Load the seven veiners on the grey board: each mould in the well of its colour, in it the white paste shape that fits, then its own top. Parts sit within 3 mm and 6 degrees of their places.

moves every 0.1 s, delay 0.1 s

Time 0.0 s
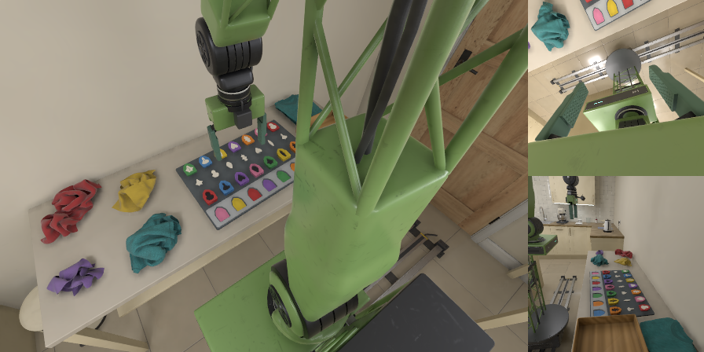C552 R487615358500600500588500547104e520462293

hold
B500503496
B500510487
B500521475
B499532462
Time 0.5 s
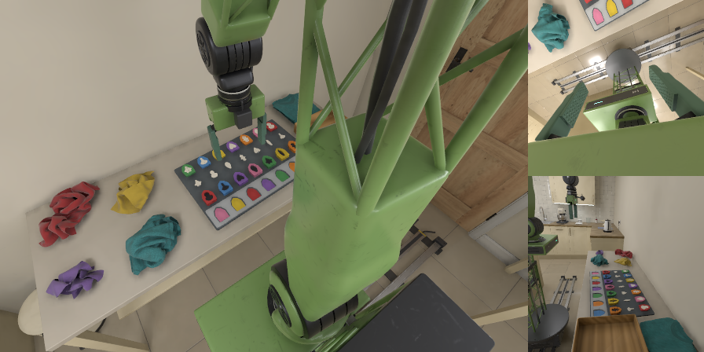C552 R487615358500600500588500547104e521462293

B498541451
B497549442
B494555435
B490559429
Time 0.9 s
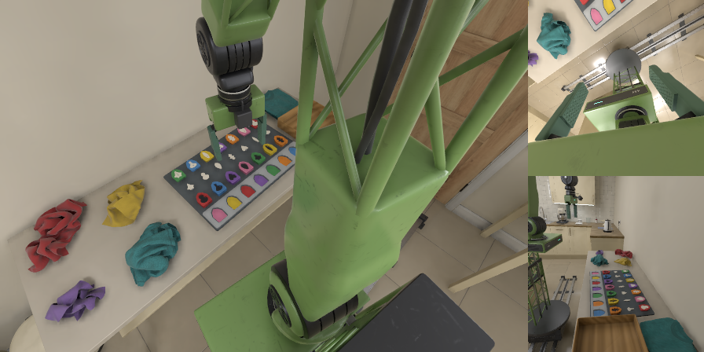C552 R487615358500600499588500547104e522462294

B487562426
B483562425
B480559427
B478554431
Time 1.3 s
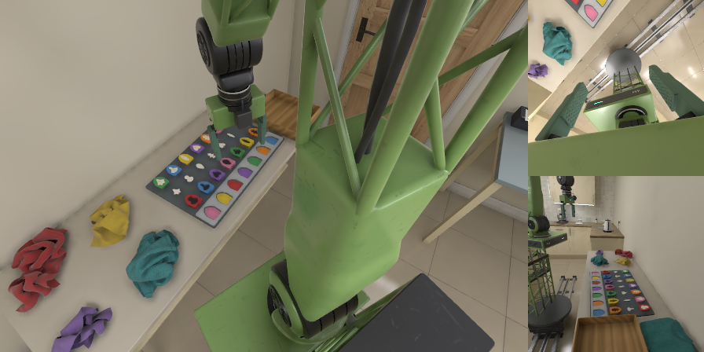C552 R487615358500600499588500547104e522462296

B477547437
B479540444
B481532454
B484524465
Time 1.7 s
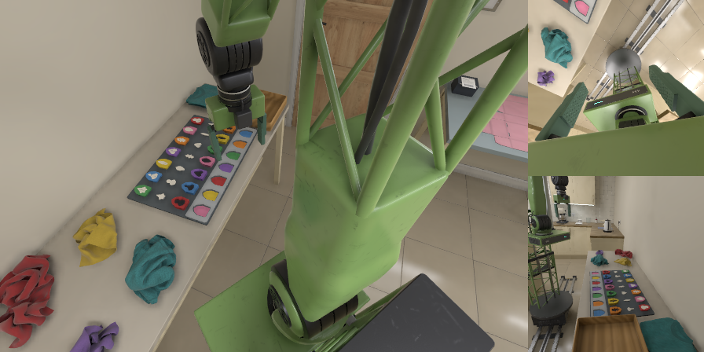C552 R487614358500600500588500547104e521462295

B489515477
B495506490
hold
hold
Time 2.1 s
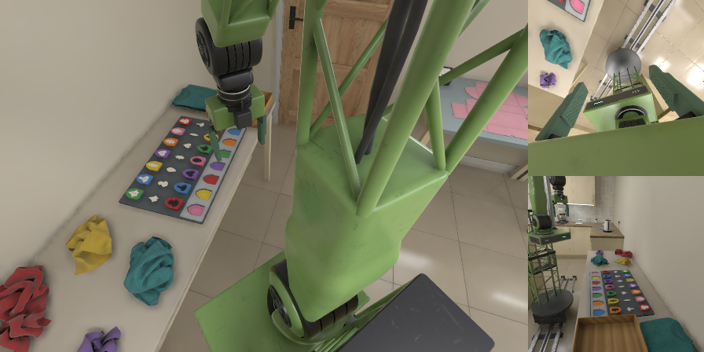C552 R487615358500600500588500547104e520462293

hold
hold
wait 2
R500502500
R500506500e500506500
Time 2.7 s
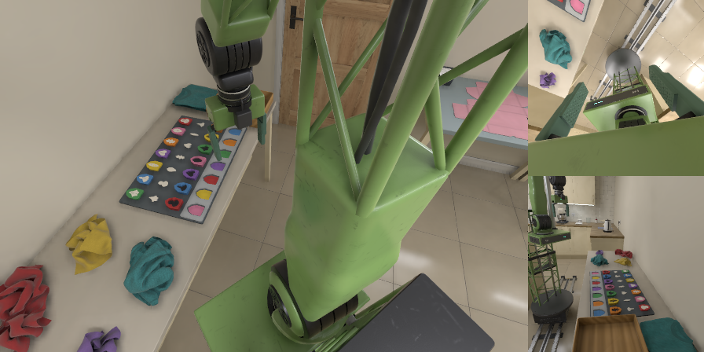C552 R487615358500600500588500547104e520462293

R500511500e501512498
R500515500e501517498
R500518500e500519499
R500523500e499520503
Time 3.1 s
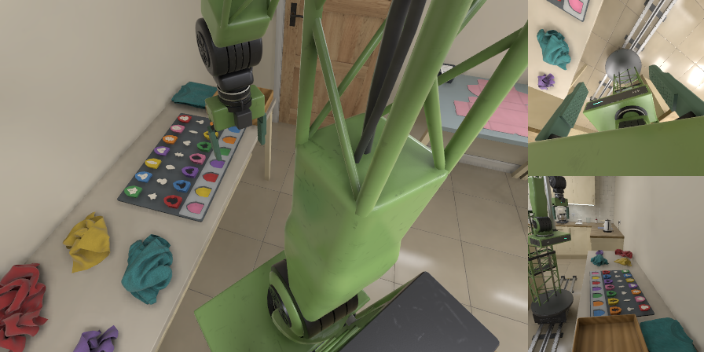C552 R487615358500600500588500547104e520461293

R500525500e497520506
R500523500e498520503
R500520500e500520500
R500519500e500520499
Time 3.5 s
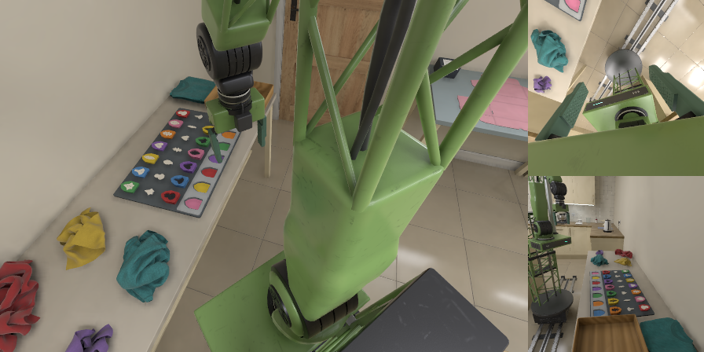C552 R487616358500600500588500547104e519461295

R500520500e500520500
R500519500e500520499
R500519500e500520500
R500519500e500520500
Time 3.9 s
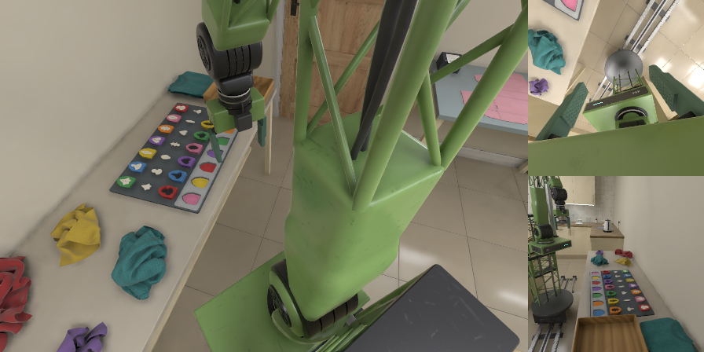C552 R487616358500600500588500547104e519461295

R500519500e500520499
R500520500e500520500
R500521500e499520501
R500520500e500520500
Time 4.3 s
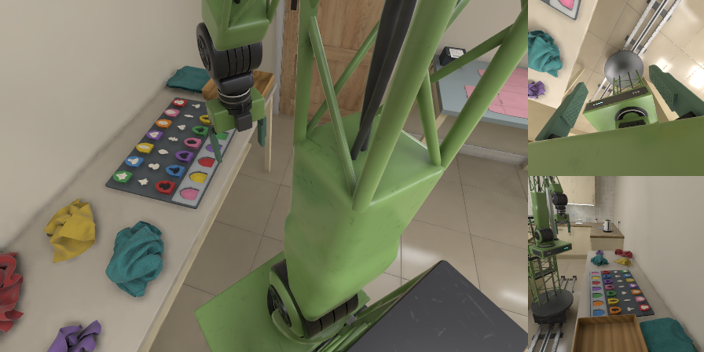C552 R487616358500600500588500547104e519461295

R500519500e500520500
R500518500e501520499
R500519500e501520499
R500521500e500520500
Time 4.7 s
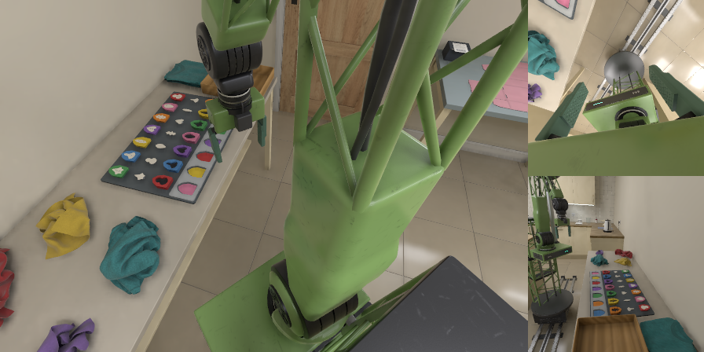C552 R487616358500600500588500547104e520461295

R500521500e500521501
R500520500e500520500
R500519500e500520499
R500519500e501520499
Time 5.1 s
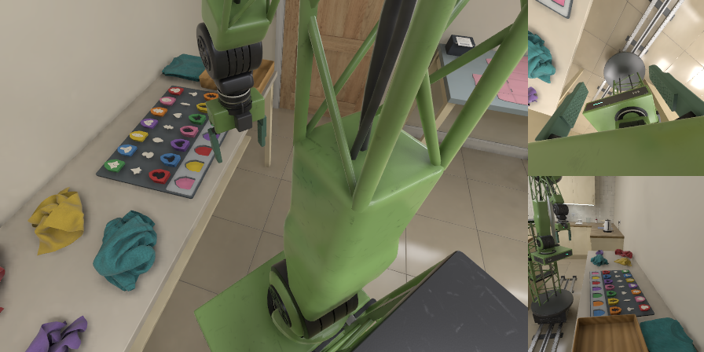C552 R487616358500600500588500547104e519461295

R500518500e501520498
R500515500e502520495
R500511500e503516494
R500506500e502509497
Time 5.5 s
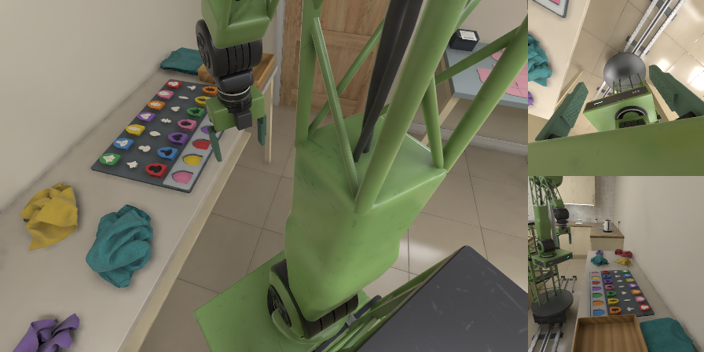C552 R487615358500600500588500547104e520461294

hold
hold
hold
hold
R496503502500501500500
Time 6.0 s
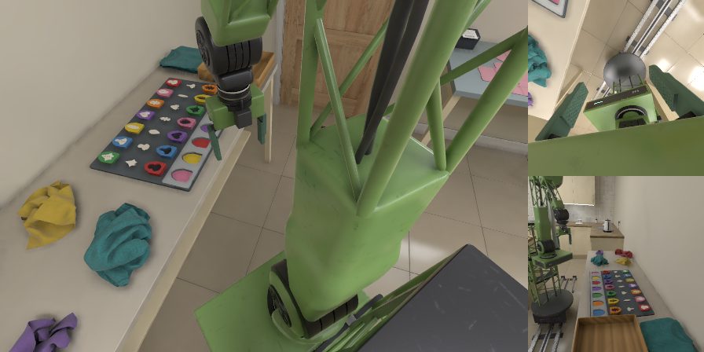C552 R487614358500600500588500547104e521462293

R490505504500503500477
R481509508500505500500
R475512511500507500500
R467516515500508500500
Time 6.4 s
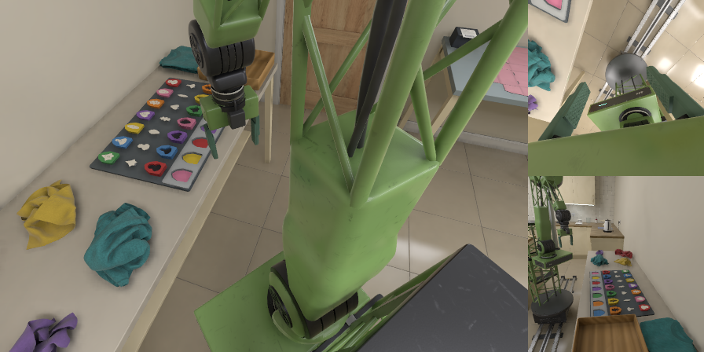C552 R482616360500600500590500543090e517462298

R463518517500509500500
R460520518500510501500
R459521518500511501500
R458522518500512501500
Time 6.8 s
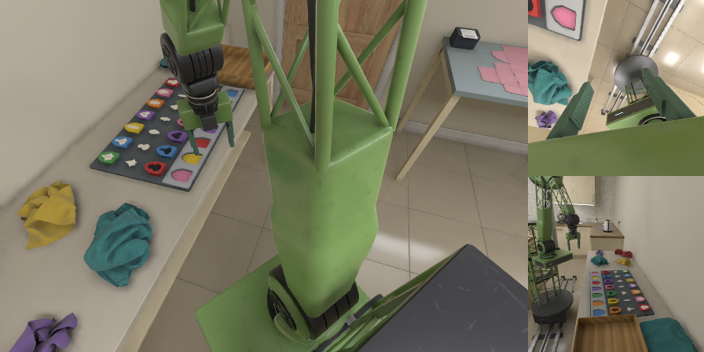C552 R466624367501600499595500530081e504466314

R458522518500511500500
R459522518501511500500
R459523518501511501500
R459524518500511501500
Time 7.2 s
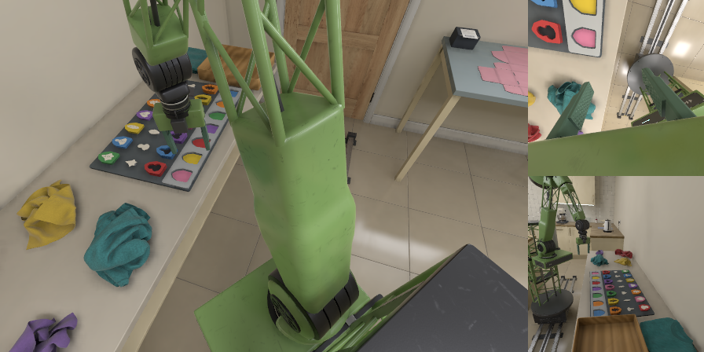C552 R448634374501600500599499513081e487472329

R460524518500511501500
R461524518500511501500
R461525517501511501500
R461528517501511500500
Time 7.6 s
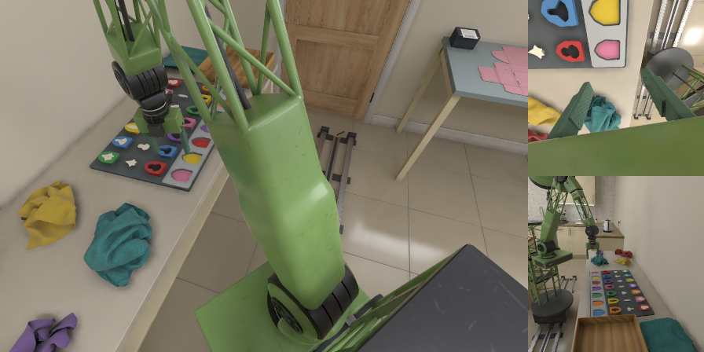C552 R430644382500600499600500496081e470481341

R462529516500511500500
R464531516500510501500
R467532515501509501500
R472531513500506500500
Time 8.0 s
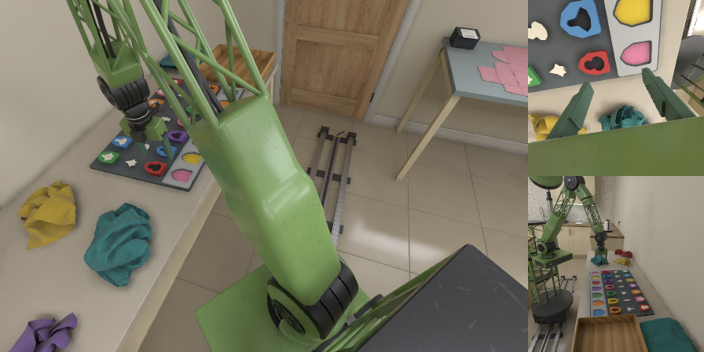C552 R413657389500600500598500479081e453493352

R479529509
R487525506
R493520503501500501500
R497513502
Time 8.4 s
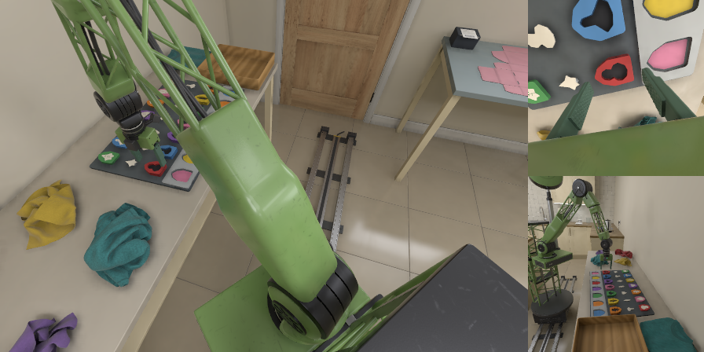C552 R403670394501600499597499474081e441504359

R499507501
hold
hold
hold
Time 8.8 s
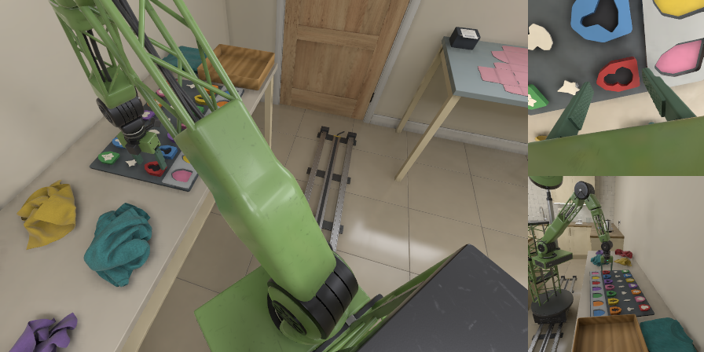C552 R402674394500600500597500474081e439506361

R501507499
R501513499
R500512500
R501506500
R501502500
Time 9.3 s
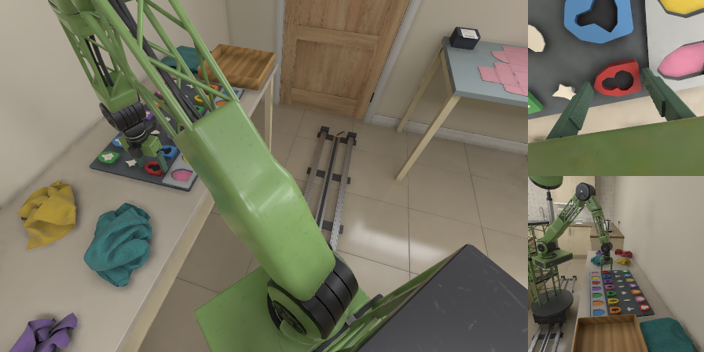C552 R403678394500600500597500474081e437509363

R500501500
R500500500500499500481
R500500500
hold
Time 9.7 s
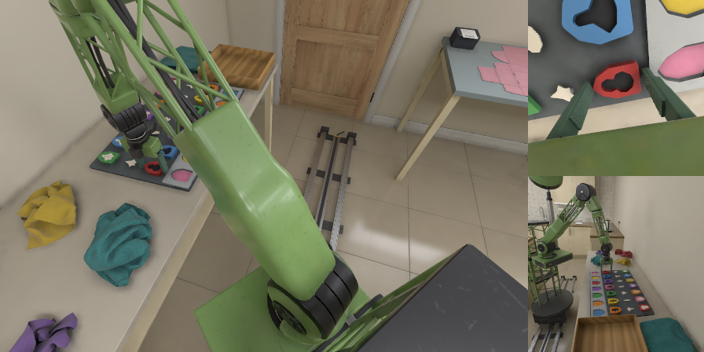C552 R403679394500600500597500475081e437509363

hold
hold
hold
R500494500
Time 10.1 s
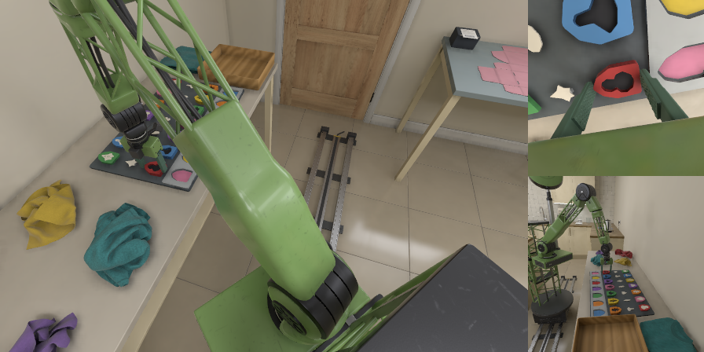C552 R403679394500600500597500475072e437509363

R501488501
R505484505
R511484511
R520489519
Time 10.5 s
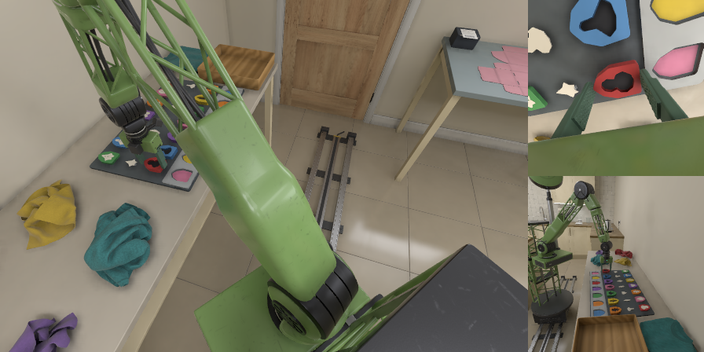C552 R404674396500600500597500475072e440506362

R528495526
R534500532
R536500534
R537500535
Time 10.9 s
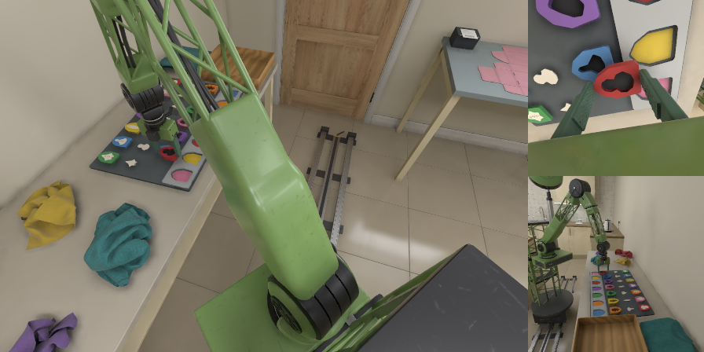C552 R417672408500600500597500475072e449504368

R537500535
R535501533
R530502529
R522503521
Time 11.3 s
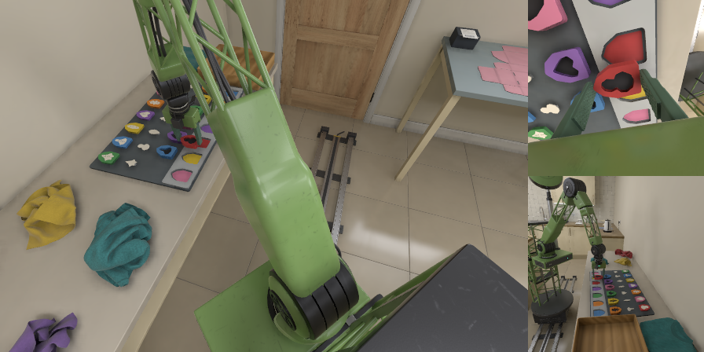C552 R433672423500600500597500475072e460505378

R515504514500500499500
R507506507
R502507502
R500506499
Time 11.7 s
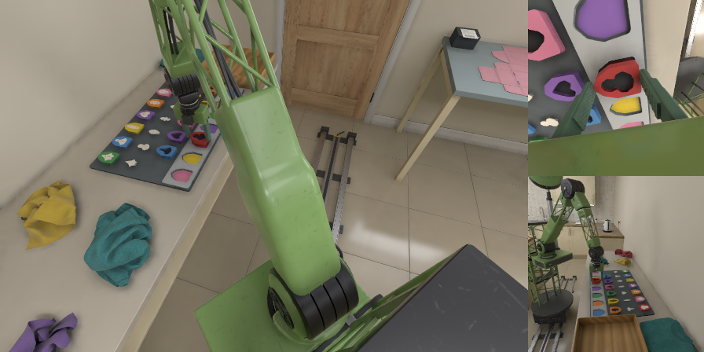C552 R438674428500600500597500475072e465507384

R500504499
hold
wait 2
R500501501
R499503501
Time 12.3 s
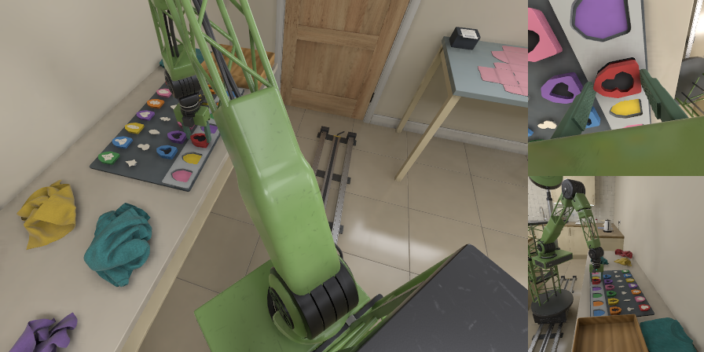C552 R438676428500600500597499475072e464508385

R499506500
R500507500
R501505500
R501505500500500500510
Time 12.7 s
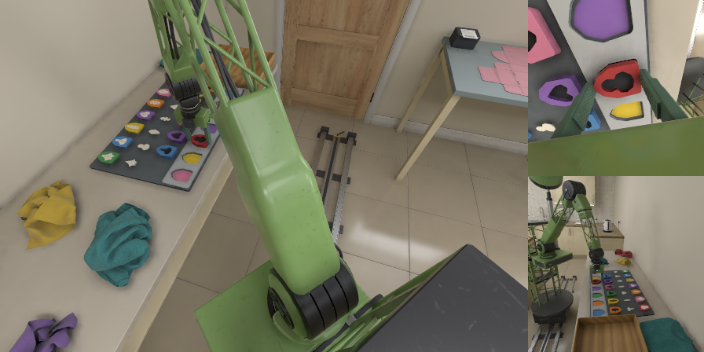C552 R438677428500600500597500475072e463510386

R501505500500500499509
R500503500
hold
hold
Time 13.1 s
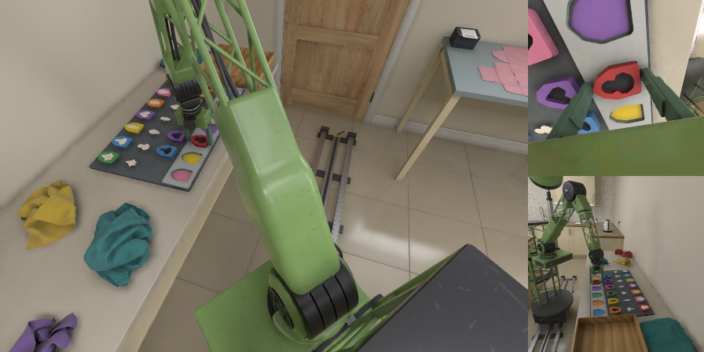C552 R438679428500600500597500475081e463510387

hold
hold
R500499500501500503500
R500498500502501505500
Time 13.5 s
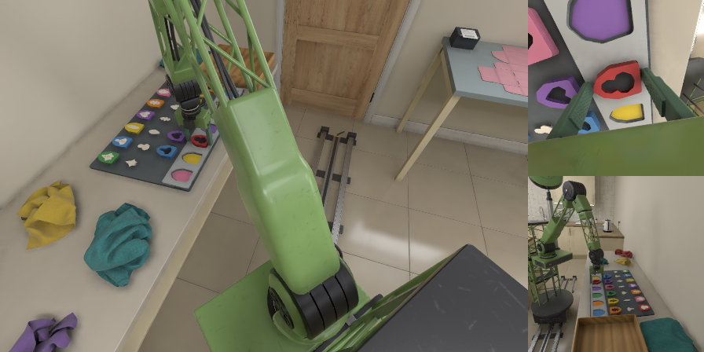C552 R438679428500600500597500475081e463510387

R500498500502501506500
R499499501501500505500
hold
hold
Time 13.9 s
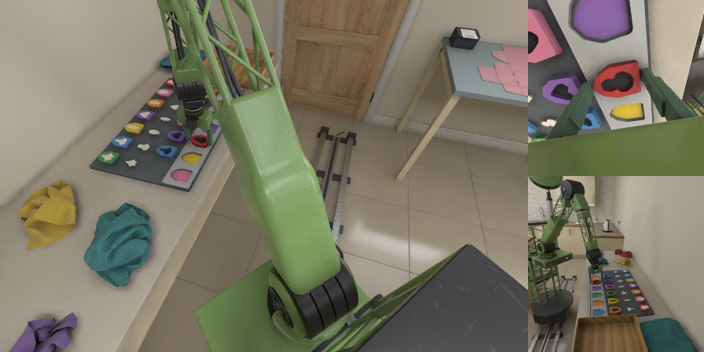C552 R438678428492600502596508474081e466509387

hold
R500500500501500501481
hold
R500501500500500500500
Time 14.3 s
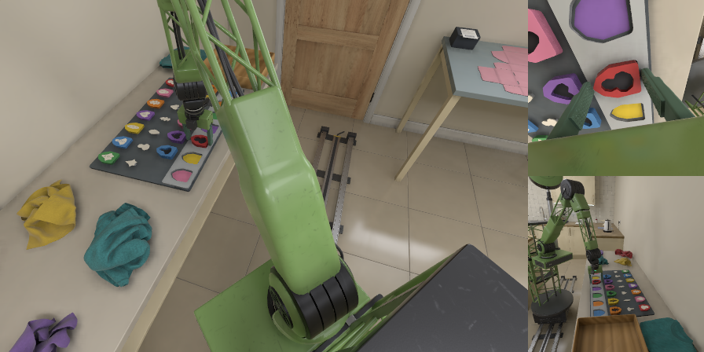C552 R438678428492600503596509474075e466509386

hold
hold
hold
R500497500
R500493500
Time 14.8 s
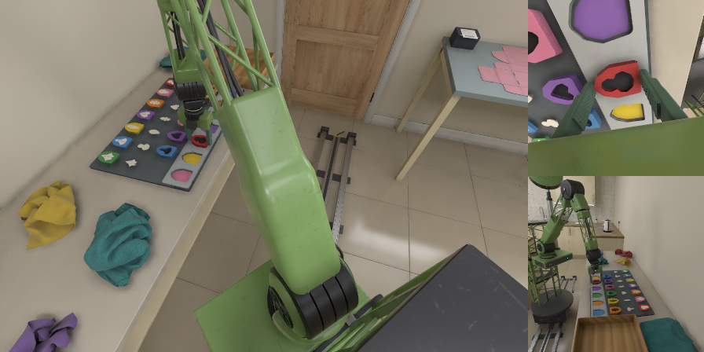C552 R438678428492600503596508474072e466509386

R500493500500500499500
R500496501499500498500
R500499500498500496500
R500499500498500495500
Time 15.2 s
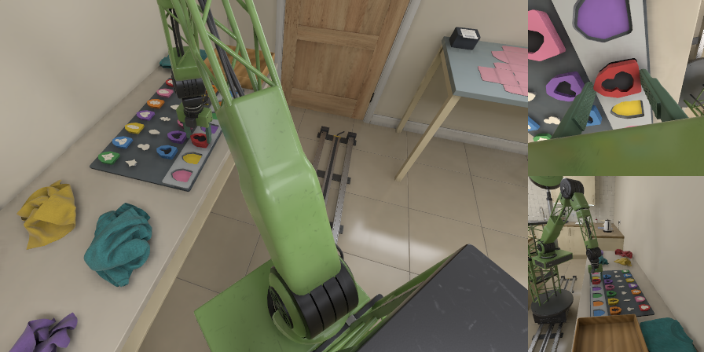C552 R438676428493600502596507474072e466507385

R499500500499500495500
R500500500
R500500500500500499500
hold
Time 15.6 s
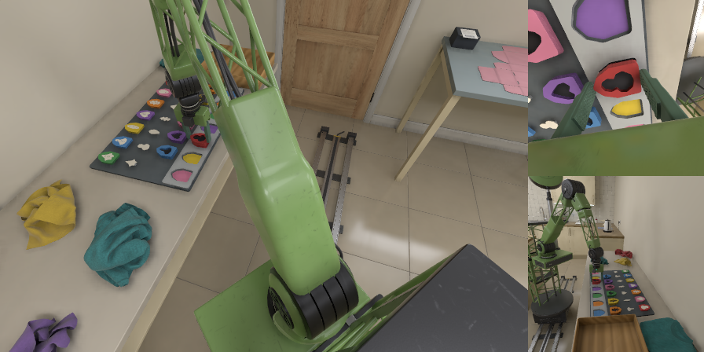C552 R438676428500600500597500474072e464508385

R500500500
hold
hold
R500501499
R500503499500501500500
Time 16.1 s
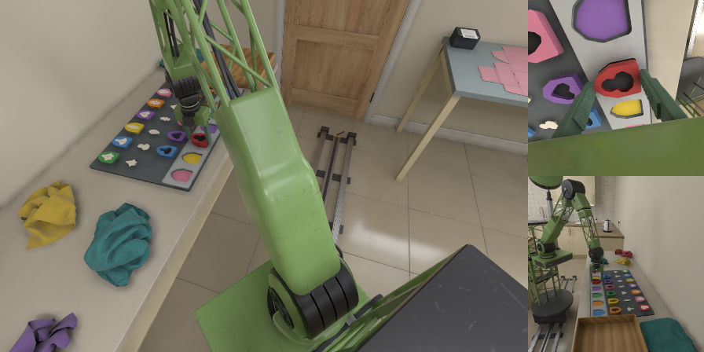C552 R438676428500600500597500474072e464508385

R500505500
R500507500
R500506500
R500504500500500500510
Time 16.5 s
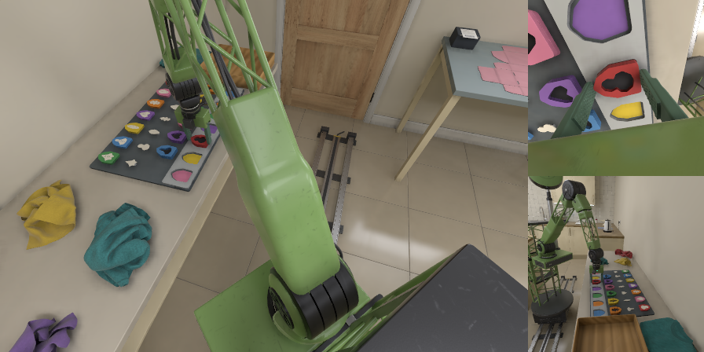C552 R438678428500600500596500473072e463510386

R500502500500500500509
hold
R500501500
hold
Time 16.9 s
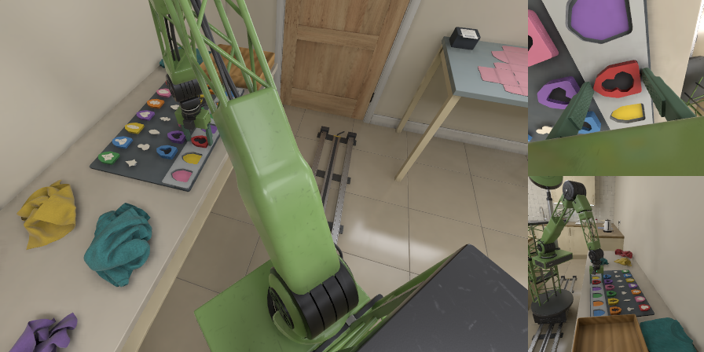C552 R438679428500600500596500473081e463510387

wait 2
R500494500
R499488500
R493487501
R485489504
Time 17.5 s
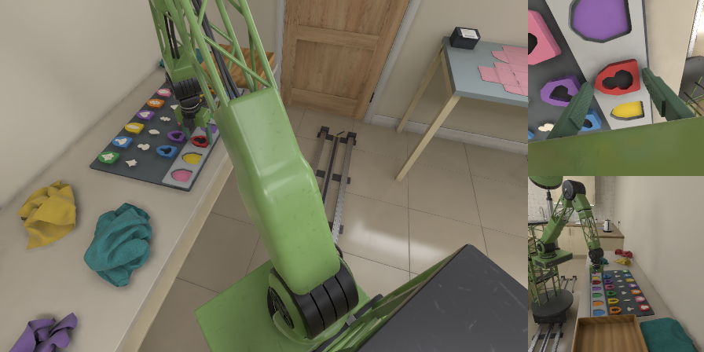C552 R438676428500600500596500473081e464509385

R474494508
R465498510
R460501511500499500500
R462501511500499500500
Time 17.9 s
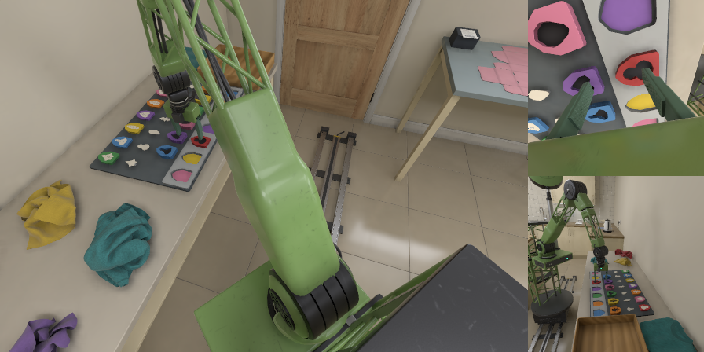C552 R427673431500600500596500473081e459510383

R471501508
R481502506
R491500503
hold
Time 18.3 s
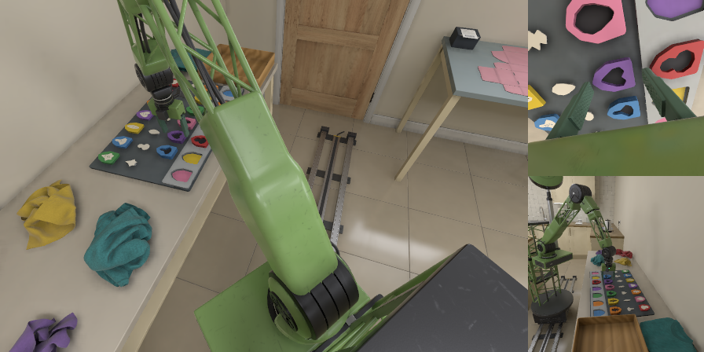C552 R414674434501600500597499474081e452514383

hold
hold
R500508500
R500514500
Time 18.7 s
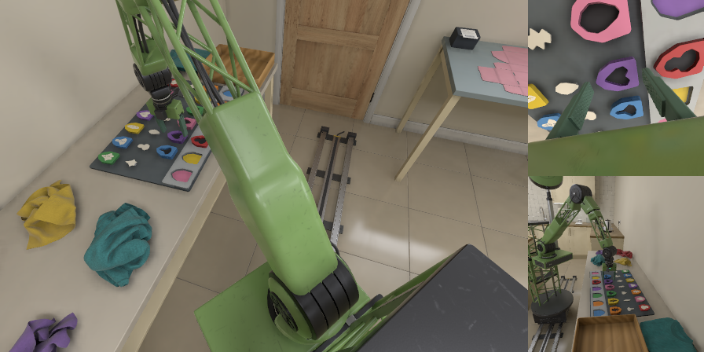C552 R413674435500600500597500474081e451514383

R500513500
R500507499
hold
R500501500
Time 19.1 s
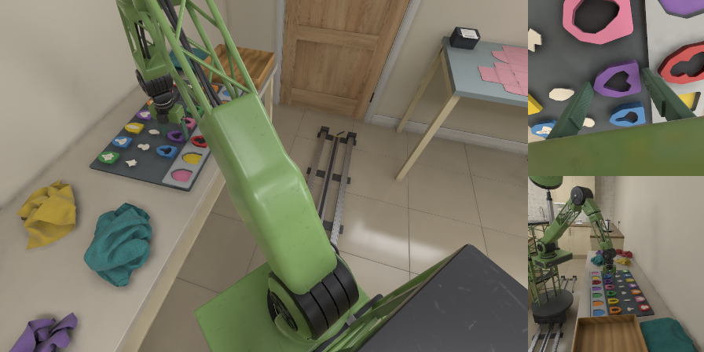C552 R413679435500600500597500474081e450517386

R500500501500500500481
R500500501
R500500500
hold
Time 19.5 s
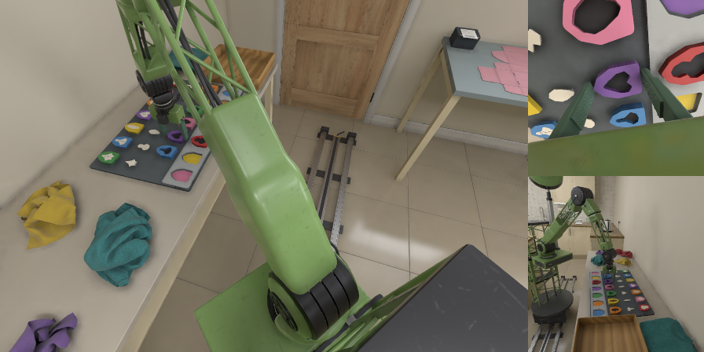C552 R413679435500600500597500474073e450517386

hold
hold
R500494500
R501488500
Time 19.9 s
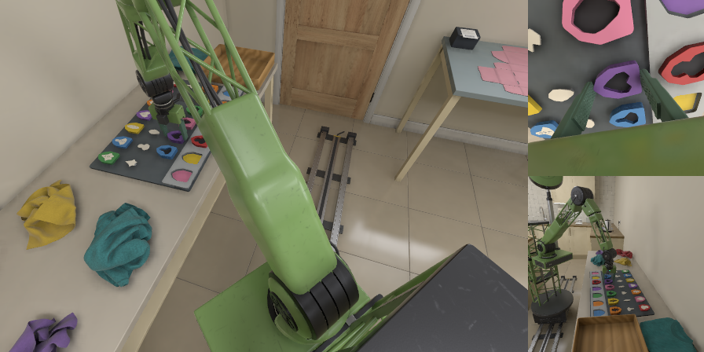C552 R413679435500600500597500474072e450517386

R506483502
R513484506
R522490510
R530496514
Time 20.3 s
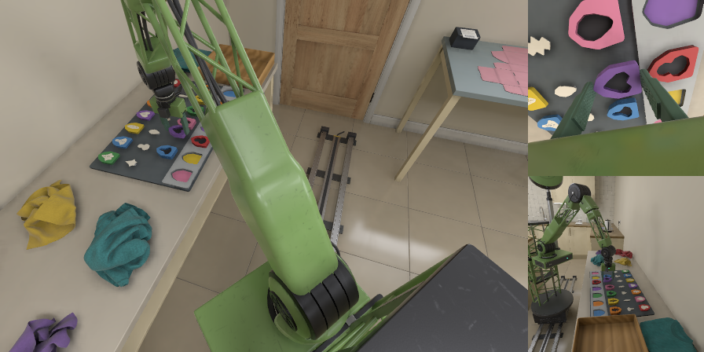C552 R417672436500600500597500474072e453513384

R537499517
R540499518
R538501517
R534503515
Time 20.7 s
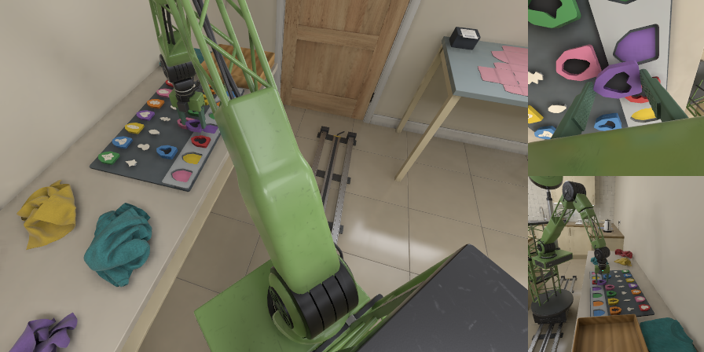C552 R434671444500600500597500474072e464511388

R525504511
R516504507
R507506503
R502507501
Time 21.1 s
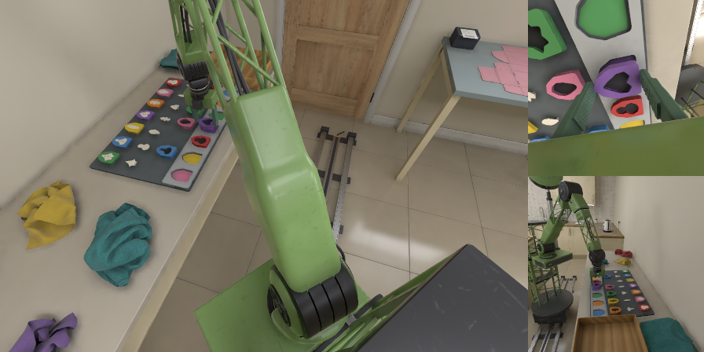C552 R443673448500600500597500474072e471512393

R500505500
R500503500
hold
hold
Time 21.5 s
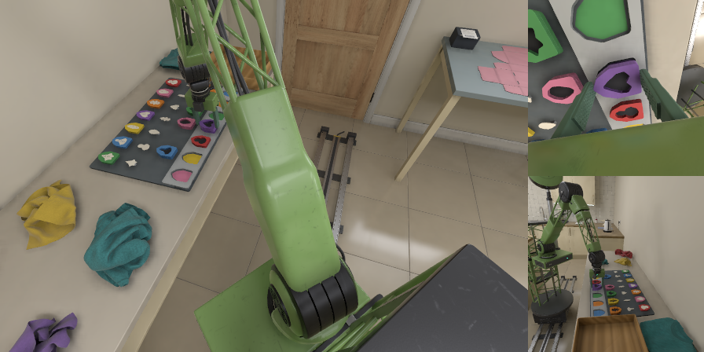C552 R443676448500600500597500474072e470514394

R500500500
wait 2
R500501500
R500503500
R500506500
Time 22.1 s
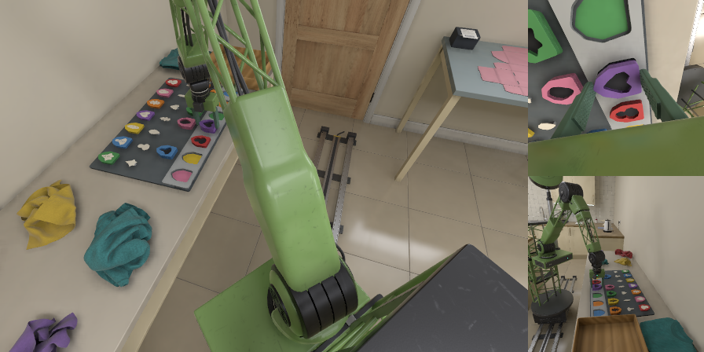C552 R443676448500600500597500474072e470514394

R500507500
R500506500
R500504500500500500510
R500501500500500500509
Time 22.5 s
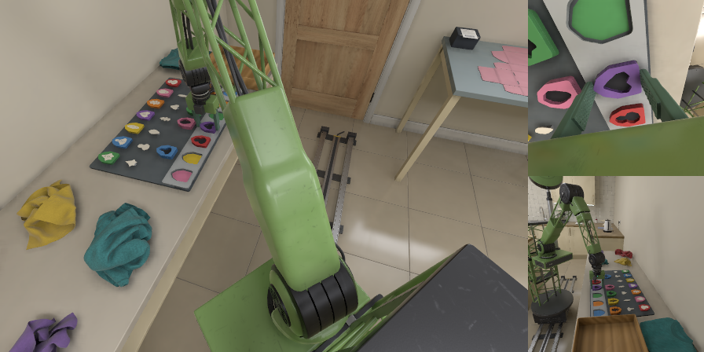C552 R443679448500600500597500474072e469515396

R500500500
hold
hold
hold
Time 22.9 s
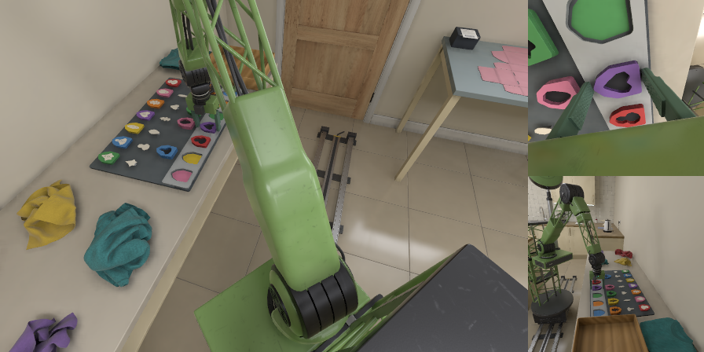C552 R443679448500600500597500474081e469516396

R500494500
R499489500
R494487502
R485489504
R474493507
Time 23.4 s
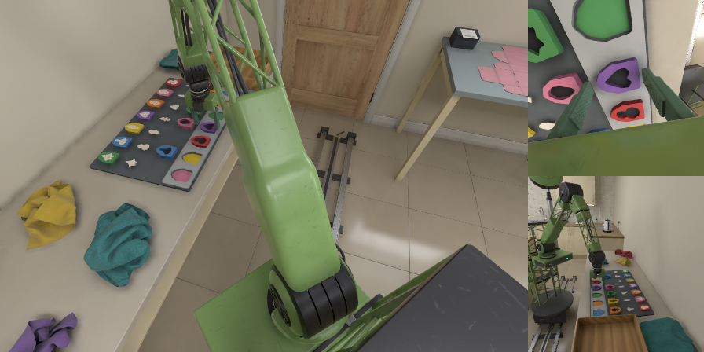C552 R442675449500600500597500474081e470514394

R465497509
R460501511
R462501510
R471502508
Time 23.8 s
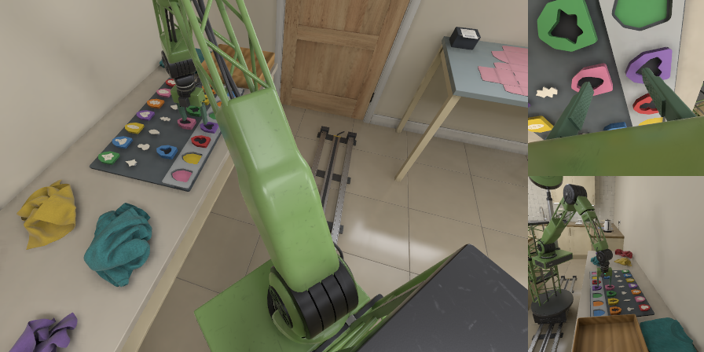C552 R428673452500600500597499474081e462517393

R481502505
R490501503
hold
hold
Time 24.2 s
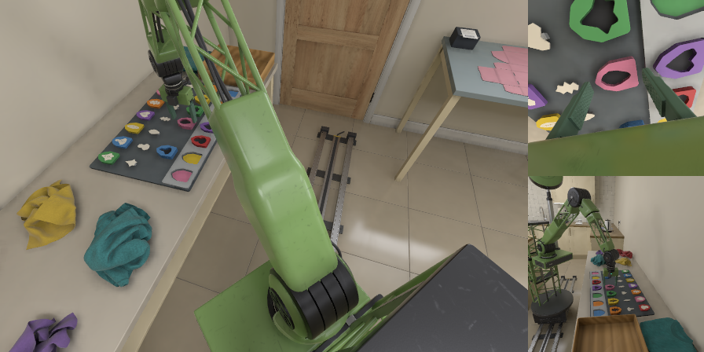C552 R419674455501600500597499474081e457520394

hold
R500507500
R500514500
R500513500
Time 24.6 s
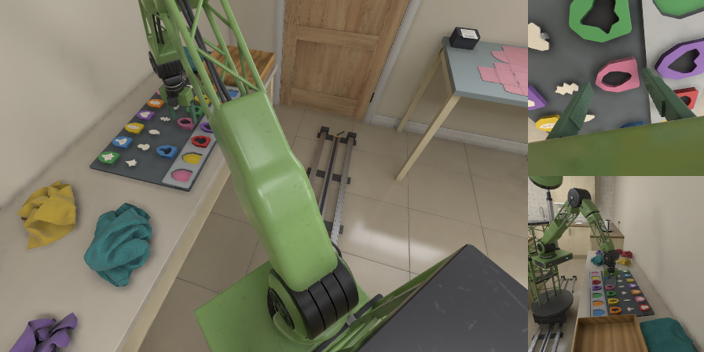C552 R419676455500600500597500474081e456521394

R501507500
R501503500
R500502500
R500500499500500500481
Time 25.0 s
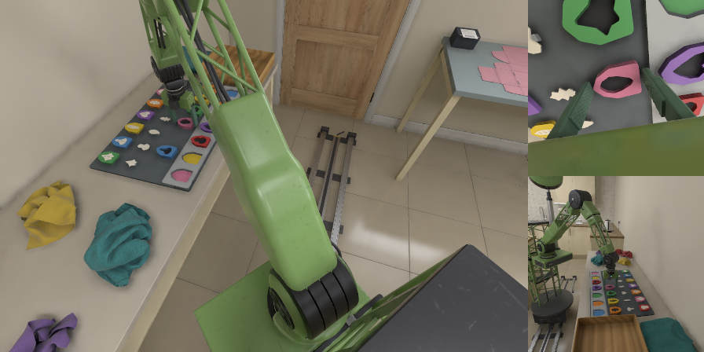C552 R419679455500600500597500474081e455523396

hold
R500500500
hold
hold
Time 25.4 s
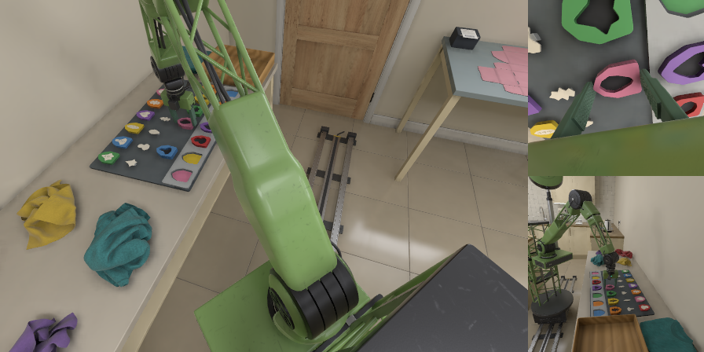C552 R419679455500600500597500474072e455523396

hold
R500494500
R500488499
R501484493
R502484485
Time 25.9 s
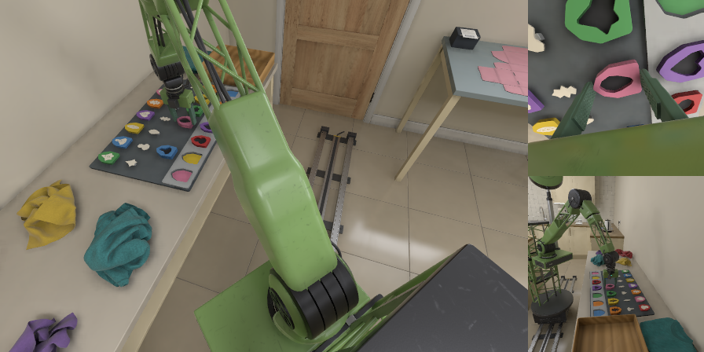C552 R419676455500600500597500474072e456521395

R503488474
R504495464
R504499457
R505499453
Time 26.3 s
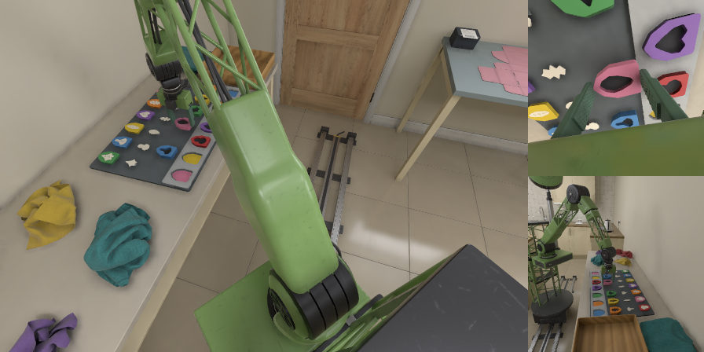C552 R420672444500600500597500474072e457514387

R506500452
R506500452
R506499452
R505499451
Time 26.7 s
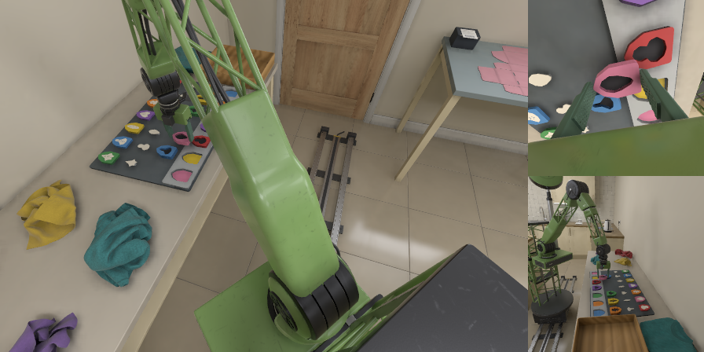C552 R423672423500600500597500474072e456507378

R505500452
R506500453
R506501456
R504502460
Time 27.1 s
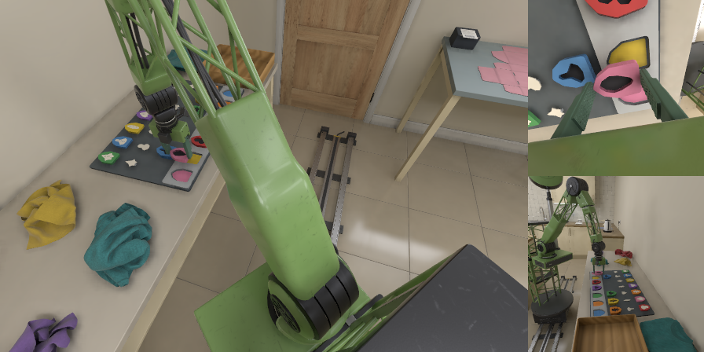C552 R426672401500600500597500474072e454501368

R503504470
R502505481
R501506492
R500507497
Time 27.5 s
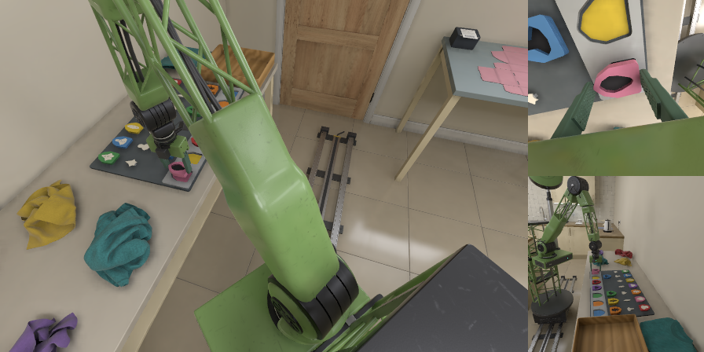C552 R427673388500600500597500474072e451500362

R500506500
R500503500
R500501500
hold
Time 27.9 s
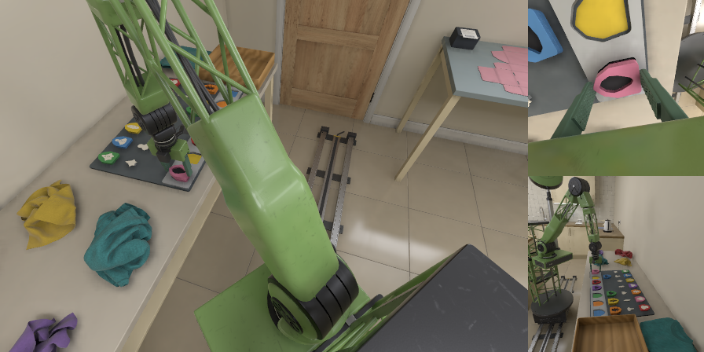C552 R427675387500600500597500474072e450501364

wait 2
R500501500
R500503500
R500506500
R500507500
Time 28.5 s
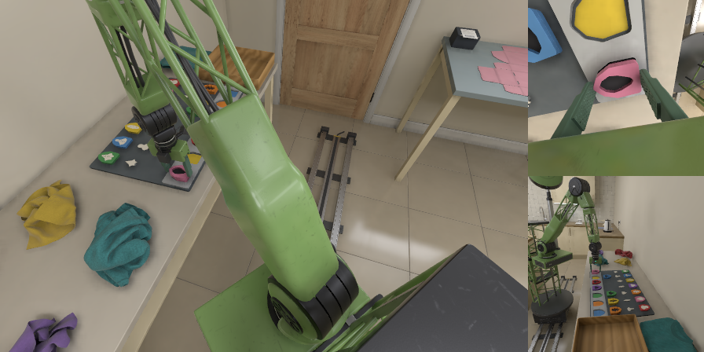C552 R427676387500600500597500474072e449502364

R500506500
R500504500500500501510
R500502500500500501509
hold
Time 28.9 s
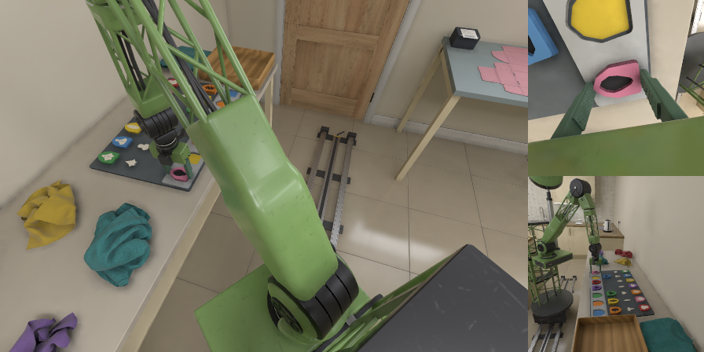C552 R427679387500600500597500474073e448504366

hold
hold
hold
R500494500
R500489501
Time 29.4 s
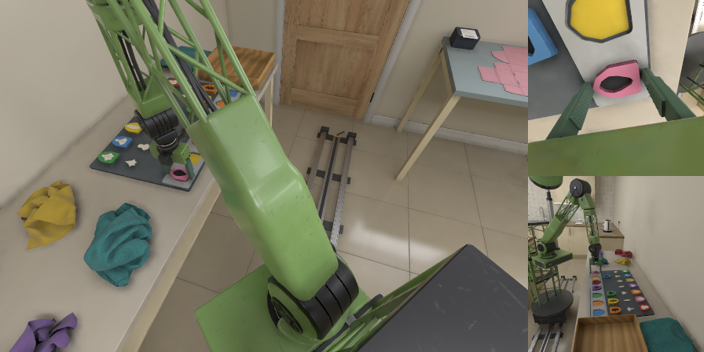C552 R427679387500600500597500474081e448504366

R497487505
R492489512
R486493520
R480497528
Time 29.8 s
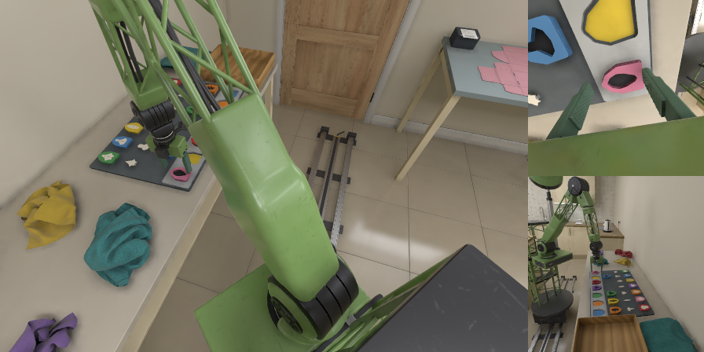C552 R425673391499600500597501474081e450501364

R476500534
R475500536
R477501534
R479502530
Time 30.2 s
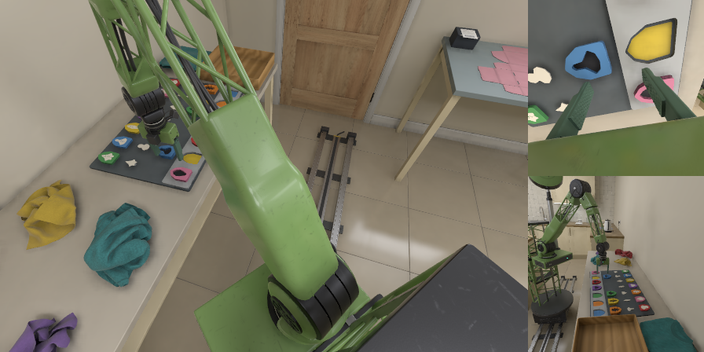C552 R414673405500600499597500474081e448505368

R484501523501500500500
R489502515
R495501507
hold
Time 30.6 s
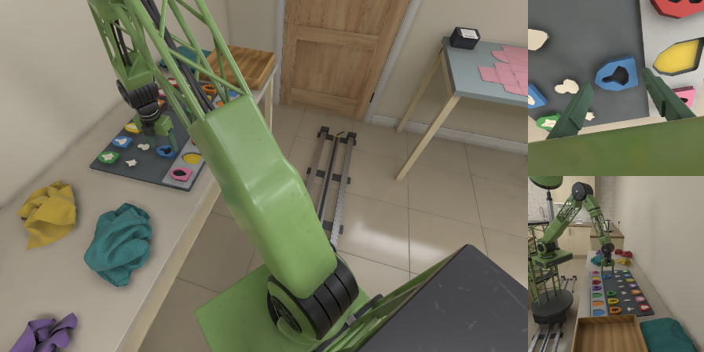C552 R408674414500600500597500474081e446509372

hold
R500507500
R500513500
R500513500
R500507500
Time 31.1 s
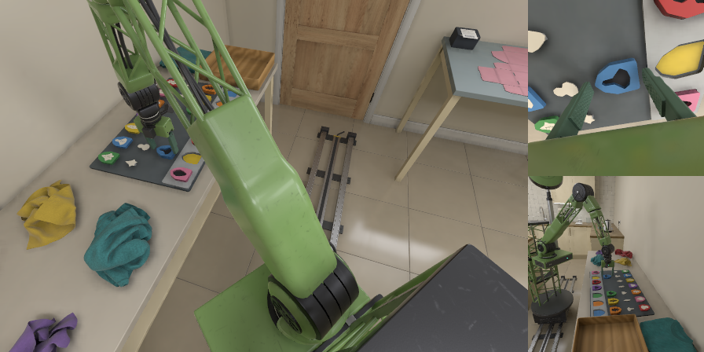C552 R408677414500600500597500474081e444511374

R500503500
hold
R500500499500500500481
hold
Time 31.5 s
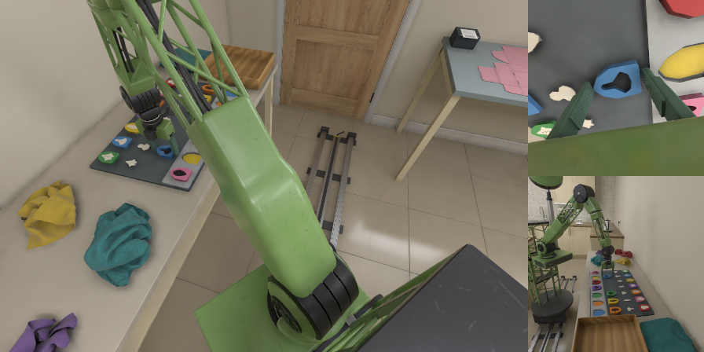C552 R408679414500600500597500474081e443513375

R500500500
hold
hold
hold
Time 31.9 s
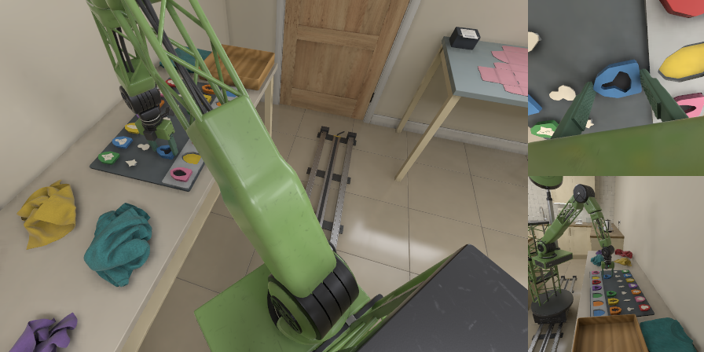C552 R408679414500600500597500474072e443513375

R500494500
R501488501
R504483506
R507484514
R513490525
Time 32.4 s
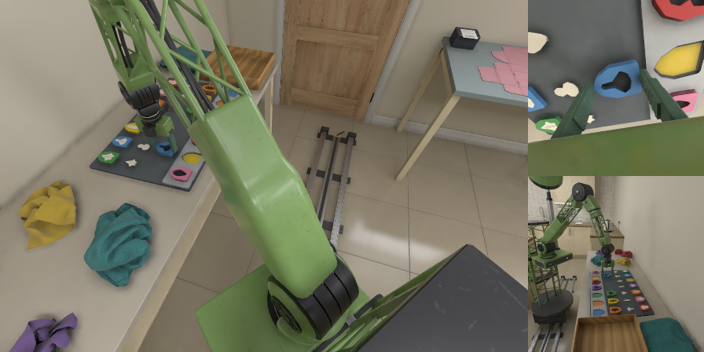C552 R409674415500600500597500474072e446510373

R519496535
R523499541
R525499544
R526500546
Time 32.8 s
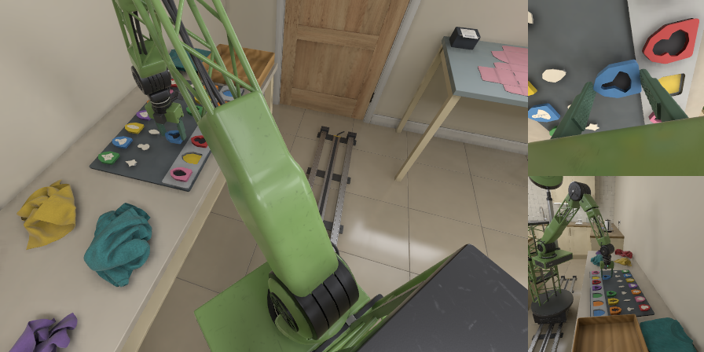C552 R416671429500600500597500474072e453510380

R525501546
R525500546
R525500546
R525500545
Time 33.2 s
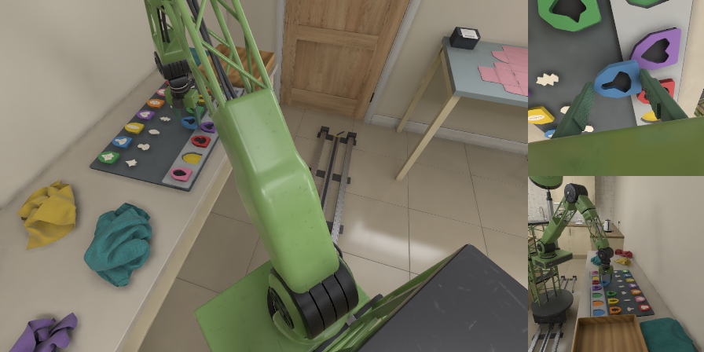C552 R427671450500600500597500474072e462515391

R525500545
R526500546
R525501546
R525500546
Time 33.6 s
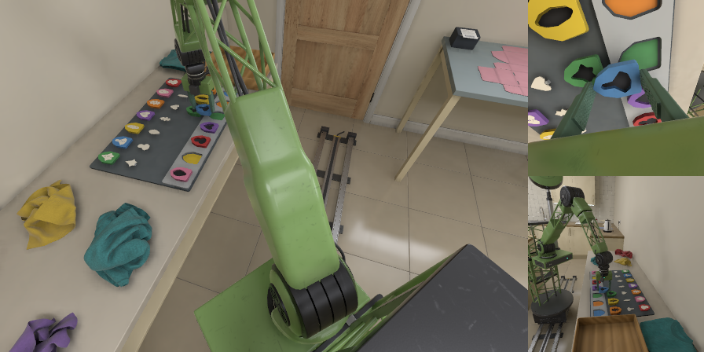C552 R439671470500600500597500474072e471521402

R525499545
R525500545
R525501545
R524502543
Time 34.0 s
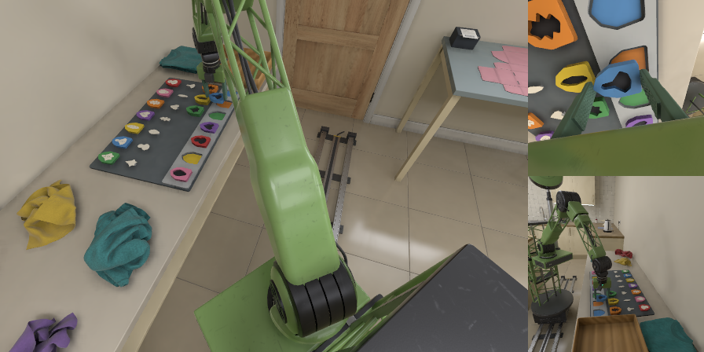C552 R449671491500600500597500474072e478528412

R521502538
R515503527
R510504517
R504506509
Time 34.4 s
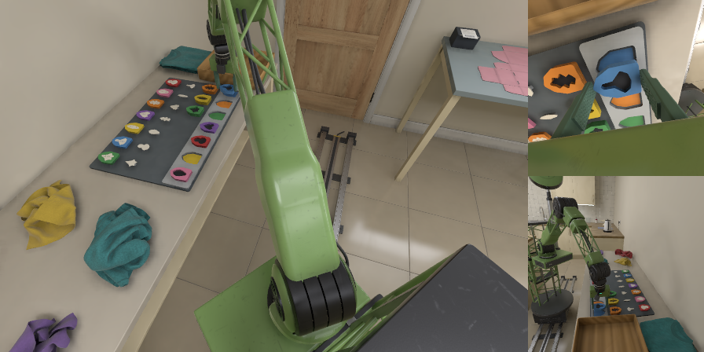C552 R458672507500600500597500474072e484537420

R501507503
R500506500
R500504499
hold
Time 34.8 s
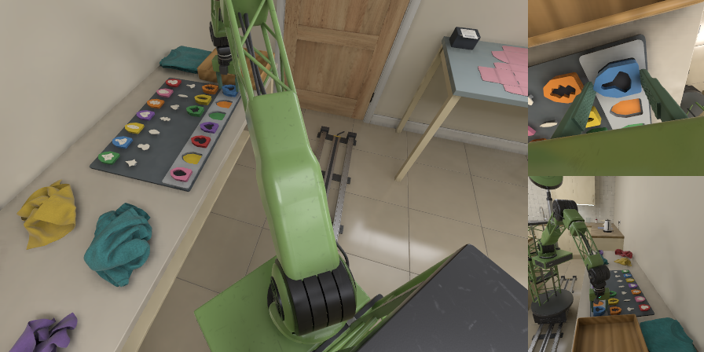C552 R460675509500600500597500474072e485540422

hold
hold
R499502500
R499503500
R500505500
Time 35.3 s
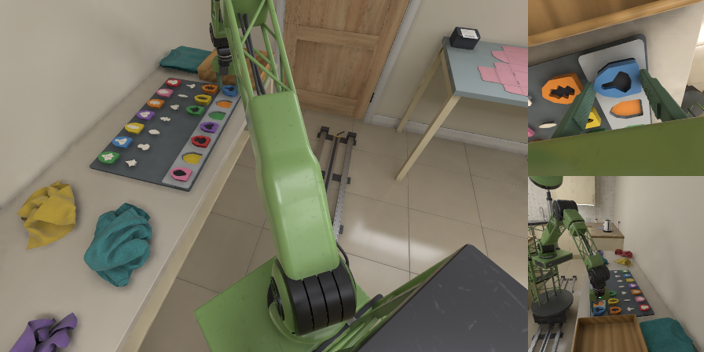C552 R459676509500600500597500474072e485540423

R500506500
R500506500
R500504500500500500510
R500502500500500500509
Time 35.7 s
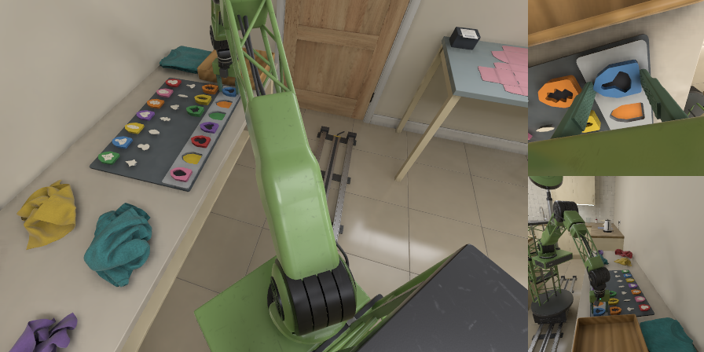C552 R459678509500600500597500474072e485541423

hold
hold
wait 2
R500494500
R499489500
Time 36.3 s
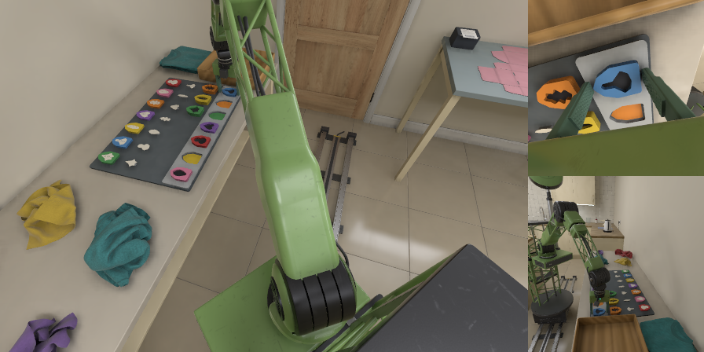C552 R459679509500600500597500474081e484542424

R493486502
R485489504
R474494507
R465498510
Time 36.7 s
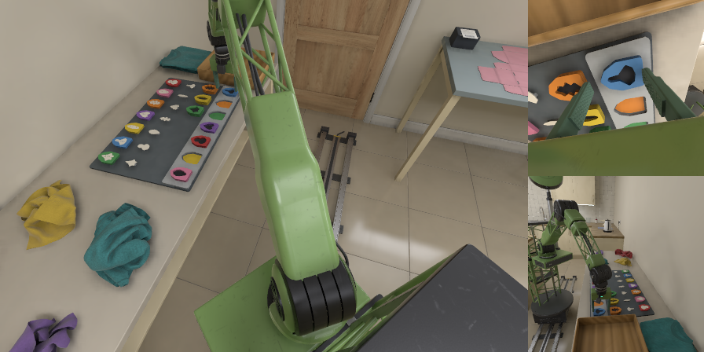C552 R456674510500600500597500474081e483540422

R461501511
R462501511
R471501508
R481502505
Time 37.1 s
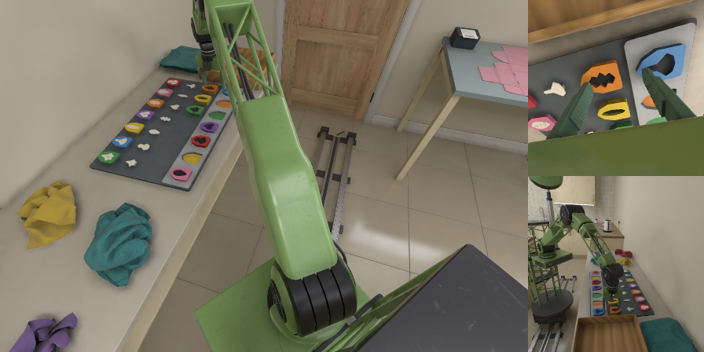C552 R440673514500600500597500474081e474547424

R492500503
hold
R500501500
hold
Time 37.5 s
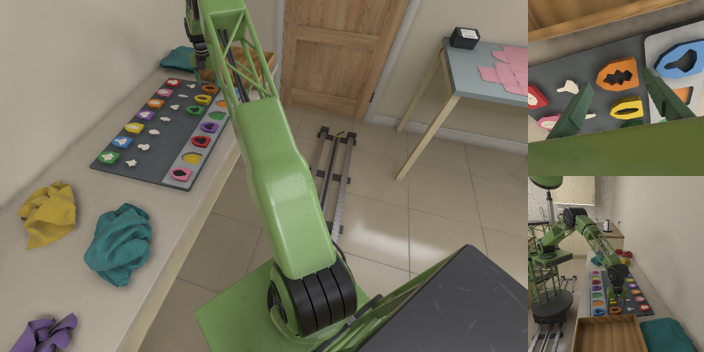C552 R435674516500600500597500474081e471550424

R500502500
R500508500
R500513500
R500512500
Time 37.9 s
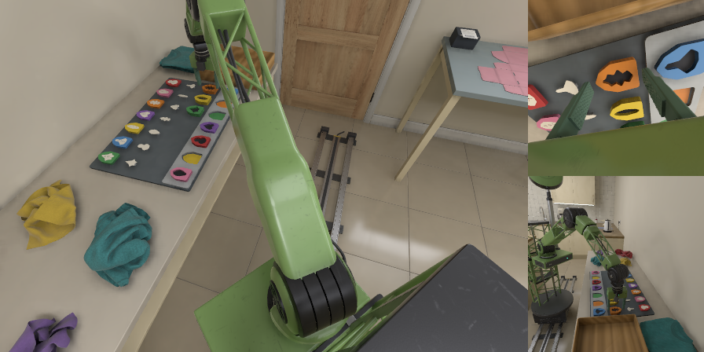C552 R435675516500600500597500474081e470550425

R500507500
hold
hold
R500500500500499500481
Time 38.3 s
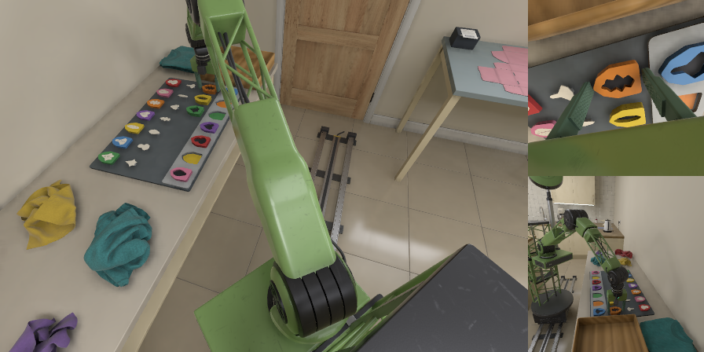C552 R435679516500600500597500474081e470552425

hold
hold
hold
hold
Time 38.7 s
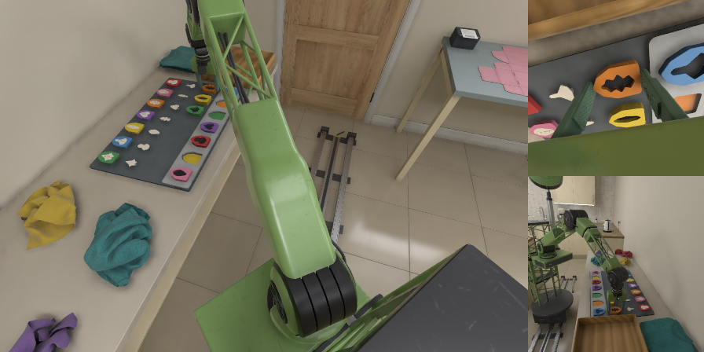C552 R435679516500600500597500475072e470552425

hold
R500494500
R500488499
R504483494
R508483488
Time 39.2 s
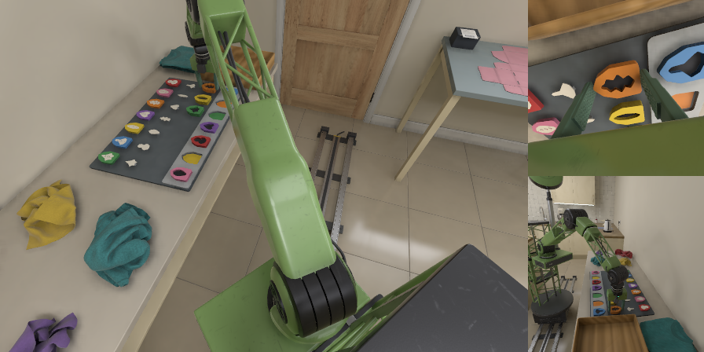C552 R435676516500600500597500475072e470551425

R514489480
R519496473
R524499467
R525499465
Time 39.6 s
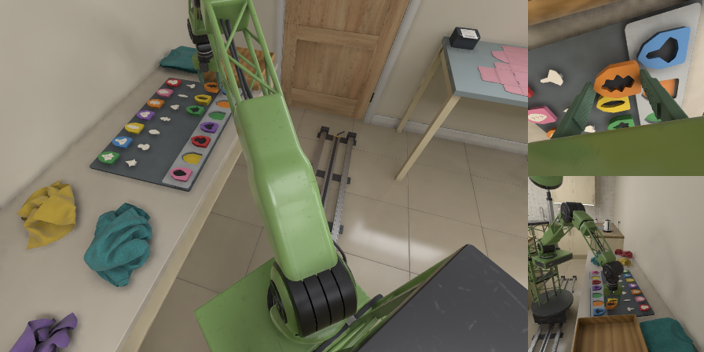C552 R441672507500600500597500475072e474541419

R524501466
R521503470
R516503478
R510504485
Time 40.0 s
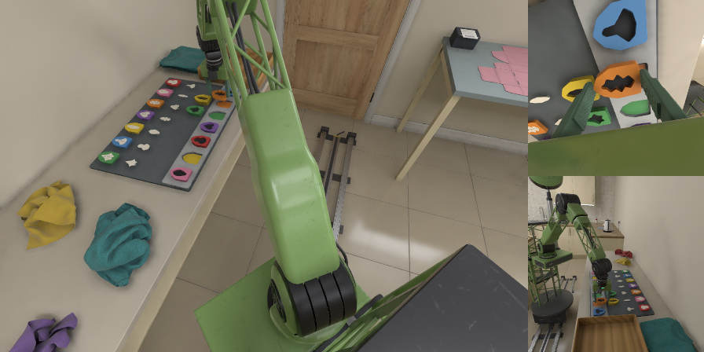C552 R451672493500600500597501475072e479530413

R505506493
R502507498
R500506501
R500503500
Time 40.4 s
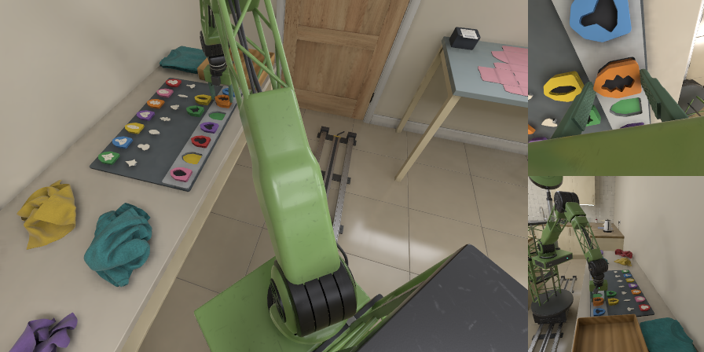C552 R454675489500600500597500475072e481528413

R500501500
hold
hold
hold
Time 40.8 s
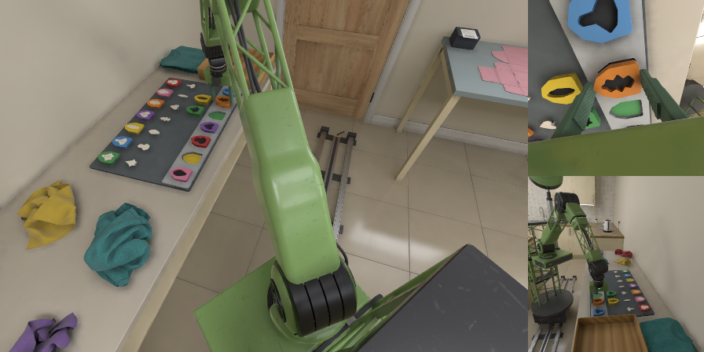C552 R454676489500600500597500475072e480529413

R500501500
R500503500
R500505500
R500507500
R500506500
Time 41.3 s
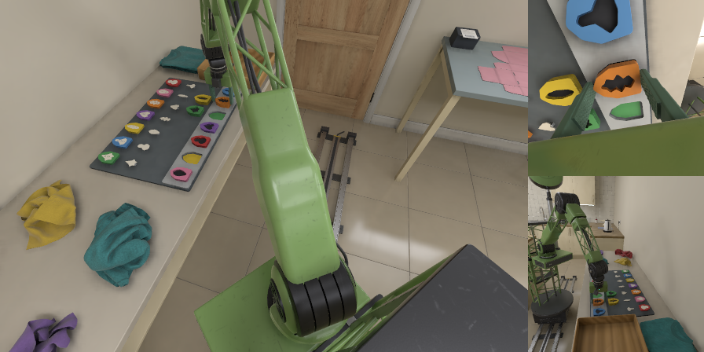C552 R454677489500600500597500475072e480530414

R500504500500500500510
R500502500500500500509
hold
hold
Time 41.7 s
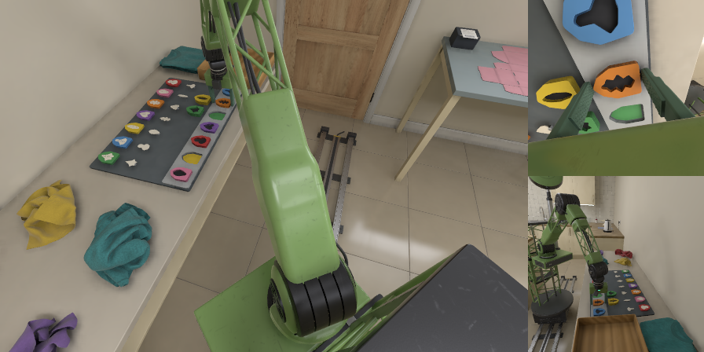C552 R454679489500600500597500475081e480531415

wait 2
R500495500
R499489500
R493486502
R485488504
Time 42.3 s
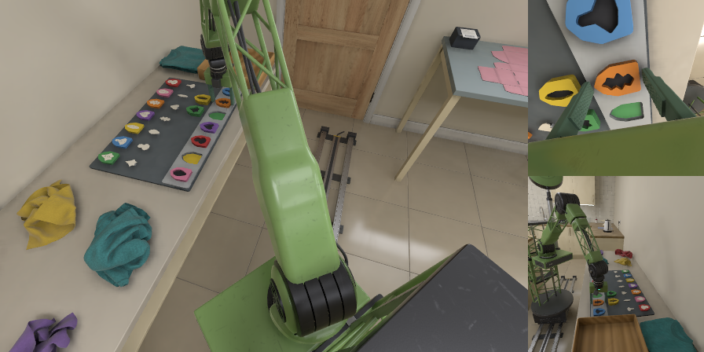C552 R454677489500600500597500475081e480530414

R474493507
R465497509
R460501511
R462501510500501500500
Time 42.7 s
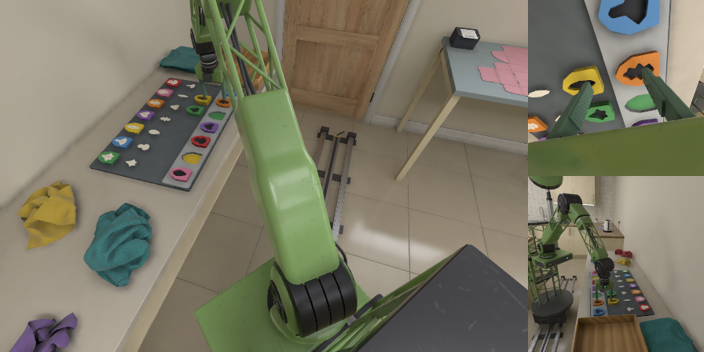C552 R443673492500600500597500475081e474531413

R470501508
R481502506
R491502503
hold
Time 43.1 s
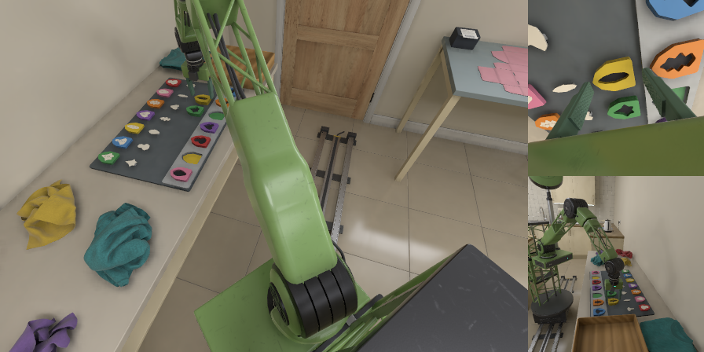C552 R430674495500600500597500474081e467537414

hold
hold
R500507500
R500513500
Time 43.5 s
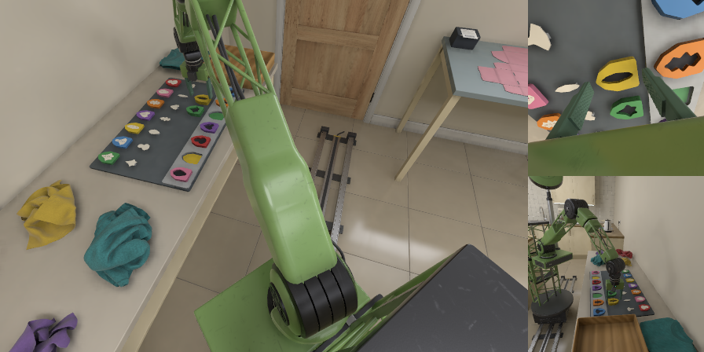C552 R429674495500600500597500474081e466537414

R500513500
R500507500
R500503500
hold
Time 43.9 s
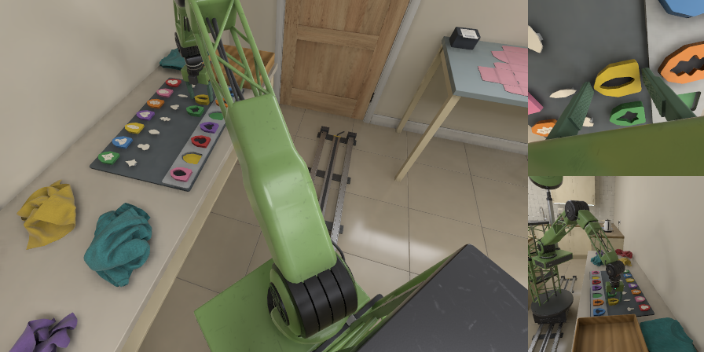C552 R429678495500600500597500474081e466540416

R500500500500500500481
hold
hold
hold
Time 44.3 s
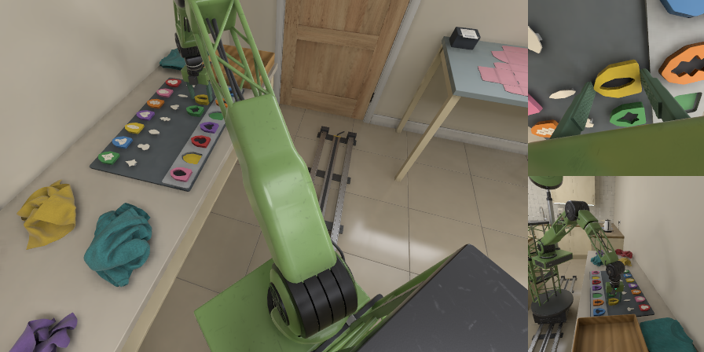C552 R429679495500600500597500474073e466540416

hold
hold
R500494500
R500488498
R501484492
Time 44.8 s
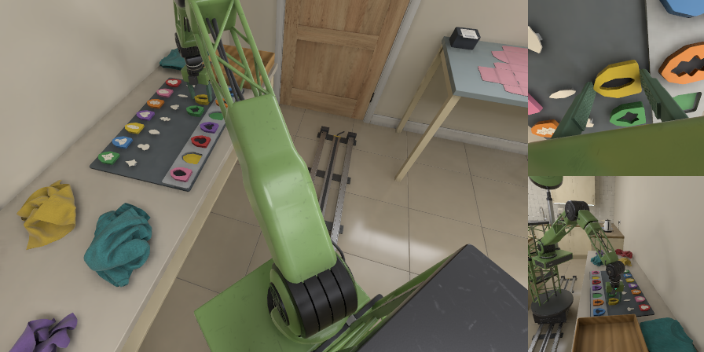C552 R429678495500600500597500474072e466540415

R501484484
R501488471
R501495459
R501498452
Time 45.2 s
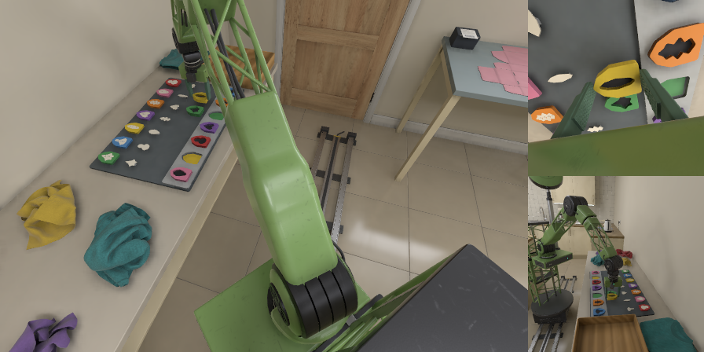C552 R430672488500600500597500474072e466532410

R501499448
R501500446
R501500446
R501499446
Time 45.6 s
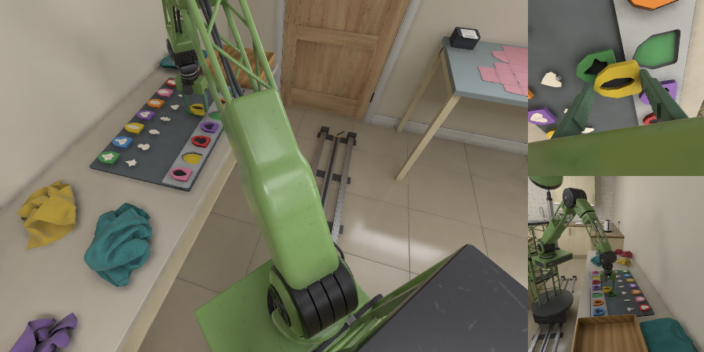C552 R431672466500600500597500474072e465520399

R502499446
R502499446
R502500446
R501500446
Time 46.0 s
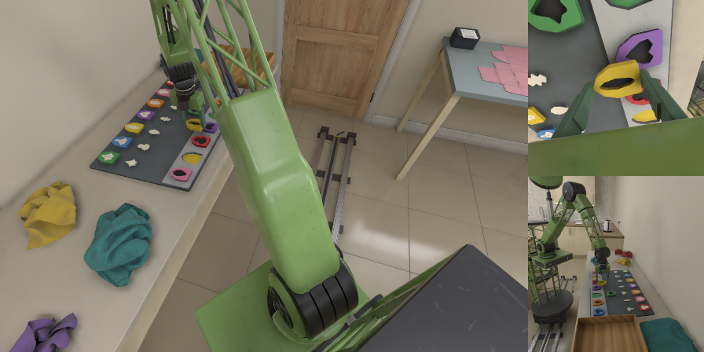C552 R432671442500600501597500474072e464511387

R501500447
R501501450
R501502456
R501503467
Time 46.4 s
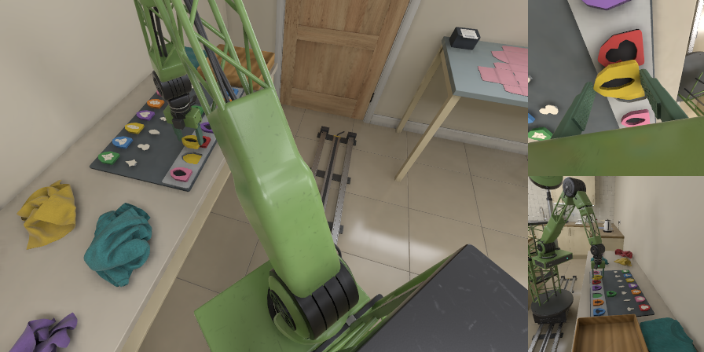C552 R432672418500600501597500474072e461504377

R501504478
R500506489
R500507497
R500506501
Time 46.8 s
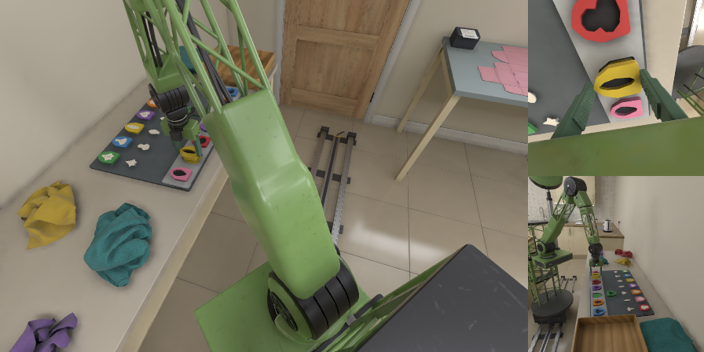C552 R433674408500600500597500474072e458503373

R500504501
hold
hold
R500500500
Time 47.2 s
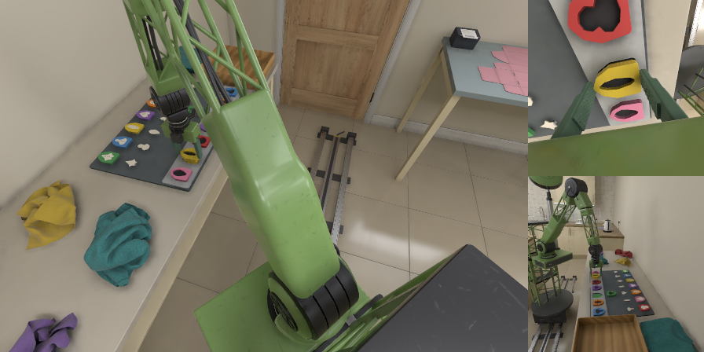C552 R433676408500600500597500474072e457504375

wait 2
R500501500
R500503500
R500505500
R500506500
R500506500
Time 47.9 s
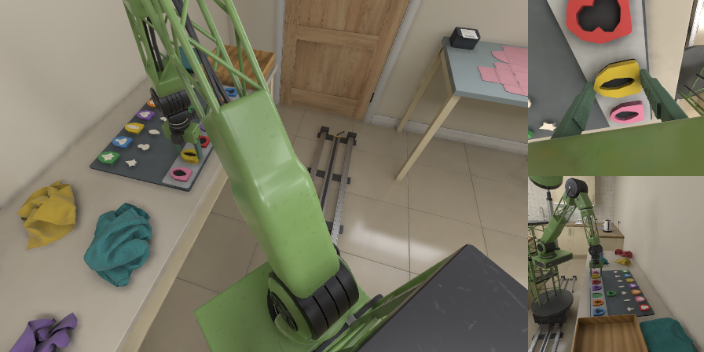C552 R433677408500600500597500474072e457505376

R500504500500500500510
R500502500500500500509
hold
hold
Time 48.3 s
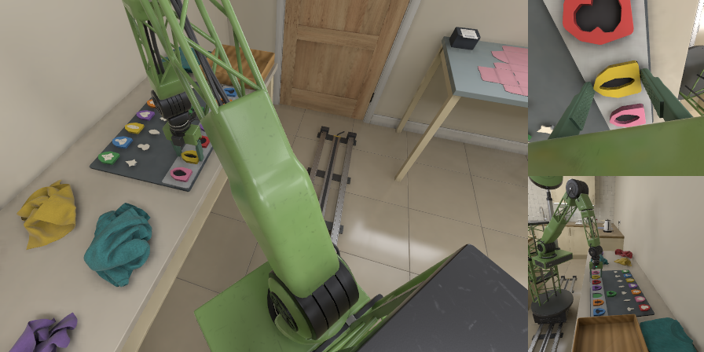C552 R433679408500600500597500474081e456506377

hold
hold
R500494500
R500488501
R500487506
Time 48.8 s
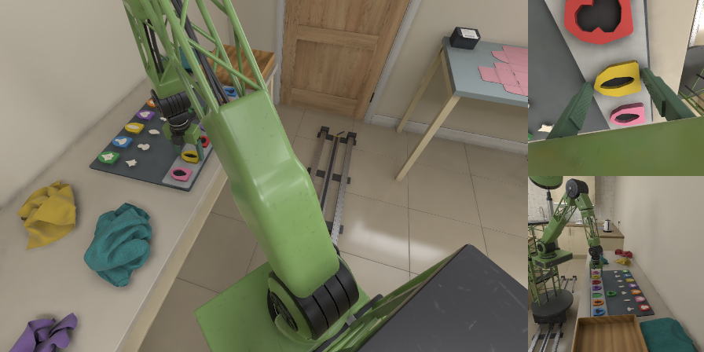C552 R433677408500600500597500474081e456506376

R498489515
R497494526
R496498536
R495501544
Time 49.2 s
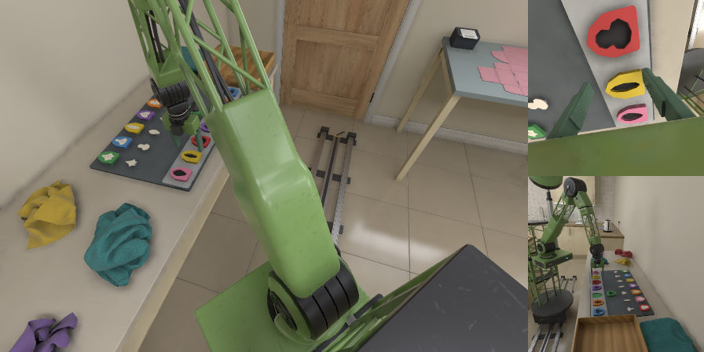C552 R432673416500600500597500474081e459504376

R494500547
R494500547
R495500548
R495500548
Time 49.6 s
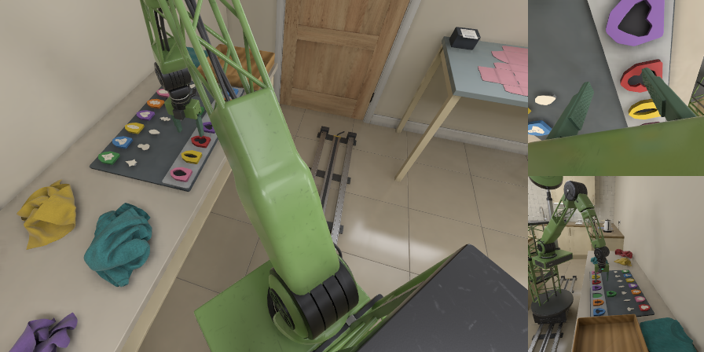C552 R429673437500600499597500474081e461510385

R494501548
R494500548
R494500547
R495501545
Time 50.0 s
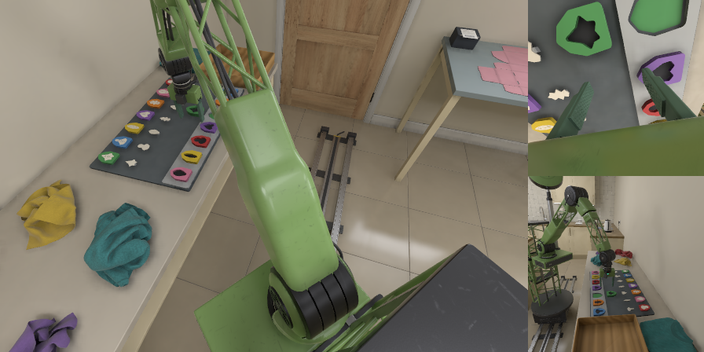C552 R426673458500600499597500474081e462518395

R496502540
R497501529
R497501519
R499501509
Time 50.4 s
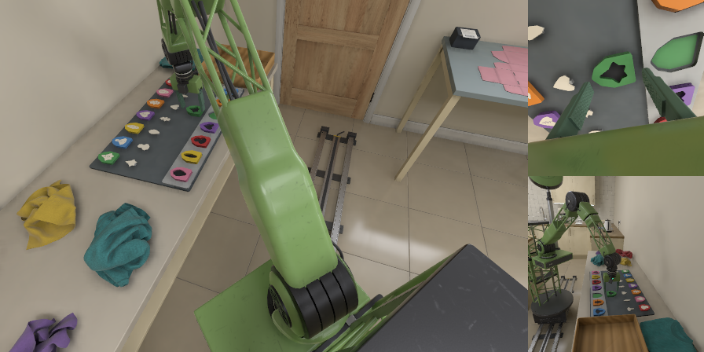C552 R424674474500600499597500474081e462526403

R500501503
hold
hold
R500508499
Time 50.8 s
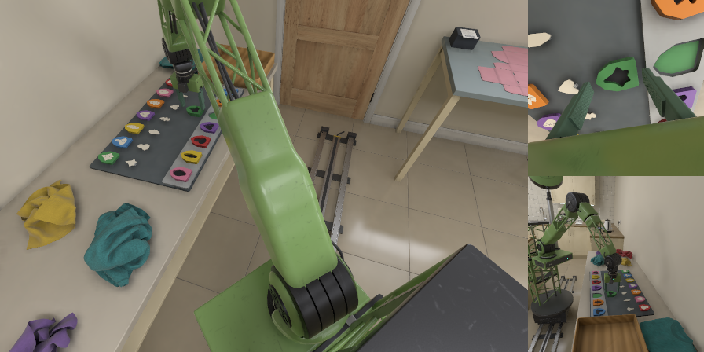C552 R424674475500600500597500474081e462528404

R500514499
R500513500
R500506500
R500503500
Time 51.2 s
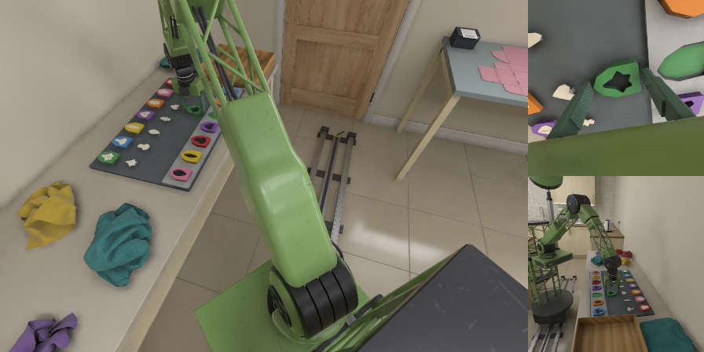C552 R424678475500600500597500474081e461530405

hold
hold
R500499500500500499481
hold
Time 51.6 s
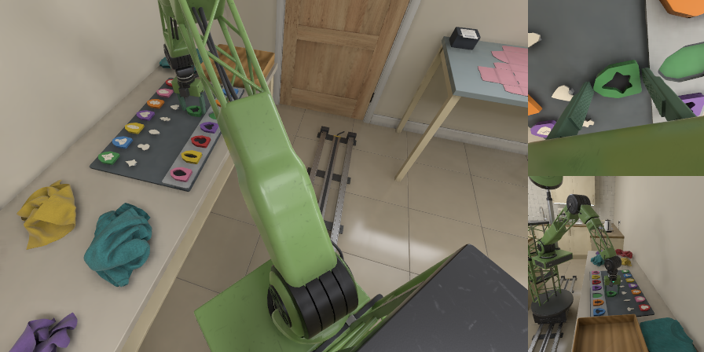C552 R424679475500600500597500474081e461531406

R500500500500500500500
hold
hold
hold
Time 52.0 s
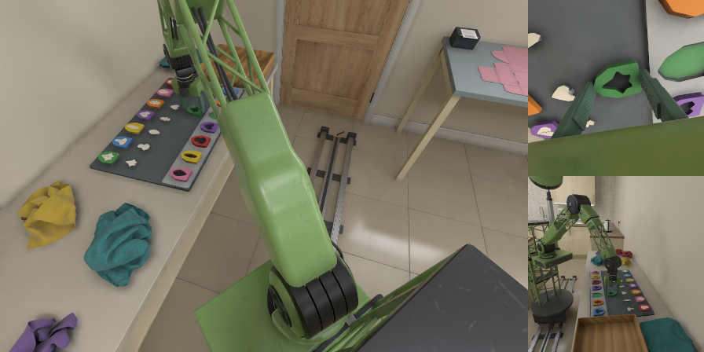C552 R424679475501600500597499474072e461531406

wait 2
R500494500
R501488499
R507484498
R515484496
R526488493
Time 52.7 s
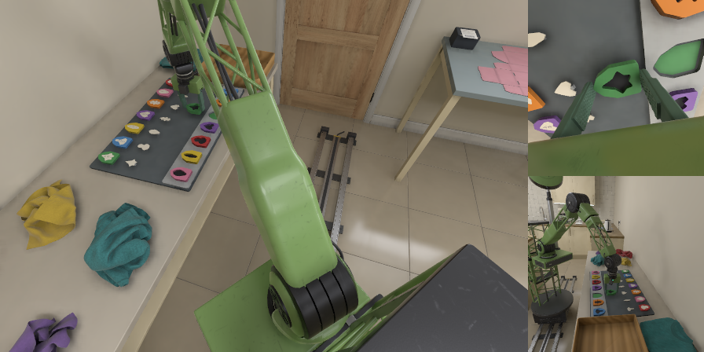C552 R425675475501600500597499474072e462528404

R535495490
R539500489
R538502490
R529503492
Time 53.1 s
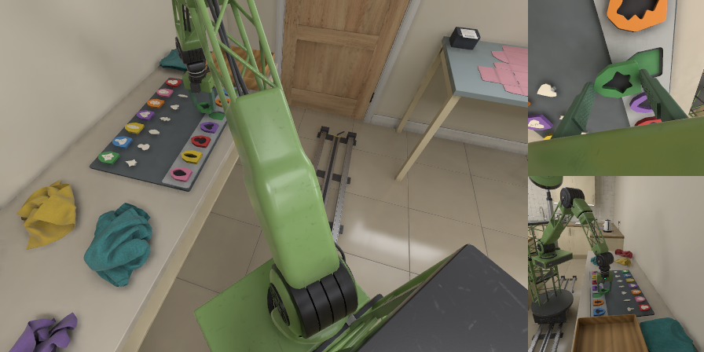C552 R439672471500600500597500474072e471521402

R519504494
R509506497
R503507500
R500506501
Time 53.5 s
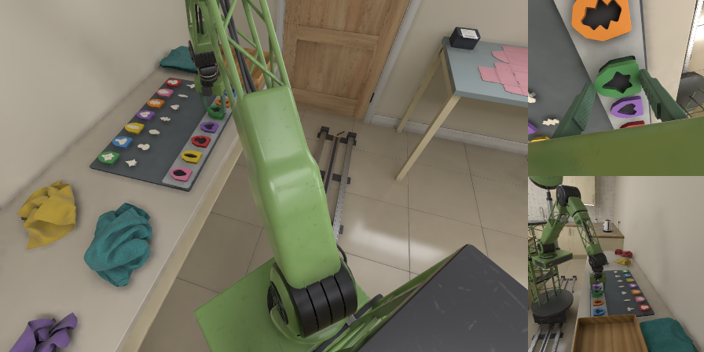C552 R449674468500600500597500474072e476519403

R500504500
hold
R500500500
hold
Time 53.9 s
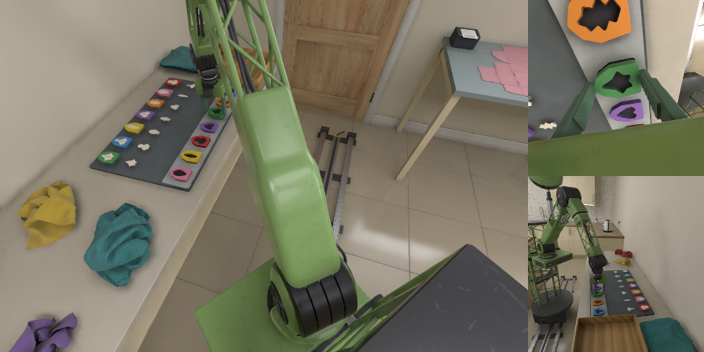C552 R449675469500600500597499474072e476520404

hold
R500501500
R500503500
R500506500
R500507500
R500506500
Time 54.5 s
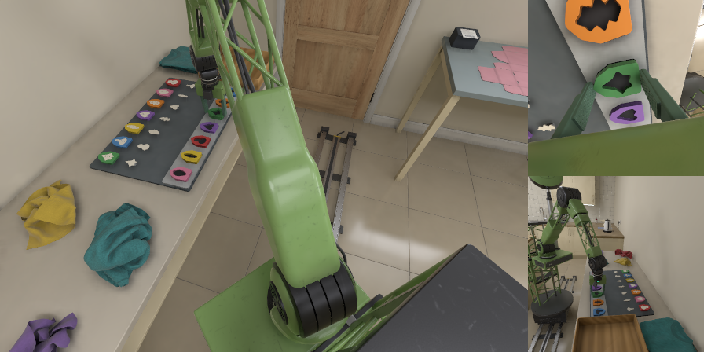C552 R449677469501600500597499474072e475521404

R500504500500500500510
R500502500500500500509
hold
hold
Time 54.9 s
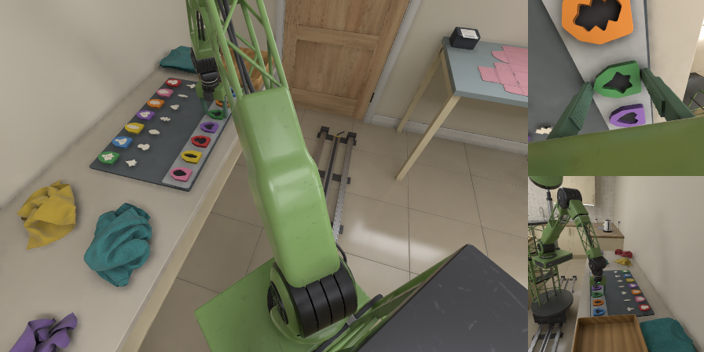C552 R449679469500600500597499474081e475522405

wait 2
R500494500
R499489500500499500462
R497490501500494500500
R494495502500489500500
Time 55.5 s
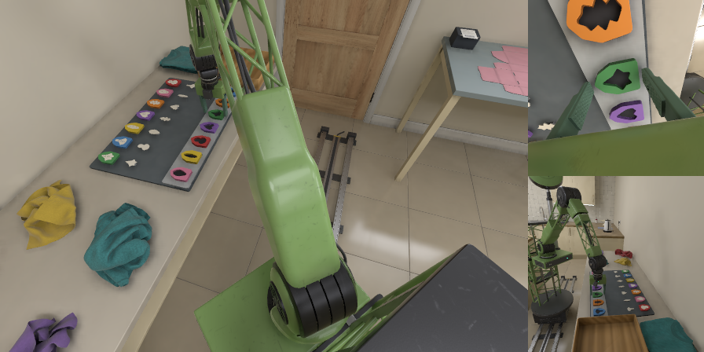C552 R448676469500600500597500476077e475521404

R490498503500485500500
R486499503500483500500
R482500505500482500500
R480500506500482500500
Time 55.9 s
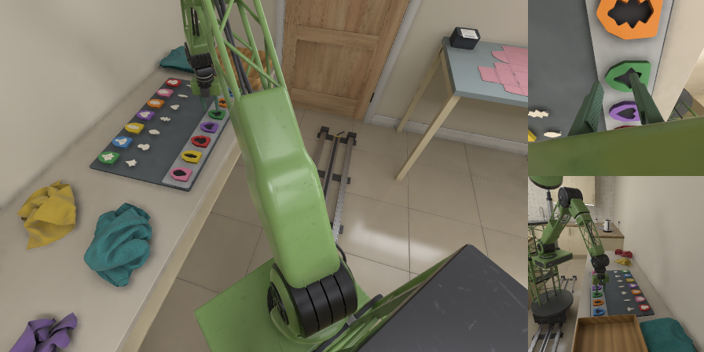C552 R444675470501600500600499499043e473521403

R481500505500483500500
R481500505500483500500
R481500505500482501500
R480501505500482501500
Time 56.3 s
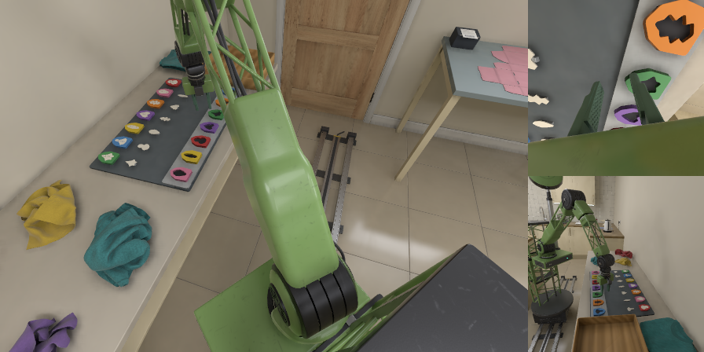C552 R435675472500600500596500526043e468524404

R481500505500483500500
R481500506500483500500
R481500506500483500500
R480500505500483500500
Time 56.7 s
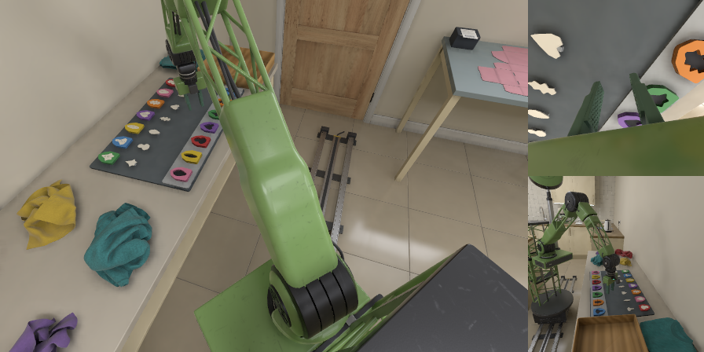C552 R426675475500600500586500551043e463527404

R480500505500482500500
R481500506500482500500
R481500505500483500500
R480500505501483500500
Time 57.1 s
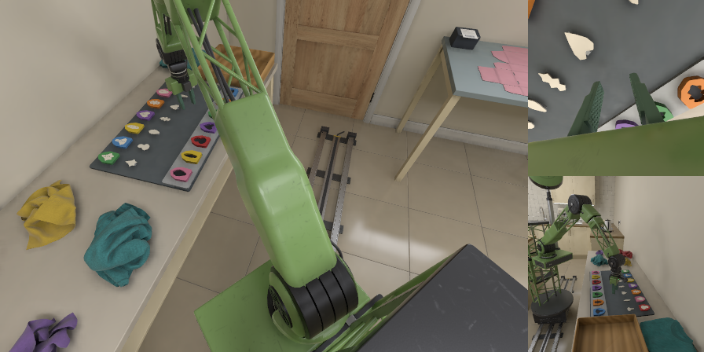C552 R418675477501600500569500573043e458531405

R481501505500482500500
R481502505500482500500
R482502505500483501500
R484502504500483501500
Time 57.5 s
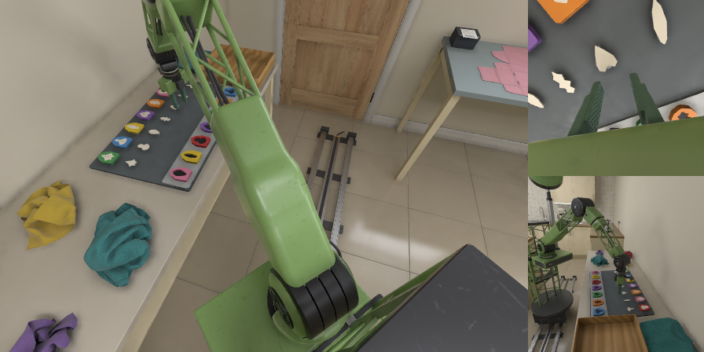C552 R409675479501600500547500589043e453534405

R489504503500484500500
R492505502500487500500
R496503502500493500500
hold
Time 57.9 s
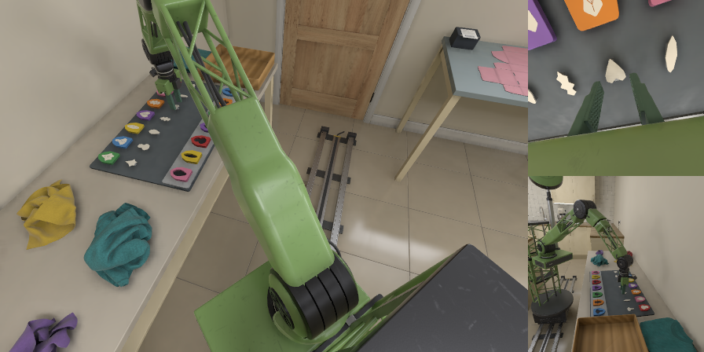C552 R404677480500600500526500596043e450538406

hold
hold
R500506500
R500511500501500501500
R500510500
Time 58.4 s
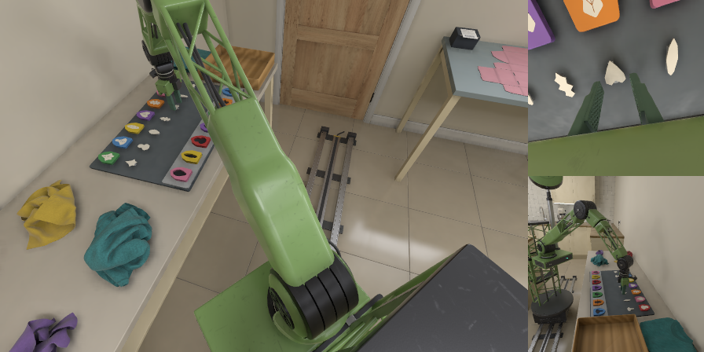C552 R404679481500600500526500597043e450539406

R501505499
R500503500
R500502500
hold
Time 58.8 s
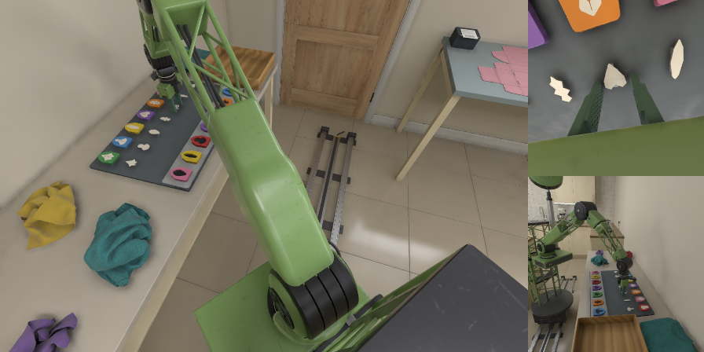C552 R404681480499600501526500597043e449540407

R500500500500500500487
R500500500
hold
hold
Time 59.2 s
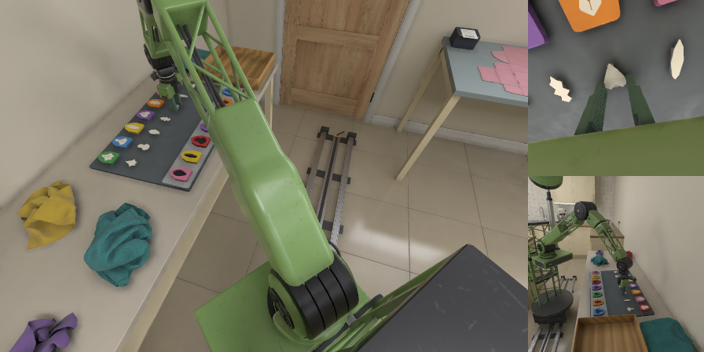C552 R404681480499600501526500597032e449540407

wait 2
R500494500
R501488499
R505486496
R511489492
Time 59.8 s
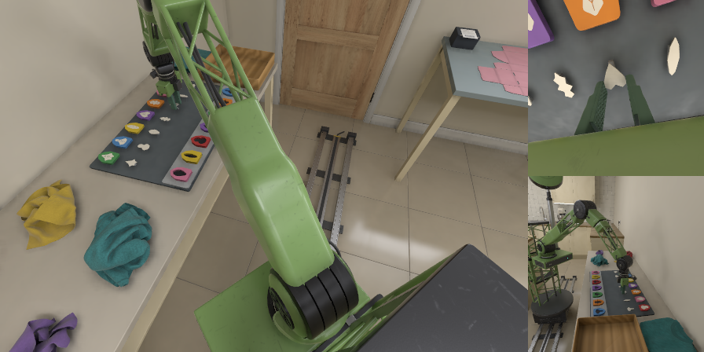C552 R405678480499600501526500597032e450538406

R519493485
R527498479
R532500474
R535500472
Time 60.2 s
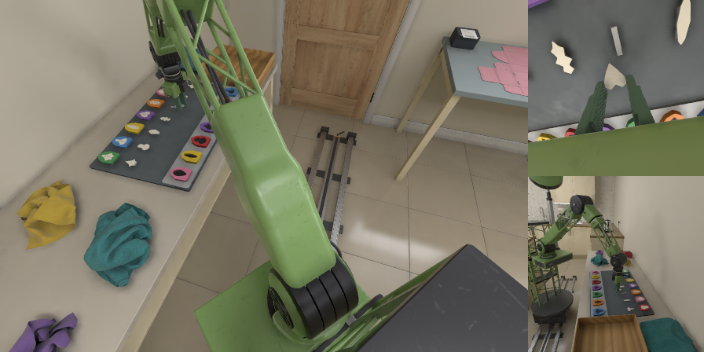C552 R414676473499600501526499597032e455531403

R535499472499500499500
R536500472
R536500471
R535500471
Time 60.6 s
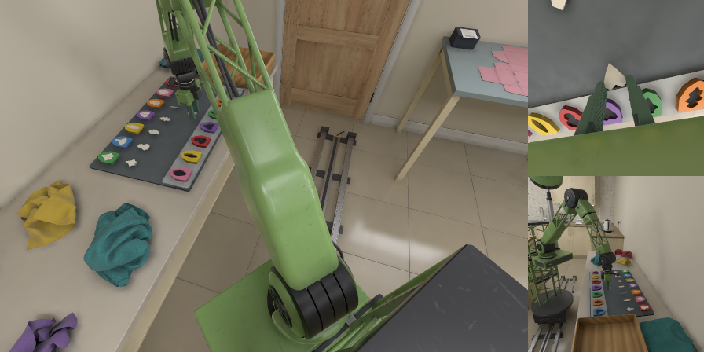C552 R430676460500600500526500597032e463521399

R533500474
R529502477
R521503483
R514503489
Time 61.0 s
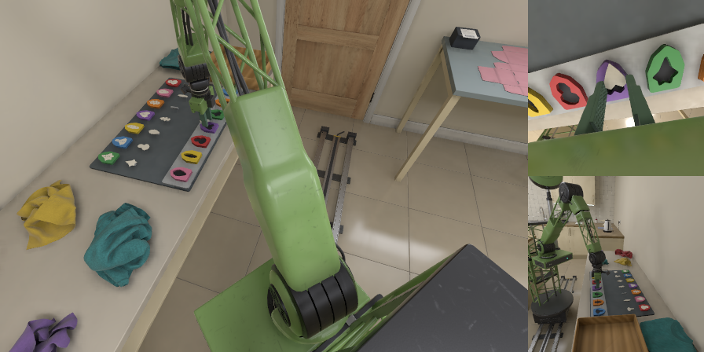C552 R444676449500600500526500597032e470514395

R507502495
hold
hold
R500500500
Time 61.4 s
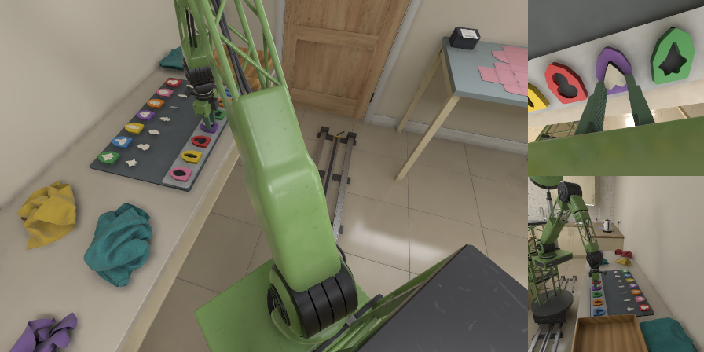C552 R447677447500600500526500597032e472513395

hold
R500502500
R500504500500501500500
R500504500
R500503500500500500506
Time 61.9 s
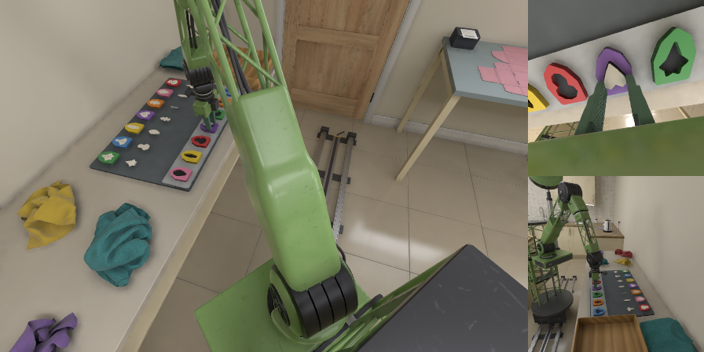C552 R447678447500600500526500596032e472514395

R500502500
hold
hold
hold
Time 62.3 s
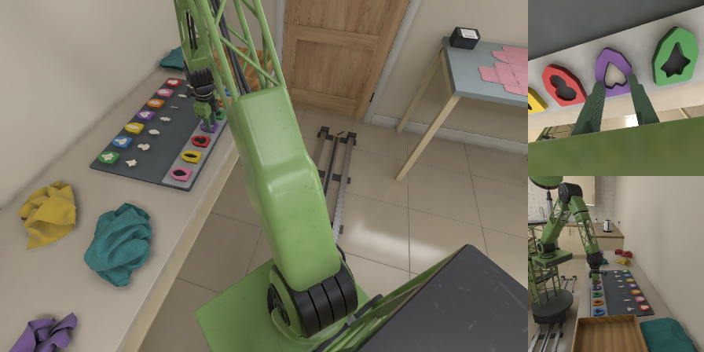C552 R447678447500600500526500596038e471514396

hold
R500495500
R499490500
R492491502
R484496505
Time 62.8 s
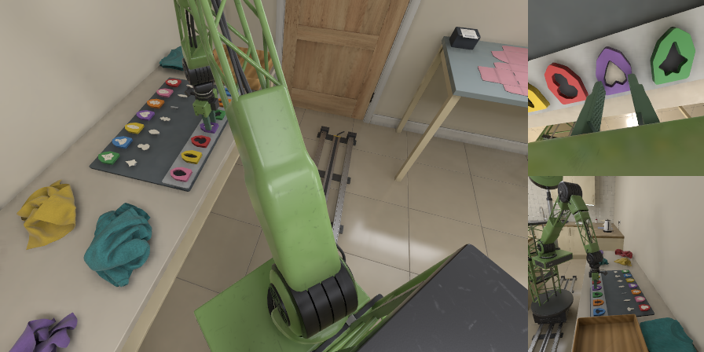C552 R447676447500600500526500596038e472513395

R472499508
R461499511
R452501513
R450501514
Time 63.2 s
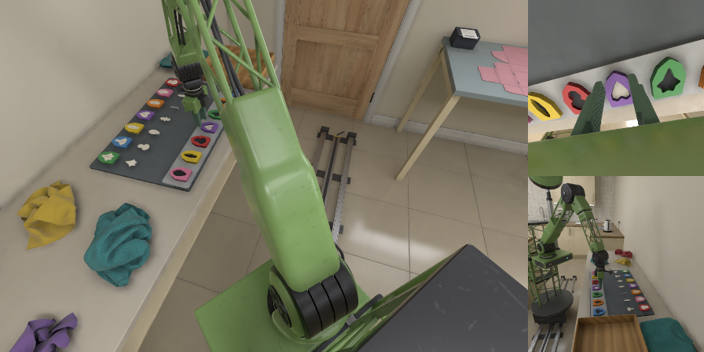C552 R435675451500600500526500596038e465516394

R448500514
R448500514
R452501514500499501500
R457503512
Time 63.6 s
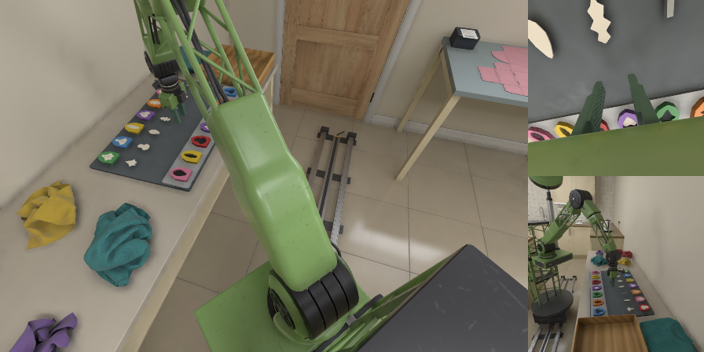C552 R412675457501600500526500596038e453523394

R468505509
R479506505
R491503503
hold
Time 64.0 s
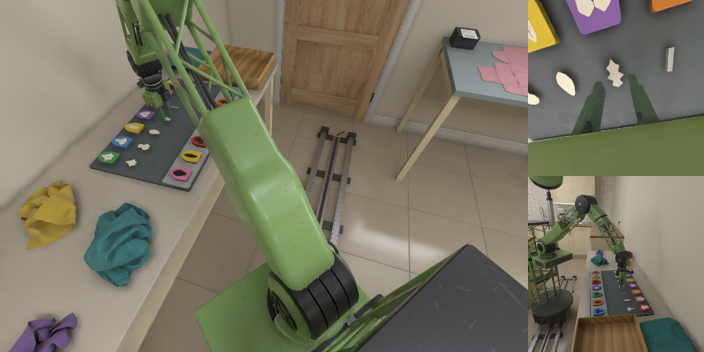C552 R397677460500600499526501597038e444530396

R500500500
hold
R500501500
R500506500
R500511500
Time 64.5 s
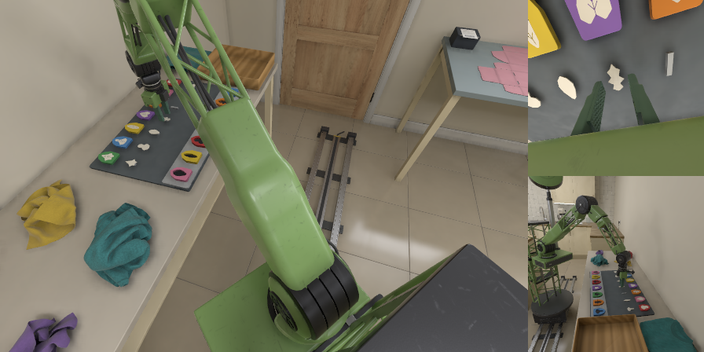C552 R397677461500600500526500597038e444531396

R500510500
R500506500
hold
hold
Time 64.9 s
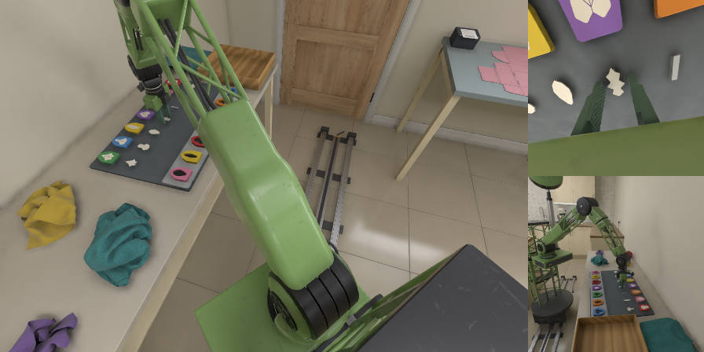C552 R397681461500600500526500597038e443533397

R500499500500500500487
hold
hold
hold
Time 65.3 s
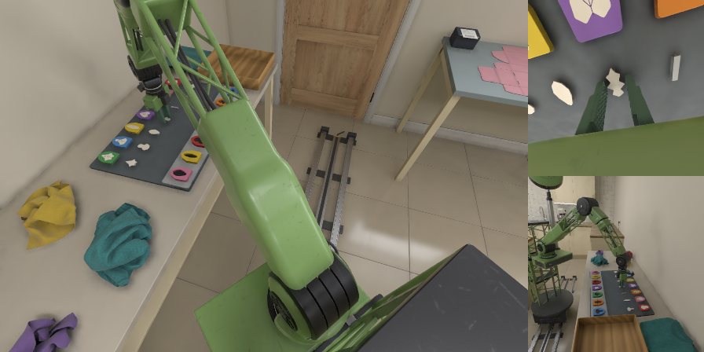C552 R396681461500600500526500597026e443533397

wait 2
R500494500
R501489500
R507487502
R513489506
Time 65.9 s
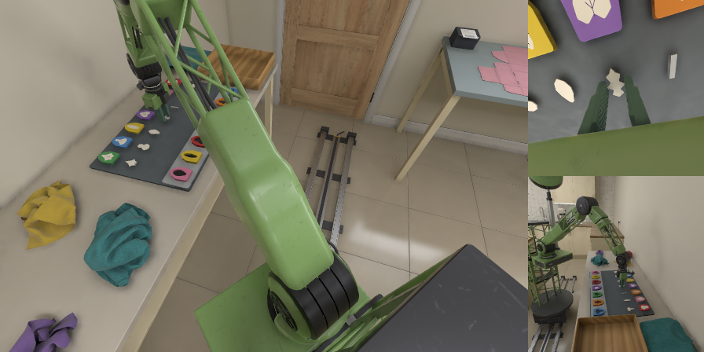C552 R397679461500600500526500597026e444532396

R523493511
R531498515
R538500518
R541500519
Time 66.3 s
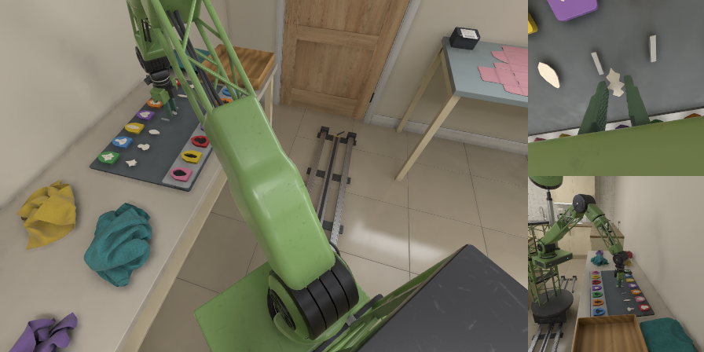C552 R406676465500600500526501597026e450529398

R542500519
R542501520
R542500520501500499500
R542500519
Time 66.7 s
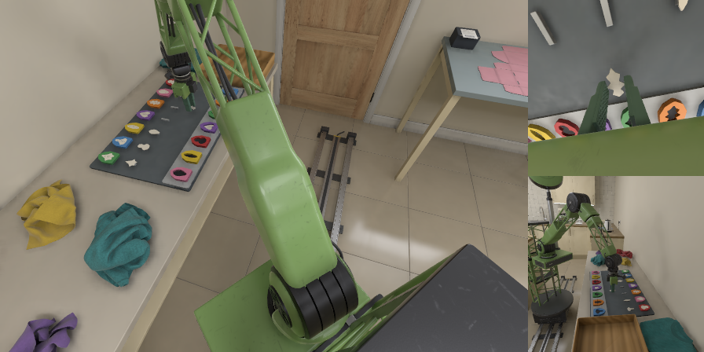C552 R424676474499600500526501597026e462528404

R542500519
R542500520
R539501518
R534502516
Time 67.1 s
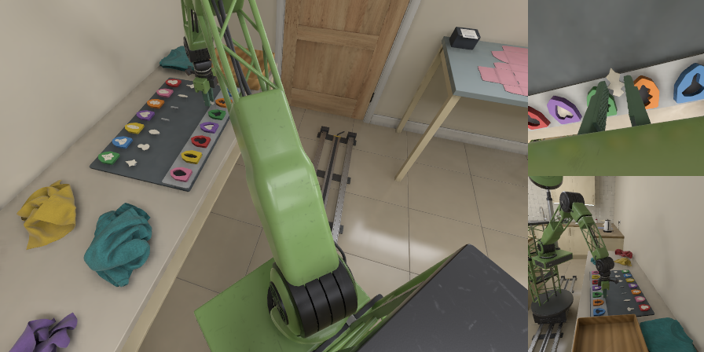C552 R443676483500600500526500597026e473528409

R525503512
R517503507
R508502503
hold
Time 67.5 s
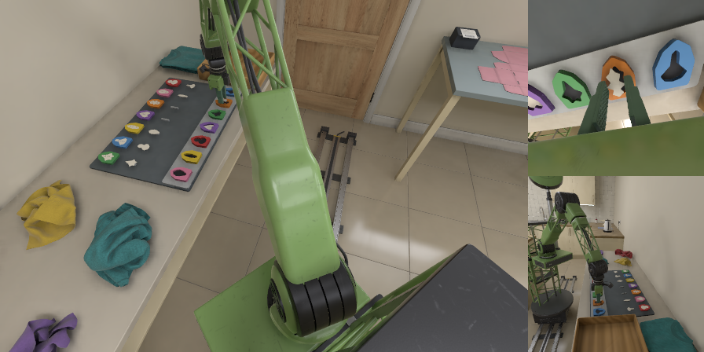C552 R455677488500600500526500597026e481529413

hold
hold
R500502500
R500504500
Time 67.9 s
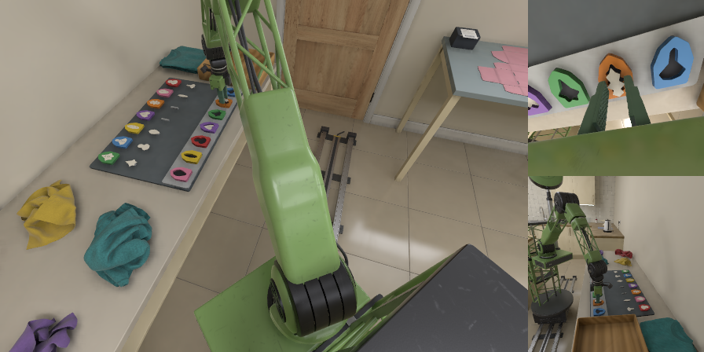C552 R455677489500600500526499597026e481529413

R500504500
R500503500500500500506
hold
hold
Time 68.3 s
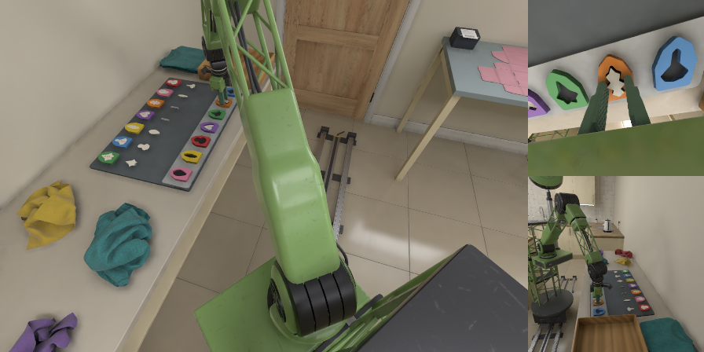C552 R455679489500600500526500597029e481530414

hold
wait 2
R500495500
R499490500500500500494
R493491502
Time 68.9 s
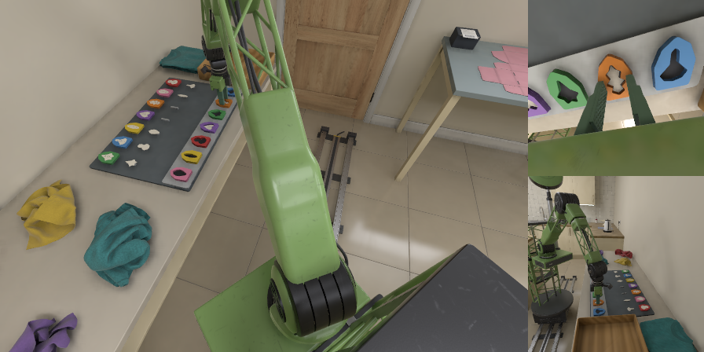C552 R455677488500600500526500597032e481530414

R484497505
R472501508
R461500510
R454500512
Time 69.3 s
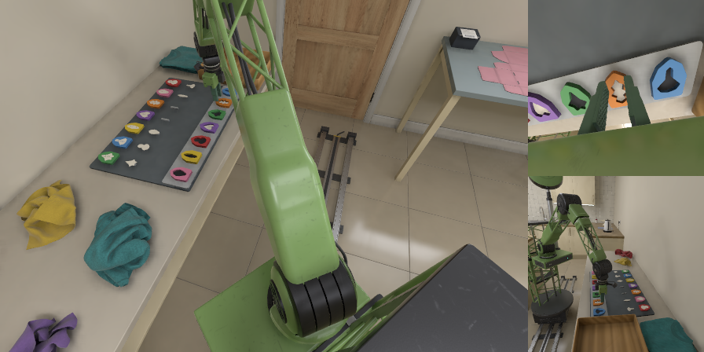C552 R446676491500600500526500597026e477531413

R451500514
R449500514
R449501514
R453502513500500501500
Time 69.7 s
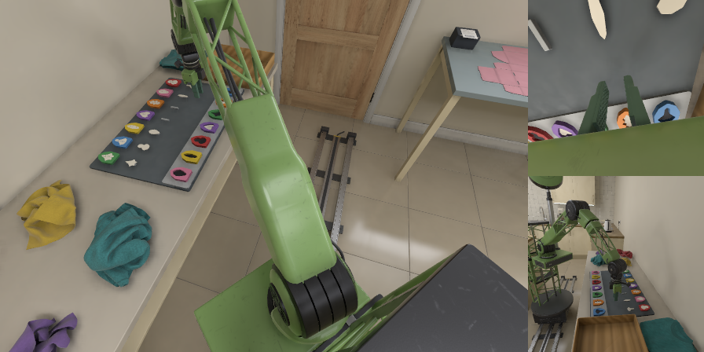C552 R424676497501600500526500597026e464539415

R458504511
R469505509
R479505506
R491503503
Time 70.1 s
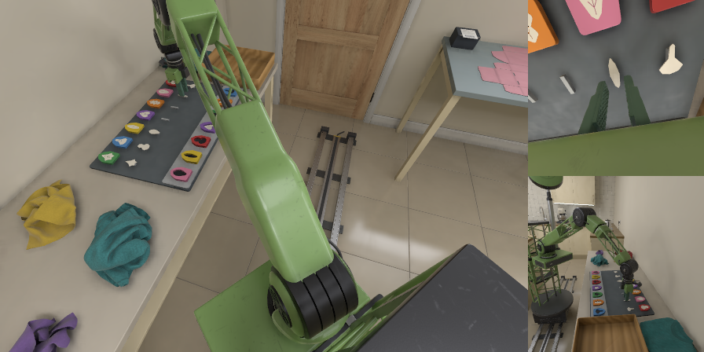C552 R408677501500600500526500597026e454549416

hold
hold
hold
R500506500
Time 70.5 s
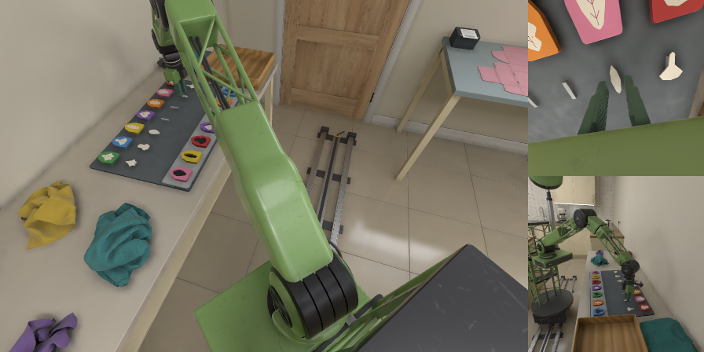C552 R406678502500600500526500597026e453551417

R500511500
R500510500
R500505500
R500502500
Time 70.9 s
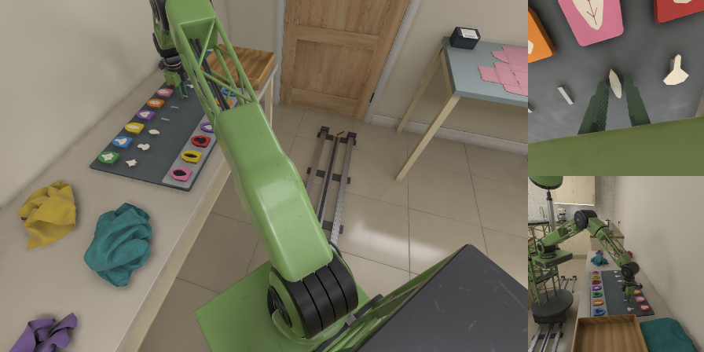C552 R406681502500600500526500597026e452553417

R500502500500500500487
hold
hold
hold
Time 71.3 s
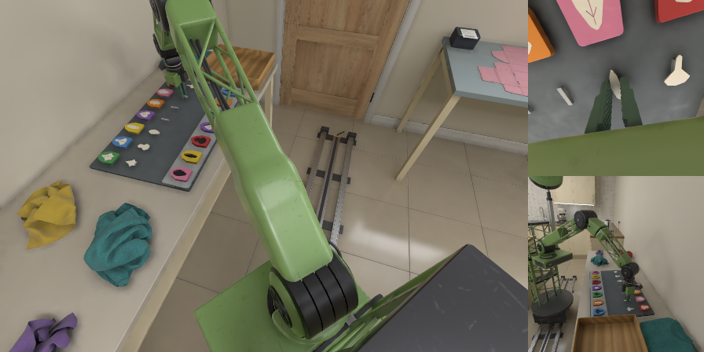C552 R406682502500600500526500597015e452553418

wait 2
R500494500
R500488498
R502486492
R504489485
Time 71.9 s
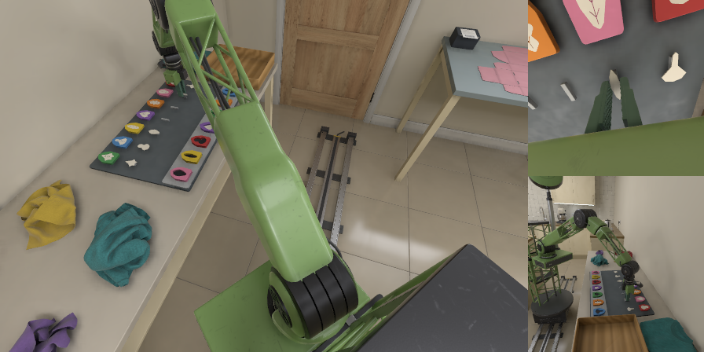C552 R406679501500600500526500597015e453552417

R508493473
R510498462
R512499454
R513500450
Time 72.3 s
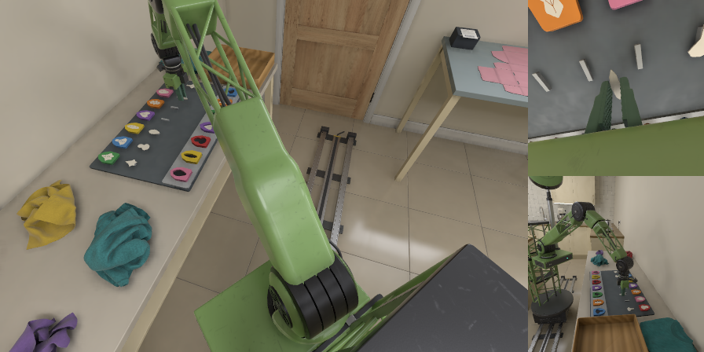C552 R410676487499600501526500597015e454541411

R515499449
R515499449
R514500449
R513500449
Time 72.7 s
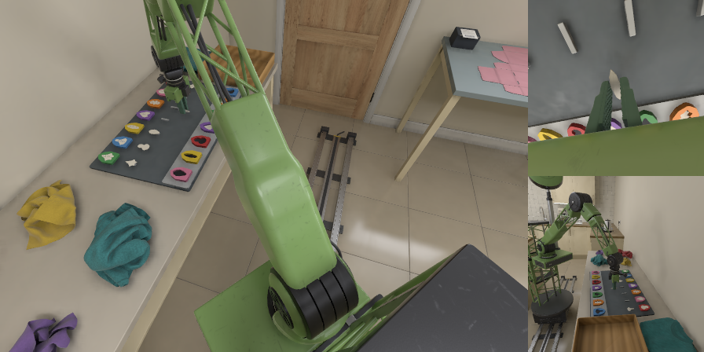C552 R417676465499600501526499597015e456527400

R514500450
R514500450
R514499449
R513500449
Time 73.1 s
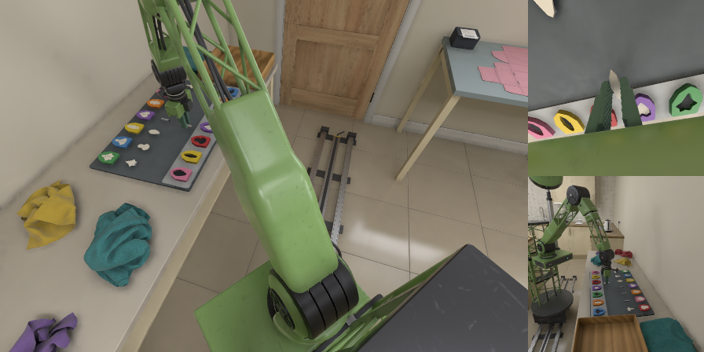C552 R423676442499600501526499597015e457517390

R514500449
R514500450
R513500453
R511502458
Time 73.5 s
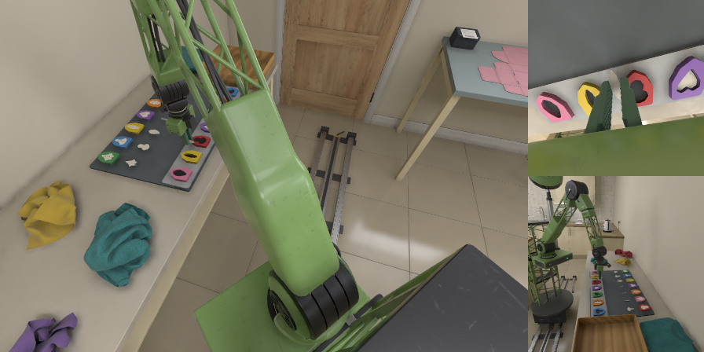C552 R429676420499600501526499597015e458509381

R509503469
R505503480
R502502490
R501501497
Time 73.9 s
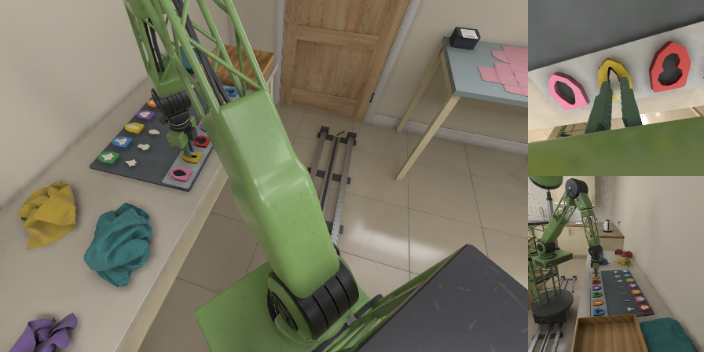C552 R433677408500600501526500597015e457505376

hold
hold
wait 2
R500502500
R500504500
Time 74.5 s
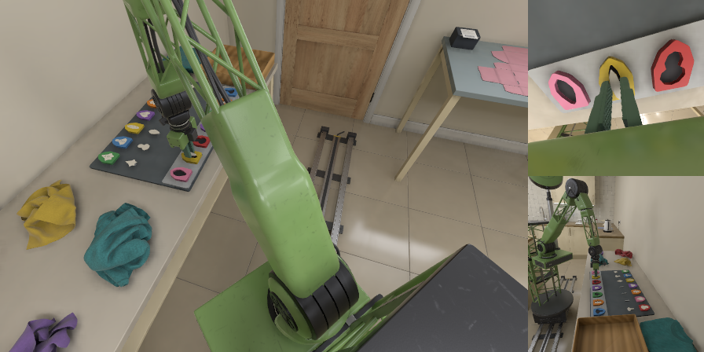C552 R433678408500600500526500597015e457505376

R500504500
R500503500500500500506
hold
hold
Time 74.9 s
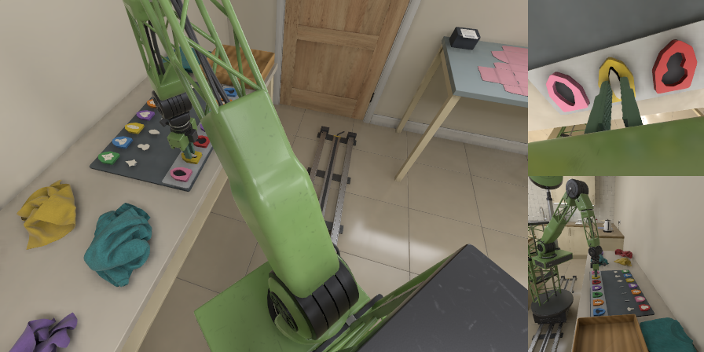C552 R433679408500600500526500597019e456506377

hold
hold
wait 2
R500495500
R499489501500500500522
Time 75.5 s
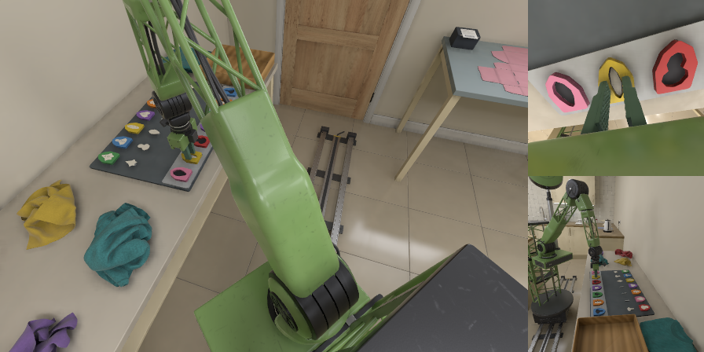C552 R433679408500600500526500597021e456507377

R493489502
R485493504
R474497507
R465499509
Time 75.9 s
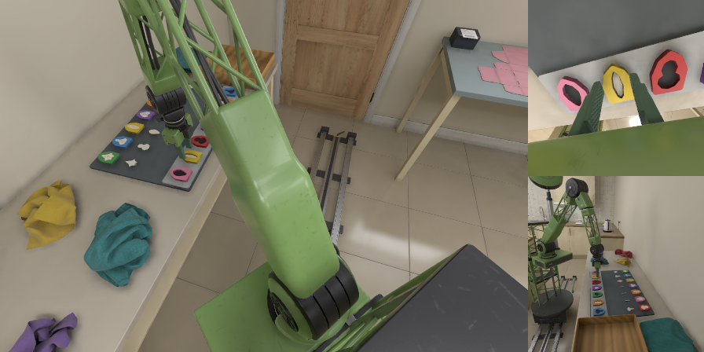C552 R428675409500600500526500597043e456505374

R457500512
R455500513
R453500513
R453501512
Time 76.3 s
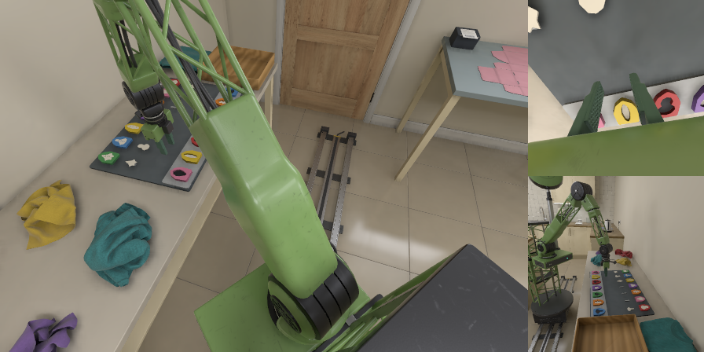C552 R409675414500600500526500597043e447509373

R457502511
R462503511
R471504508
R481505505
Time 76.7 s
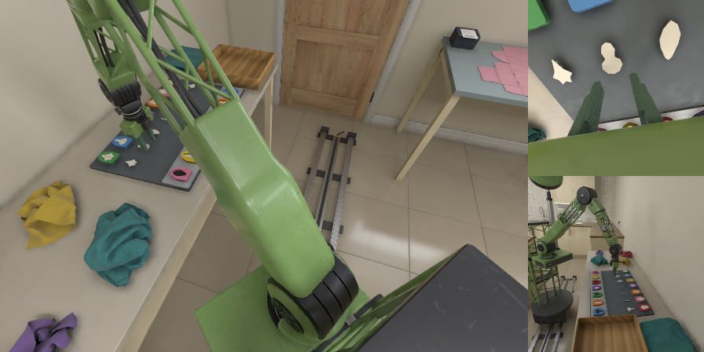C552 R391676419500600500526500597043e437515373

R491503503
hold
R500500500
hold
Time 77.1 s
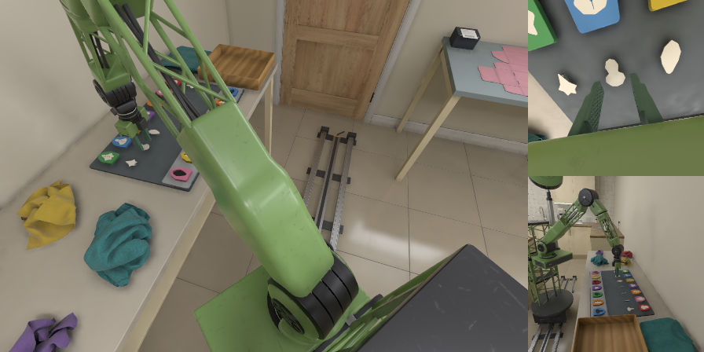C552 R388677420500600500526500597043e434518374

R500501500
R500506500
R500511500
R500510500
R500506500
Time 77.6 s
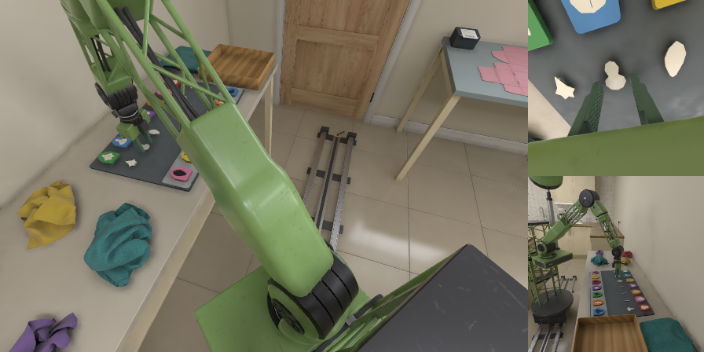C552 R388680420500600500526500597043e433520375

hold
hold
R500500500500500500487
hold
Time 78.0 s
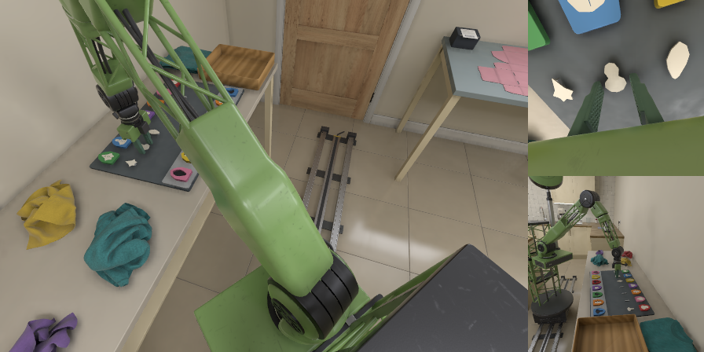C552 R388681420500600500526500597042e433521375

hold
hold
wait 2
R500494500
R501488500
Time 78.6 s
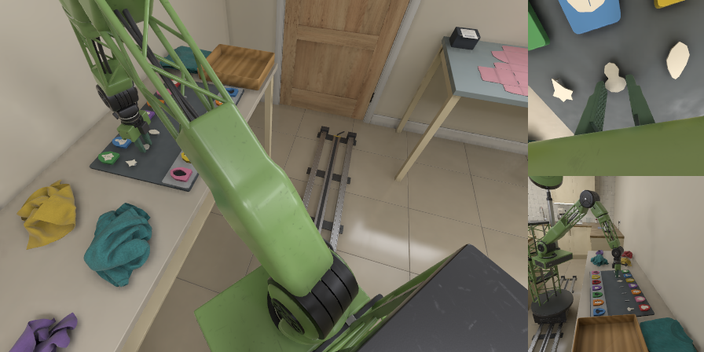C552 R388681420500600500526500597032e433521375

R506486501
R514489502
R525494503
R534498504
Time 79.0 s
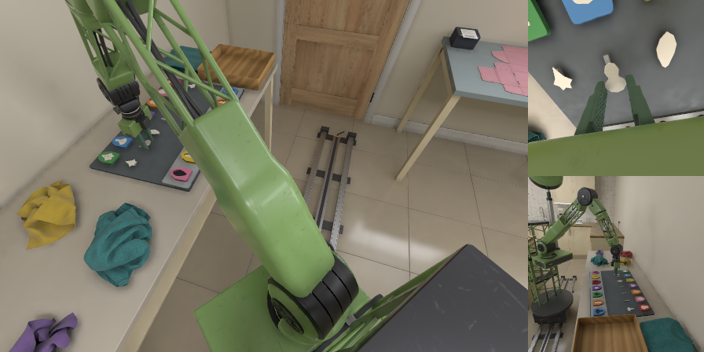C552 R392676420500600500526500597032e436517374

R540500506
R544500506
R545500506
R545500506
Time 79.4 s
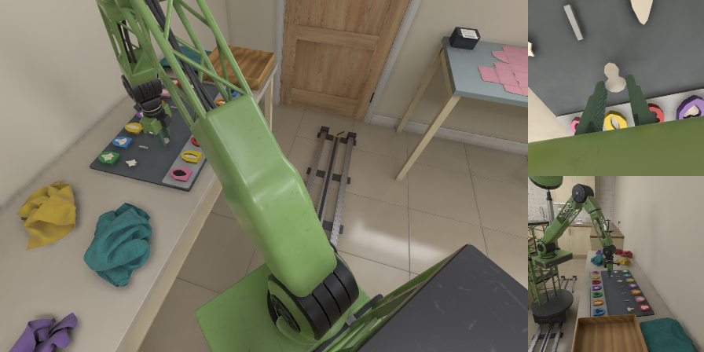C552 R410675423499600500526500597032e446513377

R545500506
R545500506499501499500
R542501505
R537502505
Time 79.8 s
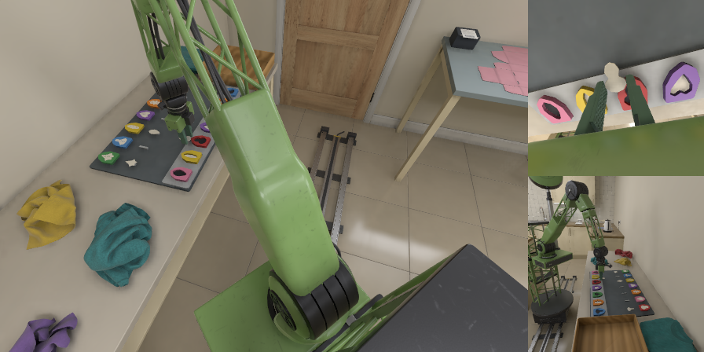C552 R430676426500600499527501596032e458509382

R528503504
R518503503
R509502501
hold
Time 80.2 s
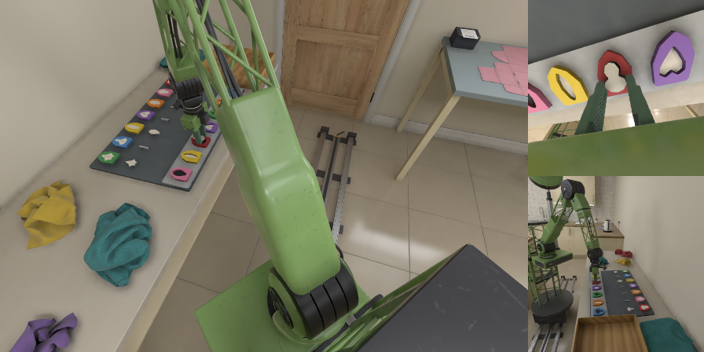C552 R441677427500600499527501596032e465508386

hold
R499502500
R500504500
R500504500
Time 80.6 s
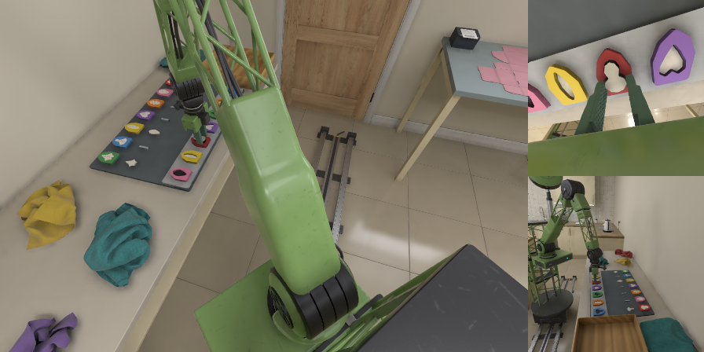C552 R441677427500600499527501596032e465509386

R500503500501500500506
hold
hold
hold
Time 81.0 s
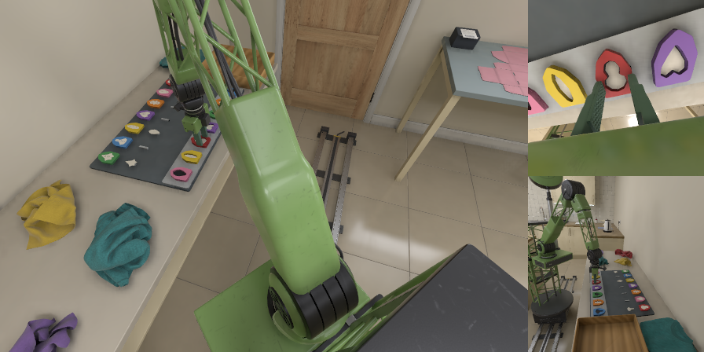C552 R441678427500600500526500596038e465509387

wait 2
R500495500
R499490500
R493491502
R486496504
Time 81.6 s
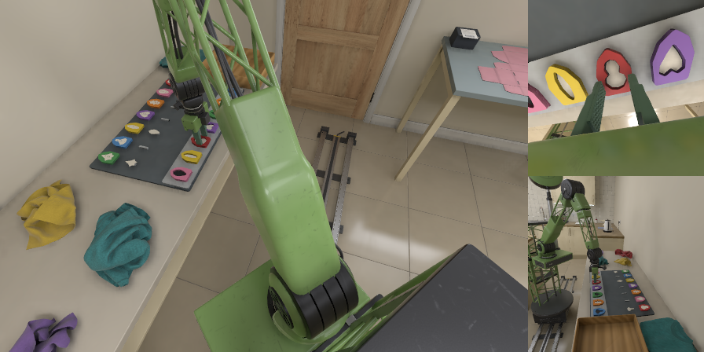C552 R441676427500600500527500596038e465508385

R476500506
R467500509
R460500511
R457500512
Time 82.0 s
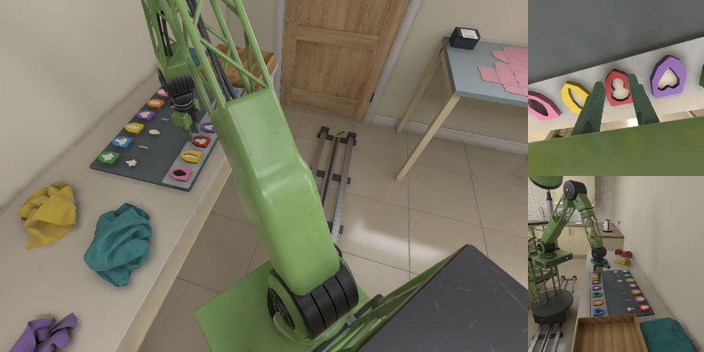C552 R431675430500600500527500596038e460510384

R456500512
R455501512
R455500512500499501500
R456501512
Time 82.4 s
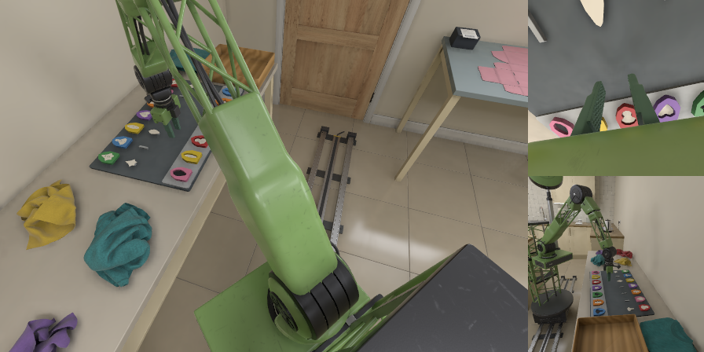C552 R411675435501600500527500596038e449516384

R459501512
R464502510
R473502508
R482502505
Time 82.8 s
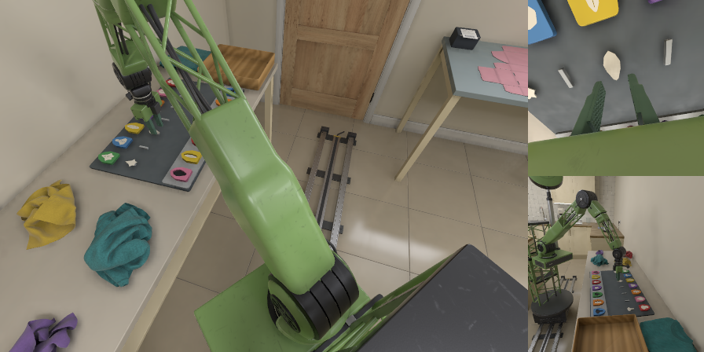C552 R393676440500600500526500597038e440523384

R492502502
hold
hold
R500500501
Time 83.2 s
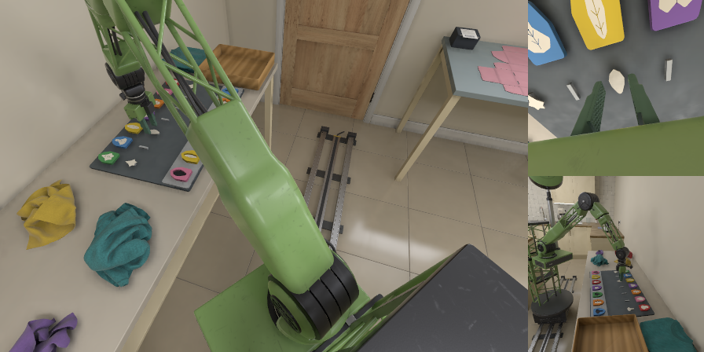C552 R388676441500600500526500597038e437525385

hold
R500500500
R500504500
R500511500
R500513500
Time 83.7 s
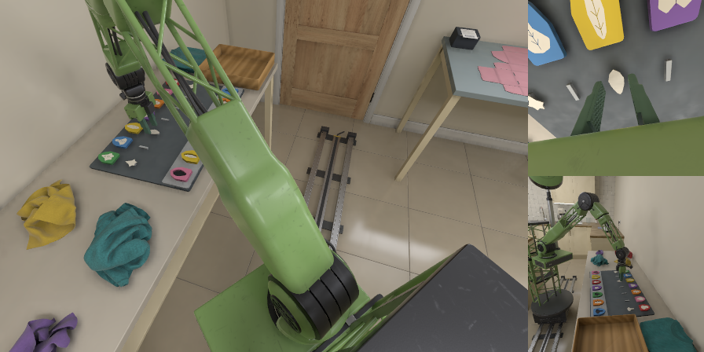C552 R388677441500600500526500597038e437525385

R500510500
R500505500
hold
hold
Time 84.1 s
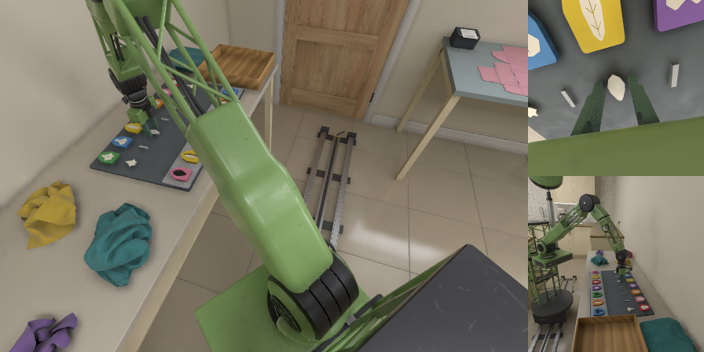C552 R388681441500600500526500597038e436528386

R500500500500500500486
hold
hold
hold
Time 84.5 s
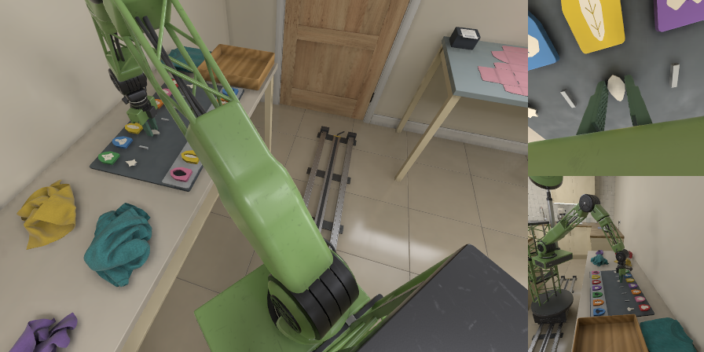C552 R388681441500600500526500597026e436528386

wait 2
R500494500
R501488499
R504486494
R508489488
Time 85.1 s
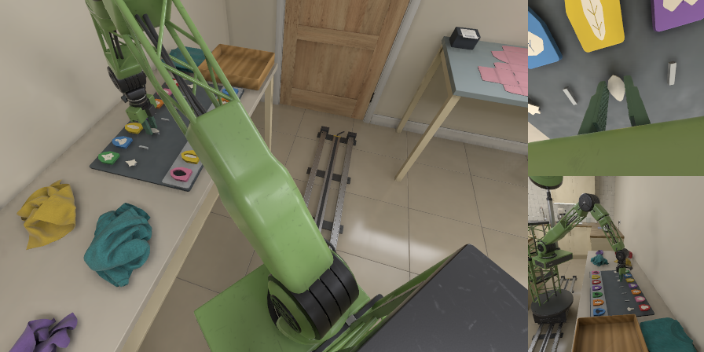C552 R388679441500600500526500597026e437526385

R514493479
R520498472
R523500466
R525500463
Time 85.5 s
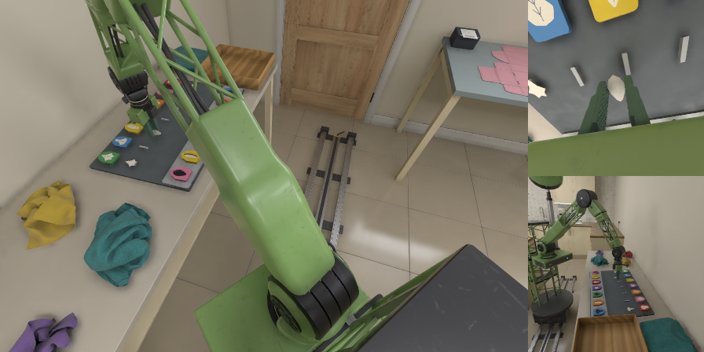C552 R394676433500600500526500597026e440519381

R526500461
R526500461
R527500461
R527500462
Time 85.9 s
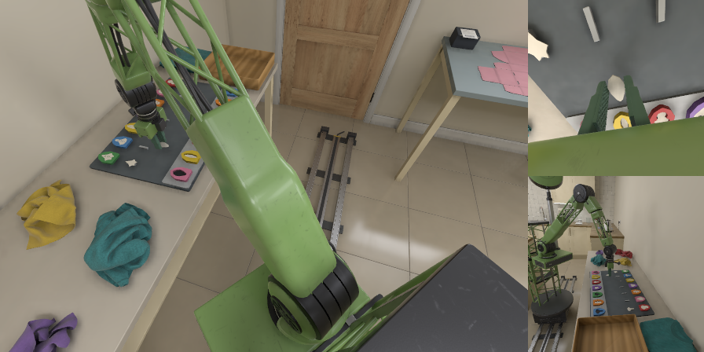C552 R406676416499600500526500597026e444511374

R526500462
R526499462
R525501464
R521502469
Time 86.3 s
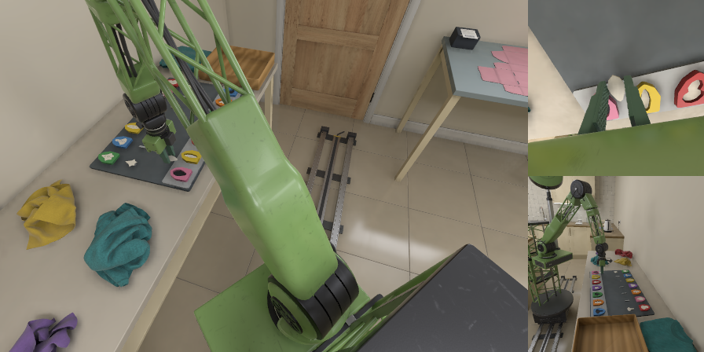C552 R418676399499600500526500597026e447505367

R516503477
R511503485
R505502492
hold
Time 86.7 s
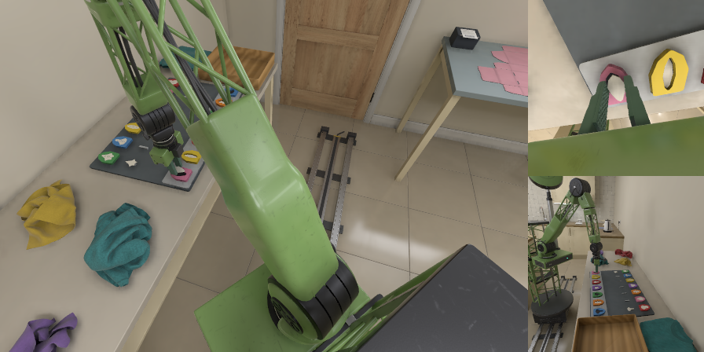C552 R425677388499600500526500597026e448503365

hold
hold
hold
R500502500
R500504500
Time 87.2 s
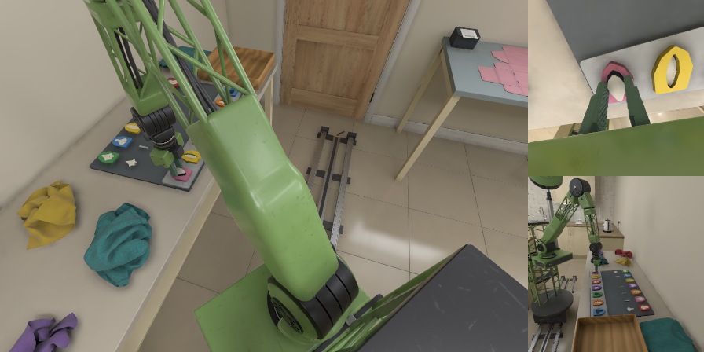C552 R426677388500600500526500597026e448502364

R500505500
R500504500500500500506
hold
hold
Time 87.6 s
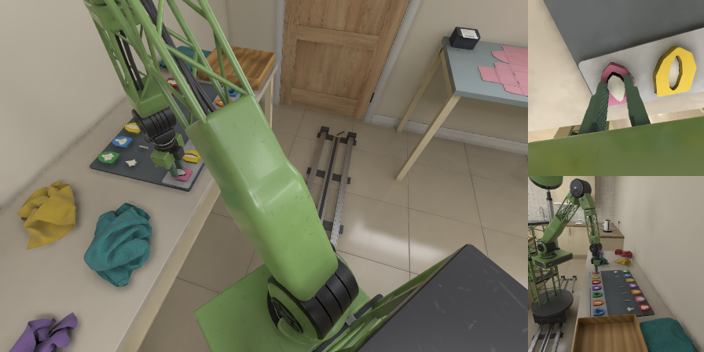C552 R426679388500600500526500597026e447504365

hold
hold
hold
R500495500
R499489500500500500514
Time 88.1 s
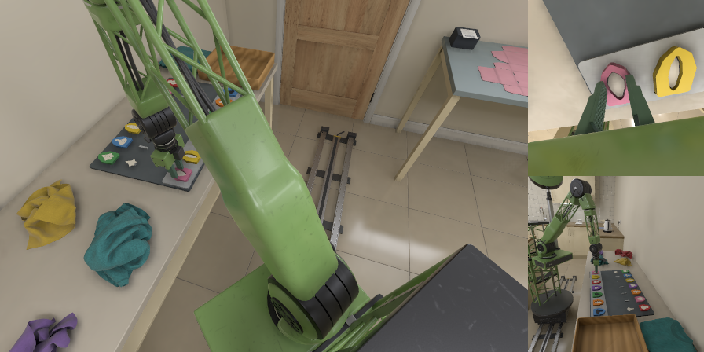C552 R426679388500600500526500597031e447504365

R494490502
R486494504
R474498508
R465499510
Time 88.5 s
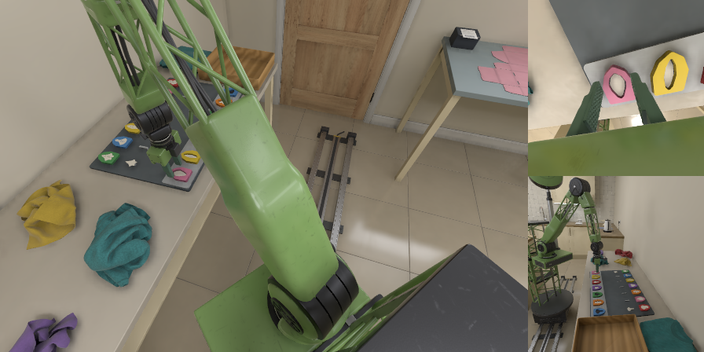C552 R423675388500600500526500597045e448502363

R457500512
R454500512
R453500513
R454501513
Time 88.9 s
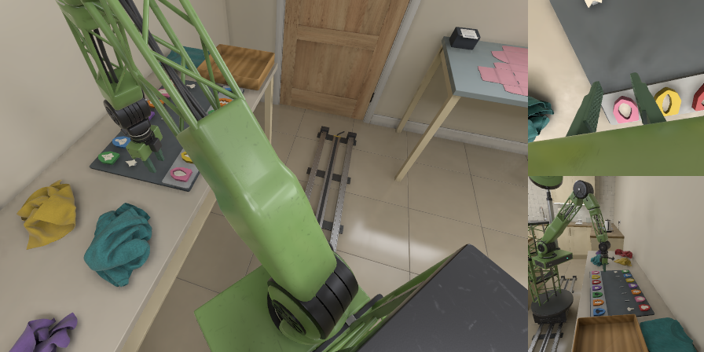C552 R405675393500600500526500597045e440506361

R457502512
R461503510
R472504508
R482505505
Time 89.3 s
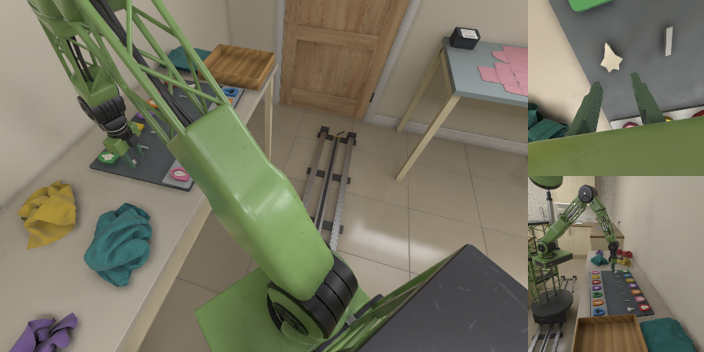C552 R386675398500600500526500597045e431512361

R491503503
hold
hold
hold
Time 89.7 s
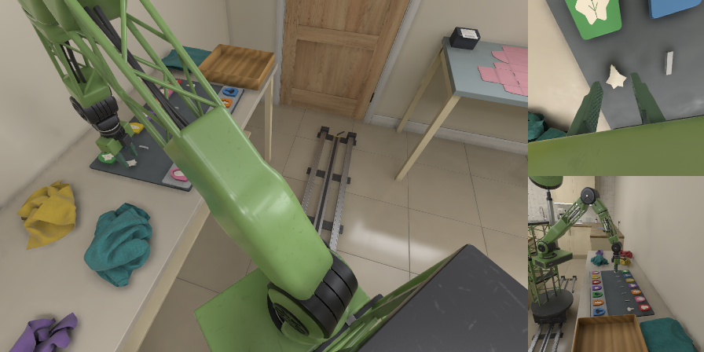C552 R381677400500600500526500597045e428515362

R500507500
R500512500
R500511500
R501505500
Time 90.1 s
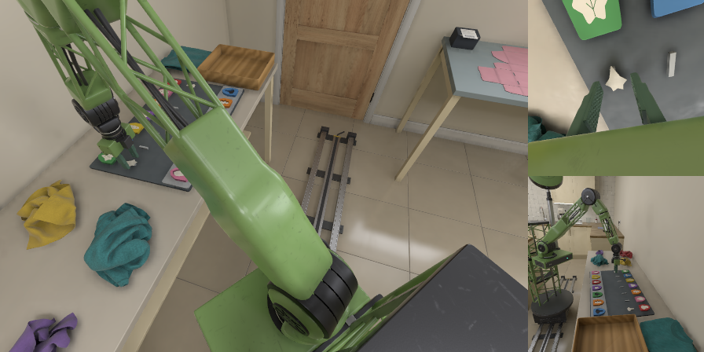C552 R381680400500600500526500597045e427517363

hold
hold
R500500500500500500487
hold
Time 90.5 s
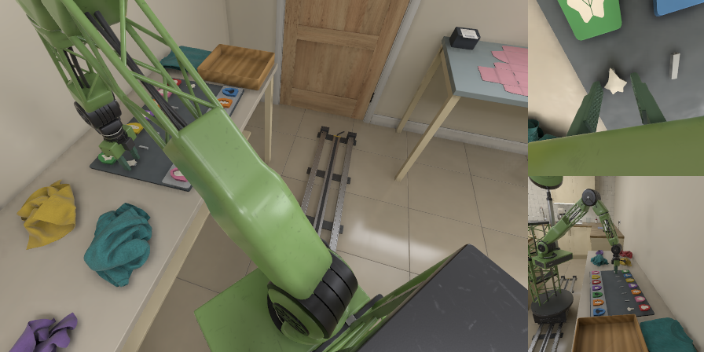C552 R381681400500600500526500597045e426517363

hold
hold
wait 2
R500494500
R501488501
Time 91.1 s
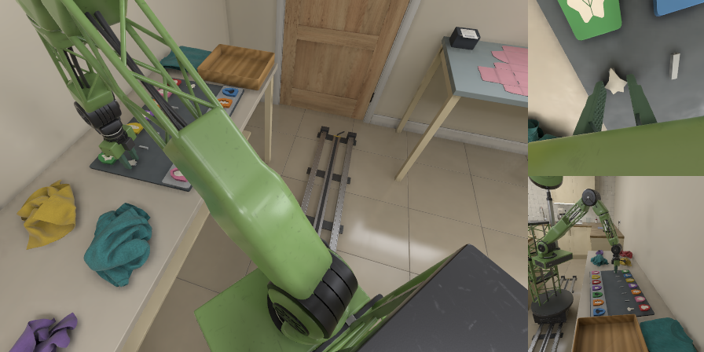C552 R381681400500600500526500597034e426518364

R505486505
R511489511
R521494520
R529498527
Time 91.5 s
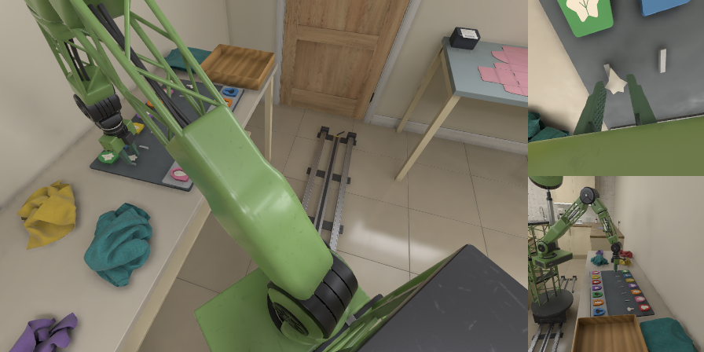C552 R383676402500600500526500597034e430514363

R534500533
R536500536
R538500537
R538500537
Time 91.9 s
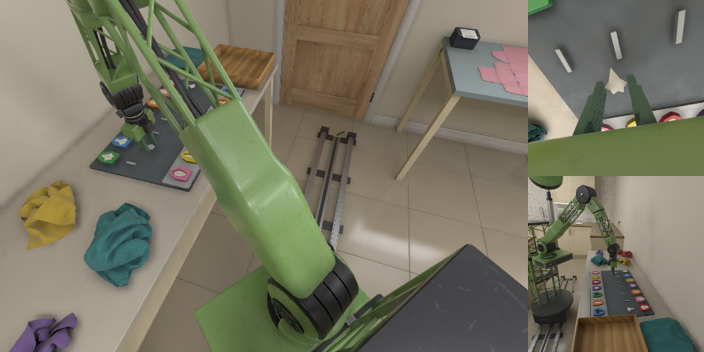C552 R397675416500600500526500597034e440513373

R538500536
R538500536
R538500537
R538500537
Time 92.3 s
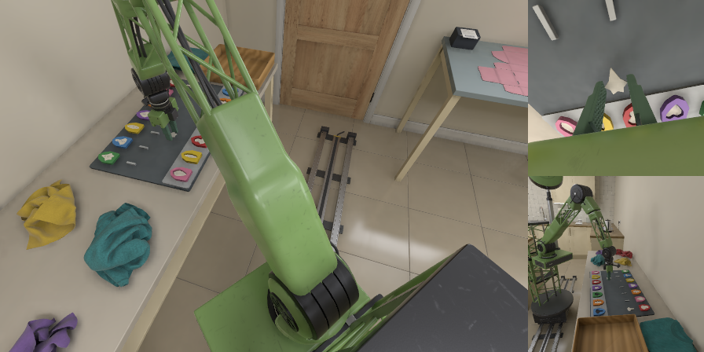C552 R414675433500600500526500597034e451514383

R538501537
R538500536
R538500536
R538500536
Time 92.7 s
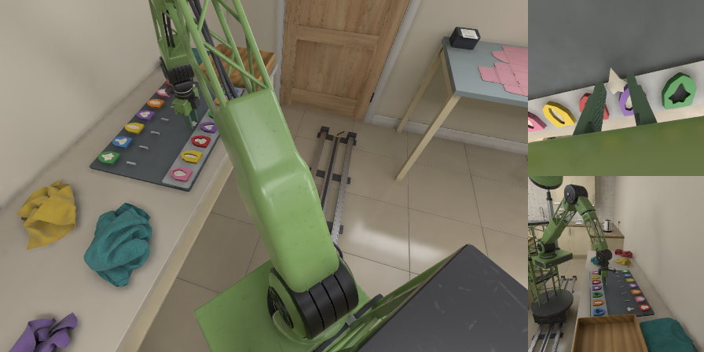C552 R431675449500600499526501597034e463516393

R536501534
R531502531
R523503522500501500500
R515504514
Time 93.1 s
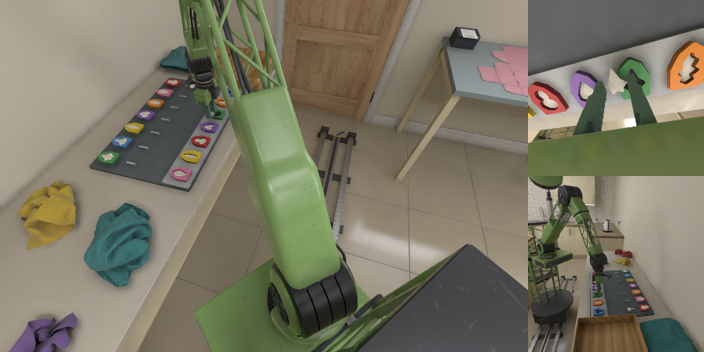C552 R446676464500600500526501597034e474519402

R507502507
hold
hold
hold
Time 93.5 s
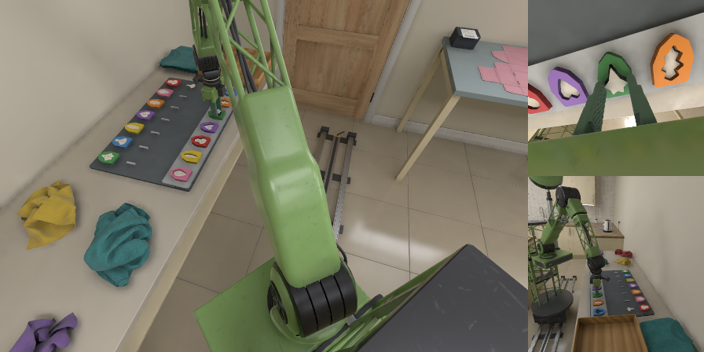C552 R451677468499600499527501596034e477521404

R500502500
R500504500501500500500
R500504500
R500503499500500500506
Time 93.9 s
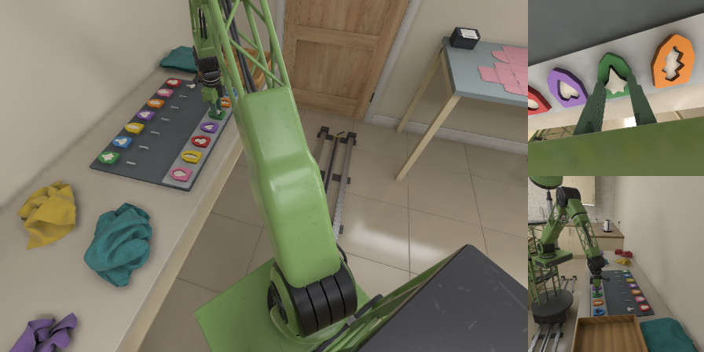C552 R450678468500600500526500596034e476521405

R500502500
hold
hold
hold
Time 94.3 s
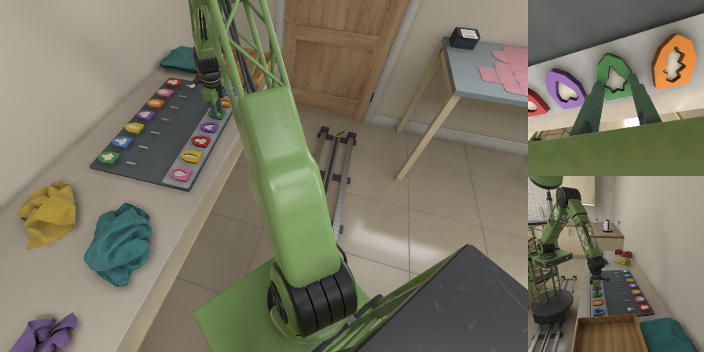C552 R450678468500600500526500596040e476521405

hold
R500495500
R499490501500500500505
R496490505
R492495512
R486499521
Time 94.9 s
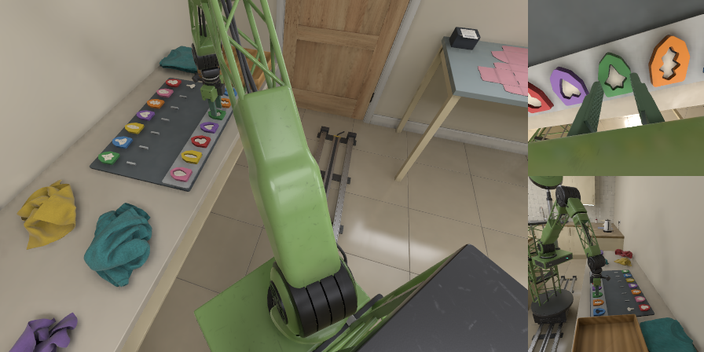C552 R450675469500600500526500596045e476520404

R481500528
R477501534
R475501537
R474500538
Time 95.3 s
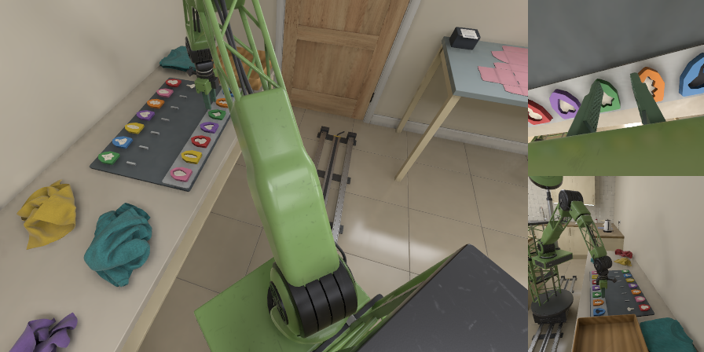C552 R442675481500600500526500596045e473527408

R474500538
R475501538500499500500
R474501538
R474500539
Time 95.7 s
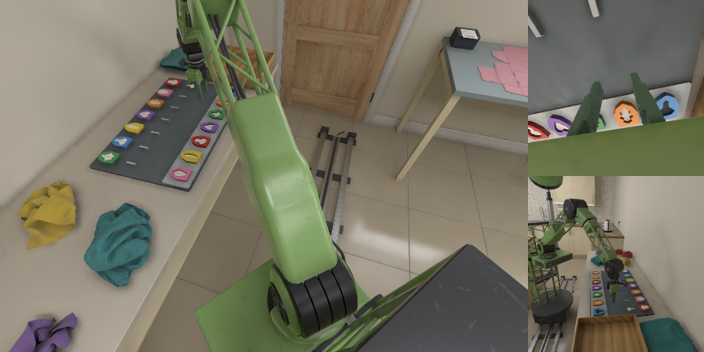C552 R430675498500600499526501597045e467539416

R475500538
R477503535
R479504531
R484505524
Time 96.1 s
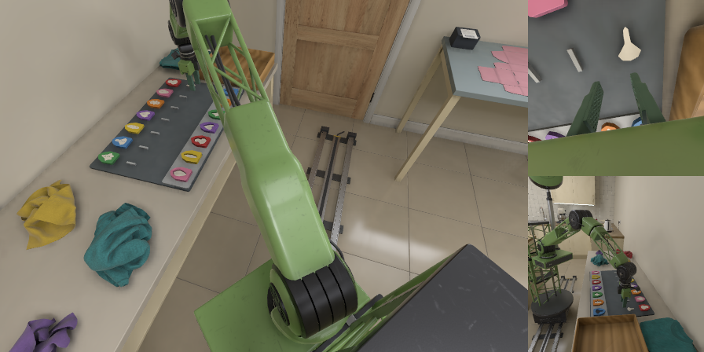C552 R419675514500600499526501597045e461555423

R490505515
R495503507
hold
hold
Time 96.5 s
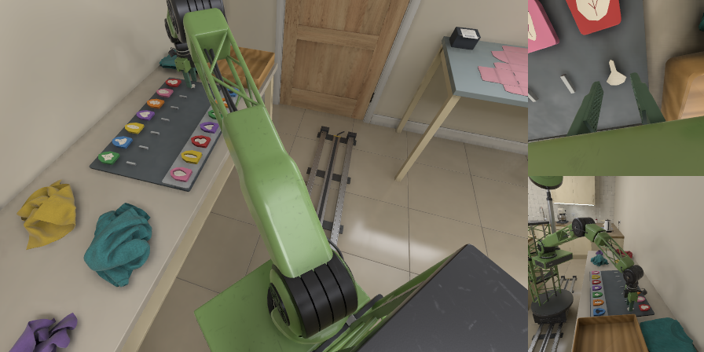C552 R414677521500600499526501597045e458564427

hold
R500506500
R500511500
R500511500
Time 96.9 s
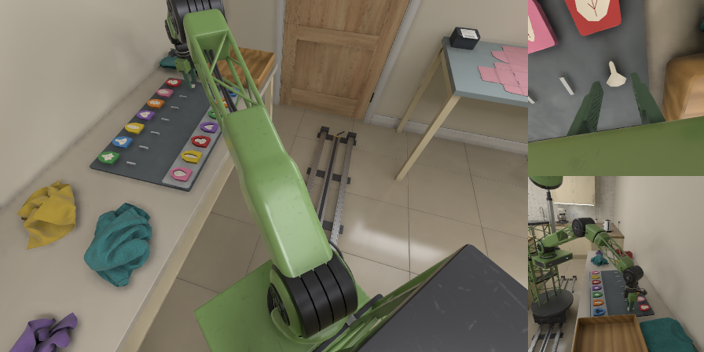C552 R414679521500600500526500597045e458565427

R500506500
hold
hold
R500500500501500500486
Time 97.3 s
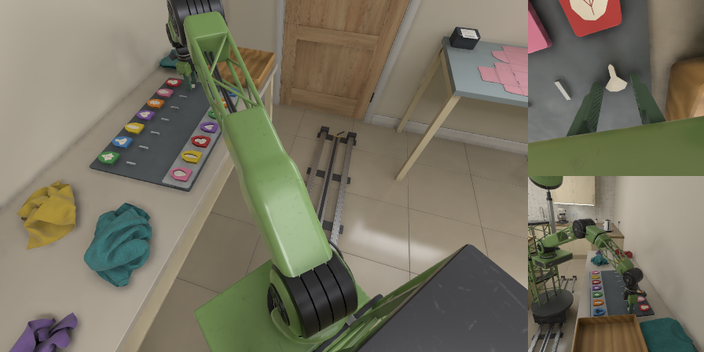C552 R414681521500600500526500597045e458566428

hold
hold
hold
hold
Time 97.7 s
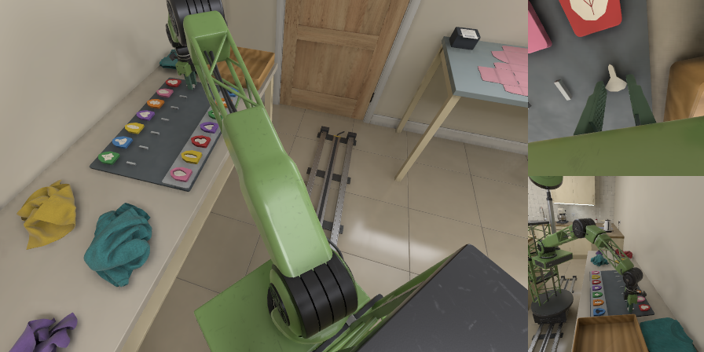C552 R414681521500600500526500597033e458566427

hold
R500494500
R501488500
R507486498
R515489496
R527494493
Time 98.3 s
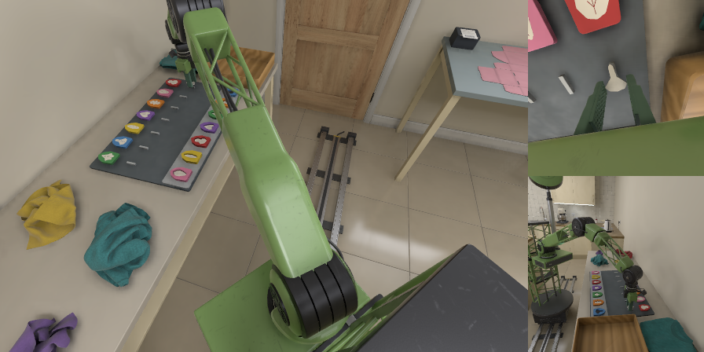C552 R415677521500600501526500597033e459563426

R538497490
R545499488
R548499487
R550500486
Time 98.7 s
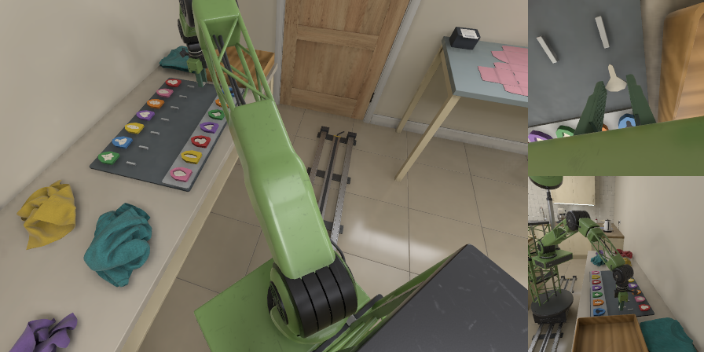C552 R430675517500600501526499597033e468552425

R549500486
R546501487
R541502489499500500500
R530503492
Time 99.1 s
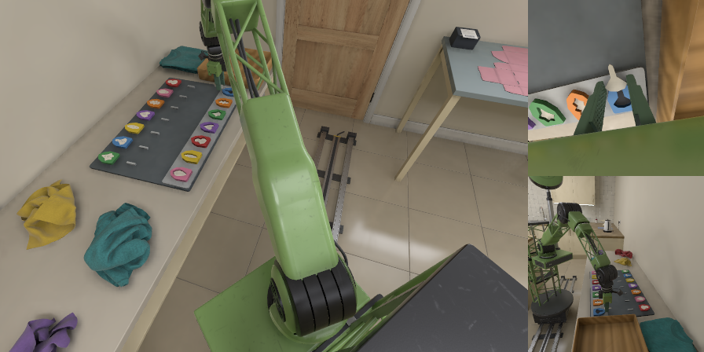C552 R452676511500600501526499597033e480542423

R520503495
R510503497
hold
hold
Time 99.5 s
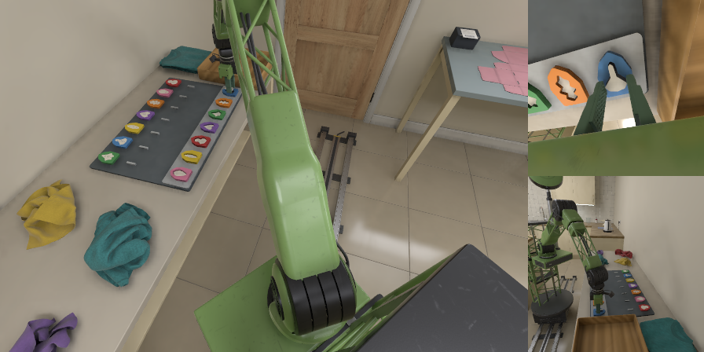C552 R462677509499600500525500597033e486540423

hold
hold
R500502500
R500504500
R500504500
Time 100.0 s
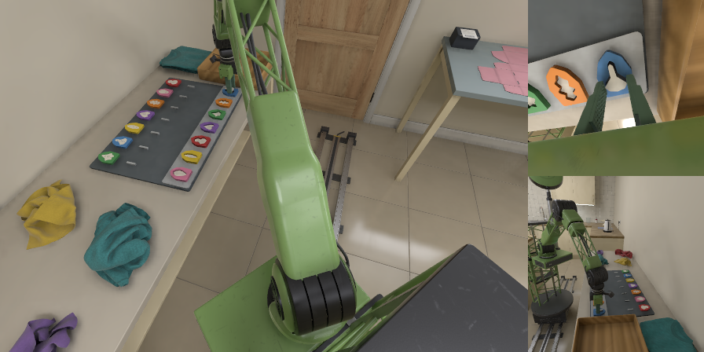C552 R462677509499600500526500597033e486540423

R500503500500500500506
hold
hold
hold
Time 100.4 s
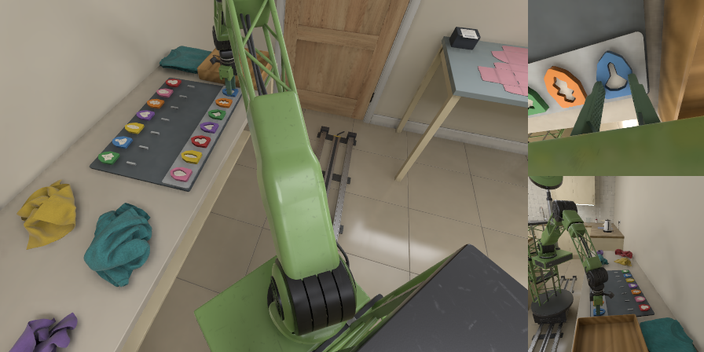C552 R462678509500600500526500597039e486541423

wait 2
R500495500
R499489500500499500540
R495487501500494500540
R490490503500489500540
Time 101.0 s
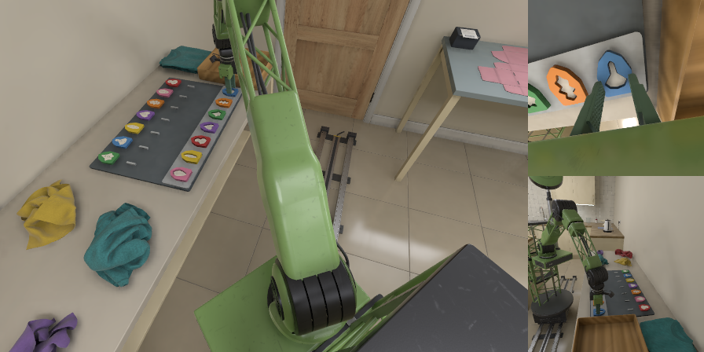C552 R462676509500600500525500597039e486539423

R482495505500485500533
R476498506500483500500
R471500508500482500500
R469500509500482500500
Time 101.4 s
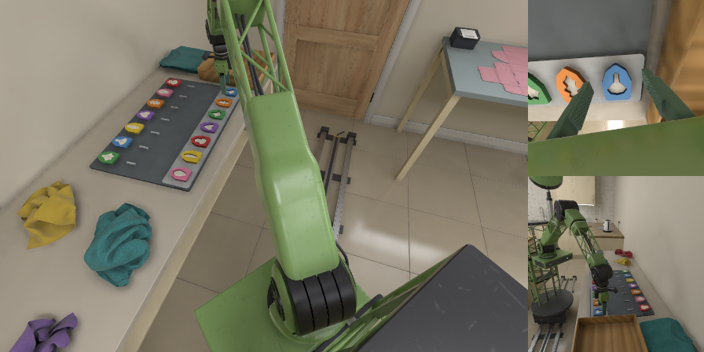C552 R454673510500600500504500600081e482540422

R468500509500483500500
R468500509501483500500
R468501509501482500500
R467501509500482500500
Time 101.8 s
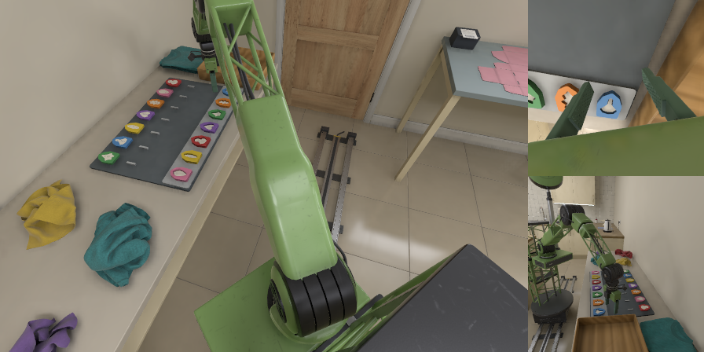C552 R440673514500600500477500597081e474547423

R468500508500483500500
R468500508500483500500
R468500509500483501500
R469501509500483501500
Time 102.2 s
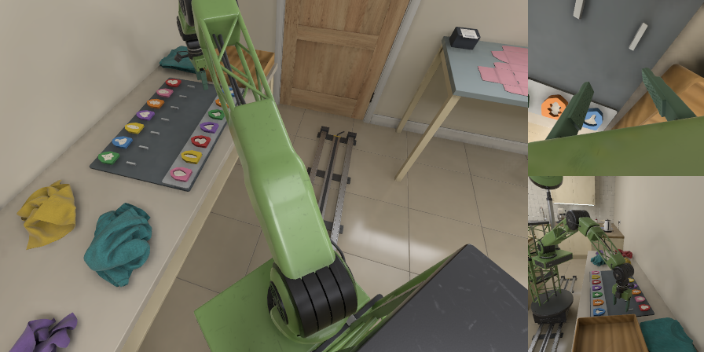C552 R426673518500600500451500587081e465554425

R468500509501482500500
R467500509501482500500
R468501509500483500500
R468500509500483500500
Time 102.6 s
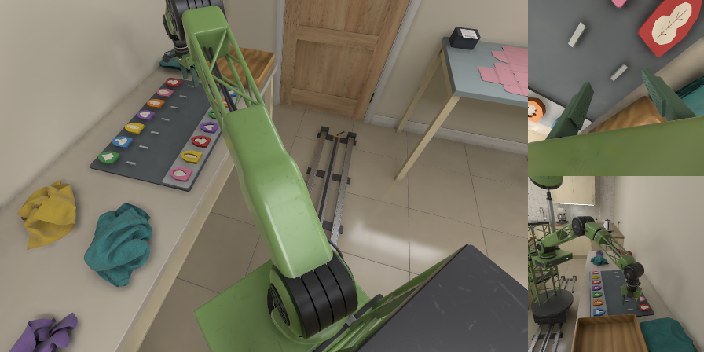C552 R412673522500600500429500571081e457564426

R468500509500483500500
R469501508500483501500
R470502508500482501500
R474502508501483500500
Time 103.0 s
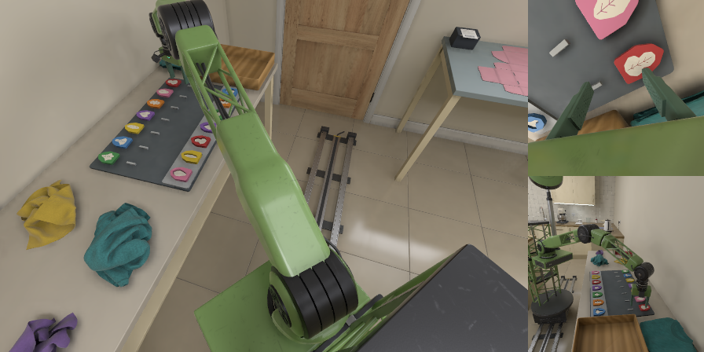C552 R398673525500600499413500550081e449577428

R481503506501485500500
R487502503500487500500
R493502501500492500500
hold
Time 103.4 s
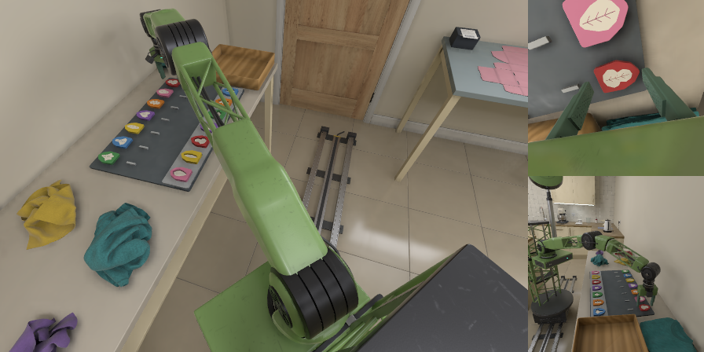C552 R389674528500600500404500528081e444588429

R501499500
hold
hold
hold
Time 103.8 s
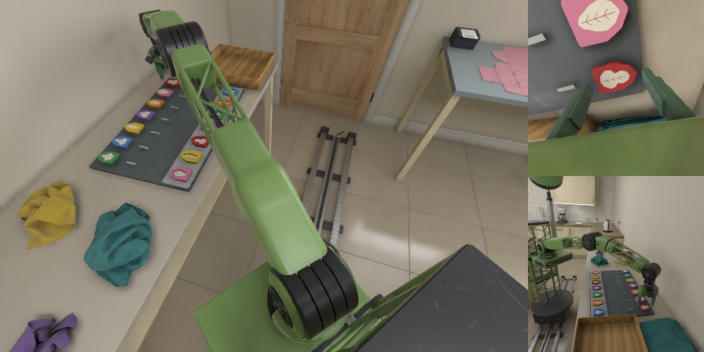C552 R388674528500600500403500526081e444589429

R500507500
R500514500
R500513500
R500507500
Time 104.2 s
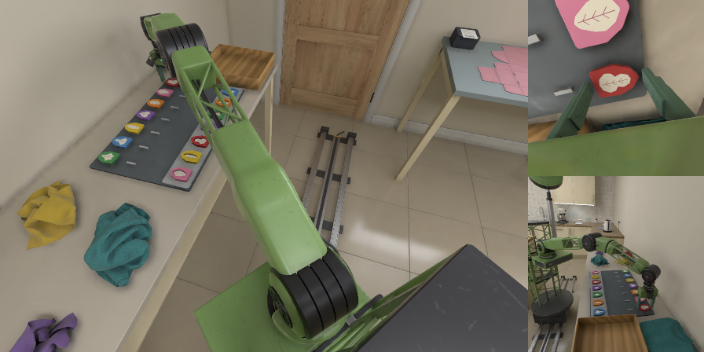C552 R388678528500600500403500526081e444590429

hold
hold
R500500500500500500481
hold
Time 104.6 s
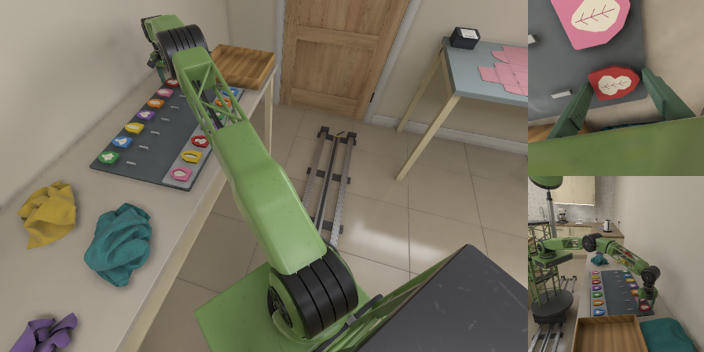C552 R388679528500600500403500526081e443591430

hold
hold
hold
hold
R500494500
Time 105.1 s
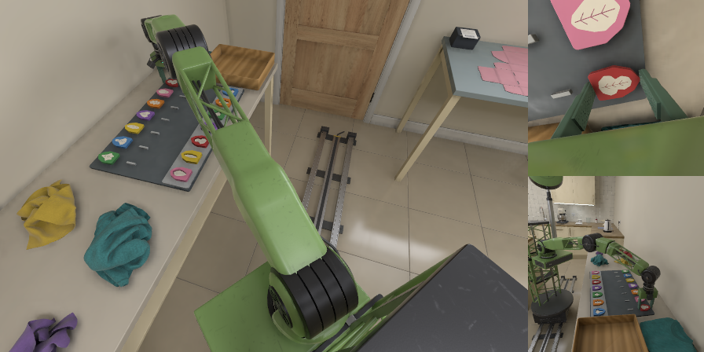C552 R388679528500600500403500526072e443591430

R500488499
R503484493
R507484485
R512487475
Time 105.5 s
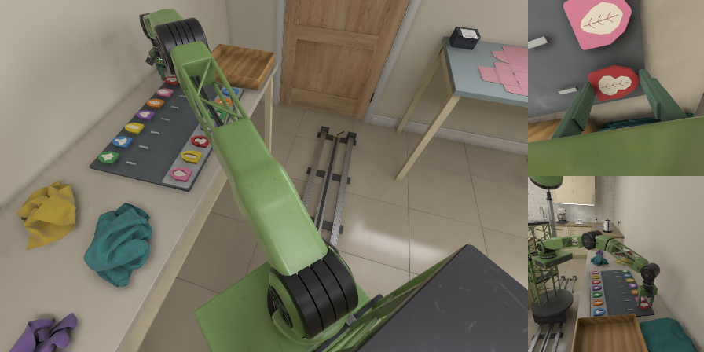C552 R389674526500600500403500526072e444586428

R516494467
R520499460
R522499456499500500500
R523499453
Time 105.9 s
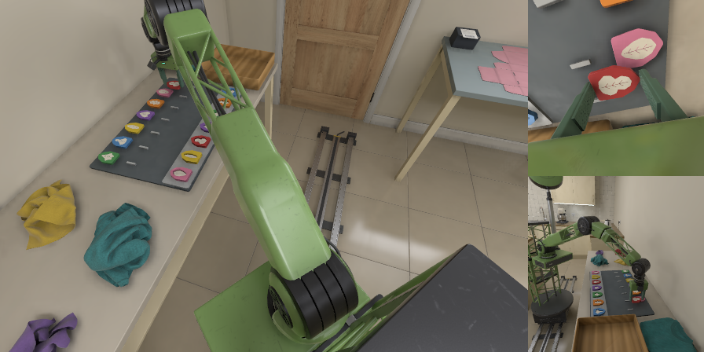C552 R397672511500600500403500526072e448563420

R523499452
R524499451
R524499451
R524500452
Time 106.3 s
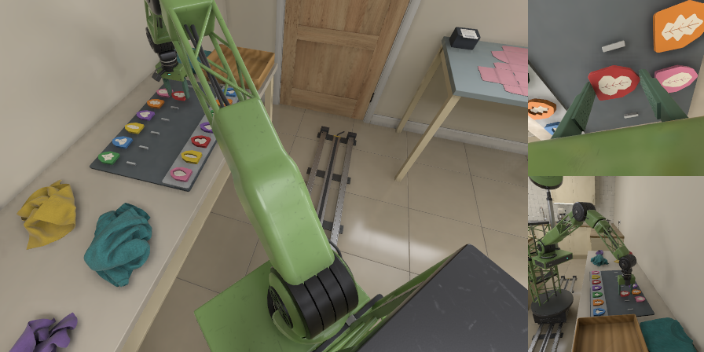C552 R407672489499600500403499526072e453541410

R524499452
R523499452
R523500452
R524500452
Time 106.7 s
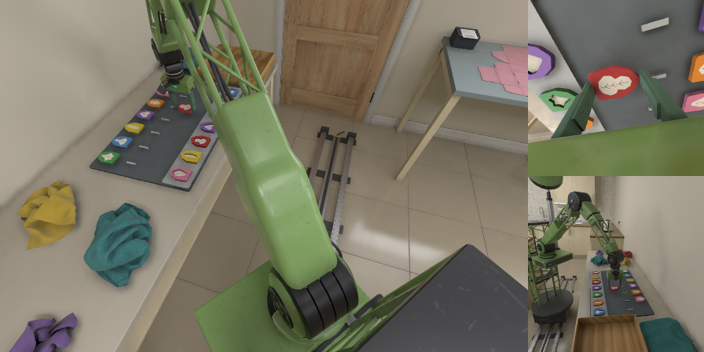C552 R418672468499600500403499526072e458526400

R524499452
R523499452
R523500452
R522501454
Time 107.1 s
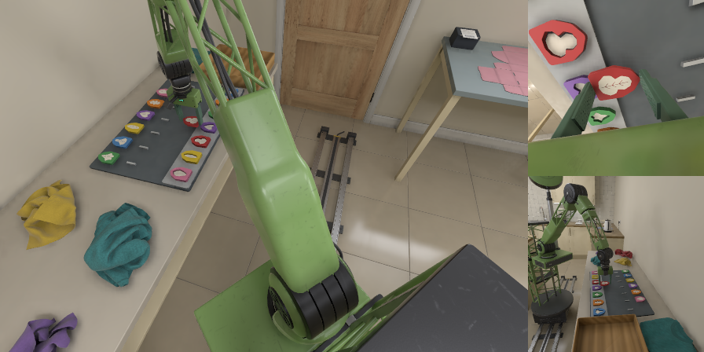C552 R429672446499600500403499526072e462515391

R520501458
R515503467
R510503478
R506503489
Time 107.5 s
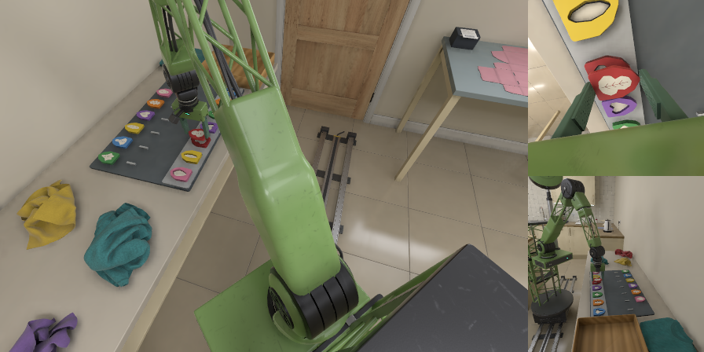C552 R437673430499600500403499526072e465507384

R502501496
hold
R500500500
hold
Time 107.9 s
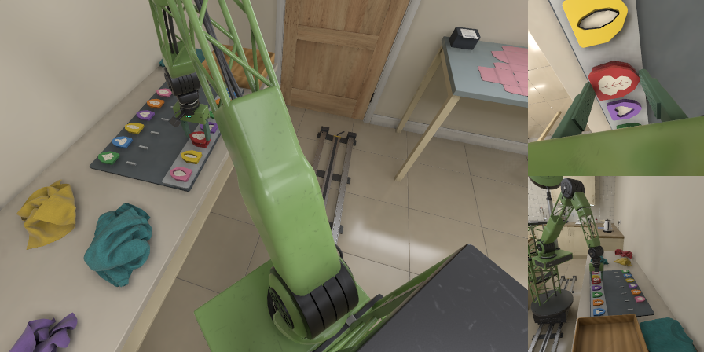C552 R438673428500600500403500526072e465507383

R500503500500501500500
R500506500
R500508501
R500507501500500500510
R500504500
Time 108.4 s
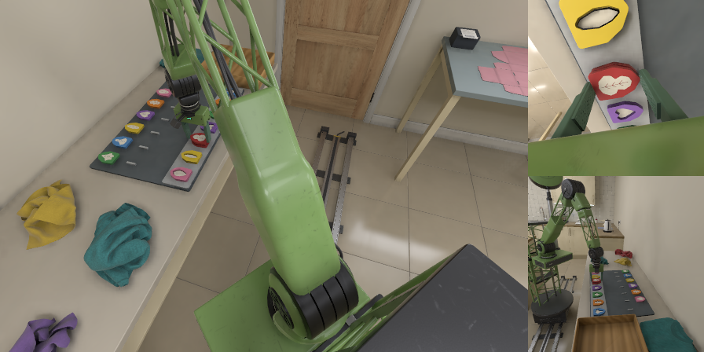C552 R438676428500600499404500526072e464508385

hold
hold
hold
hold
R500494500
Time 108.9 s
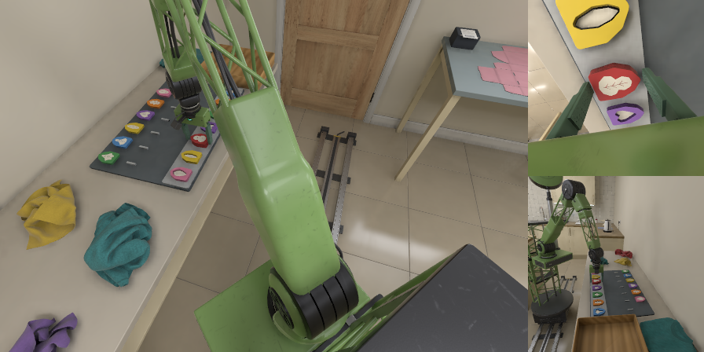C552 R438677428500600500404500526082e464509385

R498489500
R493487502
R485489505
R473493508
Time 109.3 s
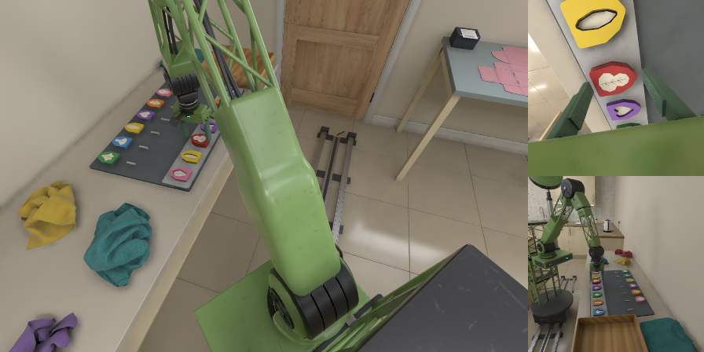C552 R436673428500600500404500526082e464507383

R462498510
R454501512
R451500514
R449500514
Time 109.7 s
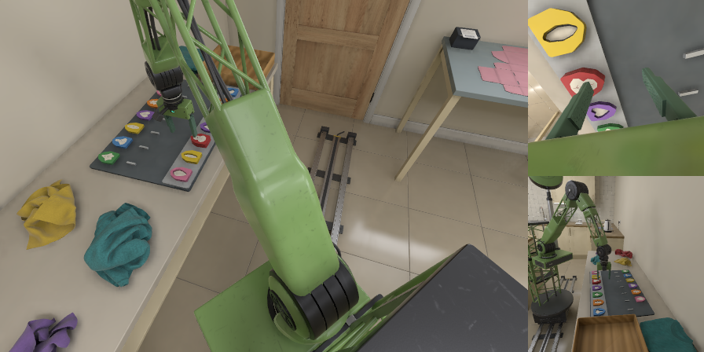C552 R421671432500600499404500526082e457510382

R449501514
R449500514
R449500514
R449500514
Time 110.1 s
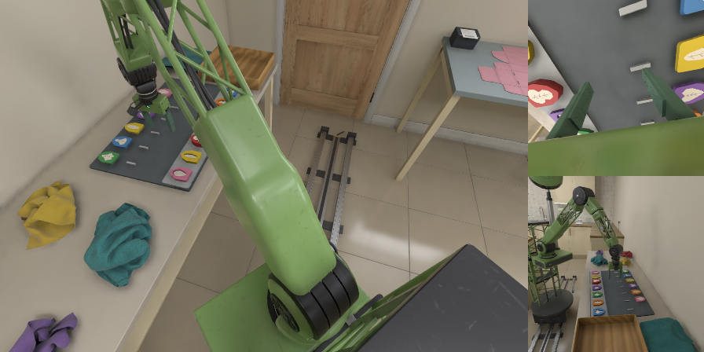C552 R398671438500600499404500527082e444518382

R450501513
R454503513501499500500
R459505512
R469507509
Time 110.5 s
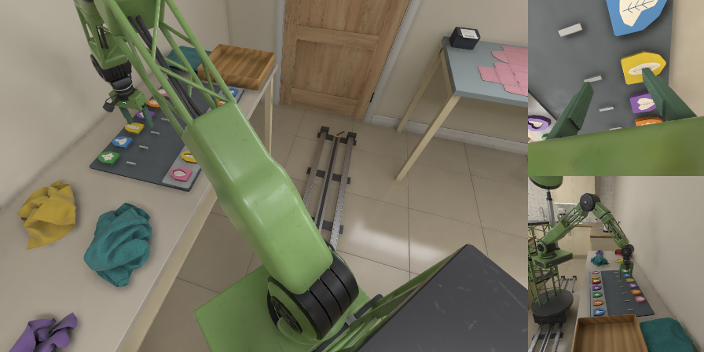C552 R377671444501600500403501526082e433528383

R480508505500500501500
R491506502
R497502501
hold
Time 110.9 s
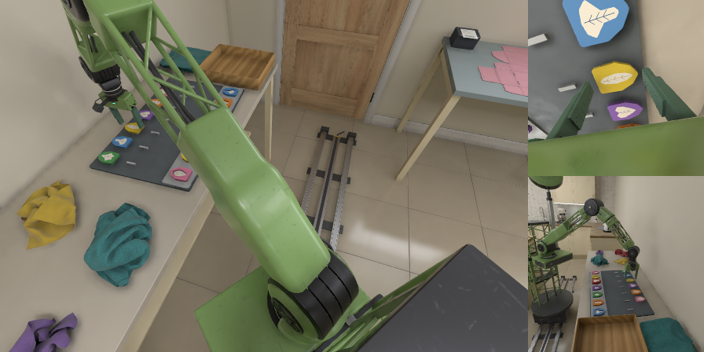C552 R367674447500600500403501526082e427534385

hold
R501507500
R501513500
R500513500
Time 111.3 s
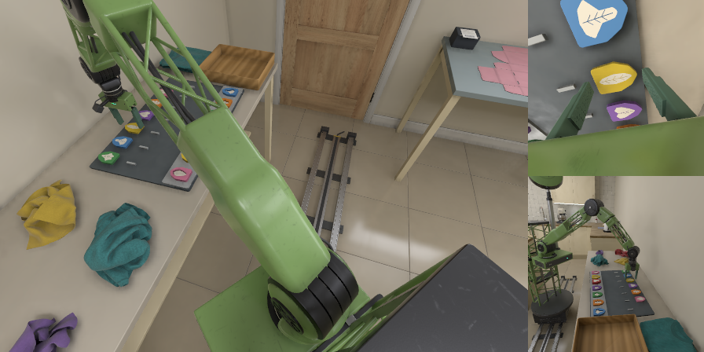C552 R366675447500600500403500526082e427535385

R500507500
R500503500
hold
R500500500500500500480
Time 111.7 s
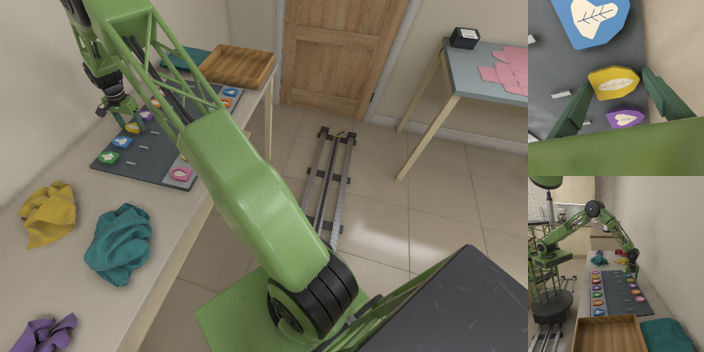C552 R367679447500600500403500526082e426537386

hold
hold
hold
hold
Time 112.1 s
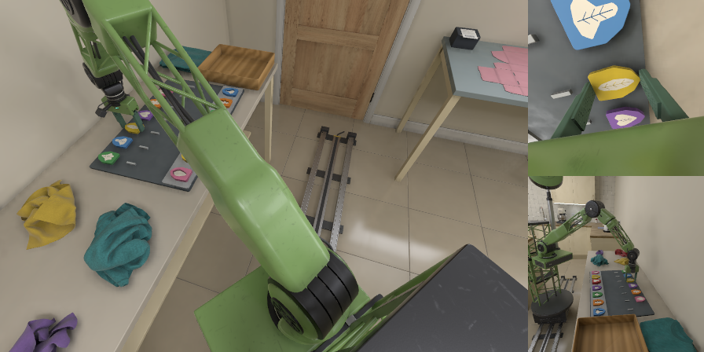C552 R367679447500600500403500526072e426537386

hold
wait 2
R500494500
R501488500
R506483497
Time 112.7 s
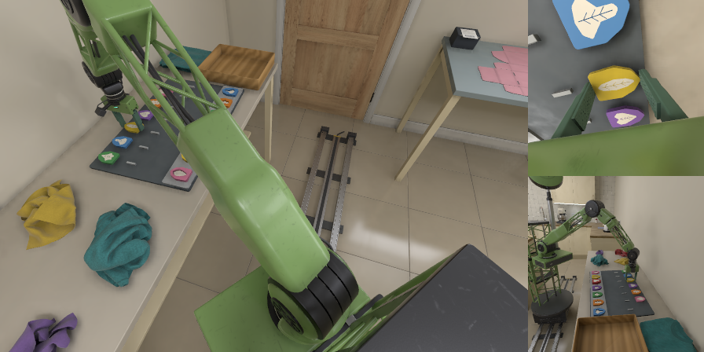C552 R367678447500600500403500526072e426537386

R512483493
R522484487
R530488481
R536493478
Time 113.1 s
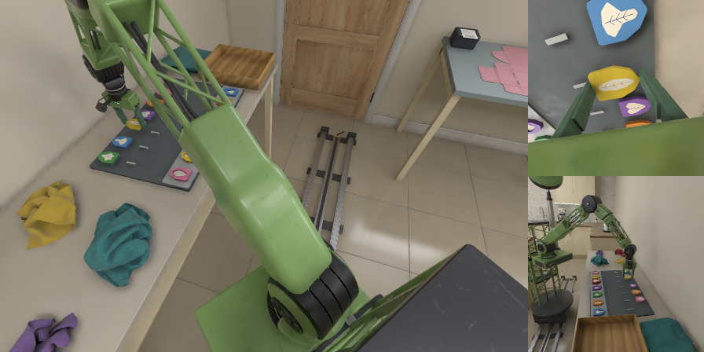C552 R374671443500600500403500526072e431529383

R539498476
R540500476
R541500476
R541500475
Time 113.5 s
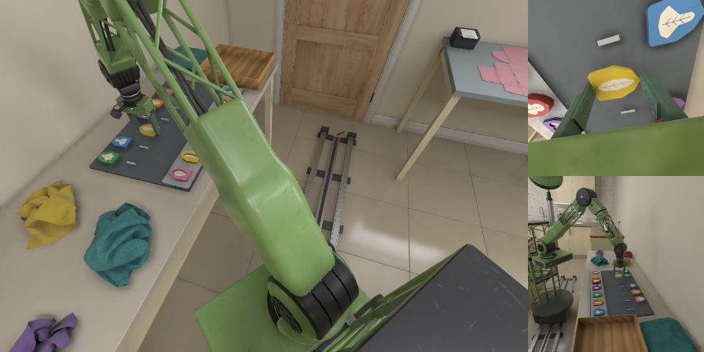C552 R391670432500600500403500526072e439518378

R540499475
R540500475
R540500476
R540500476
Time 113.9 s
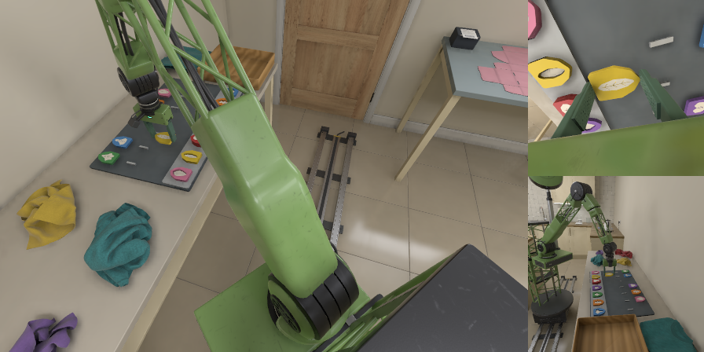C552 R409670421500600500403500526072e448509375

R540500476
R538502478
R533505481
R524508485
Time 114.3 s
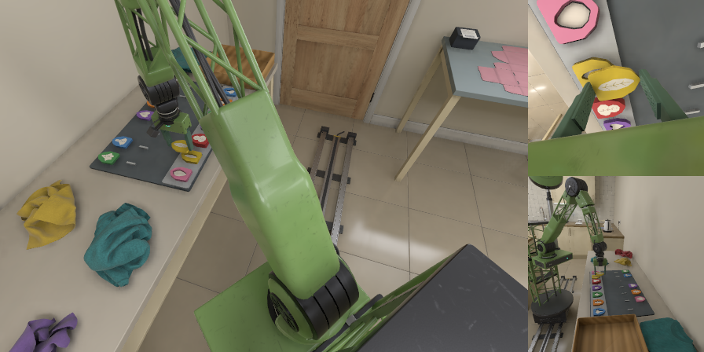C552 R427671411500600500403500526072e456503372

R516508490
R508505495
hold
hold
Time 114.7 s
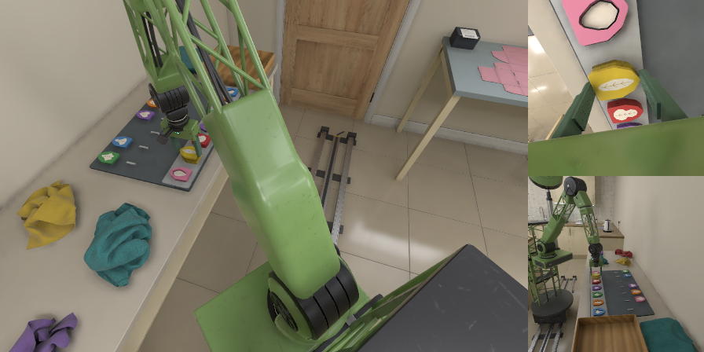C552 R433673408500600500403500526072e458503373

hold
hold
R500504500
R500508500
R500508500
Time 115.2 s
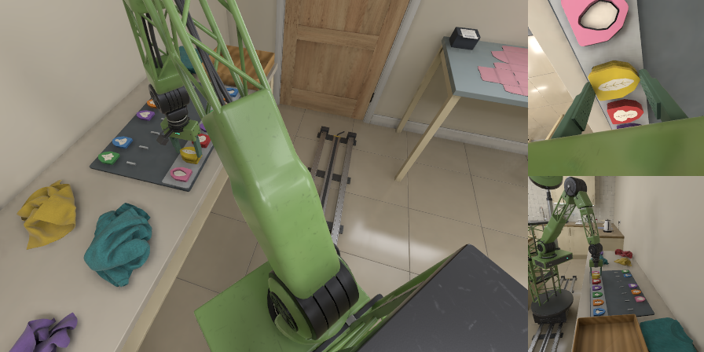C552 R433674408500600500403500526072e458503374

R500506500500501500510
hold
hold
hold
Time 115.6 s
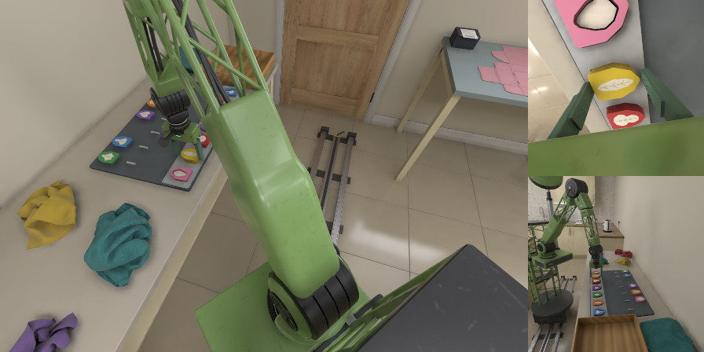C552 R433677408500600500404500526082e457505375

hold
hold
R500494500
R499489500
R493487502
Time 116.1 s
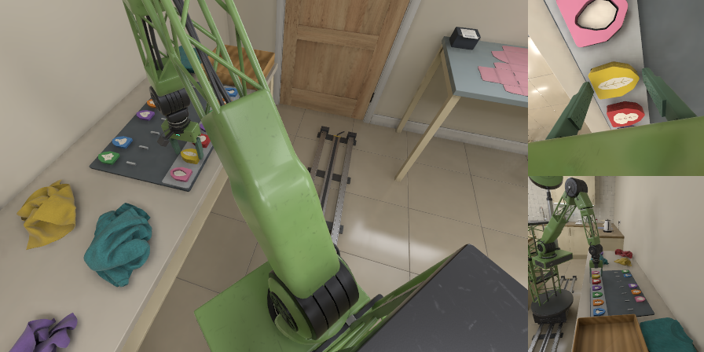C552 R432675408500600500404500526082e457504375

R484489504
R472493508
R463498510500499500500
R455501512
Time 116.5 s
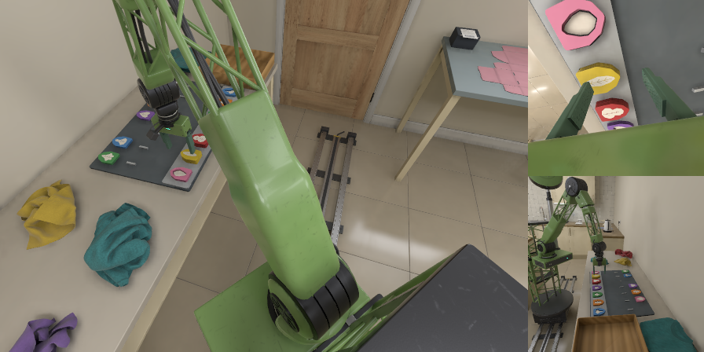C552 R423671410500600500404500526082e456503372

R451500513
R449500514
R449501514
R449500514
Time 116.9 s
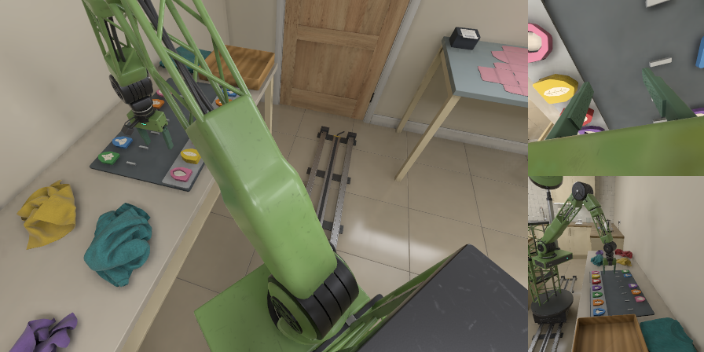C552 R402671416501600499403501526082e445509371

R449500514
R449501514
R450501514
R453502513
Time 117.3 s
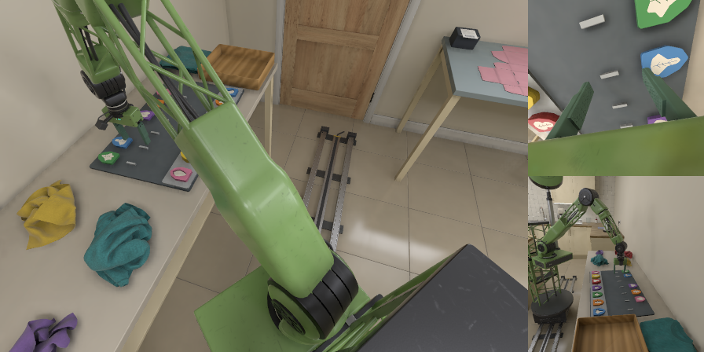C552 R379671422501600499403501526082e433517372

R458505511
R469508509
R481509506
R491505503
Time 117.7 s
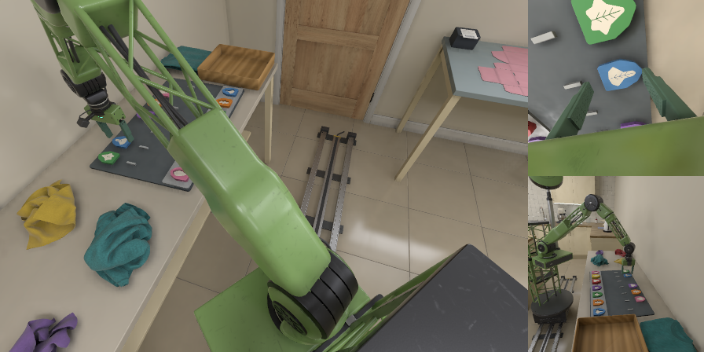C552 R363673426501600500403501526082e424527373

hold
R500499500
hold
R500501500
R500507500
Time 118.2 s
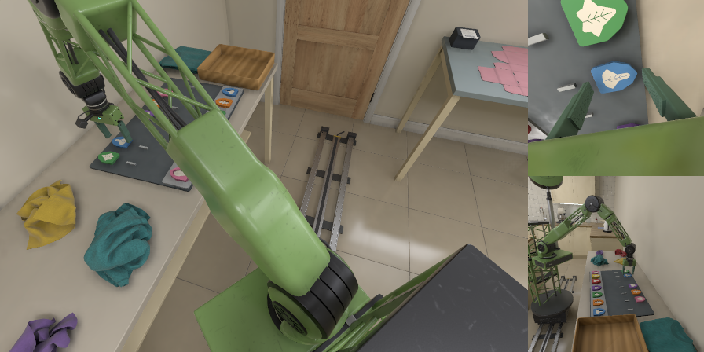C552 R361674427500600500403500526082e422529373

R500513500
R500512500
R500507499
hold
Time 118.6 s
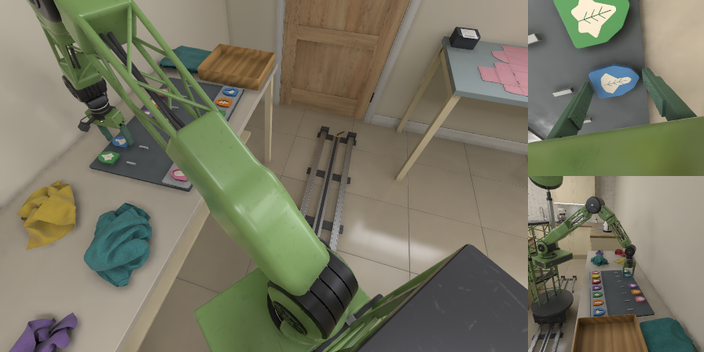C552 R361678427500600500403500526082e421531375

hold
R500500500500500500480
hold
hold
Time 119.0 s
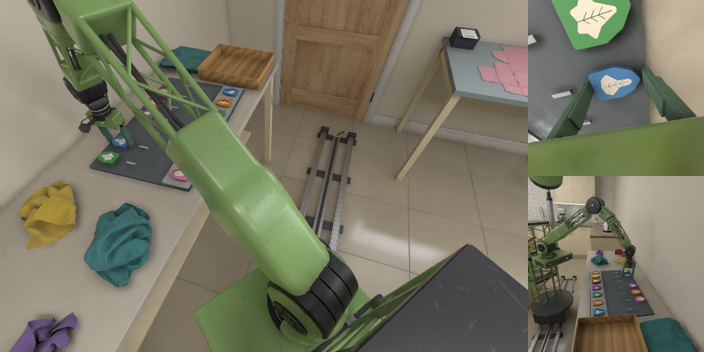C552 R361679426500600500403500526079e421531375

hold
hold
hold
R500494500
R501488501
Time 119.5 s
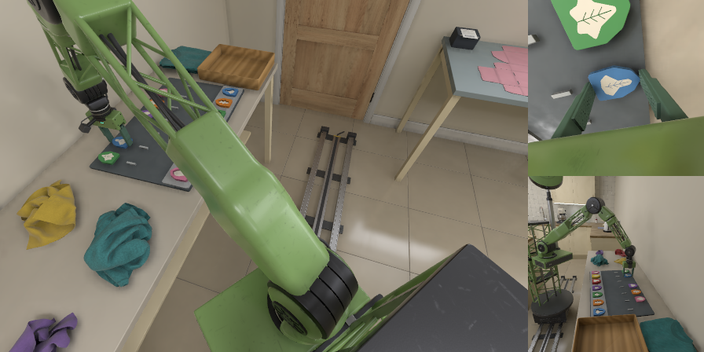C552 R361679426500600500403500526072e421531375

R506484505
R512483510
R521484518
R530487524
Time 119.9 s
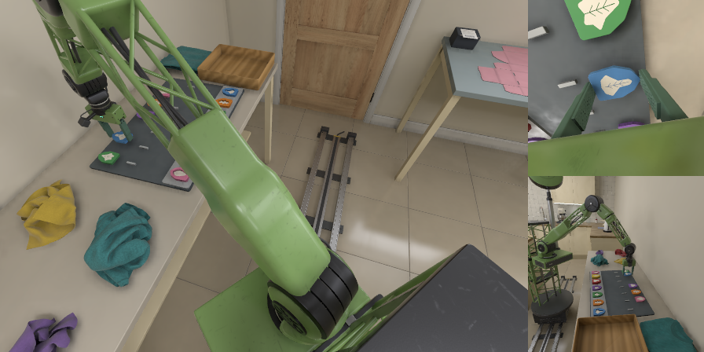C552 R364673429500600500403500526072e424527374

R536494529
R538498532
R539500533
R540500532
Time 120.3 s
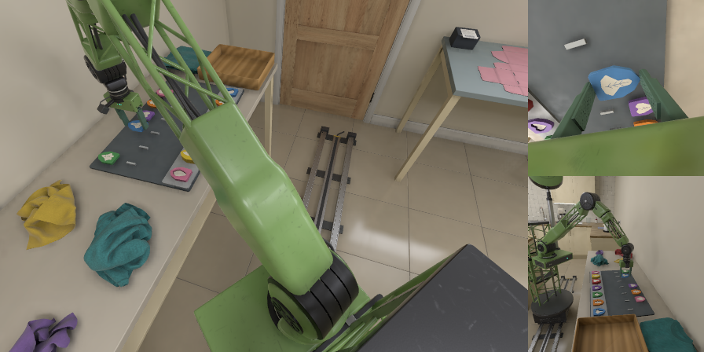C552 R379670441500600500403500526072e434525381

R540499532
R539500533
R539500533
R539500532
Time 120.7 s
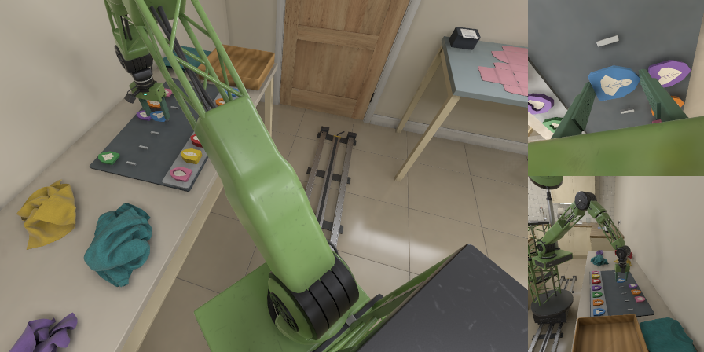C552 R396670456500600499403500526072e445525390

R539500532
R539500533
R539500533
R540500532
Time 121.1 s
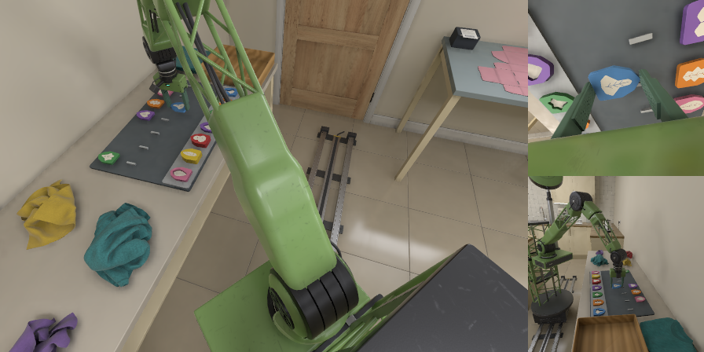C552 R413670470500600499403500526072e456526399

R540501532
R539500533
R539500533
R539500532
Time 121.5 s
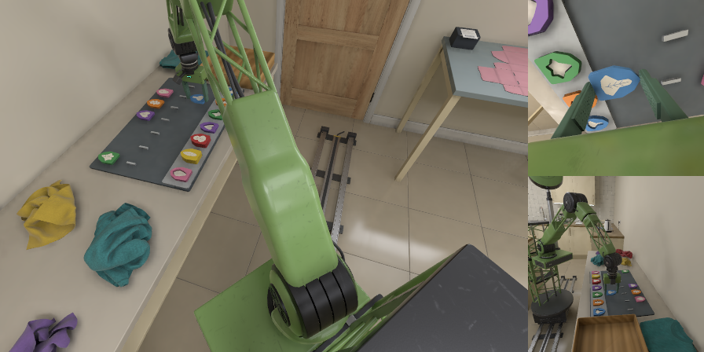C552 R431670485500600499403500526072e467529408

R539500532
R538500532
R536503530
R532505527
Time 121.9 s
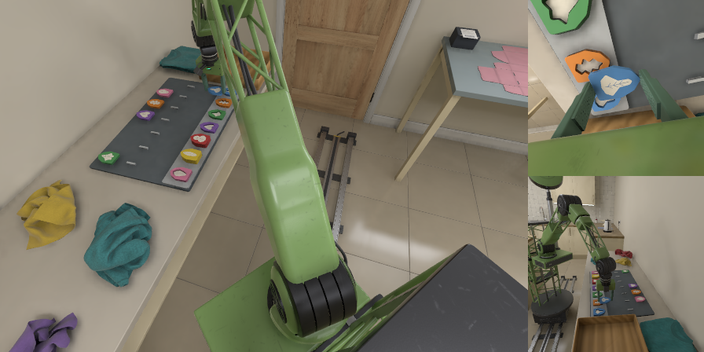C552 R448670499500600499403500526072e478533415

R524508520
R516509512
R508506506
hold
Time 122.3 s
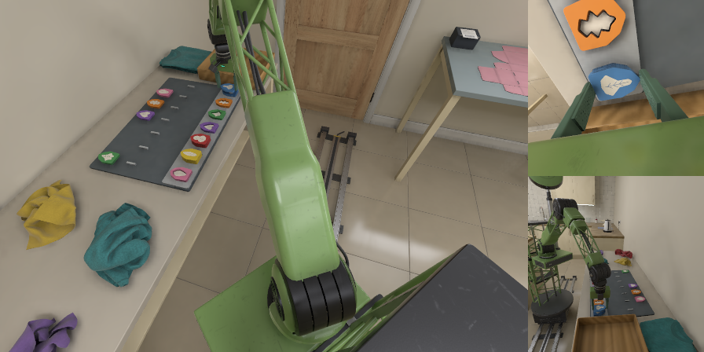C552 R459673509500600499403500526072e485538421

hold
hold
hold
R499503500
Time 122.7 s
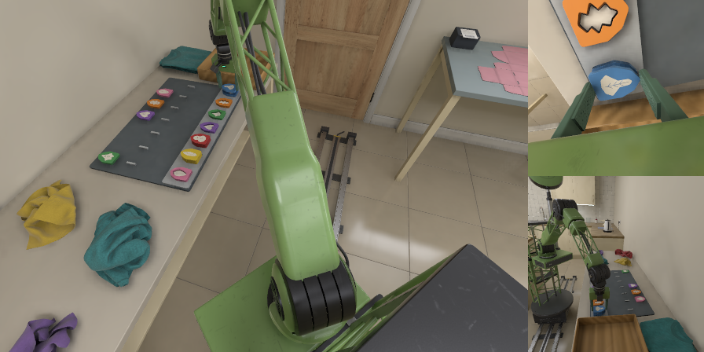C552 R460673509500600500403500526072e485539422

R499507500
R500508500
R500506500500500500510
R500503500
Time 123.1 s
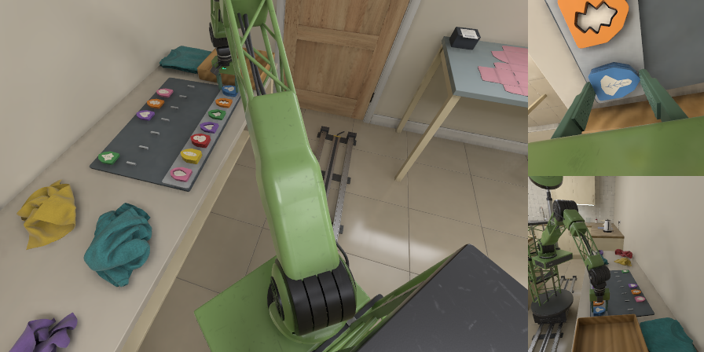C552 R459676509500600500403500526072e485540423

hold
hold
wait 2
R500495500
R499489500
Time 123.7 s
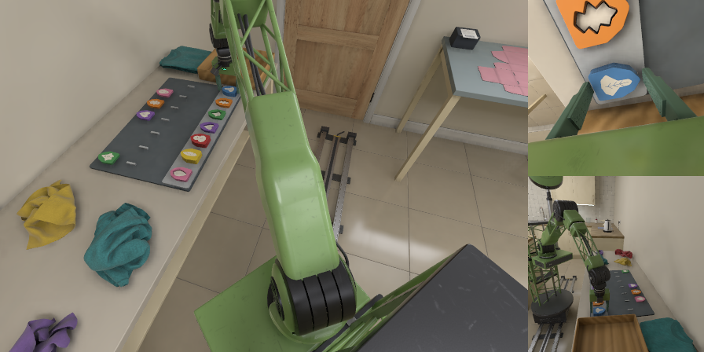C552 R459676509500600500403500526082e485540423

R493486500
R486489500
R475494500
R465497500
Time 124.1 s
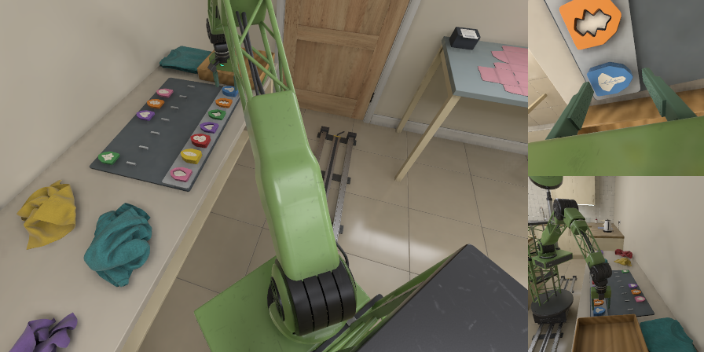C552 R456672509500600500403500526082e483538421

R457500500
R454501499
R453501500
R453500500
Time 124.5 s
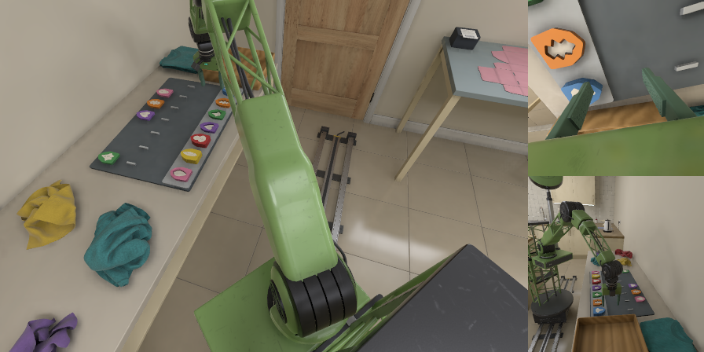C552 R438671509500600500403500526082e473542420

R453500500
R453500499
R453500500
R453500499
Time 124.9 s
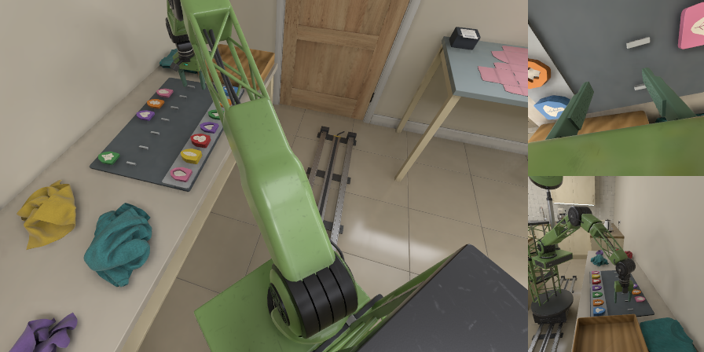C552 R418671508500600500403500526082e460549419

R453501500
R453500500
R457503500
R461506500
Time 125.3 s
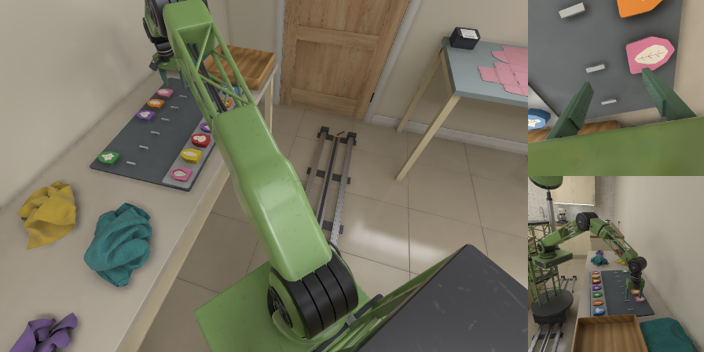C552 R397671508500600499403500526082e448558418

R471508499
R481508499
R492505500
hold
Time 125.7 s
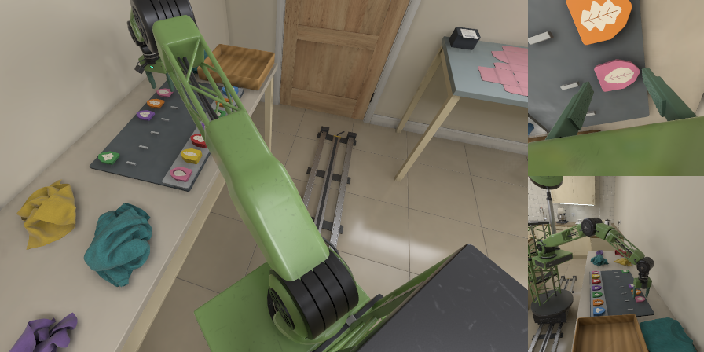C552 R383674508500600500403500526082e440566418

hold
hold
hold
R500507500
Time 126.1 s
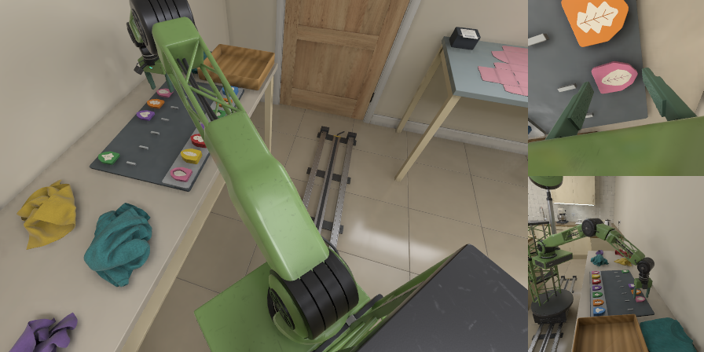C552 R383674508500600500403500526082e440566418

R499513500
R499513500
R500507500
hold
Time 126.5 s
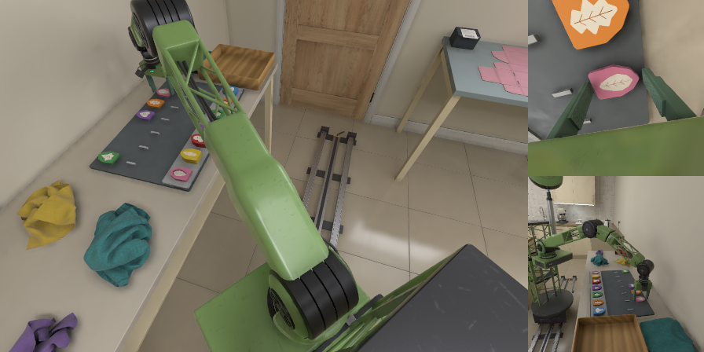C552 R383679508500600500403500526082e439569419

hold
R500500500500500500480
hold
hold
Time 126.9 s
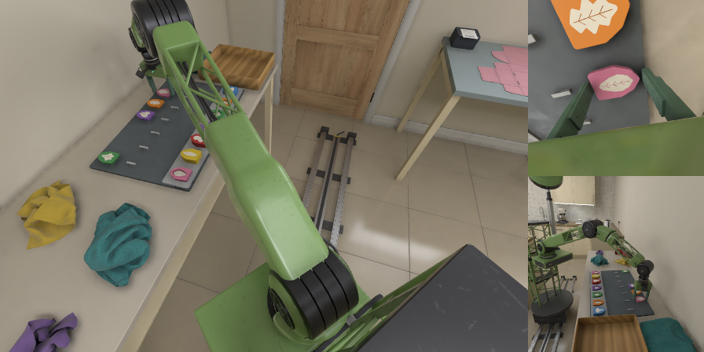C552 R383679508500600500403500526078e439569419

hold
hold
hold
R500494499
R501488498
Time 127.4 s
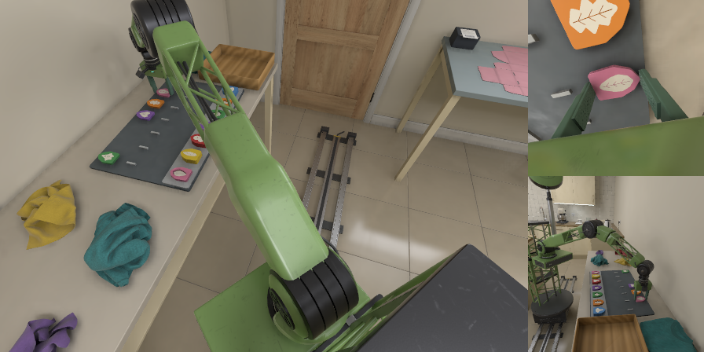C552 R383679508500600500403500526072e439569419

R503484493
R505483486
R509483474
R513487464
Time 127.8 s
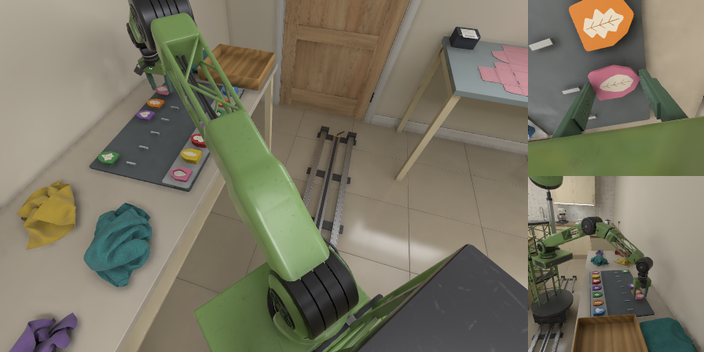C552 R384673504500600500403500526072e441562416

R515493457
R517498453
R518499452
R518499452
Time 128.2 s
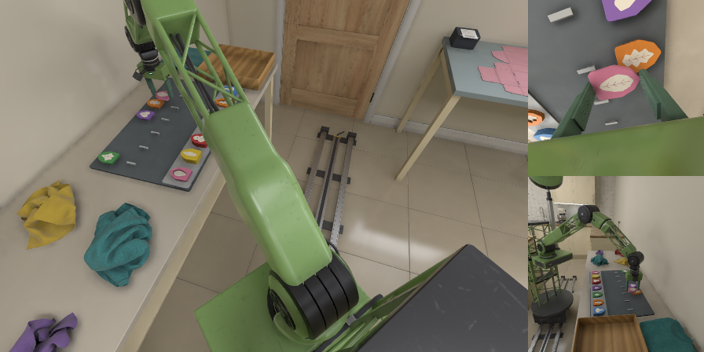C552 R391670486500600500403500526072e444543406

R517500452
R517500452
R517499452
R517499452
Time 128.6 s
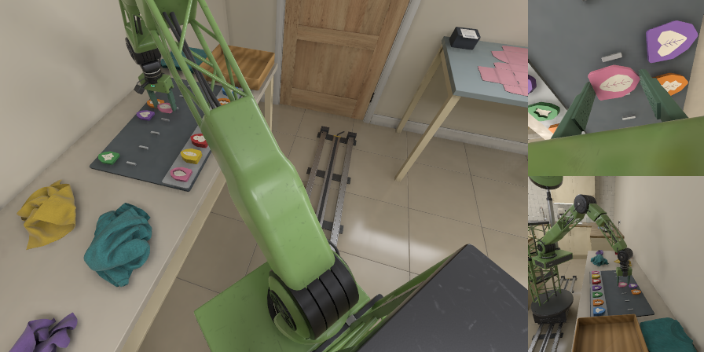C552 R398670465500600500403500526072e447528395

R517500452
R517500452
R517499452
R517499452
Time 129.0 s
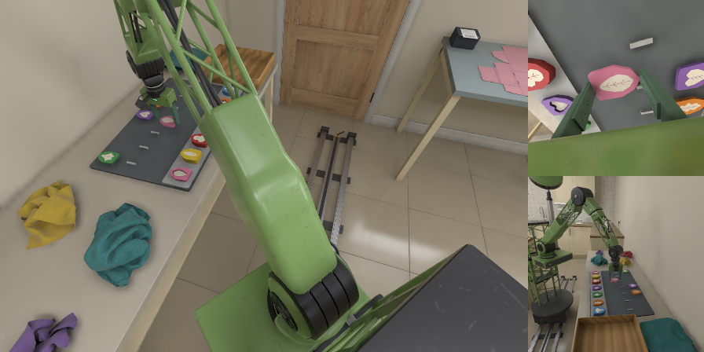C552 R406670444500600500403500526072e450517385

R517500453
R517500453
R517500452
R517499452
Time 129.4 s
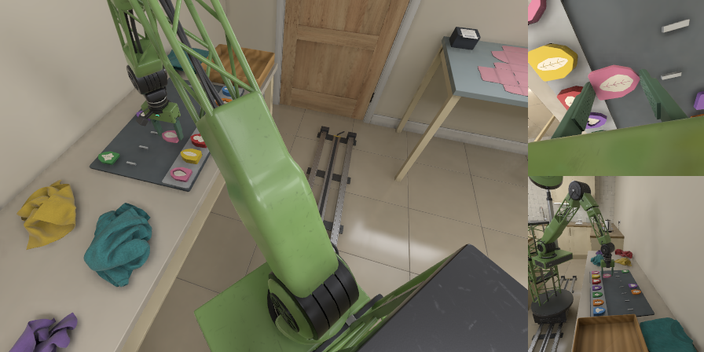C552 R414670422500600500403500526072e452508375

R517500452
R517500453
R516502456
R514505461
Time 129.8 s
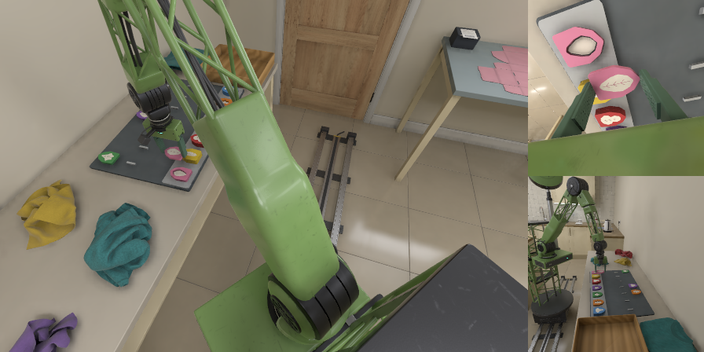C552 R422670401500600500403500526072e453501366

R510508471
R507509481
R504506491
R501502497
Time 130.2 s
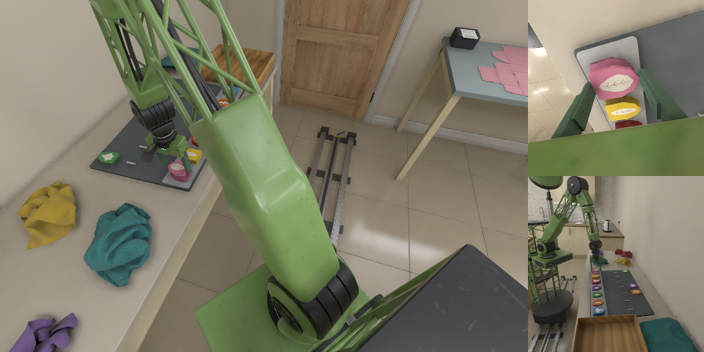C552 R427673388500600500403500526072e451499362

hold
hold
R500504501
R500507500
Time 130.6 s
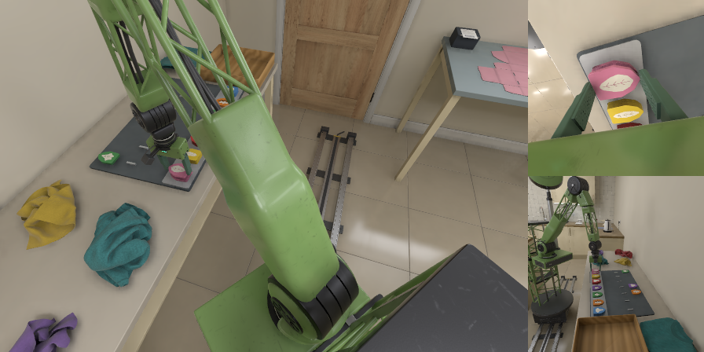C552 R427673387500600500403500526072e451500362

R499508500
R500506500500500500510
hold
hold
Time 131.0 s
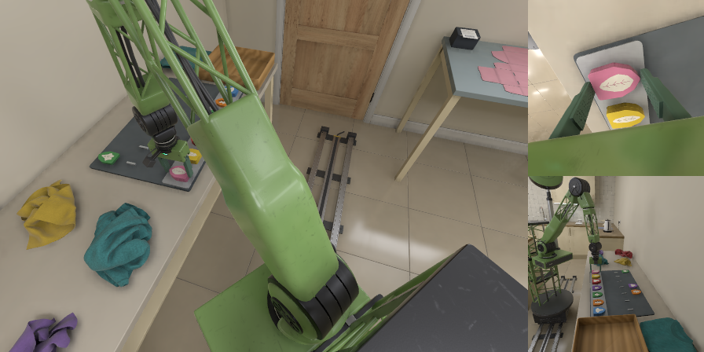C552 R427677387500600500403500526081e449502364

hold
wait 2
R500494500
R499489500
R493487502
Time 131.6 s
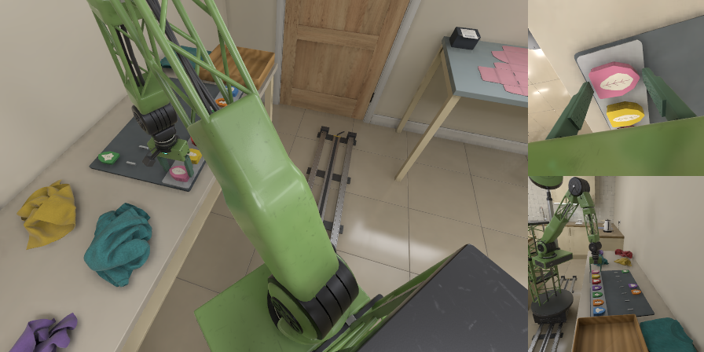C552 R427675387500600500403500526082e450501364

R484489505
R472494508
R462498510
R454501513
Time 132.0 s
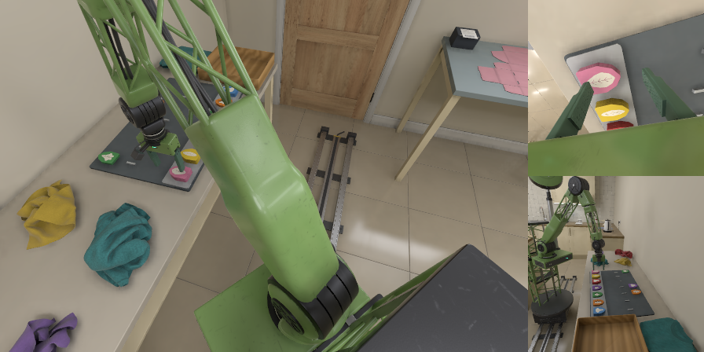C552 R418671390500600500403500526082e449500360

R451500514
R449500514
R449500514
R449500514
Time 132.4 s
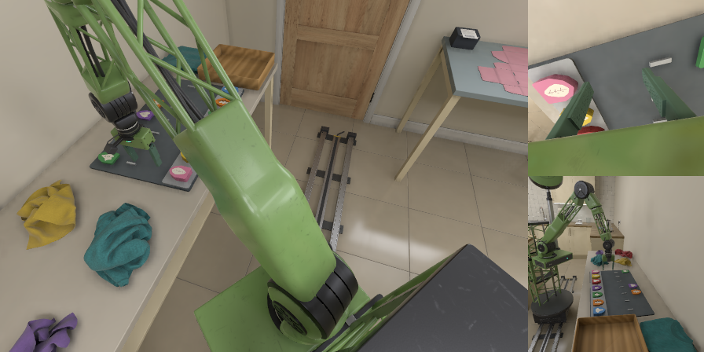C552 R396671396501600499403501526082e439505360

R449500514
R449500514
R450501514
R454503513
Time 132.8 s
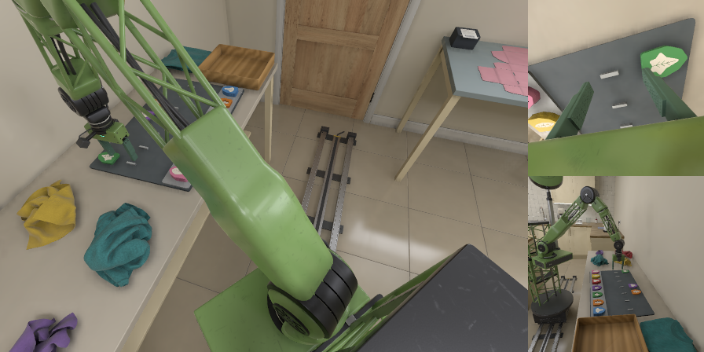C552 R373671402501600499403501526082e428513360

R459505511
R469507509501500501500
R480509506
R490506502
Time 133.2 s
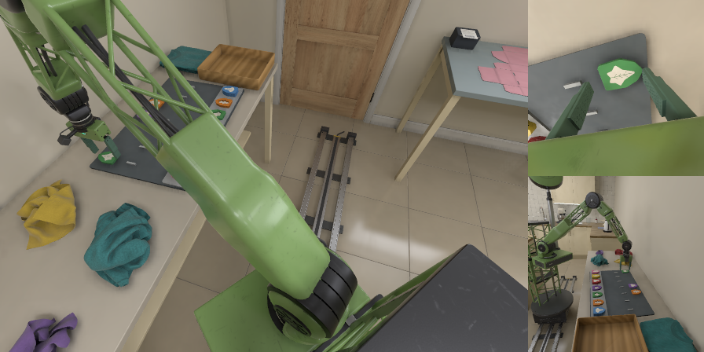C552 R357673406500600500403500526082e419522361

hold
hold
hold
R500507501
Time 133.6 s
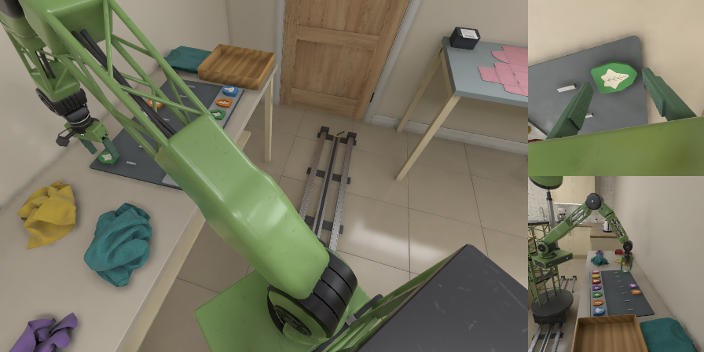C552 R356674406500600500403500526082e417524362

R500513501
R500512500
R500506499
R500503500
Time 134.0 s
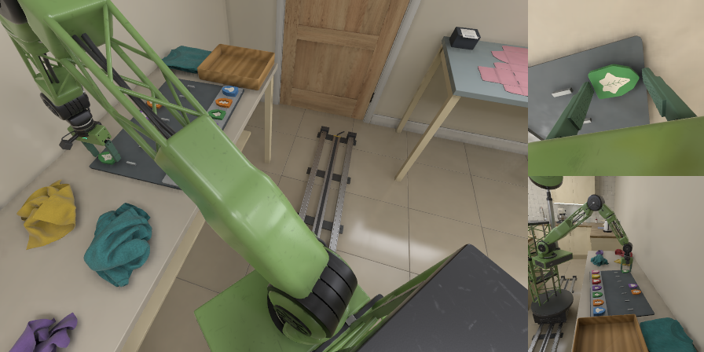C552 R356678406500600500403500526082e416526363

hold
hold
R500500500500499500480
hold
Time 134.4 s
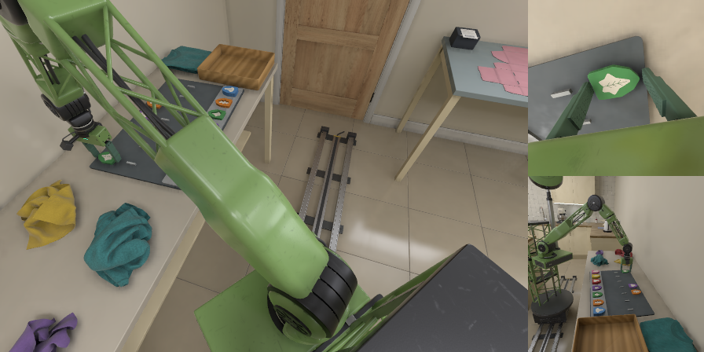C552 R356679406500600500403500526082e416527363

hold
hold
hold
hold
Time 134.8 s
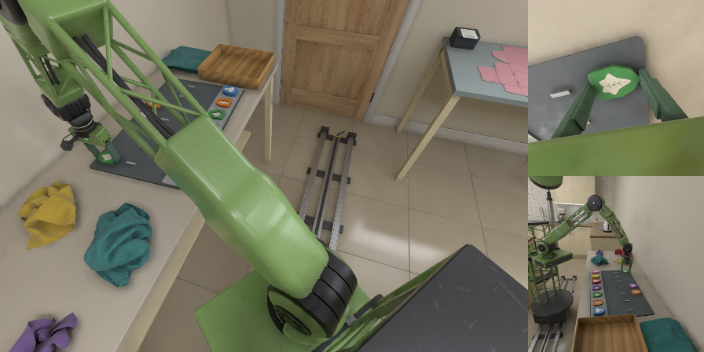C552 R356679406500600500403500525072e416527363

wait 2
R500494500
R501488500
R507483504
R514483509
R524484516
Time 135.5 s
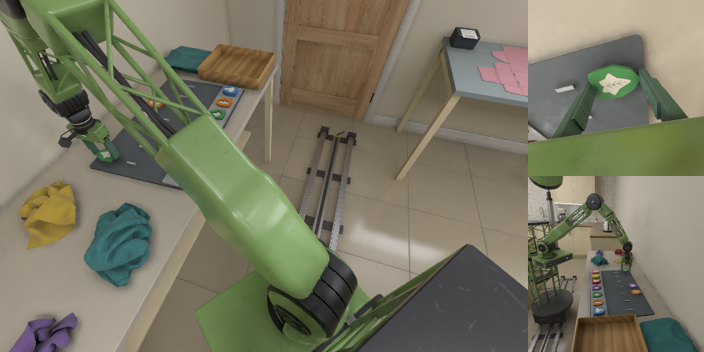C552 R357675407500600500403500525072e418524362

R534488522
R541494527
R544498529
R545501530
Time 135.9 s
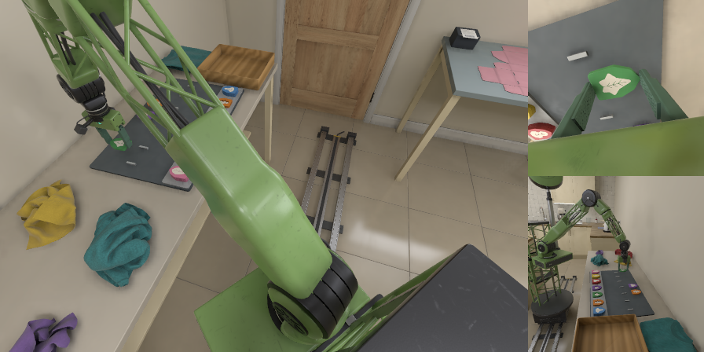C552 R371669416500600500403499525072e428518367

R545500530
R546499530
R545499530
R545500530
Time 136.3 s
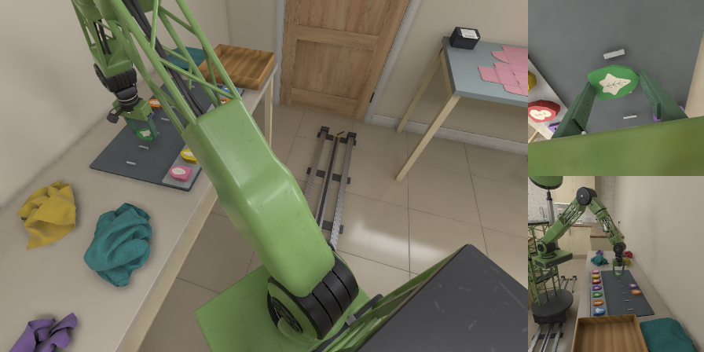C552 R391670430500600500403500525072e440516376

R545501529
R545500529
R545499530
R545500530
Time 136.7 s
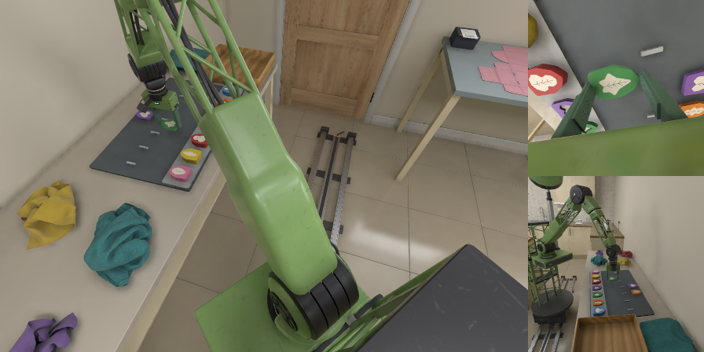C552 R411670443500600500403500525072e452515385

R545500529
R545500529
R545501529
R542503528
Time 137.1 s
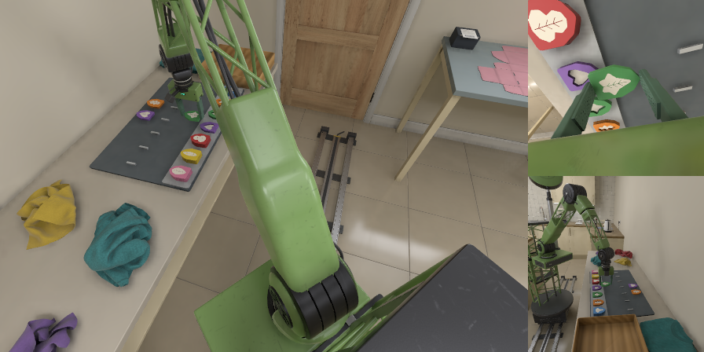C552 R431670456500600500403500525072e465515394

R537505525
R527507518
R518508512
R508506506
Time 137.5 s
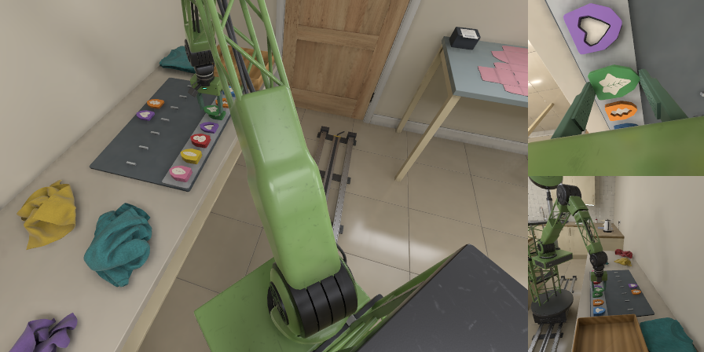C552 R447672467500600500403500525072e475518401

hold
hold
hold
R500504500
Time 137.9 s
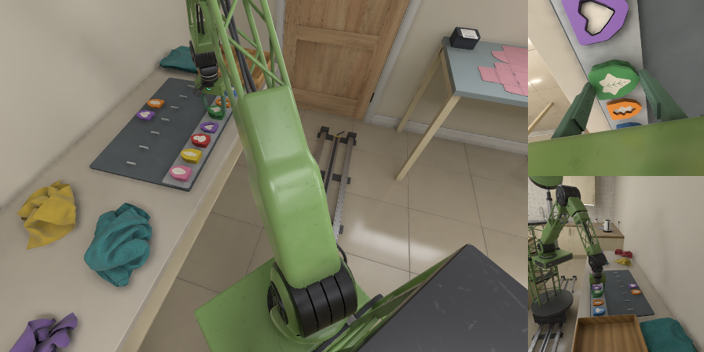C552 R449673469500600500403500525072e476519403

R500507500500501500500
R500508500
R500505500500500500510
R500503500
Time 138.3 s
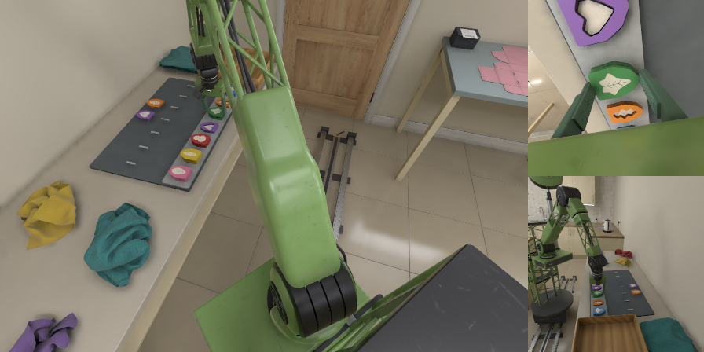C552 R449676469500600500403500526072e476521404

hold
hold
hold
hold
R500494500
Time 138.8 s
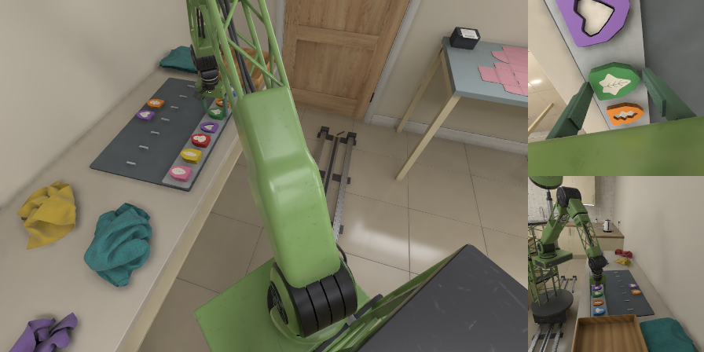C552 R449677469500600500403500525082e475521404

R499488500
R493486502
R484489504
R472495507
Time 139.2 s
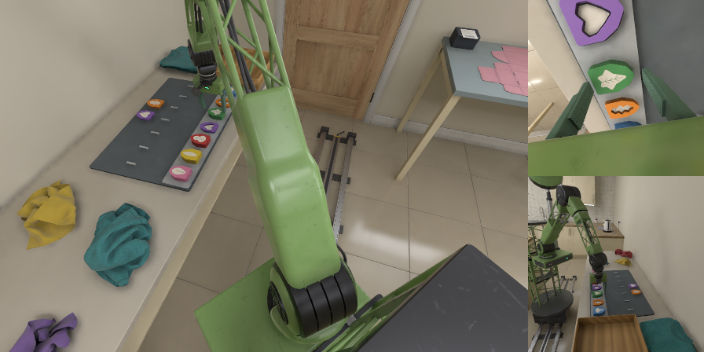C552 R447672469500600500403500525082e476519402

R462498510
R454501513
R451500513
R449501514
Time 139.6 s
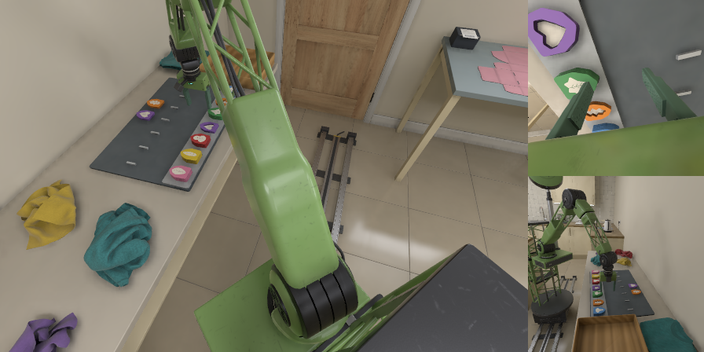C552 R429671474500600500403500525082e467523402

R449500514
R450500514
R449500514
R449501514
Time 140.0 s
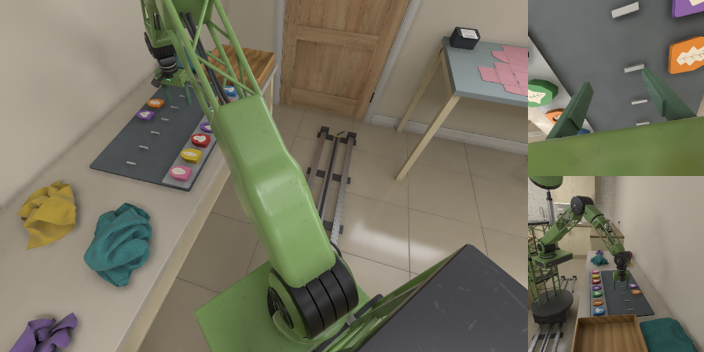C552 R407671480500600500403500525082e454532404

R450501514
R453502513
R458505511
R469508508
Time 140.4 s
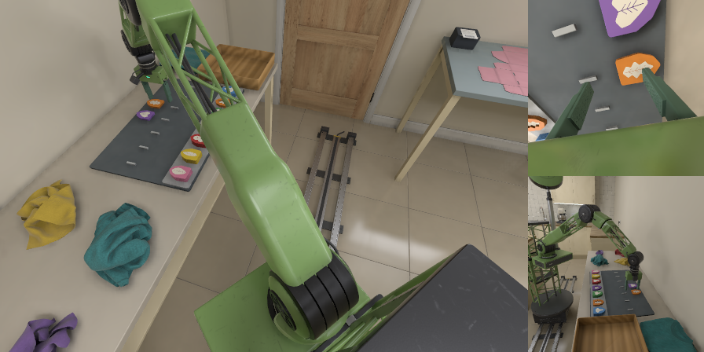C552 R385671486500600500403500525082e442544405

R480509506
R491505503
hold
R500499500
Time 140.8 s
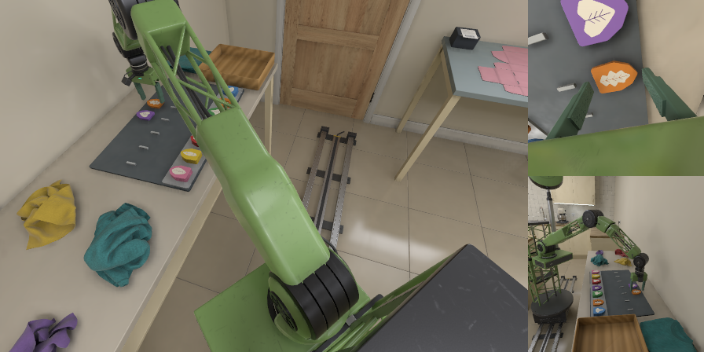C552 R377674487500600500403500525082e436552407

hold
hold
hold
R500507500
R500514500
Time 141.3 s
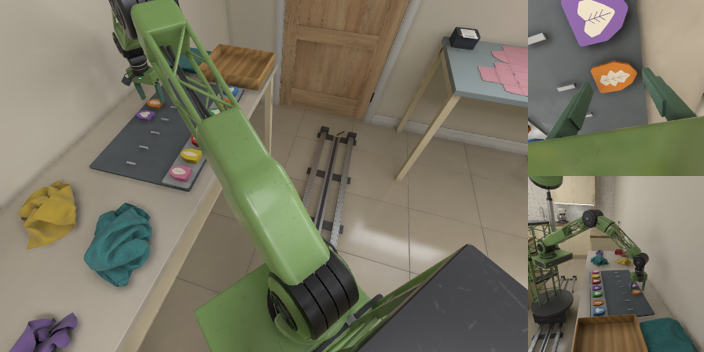C552 R377674488500600500403500525082e436552407

R500513500
R500507500
R500503500
hold
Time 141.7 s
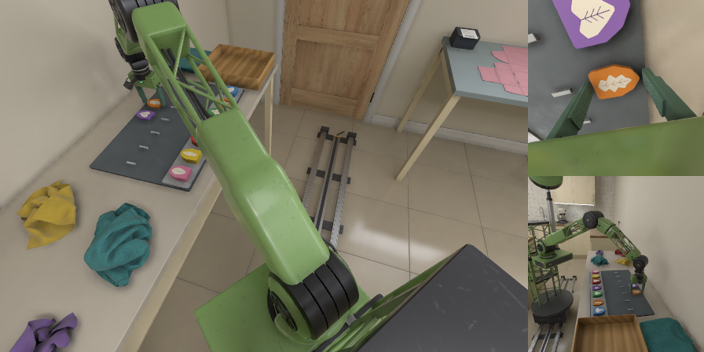C552 R377679488500600500403500525082e435555408

R500500499500500500480
hold
R500500500
hold
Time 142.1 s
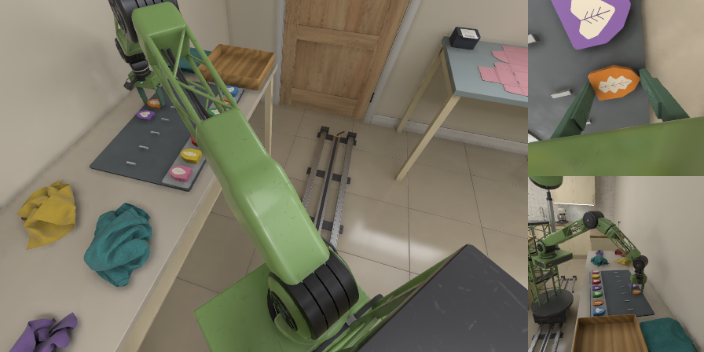C552 R377679487500600500403500525072e435555408

hold
hold
R500494500
R501488500
R507484500
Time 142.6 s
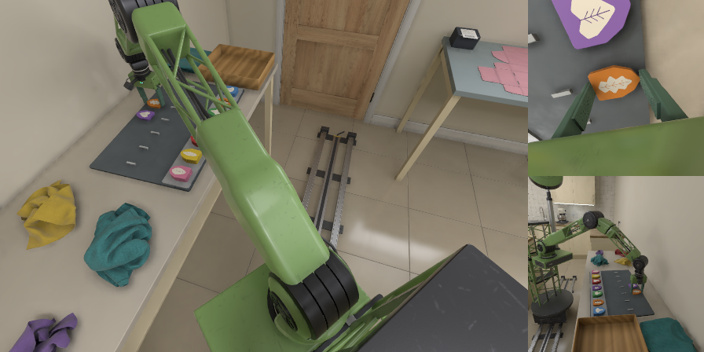C552 R377678487500600500403500525072e435554408

R515483500
R526484500
R535487501
R542494501
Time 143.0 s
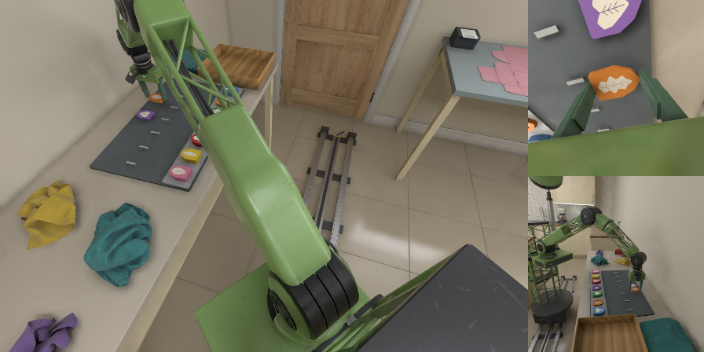C552 R384671487500600500403500525072e440547406

R546497500
R548499501
R547500501
R547500500
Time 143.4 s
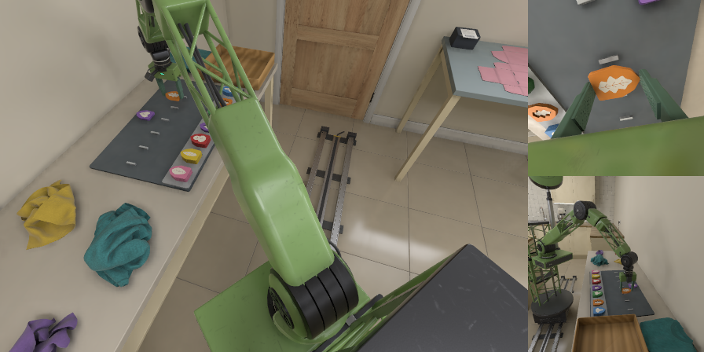C552 R404670488500600500403500525072e452538407

R547499500
R547499500
R547500501
R547500501
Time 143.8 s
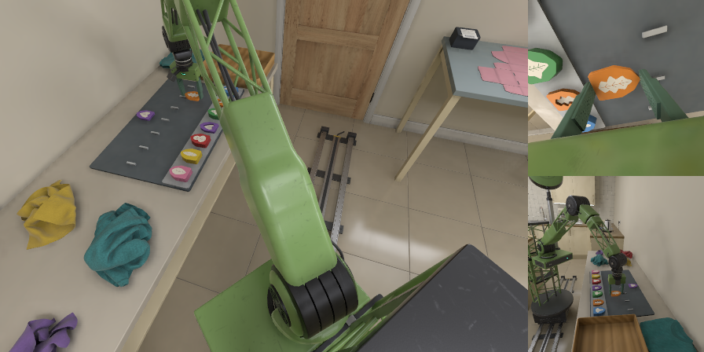C552 R425670488500600500403500525072e464532408

R546501500
R544503500
R539504500
R528508500
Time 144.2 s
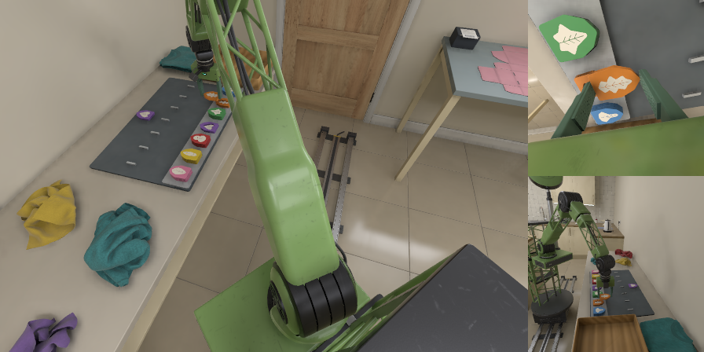C552 R445670489500600500403500525072e476527410

R518509500
R509506500
hold
hold
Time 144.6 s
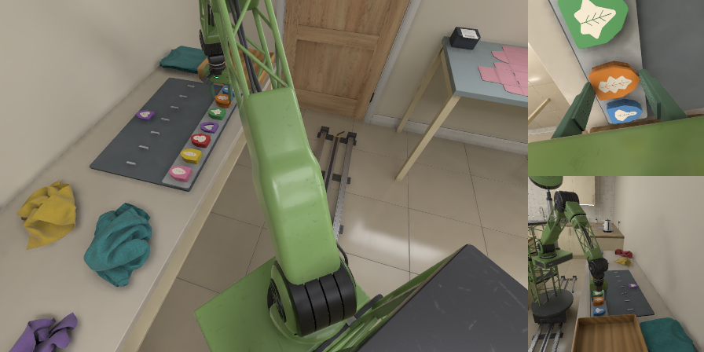C552 R454673489500600500403500525072e481528412

hold
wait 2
R500504501
R500507501
R500508500
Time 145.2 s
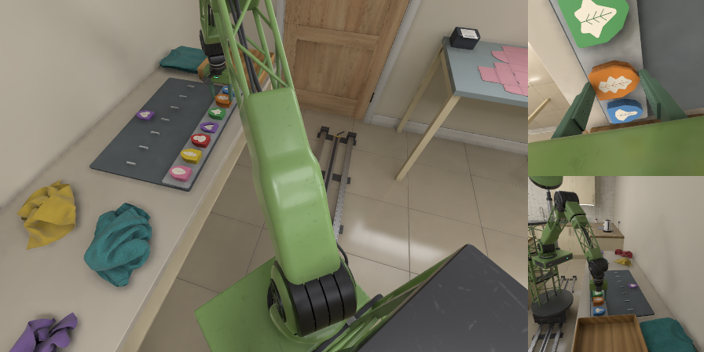C552 R454674489500600500403500525072e481528412

R500505499500500500510
R500503500
hold
hold
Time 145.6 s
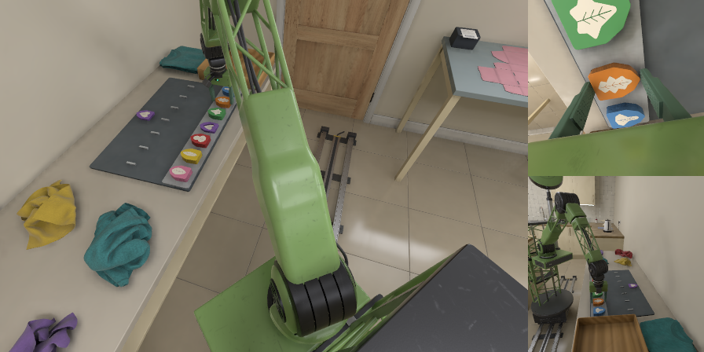C552 R454677489500600500403500525081e480529413

hold
hold
R500494500
R499488500
R493487498
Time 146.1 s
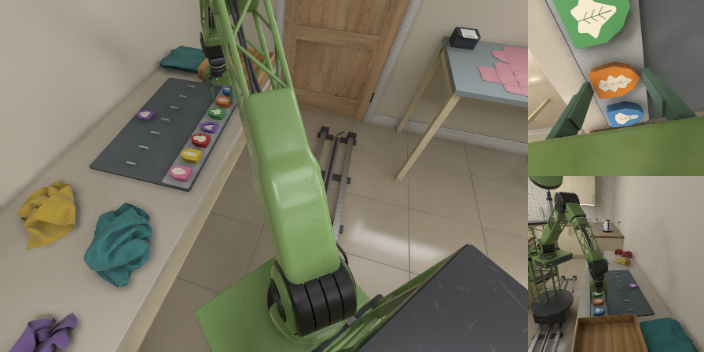C552 R454675489500600500403500525082e480529413

R484490496
R472494493
R462498490
R454501488
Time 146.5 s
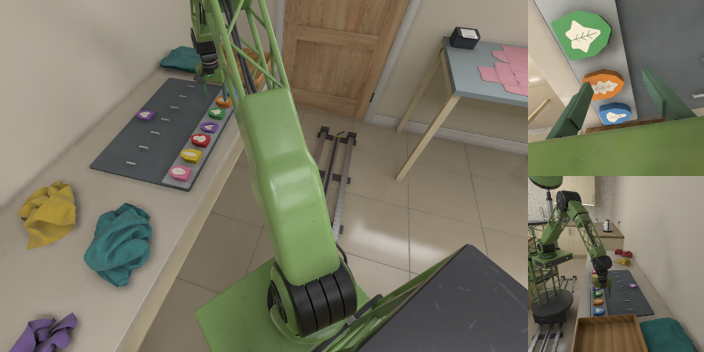C552 R445671486500600500403500525082e477527410

R451500487
R450500487
R449500488
R449500487
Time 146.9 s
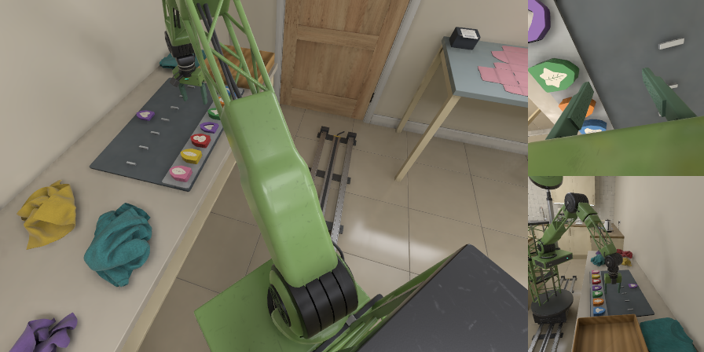C552 R423671481500600500403500525082e464529406

R450499487
R450500487
R449501488
R449501487
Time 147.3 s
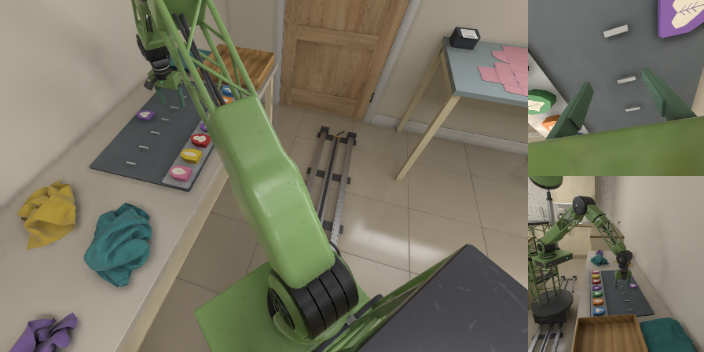C552 R401671475500600500403500525082e451532401

R450500487
R453502488
R459505490
R470507493
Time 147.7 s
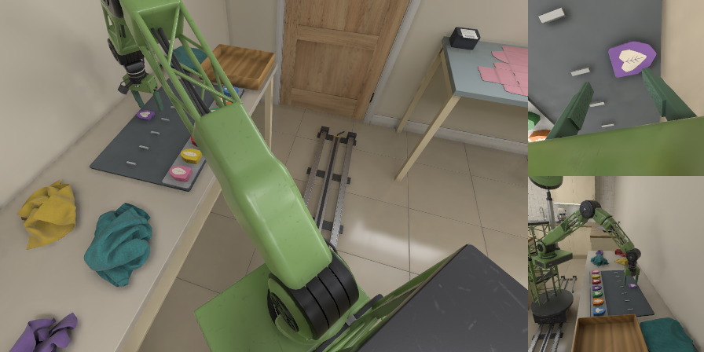C552 R380672469500600500403500525082e438538397

R480508495
R491507498
R497502499
hold
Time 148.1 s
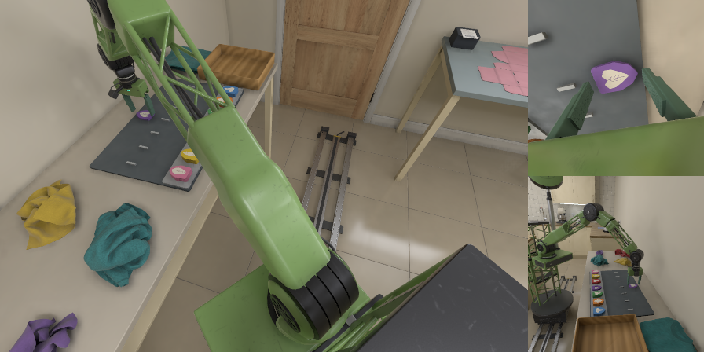C552 R372675467500600500403500525082e432542396

hold
R500507500
R500513500
R500513500
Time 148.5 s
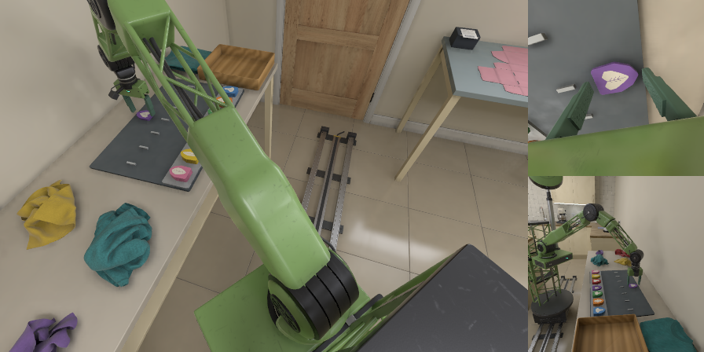C552 R372676467500600500403500525082e431543396

R500507500
R500503500
hold
R500500500500501500480
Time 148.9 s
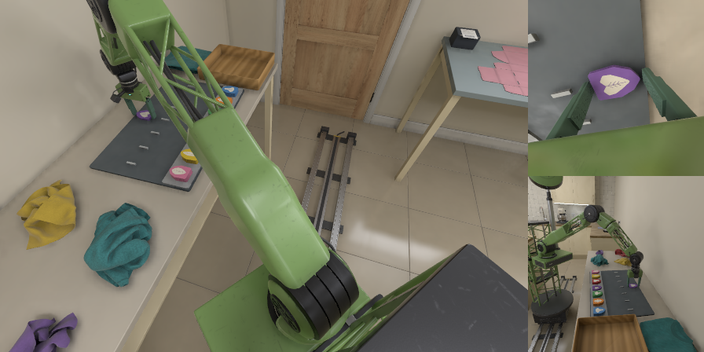C552 R372679467500600500403500525082e431545397

hold
R500500500500500500500
hold
hold
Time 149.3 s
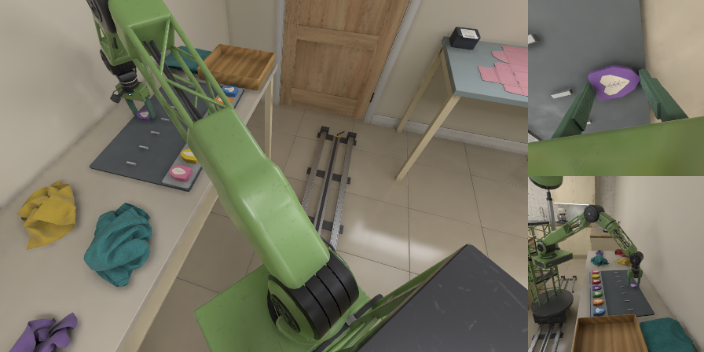C552 R372679467500600500403500526072e431545397

hold
R500494500
R501488499
R507484497
R515483496
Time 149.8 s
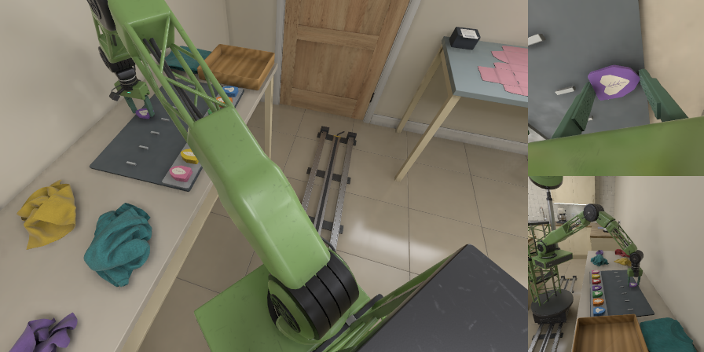C552 R373676467500600500403500526072e431543396

R528483493
R538487490
R546493488
R550498486
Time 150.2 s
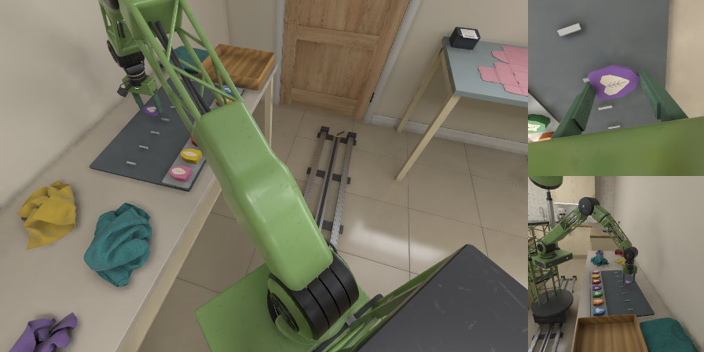C552 R386670463500600500403500526072e439533394

R551500486
R551499486
R550500486
R551500486
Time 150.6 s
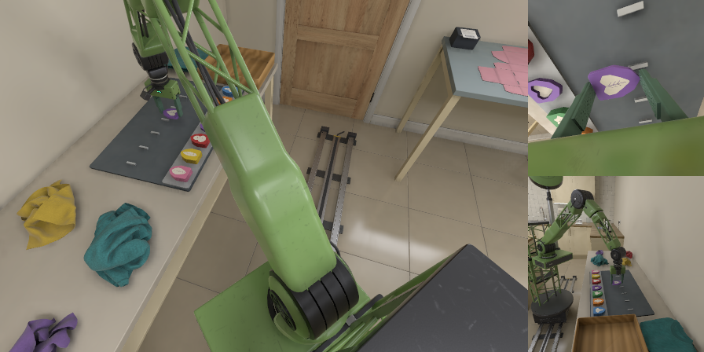C552 R409670457499600500403499526072e451522392

R551500487
R550500486
R546502487
R541505489
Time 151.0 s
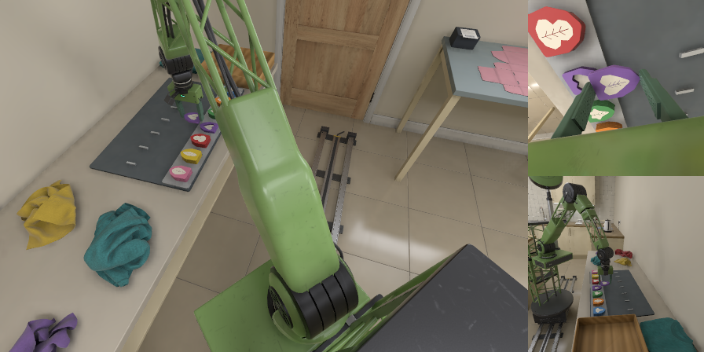C552 R431670451499600500403499526072e463514391

R531507492
R521508495
R509506498
hold
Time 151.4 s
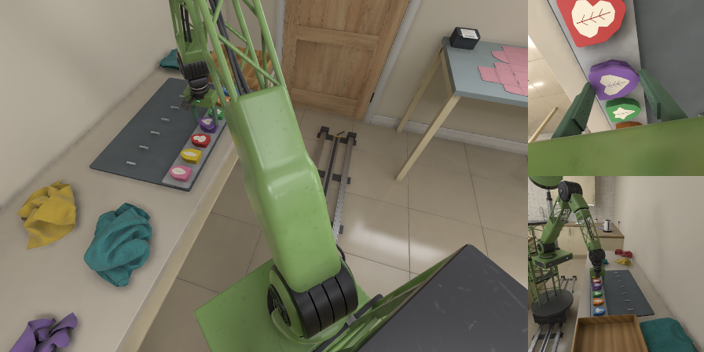C552 R443673448500600500403500526072e471512393

hold
hold
R500500500
R500502499
R500505500
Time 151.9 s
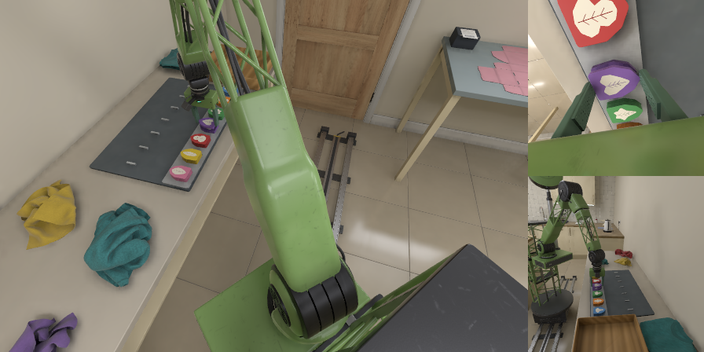C552 R443673448500600500403500526072e471512393

R500507500
R500507500500501500500
R500505500500501500510
hold
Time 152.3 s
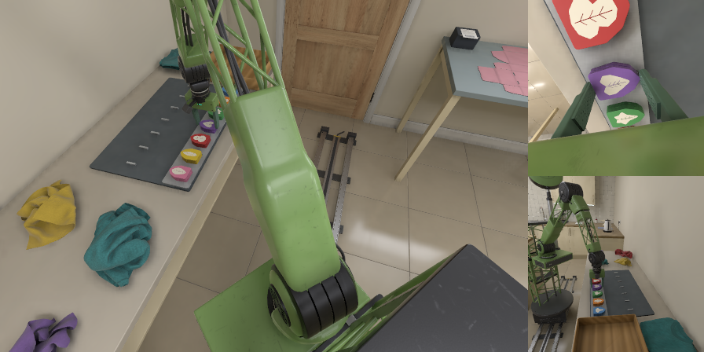C552 R443676448500600500404500527072e470514394

hold
hold
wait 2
R500493500
R500485500500500500522
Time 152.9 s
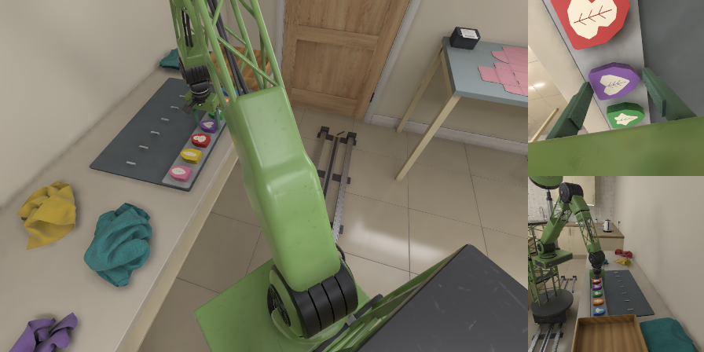C552 R443676448500600500404500527082e470514395

R501473498
R502463497
R503456495
R503455493
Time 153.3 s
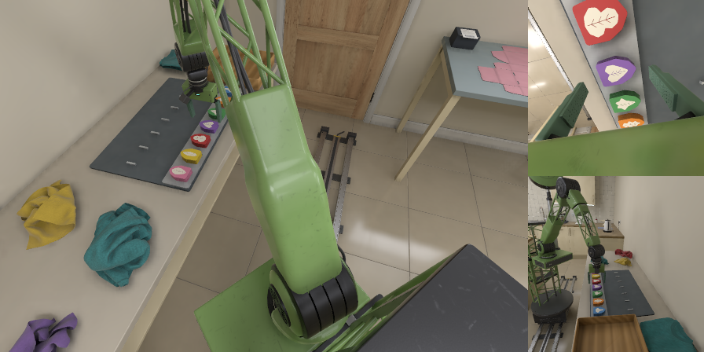C552 R444663447500600500404500527104e473507388

R504461492
R504470493
R502481496
R501489497
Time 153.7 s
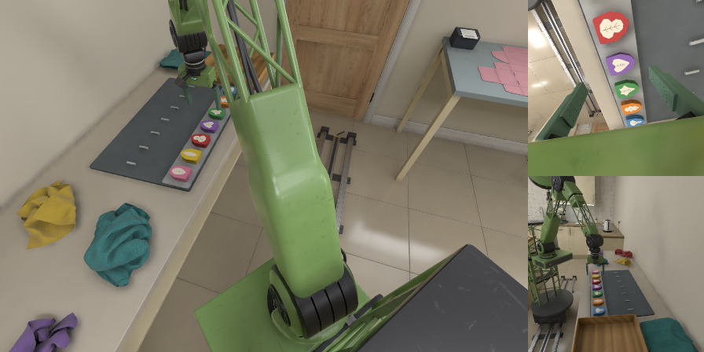C552 R445647444500600500404500527104e479497377

R501496499
hold
R500500500
hold
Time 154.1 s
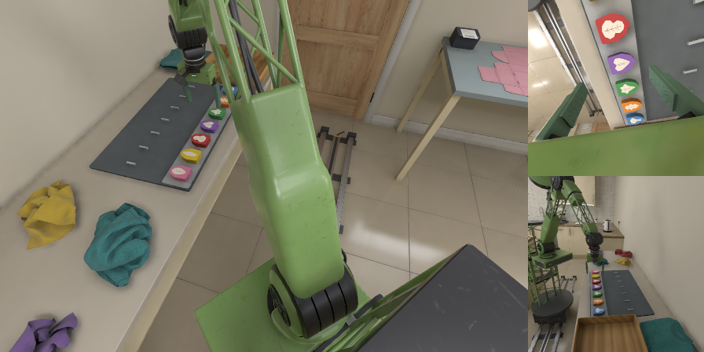C552 R446645444500600500404500527104e480495375

hold
hold
hold
hold
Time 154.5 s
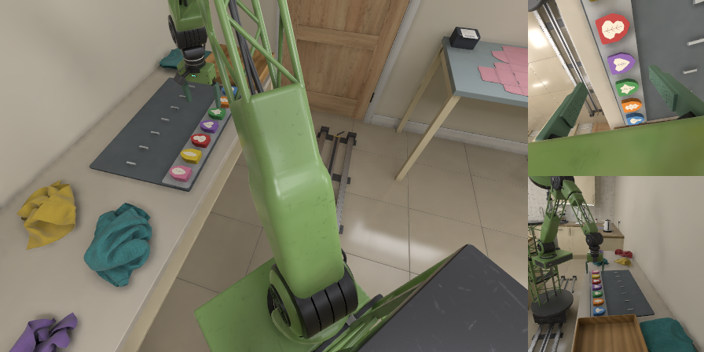C552 R446645444500600500404500527104e480495375

hold
hold
hold
hold
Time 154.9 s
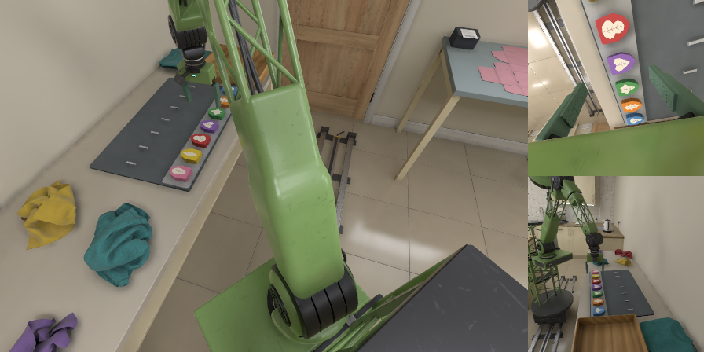C552 R446645444500600500404500527104e480495375

done
